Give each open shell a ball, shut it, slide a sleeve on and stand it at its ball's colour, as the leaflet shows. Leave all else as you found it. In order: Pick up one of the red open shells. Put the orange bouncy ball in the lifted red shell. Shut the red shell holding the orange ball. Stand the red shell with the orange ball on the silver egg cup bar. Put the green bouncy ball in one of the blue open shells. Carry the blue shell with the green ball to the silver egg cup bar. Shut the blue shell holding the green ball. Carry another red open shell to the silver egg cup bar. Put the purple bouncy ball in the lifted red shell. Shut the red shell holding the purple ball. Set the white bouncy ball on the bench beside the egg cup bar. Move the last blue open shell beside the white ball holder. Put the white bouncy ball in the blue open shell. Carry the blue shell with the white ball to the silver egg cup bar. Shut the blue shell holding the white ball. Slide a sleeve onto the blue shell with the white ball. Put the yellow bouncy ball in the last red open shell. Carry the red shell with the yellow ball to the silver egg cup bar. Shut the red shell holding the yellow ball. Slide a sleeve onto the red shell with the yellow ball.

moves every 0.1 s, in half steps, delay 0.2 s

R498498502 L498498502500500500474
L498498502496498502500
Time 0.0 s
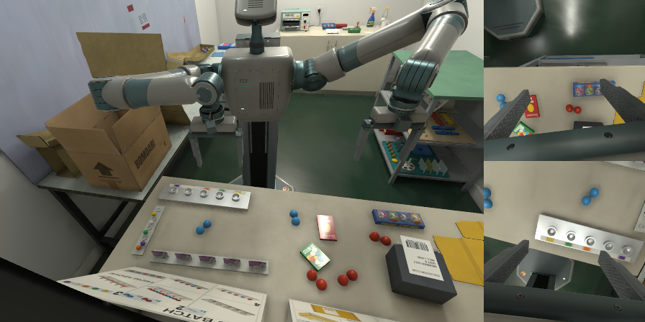C541 R473629394500600500400500507128e392571418 L602627391500600500600500493128e651538458

L498500500492496505500
L498506498485494512500
L497512494480490516474
L499522494476488521500
L505526491472486525500
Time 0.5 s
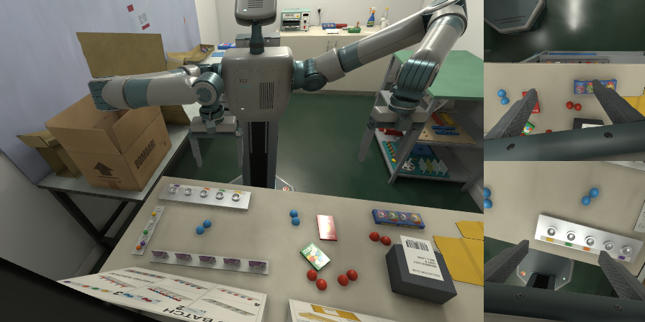C541 R473629394500600500400500507128e392571418 L602627390496600494600504495088e654540460

L511532491471484527500
L515534490471482529500
L513528493478486522500
L506516495487492513500e521552526
Le499488510
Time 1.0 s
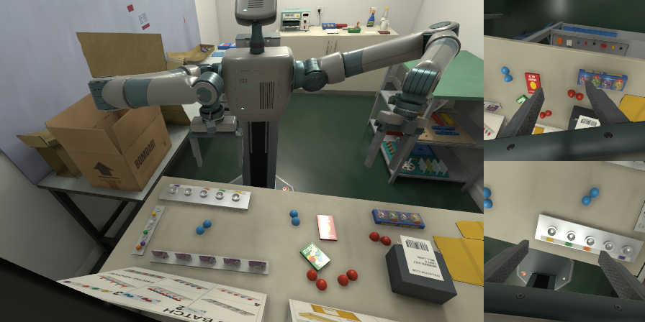C541 R473629394500600500400500507128e392571418 L605634388478594473597524504076e668561473

L496498502498498500474e491460507
L504502502494496505500e500490516
L516510498491492511500e515536531
L521518494488488517500e524570540
L523522488486486522500e520566540
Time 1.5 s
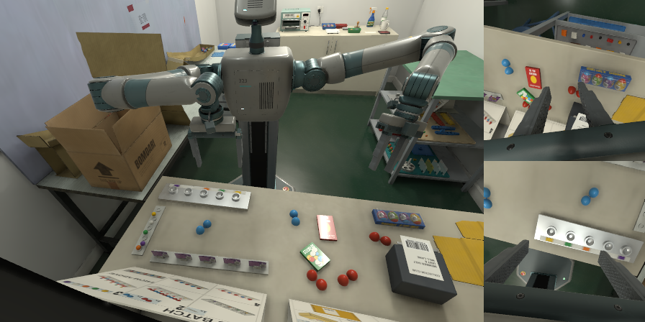C541 R473630394500600500400500507128e392571418 L605636387474591467595530506050e671566478

L522524480485482526500e510536537
L519522468488480525500e508536521
L508520455496478522500
L496520444502478518500
L488518441505480514500e499688434
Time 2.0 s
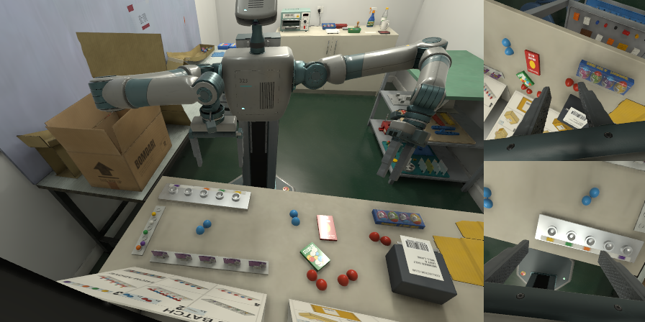C541 R473629394500600500400500507128e392571418 L610641382463581455587548514050e675577487

L480514446507484507500e481700415
L471508449508488503500e464672399
L463504452510490499500
L454504446512490497500
L441508436514490495500
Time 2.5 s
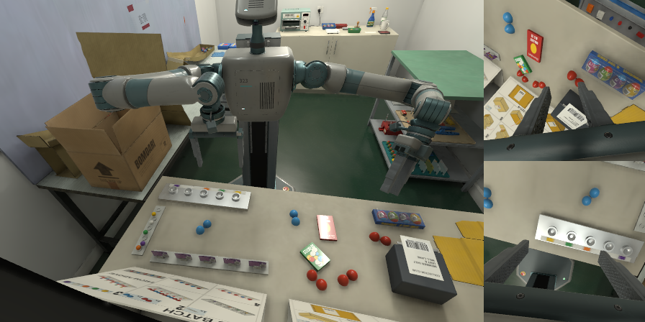C541 R473629394500600500400500507128e392571418 L607645369462580455580554528050e673611474

L428510423517488492500
L417512416519488490500
L411510415521490490500
L409512417521490488500
L408512421519490488500
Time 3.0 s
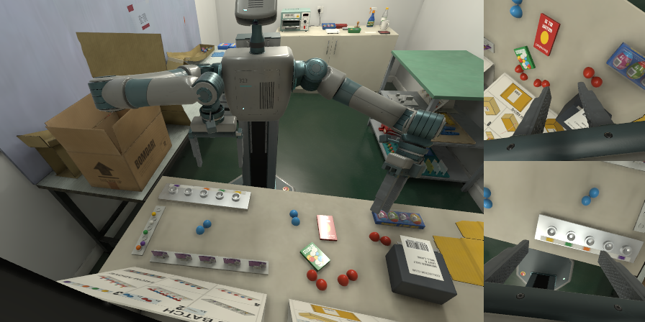C541 R473629394500600500400500507128e392571418 L592648353469588463579545541050e657628444

L408514423519492486500
L406518423519492486500
L406520425521492486500e379460396
L406522425520492484500e378448406
L408524427520492484500e369444413
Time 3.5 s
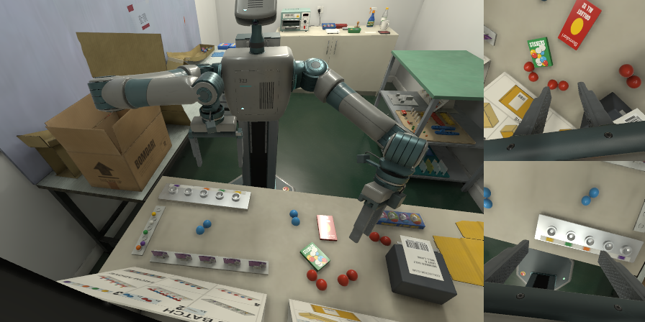C541 R473629394500600500400500507128e392571418 L571651335480595476580530552050e630628415

L411528431520492484500
L419532438520492484500
L433532451518494484500
L455530468515496486500
L474526485511496489500
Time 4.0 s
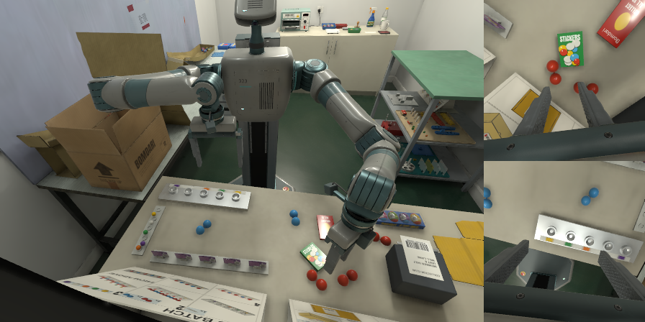C541 R473629394500600500400500507128e392571418 L551658319493600493579509560050e600616396

hold
L500508500502498498500
hold
L500500502
hold
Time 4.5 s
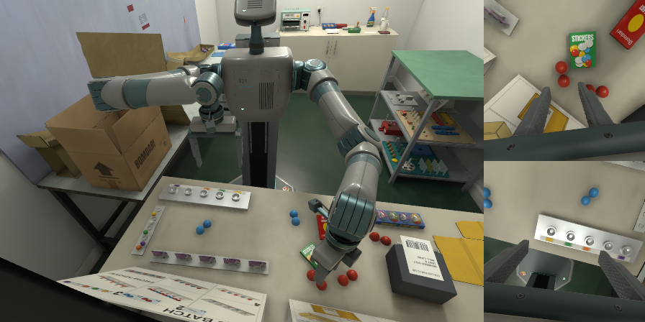C541 R473629394500600500400500507128e392571418 L546662316500600500578500562050e583611392

hold
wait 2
L503498506
L503496506
L501496506
hold
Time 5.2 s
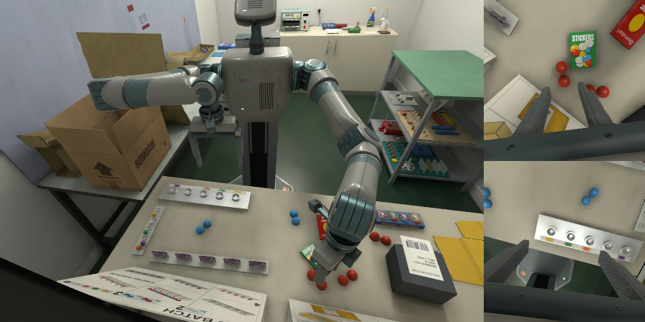C541 R473629394500600500400500507128e392571418 L546662316500600500578500562050e583611392

hold
hold
L502514502
L502530498
L502544498500498500500
L500544496500498500491
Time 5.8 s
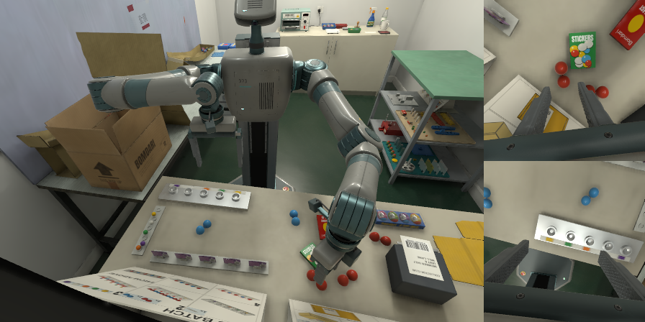C541 R473629394500600500400500507128e392571418 L546662316500600500578500562050e583611392

L500548500
L500548502
L502542504
L502530502
L500518502
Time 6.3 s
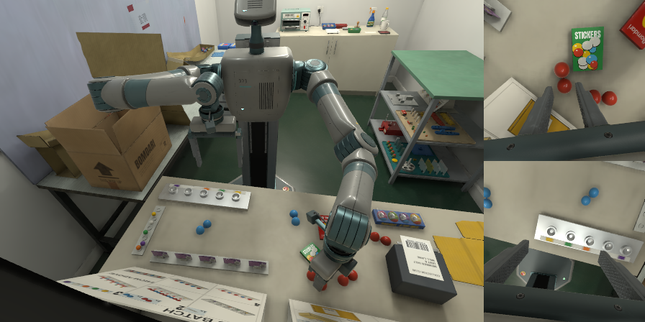C541 R473629394500600500400500507128e392571418 L546673315500600501578500563041e582616392

L500510504
L500504504
hold
hold
L500498502500500500485
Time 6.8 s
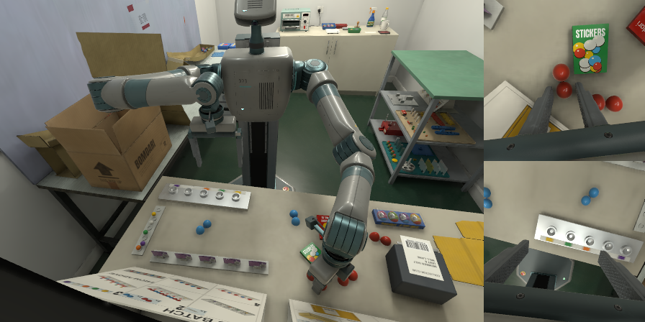C541 R473629394500600500400500507128e392571418 L546678315500600500578500563041e581619393

hold
hold
hold
hold
hold
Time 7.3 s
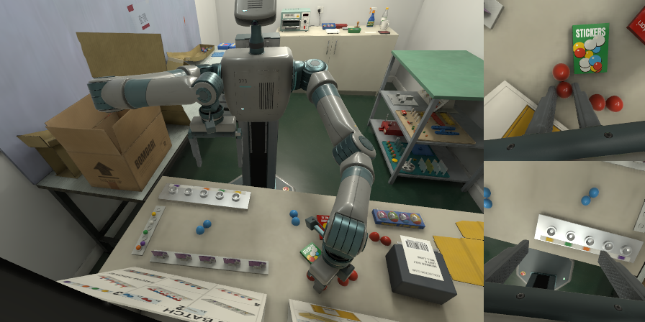C541 R473629394500600500400500507128e392571418 L546678315500600500578500563029e581619393

L500486504
L500472504
L500450504
L500434504
L500420504
L503418506e497452494
L513428513494506497500e526472501
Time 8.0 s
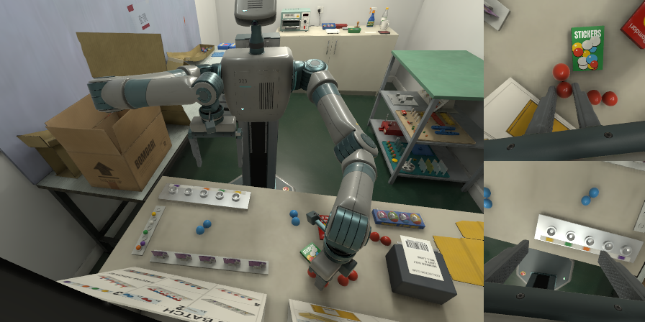C541 R473629394500600500400500507128e392571418 L546671315500600500578500563029e582616392

L533446525487514493500e561496510
L561470544483522490500e603520526
L585490562483528488500e635520541
L598506576485530487500e646520553
L599514584487530489500e647502561
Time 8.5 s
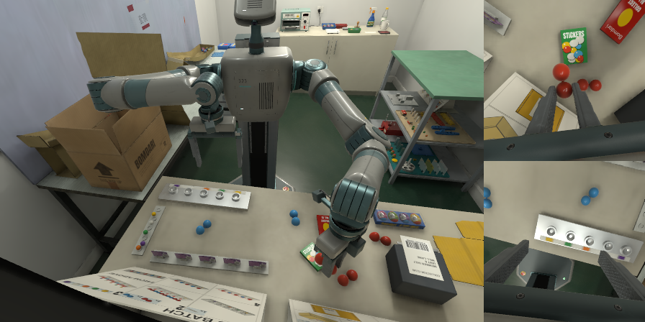C541 R473629394500600500400500507128e392571418 L551657318503600493582501557029e593612394

L596514591491530489500e638500570
L594512593495530490500e624496572
L589508600499530492500
L585502602501528492500
L579494609505526493500
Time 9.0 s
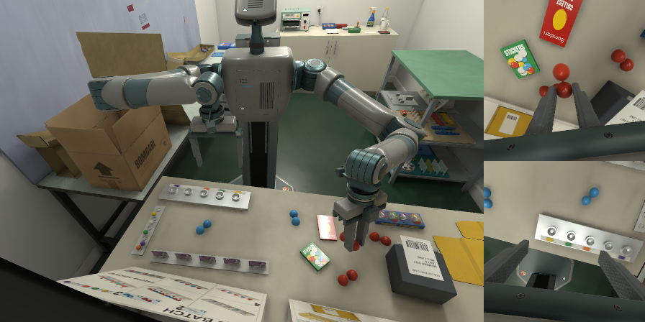C541 R473629394500600500400500507128e392571418 L573659336509597480593499537029e626614407

L576488611510524497500
L570482615512522499500
L564476616514522503500
L558470619517520504500
L556468619519518506500
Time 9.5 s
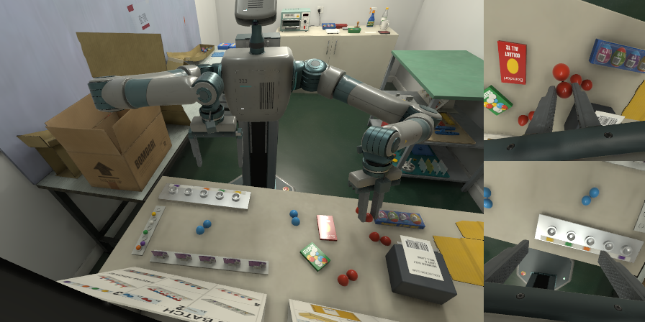C541 R473629394500600500400500507128e392571418 L591658359509598480598494518029e648612426

L550468612521516506500
L543470602521514506500
L530476579519512506500e531476551
L520480558517510506500
L511488533513506505500
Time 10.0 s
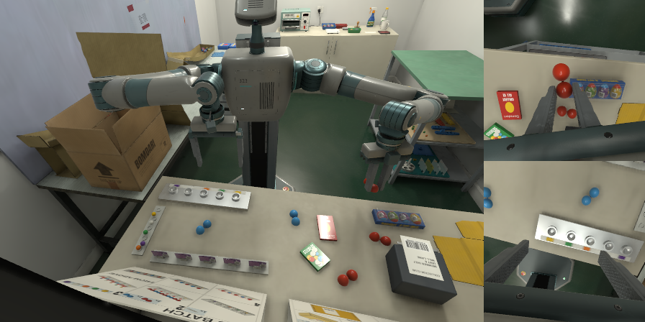C541 R473629394500600500400500507128e392571418 L604652383504600492600497503029e662607444

hold
hold
hold
hold
hold
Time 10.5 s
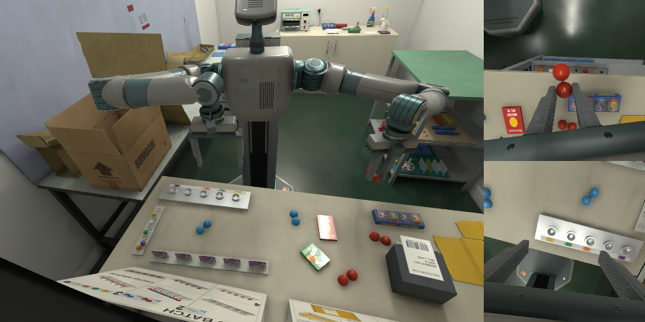C541 R473629394500600500400500507128e392571418 L607650391500600500600500499029e665604449

hold
L496496502
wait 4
R498494502 L498494500
R498486502e502490500 L498484500e500488498
R498474502e500478500 L498472502e500474498
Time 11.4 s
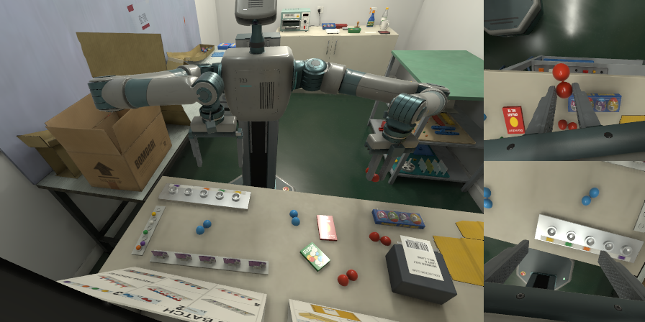C541 R473629394500600500400500507128e392571418 L607649391500600500600500499029e665604448

R498460502e500466498 L498460502e500464498
R498450504e500456498 L496450504e498456498
R498440502e502448498 L496440502e498448496
R498436502e502442500 L498434502e498444496
R498436502e502444500 L498434502e498446496
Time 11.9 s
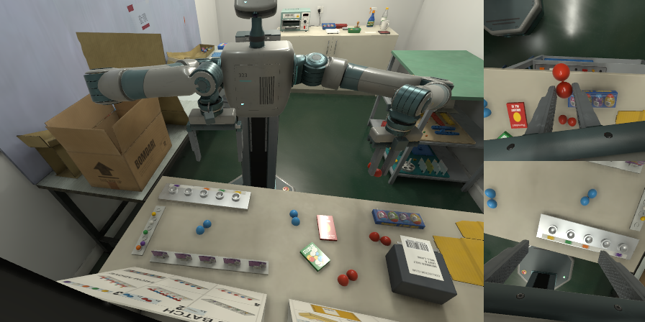C541 R473623394500600500400500507128e392565418 L607643391500600500600500499029e665598448

R498442502e502448500 L498440502e498448496
R498448502e502454498 L498448502e498452496
R498450502e500452498 L498450500e498452498
R498448502e500450498 L498448502e498450498
R498442502e500446500 L498440502e498446496
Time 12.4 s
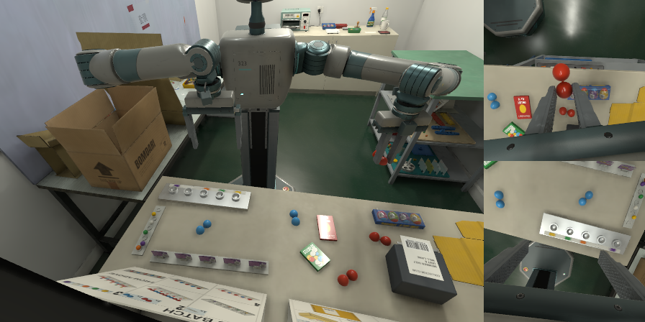C541 R473609394500600500400500507128e393553418 L607629391500600500600500499029e665586448

R498444502e502450500 L498442502e498448498
R498448502e502454500 L498448502e498454496
R498456502e502460498 L498456502e498460498
R498456502e500458498 L496454502e498458498
R498450502e500452498 L496448502e498452496
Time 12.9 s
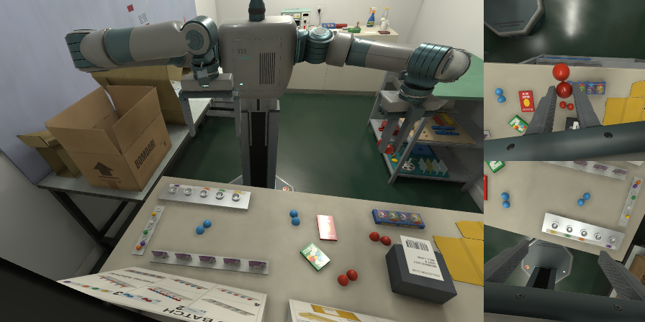C541 R473597394500600500400500507128e393541419 L607617391500600500600500499029e665574448

R496444504e500448500 L496442502e498448496
R496446504e500450500 L498444502e500450498
R498450504e502454498 L498450502e500452498
R498450502e502454498 L498450502e500452498
R498448502e502452498 L498448502e498452498
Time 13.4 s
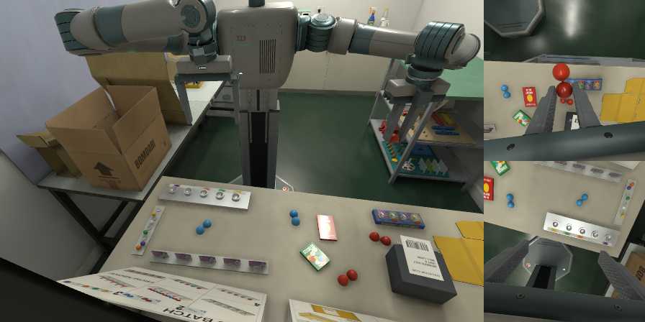C541 R473587394500600500400500507128e392530419 L606607391500600500600500498029e665563448

R498448502e500452498 L498448502e498452498
R498454502e500454498 L498454502e500452500
R498464502e500462498 L496462502e500458500
R496478504e500476498 L496474502
hold
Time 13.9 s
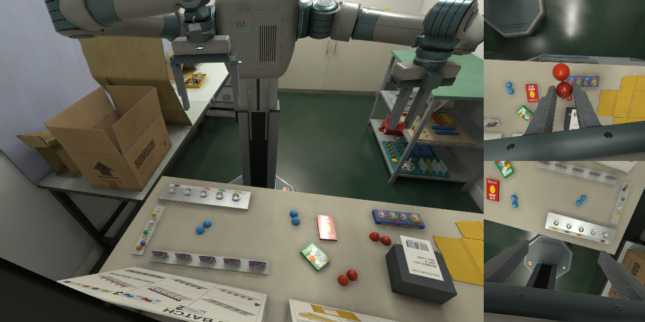C541 R473575394500600500400500507128e392519418 L607596390500600500600500499029e665552448

R496496502
hold
R498496502
L498496504
hold
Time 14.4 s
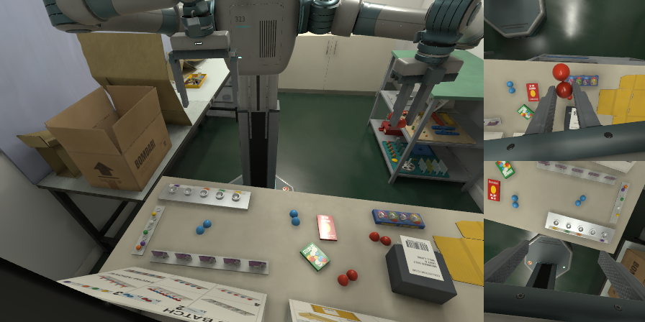C541 R473574394500600500400500507128e392516418 L606594390500600500600500499029e665548448

B501499500
B506492497
B514480494
B523468490
B529459487
B533454485
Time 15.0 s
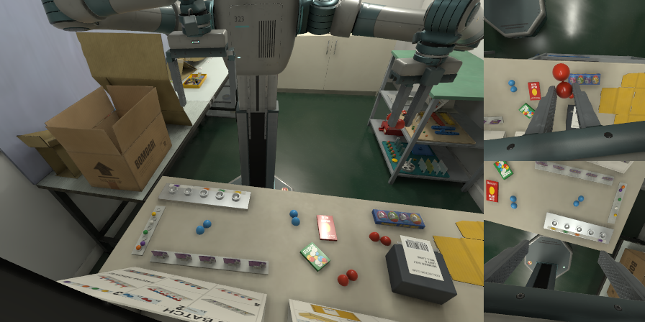C541 R470573393499600500400499508128e387516417 L603594388500600500600500498029e660548444

B535452485
B533454486
B528461488
L508498509498500502500 B521470490
B513482493
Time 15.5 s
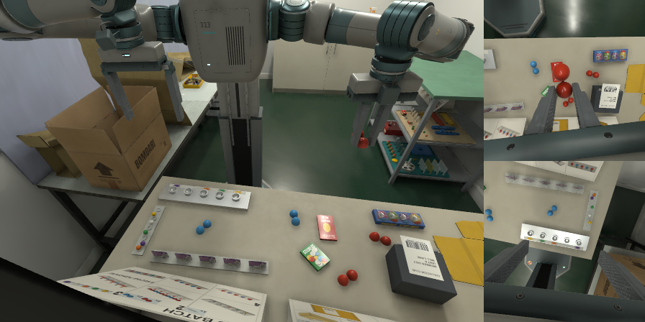C541 R435574378500600500401500513128e357515409 L568594367501600500600499492029e631548422

hold
hold
hold
hold
hold
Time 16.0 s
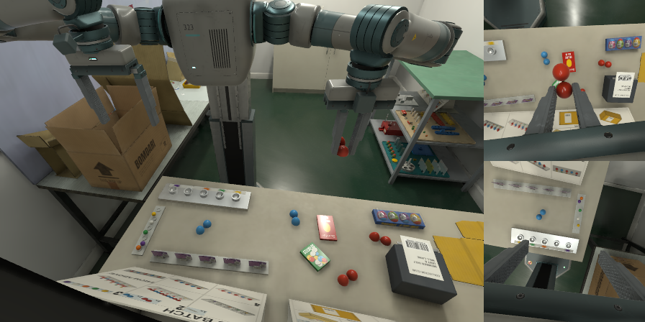C541 R423574375500600500401500515128e346515406 L556593361501600500600499490029e621548415

hold
hold
hold
hold
hold
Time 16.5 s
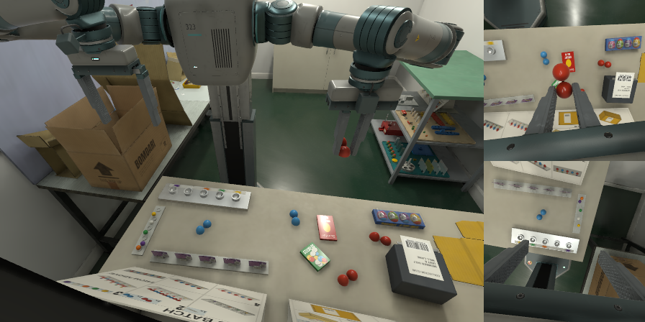C541 R424574375500600500401500515128e346516406 L557594361500600500600500490029e620548414

hold
hold
R491514496500504500467
R488532490500508500500
R482558481500510500500
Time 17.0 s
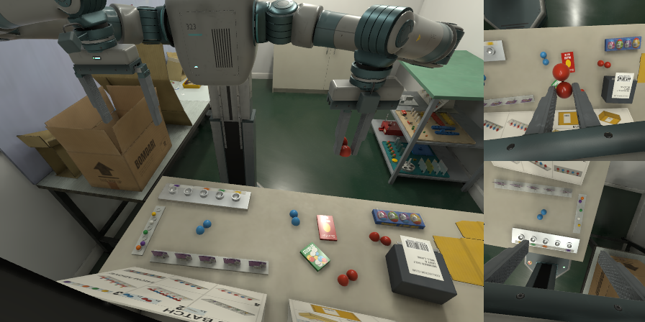C541 R425573375500600500401500515128e346515406 L558594361500600500600500490029e621548415

R477578472500512500467
R469596465500512500500
R466606457498514498500
R463612456498514498500e490564500
R463614454498514500467
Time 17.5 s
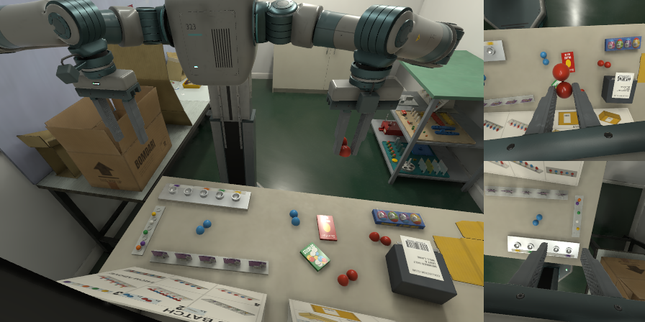C541 R421587370500600501403499523062e344524406 L558594361500600500600500490029e620548415

R463614456498514500500
R463614456498514500500
R463614456498514500500
R465614456498512500500
R465616456498512498500
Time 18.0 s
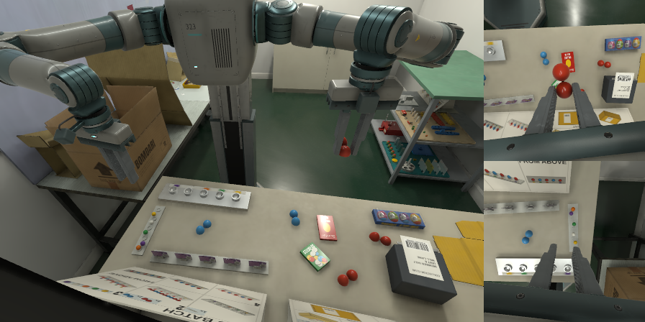C541 R414610361500600501405500532029e342539406 L558594361500600500600500490029e621548415

R466616457498512498500
R468618461498514500500e517560495
R473616464498512500500
R478608469496510501500
R482598477496510501500
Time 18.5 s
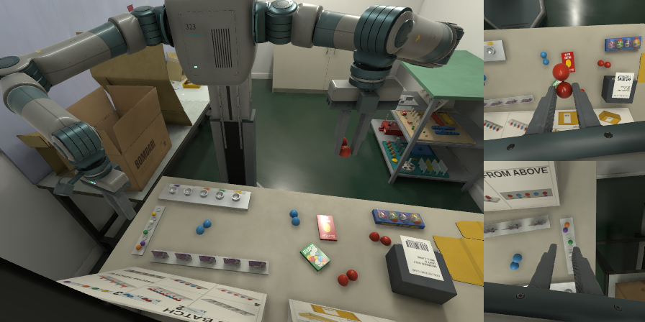C541 R406639350500600501409500542029e344553406 L558594361500600500600500490029e621548415

R487578486
R493560493498506500500
R497534496
R498514500
hold
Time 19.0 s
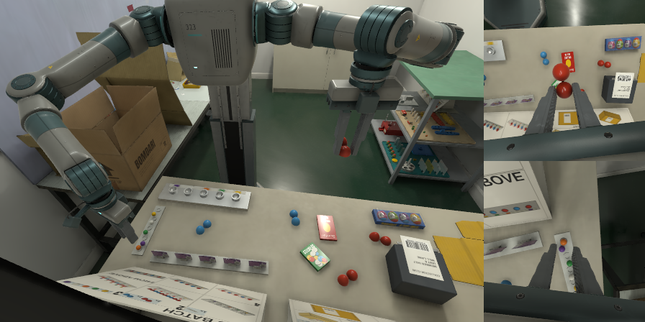C541 R402660345500600501412500548029e348564405 L558594361500600500600500490029e621548415

hold
hold
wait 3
R496496503
hold
hold
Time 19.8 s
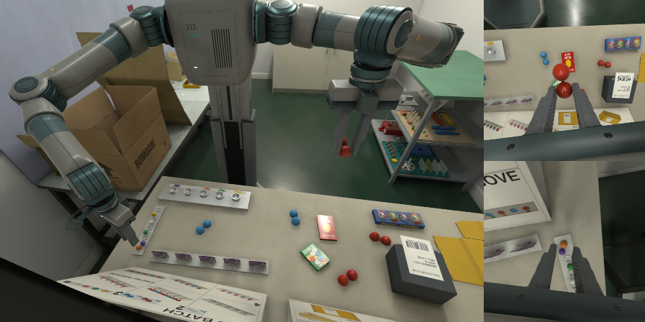C541 R402662344500600500413500549029e349566405 L558594361500600500600500490029e621548415

hold
R500520502500500498500
R500542500500500498497
R500556502
R500554500
R500544502
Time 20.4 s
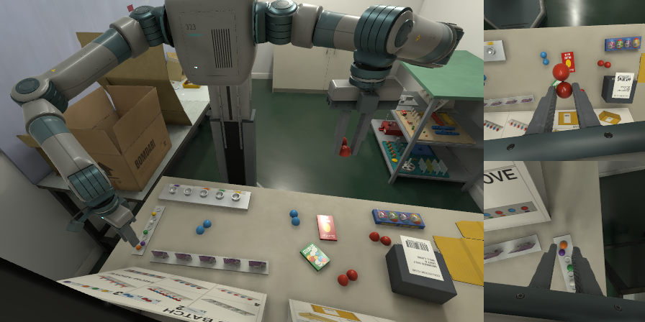C541 R402665345500600500413500549025e349567405 L558594361500600500600500490029e621548415

R500530502
R498520502
R498512502
hold
hold
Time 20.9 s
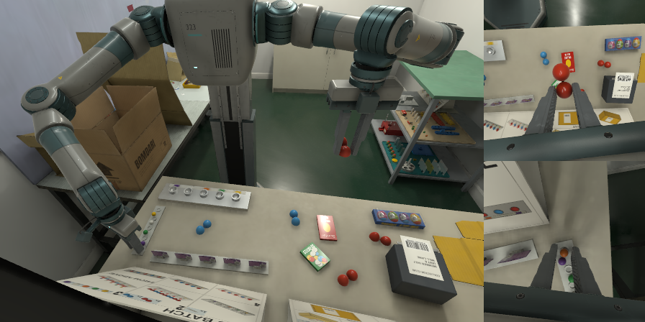C541 R402674344500600500413500549026e352573405 L558594361500600500600500490029e621548415

hold
R498498502500500500487
hold
hold
hold
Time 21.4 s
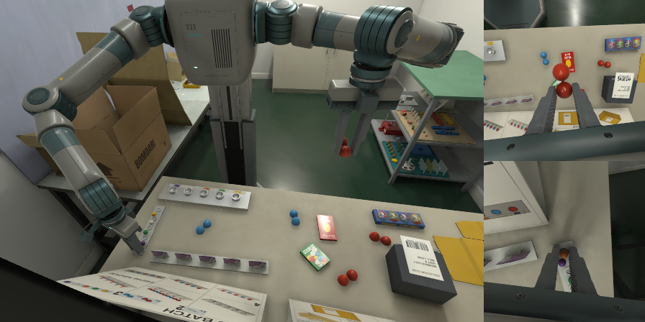C541 R402675344500600500413500549015e352573405 L558594361500600500600500490029e621548415

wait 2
R498488502 L494498503499500506500
R500472502 L486498503496498513500
R500450502 L472498503494496521500
R499434504 L456498504493496530500
R497430505 L438498505492496536500
R499432504500502498500 L422498506491496540500
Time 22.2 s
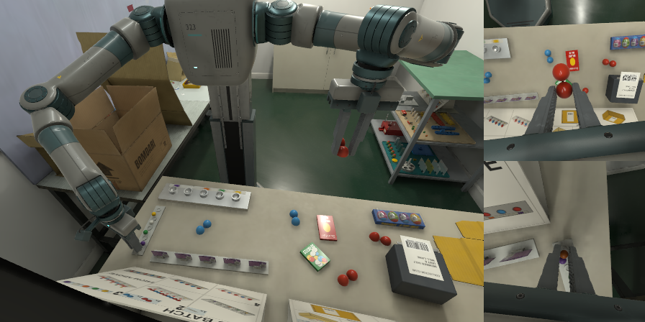C541 R402672344500600500413500549015e351571405 L556594361493600498599506491029e622548417

R499428506501506496500 L408498507490494543500
R498420509502512491500 L399498506490496545500
R493404518506518487500 L396498507490496547500
R491390526507524482500e454448525 L394498507492496546500
R486380533507526480500 L392496508492494546500
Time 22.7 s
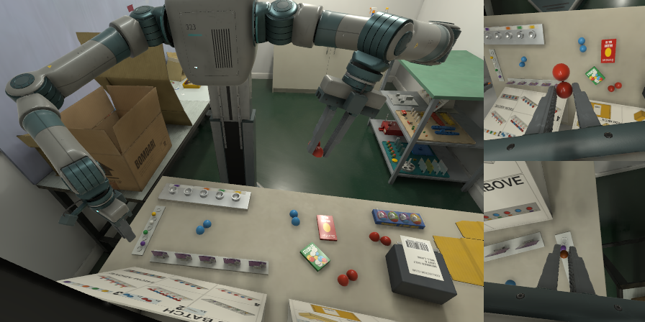C541 R402656345502600500414502552015e346563406 L539594362465593492594535494029e625549423

R484376535509526480500 L388496508492494546500
R483378538511526480500 L386496511492496546500
R481378538513528481500 L386496511492496544500e490530490
R479378538513528481500 L386496509492496544500
R479378540513528481500 L388496508492496546500
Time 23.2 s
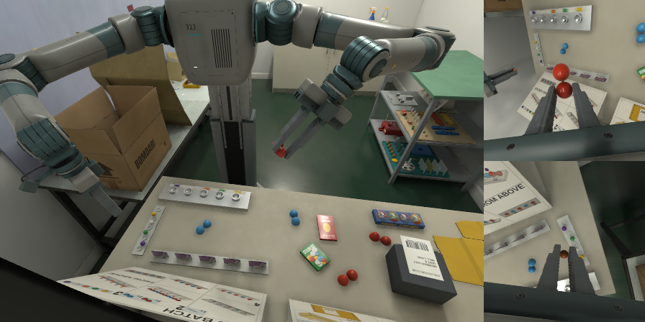C541 R400630351517599503427510568015e334551414 L515594364436575485576564494029e625554425

R479378542514528479500 L386496511492498546500
R479378542514528479500 L386496511494498546500
R480378544516528479500e467460543 L386494511494498546500
R482380546519528480500e471456542 L388494510494498546500
R486382547521530480500 L390494512494498546500e446594469
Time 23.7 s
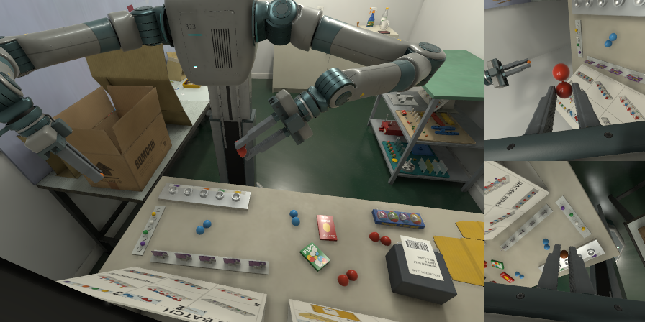C541 R395603360532594506446513583015e324542425 L490593366415548481550586492029e621565421

R493390548523530480500 L390494512494498544500
R500408543523528480500 L392492512494498544500
R509440539521524482500 L393494514494498544500
R518472529516518485500 L394494511494498546500
R522496520512514490500 L396492511494498546500
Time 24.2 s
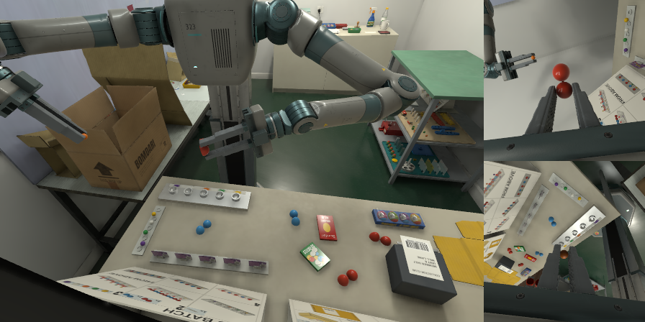C541 R393578370548587510468507594015e318533435 L465592368404516479519598489029e609586415

R519506513 L398494509496500543500
L400492510496500543500
R505500503502500498500 L403492512494502544500
L405490513494502544500
L407490513494502544500
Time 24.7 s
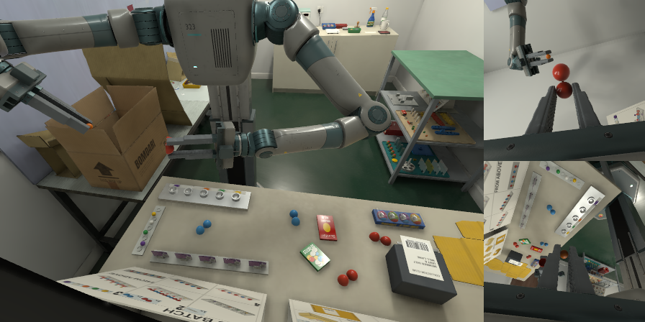C541 R396575373556582512478501597015e316534438 L442591370404481478484598486029e589600404

L409490513496502543500
L413490514496502543500
L419490511494502544500
L423488512493502542500
L430488509493502542500
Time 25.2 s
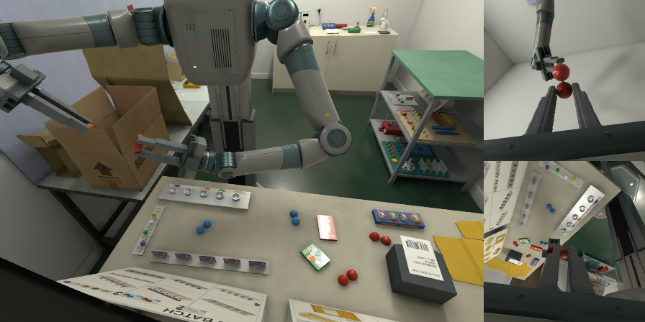C541 R396575374556582513478500597015e316534438 L420589373416449482451586483029e560612397

L443486509495504540500
L457486508496504535500
L475486507497502527500
L487488504498502521500
L496492503498500513500
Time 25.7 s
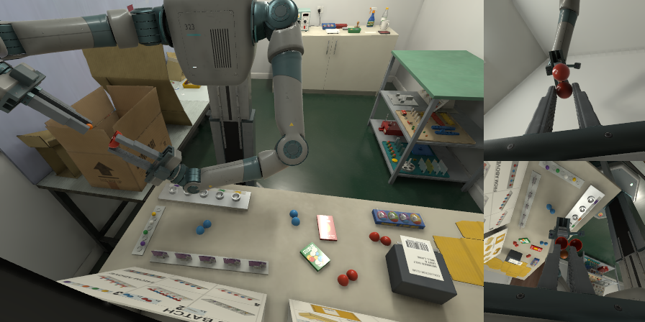C541 R396575374556582513477500597015e316534438 L405587374436424486427565481029e530619398

hold
hold
L504498501
hold
hold
hold
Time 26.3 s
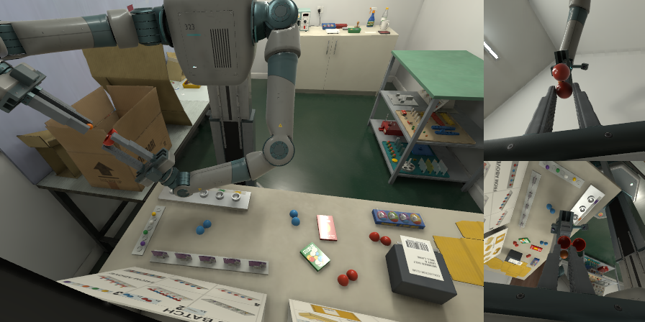C541 R396575374556582513477500597015e316534438 L403586375444418487421558481029e522620399

R505498503 L504498501
R507498503 L506498501
hold
hold
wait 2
R509512504502500502500
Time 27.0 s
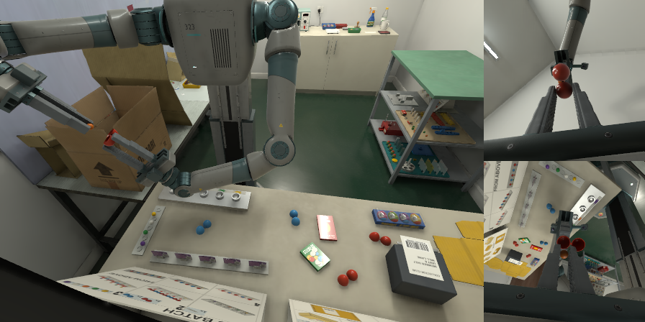C541 R397575374556582513477500597015e316534438 L404586375443418487421558481029e523620399

R517524505503500504500
R525536505503500504500
R527536505
R523532504
R517524505
R513516504500500500500
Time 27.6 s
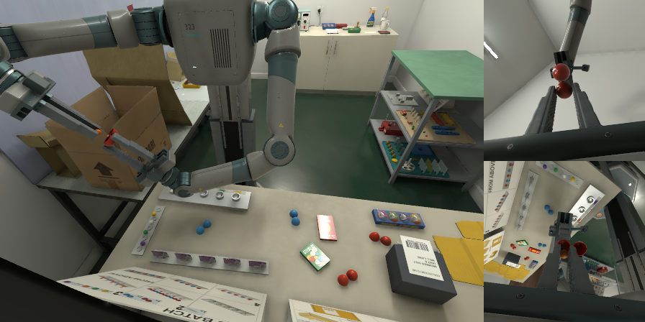C541 R400581374555582514477498597015e317536436 L404586375444418487421558481029e523620399

R509510502
R507504503
R505500503500500500507
hold
hold
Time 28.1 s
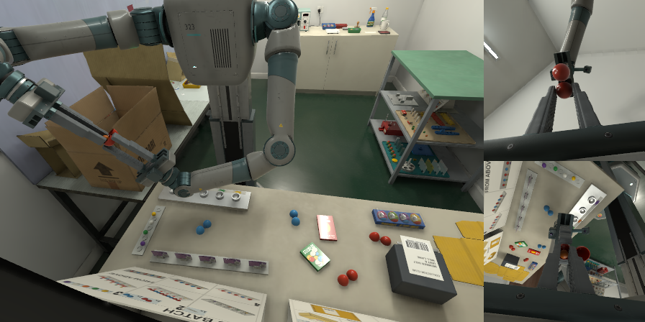C541 R402585374555582514477498597015e318538435 L404586375443418488421558481029e523620399

hold
R503486506497500515500
R504472509493500530478
R512464522490498543500
R520468533490498545500
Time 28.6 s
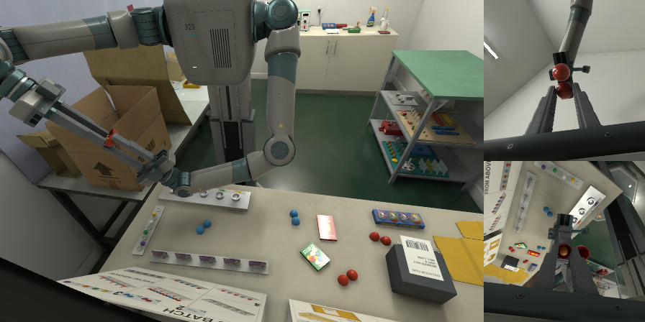C541 R402584375552585514477498597022e318538435 L403586375443418487421558481029e523620399

R530480541490498545500
R532492543490500545500
R529508537488500545500
R525522528490498543500
R517536515490498536500e551472448
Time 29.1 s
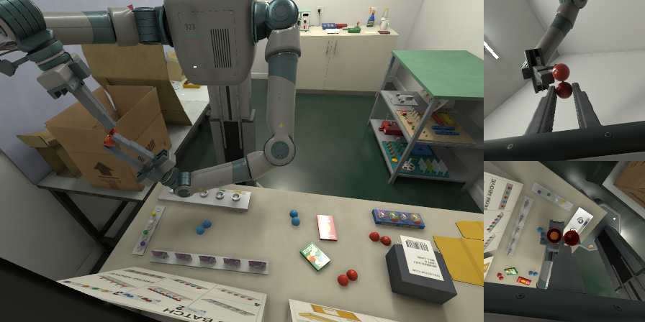C541 R406580381523597508477498597000e324525427 L404586375444418488421558481029e523620399

R510546508493498530500
R503548504495500519500
R499544504
R493524507499500504500
R490500510499500504500
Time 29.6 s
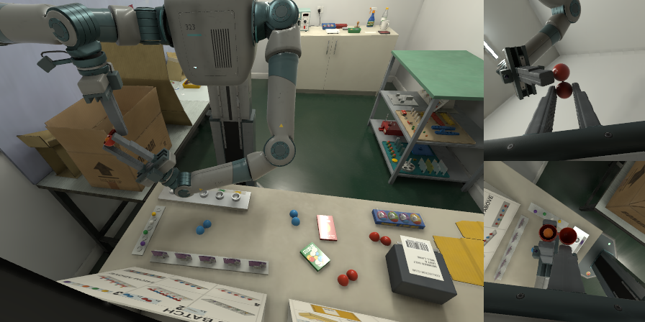C541 R409589384496600501477498597000e334520416 L404586375444418487421558481029e523620399

R488482510497500505500
R488476510499500504500
R488476510
R486478511502500498500
R484480511502500489500
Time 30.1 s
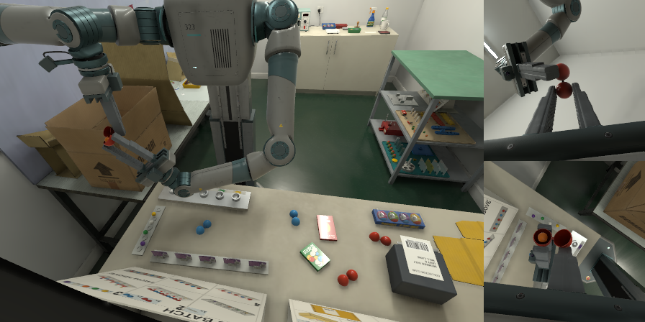C541 R407588386493600500477498597000e333520417 L404586375444418487421558481029e523620399

R481480510505500481500
R480480504505500475500
R481480497507500472500
R482482491507502474500
R486484488506502477500
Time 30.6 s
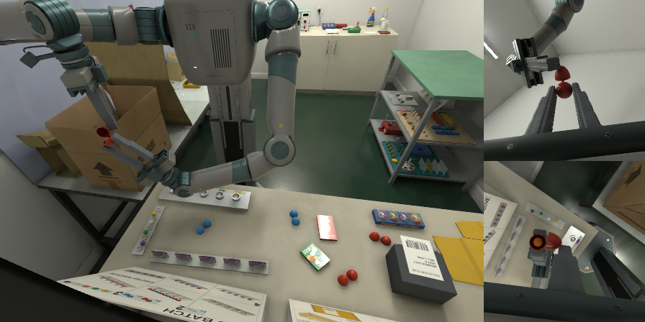C541 R402584387505600503477498597000e326521425 L403586375443419488421558481029e523620399

R487488484506500479500
R489488482504500479500
R492488479505500475500
R496490478507502472500e485520519
R502492475508502468500
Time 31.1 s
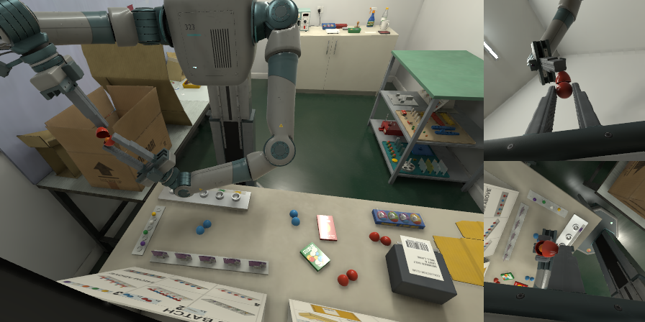C541 R398581384523597508477498597000e320526433 L404586375443418487421558481029e523620399

R506494475508502468500
R509498474508500466500
R511498474506500466500
R510500476505500475500
R511500480503502485500
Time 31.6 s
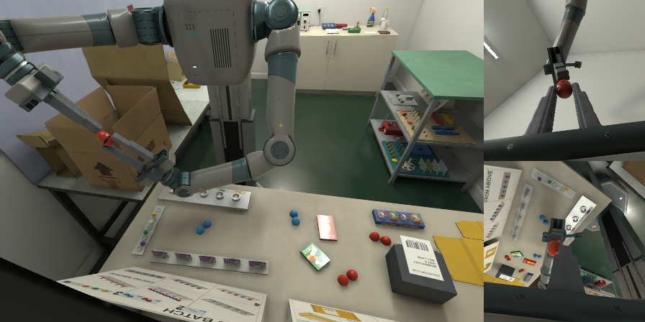C541 R398580378547587513477497597000e317532437 L404586375443418487421558481029e523620399

R510502488501500494500
R509500494
R508502501
R507504503
R507506503
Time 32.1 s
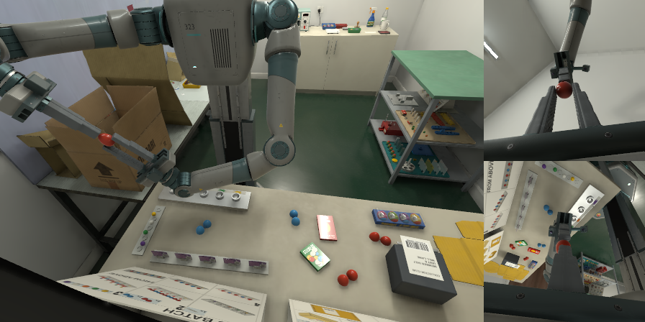C541 R400581374555582515477498597000e317536436 L404586375444418487421558481029e523620399

hold
R502498502
R498490502500500500522
R496486503
R496488501500500500525
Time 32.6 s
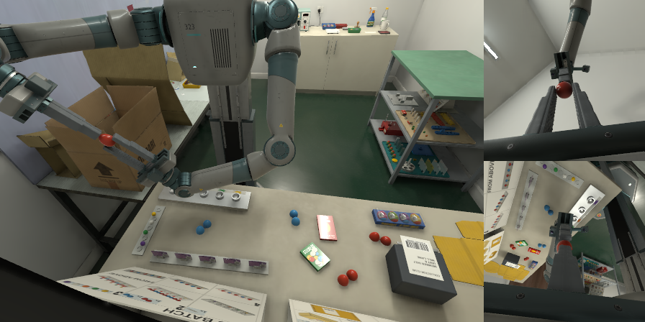C541 R400581374555582515477498597002e318536435 L404586375443419487421558481029e523620399

R498490500
R498492500
hold
hold
hold
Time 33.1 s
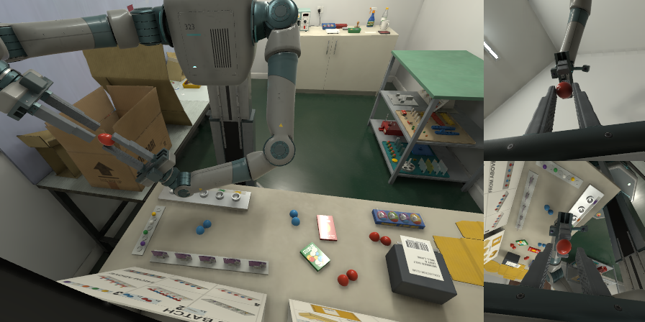C541 R399579373555582515477498597043e317535436 L404586375444418488421558481029e523620399

R509504502511492504500
R516510501520484507500
R522516498528476507500
R522518498528476507500
R517518503520482507500
R514516510e522500474
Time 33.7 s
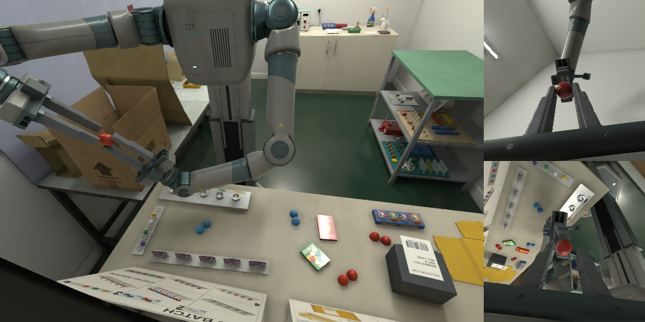C541 R401581373551581530468486594043e322535428 L404586375444418487421558481029e523620399

R510514512502498502500
R511512514
R510510510
R511510506
R509508504
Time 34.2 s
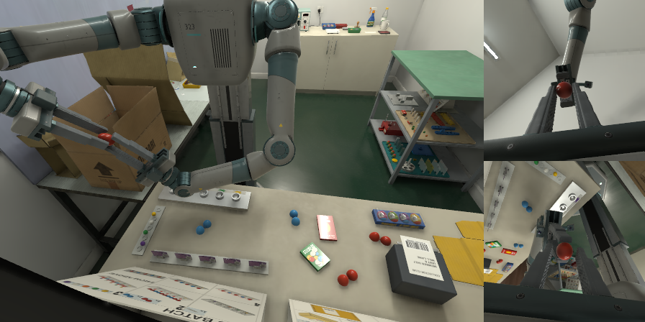C541 R403585375547579538463479590043e327536421 L403586375443418488421558481029e523620399

L504498501
hold
R503498504500500500484
hold
R502498502
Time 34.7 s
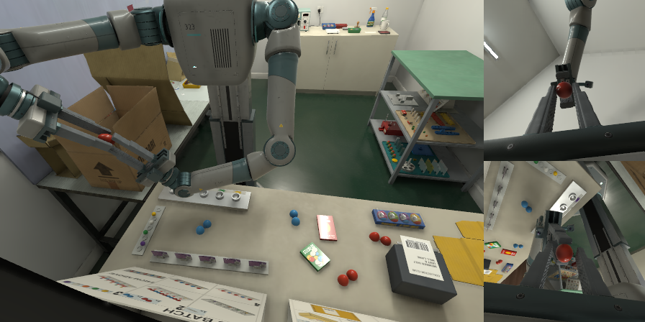C541 R404587375547579538463479590041e327537422 L404586375443418488421558481029e523620399

hold
hold
hold
L503496504500500500516
hold
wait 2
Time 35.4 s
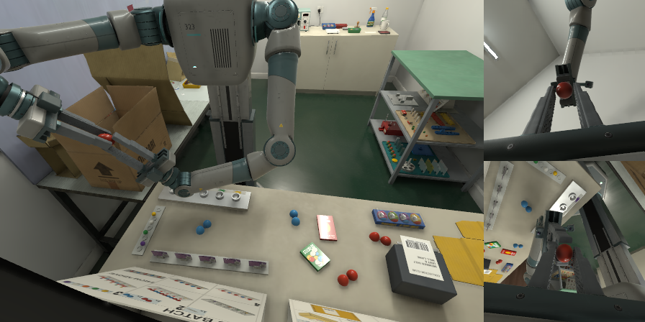C541 R404587375547579538463479590030e327537422 L404586375443419487421558481046e523620399

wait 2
R500494500 L505502503
R498488498 L507508507
R491476494 L514520512
R483464487 L524532518
R483464485 L528540521499500496500e524508508
R490476492 L528542517501498486500e545504502
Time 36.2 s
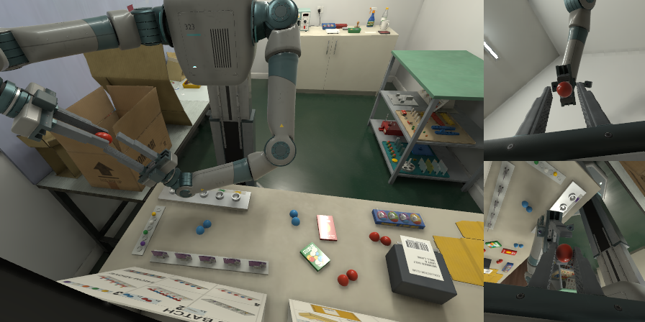C541 R402584374547579538463479590030e327536421 L405588376443419487421558481045e524621400

L528542509504498475500
L533546500506496464500
L537550493507496458519
L542552486506496454500
R504498501497500505500 L543548482504498455500
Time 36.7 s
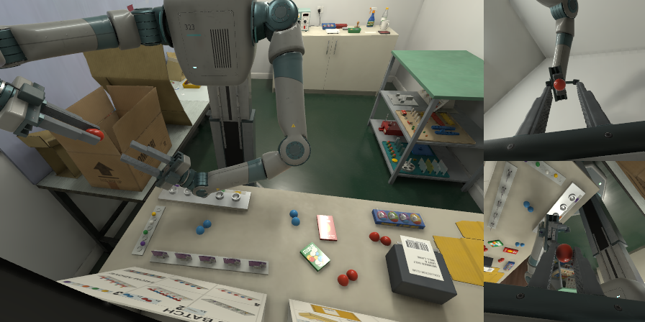C541 R400581372547579538463479590030e327535421 L411598377431429484432571481046e536622401

R504500499490500510500 L543546478504498455500
R519520505485500517500 L544544474504498455500
R542554521482500522500 L546542473506498454500
R563582535482500522500e510508488 L548540471506498454500
R573594544481500520500 L547538469506498454500
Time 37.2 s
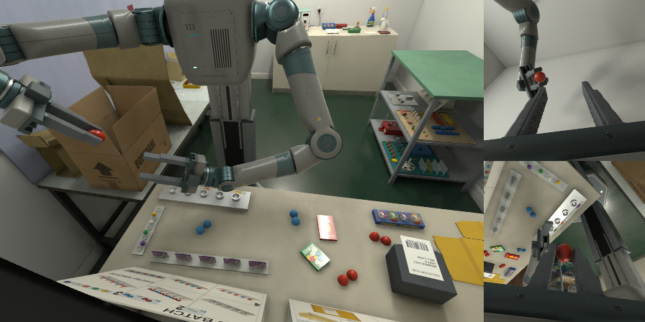C541 R402583372542585533464481592030e327533421 L420610372411458480461591483064e559615400

R573596545483500517500 L547538469504500455500
R571596546485500517500 L549536467504500455500
R571596546486498515500 L549536467504500455500
R571596546486498515500 L549536467504500455500
R571598546486500515500e548530453 L549536467504500455500
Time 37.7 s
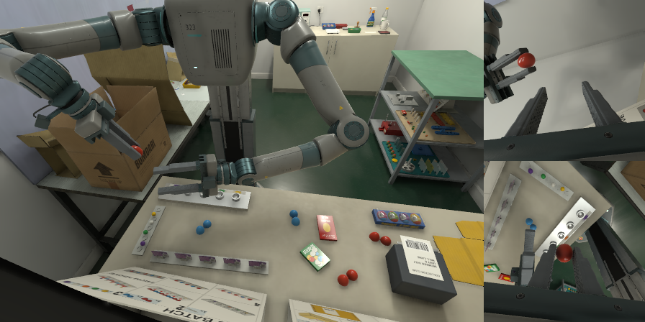C541 R418604381527594522466488593030e330537418 L430619365403493479496599486064e575606399

R569598546484500515500e558532449 L551536466504500455500
R569598546484500515500e567542445 L551534466506502454500e520466488
R567600545484500515500e575554445 L551534466506502454500e516456477
R564602541486500515500 L551532466506502454500e510448466
R560604540486500515500 L551532466504502455500
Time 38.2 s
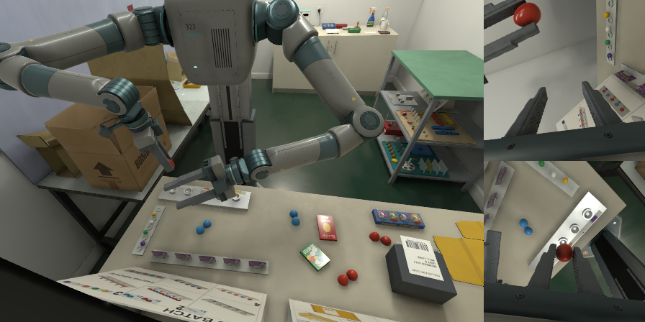C541 R433627390515598512467494594030e341544407 L441627356406527479530595489064e584600400

R553602535486498515500 L553534466505502452500
R544596529486498515500 L555534466505502452500
R530584521490500512500 L553534468505504452500
R517568513492500510500 L553532470506504454500
R508548509 L553534470508504454500
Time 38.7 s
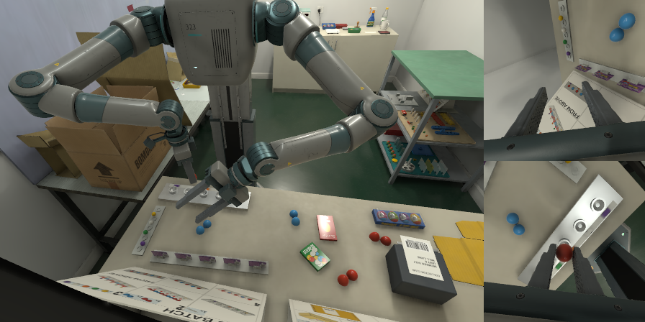C541 R446650398503600503467498594030e360559396 L453635348421559482561579491064e585588392

L553534470508504454500
R498508502498500500500 L553536470508506454500
L551536470506506454500e453458456
R498498502 L554538472508506454500
L552540474508506454500
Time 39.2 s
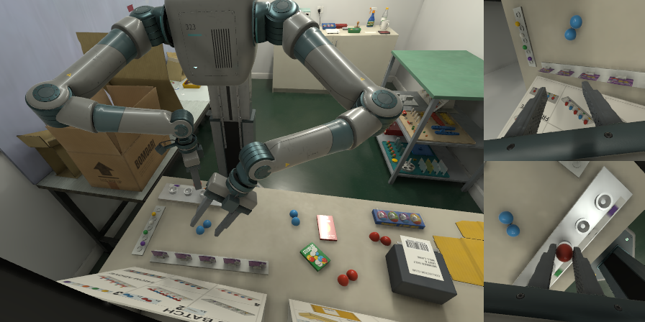C541 R448658398500600500467500594030e367567394 L465643340446583488584554491064e580578384

L553544476508504454500
L549546477508504454500
L543548482508506456500
L536546485507506460500
L529542491506504466500
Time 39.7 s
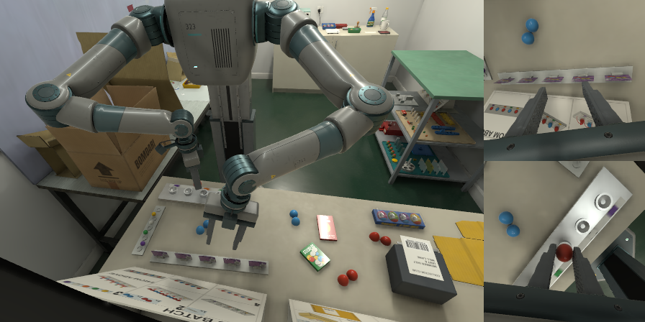C541 R448658399500600500467500594030e367567394 L477654334477597495597522490064e568571376

L520534496505502473500
L512522500503502481500
L504510501
hold
L500498502500500498500
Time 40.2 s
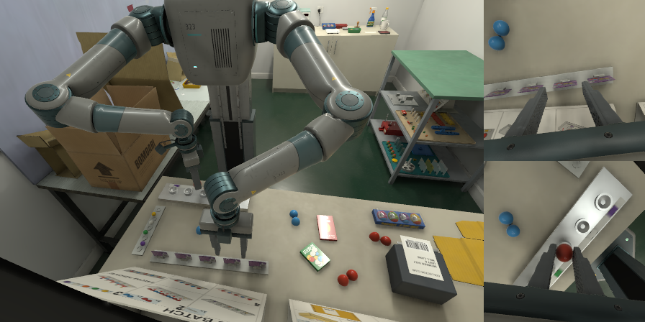C541 R447658398500600500467500594030e367567394 L482662332499600500599501487064e556572371

hold
L498498502
hold
hold
R496500503 L496498503
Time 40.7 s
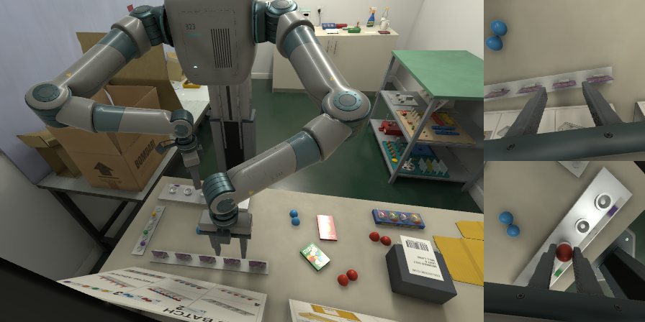C541 R448658399500600500467500594030e367567394 L482662332500600500599500487064e554572371

hold
hold
hold
hold
R514516510 L500510500
R525534516 L500522498500500500496
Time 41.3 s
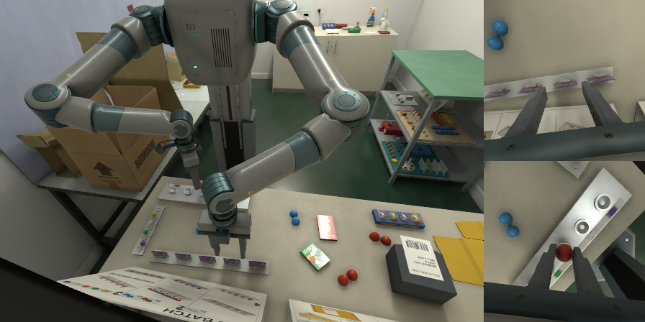C541 R447658399500600500467500594030e366567395 L481662332500600500599500487064e554572371

R525544516 L500530498e486514501
R514542508e520524500 L500530500e486512501
R503534504e509516502 L500534502
R498526502e505512503 L499538504
R498518502e501512504 L499538504
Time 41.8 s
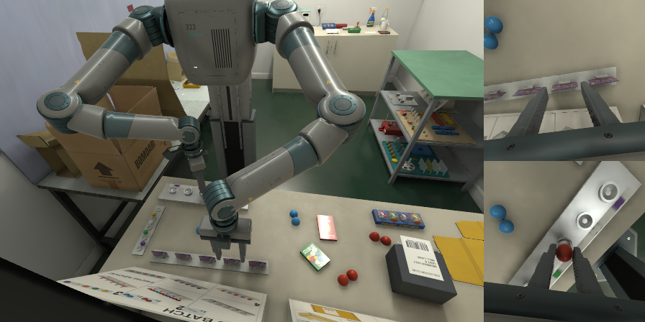C541 R451666400499600500467500594030e371572394 L482667331500600500599500487060e553574371

R498512502e500506502 L500528502500498500497
Re500504502 L500518502
R500502502500500500512 L500512502
L500506502
hold
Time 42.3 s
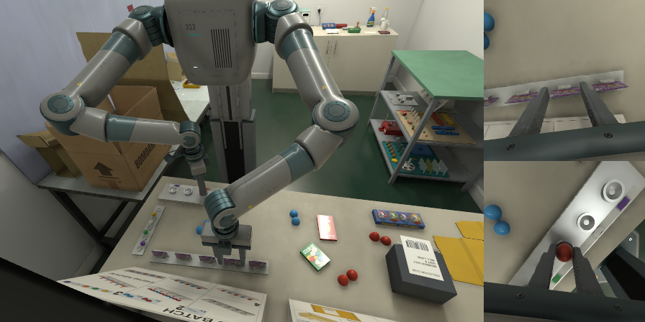C541 R451669400500600500467500594030e371574395 L481675331500600500599500488057e551578372

hold
L500498502500500500497
hold
hold
hold
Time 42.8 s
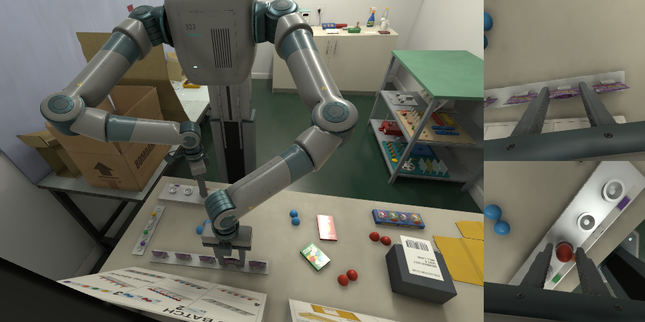C541 R451669400500600500467500594042e371574395 L482675331500600500599500488054e550578372

R500486502 L498488502
R500472502 L498480502
R500450500 L498466502
R500436500500498500500 L500458502
R493428495500492500500 L501444504
R481430487500484500500 L501436504
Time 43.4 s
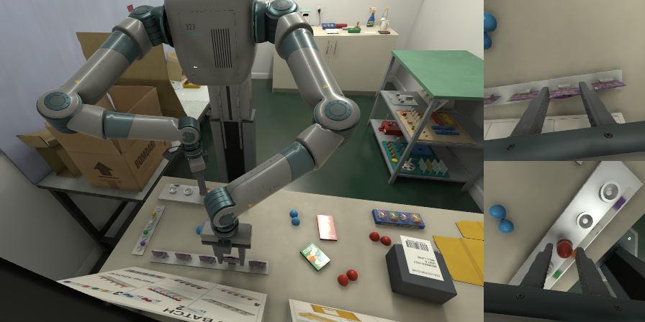C541 R451664400500600500467500594042e371572394 L481672331500600500599500488054e551577372

R457440465500476502500 L500438502
R435450445500470502487 L499444504
R420466429500466500500 L496446511500494500500e507470493
R413480424500466500500 L490442522500486500500
R411492425500466500500 L480444544500474500500
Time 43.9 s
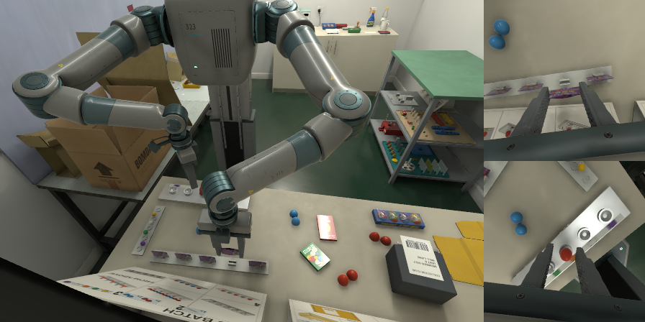C541 R443650393499600500452500588029e364559394 L482659331500600500599500488054e554571371

R411498425500466500500 L470446567500468500500
R413502423500466500500e454474527 L463458586500464500500
R413508423500466500500e462476523 L460466595502464500500
R413516424498466500500e467490522 L457474597502464500500
R415524426498466500500e475502519 L457480599502464500500
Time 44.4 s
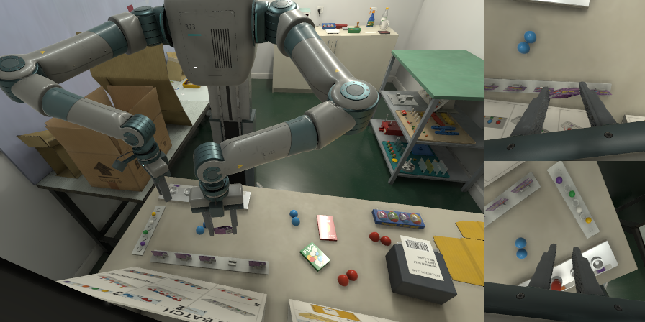C541 R423649376500600500431500572029e349551401 L476648344500600499600500509054e557566370

R427536436498468500500 L455486600502464500500
R440544448498470500500 L458490601502464500500
R462546468498478500500 L458492601500464502500
R481542483498484502500 L458494601500466502500e459522497
R493528495 L458498601500464500500
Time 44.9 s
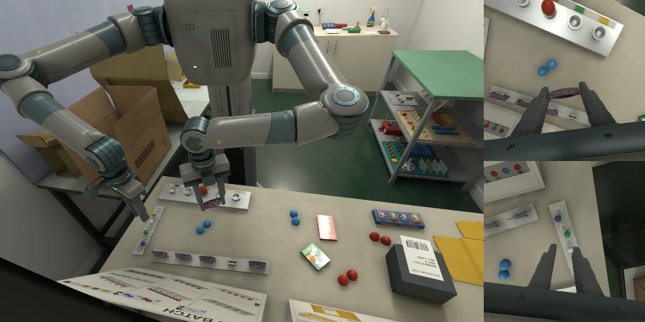C541 R406657361500600500415500553029e344551405 L467645366500600500593500537054e552569370

R500512498 L458502601502464500500
L459508599502464500500
R500498502500500500500 L460514593502464502500
L466524581500466500500
R502498502 L473534566500470500500
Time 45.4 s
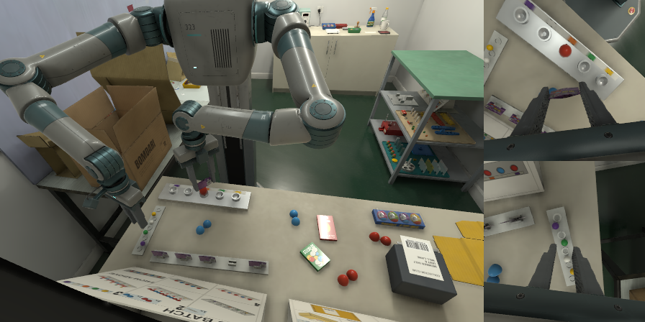C541 R404662360500600500413500549029e344554405 L457645388500600500579500561054e542575370

L484538544500476500500
L491538526500484502500
L496524511500490502500
L501512506
hold
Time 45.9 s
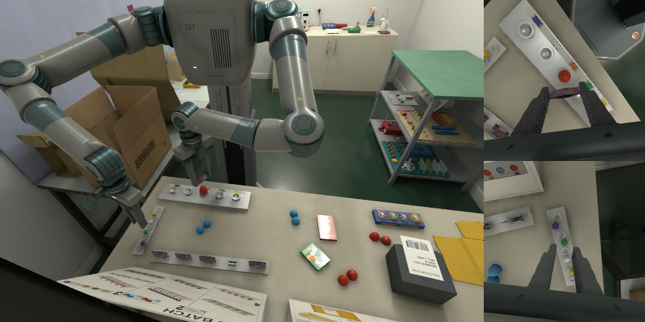C541 R404662360500600500413500549029e344554405 L453653399500600500566500575054e534586374

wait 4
L502498502
R504496501 L504498501
hold
hold
hold
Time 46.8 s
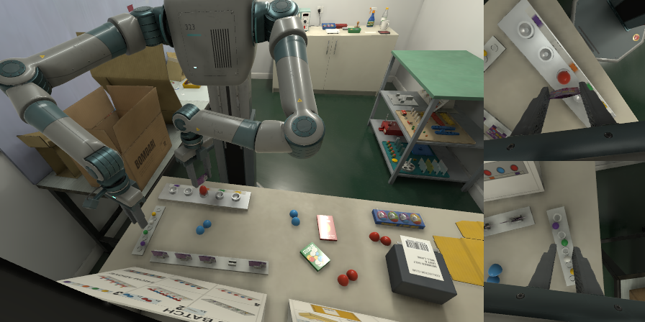C541 R404662360500600500413500549029e344554405 L453654399499600500565501576054e534587374

hold
R498522502 L499508504500500498500e492498499
R497544505500500498497 L496516509e484502501
R497558505 L492524512497500496500
R500554502 L492524510497500496500
R502542502 L495522507
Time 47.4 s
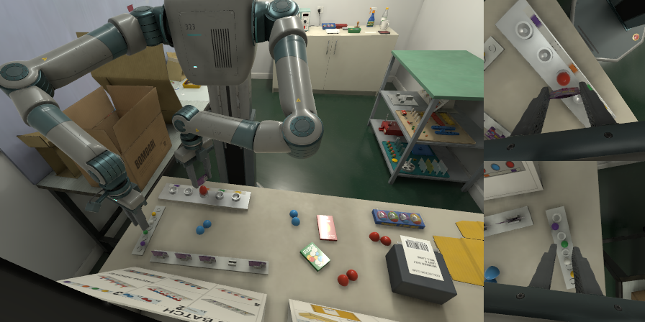C541 R404667360500600500413500549026e345556405 L452656400500600500565500576054e533587374

R502530502 L499520504
R502518502 L503516504
R502512502 L502510502
L502504502
R502502502500500500487 L500502502500500500497
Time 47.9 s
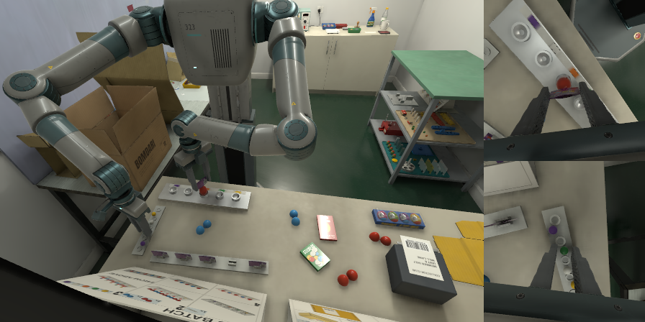C541 R404675360501600500413501549026e347562405 L451661401502600499565500576054e530590376

L500502502
L500504502500500500497
L502506502
L502508502500500500496
L502508502
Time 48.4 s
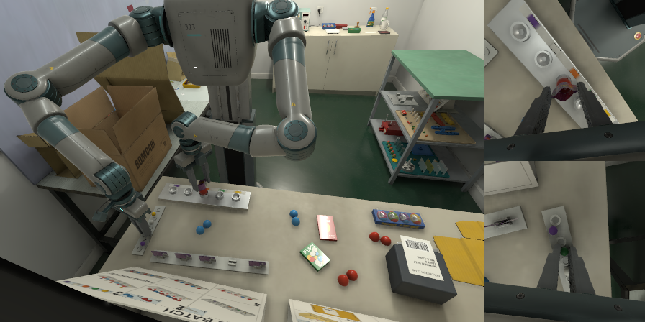C541 R404676360501600500413501549015e347563405 L451662401502600499565500576048e530591376

L502508502500500500496
R500498502 L500508502
L500508502500500500496
L500508502
L502506500
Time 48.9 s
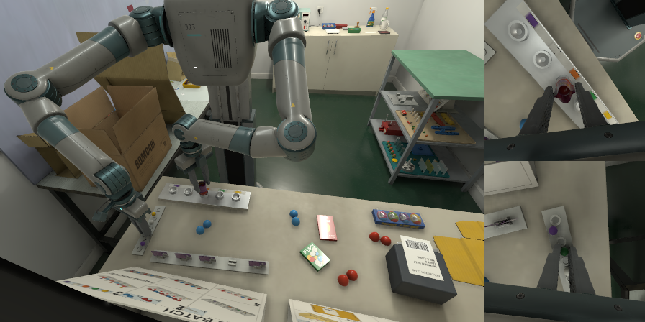C541 R404676360501600500413501549015e347563405 L451664401502600499565499576036e531592377

L502506500
L502508500
L502514502
L502518502
L503518504
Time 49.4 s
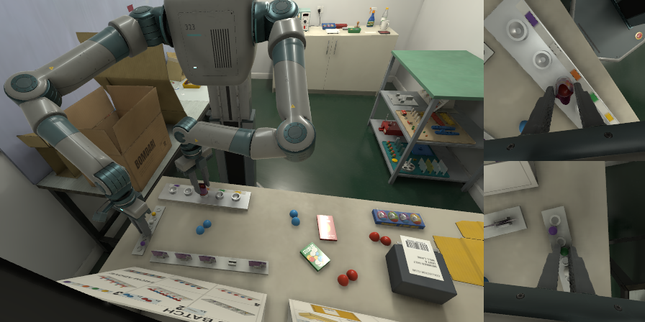C541 R404676360501600500413501549015e347563405 L451666400502600499565499576036e530593377

L502518502
L502516502
L502512502
L500506502
L500502502498500502517
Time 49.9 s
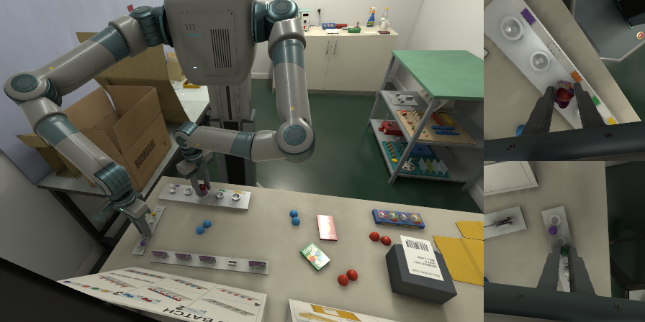C541 R404676360501600500413501549015e347563405 L451670400502600499565499576036e531595378

hold
hold
L502498502500500500500
hold
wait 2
R502486502 L500486502
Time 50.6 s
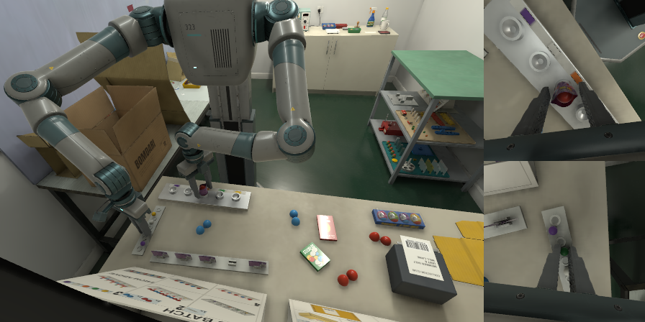C541 R404676360501600500413501549015e347563405 L451671401502600499565500576053e531596379

R502472502 L501472504e498482490
R502450502 L501450504e497472484
R503434504 L502436502e496464480
R503428504 L502434500500510500500
R501434504 L503442493500520500500
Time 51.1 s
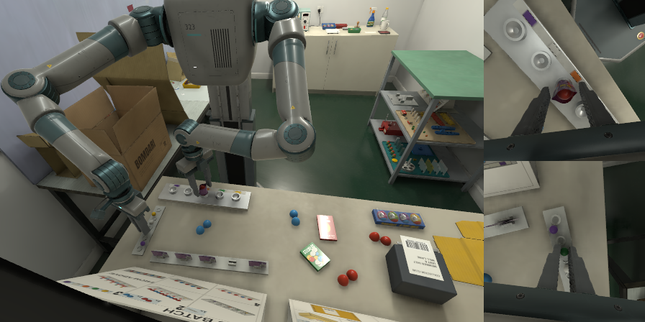C541 R404672360501600500413501549015e346560405 L451667401502600499565500576053e531593377

R500456502 L501452486502530500500
R502478502500500502500 L502460475502538500497
L503468471502542500500
L504474467500542500500
L505480462500542500500
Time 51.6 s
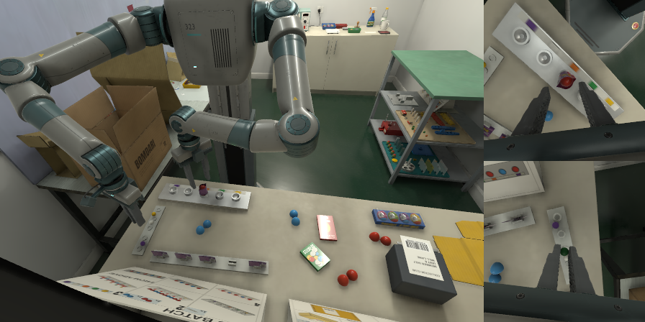C541 R404660360501600500413501549015e343553406 L451655398501600499576500565051e531585373

L505486462500542500500e509460484
L503488461500542500500
L503490461500542500500
L503492459500542500500
L503494459500544500500
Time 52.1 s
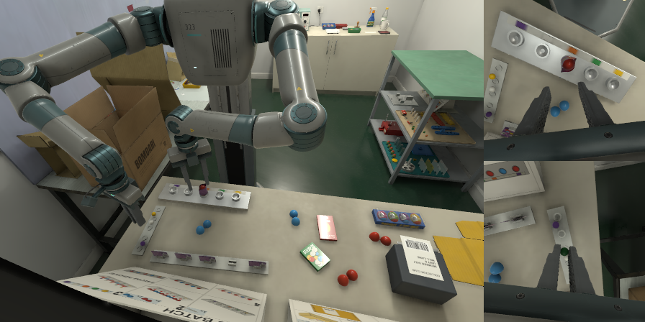C541 R404660360500600500413500549015e344554406 L451651390501600499593499536050e532576369

L503496459502544500500
L503498459502542500500
L505500458500542500500
L505500458500542502500
L505502460500542502500
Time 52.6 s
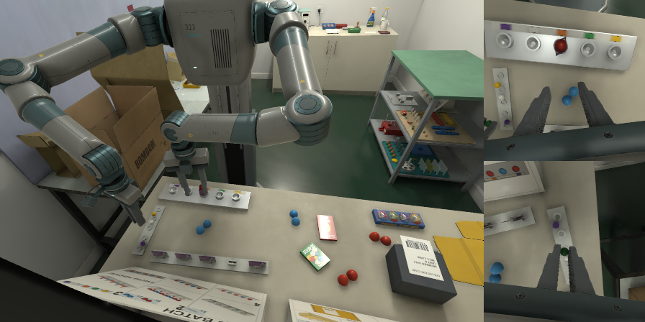C541 R404660360500600500413500549015e344553406 L451650380501600500600499503050e534571368

L505504460500542500500
L503506461500542500500e497484496
L501510461498542500500e497486496
L501514463498542502500e498492498
L502522467500542502500
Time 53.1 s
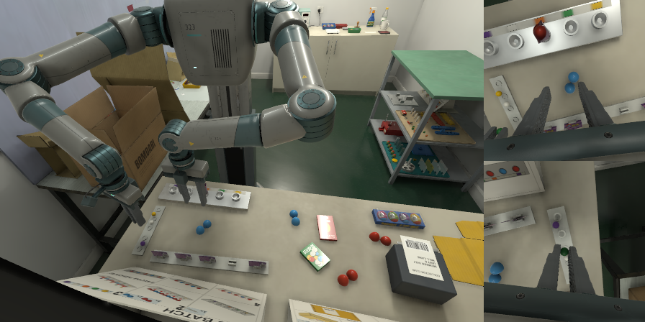C541 R404660360500600500413500549015e344553406 L452651371501600500596499470050e535567367

L503524473500540500500
L504530479500536500500
L504532487500528500500
R500498502 L503530493500520500500
L502520498498512500500
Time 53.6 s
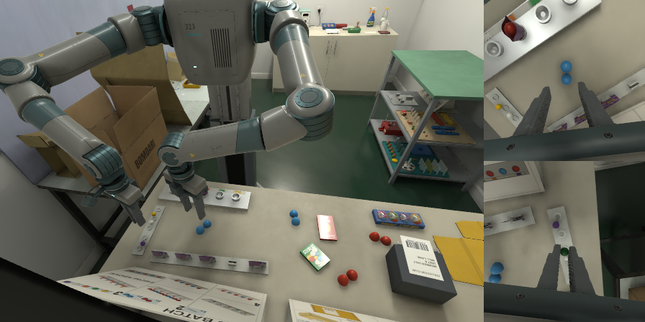C541 R404660360500600500413500549015e344553406 L452656363500600500582500442050e534567367

hold
hold
hold
L502518502
L502536500
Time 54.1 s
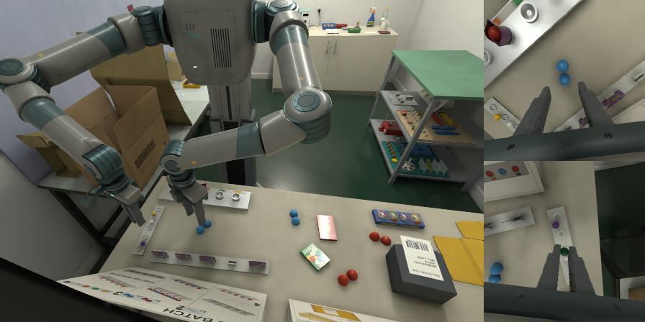C541 R404660360500600500413500549015e344553406 L452660362500600500575500434050e533569367

L500552500
L500552500500500502491
L500554502e487530508
L502552502
L502542502
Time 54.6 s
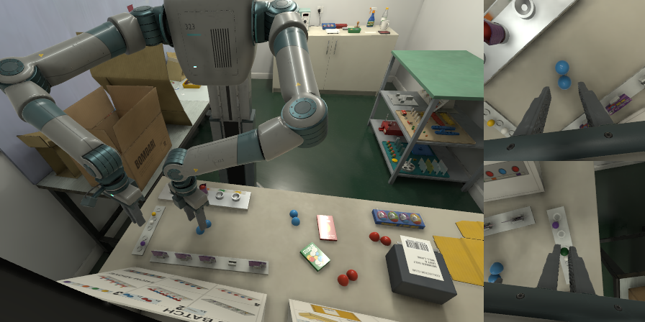C541 R404660360500600500413500549015e344553406 L452668362500600500576500435049e532574369

L502530502
L502518502
L502512502
hold
hold
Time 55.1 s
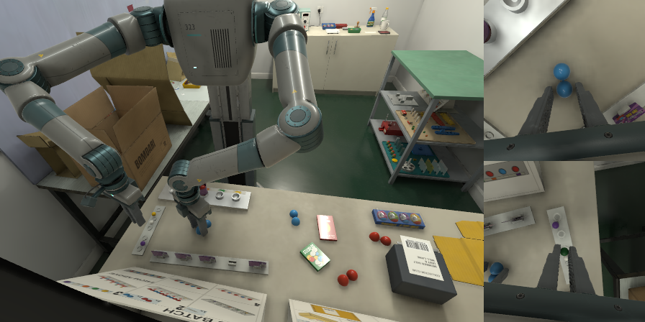C541 R404660360500600500413500549015e344553406 L452677362500600500576500435041e531579370

hold
L500498502500500500485
hold
hold
hold
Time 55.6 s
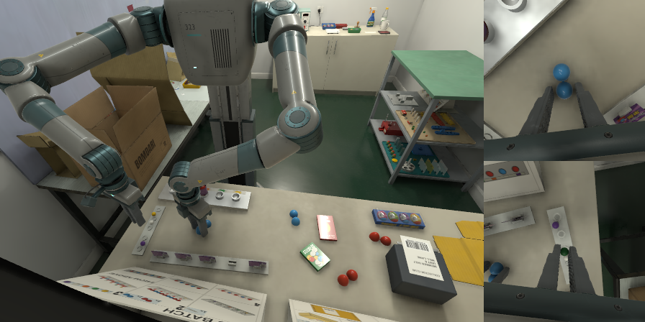C541 R404660360500600500413500549015e344553406 L452678362500600500576500435029e531579371

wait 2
R507490503501496496500 L502486502
R513478504501492492500 L502472502
R521454504502484487500e492480503 L502450502
R529430505503480483500e487468506 L502434502
R538406505503478481500e483458509 L502422502
R542392509502476479500e483454509 L500420502
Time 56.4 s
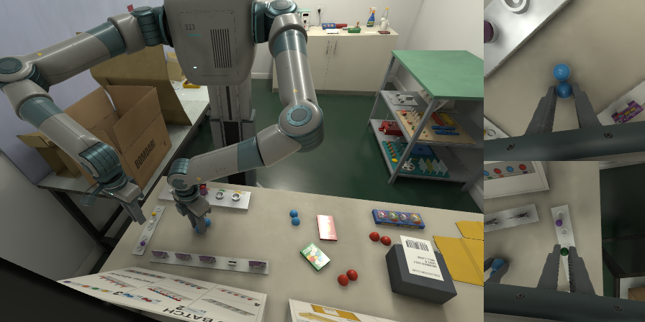C541 R406657360504600501411504545015e342552407 L452674362499600500576501434029e532577370

R544384508502476479500 L498428502498502509500
R544382508503476481500 L496440501495504519500
R544382506501478482500 L496448501493508530500
R544382508501478482500 L494446501491510538500e581488510
R542382509498478480500 L494446503489510541500
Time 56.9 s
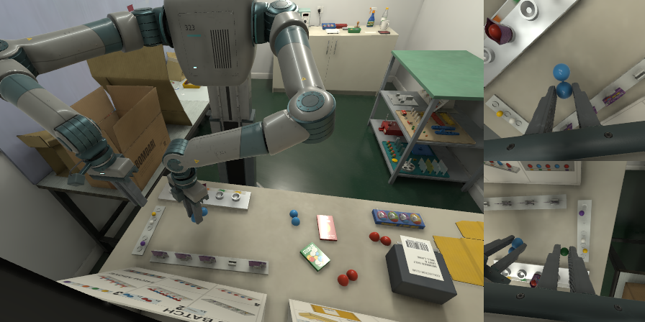C541 R414634361519598504406517528015e338542409 L451658362495600498575503434029e537569367

R542382509498478480500 L492444503488510543500
R542384509498480480500 L492448503487510541500
R544384508498480480500e504468499 L494450503485510541500
R546384506498480480500e508466497 L494452503485510541500
R548384507496478478500e511468494 L495454505485510541500
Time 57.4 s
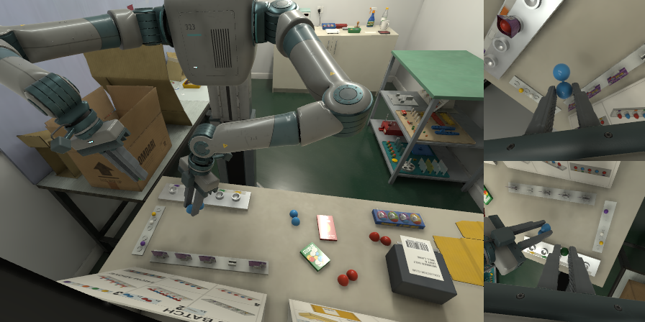C541 R423608362532594507406531512015e336533411 L449647362465593492566519427029e556568370

R554386508496478476500 L497454505483510542500
R557390512496476476500 L497454505483510542500
R559408513494478477500 L497454505483508542500
R559432513494478477500 L497454505483508542500
R553468513494484481500 L497456505481506542500
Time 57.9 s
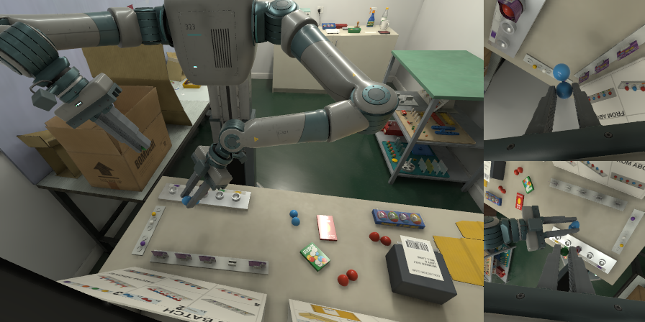C541 R434582363546588510412547495015e338526411 L448636362437577486553529420029e574572379

R545494512495488485500 L499456506479506542500
R528506507 L499458506479506540500
R511506506499496496500 L499456506479506540500
L499456506481504540500
L501456506481504540500
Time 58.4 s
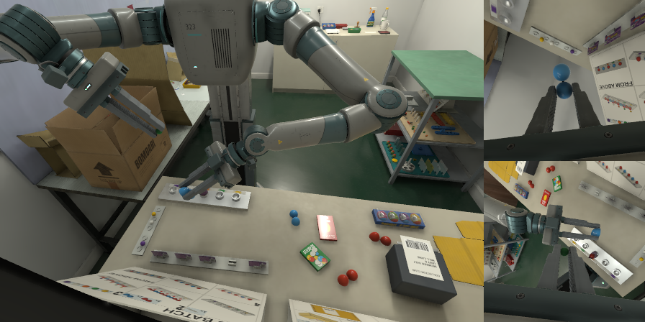C541 R445575365556582513420557483015e340529408 L448627363416551481538532413029e587580390

L501456508479504540500
L501456508479502540500
L503456508479502540500
L505456505479500540500
L505456505479500540500
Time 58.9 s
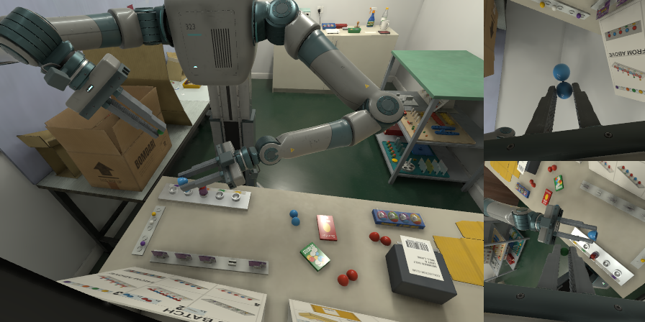C541 R446575365556582513420558482015e341529408 L448617364404520479526528408029e593590400

L505456507479498540500
L505456507479498540500
L506456509479498540500
L505456507479496540500
L505456507479496542500
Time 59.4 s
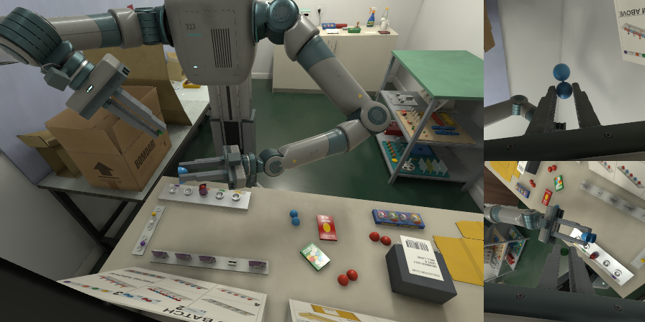C541 R446575365556582513420558482015e341529408 L449608365403487479518520404029e593602410

L507456507479496542500
L508456509481494540500
L508456509481494540500
L508456509481494540500
L509456506481492540500
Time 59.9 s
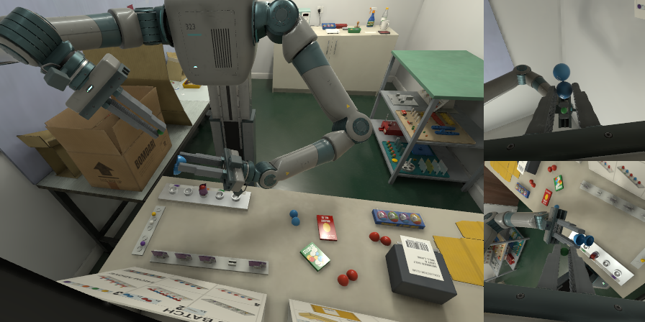C541 R446575365556582513420558482015e341529408 L451598366413454481516510402029e585613415

L507458507483492540500
L507462505485492537500
L505468505486494533500
L503474504489494526500
L501482504492496522500
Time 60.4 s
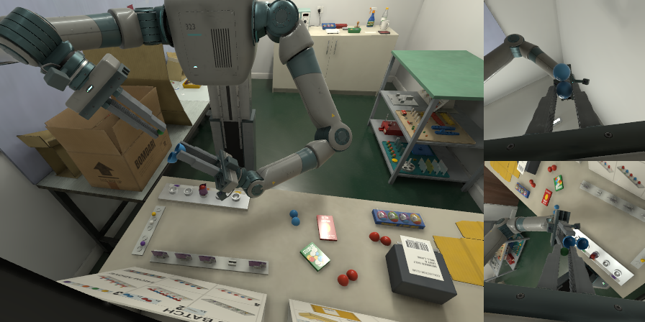C541 R446575365556582513420558482015e341529408 L453589367432428485519502402029e572623418

hold
L503494504497498507500
hold
hold
L500498502
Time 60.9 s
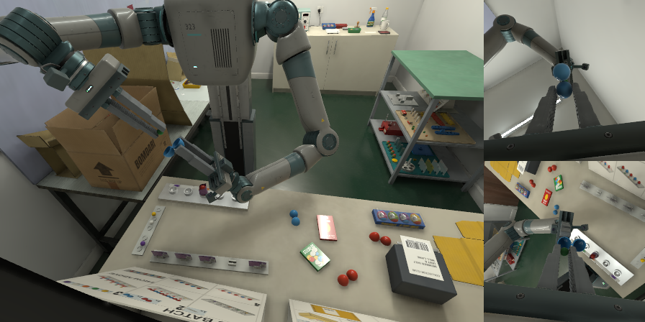C541 R445575365556582513420558482015e341529408 L453586367444418487522500402029e563627419

hold
hold
L498498502
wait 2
L500498502
hold
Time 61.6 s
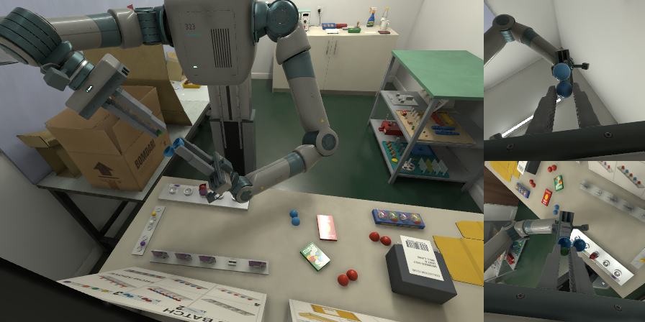C541 R446575365556582513420558482015e341529408 L453585367444418487523500403029e563628419

hold
R507508505499500496500e500504500
R518518507499498494500
R524530510499498494500
R528534509
R524530510
R520522509
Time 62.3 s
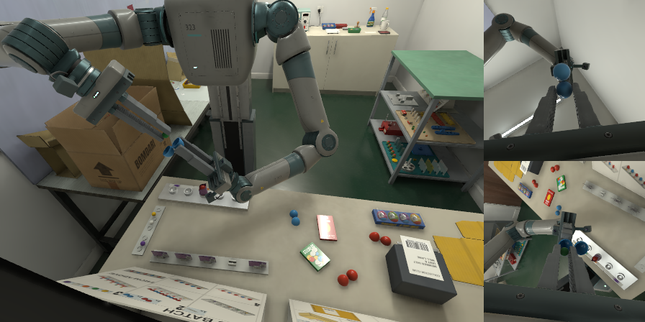C541 R448579366558580513422560481015e341531408 L453585367444418487523500403029e563628419

R513514506
R509510504
R505506503
R503502504500500500506
hold
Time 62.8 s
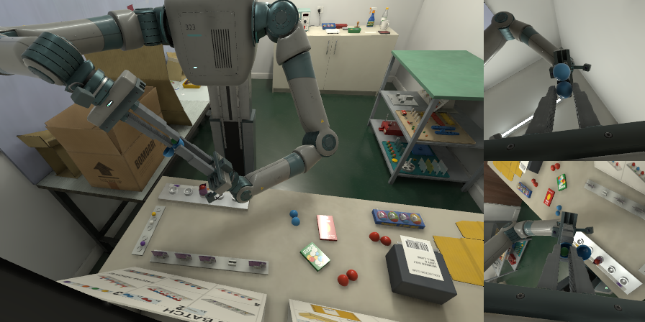C541 R452584367559580513422560481015e342534406 L453585367444418487523500403029e563628419

hold
hold
R500498502
hold
hold
hold
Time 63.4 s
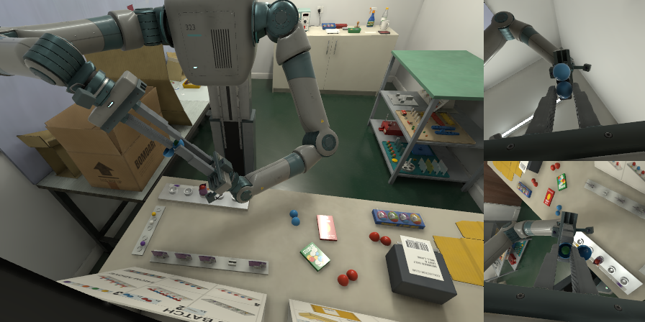C541 R452584367559580513422560481021e342534406 L453585367444418487523500403029e563628419

R490494492513490502500
R482490481525482505479
R480494467534474508500
R483504460534472510500
R491520461534472510500
R498532468534472510500
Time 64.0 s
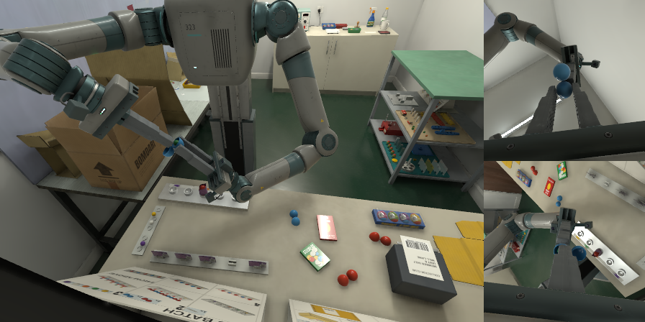C541 R449583364555579528423561481000e349535401 L452585367444418487523500403029e563628419

R505540483534472510500
R510540498532474510500
R513536516528476509500
R514530530524480508500e577524478
R513528538
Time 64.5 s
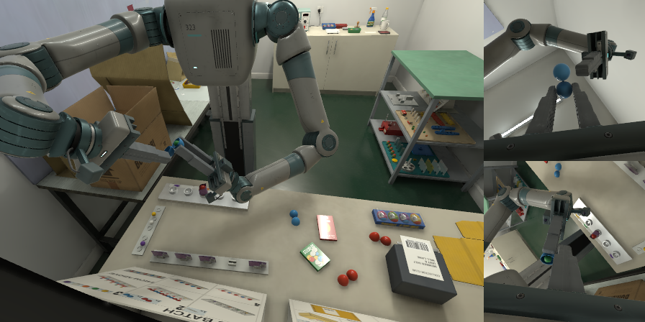C541 R448590357541570559423561482000e373541388 L453585367444418487523500403029e563628419

R511526537507494503500
R500514524
R488500510502498502500
R482488499504498501500
R479486496504496501500
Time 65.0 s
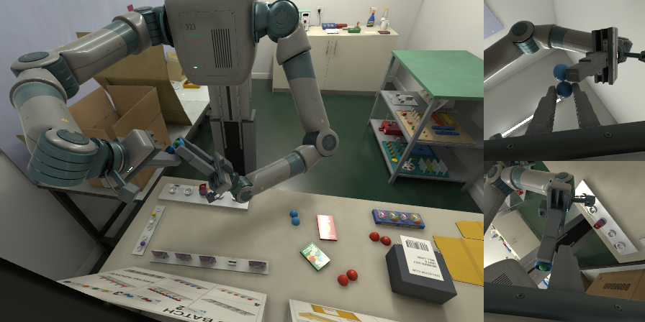C541 R451596363533564570423561481000e380546386 L453585367444418487522500403029e563628419

R481486497502498500500
R480488500498502498500
R478488502489508498500
R476486502483512497500
R476482504479516496500
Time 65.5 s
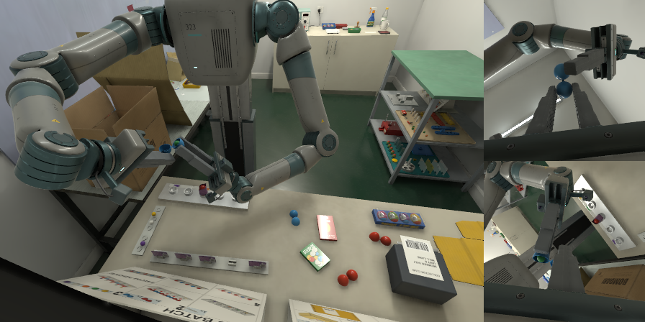C541 R447594362532562571423561482000e379545386 L453586367444418487522500403029e563628419

R481478508479516494500
R487476508480516493500
R492476510480514493500
R496478511483514495500
R500476512483514495500
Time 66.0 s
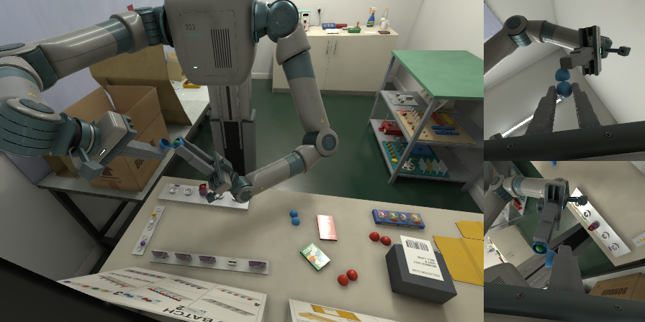C541 R443590363541571558423560481000e364541392 L453585367444418488522500403029e563628419

R504476511480516493500e447480532
R508476511479518494500
R512478510476520492500
R516480507474520493500
R520482507472522493500
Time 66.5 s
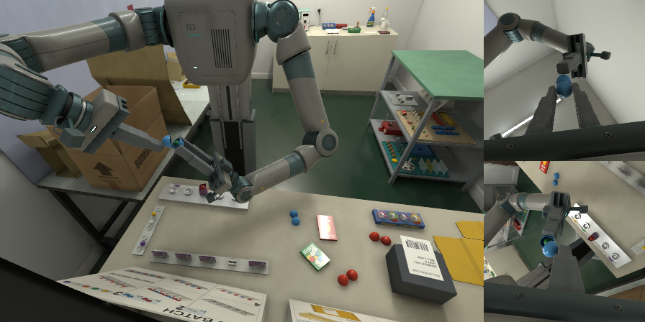C541 R443586364550577541423560481000e351536399 L453586367444418487522500403029e563628419

R521482506472522493500
R522482508479516494500
R520484509487510494500
R515490505495504497500
R511496502
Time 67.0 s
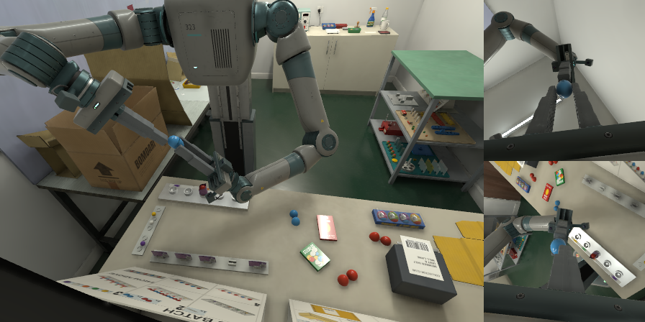C541 R447582365558580516422560481000e341533407 L453585367444418487522499403029e563628419

R507502503
R507504505
R505504505
hold
R501496504
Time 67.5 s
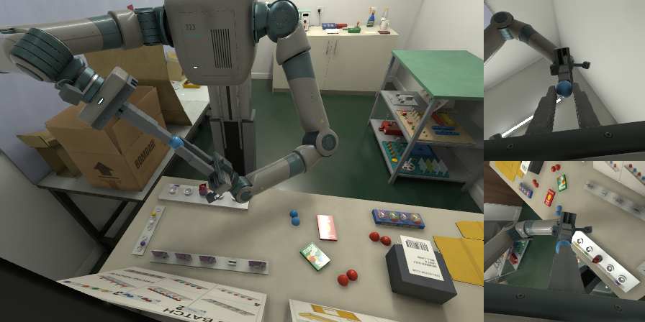C541 R449581366559579514423561481000e341533407 L453586367444418487523500403029e563628419

R494490501
R492486499
R490484500500500500540
R490486502500500500540
R492488501500500500540
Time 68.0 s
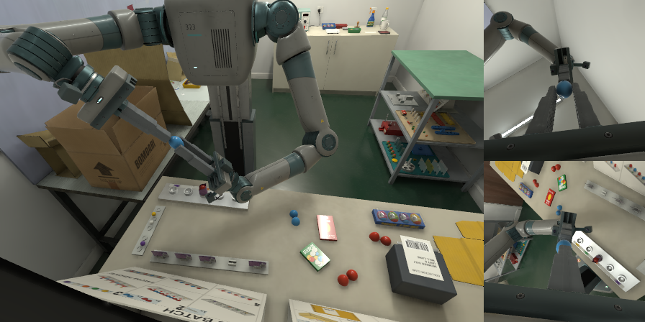C541 R448580366559579514423561481000e341533408 L453585367444418487523500403029e563628419

R496492501500500500513
hold
hold
hold
hold
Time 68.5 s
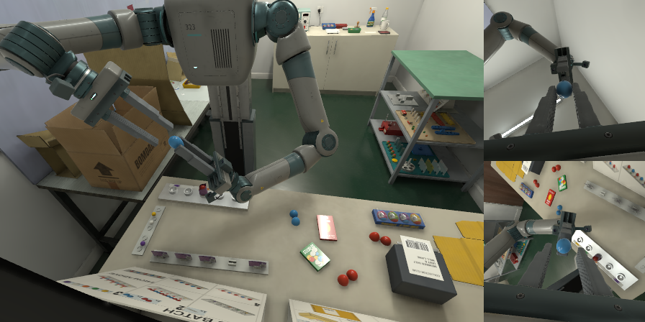C541 R447578365559579514423561481046e340532408 L453585367444418487523500403029e563628419

hold
L505504503
L509512504
L518524507
R500500502500500502518 L524532508500500498500
R496510499499502506500 L524538510502500489500
R493526493500506512500e511488492 L518542509505502481500
R485554482500510520500 L514546512509502470500
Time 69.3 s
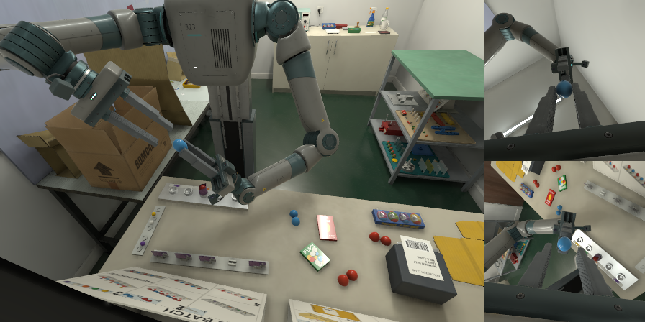C541 R447578365559579514423561481057e340532408 L455589368444418487522500403029e564628420

R477580472500512524500 L511550514511502461500
R469604463501514528500 L507550517512502455500
R464616458501514530500 L505548517512502455500
R459620453500514533500e537520471 L501544518512502455500
R459622453498514531500e541518470 L499542518512502455500
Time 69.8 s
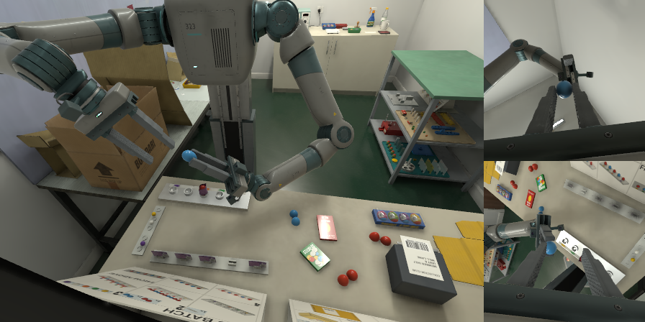C541 R443592361548587511414549488064e343532405 L458600370426435483521501402029e579622423

R459622453496516531500 L497538519512502455500
R459622455495516529500 L498538521512502455500
R459620455495516529500 L498536521512502455500
R459622457495516529500 L498536521512502455500
R464624460495516527500 L498534521512502455500
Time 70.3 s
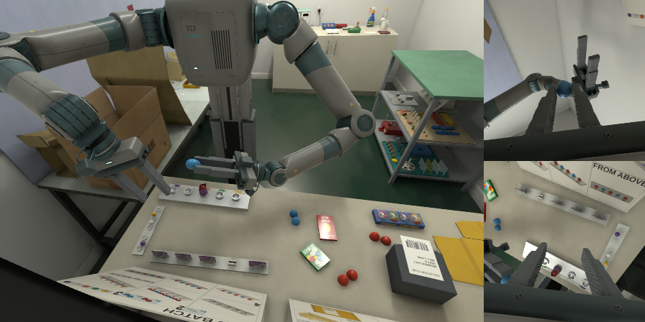C541 R434619350527596507404528498064e351538399 L458610373408465480521502402029e594613424

R467622463493514526500 L498534521512502455500
R472616471492512524500e553550478 L498532521512502455500
R478602478493510520500e551546480 L496530521514502455500
R485582486495508515500 L496530523514502455500
R489564494496506511500 L496530523514500455500
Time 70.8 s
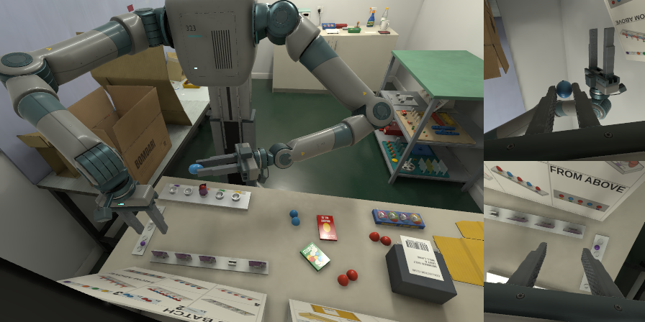C541 R426647341508600502401508509064e362549393 L458618377402500479521504402029e602601420

R493536497 L498530523512500455500
L498528523512500455500
L500530522512502455500
L500528524512500453500
L502530524514500453500
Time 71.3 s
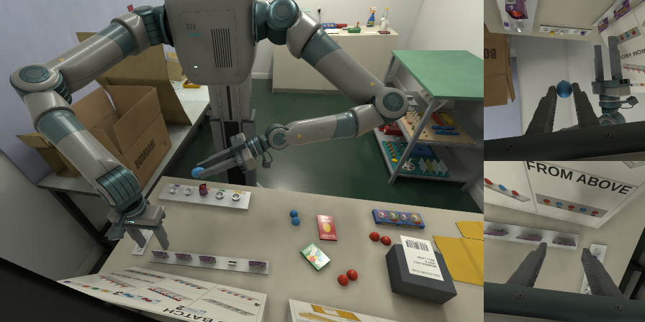C541 R424660338500600500401500513064e368555391 L457624381407532480523506403029e602589409

L502528524514500453500
L504530522514500455500
L502530524512500455500
L504532524512500455500
L504532524512498453500
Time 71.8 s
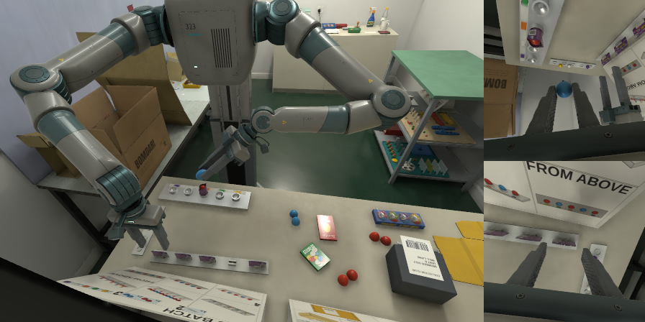C541 R424660338500600500401500513064e368555391 L458632386426566485526507404029e593583395

L506532521512498453500
L506534523512498453500
L508536521512498453500
L510538523512498453500
L510540521510498455500
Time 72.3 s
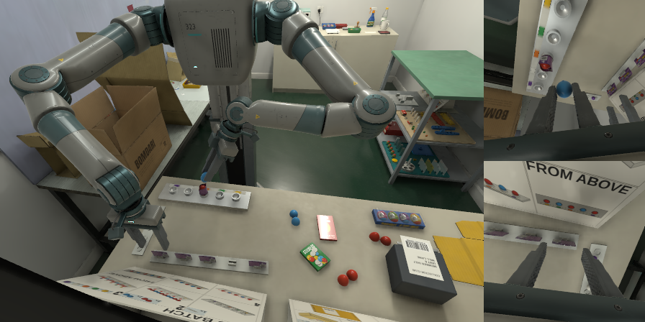C541 R423660338500600500401500513064e368555391 L460639391454588491529506405029e574579381

L511542518510498455500
L511544516510498457500
L511542514509498462500
L508536511507498470500
L507528507504500479500
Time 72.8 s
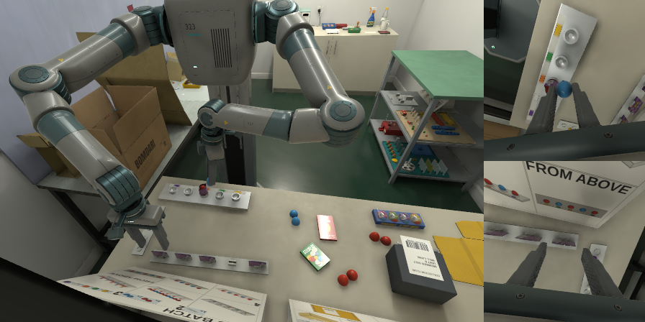C541 R423660338500600500401500513064e368555391 L462649394486599498532503405029e553578373

L505516505502500487500
hold
L501500504
hold
hold
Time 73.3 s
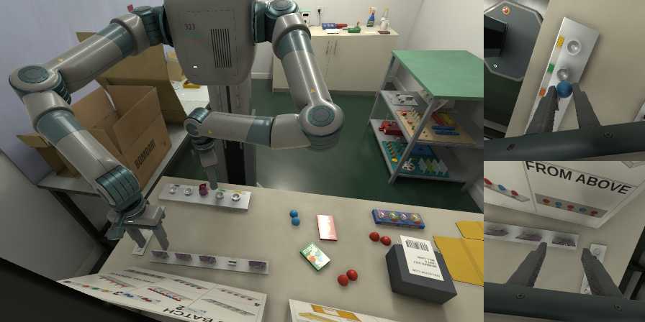C541 R423660338500600500401500513064e368555391 L463655396502600501533500406029e543579372

hold
R502520502 L512524508502500498500
R502538502498500500496 L521548514502498498500
R503544504 L521556512e515526514
R502536502 L514546508
R502536502500500500500 L504532501
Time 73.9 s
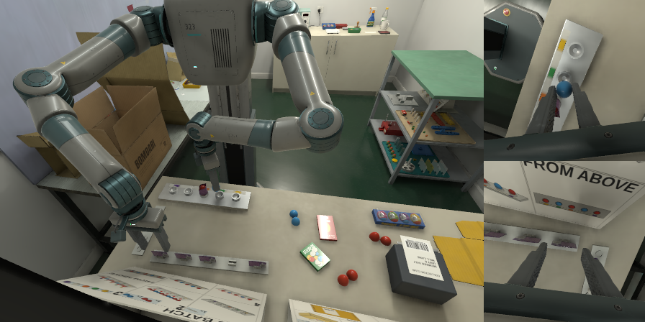C541 R424664338500600500401500513060e369557391 L466660397503600502533501406029e544582373

R501540504 L501526504
R498536502 L500518502
R498528502500500500497 L500514502
R500520502
R500512502 L498506502500500500513
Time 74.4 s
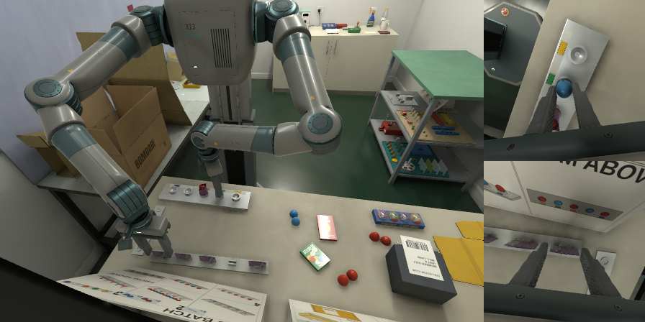C541 R424673338500600500401500513059e371563391 L467667397504600502534501406029e545585375

R500506500
hold
hold
R501496504498500500497
hold
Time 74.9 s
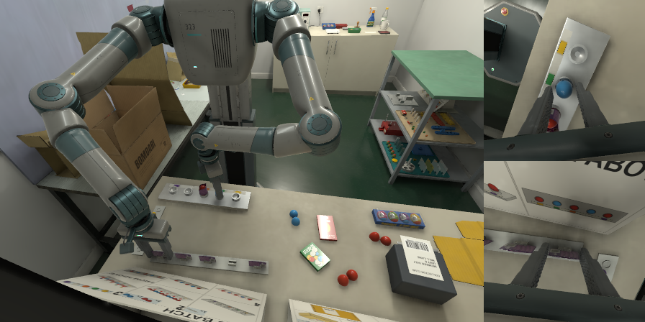C541 R424676338500600500401500513057e372565392 L466668397504600502534501406042e545586375

hold
hold
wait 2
R500490502 L500488502
R500482502 L500474502
R500468502 L500450502
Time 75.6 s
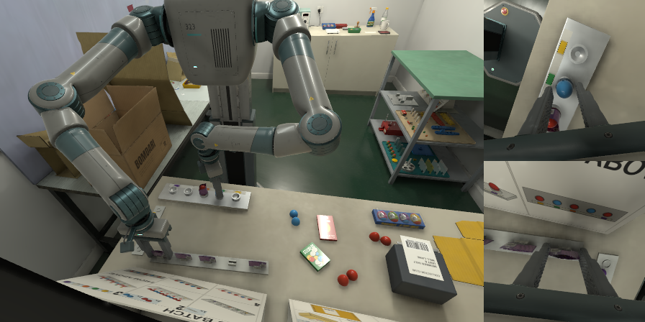C541 R424675338500600499401500513054e372565392 L466668397504600502534501406042e545586375

R501458504 L504434501500502500500
R500444502 L518430497500506500500
R500436502 L539436489500512500500
R502438502 L571448479500518502500
R503444504 L596458470500522502508
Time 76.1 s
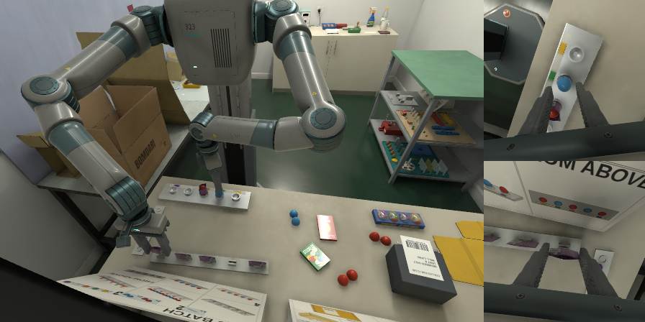C541 R424669338500600499401500513054e370560391 L467658397503600502532501405042e546581373

R508446511500492500500 L616472467500522502500e624444522
R516442519500484500500 L621478463500520500500
R528442540500474500500e495460497 L623486463500518500500
R541446558502468500500e501462496 L621488463500518500500
R552456574502464500500e505466495 L621492461500518500500
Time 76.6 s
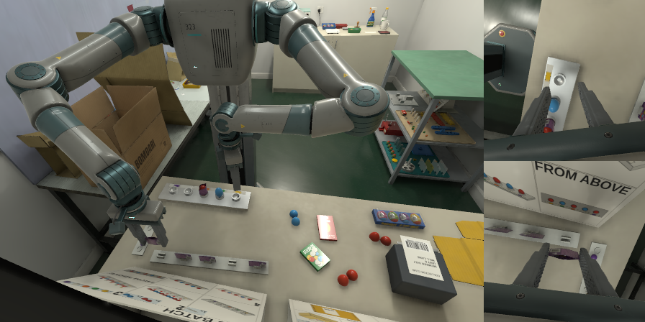C541 R424657339500600499401500510054e366552391 L485649391502600501519501402050e569569375

R560466583502464500500 L621494463500518500500
R563474586500464500500 L623496461500518500500
R563480588500464500500 L623496461498518500500
R563484586502464500500 L621498461498518500500
R563488588502464500500 L621500463498518500500
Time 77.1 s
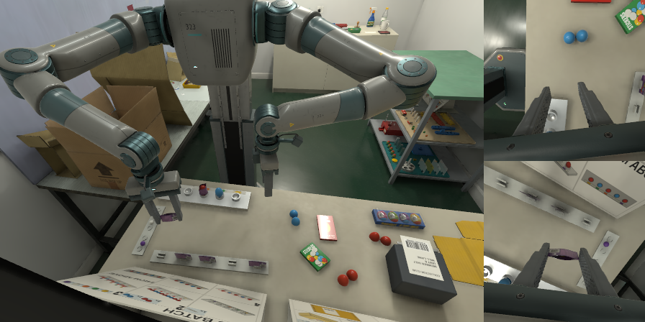C541 R437647354500600499402500482054e367544391 L515648381502600502503501400050e596560389

R563492588502464500500 L619500462500518500500
R563494590500464500500 L619502462500518500500e559470568
R563498588500464500500 L619502462500518498500e550472562
R563502588502464500500 L621504461498518498500e543476559
R563508586502464500500 L621504461498518500500
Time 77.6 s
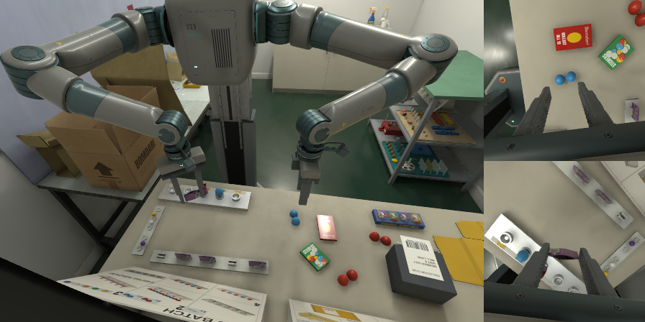C541 R452644373500600499410500456054e374543388 L542648371501600501489501401050e614553406

R558514583502464500500e562512484 L621506461498518500500
R550524570500466500500 L619508462498518500500
R539532556500470500500 L619512464498520498500
R525538538500476500500 L619516464498520500500
R513538524502484498500 L615520463498520500500
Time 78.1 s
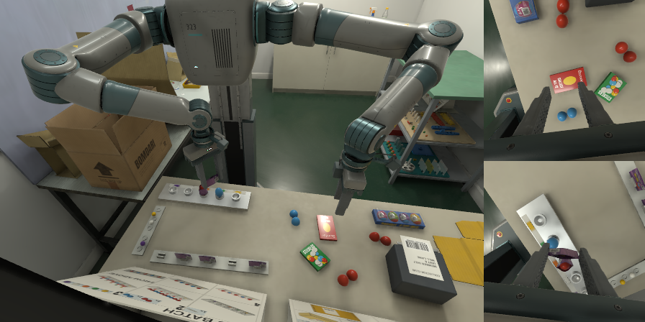C541 R466647391500600499426500433054e388545384 L569650361500600501475501403050e623549419

R504524511500490498500 L606526466498520500500
L588532472498518498500
R498502502 L563536480498516498500
L539536489500512498500
L518524497500508498500
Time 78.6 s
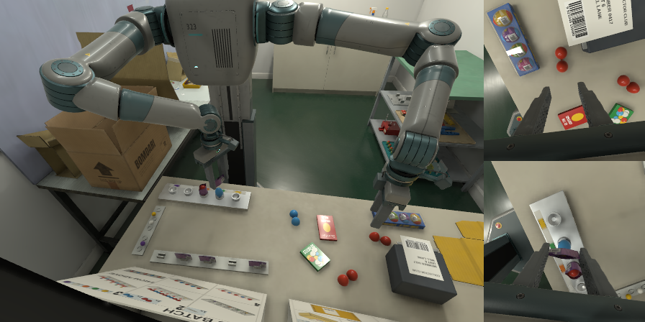C541 R469653396501600500435500424054e393550383 L594655353499600500461500408050e625550423

R498498502
L500500502
hold
hold
hold
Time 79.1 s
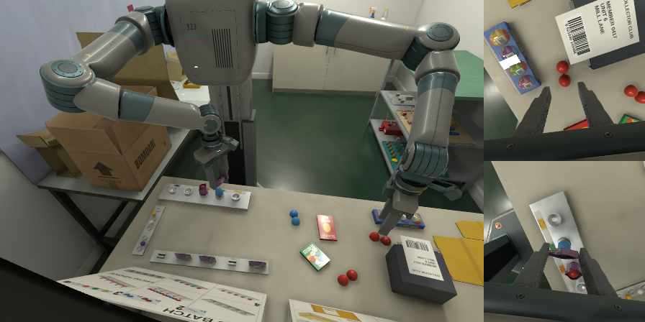C541 R469654396501600499435500424054e393551383 L600661351500600500456500410050e624551422

hold
L496498503
R496498501
hold
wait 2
R493508505 L496514503
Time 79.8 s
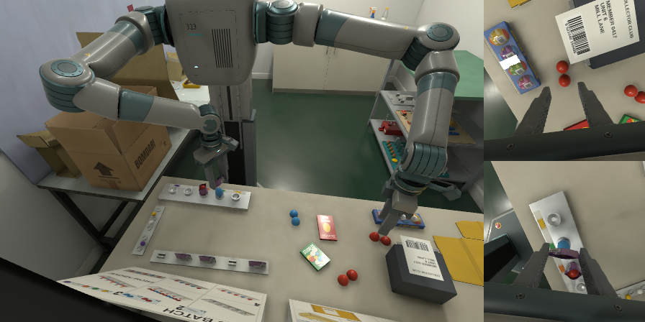C541 R469653396501600499435500424054e393550383 L599661351500600500456500410050e624551422

R489518508500500498500 L494532503e488508480
R484524511 L495546505
R484524511497502496500 L494548503498500500491
R489522508 L496550503
R495520505 L498550502
R498516502 L498540502
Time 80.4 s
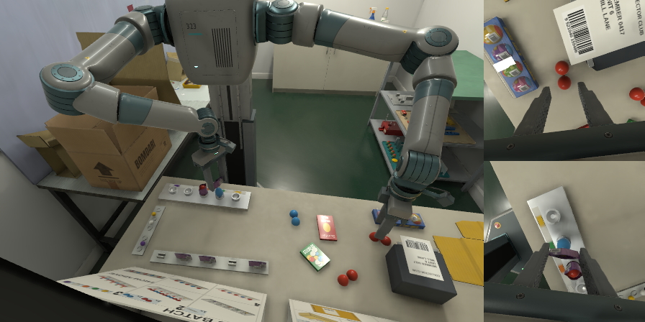C541 R467657397502600499435500424054e391553384 L599668351500600500456500410043e622553419

R498512502 L499530504
R498506502 L498518502
R498502502500500500497 L496512503
R498502502
R498504502500500500495 L498500500500500500485
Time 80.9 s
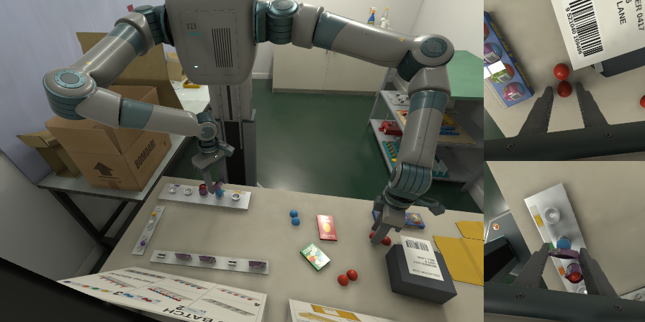C541 R467661397502600498435500424054e390556384 L599677351500600500456499410041e620557417

R498506502
R501506504500498500496
R501508504
R499508504500500500496
R498508502
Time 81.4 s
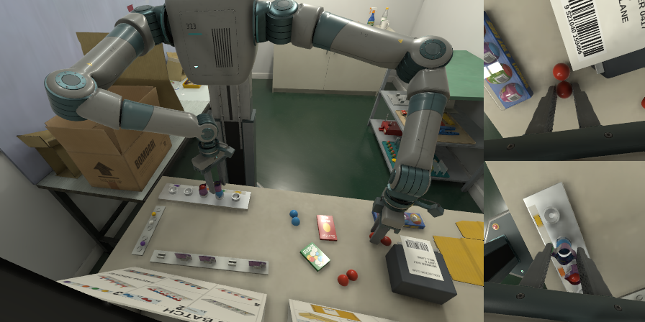C541 R467662397502600499435500424044e390557385 L599678351499600500456500410029e620558416

R498506502500500500496
R498506502
R498508502
R498508502
R498508502
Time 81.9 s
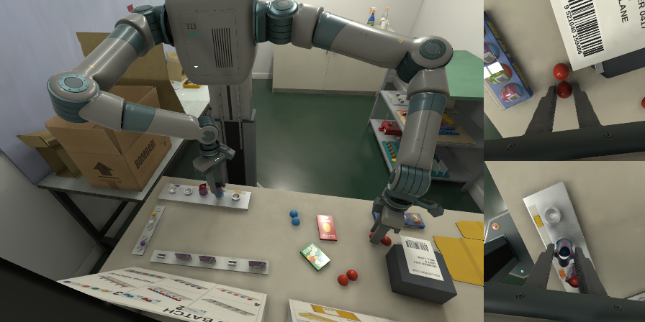C541 R467664397502600499435500424036e391559385 L599678351499600500456500410029e620558416

R498512502
R498516502
R498520502
R498520502
R498516502
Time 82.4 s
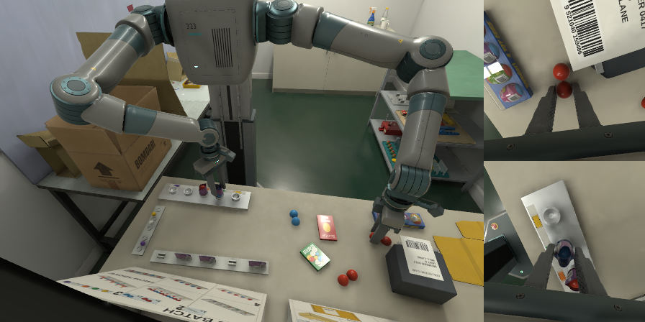C541 R467666397502600499435500424036e391561385 L599678351499600500456500410029e620558416

R500512502
hold
R498502502498500498517
hold
hold
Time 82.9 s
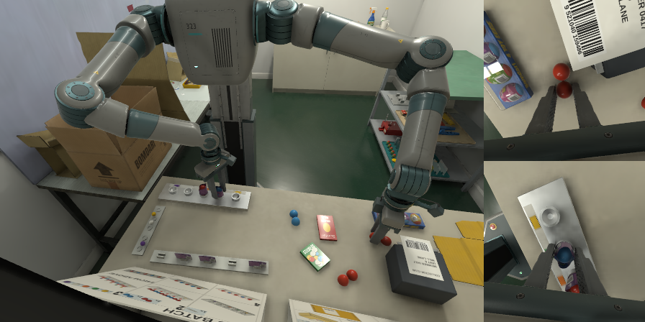C541 R467671397502600499435500424036e392563386 L599678351499600500456500410029e620558416

R498498502500500500500
hold
hold
R498486502 L498486502
R498472502 L498470502
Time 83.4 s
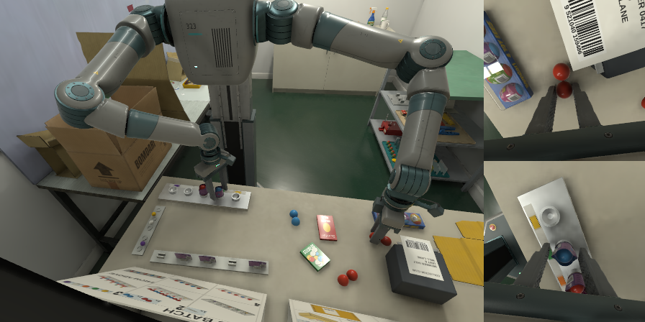C541 R467671397502600498435500424053e391563386 L599678351499600500456500410029e620558416

R498452502 L498448502
R496436501500502500500 L497432505
R486428492500510500500 L499420504
R472430483502518500500 L499420504
R448440463502528500500 L499444504
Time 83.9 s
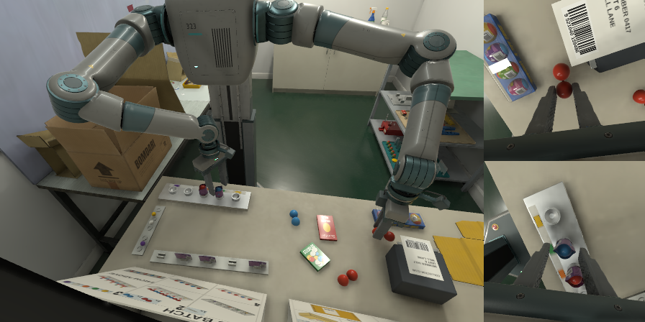C541 R467662397502600498435500424053e390558385 L599669351500600499456499410029e622555419

R427452444502534500476
R410466431502538502500
R403478424502538502500e413470526 L498496500
R401488425502538502500e418478529
R400492423500538500500e426482530
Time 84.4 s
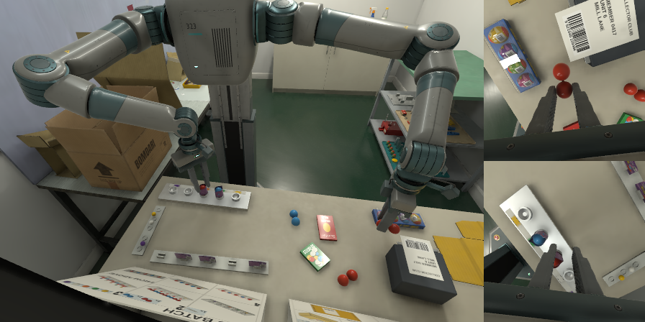C541 R453651387502600499419501442029e376548387 L599660351500600500456500410029e624551422

R401496425500536500500 Le496500491
R401500425500536502500
R403504424500536502500
R403510424500536502500
R403516424500538502500 L498498502
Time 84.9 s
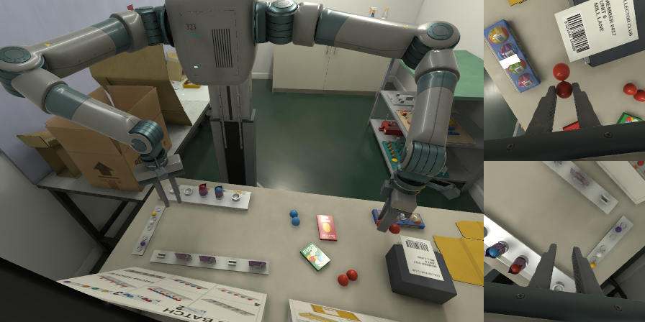C541 R431650369501600500406501467029e359544394 L599660351499600500456499410029e624551422

R403522426498538502500
R415532436498536500500
R429540448498532500500
R451544464500526500500
R470542481500518502500
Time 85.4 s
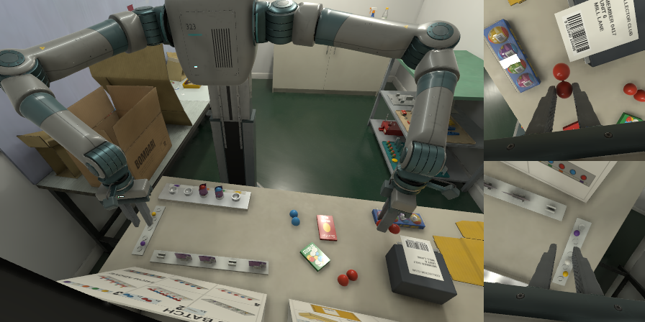C541 R412654354500600500400500493029e351547400 L599660351499600500456500410029e624551422

R486530492498510502500
hold
R498502502498502500500
hold
hold
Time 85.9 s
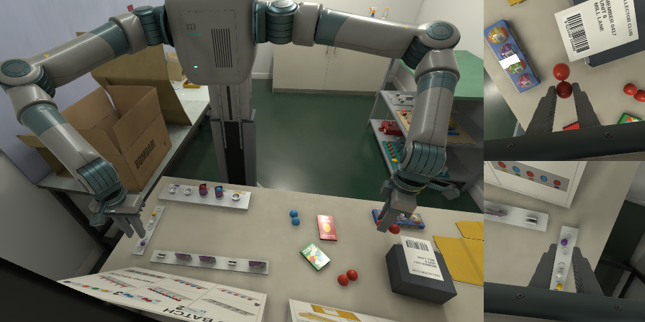C541 R405662349500600500400500506029e351553400 L599661351499600500456500410029e624551422

R498518500
R498540498500498498497
R500556500
R500554500e519532494
R500542502498500500500
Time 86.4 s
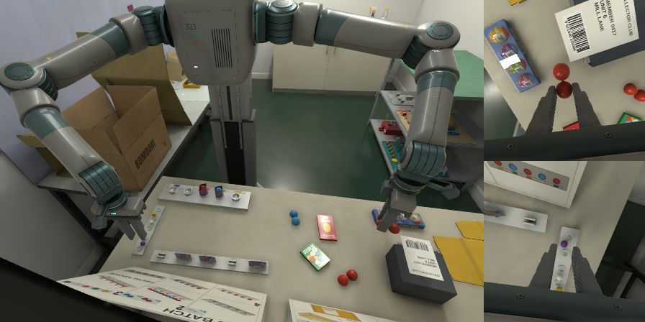C541 R405667349500600501400500506026e351555400 L599660351499600500456500410029e624551422

R498530502
R498520502
R498512502
hold
R498502502
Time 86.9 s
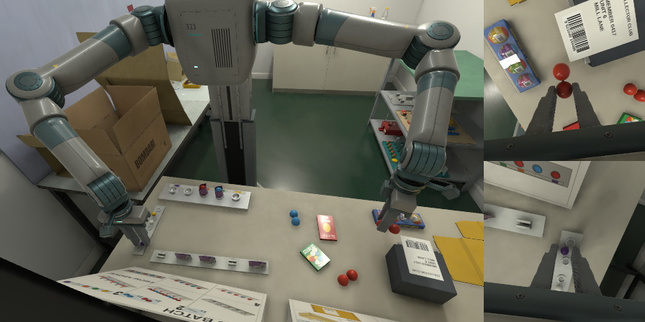C541 R405675349500600500400500506026e354560400 L599660351499600500456500410029e624551422

hold
R498498502500500500487
hold
hold
hold
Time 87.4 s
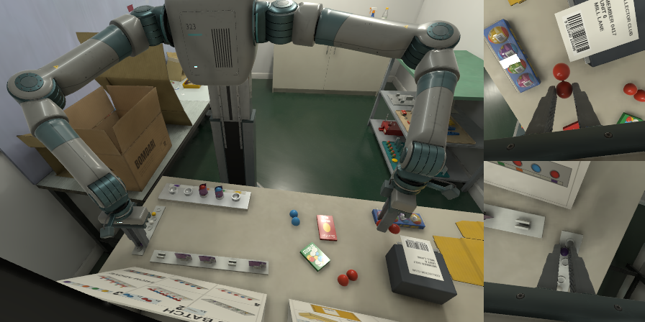C541 R405676349500600500400500506015e354561400 L599660351499600500456500410029e624551422

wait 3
Le496488489
Le492484481
Le492478481
Le490478477
Le489478476
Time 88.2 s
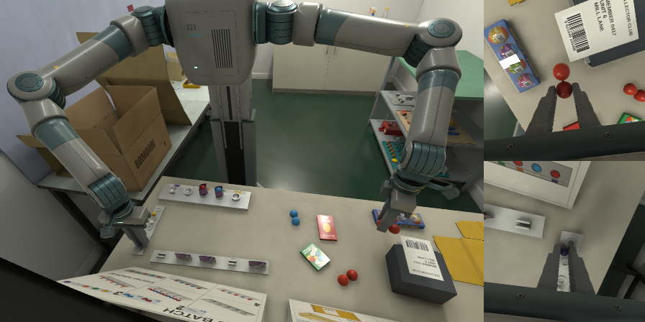C541 R405675349500600500400500506015e354561400 L599660351499600500456499410029e624549421

Le490476477
Le490478477
R498498502 Le490474477
Le487474474
R498492502 L494496501498500502500
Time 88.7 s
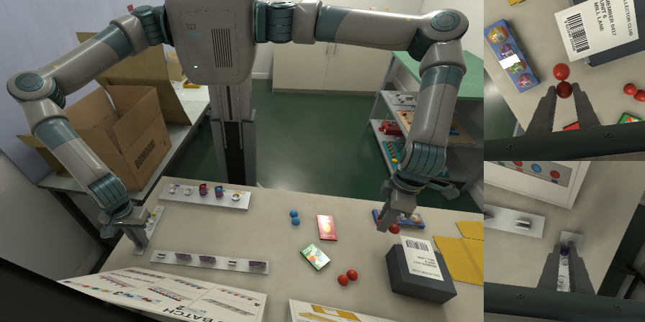C541 R405675349500600500400500506015e355561400 L599661351499600500456499410029e623544418

R498480502 L488494500497498507500
R498462502 L472488501495494515500
R498442502 L449476501493492526500e511500518
R498430502 L419462501490490534500e515498524
R499432504 L392450501489490539500e515498526
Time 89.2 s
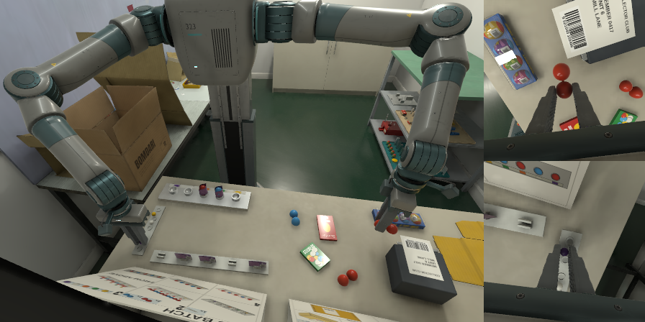C541 R405672349500600500400500506015e354559400 L596660351494600498458495410029e622540417

R497430505502500498500 L376442502489488541500e513500526
R497426507501498494500 L369438504491490540500e510502521
R496412509502496489500 L367438506491490542500e509502515
R493394516503492485500 L365438508493490540500
R489380520505492483500 L368436510493490540500
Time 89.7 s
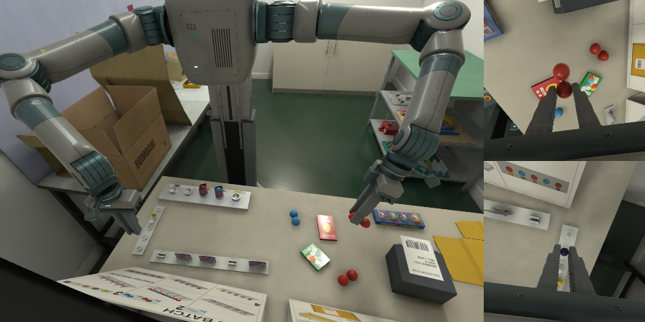C541 R405656349502600500400502505015e349550401 L571649351466593489469478407029e626540424

R486372525505492483500 L366436510493492540500
R483374528503492483500 L368436512493492542500
R481374528503492483500e453446545 L368436512495492542500e494506487
R481374528505492483500e457448544 L368436514495492542500e492506481
R480374526505492481500e461454544 L368436514495494542500e492510477
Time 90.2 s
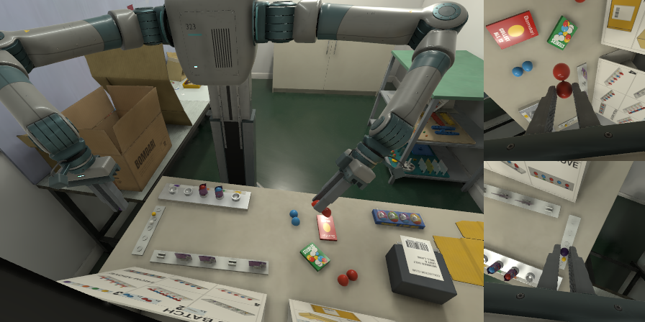C541 R403632353513599502401513500015e338538410 L545636353443580482483467407029e627541426

R479374528505492481500e464460545 L369436516495494542500e487518476
R477376529503492481500e466464545 L369436516495494542500e487528472
R479376530503490483500e469466542 L371436518497496541500e484540468
R479376528503490483500e475470539 L373436519497496541500e480556471
R481382528503492483500e478472537 L380438520497496541500e479568475
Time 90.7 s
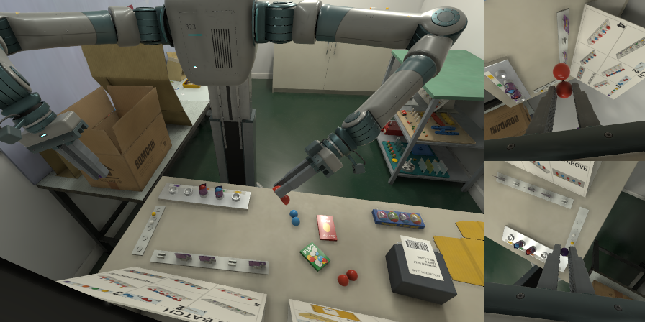C541 R399604359527596505404527495015e328527422 L516623356422559477499462407029e625543422

R483390528503492483500e481474532 L388442519497498541500e477578476
R485394527503494483500e485476529 L393446518499498539500e474590480
R487398527503492483500e488480525 L395448517499498537500
R489398526501492482500e488482525 L398450519499498537500
R493400530501492482500e490484522 L396446519499500539500
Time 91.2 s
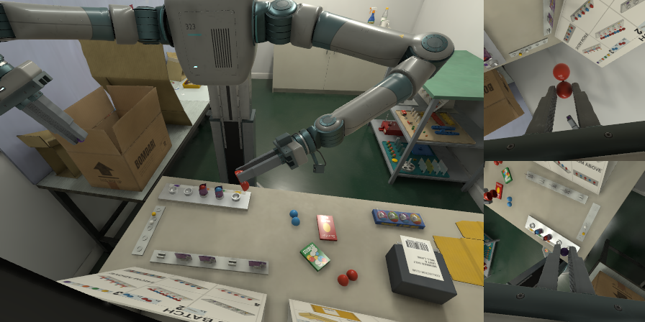C541 R394576365540591508409540489015e322520431 L488609360408530475513464408029e620556416

R498402533500492480500e491486520 L390442520500500543500
R506420533502492479500e493492516 L382440522500500545500
R518454529501492482500 L380438522500500547500
R522486520501494486500 L382438522500502547500
R516500511 L384440521500502547500
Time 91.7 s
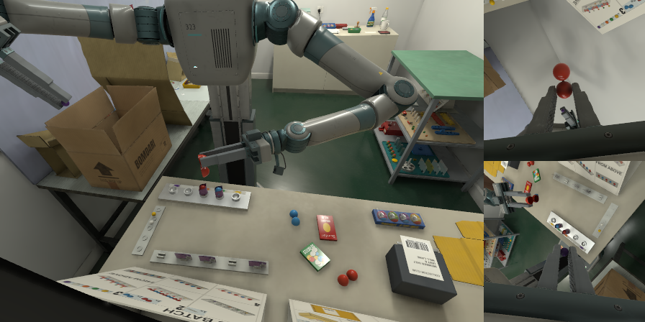C541 R394555372552585511417553483015e319517437 L463597365403501475523470407029e609585414

L386442523500504547500
R503498504 L390444522500504547500
L393444524500506547500
L396446521500506547500e317610546
L400448520502506546500e314590548
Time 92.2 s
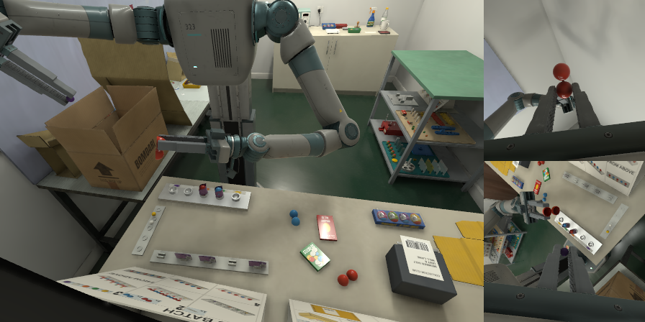C541 R396555373556582513420557482015e319518438 L437584370408468478529481406029e579619418

L404450518502508546500
L410452517502508544500
L415454516500508545500
L428458515500508543500e335512541
L443464512501508538500
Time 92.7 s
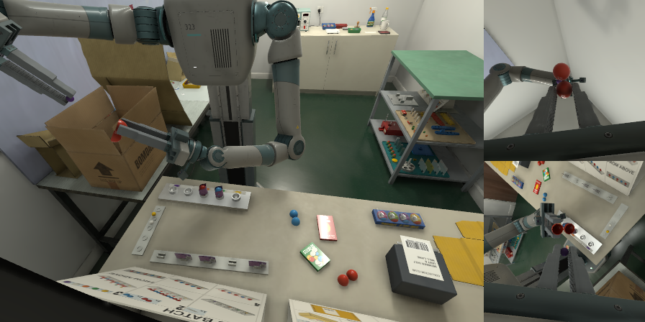C541 R396555373556582513420558482015e319518438 L415573374424438483528493404029e538639430

L461472507500508533500
L476480504500508524500
L491486504499506518500
L498490502
hold
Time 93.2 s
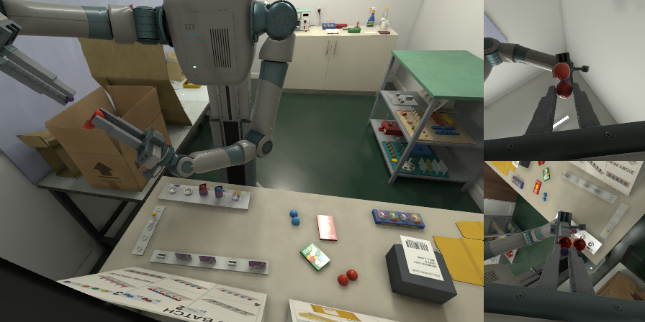C541 R396555373556582513420558482015e319518438 L404567376442420487523500403029e508640438

hold
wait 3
R505498503 L505498503
R507498503 L507500503
L509500502
R507498503
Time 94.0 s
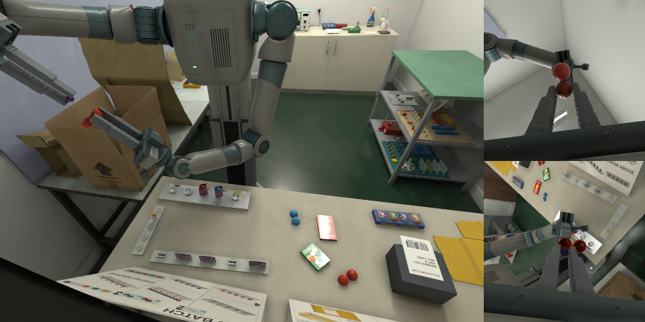C541 R396555373556582513420558482015e319518438 L403566376444418487522500402029e505639438

hold
hold
hold
R511512506500500498500
R522524508499500496500
R528536511
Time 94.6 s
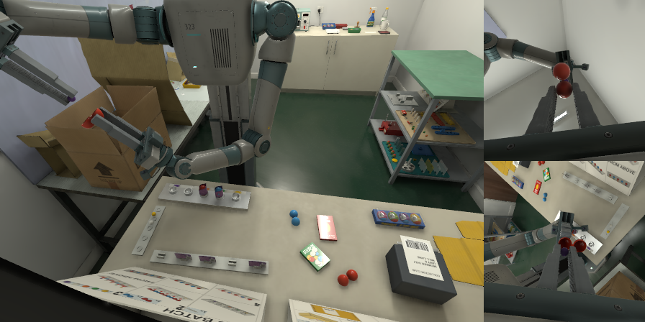C541 R397555373556582513420558482015e319518438 L404566376444418487522500402029e506639438

R530536511
R526532507500500498500
R520522507
R513514506
R511508506
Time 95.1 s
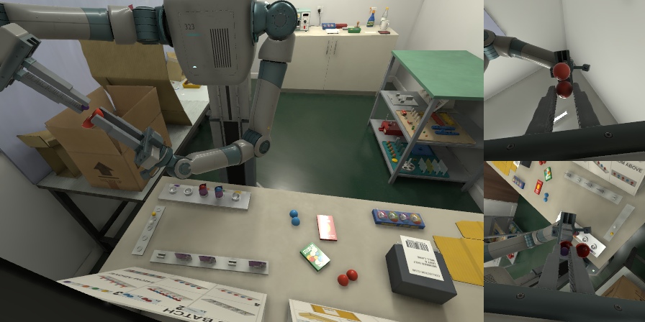C541 R402562375558581512421559482015e318521437 L404566376444418487522500402029e506639438

R507504505
R505502503500500500506
hold
hold
hold
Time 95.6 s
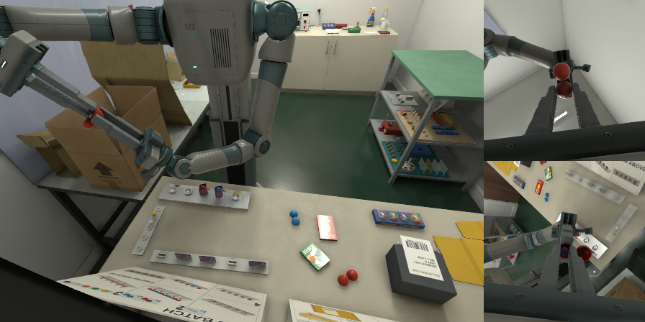C541 R403565375558580512422560482015e318522437 L404566376444418487522500402029e506639438

hold
hold
R491492508487510498500
R478488512477520496479
R466492523466528494500e447516609
R463502531464528492500e447526622
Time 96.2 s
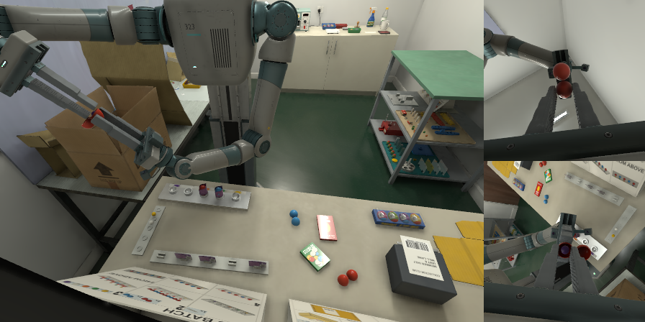C541 R402564375559580508422559482021e317523439 L404566375444418487522500402029e506639438

R472520534464526490500e452534627
R481532532466526490500e461544621
R496540521466526492500
R506538511466526492500 L504498499
R520534498468522494500
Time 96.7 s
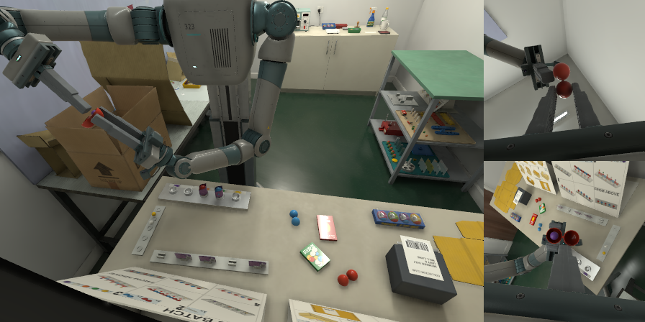C541 R395568382562574474421559483000e307529465 L404566376444418487522500402029e506639438

R526528487474518493500
R531526480
R529524480493506497500
R516514485
R498498490496504501500
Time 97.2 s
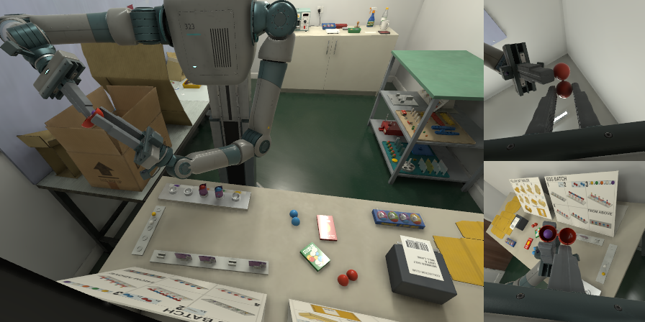C541 R399575380559564452421559482000e304535477 L404566376444418487522500402029e506639438

R485486497494504499500
R480484500
R480486500
R483488497502498502500
R484488493511492504500
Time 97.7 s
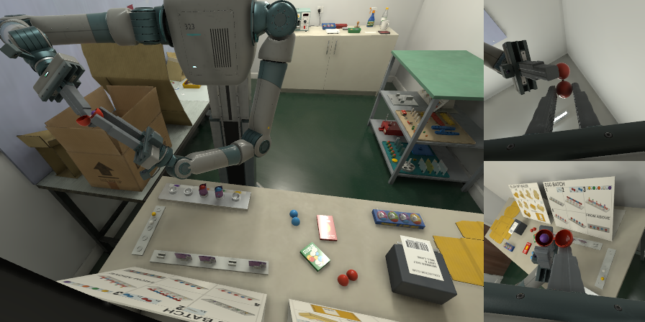C541 R398575378559563448421559482000e304536477 L404566376444418487522500402029e506639438

R486486490517488505500
R488482490519484505500
R492478491521484504500
R497476492521484504500
R501474492519486505500
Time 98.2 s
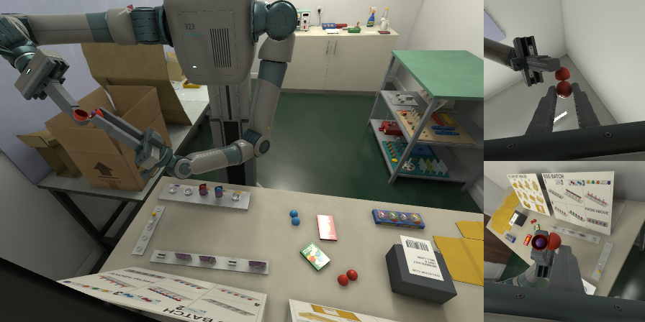C541 R394573376560568458421559483000e305534473 L404566375444418487522500402029e506639438

R505476493517486505500e515470448
R507476495518486507500e517472446
R512476498520484507500e521470439
R514476499523484506500e526476430
R519478503525482505500
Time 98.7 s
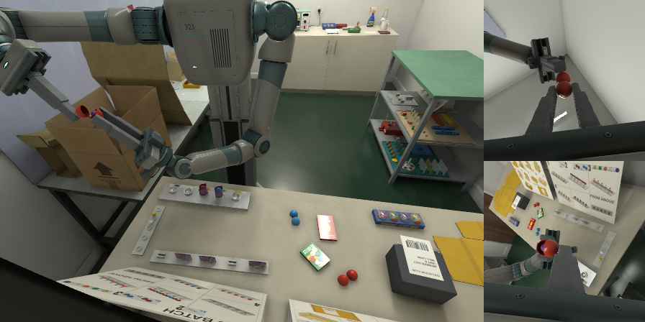C541 R393568374562575477421559482000e307529462 L404566376444418487522500402029e506640438

R520480507528480507500
R524482508528478507500
R524484508528478507500
R524486508521484506500
R522488508
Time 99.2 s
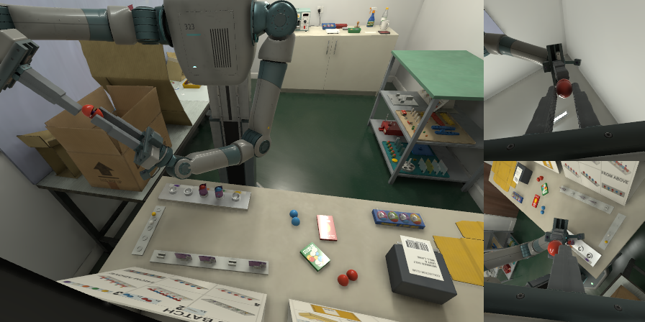C541 R397563374560580503422559482000e313523446 L404566376444418487522500402029e506639438

R518490507505496503500
R511494506
R509500504
R509504502
R509504502
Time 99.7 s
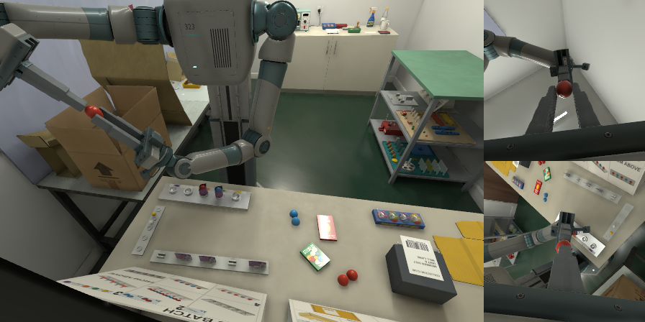C541 R400561375557581512421559482000e318521438 L404566376444418487522500402029e506639438

R507504503
R501496504
R496490503
R492484501
R492482499500500500540
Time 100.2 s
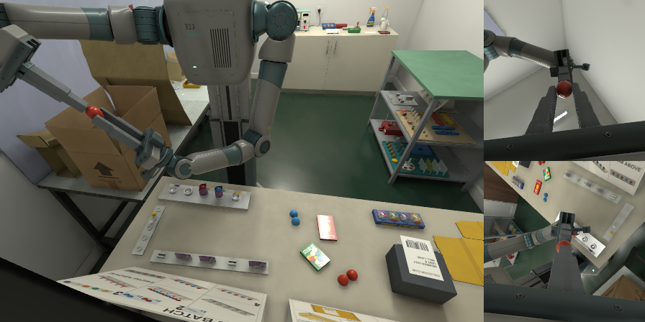C541 R400562375557581512421559482000e318521438 L404566376444418487522500402029e506639438

R494484499500500500540
R496488501500500500534
hold
hold
R502496502
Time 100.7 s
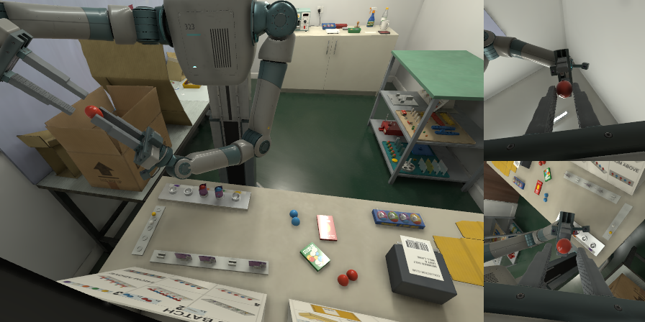C541 R398559374558581513421559482046e318520438 L404566376444418487522500402029e506639438

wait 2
L507504503
L511512504
L518524507e499506518
L524532508
L522534508497496494500
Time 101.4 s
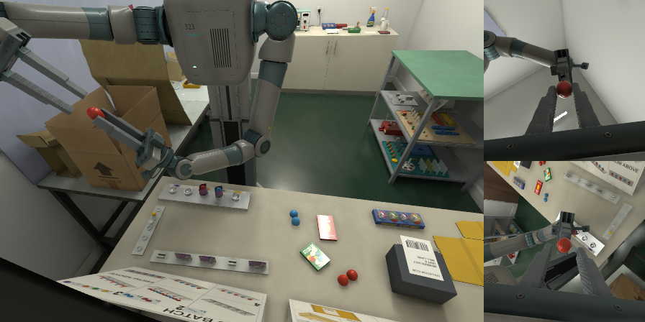C541 R398559374558581513421559482046e318520438 L405568376444418487522500402029e506640439

L520532509494492489500e521508514
L520530509489490482500e527510513
Re500496500 L520532509486488478500e529510515
L520530511483488477500e531510515
L521528512483488477500e531508513
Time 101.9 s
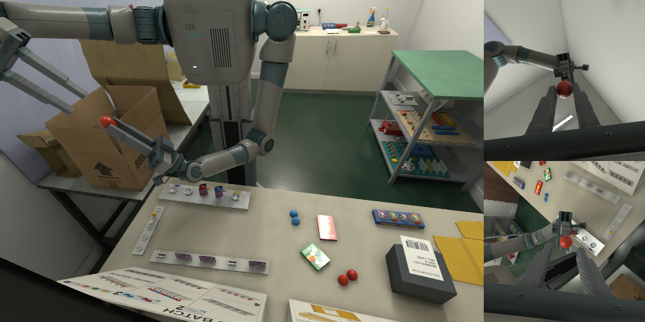C541 R398559374558581513421559482046e318520438 L409576377438422488526494404029e510642444

L519528513482488477500e532506510
L516526511482488477500e536504499
L516524509480488477500
L516522509478490478500
L514520510478490480500
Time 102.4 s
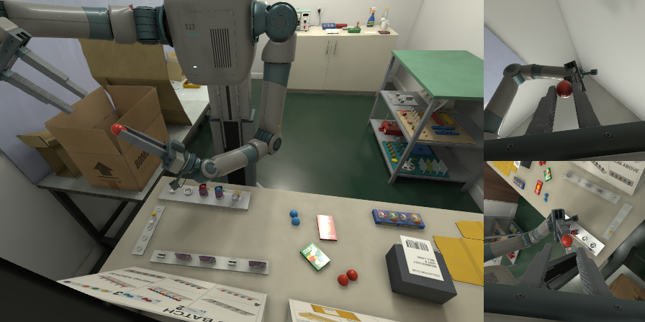C541 R398559374558581512421559482046e318519438 L412582379426433492532476409029e518644447

L512518510478492480500
L512518510478492480500
L512518510476492478500
L510518508476494480500
L510516508476494480500e546486465
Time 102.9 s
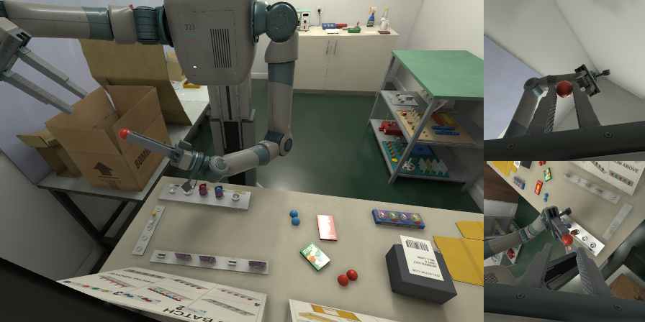C541 R398559374558581513421559482046e318519438 L415587381417445497533455417029e529644443

L508516509474494480500e544484463
L508516509474494480500e544484465
L508514509474496482500e539484466
L508514509474496482500
L506514509472496483500
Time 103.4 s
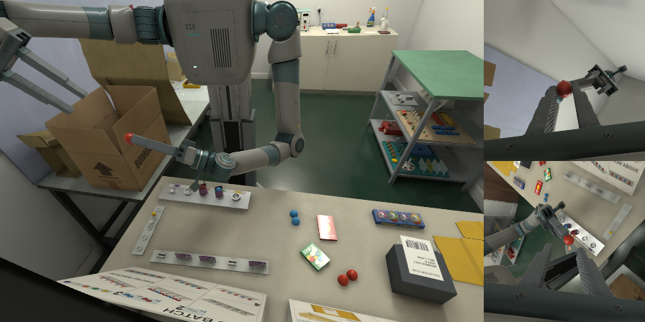C541 R398559374558581513421559482046e318519439 L416591382409458501529435430029e539641436

L505512507472496483500
L505514507472498483500
L505514507472498483500
L505514507472498483500
L503514508472500483500
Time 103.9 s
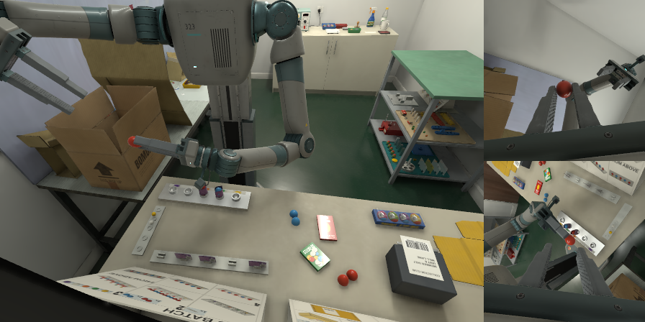C541 R398559374558581513421559482046e318519439 L417595384404471506521419446029e547637429

L503512508472500483500e529474458
L503512508472500483500e527474460
L503512508473500485500e526474463
L503514508473502485500
L503514508471502485500
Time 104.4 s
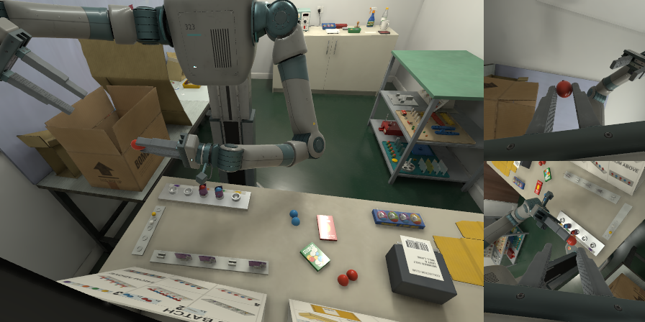C541 R398559374558581513421559482046e318519439 L417598385402486510510407465029e553632421

L503514508471502485500
L503514508473502485500
L503514508473504485500
L503514508473504485500
L501512508471504485500
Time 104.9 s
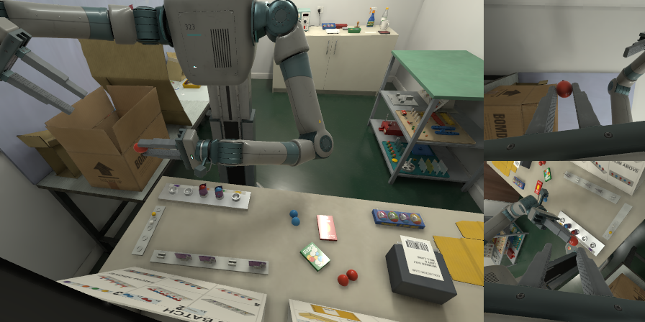C541 R398559374558581513421559482046e318519439 L417602386401500513499401486029e557627414

L501514508471504485500
L503514508473506485500
L503510506482504489500
hold
hold
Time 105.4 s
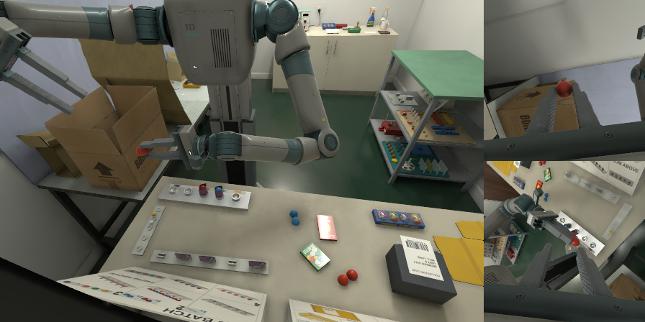C541 R398559374558581513421559482046e318519439 L417605387402514515487401508029e559622408

hold
L503502504491502496500
L503508506480504489500
L501514508473506487500
L502516510473508485500
L502516510473508485500
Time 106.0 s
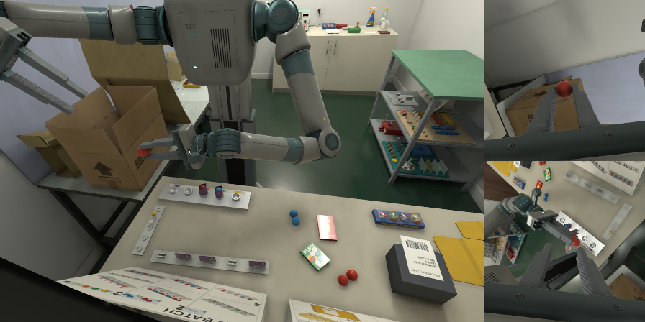C541 R398559374558581513421559482046e318519439 L418606387403519515484403515029e559619405

L501514508473508485500
L502516510473510485500
L501516508473510485500
L502518510473510485500
L503518508475510484500
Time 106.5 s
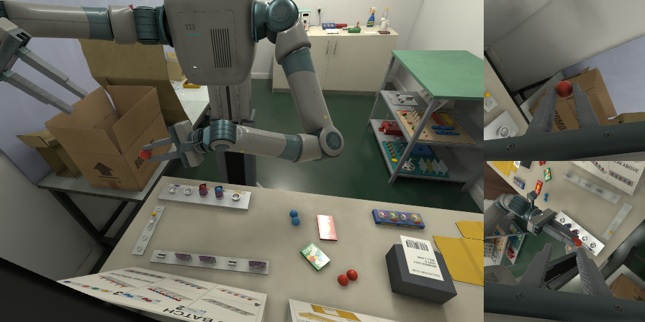C541 R398559374558581513421559482046e318519439 L417610389407533516475411537029e558615399

L504518509475512484500
L504518509475512484500
L502520512475512484500
L502520510475512484500
L502520510474512482500
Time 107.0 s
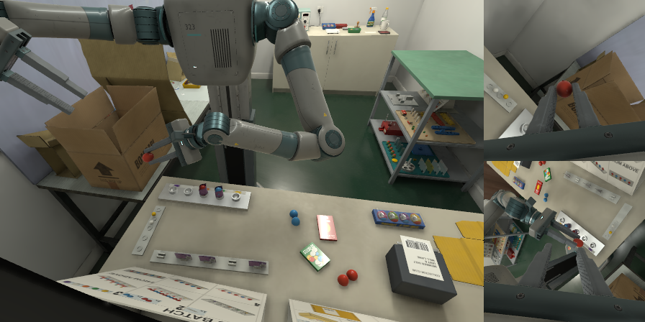C541 R398559374558581513421559482046e318519439 L417615390413546515469423556029e556610394

L504520509474514482500
L504520511476514482500
L504520511479514484500
L504522511478514482500
L504524513478516482500
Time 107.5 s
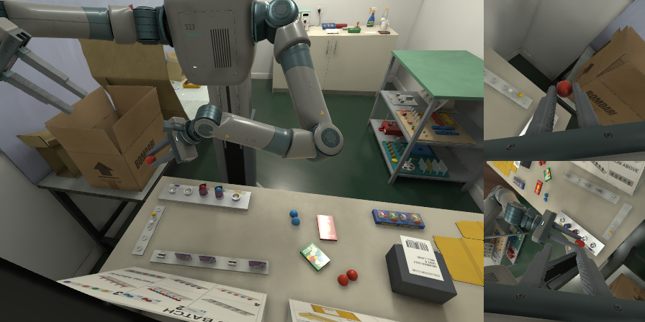C541 R398559374558581513421559482046e318519439 L417619392420558513467439572029e552605388

L504524513478516482500
L504524513478516482500
L504524511478516482500
L504526513480518481500
L504526513482518481500
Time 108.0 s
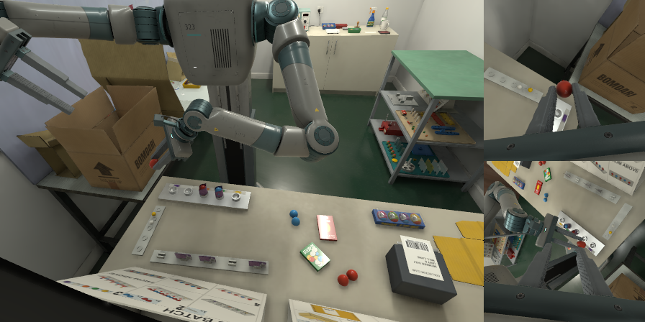C541 R398559374558581513421559482046e318519439 L418625395431572510469458586029e546600383

L506526513482518481500
L507526515482518479500
L507530515482518479500
L507530515484520479500e457484488
L507532517486520478500
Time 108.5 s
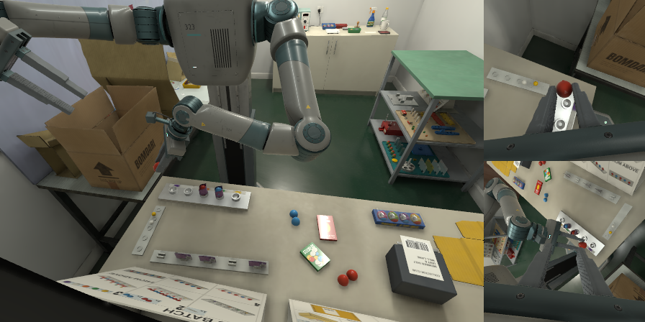C541 R398559374558581513421559482046e318519439 L419632397444582508477476594029e538595379

L507530517486520478500
L507532517486520478500
L509534517488520478500
L509534517490520477500
L509534517492520477500
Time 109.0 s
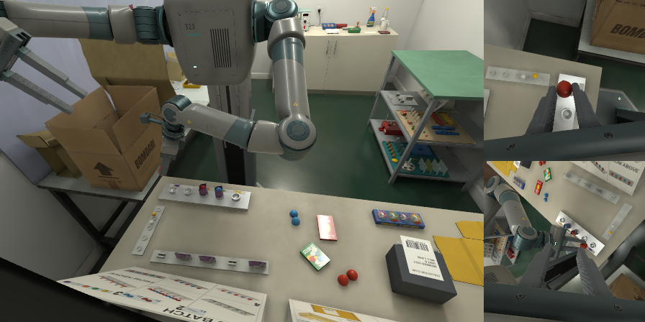C541 R398559374558581513421559482046e318519439 L420639400459591504489490599029e528591376

L510536519492520477500
L509536517492520477500
L511536516494520477500
L510534512496520478500
L510530512496518480500
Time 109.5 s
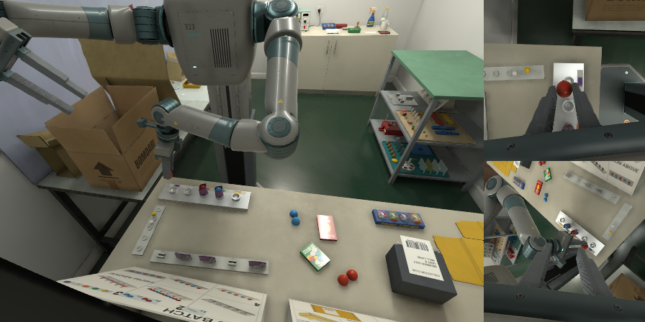C541 R398559374558581513421559482046e318519439 L421648404476597502504498600029e518588375

L507524507497514484500
L507518505498510488500
hold
hold
hold
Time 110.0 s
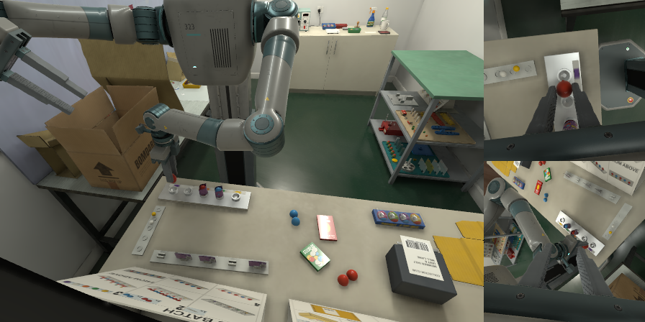C541 R398559374558581513421559482046e318519439 L423654405490600502517500599029e509586376

L489522504500500500500
L477544506
L477554508
L487546504500500500500
L499534504
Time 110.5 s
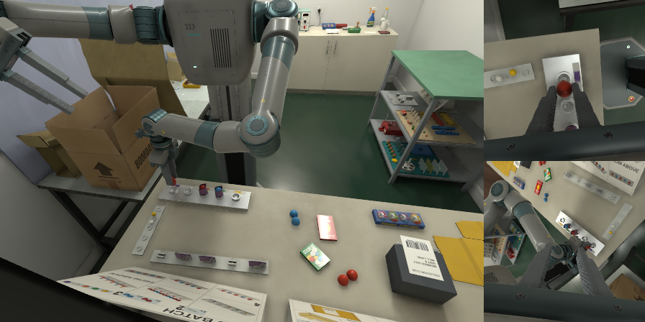C541 R398559374558581513421559482046e318519439 L420660406492600502518500598029e507588377

L502524502
L504516501
L502512502
L502508502
L504504501500500500513
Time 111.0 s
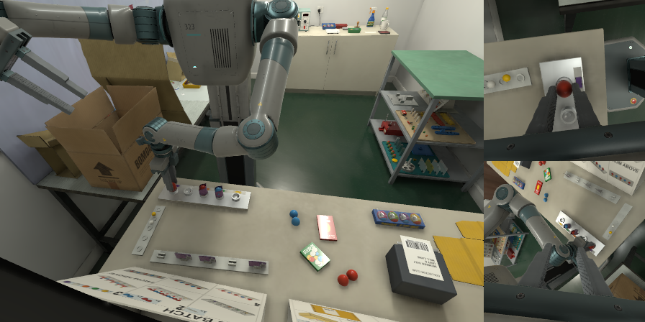C541 R398559374558581513421559482046e318519439 L419667406492600502518499598029e505591379

hold
hold
hold
hold
hold
L500486502e498500500
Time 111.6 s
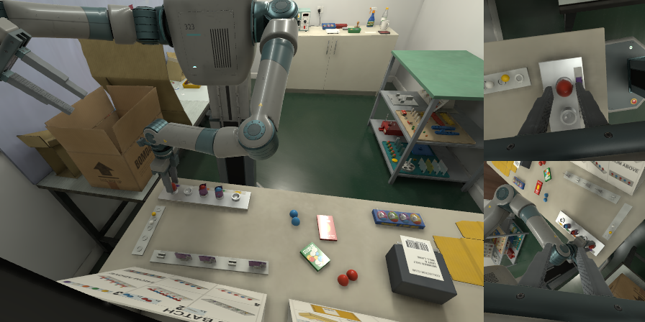C541 R398559374558581513421559482046e318519439 L419668406492600502518499598042e506592380

L500472502
L500452502
L502436502
L507432495500492500500
L512440486502480498500
L521450470504468497500
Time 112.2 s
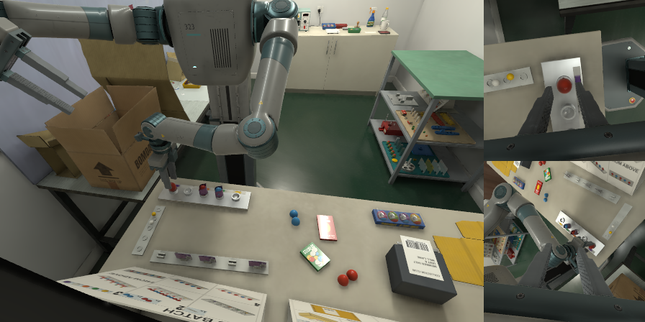C541 R398559374558581513421559482046e318519439 L419661406491600502518499598042e505589378

R504500501500500500483 L531458456504462497460
R504512501499502504500 L539466444504458497460
R504530501500504510500 L543476437501456496466
R506558501499506516500 L546484431501456496500
R510582498500508520500 L547488426501456496500
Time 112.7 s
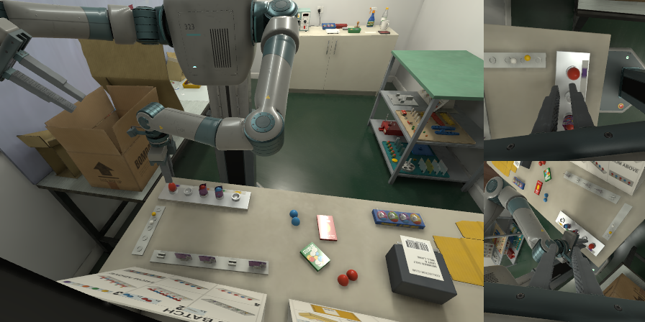C541 R398559374557581512421559483029e318519439 L423650399492600502495497600003e511584374

R512602498500508522500e510514478 L549490424502456498500
R514612497500508522500e513514473 L549492424502456498540
R514620497498508523500e515518471 L551496424502456498540
R514622497498510523500e518522466 L551498424501456496537
R514622497498510523500 L551500422501456496500
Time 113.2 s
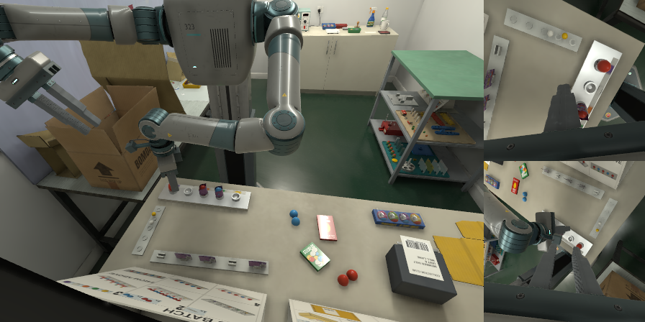C541 R400578373545588510412546487029e319522435 L433647382495600502461496592009e522582372

R514622497498510523500 L553500421499456496518
R513620496496510523500 L551502422500456498500
R513620496496508521500e532534451 L553504423500456498500
R515620495496508521500e534532451 L551506424500456498500
R514620497496508521500 L551508424499458496500
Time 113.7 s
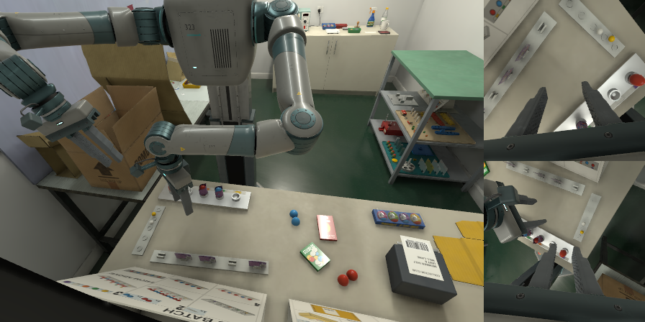C541 R402606372530595507405530494029e323528427 L444648364497600501432497573064e531581371

R514620497496510521500 L547512426499458496500
R512620498495510519500 L547514426500456498500
R510620498495510519500 L545520433498456498500
R510618498495508519500e548554453 L543524437498456498500
R508608499495508517500e553552454 L537530446498460498500
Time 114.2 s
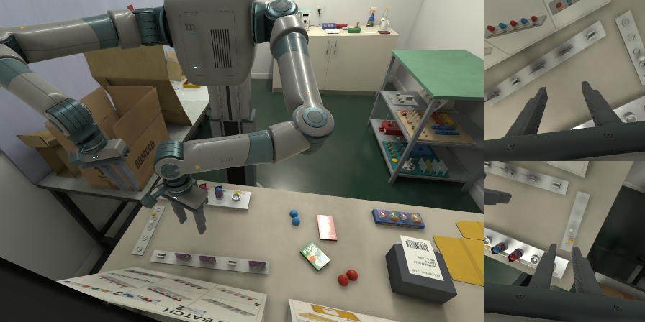C541 R405634371515599503401515500029e331537416 L454650346499600501412498547064e537581371

R506596499495506515500 L531534456498464498500
R504578499496506511500 L520536474500472498500
R502558500498504509500 L512532486498480498500
R500532500 L505520495498488498500
R501514504 L502510500
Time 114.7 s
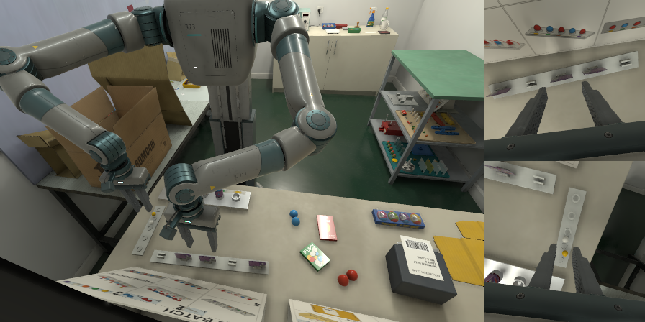C541 R406658370502600501400502506029e341548407 L462657334500600501402499518064e538583373

hold
R502498502498500500500
hold
hold
L502498502500500500460
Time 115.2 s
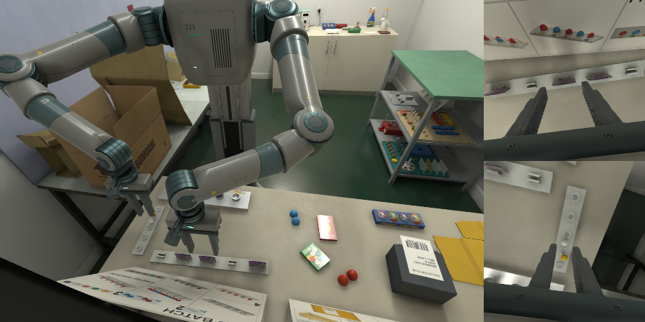C541 R406662370500600500400500507029e343551406 L462660334500600500401500513064e537585373

L502498502500500500460
L502496502500500500460
L500496502500500500469
hold
hold
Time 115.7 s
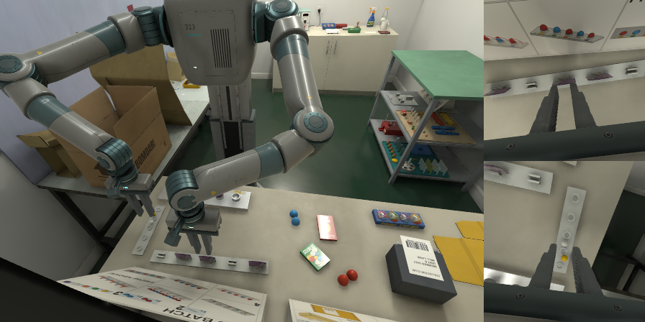C541 R406662370500600500400500507029e343551406 L462660333500600500401500513022e537585373

hold
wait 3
L503498504500500500540
L503498504500500500540
L502498502500500500540
L500498502500500500519
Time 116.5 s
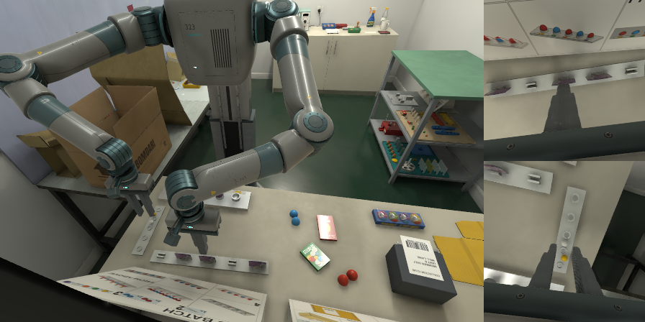C541 R406662370500600500400500507029e343551406 L462660334500600500401500513012e537585373

L500498502
hold
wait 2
L502498502500500500518
hold
hold
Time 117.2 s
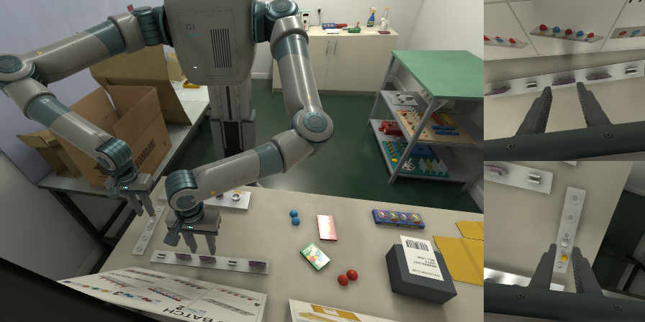C541 R406662370500600500400500507029e343551406 L462660334501600500401501513046e537585373

hold
L503498504498500502460
L505498503498500502460
L505500503500500502460
L502498502500500500471
hold
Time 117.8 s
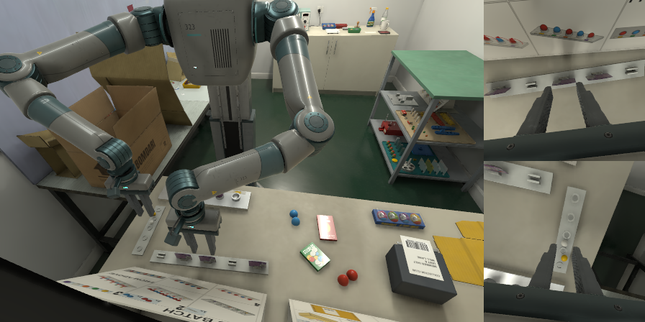C541 R406662370500600500400500507029e343551406 L462660334500600500401500513029e538585373

L500498502500500500540
L501498504500500500540
L503498504500500500532
hold
L502498502
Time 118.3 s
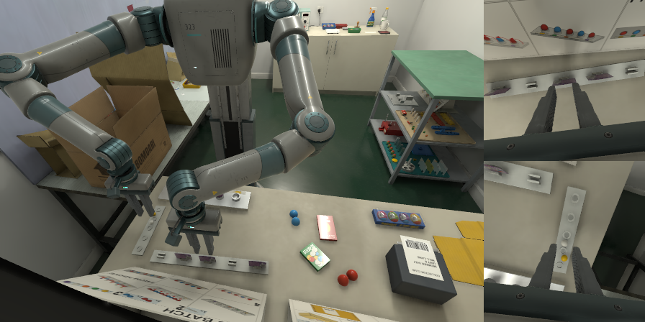C541 R406662370500600500400500507029e343551406 L462660334500600500401500513040e538585373

hold
L500498502500500500517
hold
hold
hold
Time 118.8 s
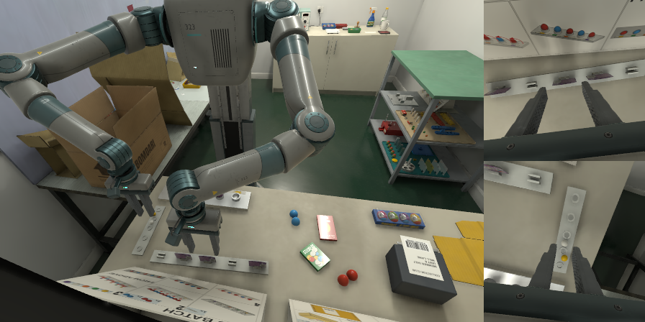C541 R406662370500600500400500507029e343551406 L462660334500600500401500513064e538585373

L502498502500500500460
L502498502500500500460
L502498502500500500460
L502498502500500500465
hold
L500498502498500500533
hold
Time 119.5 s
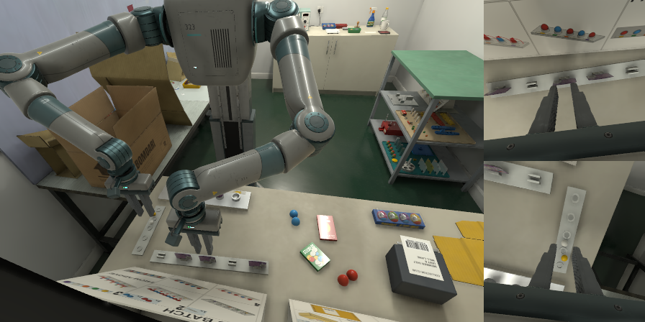C541 R406662370500600500400500507029e343551406 L462660334500600500401500513020e538585373

hold
hold
L502498502
hold
L502498502500500500511
hold
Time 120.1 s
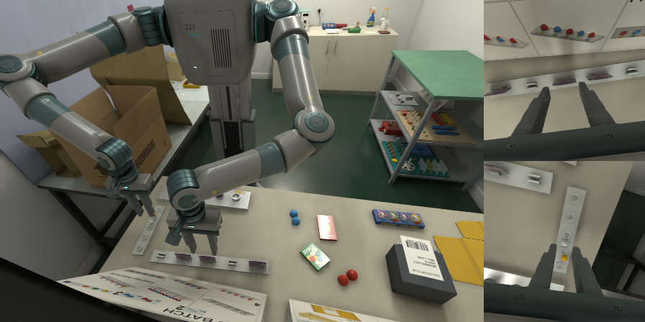C541 R406662370500600500400500507029e343551406 L462660334500600500401500513053e538585373

hold
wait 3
L501498504502500500460
L501496504502500500460
L500496502500500500460
L500498502500500500472
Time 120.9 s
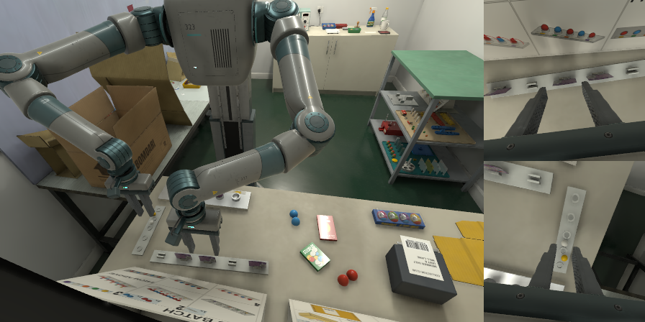C541 R406662370500600500400500507029e343551406 L462660334500600500401500513060e538585373

hold
L503498504500500500540
L502498502500500500540
L502498502500500500537
hold
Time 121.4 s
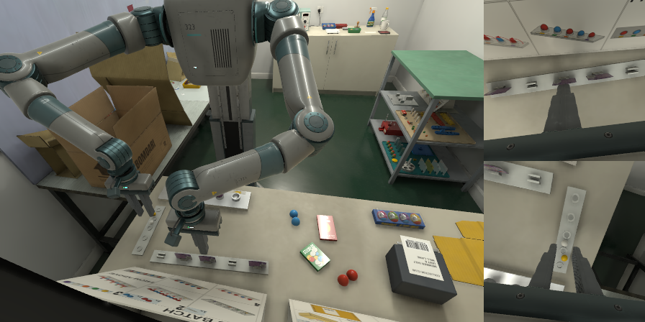C541 R406662370500600500400500507029e343551406 L462660334500600500401500513009e537585373

hold
hold
L500498502500500500518
hold
hold
hold
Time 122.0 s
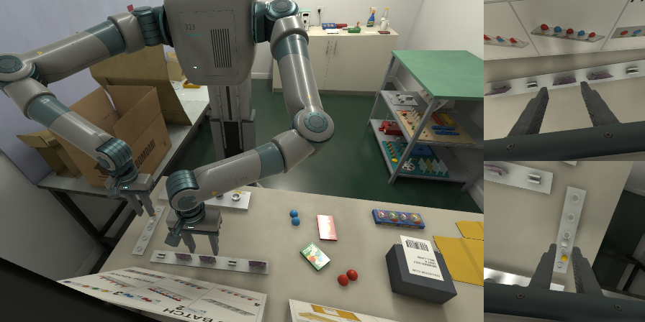C541 R406662370500600500400500507029e343551406 L462660334500600501401500513064e537585373

L503498504498500500460
L503498504498500500460
L503498504498500500460
L502498502500500500466
hold
L502498502500500500534
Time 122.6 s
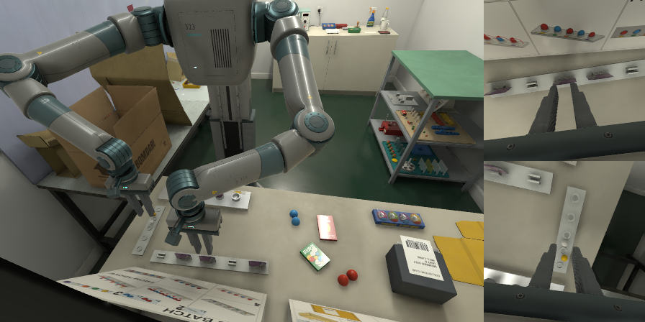C541 R406662370500600500400500507029e343551406 L462660334500600500401500513024e538585373

hold
hold
hold
hold
hold
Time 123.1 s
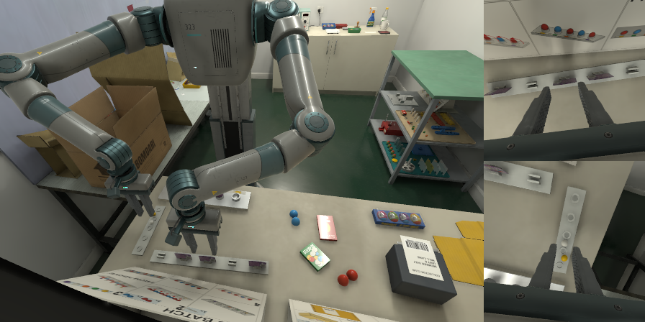C541 R406662370500600500400500507029e343551406 L463660334500600500401500513050e538585373

L500498502500500500514
hold
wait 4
R501520504 L504518501500498500500
R499540504500498502497 L504536501500498500496
R499556504 L505544503
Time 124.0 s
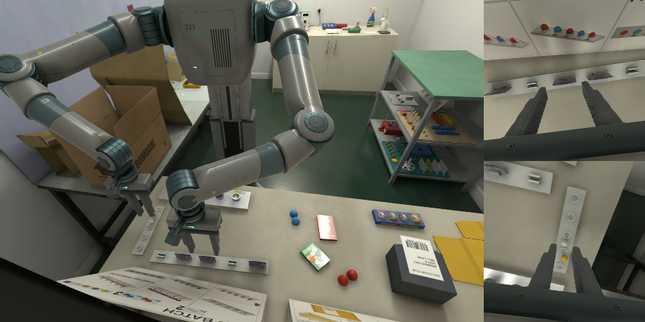C541 R406662370500600500400500507029e343551406 L462660334501600500401501513064e538585373

R500554502 L502536502
R502542502500500500500 L502534502
R501530504 L502538502
R500518502 L503536504
R500512502 L502528502498500502497
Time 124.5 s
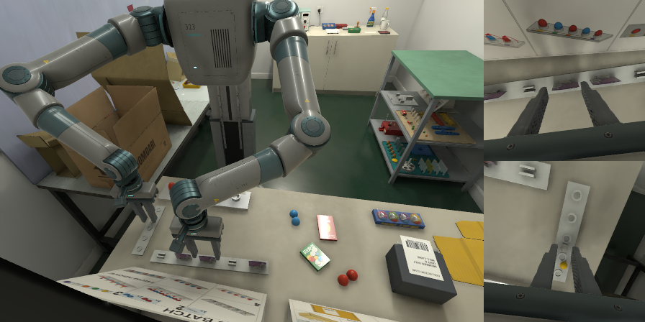C541 R406673370499600500400499506026e345558406 L463668333501600500401501512060e536588375

L502518500
L500512500
R502498502 L500506502500500500500
hold
hold
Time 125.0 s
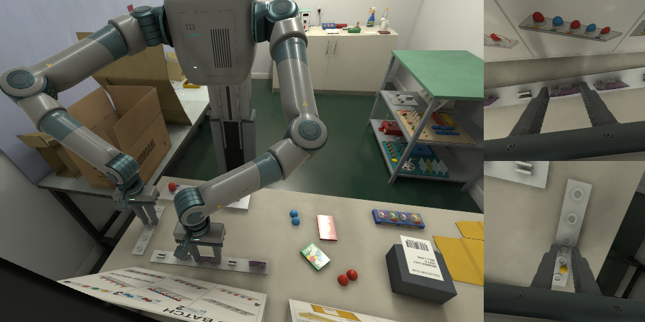C541 R406676370500600500400500506026e346560406 L463675333500600500401500512057e535591376

R500498502500500500487
hold
hold
R502498502
L502498502500500500497
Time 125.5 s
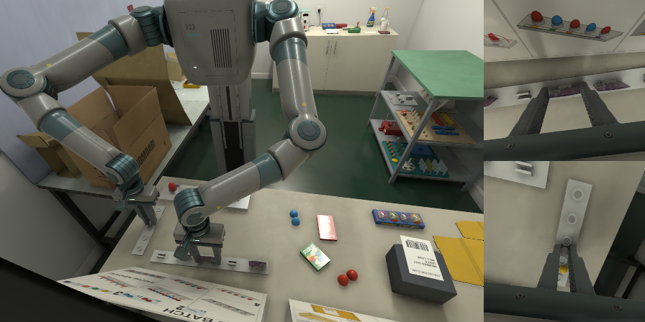C541 R406676370500600500400500506015e346560406 L463675333500600500401500512057e535592377

hold
hold
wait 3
R500486502 L499490504
R500472502 L499482504
R500450502 L498468502
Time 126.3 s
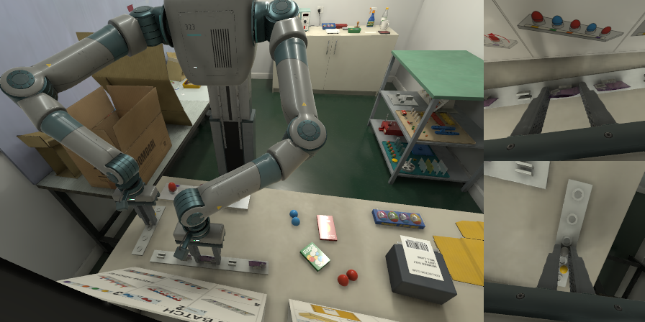C541 R406676370500600500400500506015e346560405 L463675333500600500401500512054e535592376

R503436504e490458500 L500456502
R501430504e490454500 L500444502
R501430504e492454499 L502436502
R500428502 L500440502
R496420503 L501444504500502500500
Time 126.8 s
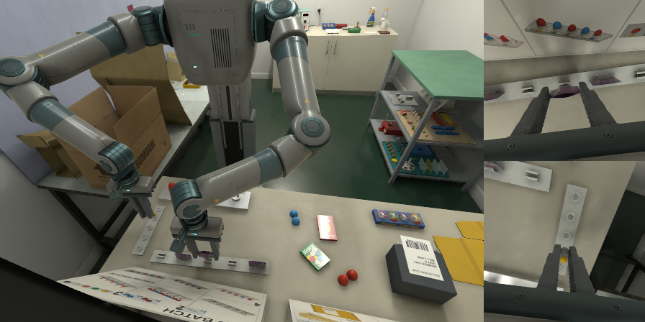C541 R406664370500600500400500506015e343553406 L463667334500600500401500512054e536589375

R488404502 L496446511500508500500
R482388503 L490444522500516500500
R476378504500500500500 L476444545500526500500
R470378505e467426532 L465448565500532500500
R467378506e468430536 L454458582500536500500
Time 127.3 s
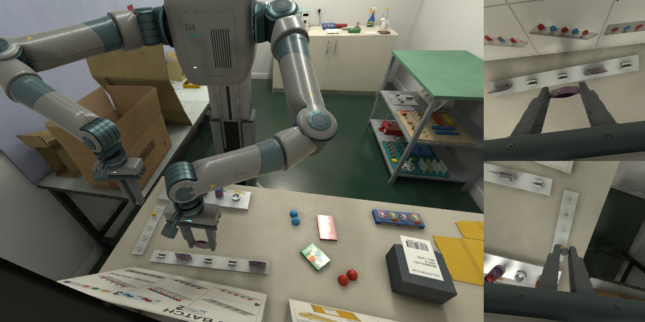C541 R404646370500600500400500506015e339541409 L462656335500600500401500517054e539583373

R467378506e470432538 L449468589500536500500
R465380507e473440540 L448476593502536500500
R464382505e473442542 L446480593502536500500
R466390504e477450539 L446484595502536500500
R470402505e482456534 L446486595500536500500
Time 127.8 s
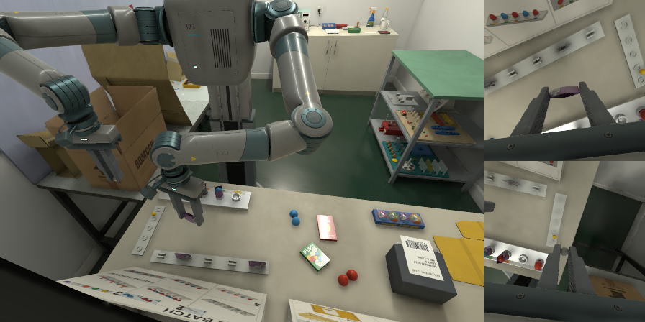C541 R396616371500600499400500506015e331525418 L451647354500600499410500544054e535581372

R478420504e490462524 L447490597500534500500
R486438503500500500500 L446492595502534500500
R492464501 L446494595502534500500
R498484502 L446496595502536500500
L446500595500536500500
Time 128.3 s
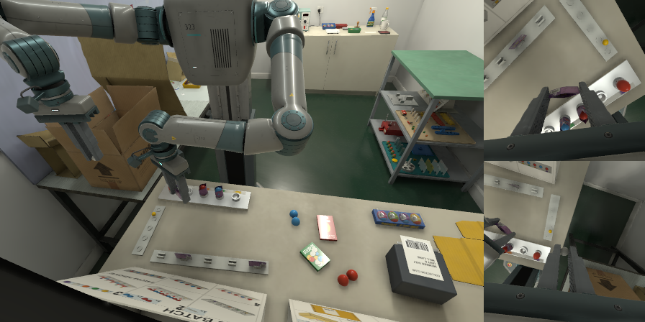C541 R390598372501600499400501506015e327515426 L439644375500600499426501567054e525582372

L448504595500536500500
L448508593500536500500
L452516590502536500500
L458524579502534500500
L467532563500530502500
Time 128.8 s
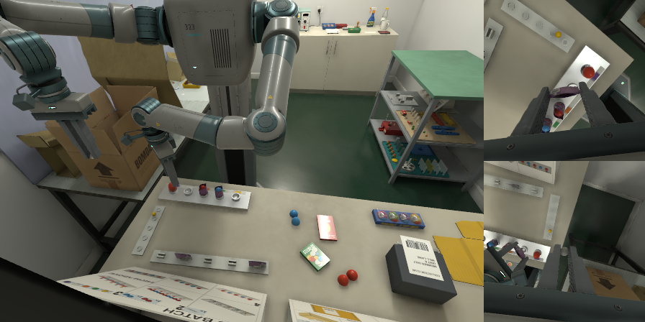C541 R390597372500600500400501506015e326515427 L427645396500600499447501585054e510584374

L479536540500524502500
L490534524500518502500
L496524511500510500500
hold
hold
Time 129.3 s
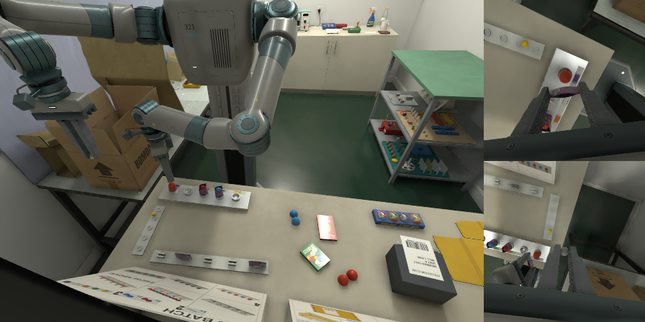C541 R390597372500600500400500506015e327515427 L421652407500600499464501593054e501587378

hold
L500506502502500500500
L498516500
L496524499502500498500
L494524499502500498500
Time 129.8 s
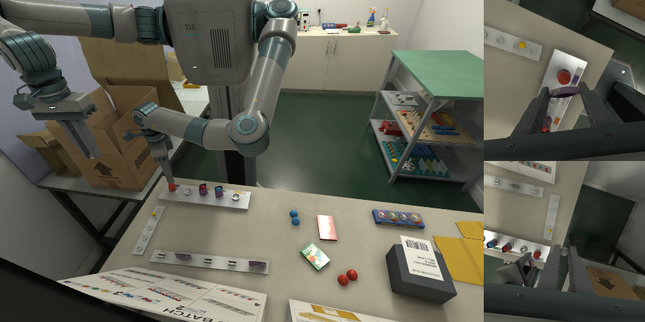C541 R390597372500600500400500506015e326515427 L420654407501600500466500594054e500588379

L496522501502502498500
L498518500
L502514502
L502510502
L502506502
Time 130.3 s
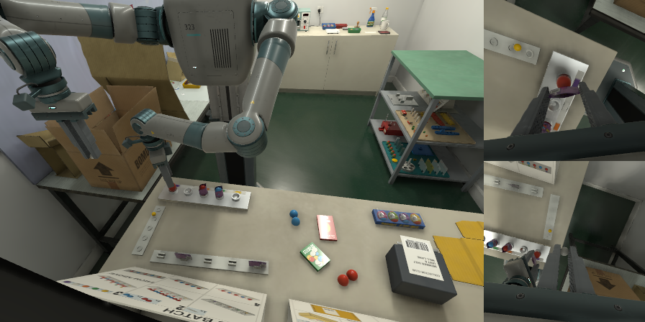C541 R390597372500600500400500506015e326515427 L419660407502600501467500594054e498590381

L502502502500500500497
L502502502
L502504502500500500496
L502506502
L502506502500500500496
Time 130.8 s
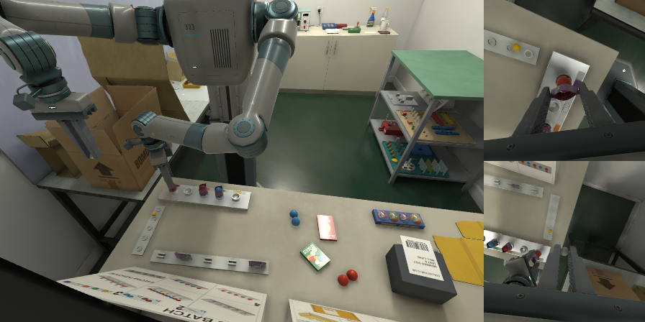C541 R390597372500600500400500506015e326515427 L419661407503600501467500594047e498591381

L502508502
L502508502500500500496
L502508502
L502506500498500502496
L502506500
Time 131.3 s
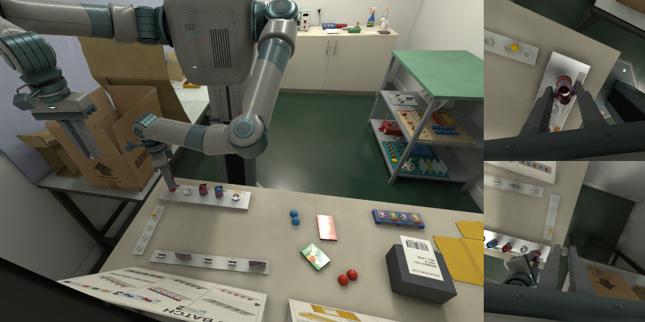C541 R390597372500600500400500506015e326515427 L419663407503600502467500594040e498592382

L502506502
L502508502
L502508502
L502512502
L502516502
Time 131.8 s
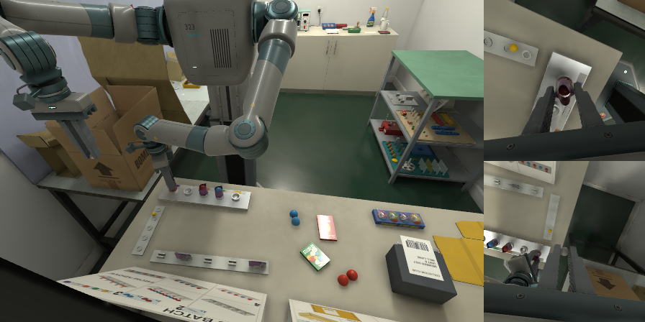C541 R390597372500600500400500506015e326515427 L419665407502600501467500594036e499593382

L502520502e500516510
L502520502
L502516502
L502512502500500500500
hold
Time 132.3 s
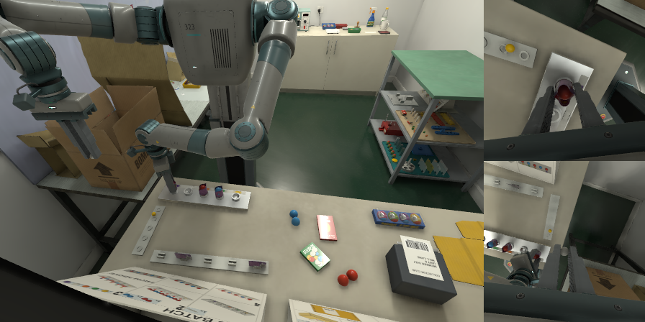C541 R390597372500600500400500506015e326515427 L419669407502600501467500594036e499595383

L502502502500500500517
hold
hold
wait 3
L500486502
L498472502
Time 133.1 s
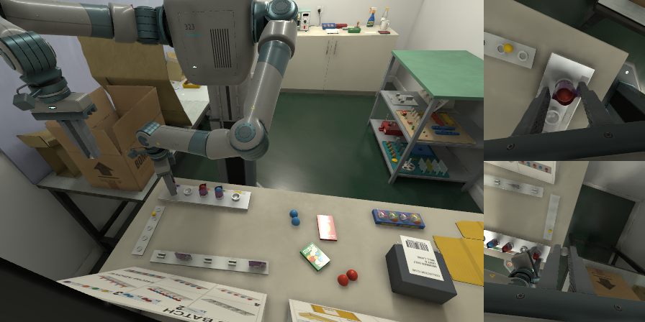C541 R390597372500600500400500506015e326515427 L419671407502600501467500594053e499596384

L498450502
L502434502500498500500
L516430499500490500500
L537434493500480500500
L568446483500470500500
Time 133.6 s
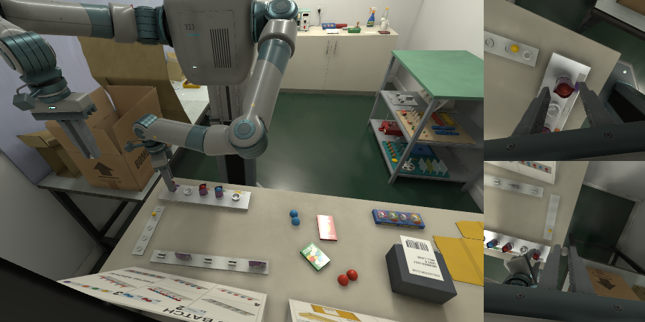C541 R390597372500600500400500506015e326515427 L419662407502600501466500594053e499593382

L593454475498466500497
L614466467498464500500
L620474466500464498500e617500485
L622484465500466498500
L620488468500468498500
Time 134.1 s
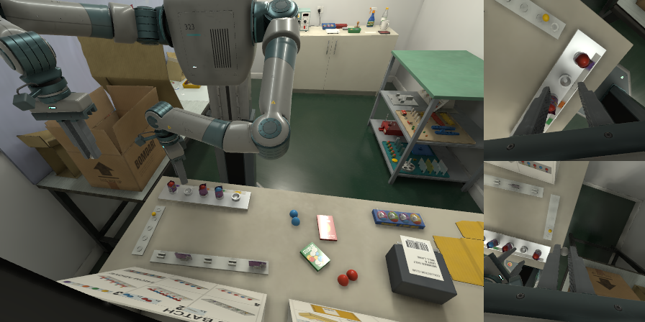C541 R390597372500600500400501506015e327515427 L436651401501600500445500584050e514589376

L620490468500468500500
L622492467500468500500
L624494465500468498500
L622496465500468498500
L622498465500468500500
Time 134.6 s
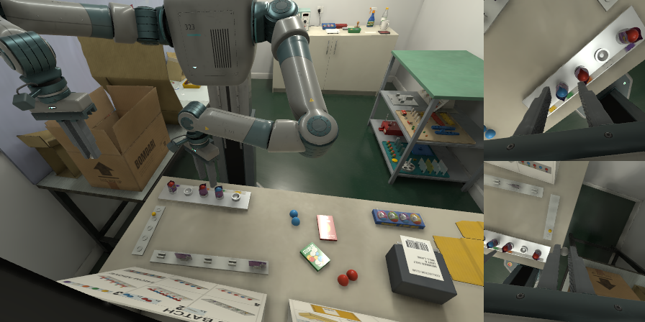C541 R390597372501600500400501506015e326515427 L463649393500600500426500567050e542588376

L622500467500470500500
L622500465500470500500
L622500465500470498500
L622502465500468498500
L620504466498468500500
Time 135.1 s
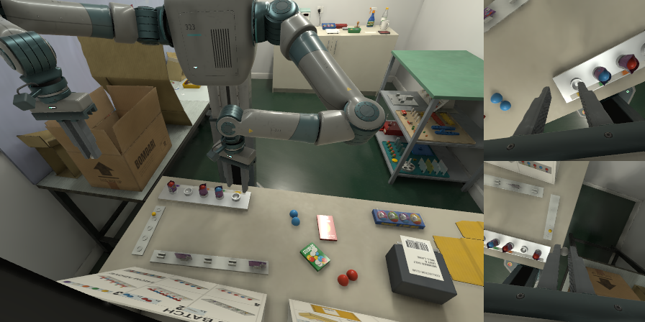C541 R390597372500600500400500506015e326515427 L489649384500600501412500547050e571584382

L620506466498468500500
L620510468500466500500
L620514466500466500500
L618520468500466500500
R500498502 L604526471498466500500
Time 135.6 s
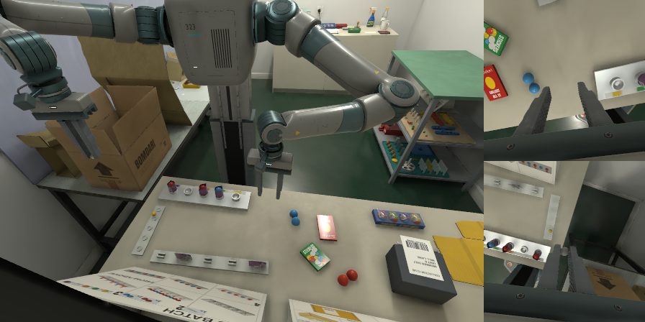C541 R390597372500600500400500506015e326515427 L516651376500600500403500523050e596577395

L589532475498468500500
L562538483498474498500
L539538489500480498500
L516526497
L504512501500494500500
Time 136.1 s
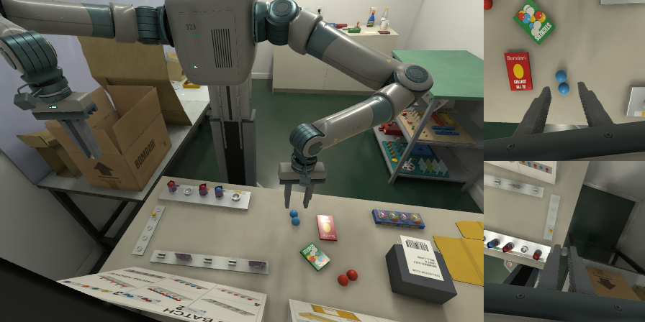C541 R390597372500600500400500506015e326515427 L536658369500600500400500500050e610573408

hold
L500498502
hold
hold
hold
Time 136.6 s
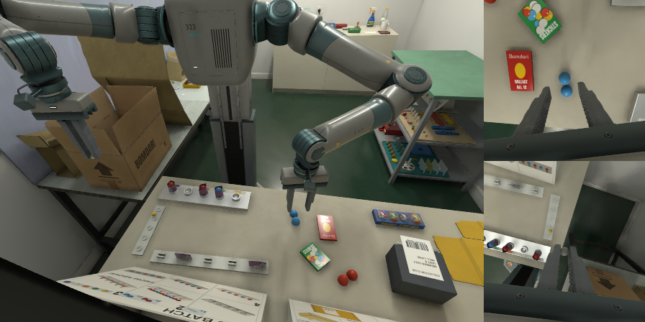C541 R390597372500600500400500506015e326515427 L537660369500600500400500496050e610574409

L498498500
L496498501
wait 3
L500516500
L500534500
L500550500
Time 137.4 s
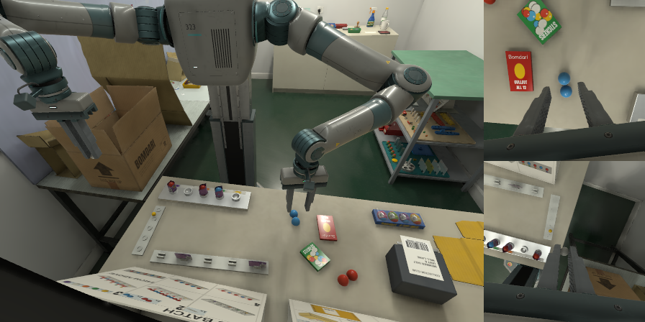C541 R390597372500600500400500506015e326515427 L537660369500600500400500496050e610574409

L500552500498502500491
L498554500
L498550500
L500542502
L500530500
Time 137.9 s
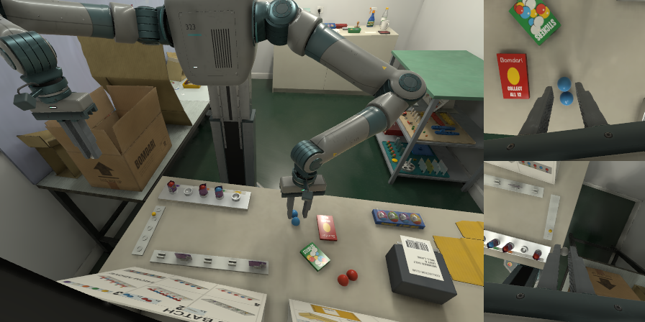C541 R390597372500600500400500506015e326515427 L537670368500600500400500497041e608578409

L500520502
L498512502
L500506502
hold
hold
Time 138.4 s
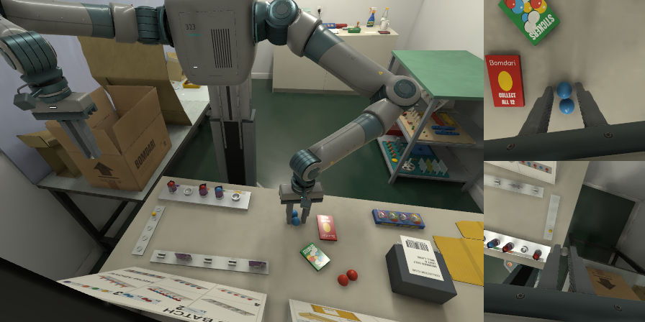C541 R390597372500600500400500506015e326515427 L537678368500600500400500497041e607582409

L500498502500500500485
hold
hold
hold
hold
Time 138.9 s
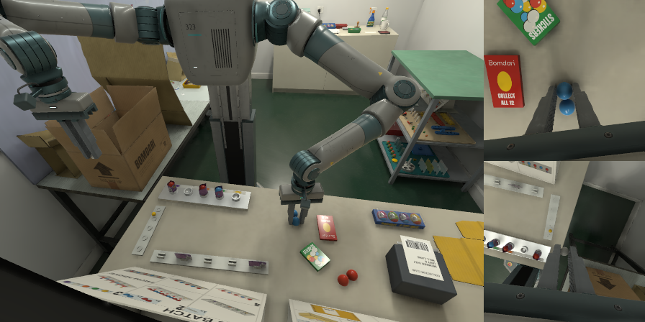C541 R390597372500600500400500506015e326515427 L537678368500600500400500497029e607582409

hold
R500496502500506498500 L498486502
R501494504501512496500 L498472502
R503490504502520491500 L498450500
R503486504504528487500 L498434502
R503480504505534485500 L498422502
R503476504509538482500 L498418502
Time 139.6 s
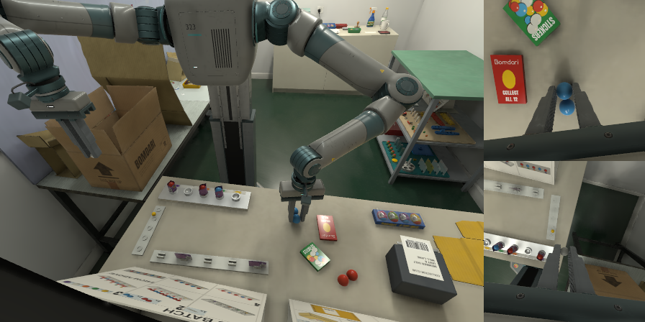C541 R390596372503600500401503512015e326515428 L537674368500600499400500497029e607580409

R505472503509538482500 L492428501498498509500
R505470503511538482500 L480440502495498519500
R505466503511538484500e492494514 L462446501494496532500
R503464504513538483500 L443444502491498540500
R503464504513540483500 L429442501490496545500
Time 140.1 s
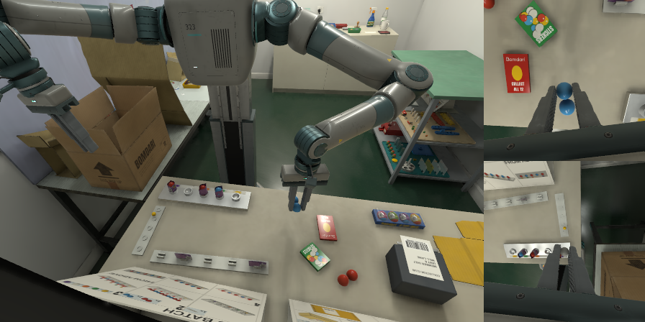C541 R391591372518598504411514542015e323516432 L535657368493600497400493496029e612573410

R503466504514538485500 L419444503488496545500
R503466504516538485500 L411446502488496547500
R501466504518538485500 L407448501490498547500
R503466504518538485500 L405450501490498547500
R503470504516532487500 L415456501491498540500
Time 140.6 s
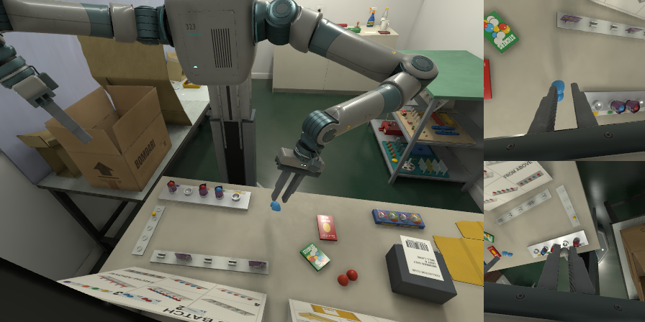C541 R392583372531595507429518569015e321515436 L518645368461591490408460495026e617570417

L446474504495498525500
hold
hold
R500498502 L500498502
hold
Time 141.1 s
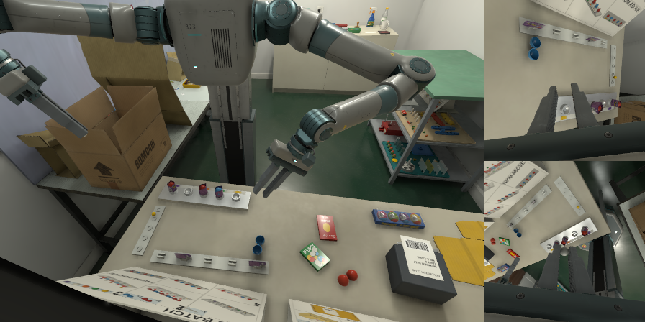C541 R392579372539592509444516581015e319516438 L505638368443581486419442496026e618572419

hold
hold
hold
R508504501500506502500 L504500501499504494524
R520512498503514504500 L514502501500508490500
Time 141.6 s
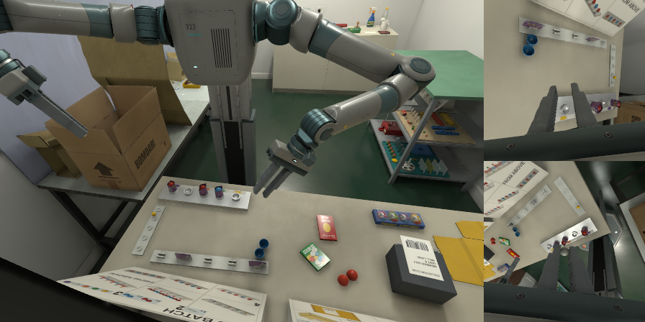C541 R392579372539592509444516581015e319516438 L505638368442580486419441496026e618572419

R544526494505522505500 L532504498499514482500
R567540488505526507500 L552508495500518478500
R592554481505530507500e543494437 L573510489501522471500
R606560480505532507500e556490427 L587512486500526469500
R612562479505532505500e565492421 L597512484502528469500
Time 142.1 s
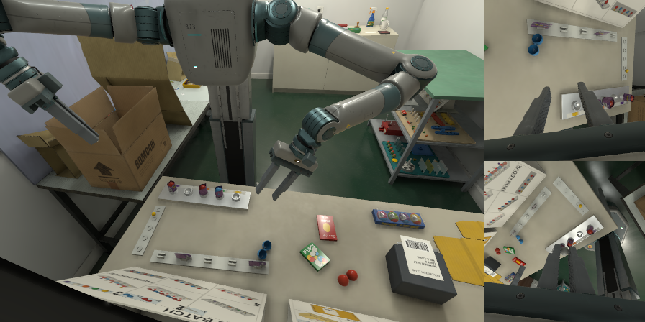C541 R401584370537593507455512588015e322515434 L511640367451586490413451504050e617570417

R614562479503532506500 L601512486504528469500
R612562479503530506500 L601510486504528469500
R612562479503530504500 L601510486504530467500
R612562479503530504500e595504418 L599510486506530468500
R614560477503530504500e603502420 L595510485509530470500
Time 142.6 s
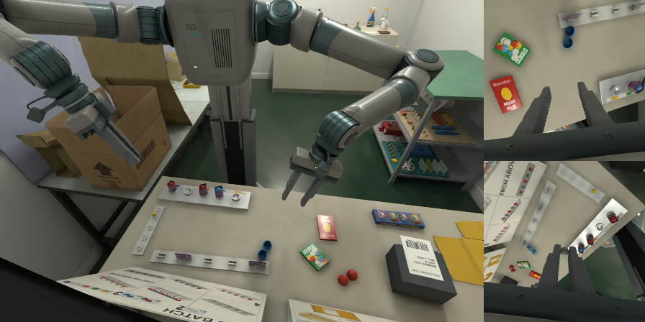C541 R425598365533594502477506597015e336513416 L533643363471596500407472523050e618565416

R614560477503530504500 L583508489509528472500
R614562477501530504500 L568504492508526476500
R612562479500530502500 L548502495507520480500
R612562479500530502500 L528500499505514485500
R610562478500530502500e624526447 L512498500502508489500
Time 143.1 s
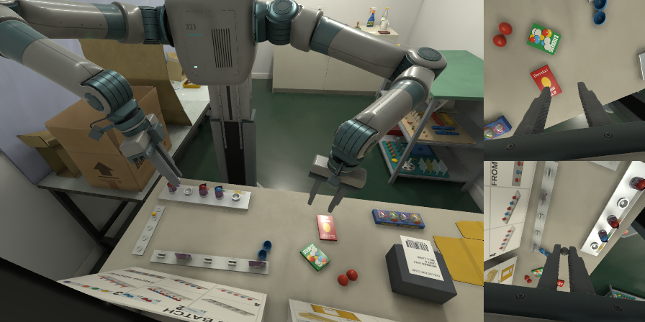C541 R451613358529596498499502600015e359514398 L552645360492599510410489542050e617563413

R610562478500530502500e631530451
R610564478500530502500e629534460
R610566478500530502500e630544466
R608568478500530502500
R606572479500530502500
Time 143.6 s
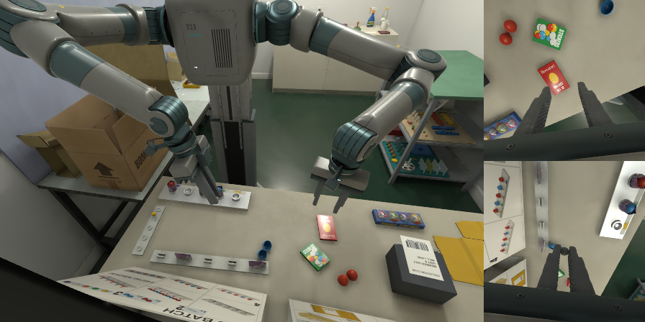C541 R476627353526596494522501598015e386520386 L555645359499599511412493546050e615564411

R602576479500530502500
R598578478498530500500
R586576480498530500500e598588500 Le497500496
R570574485498528500500e572600507
R545564490498524500500e546596508
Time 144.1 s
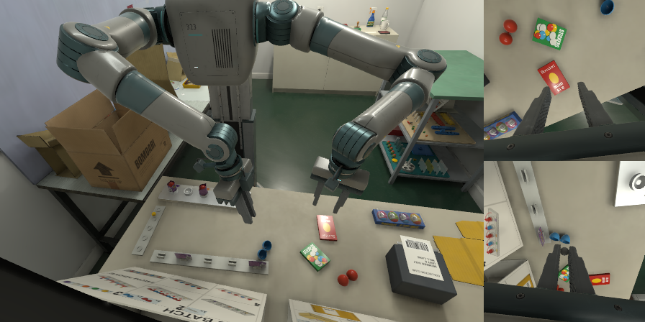C541 R499644347523597490544500590015e413533381 L555645359499599511412494546050e615564411

R523554494498518500500e530574509
R508534497498512500500e518544507
Re509520504
hold
hold
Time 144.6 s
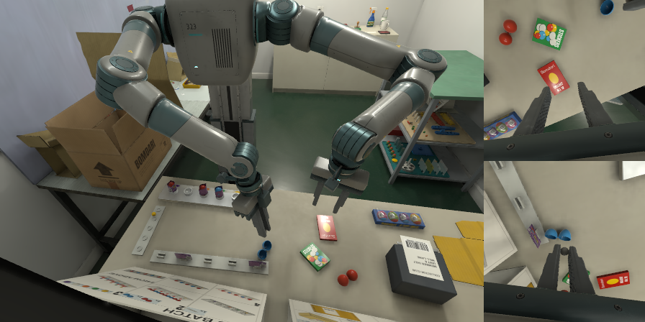C541 R508657345520597486557500582015e424550382 L555645359499599511412494546050e615563411

hold
L498498502
hold
hold
R494496503
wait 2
R496498503
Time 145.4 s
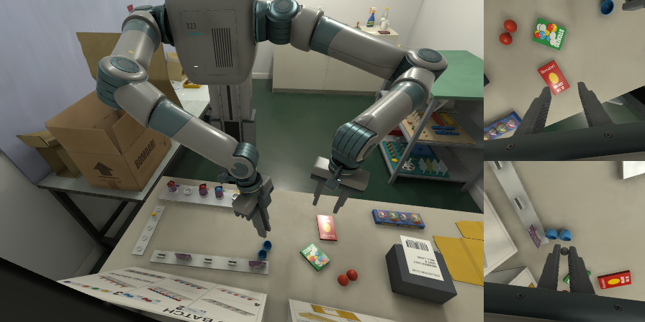C541 R508657345520597486557500582015e425550383 L555645359499599511412493546050e615563411

hold
hold
R495500525500502500500
R489502551502506502500e489506498
R485506576503510506500e484512499
R484512588505514507500
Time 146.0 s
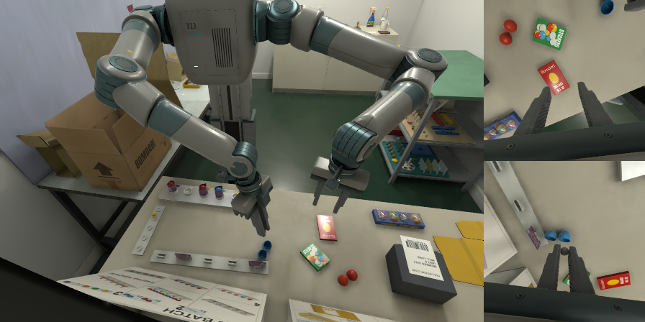C541 R507657347520597486557500582015e424550382 L555645359499599511412493546050e615563411

R486520588507516507500
R486528580508516509500
R488538567508516509500e509538506
R489542553506514509500e506554509
R490540534505512507500e504556509
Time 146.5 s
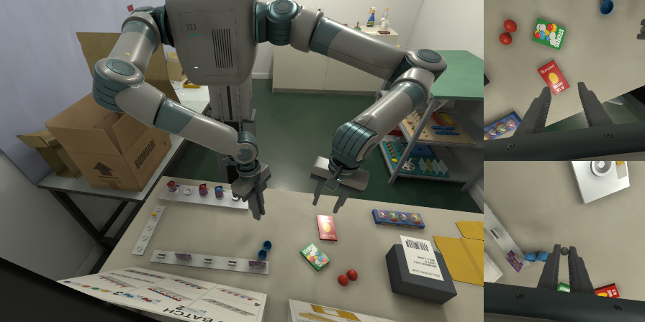C541 R504662365513598488566500575015e422551382 L555645359499599511412493546050e615564411

R492538522505510505500e506542509
R496540513
R498542509
R499536504
R498528500e500540510
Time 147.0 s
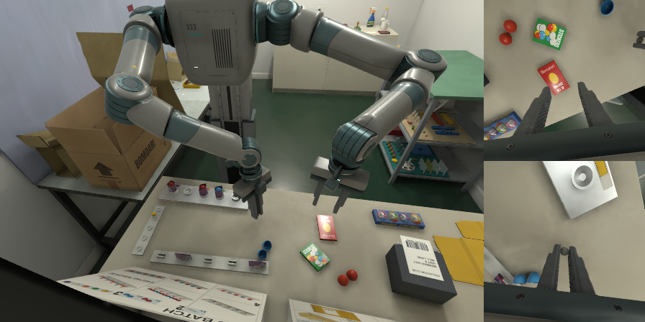C541 R503670371508599491572500570015e424561384 L555645359499599511412494546050e615564411

R498518502e494538509
R498512500e492538510
R498506502e497524507
R498502502498500500511e501510504
hold
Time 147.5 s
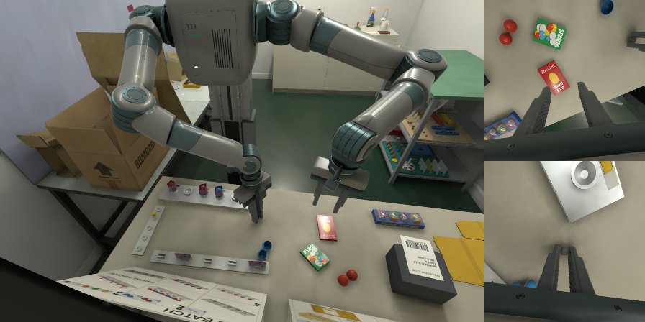C541 R503677371508599492572500570015e423569386 L555645359499599511412494546050e615563411

hold
hold
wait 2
R498486500
R500472500
R500450500
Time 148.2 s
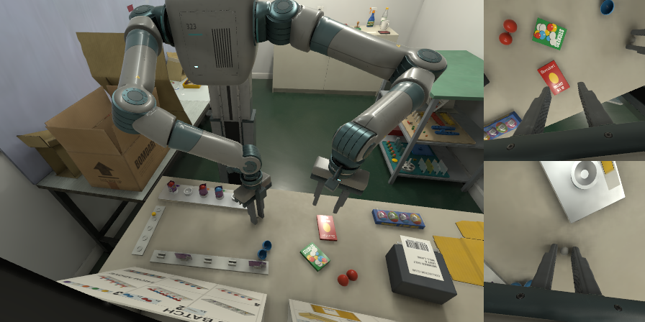C541 R503677371508599491572501570026e423570386 L555645359499599511412493546050e615563411

R498434502
R498422500
R496418503500502498500 L496498503
R494424501499506492500 L484502499500502500500
R490436500495512485500 L466506492498504502500
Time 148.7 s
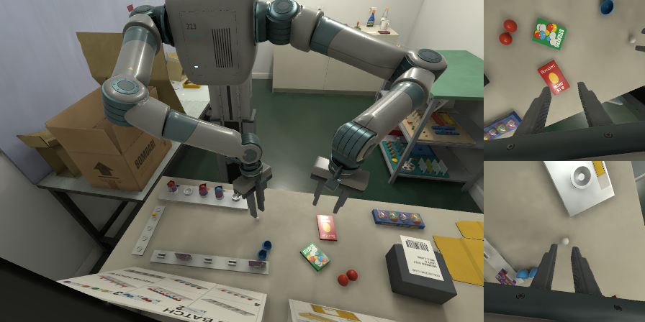C541 R504665371508599491572501570026e421563384 L555645359499599511412493546050e615563411

R479442498493520475500 L442510484496504503500
R465444496492524469524 L425510477496504503500
R453446497493526465500e385494503 L405510473496506503500
R447452498495526464500 L397510468494506503500
R441458499495526464500 L392510467494506503500
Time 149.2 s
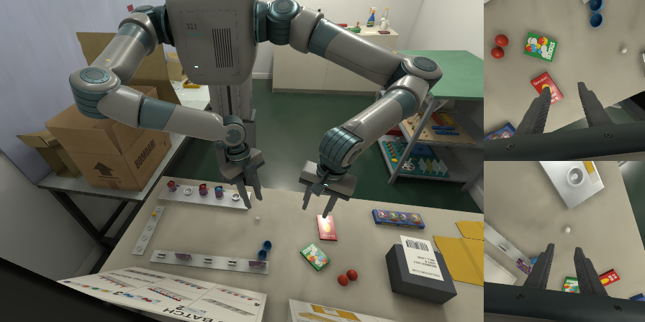C541 R499651370522596484579492560049e407555382 L544647356497599510413493549050e611567406

R439460499497524464500 L391514469494506503500
R433464500497524462500 L393522469494506503500
R432466496499522462500e360542556 L397534472494504503500
R429470499501522461500e362542566 L414546475494504503500
R429470499501522461500e366546577 L434554482496504503500
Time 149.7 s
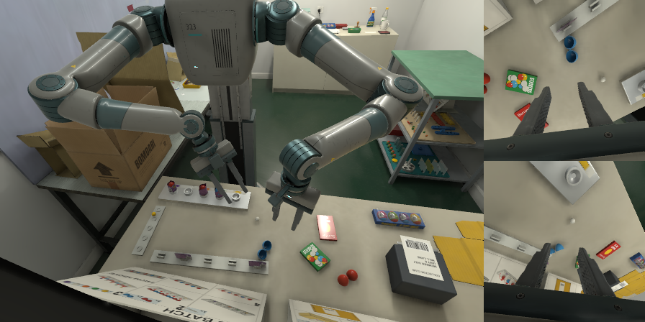C541 R486641369544586474584470544050e378560388 L520651349495600507416492553050e595574393

R427470499503522459500e372544587 L461554489496504503500
R427472499503520459500 L479546496
R427472499505518458500 L492528501
R427472499505518458500
R427472499505516458500 L500500502
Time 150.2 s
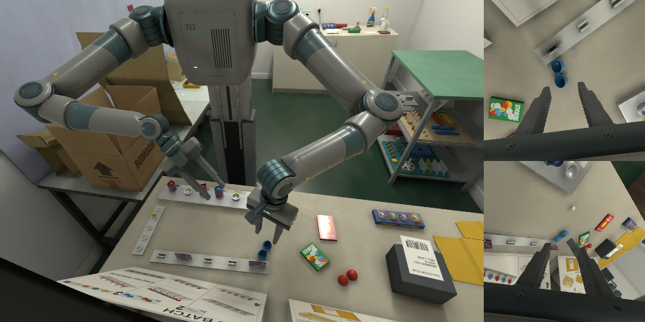C541 R470635368563570466577444530050e349569406 L509663345494600506417492555050e584582388

R426472497507516458500e419506592
R428472497509514458500
R432472496509512458500
R436472497509510458500
R438472495509510458500
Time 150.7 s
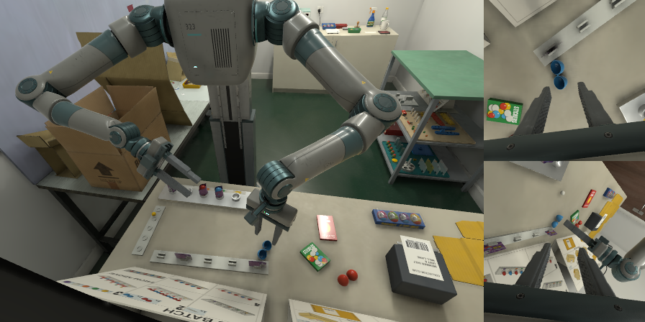C541 R453629368578549461559421518050e329574428 L509663345494600505417492555050e584582388

R442470494510508457500
R446470492510508457500
R453468490512506457500e490472502
R466470490512504457500e498492498
R480472489511502459500e506504491 Le497496496
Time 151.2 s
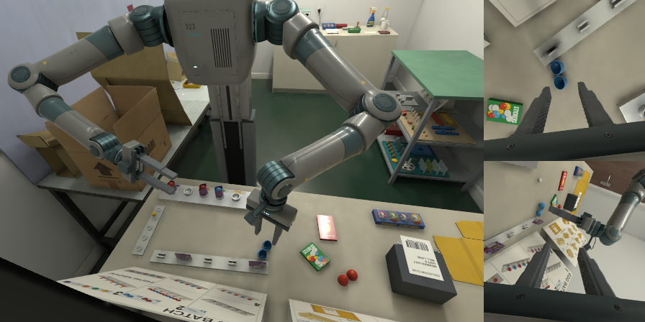C541 R440623366587524457531405509050e320567438 L509663345494600505417492555050e584582388

R494476487508500466500 L500498502
R508482488507500472500
R518488489506500479500
R515494493
hold
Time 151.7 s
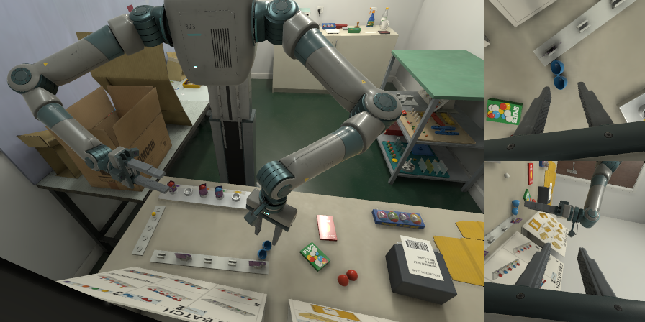C541 R437618363590503457504400501050e321567436 L509664345494600505417492555050e584582388

R502498502 L500498502
hold
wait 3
R502498502
R504500501 L502498502
hold
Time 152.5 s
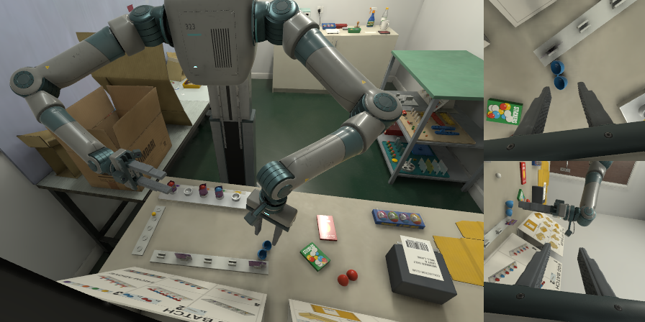C541 R438617362590500457500400500050e322569435 L509664345494600505417492555050e583582388

hold
hold
L502520500498500502500
L504542497498500502494
L504556497
L502554500
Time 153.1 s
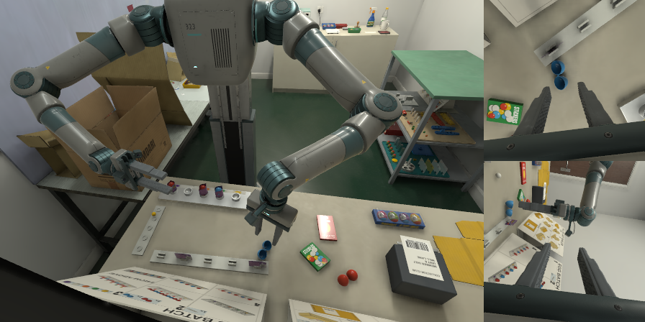C541 R439618362590500457500400500050e323569435 L509664345493600505417492555050e584582388

L500542500
L498530502
L498520502
L500512502
L502506502498500500500
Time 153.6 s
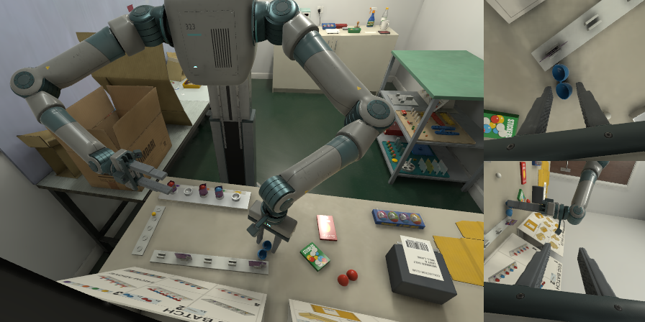C541 R439618362590500457500400500050e323569435 L509675344493600505417491555044e581587390

hold
hold
hold
L500498502500500500482
hold
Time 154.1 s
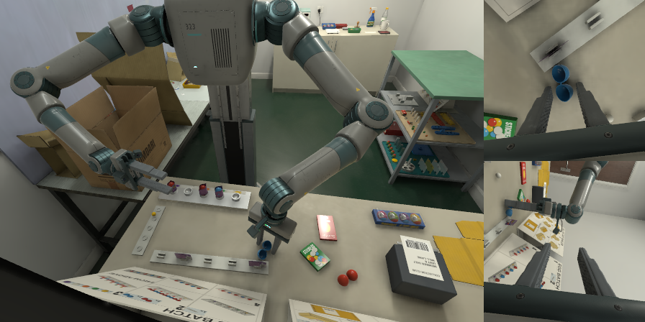C541 R439618362590500457500400500050e323569435 L509677344493600504417492555044e581588390

hold
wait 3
L500486502
L500472502
L500450502
L500434502
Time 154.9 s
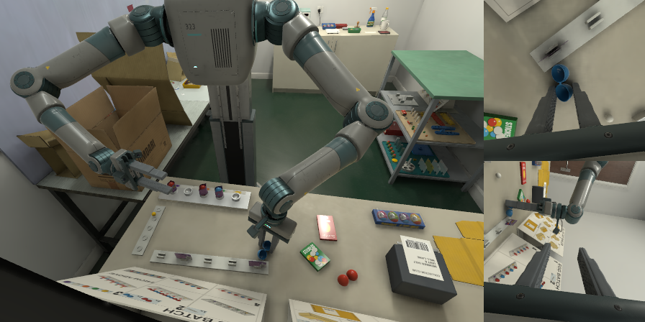C541 R439618362590500457500400500050e323569435 L509677345493600504417492555030e581588390

L500422502
L499418504
L491418506503498506500
L479420510504496511500
L455418519508494521500
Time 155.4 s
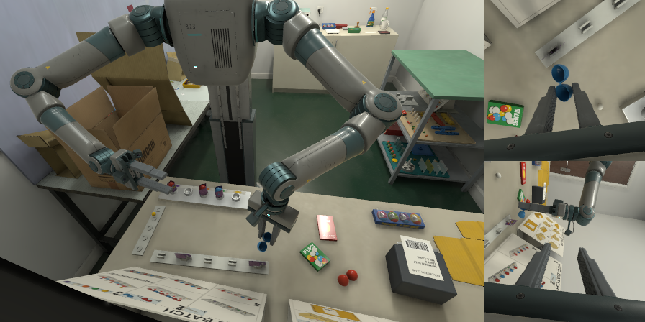C541 R439618362590500457500400500050e323569435 L509663344492600504417492555030e585582389

L432416527511494528500
L413420534512492534500
L401426537513492536500e491500494
L391434540513490538500
L388438541515492538500
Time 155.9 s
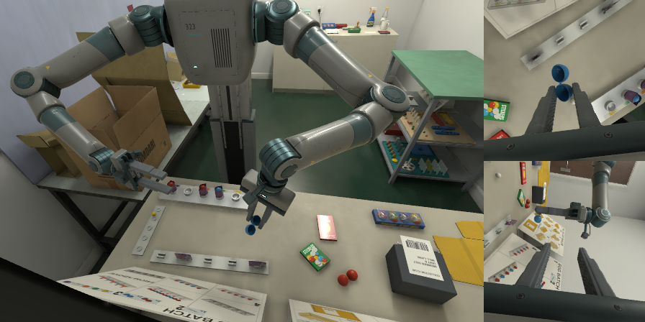C541 R439618362590500457500400500050e323569435 L498645349477597509417476551030e586578388

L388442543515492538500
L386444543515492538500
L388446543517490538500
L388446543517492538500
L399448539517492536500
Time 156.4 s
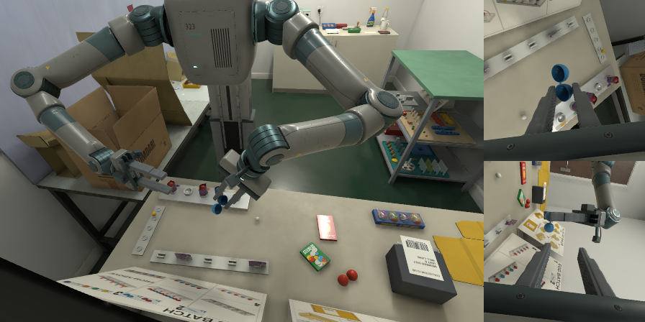C541 R439618362590500457500400500050e323569435 L474631358450585517425448541030e582581387

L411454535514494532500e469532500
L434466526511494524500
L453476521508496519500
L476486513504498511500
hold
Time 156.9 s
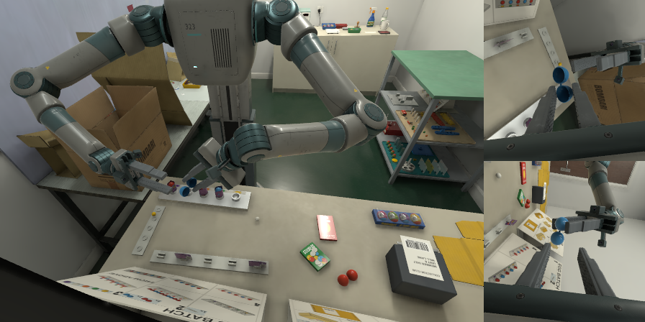C541 R439618362590500457500400500050e323569435 L452621366430568523439427529025e575589387

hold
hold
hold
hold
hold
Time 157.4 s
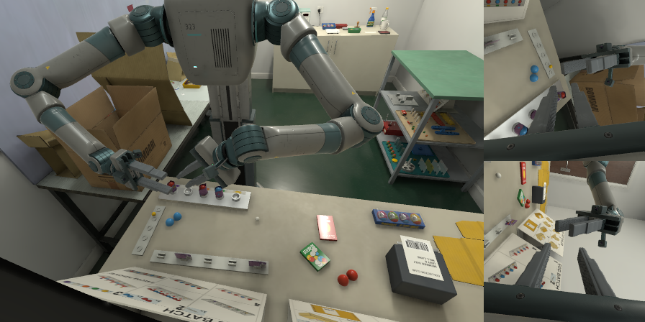C541 R439618362590500457500400500050e323569435 L449619367427564524442423527026e574591387

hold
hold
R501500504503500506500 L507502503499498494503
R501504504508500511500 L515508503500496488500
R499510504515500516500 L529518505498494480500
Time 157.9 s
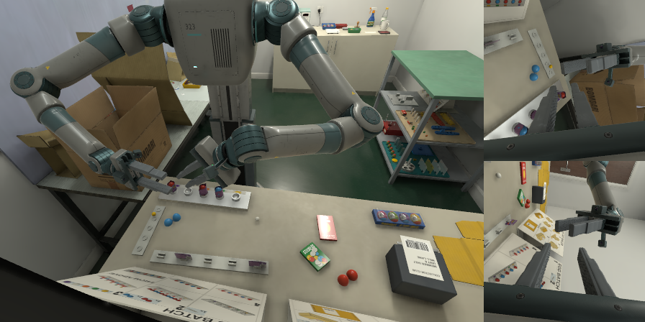C541 R439618362590500457500400500050e323569435 L449619367427564524442423527026e574591387

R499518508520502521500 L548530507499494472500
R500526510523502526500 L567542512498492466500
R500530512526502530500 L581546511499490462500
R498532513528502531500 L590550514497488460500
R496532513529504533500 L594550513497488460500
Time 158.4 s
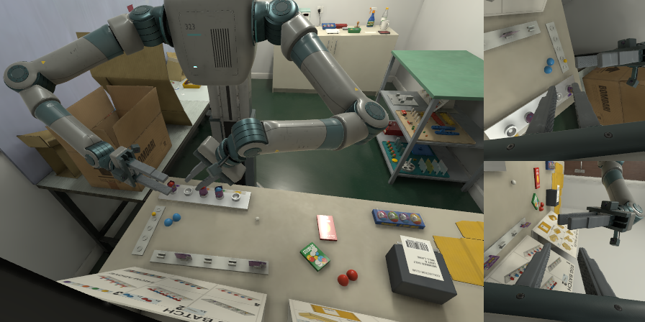C541 R438621363589516457512401488050e321564435 L456625368437575520429434525029e577587387

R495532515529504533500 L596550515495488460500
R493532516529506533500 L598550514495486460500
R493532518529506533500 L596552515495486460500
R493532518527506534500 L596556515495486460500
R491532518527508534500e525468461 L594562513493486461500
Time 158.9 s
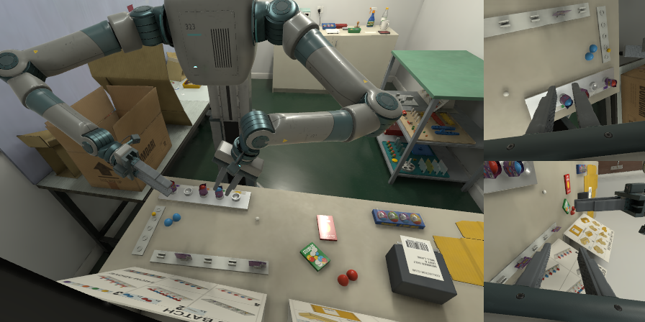C541 R437628366580546462534412467050e321554431 L477636370461591512411459519029e584582388

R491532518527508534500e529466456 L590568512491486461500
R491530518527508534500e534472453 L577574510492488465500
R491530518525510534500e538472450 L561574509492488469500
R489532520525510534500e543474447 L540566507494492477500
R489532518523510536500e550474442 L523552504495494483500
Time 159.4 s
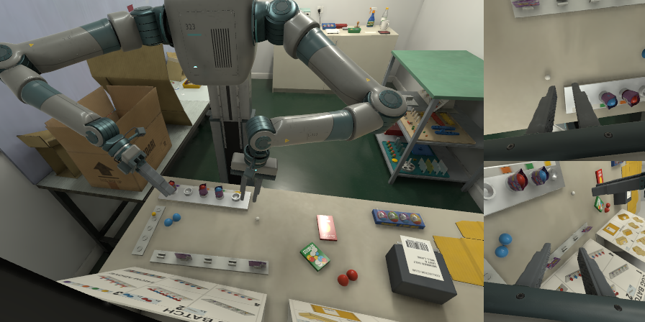C541 R435636369563571470551432447050e325548424 L497651373488599503401488510029e588582391

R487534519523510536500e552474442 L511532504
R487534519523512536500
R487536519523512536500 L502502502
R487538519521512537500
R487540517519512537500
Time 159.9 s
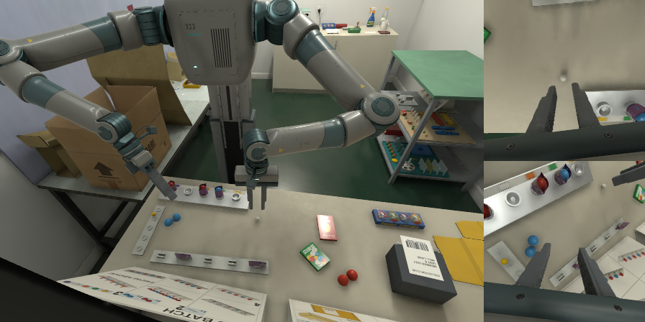C541 R432644373540590481561459432050e335543412 L503662373500600500400500506029e586586392

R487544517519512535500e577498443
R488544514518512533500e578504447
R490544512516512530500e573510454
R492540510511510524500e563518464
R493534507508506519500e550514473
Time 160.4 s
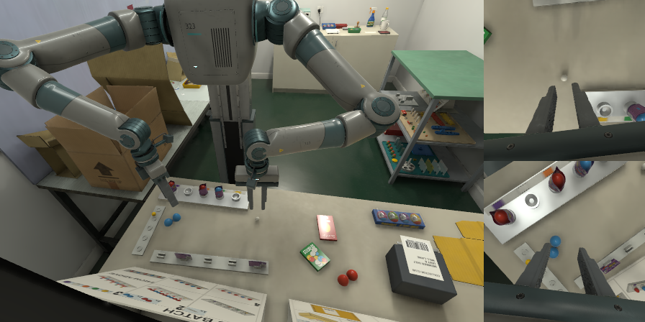C541 R429653376513599494561487422050e351542399 L503662373500600500400500506029e586586392

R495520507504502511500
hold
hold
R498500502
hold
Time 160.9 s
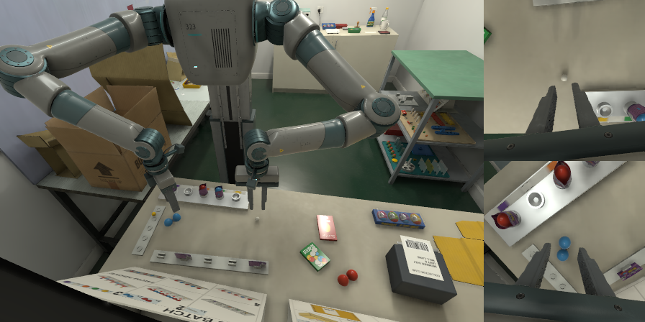C541 R428660377500600500559500419050e360544394 L503662373500600500400500506029e586586392

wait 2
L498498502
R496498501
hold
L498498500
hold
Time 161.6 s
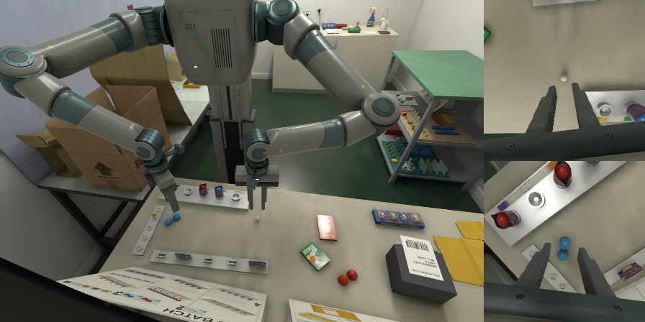C541 R428660377500600500559500419050e360544394 L503662373500600500400500506029e586586392

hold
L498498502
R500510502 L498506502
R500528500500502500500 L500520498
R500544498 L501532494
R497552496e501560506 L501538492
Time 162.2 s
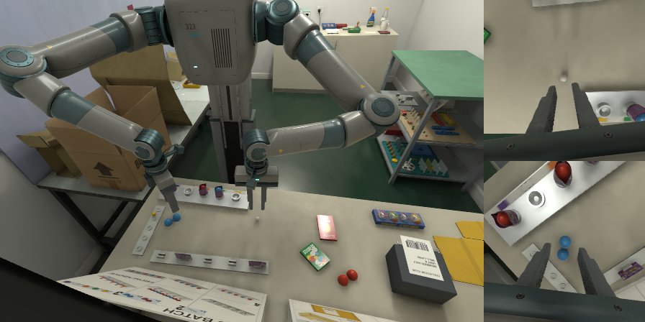C541 R428661377500600500559500419050e360545394 L503662373500600500400500506029e585586392

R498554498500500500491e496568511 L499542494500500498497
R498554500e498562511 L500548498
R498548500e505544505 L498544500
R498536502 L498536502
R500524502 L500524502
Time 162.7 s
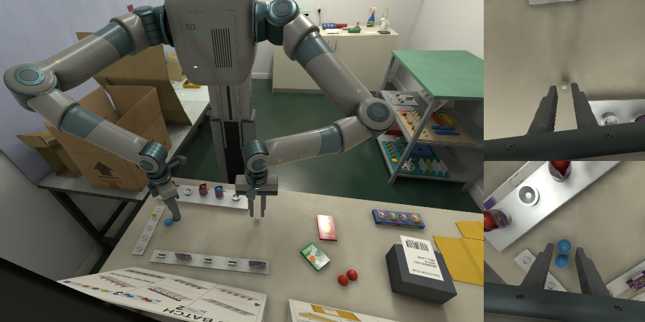C541 R428672376500600501558501419041e360556395 L503671371501600500400501506026e584590393

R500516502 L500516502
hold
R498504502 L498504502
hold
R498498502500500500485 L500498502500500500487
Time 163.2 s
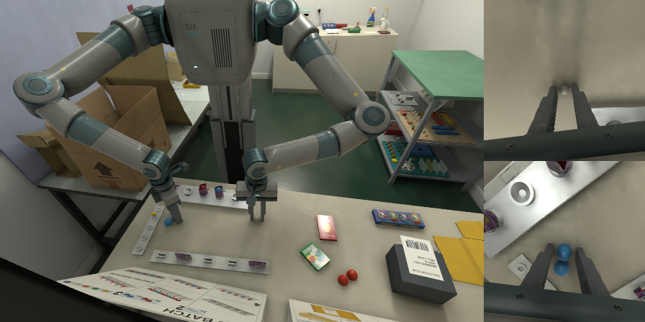C541 R428678376500600500558500419041e362561395 L503677371501600500400501506026e583593394

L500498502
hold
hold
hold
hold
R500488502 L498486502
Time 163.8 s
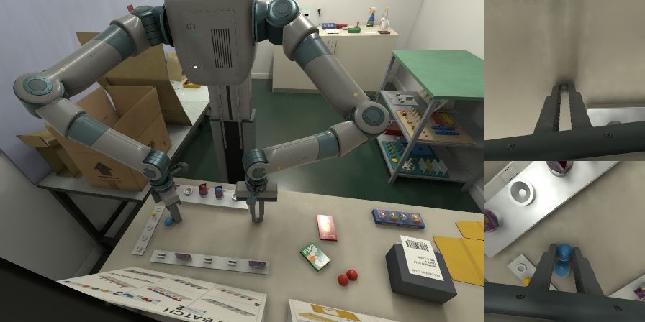C541 R428678376500600500558500419029e362561395 L503677371501600500400500506015e583593394

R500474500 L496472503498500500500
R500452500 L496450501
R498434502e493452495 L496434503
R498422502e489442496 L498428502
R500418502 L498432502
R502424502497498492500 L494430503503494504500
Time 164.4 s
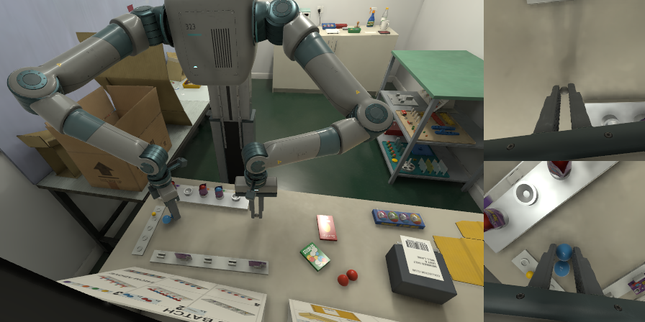C541 R428671376500600500558500419029e360556395 L502670371500600499400500506015e584590393

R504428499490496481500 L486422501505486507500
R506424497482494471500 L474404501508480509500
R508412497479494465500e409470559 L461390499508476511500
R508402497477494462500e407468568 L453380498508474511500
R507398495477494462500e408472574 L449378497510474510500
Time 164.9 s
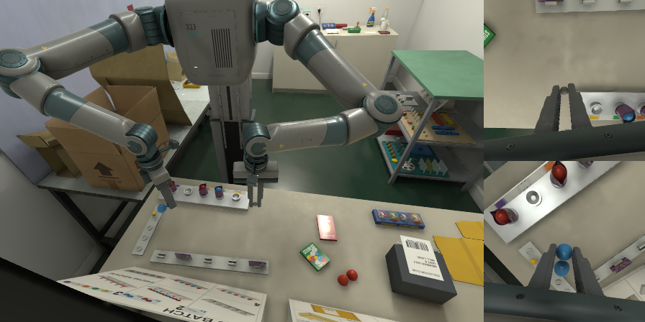C541 R428654375509599495559490420029e351546400 L501653371497600501400497499015e585583390

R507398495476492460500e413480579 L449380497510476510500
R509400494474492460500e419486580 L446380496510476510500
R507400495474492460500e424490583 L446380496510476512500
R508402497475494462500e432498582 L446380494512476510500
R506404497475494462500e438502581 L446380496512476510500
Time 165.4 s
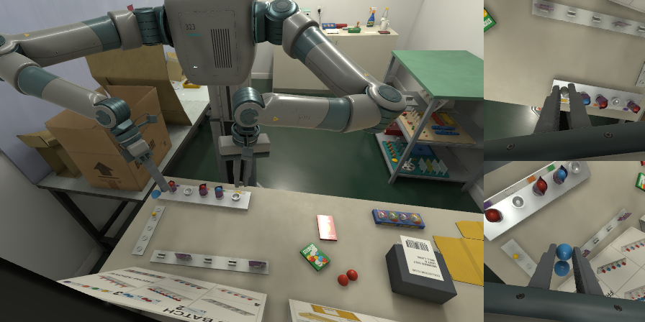C541 R430632373537590478556459428029e331540416 L489627370488599507403489480015e580574382

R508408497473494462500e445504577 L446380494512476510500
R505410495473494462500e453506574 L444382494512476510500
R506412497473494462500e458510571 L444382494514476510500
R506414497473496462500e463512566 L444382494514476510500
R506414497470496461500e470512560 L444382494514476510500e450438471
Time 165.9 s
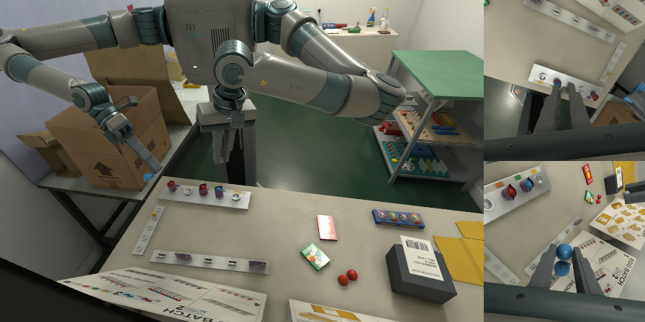C541 R431611372562570463543431442029e318540435 L477600369478597512410484460015e571563374

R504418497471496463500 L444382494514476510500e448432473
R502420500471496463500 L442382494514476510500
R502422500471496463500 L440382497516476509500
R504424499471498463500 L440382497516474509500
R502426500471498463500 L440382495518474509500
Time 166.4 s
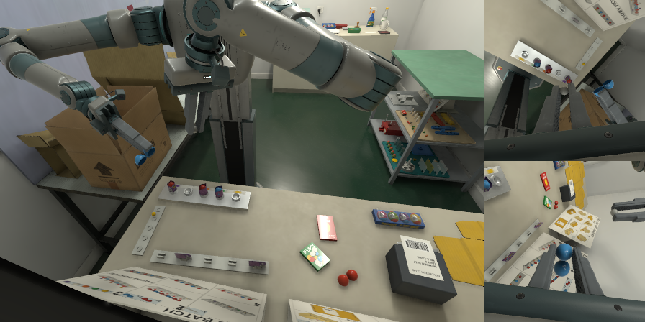C541 R431593371579540453522411461029e311542449 L464574367469593518420484442015e560549368

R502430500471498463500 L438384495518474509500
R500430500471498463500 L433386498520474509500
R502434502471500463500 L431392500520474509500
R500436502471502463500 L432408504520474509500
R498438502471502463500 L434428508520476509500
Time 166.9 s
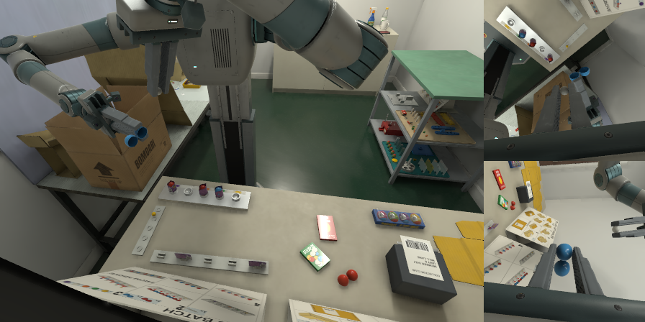C541 R431577370586506450496402483029e309549455 L449548366460588523434489426015e546535364

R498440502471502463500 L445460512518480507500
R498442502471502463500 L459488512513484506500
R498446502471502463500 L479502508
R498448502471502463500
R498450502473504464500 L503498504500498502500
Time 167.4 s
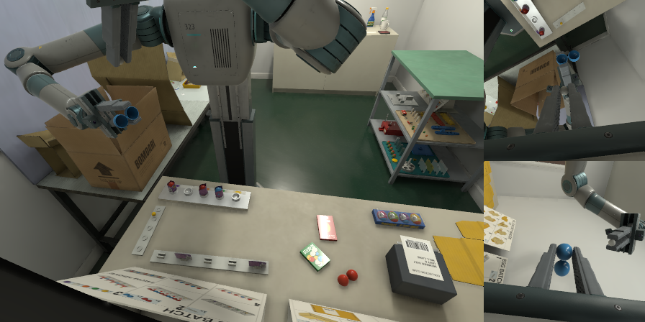C541 R430563370582470451469405505029e311559454 L435534367451583528448499415015e535528364

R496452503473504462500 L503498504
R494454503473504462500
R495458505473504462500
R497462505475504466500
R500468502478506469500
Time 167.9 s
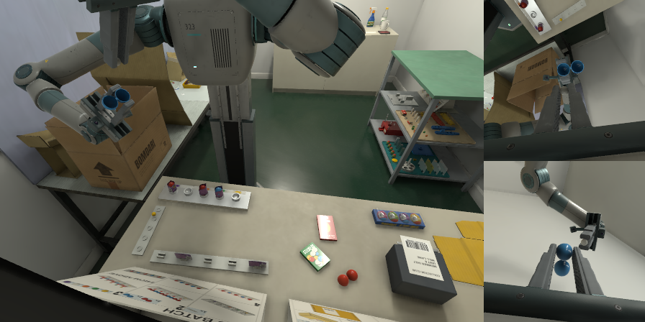C541 R429552370568439460445421526029e317570446 L434535368450582528450499414015e535529364

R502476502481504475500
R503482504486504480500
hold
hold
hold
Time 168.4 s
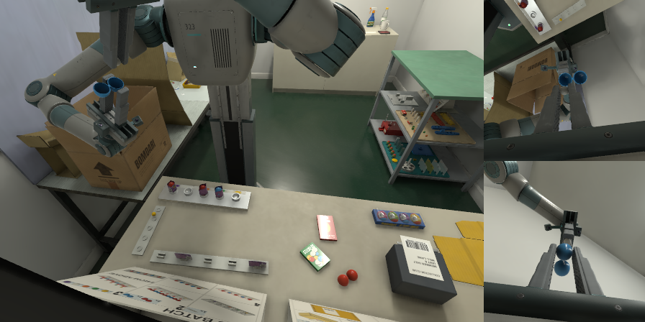C541 R428546370552420470430440539029e325580438 L434535368450582528450499414015e535529364

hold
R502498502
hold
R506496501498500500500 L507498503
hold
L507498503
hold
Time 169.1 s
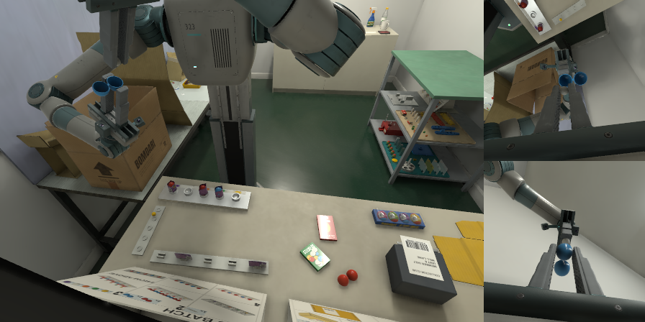C541 R428546370550419470429442540029e326581437 L434535368450582528450499414015e535529364

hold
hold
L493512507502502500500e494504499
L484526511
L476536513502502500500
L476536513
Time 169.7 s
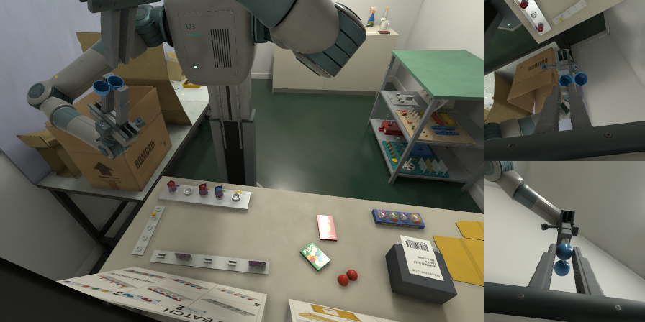C541 R428545370550418471429442541029e326581437 L434535368450582529449499414015e536529364

L480530512
L486522511
L491514508
L497510507
L499506504
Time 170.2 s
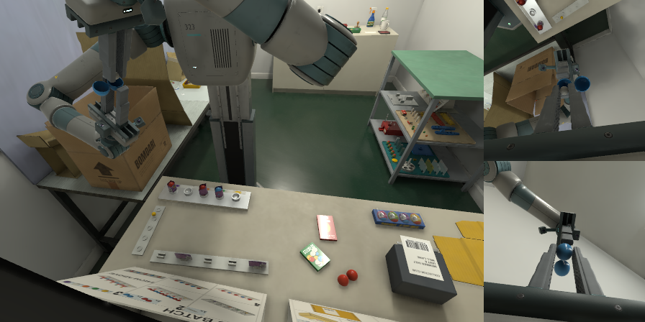C541 R428545370550418471429442541029e326581437 L429543370451582530449500414015e533533363

R504498501 L501502504500500500507
hold
hold
hold
L516492489507500515500
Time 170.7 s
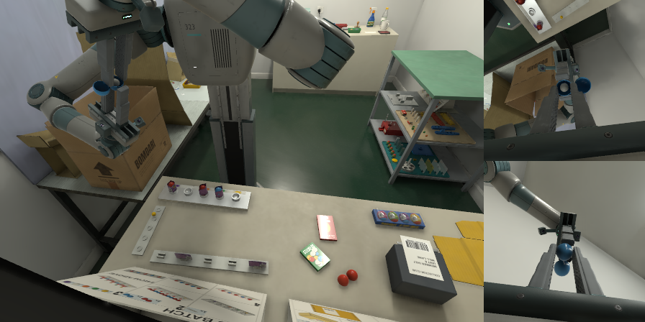C541 R428545370550418471429442541029e326581437 L428544371451582530449500414022e532534363

L528490477515500528478
L534498463521500539500
L527510458522500541500
L513524459522500541500
L498534468521500539500
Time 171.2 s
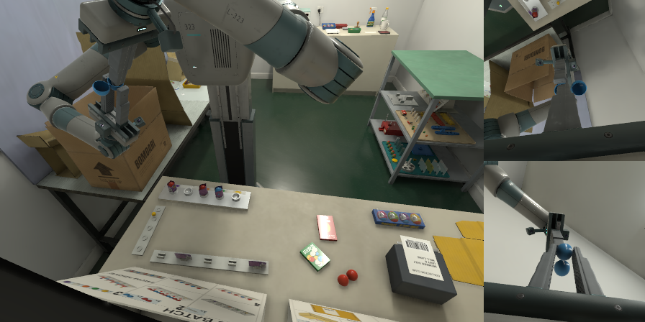C541 R428545370550418471429442541029e326581437 L432544366438570537448500414000e538542363

L488538480523500538500
L480534493521500539500
L473524507521500535500e494590523
L467514518515500528500
L462510525509500517500
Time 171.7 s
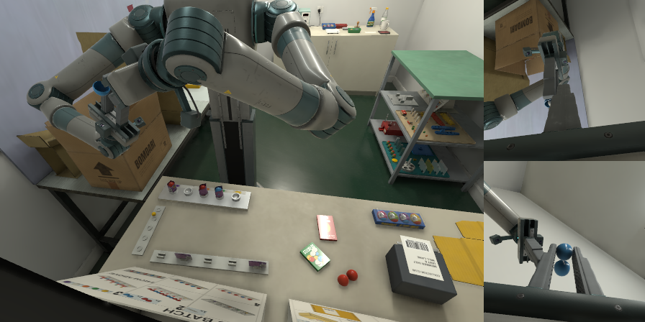C541 R428545370550418471429442541029e326581437 L430551360422541547448500414000e543566367

L464510525
L476500515503500504500
L494490499503498504500
L506482489503498506500
L512480486
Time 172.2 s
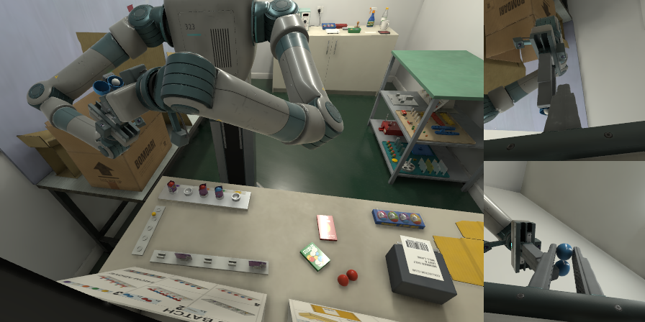C541 R428545370550418471429442541029e326581437 L422553364418530549448500414000e540576370

L512480488
L508478488498500498500
L506478489494500489500
L504478491489500482500
L507476495486500478500
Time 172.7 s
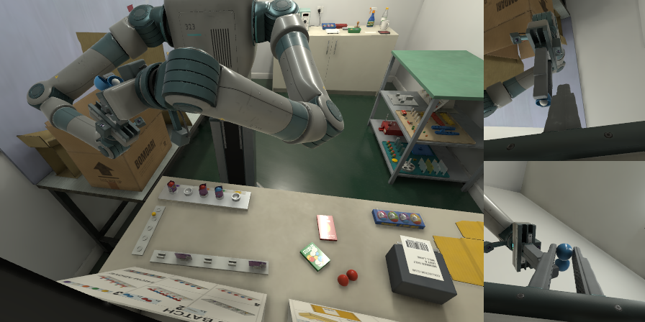C541 R428545370550418471429442541029e326581437 L424549360418528549449500414000e539575369

L508474499485500476500
L511474504488500478500
L512474508488500478500
L510478512488500480500
L511478514488500480500
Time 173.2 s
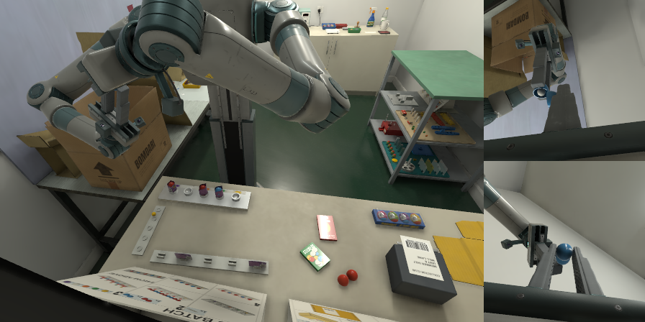C541 R428545370550418471429442541029e326581437 L425544359424546545449500414000e538561365

L511482516486500478500
L514486520485500474500
L516490521484500470500
L518496523482500471500
L517498525482500469500e486432499
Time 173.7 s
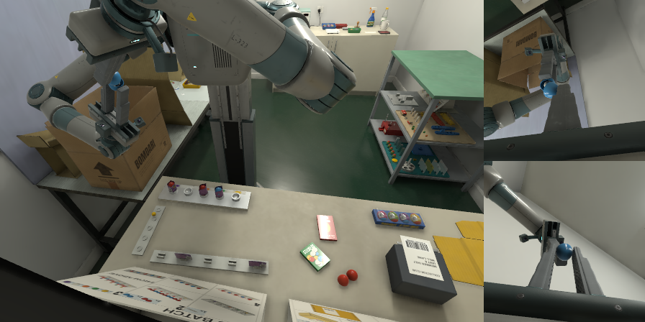C541 R428545370550418471429442541029e326581437 L427540362433563540449500414000e537547364

L517500525482500469500e486432501
L515498524485500476500
L514500522491500485500
L509500517
L508500511
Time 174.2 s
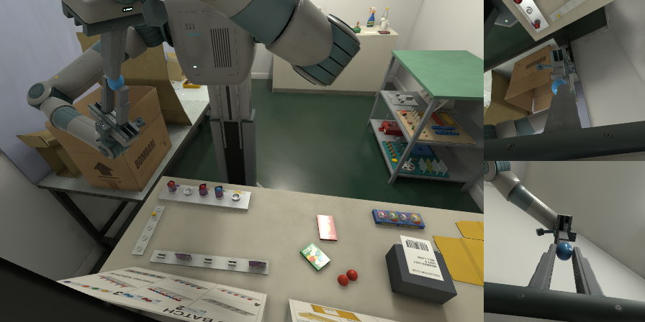C541 R428545370550418471429442541029e326581437 L430540367449580530449500414000e534533363

L503502508
L501504506
L499504506
L499502504
L504496501
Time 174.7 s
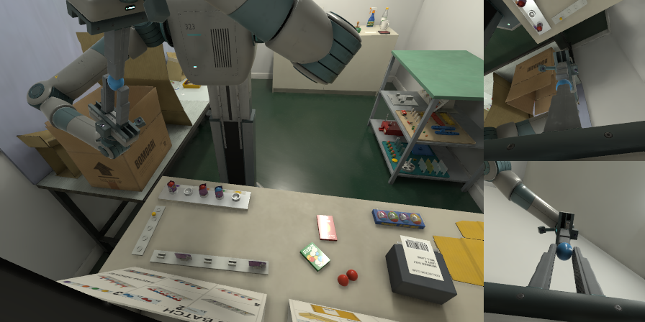C541 R428545370550418471429442541029e326581437 L431541368450581530449500414000e534532363

L508490499
L512484498
L514482497500500500540
L512484498500500500540
L510488498500500500540
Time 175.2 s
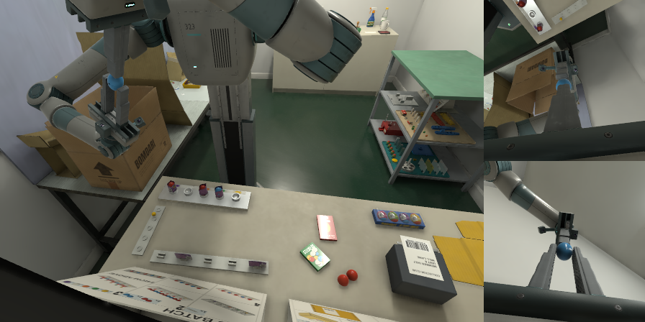C541 R428545370550418471429442541029e326581437 L432540368450581530449500414000e535532363

L506492501500500500513
hold
hold
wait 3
R499504506 L508506501496504499518
R494512509 L513516496489510498500
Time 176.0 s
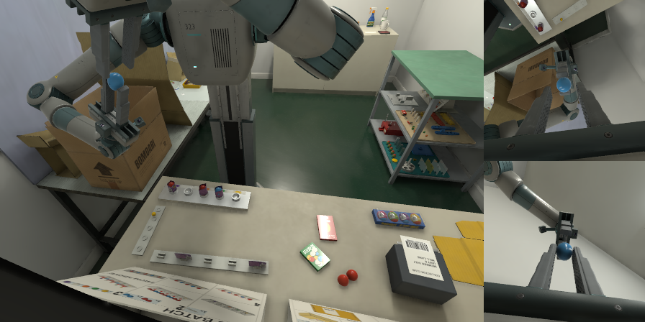C541 R428545370550418471429442541029e326581437 L433538367450581530449500414046e535530364

R486524513 L528542489485518497500
R482532513500500502500 L541566480481522495500
R486536511502504510500 L556588473479526496500
R495538505502510522500 L565600468477528494500
R508542497502516534500 L571608465478528492500e550556507
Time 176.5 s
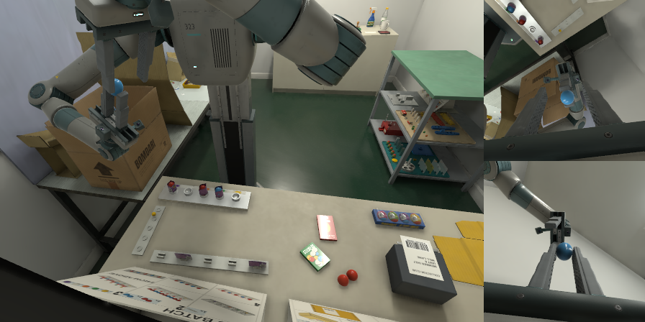C541 R425550372550419471430442541029e325582439 L437547364455585527440493421064e537533363

R514548489502518544500 L571610467478526492500e550554509
R521556484501520549500 L571608467480526491500e551548511
R527564483502518553500 L571608465480526491500e549552513
R532570484500516553500 L570606463482528491500
R534576486498514553500 L571608465482528491500
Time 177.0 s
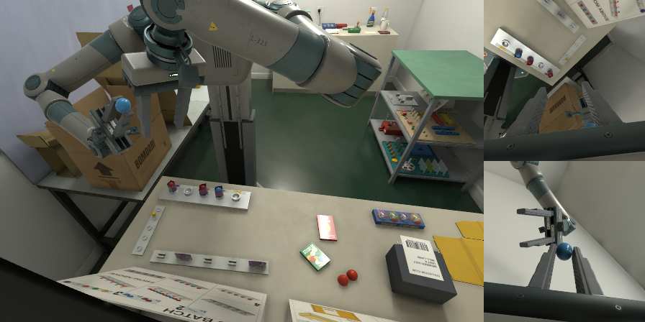C541 R427561370567436462455424547029e320577446 L452571356464591521424485437064e548545365

R534582488498512553500 L573608464484526491500
R535586492496512554500 L573608464484526491500
R534588496496510554500 L571608465484526491500
R533590500494506554500 L571606465484526491500
R529594503494504554500 L569608465486526490500
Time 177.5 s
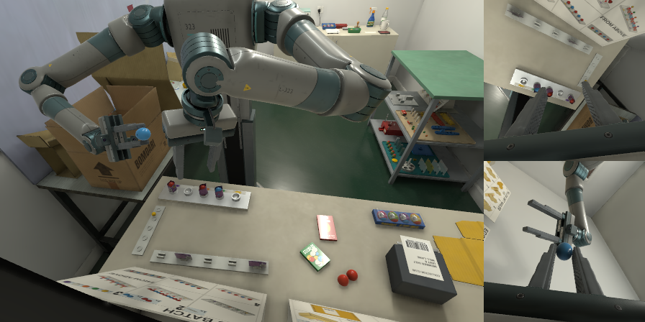C541 R434579366582467454494414551029e317573448 L467595347474595515412483457064e558557368

R528596507492502554500 L569608465486526490500
R526596509492500554500 L567610465486528490500
R527596513492498554500 L567608465486528488500e524530518
R523596516492496554500 L565610468488528488500
R520594519491494552500 L563610468488528488500
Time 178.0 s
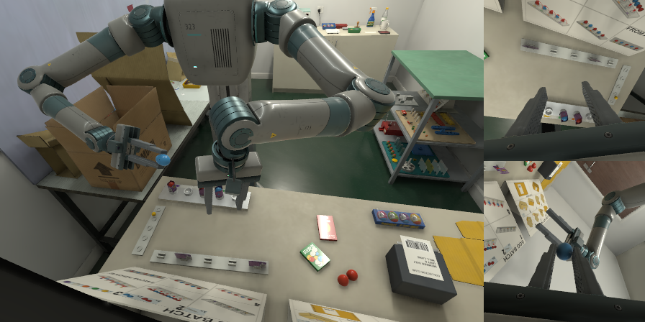C541 R440601367588500453529422555029e317572447 L482620338484598510403486478064e566566373

R517592523491492552500 L561612468488528488500
R515590526493490552500 L557612469488526490500
R513588528494488554500 L550606475490526490500
R510584531493486552500 L541594480492522489500
R508580533493484552500e521482449 L528576487492520491500
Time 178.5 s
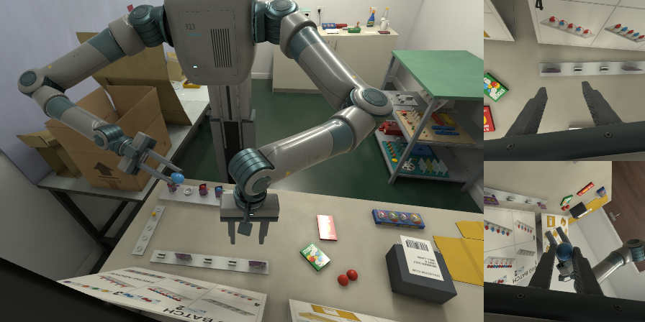C541 R444622371584533457554443562029e319573444 L496646331494600504400494500064e569574377

R503578536495482552500e524478445 L517558493493514493500
R499572539495480552500e529472438 L508534499495510495500
R497566541497480551500e531472437 L504514501
R494560544497478549500e537468434
R492554544499476549500
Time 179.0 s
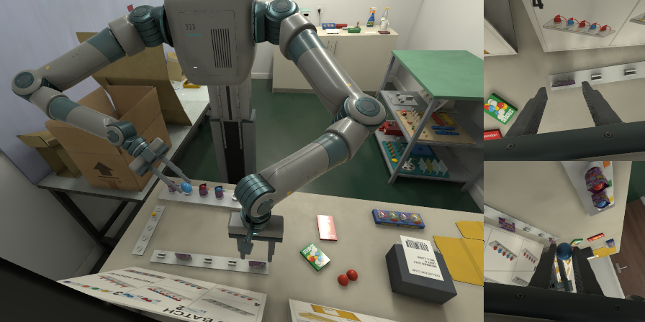C541 R445640378570562465563470572029e323570435 L500660328500600500401500513064e568580379

R488546547501474549500
R484538546503474548500 L500498502
R480530548505474548500
R476522549505472548500e558452426
R475514549506470546500e566444425
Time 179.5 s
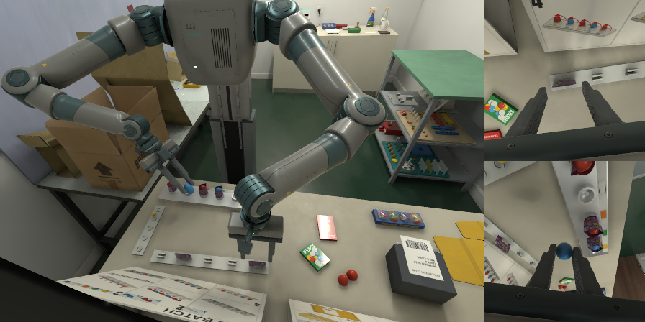C541 R442651388549584476555492583029e331564421 L501660328500600500401500513064e568580379

R473506550508470545500
R468500549512470545500
R468494545514470544500
R471494540513472540500
R476496533514474534500e570454450
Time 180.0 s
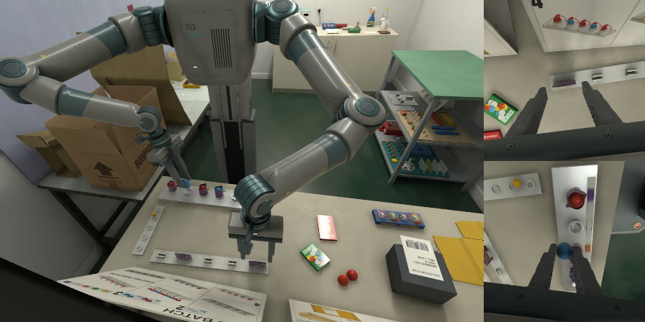C541 R436654398521597489536503593029e344553405 L501660328500600500401500513064e568580379

R482504524513480526500e562466460
R486508515510484521500e549482471
R493508507e531492482
R497504505503496506500e517496491
hold
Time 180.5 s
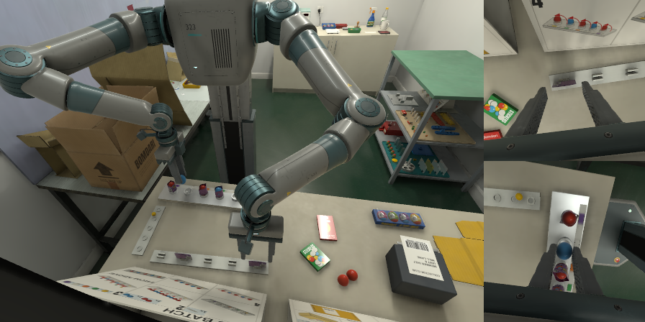C541 R432654403500600500519500598029e358544395 L501661328500600500401500513064e568580379

hold
hold
R500498502
hold
R499500504 L498498502
L496498503
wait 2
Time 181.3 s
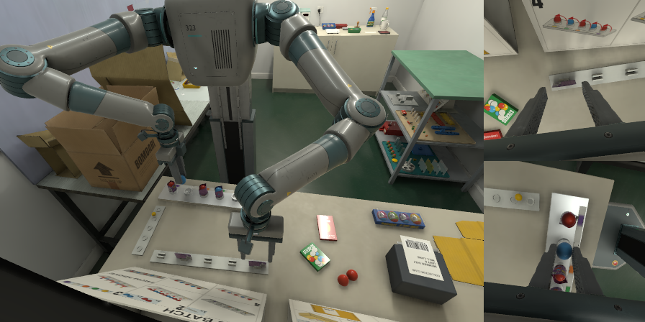C541 R431655404498600501518499598029e361544394 L501660328500600500401500513064e568580379

hold
R510524500 L503516504500498500500
R518546501 L505534507500498502496e493512505
R518556501 L505542507
R510546500e501556506 L503538504
R502536502498500498500e486556515 L500536502
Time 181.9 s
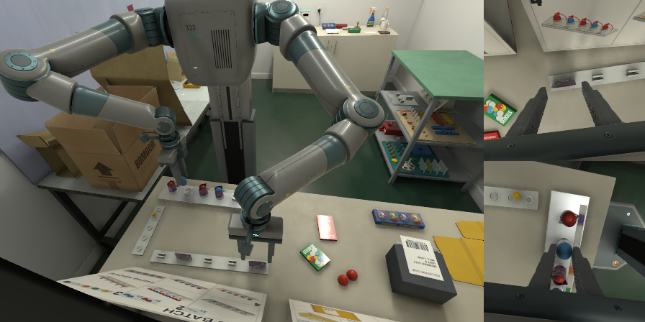C541 R433659404498600501518499598029e362547393 L501663328500600500401500513060e568581379

R496526503e483550517 L498538502
R496518503 L496534503
R499512504 L496528503498500500497
R498508502 L500518502
R498506502500500500513 L500514502
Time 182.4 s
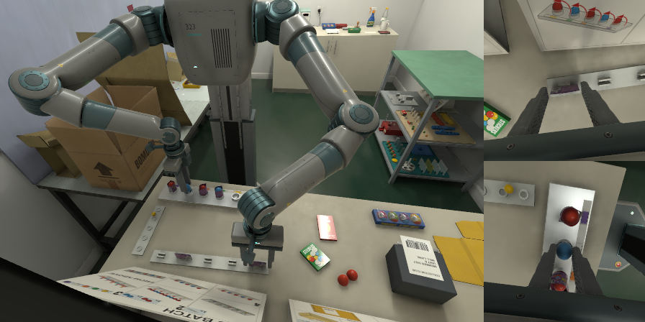C541 R434667404499600501518499598029e361558395 L501672329499600500401499513060e566585381

hold
hold
hold
L501496504500500498497
hold
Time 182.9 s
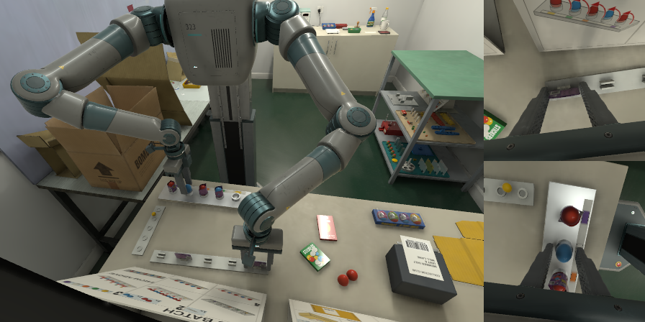C541 R434668404499600501518499598042e361559395 L501675328499600500401499513057e566587381

L500498502
hold
hold
hold
R500488502 L498490502
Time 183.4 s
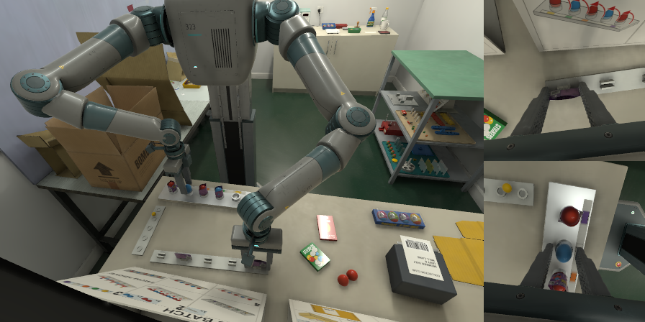C541 R434668404499600501518499598042e361559395 L501675328500600500401500513054e565587381

R500474502 L496480503
R500452502 L498466502
R500434500 L498456502
R493422497500494500500e491436498 L500444502
R484418489500486500500e482420501 L498436502
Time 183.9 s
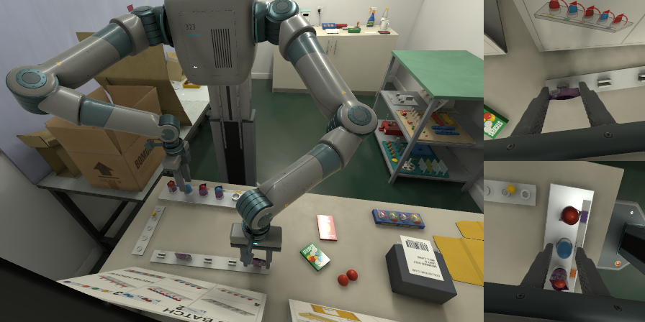C541 R434662403499600501518500598042e361556395 L501672329500600499401500513054e566586381

R460416473500476500500 L500440502
R439414456500470500500 L499446504
R420420443500466500500 L492446512500508500500
R411430435500462500500 L480442524500516500500
R404442430500462500500 L461444544500526500500
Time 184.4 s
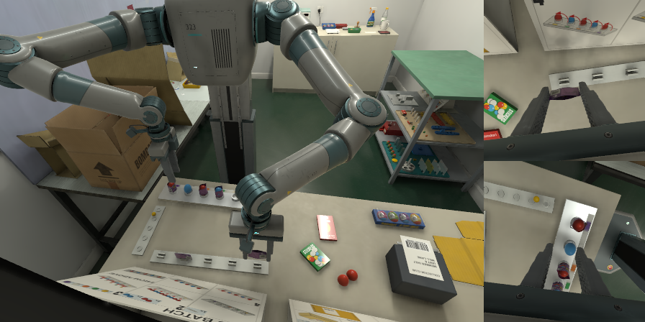C541 R427644398499600500503500600042e354539397 L501660329500600499401500513054e569580379

R401448429500460500500e436444559 L444448563500532500500
R401452429500460500500e445454555 L433460577502534500500
R401452429500460500500 L430468582502534500500
R410456433500462500500 L428476584502532500500
R422458443498466502500 L428480584500532500500
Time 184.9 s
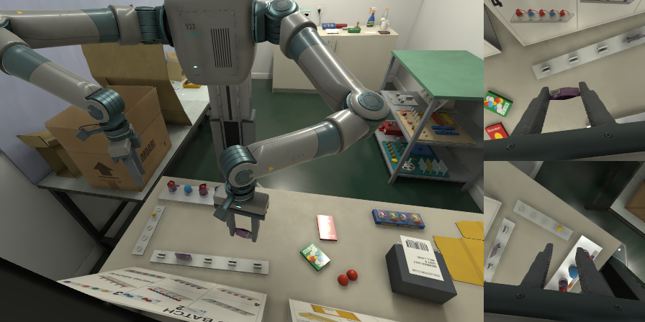C541 R405632382500600500473500596042e338524411 L490649340500600499406500533054e569576377

R446468459498470502500 L426484587500530500500
R467476476498478502500 L428488586500530500500
R486488488500486500500 L429488588502530502500
R495494497 L428490586502530502500
L428492586502530500500
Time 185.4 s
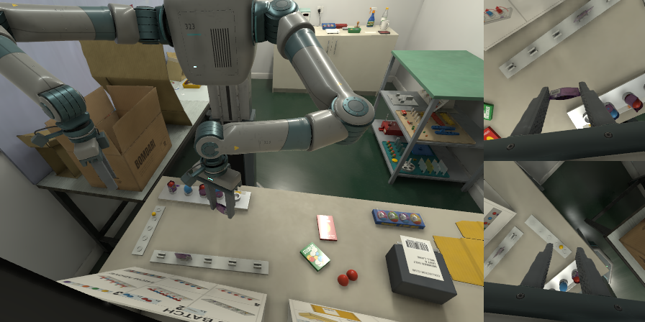C541 R391624372500600500452500588042e331520419 L474645359500600499417501555054e560577375

L426494587500530500500
L426496587500530500500
L426498587500530500500
L428500586502532500500
L428502586502532502500
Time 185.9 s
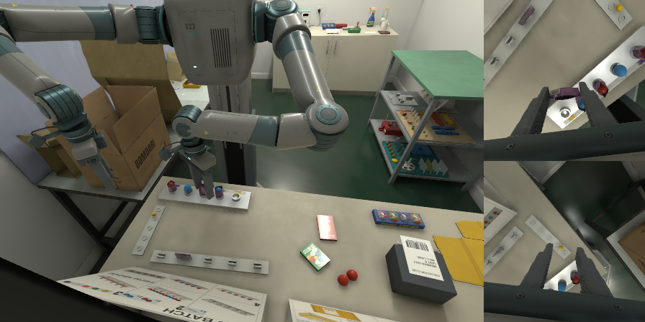C541 R390624371500600500450500587042e331520420 L458644379500600499432500573054e545580372

L428508586500532502500
L430514584500532502500
L438524574500532500500
L448530562500530500500
L465536543500524500500
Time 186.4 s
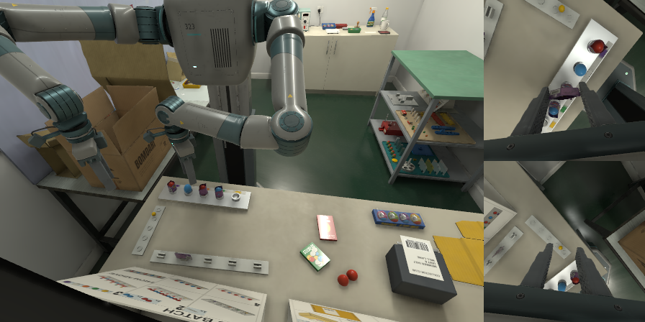C541 R390624371500600500450500587042e331520420 L442646397499600500452500588054e525583372

L481536528500518502500
L494524511500512502500
hold
hold
hold
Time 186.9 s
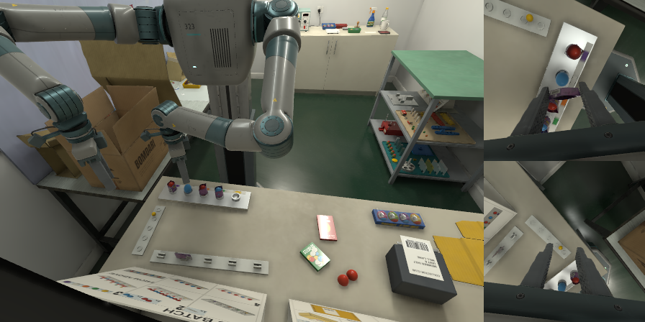C541 R390624371500600500450500587042e331520420 L436653405499600500466500594054e515587375

hold
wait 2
R504496501
L504498501
hold
hold
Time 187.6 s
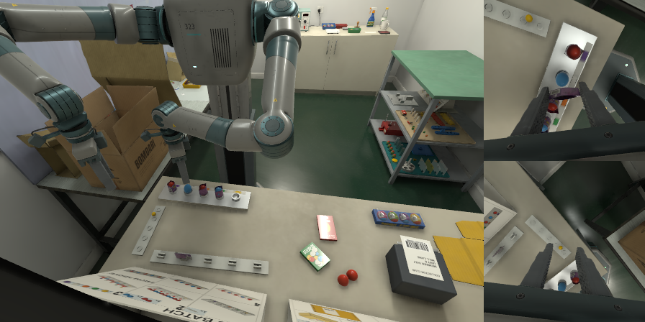C541 R390624371500600500450500587042e331520420 L436653405499600500467500594054e516587375

hold
L502510500501500496500
R503498504 L501520496502500489500
L501528494504500487500
L501526494504500487500
L501524496504500491500
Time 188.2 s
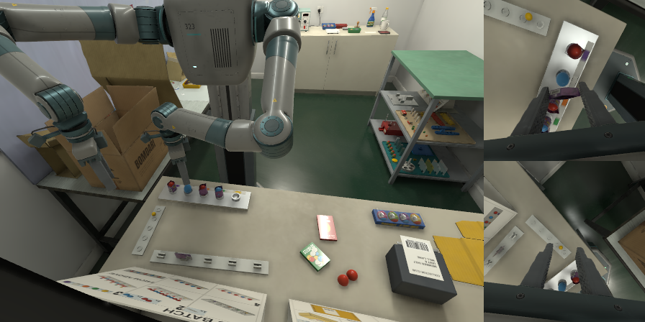C541 R391624371500600500450500587042e331520420 L436655404502600500467500594054e514587375

L504520499
L504516499
L502512502
L500506502498500500500
L500502502498500500497
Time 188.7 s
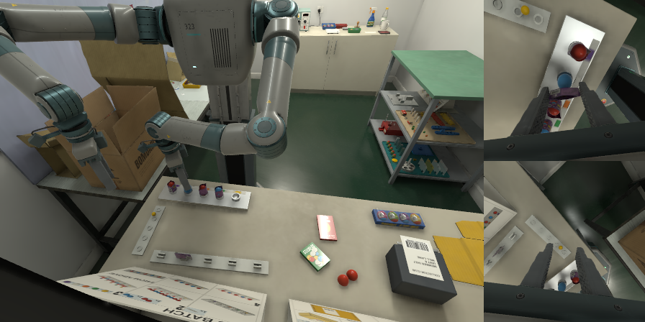C541 R390624371500600500450500587042e331520420 L436660403508600503467500594054e511589377

L500502502
L502504502500500500497
L502506502
L500506502500500500496
L500506502
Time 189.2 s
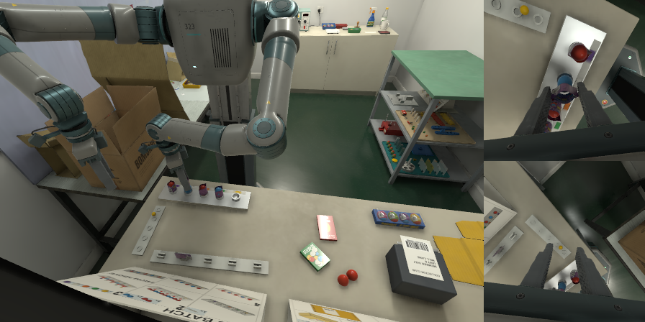C541 R390624371500600500450500587042e331520420 L436662403508600503467500594048e511589377

L500508502500500500496
L500508502
L500508502500500500496
L500506502
L500506502
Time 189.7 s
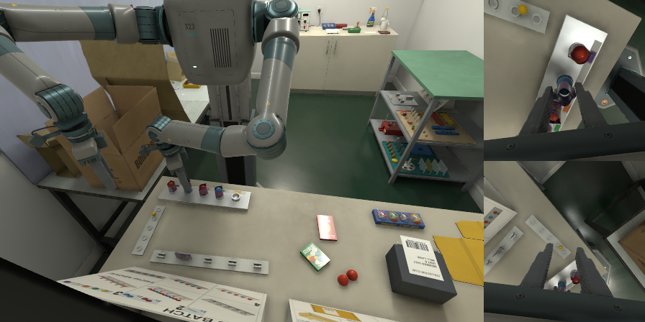C541 R390624371500600500450500587042e331520420 L435664403508600503467500594040e511590378

L501506504
L501508504
L500512502
L500518502
L500520502
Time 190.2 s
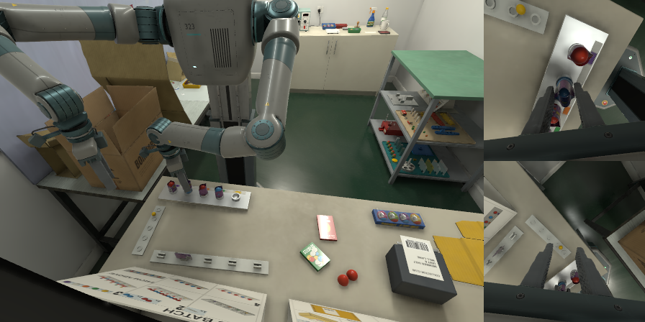C541 R390624371500600500450500587042e331520420 L435666403509600503467500594036e510591378

L502518502
L502514502
L502512502
hold
L502502502498500502517
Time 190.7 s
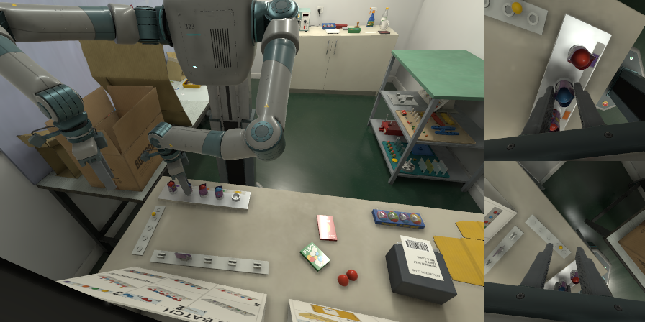C541 R390624371500600500450500587042e331520420 L435670403509600503467500594036e510593379

hold
hold
L502498502500500500500
hold
hold
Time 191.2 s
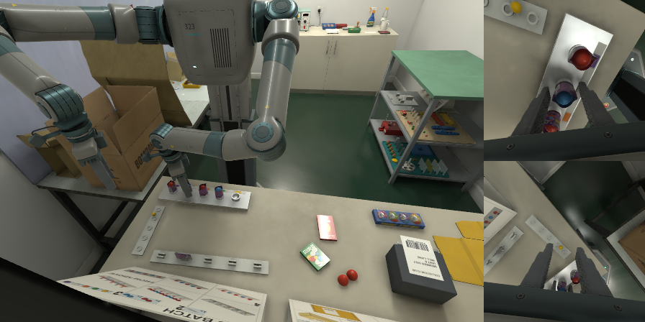C541 R391624371500600500450500587042e331520420 L435671403508600502467500594053e511594380

L500486502
L501472504
L499450504
L500438502500498500500
L506440499500488500500
R502498502498500502487 L513450494498476500500
R507506503498494502500 L530460484496462501500
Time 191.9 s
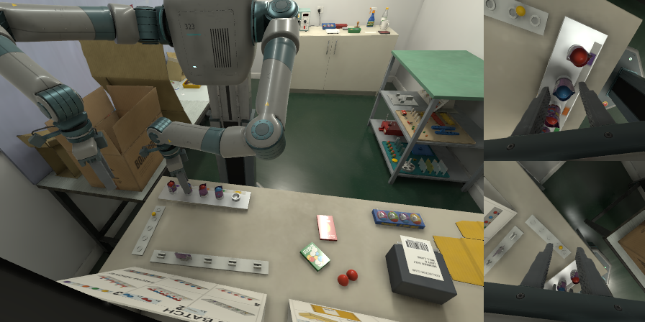C541 R391624371500600500450500587042e331520420 L434664404508600502466500594053e510590378

R511516506500486500500 L542466476496454501497
R523534512500476500500 L557472469496450499500
R532550517500470500500e518528474 L563476464498448498500
R541564523500464500500e524540467 L568478459498448498500
R547576526500458500500e521562468 L573482456496448499500
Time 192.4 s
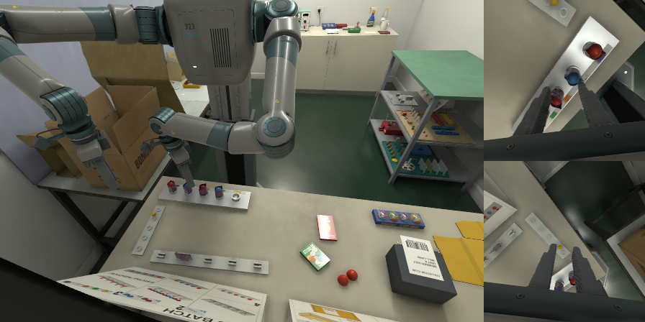C541 R392627372500600500444500583029e332521418 L441655399507600502442502581050e518588375

R552588527500456500500e524576465 L577486453496448501500
R547596526498458500500 L579488453496448499500
R538598521498464500500 L581490453496448499500
R529594515498472500500 L583490452496448499500
R518578509500480500500 L584492450496448501500e588498514
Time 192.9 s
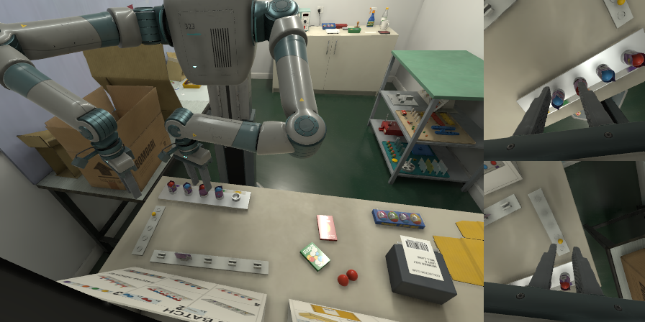C541 R402645377500600500422500562029e337534411 L456651389506600502414504551050e536587375

R509560506500488500500 L584492448496448501500e587500519
R505534503 L584494448498448500500
L586494450498448498500
R500502502498498500500 L586496450498448498500
R500498502 L586496448496448499500
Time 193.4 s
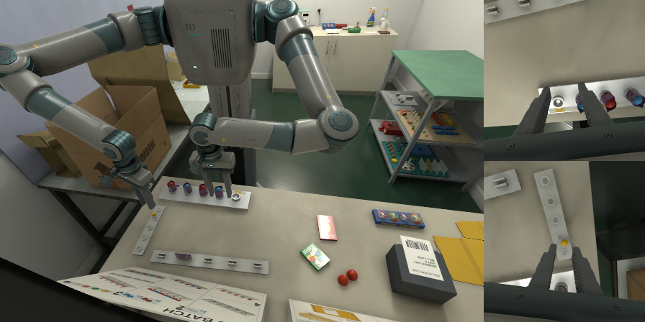C541 R406662379499600500413499549029e342546406 L474649377505600502401504513050e556587378

L586496446496448501500
L588496447496448501500
L588498447496448501500
L588498447498448498500
L586498448498448498500
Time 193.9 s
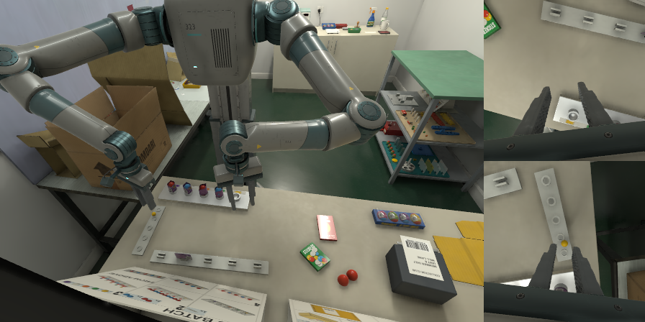C541 R406662379499600499413500549029e342546406 L493649364504600502404504472050e574584383

L584498448496448501500
L586500448496448501500
L586500448496448501500
L586502450498448500500
L584502448498448500500
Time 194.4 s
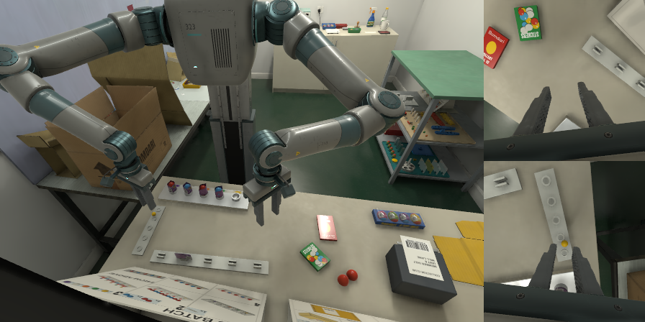C541 R406662379499600499413500549029e342546406 L512649352503600501423503436050e587581390

L584502448498448498500
L582502448498448498500
L580504451498448500500
L579506453496448501500
L579508453496448501500
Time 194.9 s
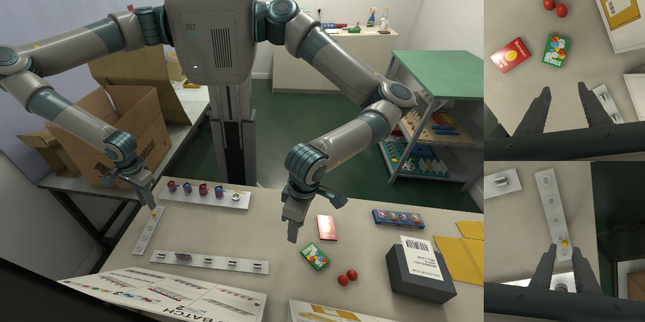C541 R406662379499600499413500549029e342546406 L529650341502600501451502413050e594579394

L577508453498448500500
L573510454498448500500
L569512457498448500500
L564516460498448498500
L559520465498450498500
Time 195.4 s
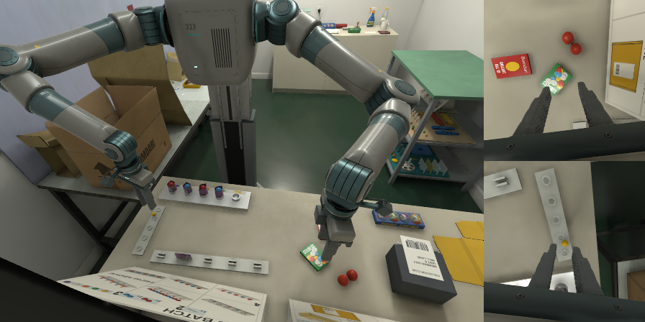C541 R406662379499600499413500549029e342546406 L549652328500600501494501400050e597578397

L548524471498454498500
L537526479498458500500
L524524487498466500500
L513520494498474500500
L506512499
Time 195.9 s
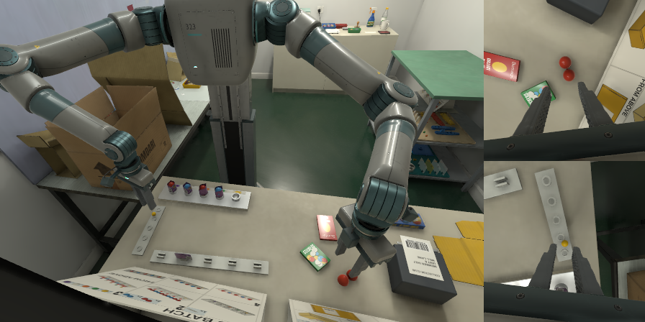C541 R406662379499600499413500549029e342546406 L561657320500600501531501405050e596580397

hold
L498498502500498498500
L498498502
hold
hold
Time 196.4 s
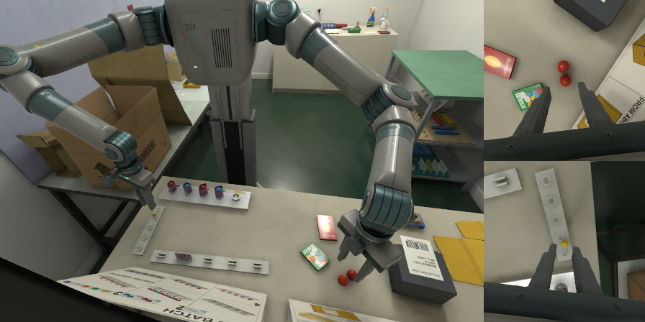C541 R406662379499600499413500549029e342546406 L563660319500600500542500409050e596581397

hold
R496498503 L496496503
hold
R496500503 L496496503
hold
hold
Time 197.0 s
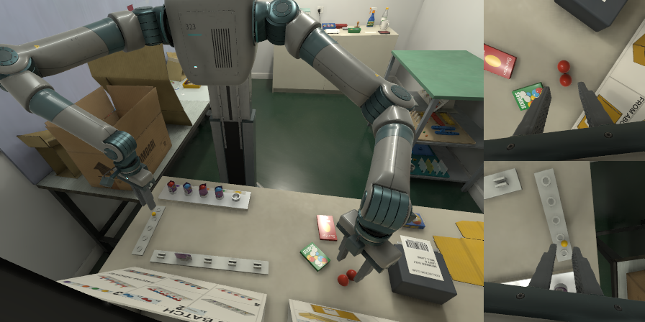C541 R405662379499600499413500549029e342546407 L563660319500600500542500409050e595581397

R499520504502502498500e499528504 L498516500
R499542504502502498497e496550509 L498534498
R499556504e499560508 L498550498498502500500
R498554502e507550503 L496552499498502500491
R500542502e510534498 L498552500
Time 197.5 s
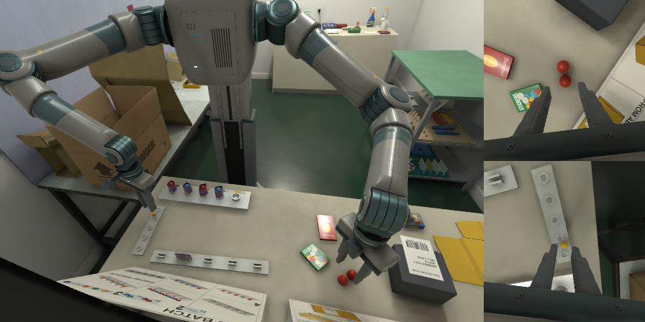C541 R405667379500600500413500549026e341550407 L562664318500600500542500409050e594582397

R500530502 L500550500
R500520502 L500542502
R500512502 L498530502
L498518502
R498502502 L498510502
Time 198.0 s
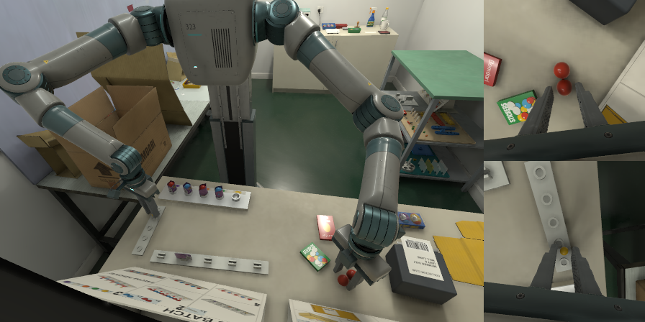C541 R405675379500600500413500549026e342557408 L562675318500600500541500409041e590587396

R498500502
hold
hold
R500498502500500500487
hold
hold
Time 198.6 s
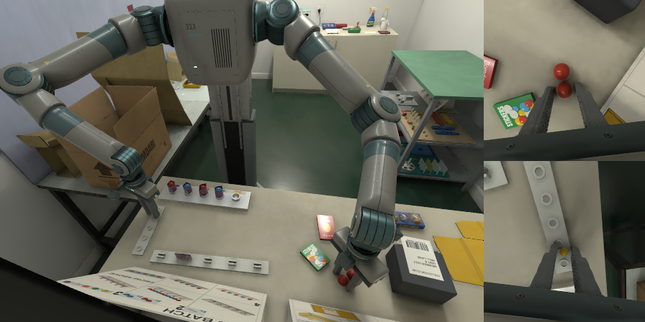C541 R405676379500600500413500549026e343558408 L562678318500600500542500409041e590589396

R498498502
L498498502500500500485
hold
hold
hold
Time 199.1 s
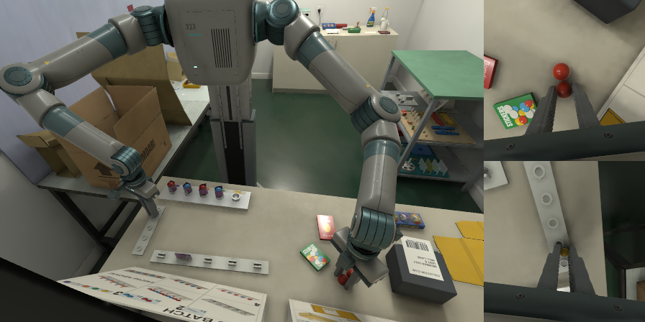C541 R405676379500600500413500549015e343558408 L562678318500600500542500409029e590589396

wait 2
R498488502 L500486502
R498472502 L500470502e505484493
R500450502 L500448502e513474494
R500434502 L498432502
R498430502 L501422504
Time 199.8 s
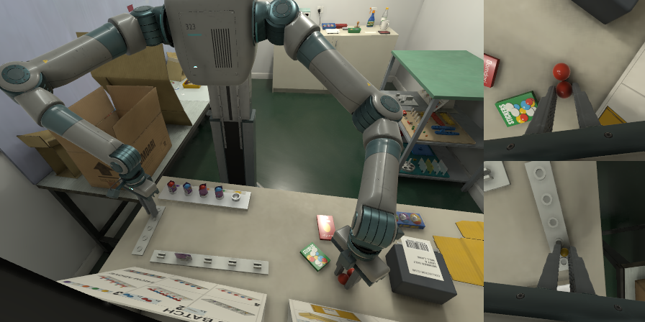C541 R405673379500600500413500549015e342557408 L562675318500600500541500409029e590588396

R499432504 L496418503500500502500
R503428504501494496500 L493426505498500511500
R511418504502490491500e485448509 L481436508496502521500
R519400505502484487500e480438514 L468438514492502532500
R529384505503480485500 L451436523491504540500
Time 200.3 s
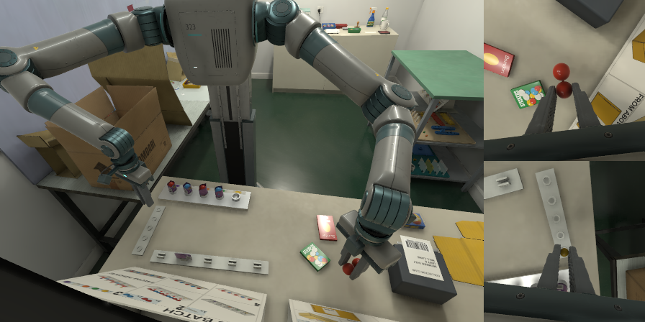C541 R406658379501600500412501548015e339548409 L561659318497600499541500409029e596581397

R534372506503478483500 L441432531490504545500
R538368507503478481500 L432432537488504545500
R538370507503478481500e487438519 L426432540488504545500
R540372507503478481500e491442516 L422434541488504545500
R540370505503478481500e493444516 L420434541486502547500
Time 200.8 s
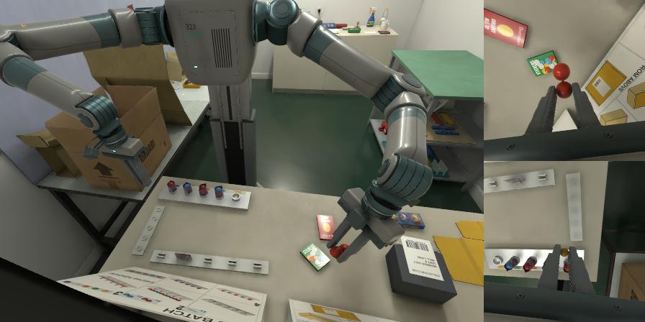C541 R413631380513599502407512534015e334534414 L550645324467594492538505408029e606578406

R542370505500478480500e495454515 L420436543486502547500
R542370505500480480500e495458515 L419436545486502547500
R542370507498478480500e498460513 L417436548486504545500
R542370507498478480500e503464508 L417438548486504545500
R544370506498478480500e505464505 L417438548486504545500
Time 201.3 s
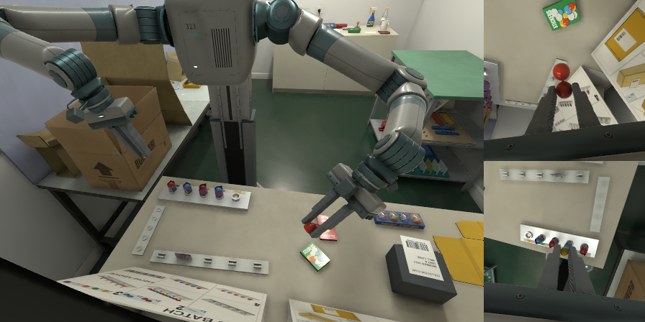C541 R422602380527596506405526518015e332521418 L533631333437576484534509406029e615578418

R546372508498478478500e509468502 L419438547486502545500
R550372507496478478500e512470498 L417438548486502545500
R552374509496478476500e513474496 L418438550486502545500
R557376510494476477500e517476491 L418438550486502545500
R559394512493476475500e520484486 L420438551486502545500
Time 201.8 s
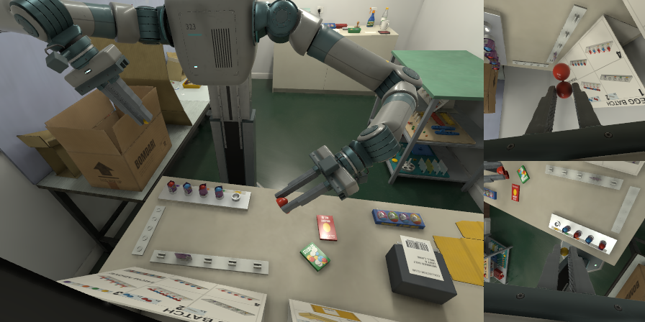C541 R433573381541591509409541501015e333513420 L515618343415549479529510405029e619581428

R561414511493478475500 L420438551484502546500
R557452510494482479500 L422438551484502546500
R547484510495486485500 L422438549484502544500e452592535
R528502507496492491500 L422438549486500543500e439598536
L424438551486500543500e428604538
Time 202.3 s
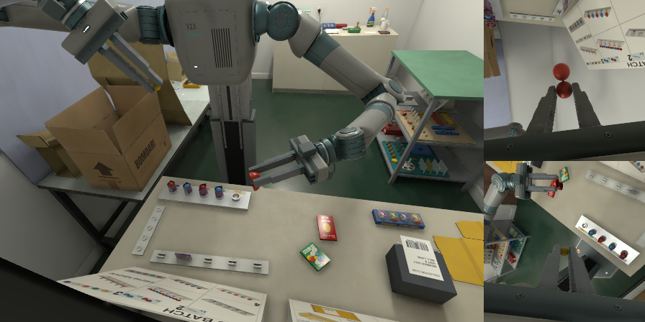C541 R446554382554583512418555484015e336509417 L497604355404515477524508403029e615595437

L426438552486500545500e412612541
L428438552484500546500e398612541
L428438552484500546500e386610541
L430438550486500543500e373606542
L433438547486498543500e363598541
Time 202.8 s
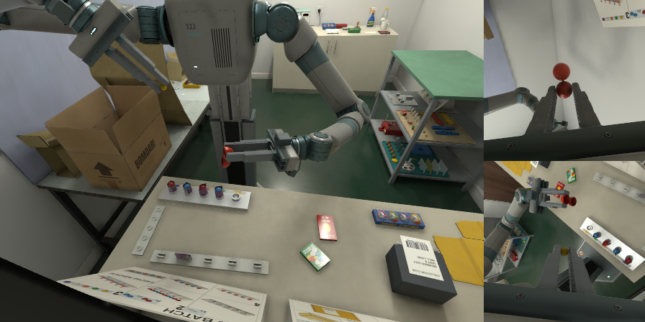C541 R448555383556582513420557481015e337511416 L481591366405480477522506403029e599617446

L436438548486498543500e353588543
R499498504 L438440548486498543500e345578543
L441440545486498543500e341566539
L445442543486498543500e338554536
L450444538486498543500e337540534
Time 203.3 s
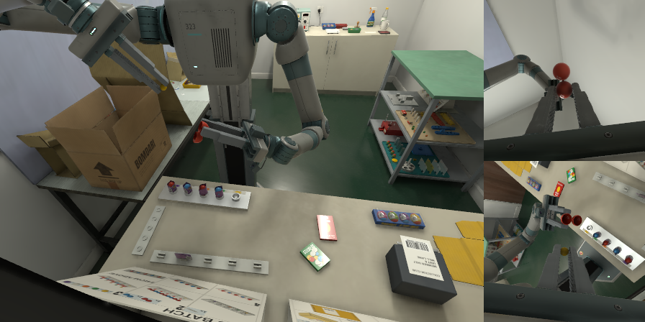C541 R448555383556582513420557481015e337511416 L467577376417447480522503402029e570638457

L459452532487500541500e351526529
L470458526488500537500
L481470518491498528500
L490478512494498521500
hold
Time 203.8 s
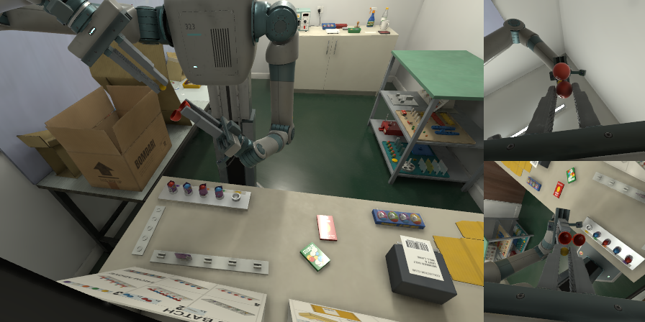C541 R448555383556582513420557481015e337511416 L457567383438423485522501403029e536647465

L503494504497500505500
hold
hold
hold
hold
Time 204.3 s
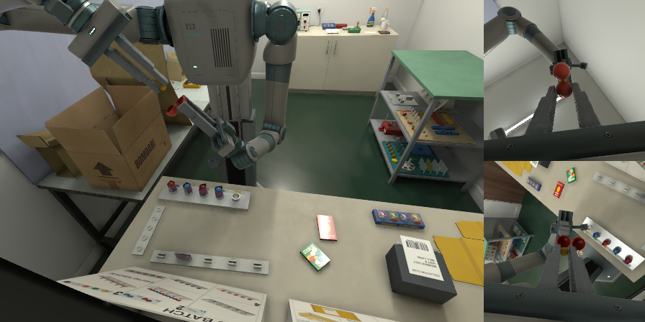C541 R448555383556582512420557481015e337511416 L456565384444418487523500403029e526647467

hold
R505498503
hold
L505500503
hold
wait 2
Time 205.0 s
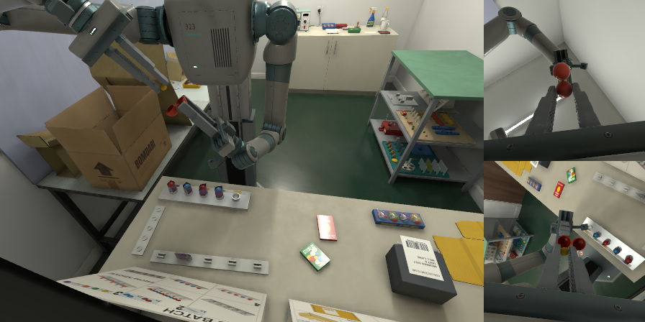C541 R448555383556582512420557482015e337511416 L456565384444418487523500403029e526647467

R513512504500498498500
R523524506
R532534506
R534534506 L502498502
R529530505
R523522506
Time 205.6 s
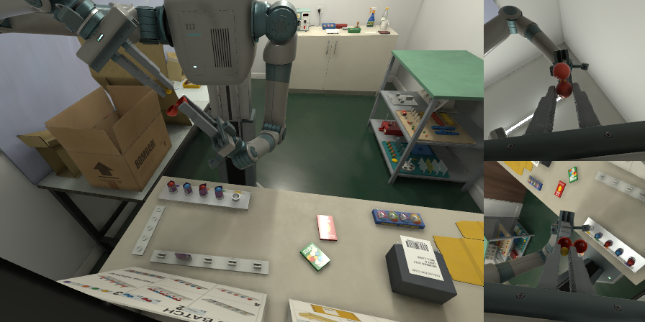C541 R450558383557581513421558481015e339513414 L456565384444418487523500403029e526647467

R515514505e509502492
R509508504e505502495
R505504503e504500497
R503502504500500500506e502502498
R502500502
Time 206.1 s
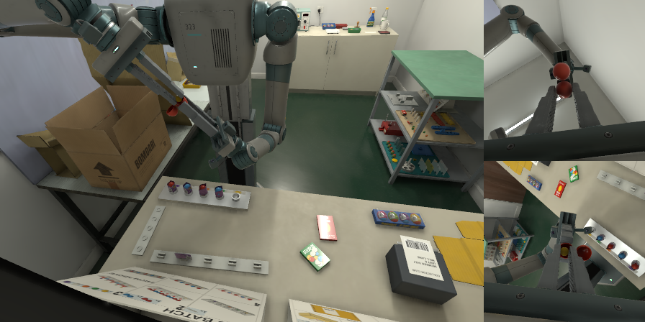C541 R456563384557581513421558481015e341514411 L456565384444418487523500403029e526647467

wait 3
R503498504
hold
hold
R493492493511490504500
R482488481523482506479
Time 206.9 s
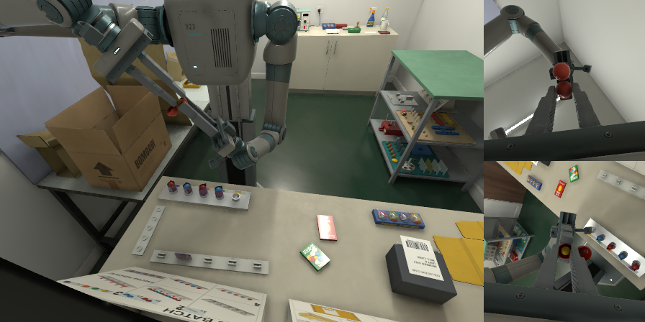C541 R456564384557581513421558481021e341514411 L456565384444418487523500403029e526647467

R480494467534474508500
R483506460536474510500
R491522461534472510500
R498532466534474510500
R507540480534474510500e595538440
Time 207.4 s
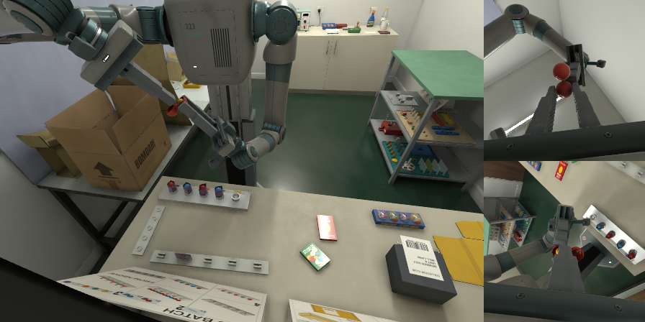C541 R452563379551579534421559481000e349518404 L456565384444418487523500403029e526647467

R511540496534474510500
R513536516530476509500
R514532530524482508500
R513530536513488506500
R510526535
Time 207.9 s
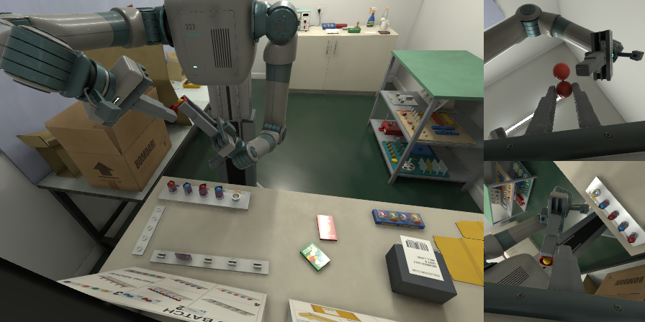C541 R453571375536569563422559481000e367526391 L456565384444418487523500403029e526647467

R502514524502498502500
R490500510504498501500
R484488499504498501500
R481486495504498501500
R481486497
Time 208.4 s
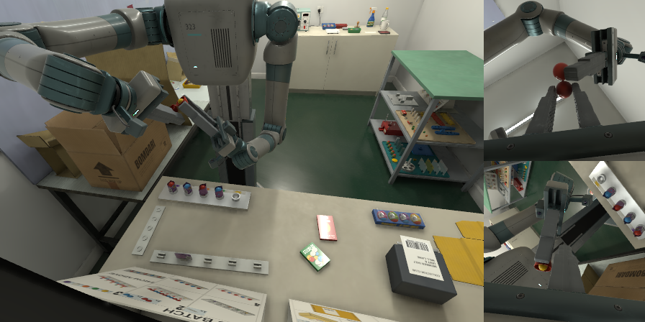C541 R454576380531565570421558480000e370530390 L456565384444418487523500403029e526647467

R481488497498502500500e489486506
R480486500489506498500
R478486502483512495500
R481482506479514494500
R483478507479516494500
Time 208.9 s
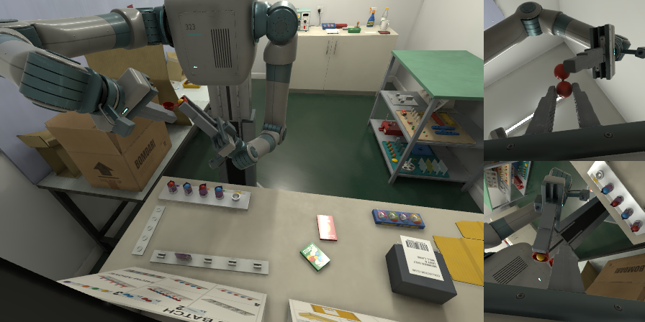C541 R450573379531565569421558481000e367528391 L456565384444418487523500403029e526647467

R490476510479516496500
R494476509481514495500
R498476513483514495500
R502478512483514495500
R506476511479516494500
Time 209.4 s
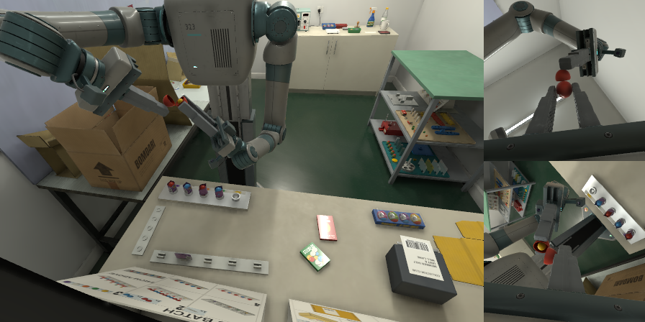C541 R446569380541574554421558480000e354523399 L456565384444418487523500403029e526647467

R510476510476516492500
R514478510474518493500
R518480507474520493500e464474535
R521482506472522493500
R524484508472520493500
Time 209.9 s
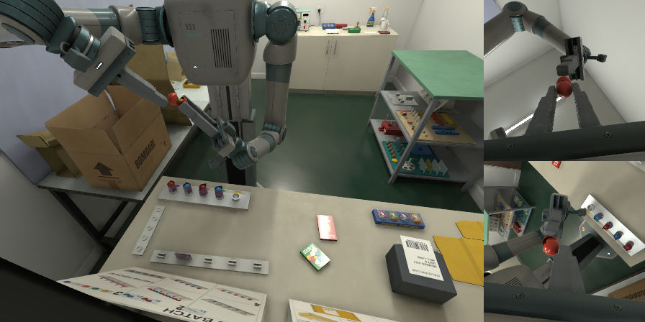C541 R447564382550579535421558480000e345519407 L456565384444418487523500403029e526647467

R524486508479516494500
R520486509
R515490505495504497500
R511496504
R509502502
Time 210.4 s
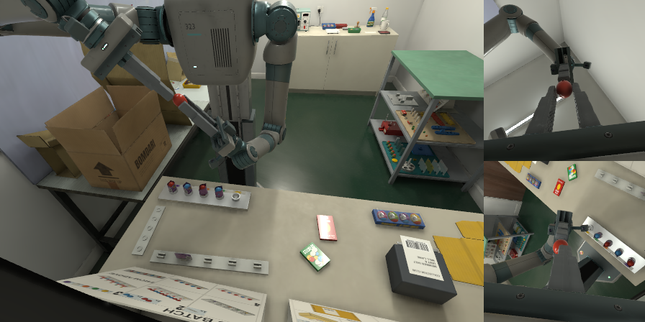C541 R451561383556581514421558480000e339513413 L456565384444418487523500403029e526647467

R507504505
R507504505
hold
R502496502
R496490501
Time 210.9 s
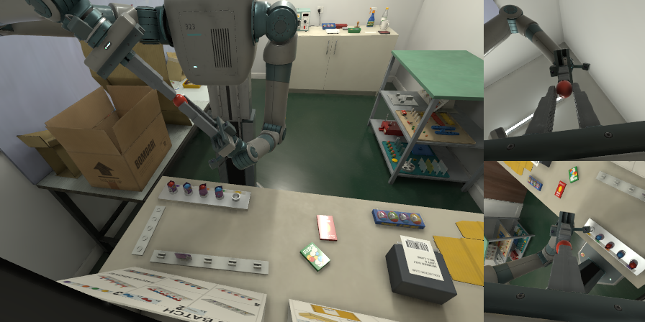C541 R453561383557581513421559480000e339513413 L456565384444418487523500403029e526647467

R492484499
R490484500500500500540
R494486501500500500540
R496488501500500500531
hold
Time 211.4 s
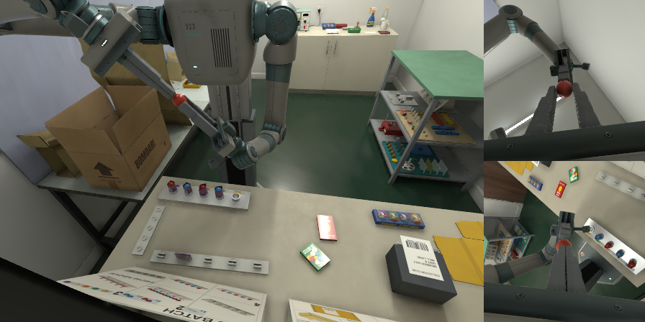C541 R452559383557581513421559481015e339513413 L456565384444418487523500403029e526647467

hold
hold
L507506503
L511512504
L518524507
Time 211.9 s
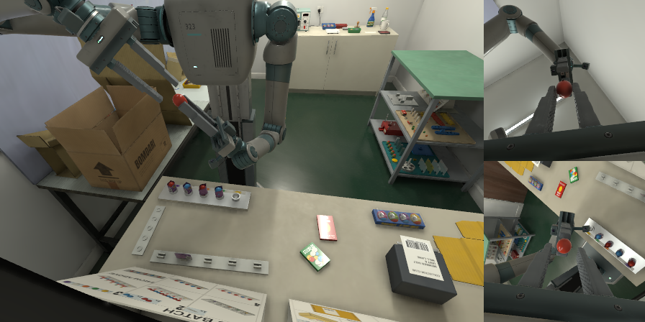C541 R451558383557581513421559481046e338513414 L456565384444418487523500403029e526647467

R502500502498500502518 L522532508
R501512496499502506500 L522540508504504491500
R500528488500504512500 L520544507507506482500e572498505
R497556474501508516500e525498479 L517550505511508472500
R497580462502510520460e531504472 L517556505514510465500
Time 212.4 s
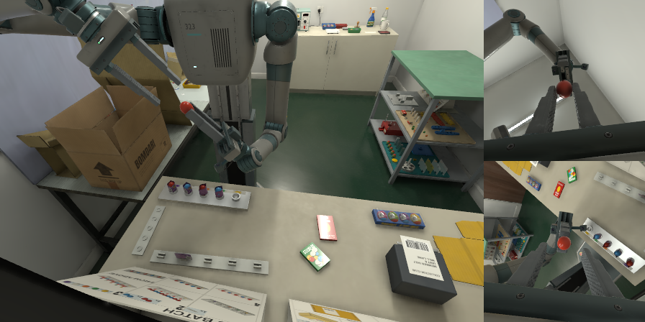C541 R450559382556582513420557481064e339513414 L460572385442420486522500402029e529647470

R495600450500512522460e533514468 L515558505517512458500
R494612444500512522460e541524460 L511556506519512458500
R491618441498512523468e547528457 L509554506519510458500
R491620439498512523500e549532456 L509552506519508458500
R491618439498512523500e551536456 L507552507519508458500
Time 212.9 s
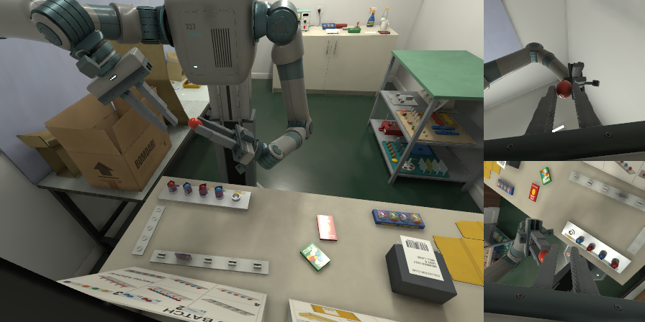C541 R449577373545589511412546487022e345514408 L462583386422439484516506401029e556644468

R491618439498512521540e553536458 L507550507519508460500
R491618439496512521540 L507548505519508460500
R489618439496512521540 L507548505521506458500
R491616439496512521540 L505546505521506458500
R491618441496512521540 L505546507521504458500
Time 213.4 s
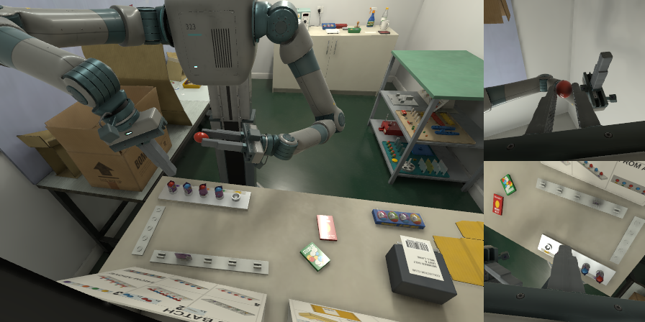C541 R447607358528596507404529496000e356522398 L464596386406472483513517402029e584631459

R490614445495512519540e565548466 L507544505519504460500
R491608449495512519500 L509540504519502462500e575374397
R490600455495510517500 L509536504518502464500e554384405
R493594461495508515500 L507532507517502468500e531414427
R492588465494508513500 L505530507515502469500e514454455
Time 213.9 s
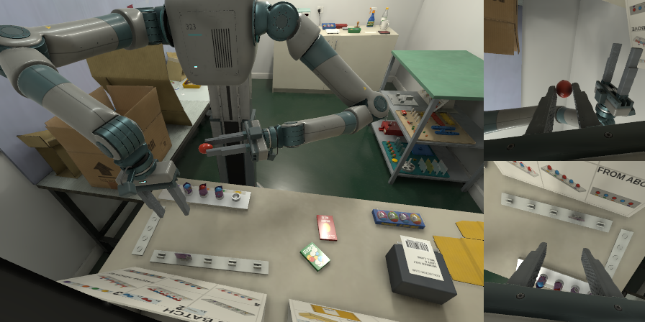C541 R445632345514599504401513505064e370533390 L466606387401505484517527405029e607606438

R492588469494510513500 L505534507516500467500e496490476
R493588473494510513500 L505538507519498462500
R494580481494508511500 L509542504521496458500
R496564487496506509500 L509542504521496458500
R495538495 L511542504521496458500
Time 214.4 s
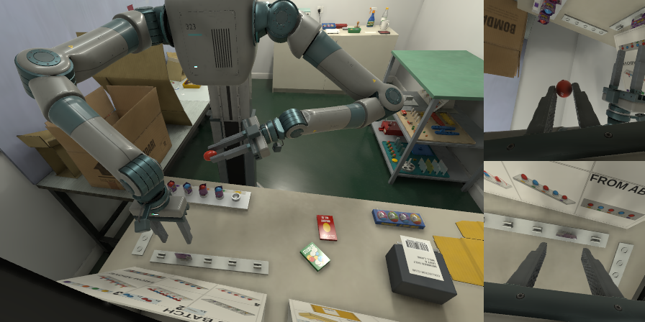C541 R443653337503600501401503511064e382545385 L468614388406532486525533409029e610596428

L511540504519496458500
R498502502498500502500 L511540506518494456500
L511542506518494456500
L514542508518492456500
L514542508518492456500
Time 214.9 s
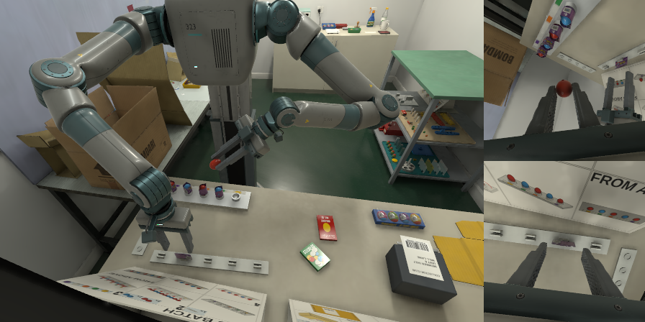C541 R443660336499600500401499513064e386550384 L470624388422562490540536415029e604598419

L514542508516492456500
L514544508516492456500
L516546507514492457500
L518546507514490457500
L518546507514490455500
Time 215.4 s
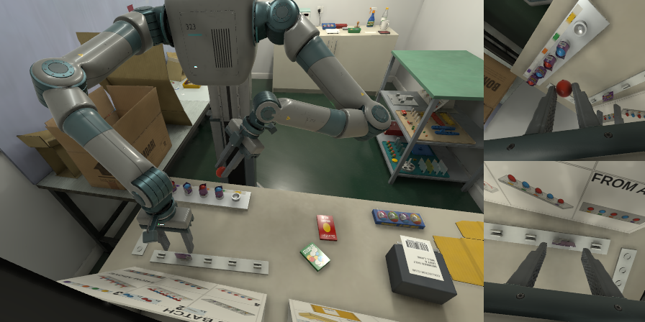C541 R443660336499600500401499513064e387550384 L474634389447585495556530423029e591599406

L518546507512490455500
L516548507512490455500
L518552507510490455500
L516550507509490460500e434498461
L513546506508490464500e444484460
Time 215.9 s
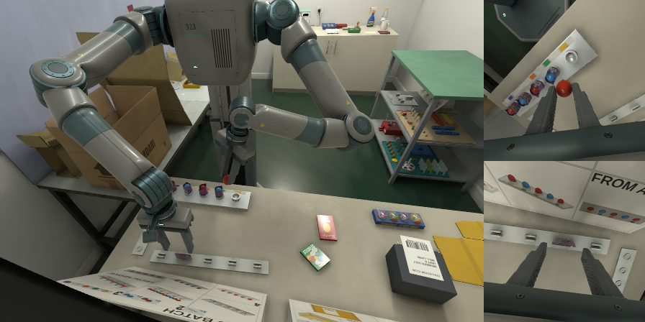C541 R443660336499600500401499513064e387550384 L478644390475597500568518429029e575601396

L511538504505492471500e454478462
L509532502504494477500e464482470
L505520503501496486500e476490482
hold
hold
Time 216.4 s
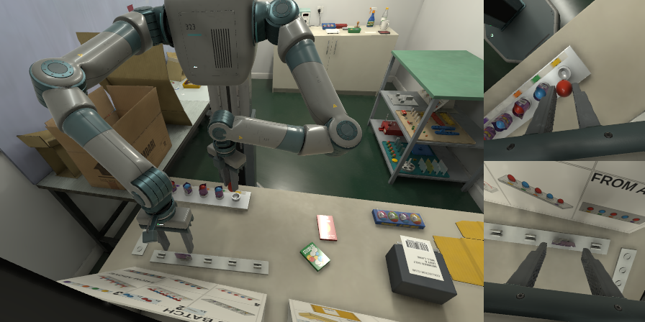C541 R443660336499600500401499513064e387550384 L481655391503600505576501435029e563599388

hold
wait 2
R496498503
L496498501
R496498503
hold
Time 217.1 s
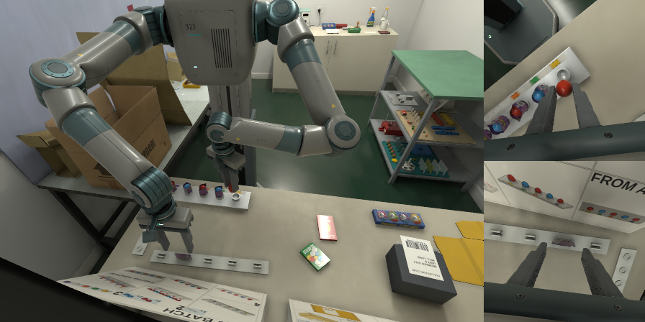C541 R443660336499600500401499513064e387550384 L481655391504600505576500435029e562599387

hold
hold
R498498502500500500460
R498498502500500500460
R498498502500500498460
R500498502500500498471
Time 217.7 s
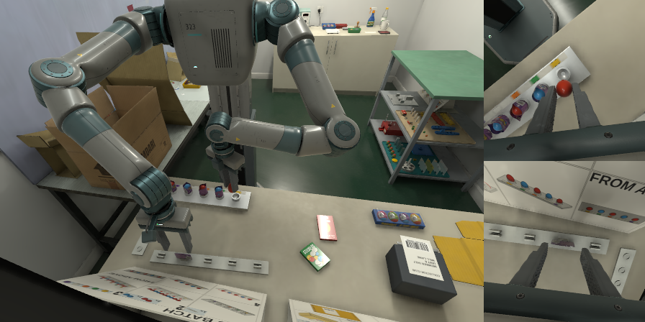C541 R442660336499600500401499513044e387550384 L480655391504600505576500435029e561599387

hold
hold
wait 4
R498498502500500500540
R498498502500500500540
R498498502500500500537
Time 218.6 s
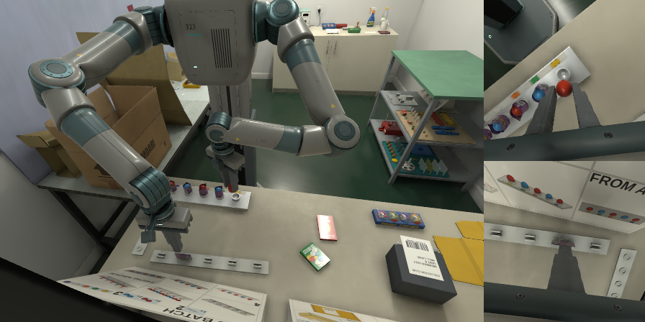C541 R442660336500600500401500513000e386550384 L480655391504600505576500435029e561599387

hold
hold
hold
R499498504500500500518
hold
hold
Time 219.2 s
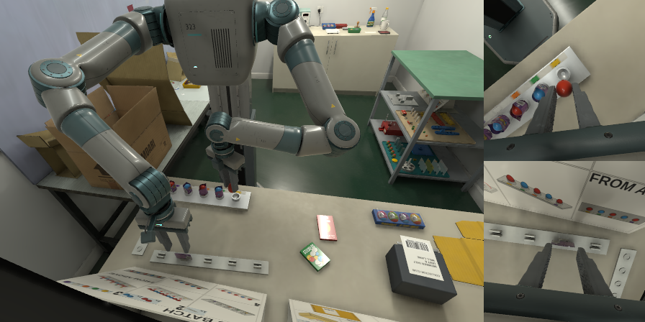C541 R442660335500600500401500513046e386550385 L480655391504600505576500435029e561599387

hold
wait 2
R500496502498500502460
R500496502498500502460
R500496502498500502460
R500498502500500500477
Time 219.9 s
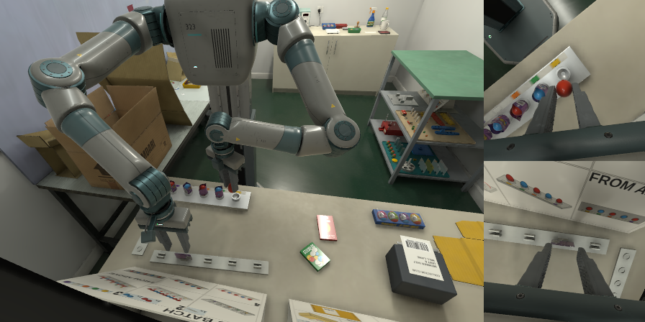C541 R442660336499600500401499513031e386550384 L480655391504600505576500435029e561599387

hold
R498498502500500500540
R498498502500500500540
R498498502500500500532
hold
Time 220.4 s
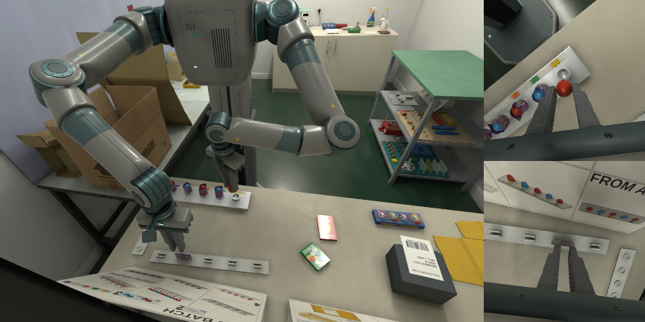C541 R442660336499600500401499513015e387550384 L480655391504600505576500435029e561599387

hold
hold
R500498502500500500517
hold
hold
hold
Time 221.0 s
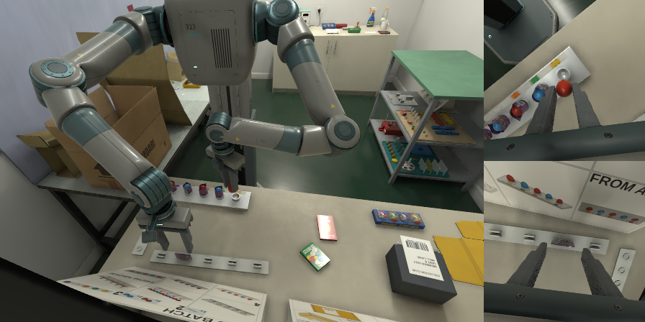C541 R442660335499600500401499513064e387550384 L480655391504600505576500435029e561599387

R499498504498500500460
R497498505498500500460
R497498505500500500460
R498498502500500500476
hold
R500498502500500500540
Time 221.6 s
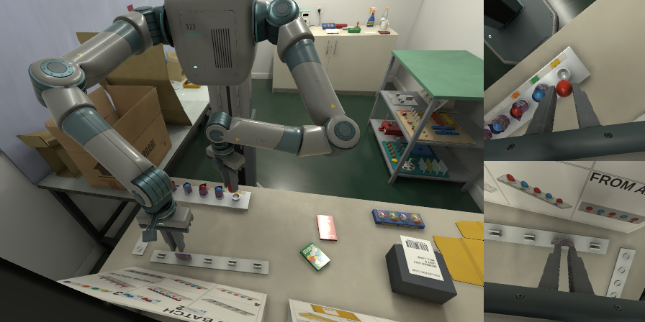C541 R442660336499600499401499513013e387550384 L480655391504600505576500435029e561599387

R498498502500500500540
R498498502500500498540
R498498502500500498517
hold
hold
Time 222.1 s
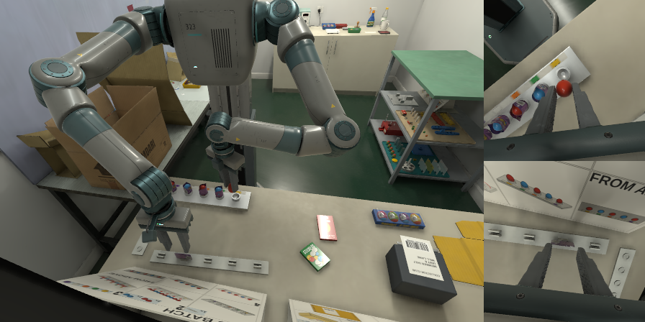C541 R442660336499600499401499513045e387550384 L481655391504600505576500435029e561599387

hold
hold
R499498504500500500511
hold
hold
hold
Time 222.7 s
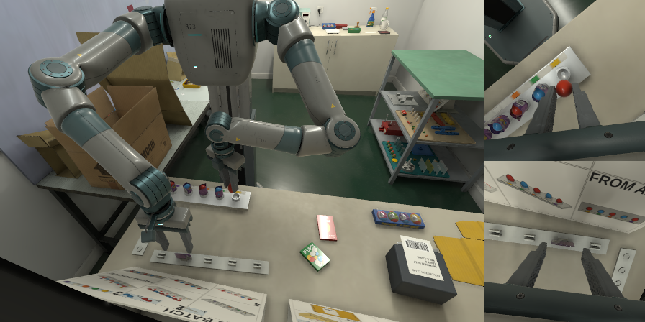C541 R442660336499600500401499513064e386550384 L481655391504600505576500435029e561599387

R502518502 L507522515e512490498
R507538503500498500496 L515546526502500500500e519494505
R507546503 L515554524e520502511
R502536502 L509546515e513512514
R500536502 L503534506e504512509
R498538502 L501526504
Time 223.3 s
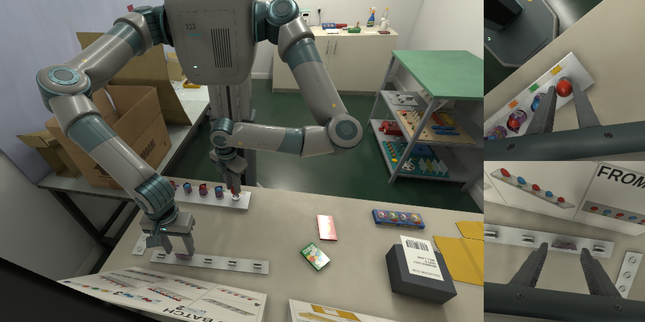C541 R443665336499600500401499512060e388554384 L482661394505600506576500435029e564598387

R498538502 L498518502
R498528502500500500497 L498512502
R498518502
R498512502 L498502502498500500513
hold
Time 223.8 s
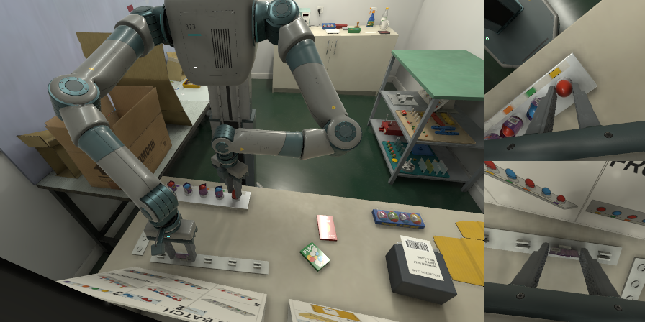C541 R443674336499600500401499512057e391560385 L483667394505600506576500435029e564601389

hold
hold
R499498504498500500497
hold
hold
hold
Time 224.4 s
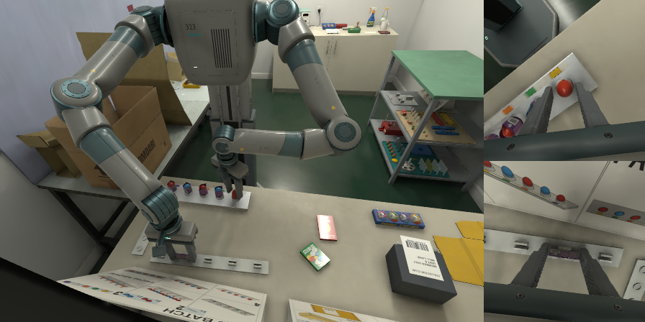C541 R443675336499600500401499512056e391562385 L483668394504600505576500435042e564601389

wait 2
R500490502 L500486502
R500480502 L500472502
R500466502 L498450502
R498458502 L500436502
R498446502 L510426498500506500500
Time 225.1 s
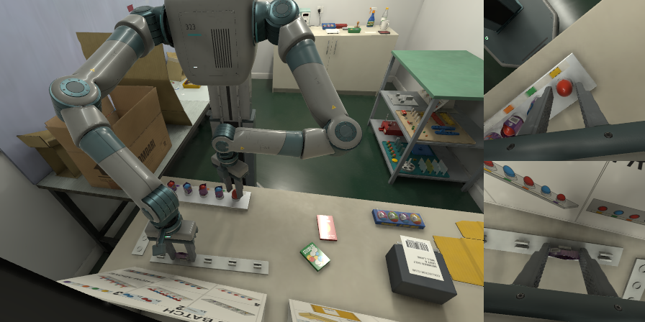C541 R443674336499600499401499512054e391560385 L483666394504600505576500435042e565600389

R498436502 L525422491500512500500
R498438502 L553422480500520502500
R501444504 L579424467500524502500
R504446511502494500500 L600434459500526502500
R514442520502486500500 L610444457500528502500
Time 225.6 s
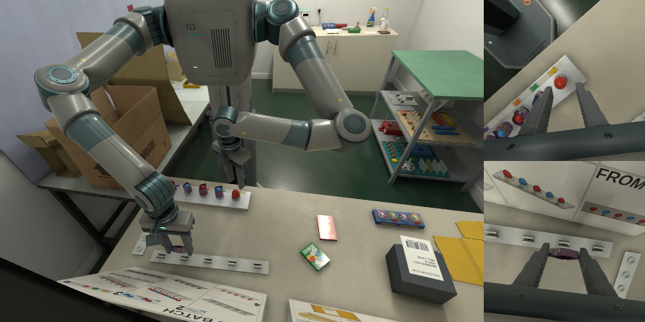C541 R443663336499600499401499512054e387552384 L487651392504600505572500431042e568592385

R525442538500476500500 L616452454498528502500
R537446556500468500500e502456498 L616456454498528502500
R548456573500464500500e509458496 L618462454498526502500
R553464580500464500500 L617464452498526502500e592432560
R558474585502464500500 L619466452498526500500
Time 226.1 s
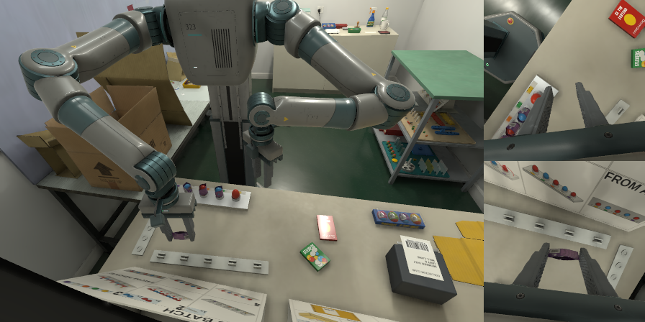C541 R447651341499600499400499499054e385543384 L511638381502600504556502417042e593576392

R559478587502464500500 L617466452498526500500
R559484587502464500500 L617468452498528500500
R559488589500464500500 L615466452498528500500
R559490589500464500500 L608466456496528501500
R559492589502464500500 L595468462496526501500
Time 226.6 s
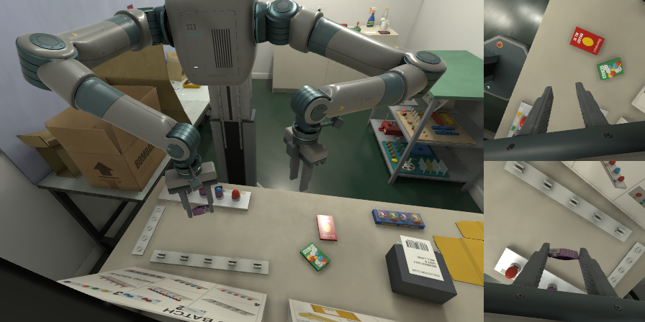C541 R460645359499600499404499471054e390536383 L538631370501600503537502407042e612562406

R559496587502464498500 L570474473496522501500
R559502587502464498500 L547480481498518500500
R556508585500464498500e560504495 L523488490498512500500
R554514582500464500500
R545524569500466500500
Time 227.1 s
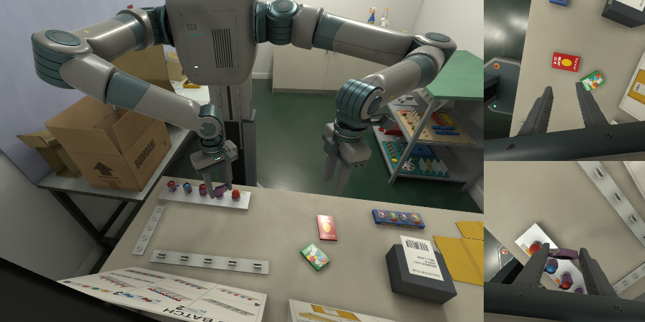C541 R474644378500600499416500446054e399536382 L557625361500600501519501402042e621555417

R537534556500470500500
R523538536500478500500
R512536520500484500500
R504524509
hold
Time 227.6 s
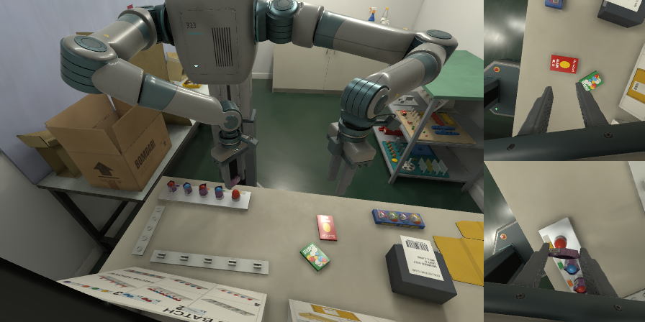C541 R485650391500600499432499427054e412539381 L558625361500600500517500401042e621554417

R499500504500498498500
R499498504
hold
hold
hold
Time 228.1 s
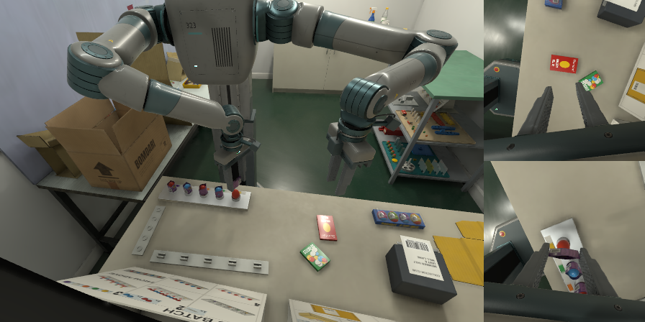C541 R485653393501600499435500424054e413542381 L558625361500600500517500401042e621554417

R493508505500500502500
R489518508501500504500
R486526511
R486528511503500504500
R489524508
R493520505
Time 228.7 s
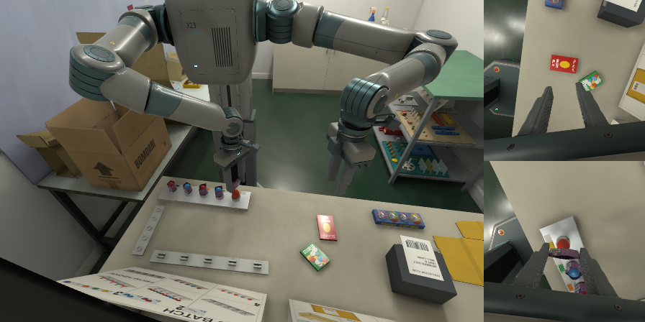C541 R484656393499600500435499424054e414544381 L558625361500600500517500401042e621554417

R496516503
R498512502
hold
R498500502498500500497
R498500502
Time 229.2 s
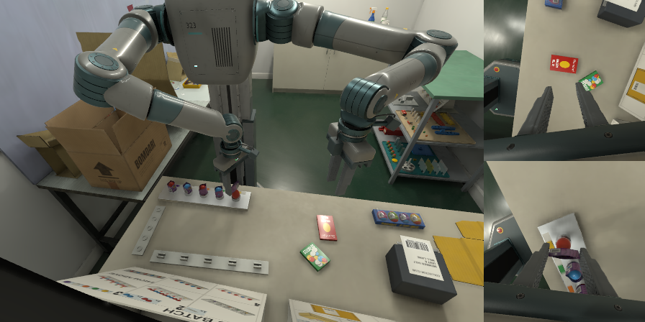C541 R483661394498600501435499424054e414547382 L558625361500600500517500401042e621554417

R498504502500500500497
R498506502
R498508502500500500496
R498508502
R499508504500500500496
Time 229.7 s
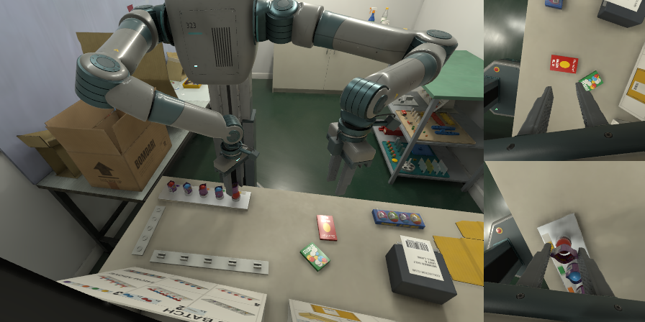C541 R483662394498600501435499424048e414548382 L558625361500600500517500401042e621554417

R499508504
R498508502500500500496
R498508502
R498506502
R498506502
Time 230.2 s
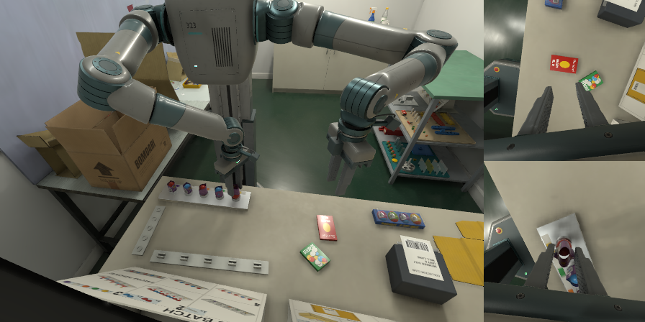C541 R483664394498600501435499424036e414550382 L558625361500600500517500401042e621554417

R498508502
R498512502
R498516502
R498518502
R498518502
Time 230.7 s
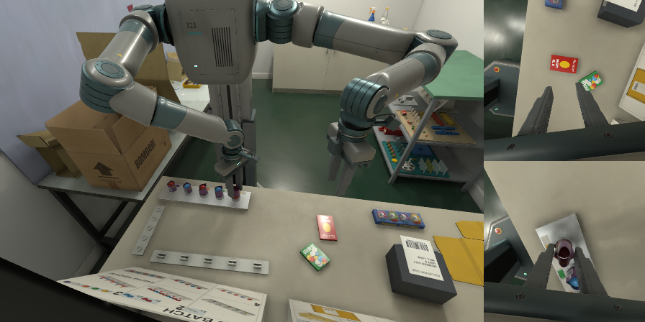C541 R483666394498600501435499424036e415552382 L558625361500600500517500401042e621554417

R498516502
R498512502
hold
R498502502500500498517
hold
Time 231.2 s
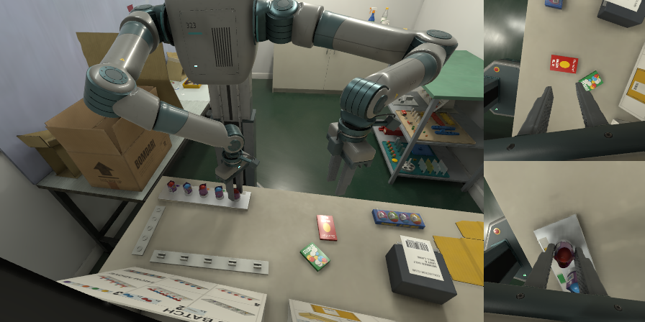C541 R483670394498600501435499424036e415555382 L558625361500600500517500401042e621554417

hold
hold
hold
hold
R498486502 L498498502500500500518
R498472502
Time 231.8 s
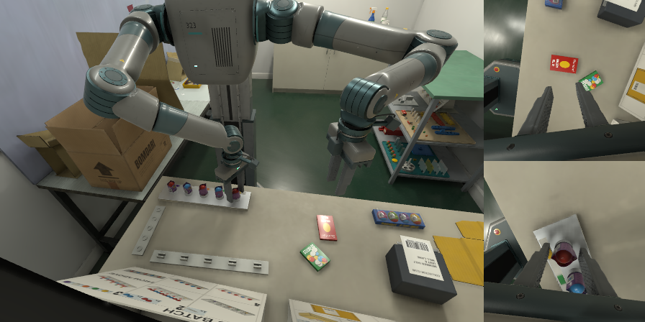C541 R483671394498600501435499424053e415555382 L558625361500600500517500401042e621554417

R498450502
R498434502 L499496504
R498420502
R498414502e493436495
R498412502e495430497 L498498502e500510500
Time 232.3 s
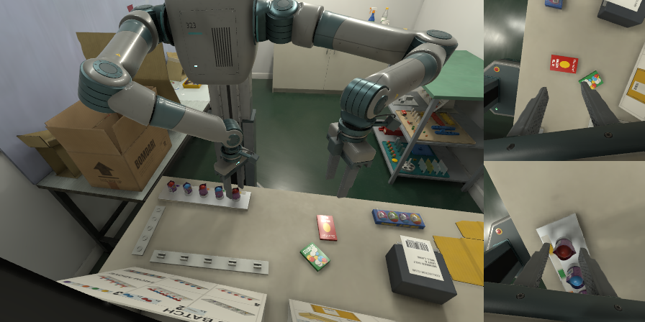C541 R483664394499600501435499424053e414550382 L558625361500600500517500401060e621554417

R499412504500500502507e494432499 Le497502494
R498410502e492434501
R498416502
R498440502
hold
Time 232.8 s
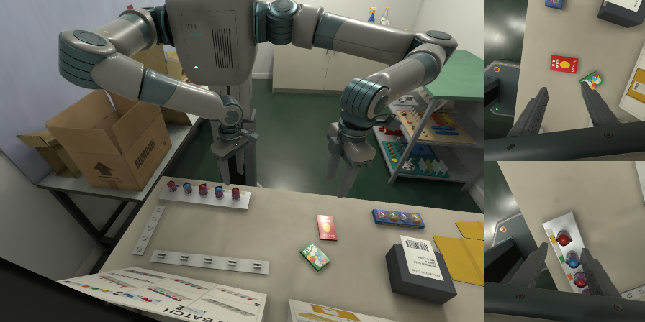C541 R483644394498600500435499424060e412535381 L558625361500600500517500401060e621554417

hold
R498498502
hold
hold
hold
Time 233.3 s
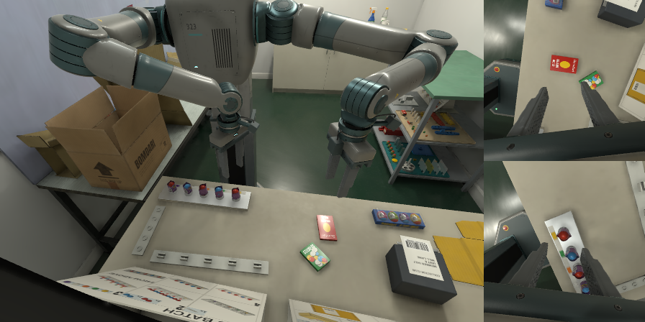C541 R483637394498600500435499424060e411529382 L558625361500600500517500401060e622554417

hold
hold
L496496503
hold
hold
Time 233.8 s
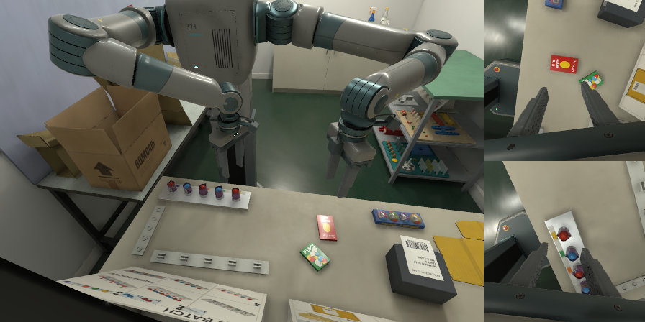C541 R483637394498600501435499424060e411529382 L558625361500600500517500401060e622554417

hold
hold
hold
hold
hold
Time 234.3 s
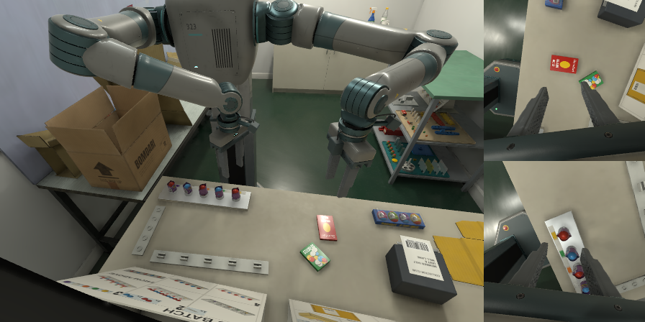C541 R483637394498600501435499424060e411529382 L558625361500600500517500401060e622554417

done
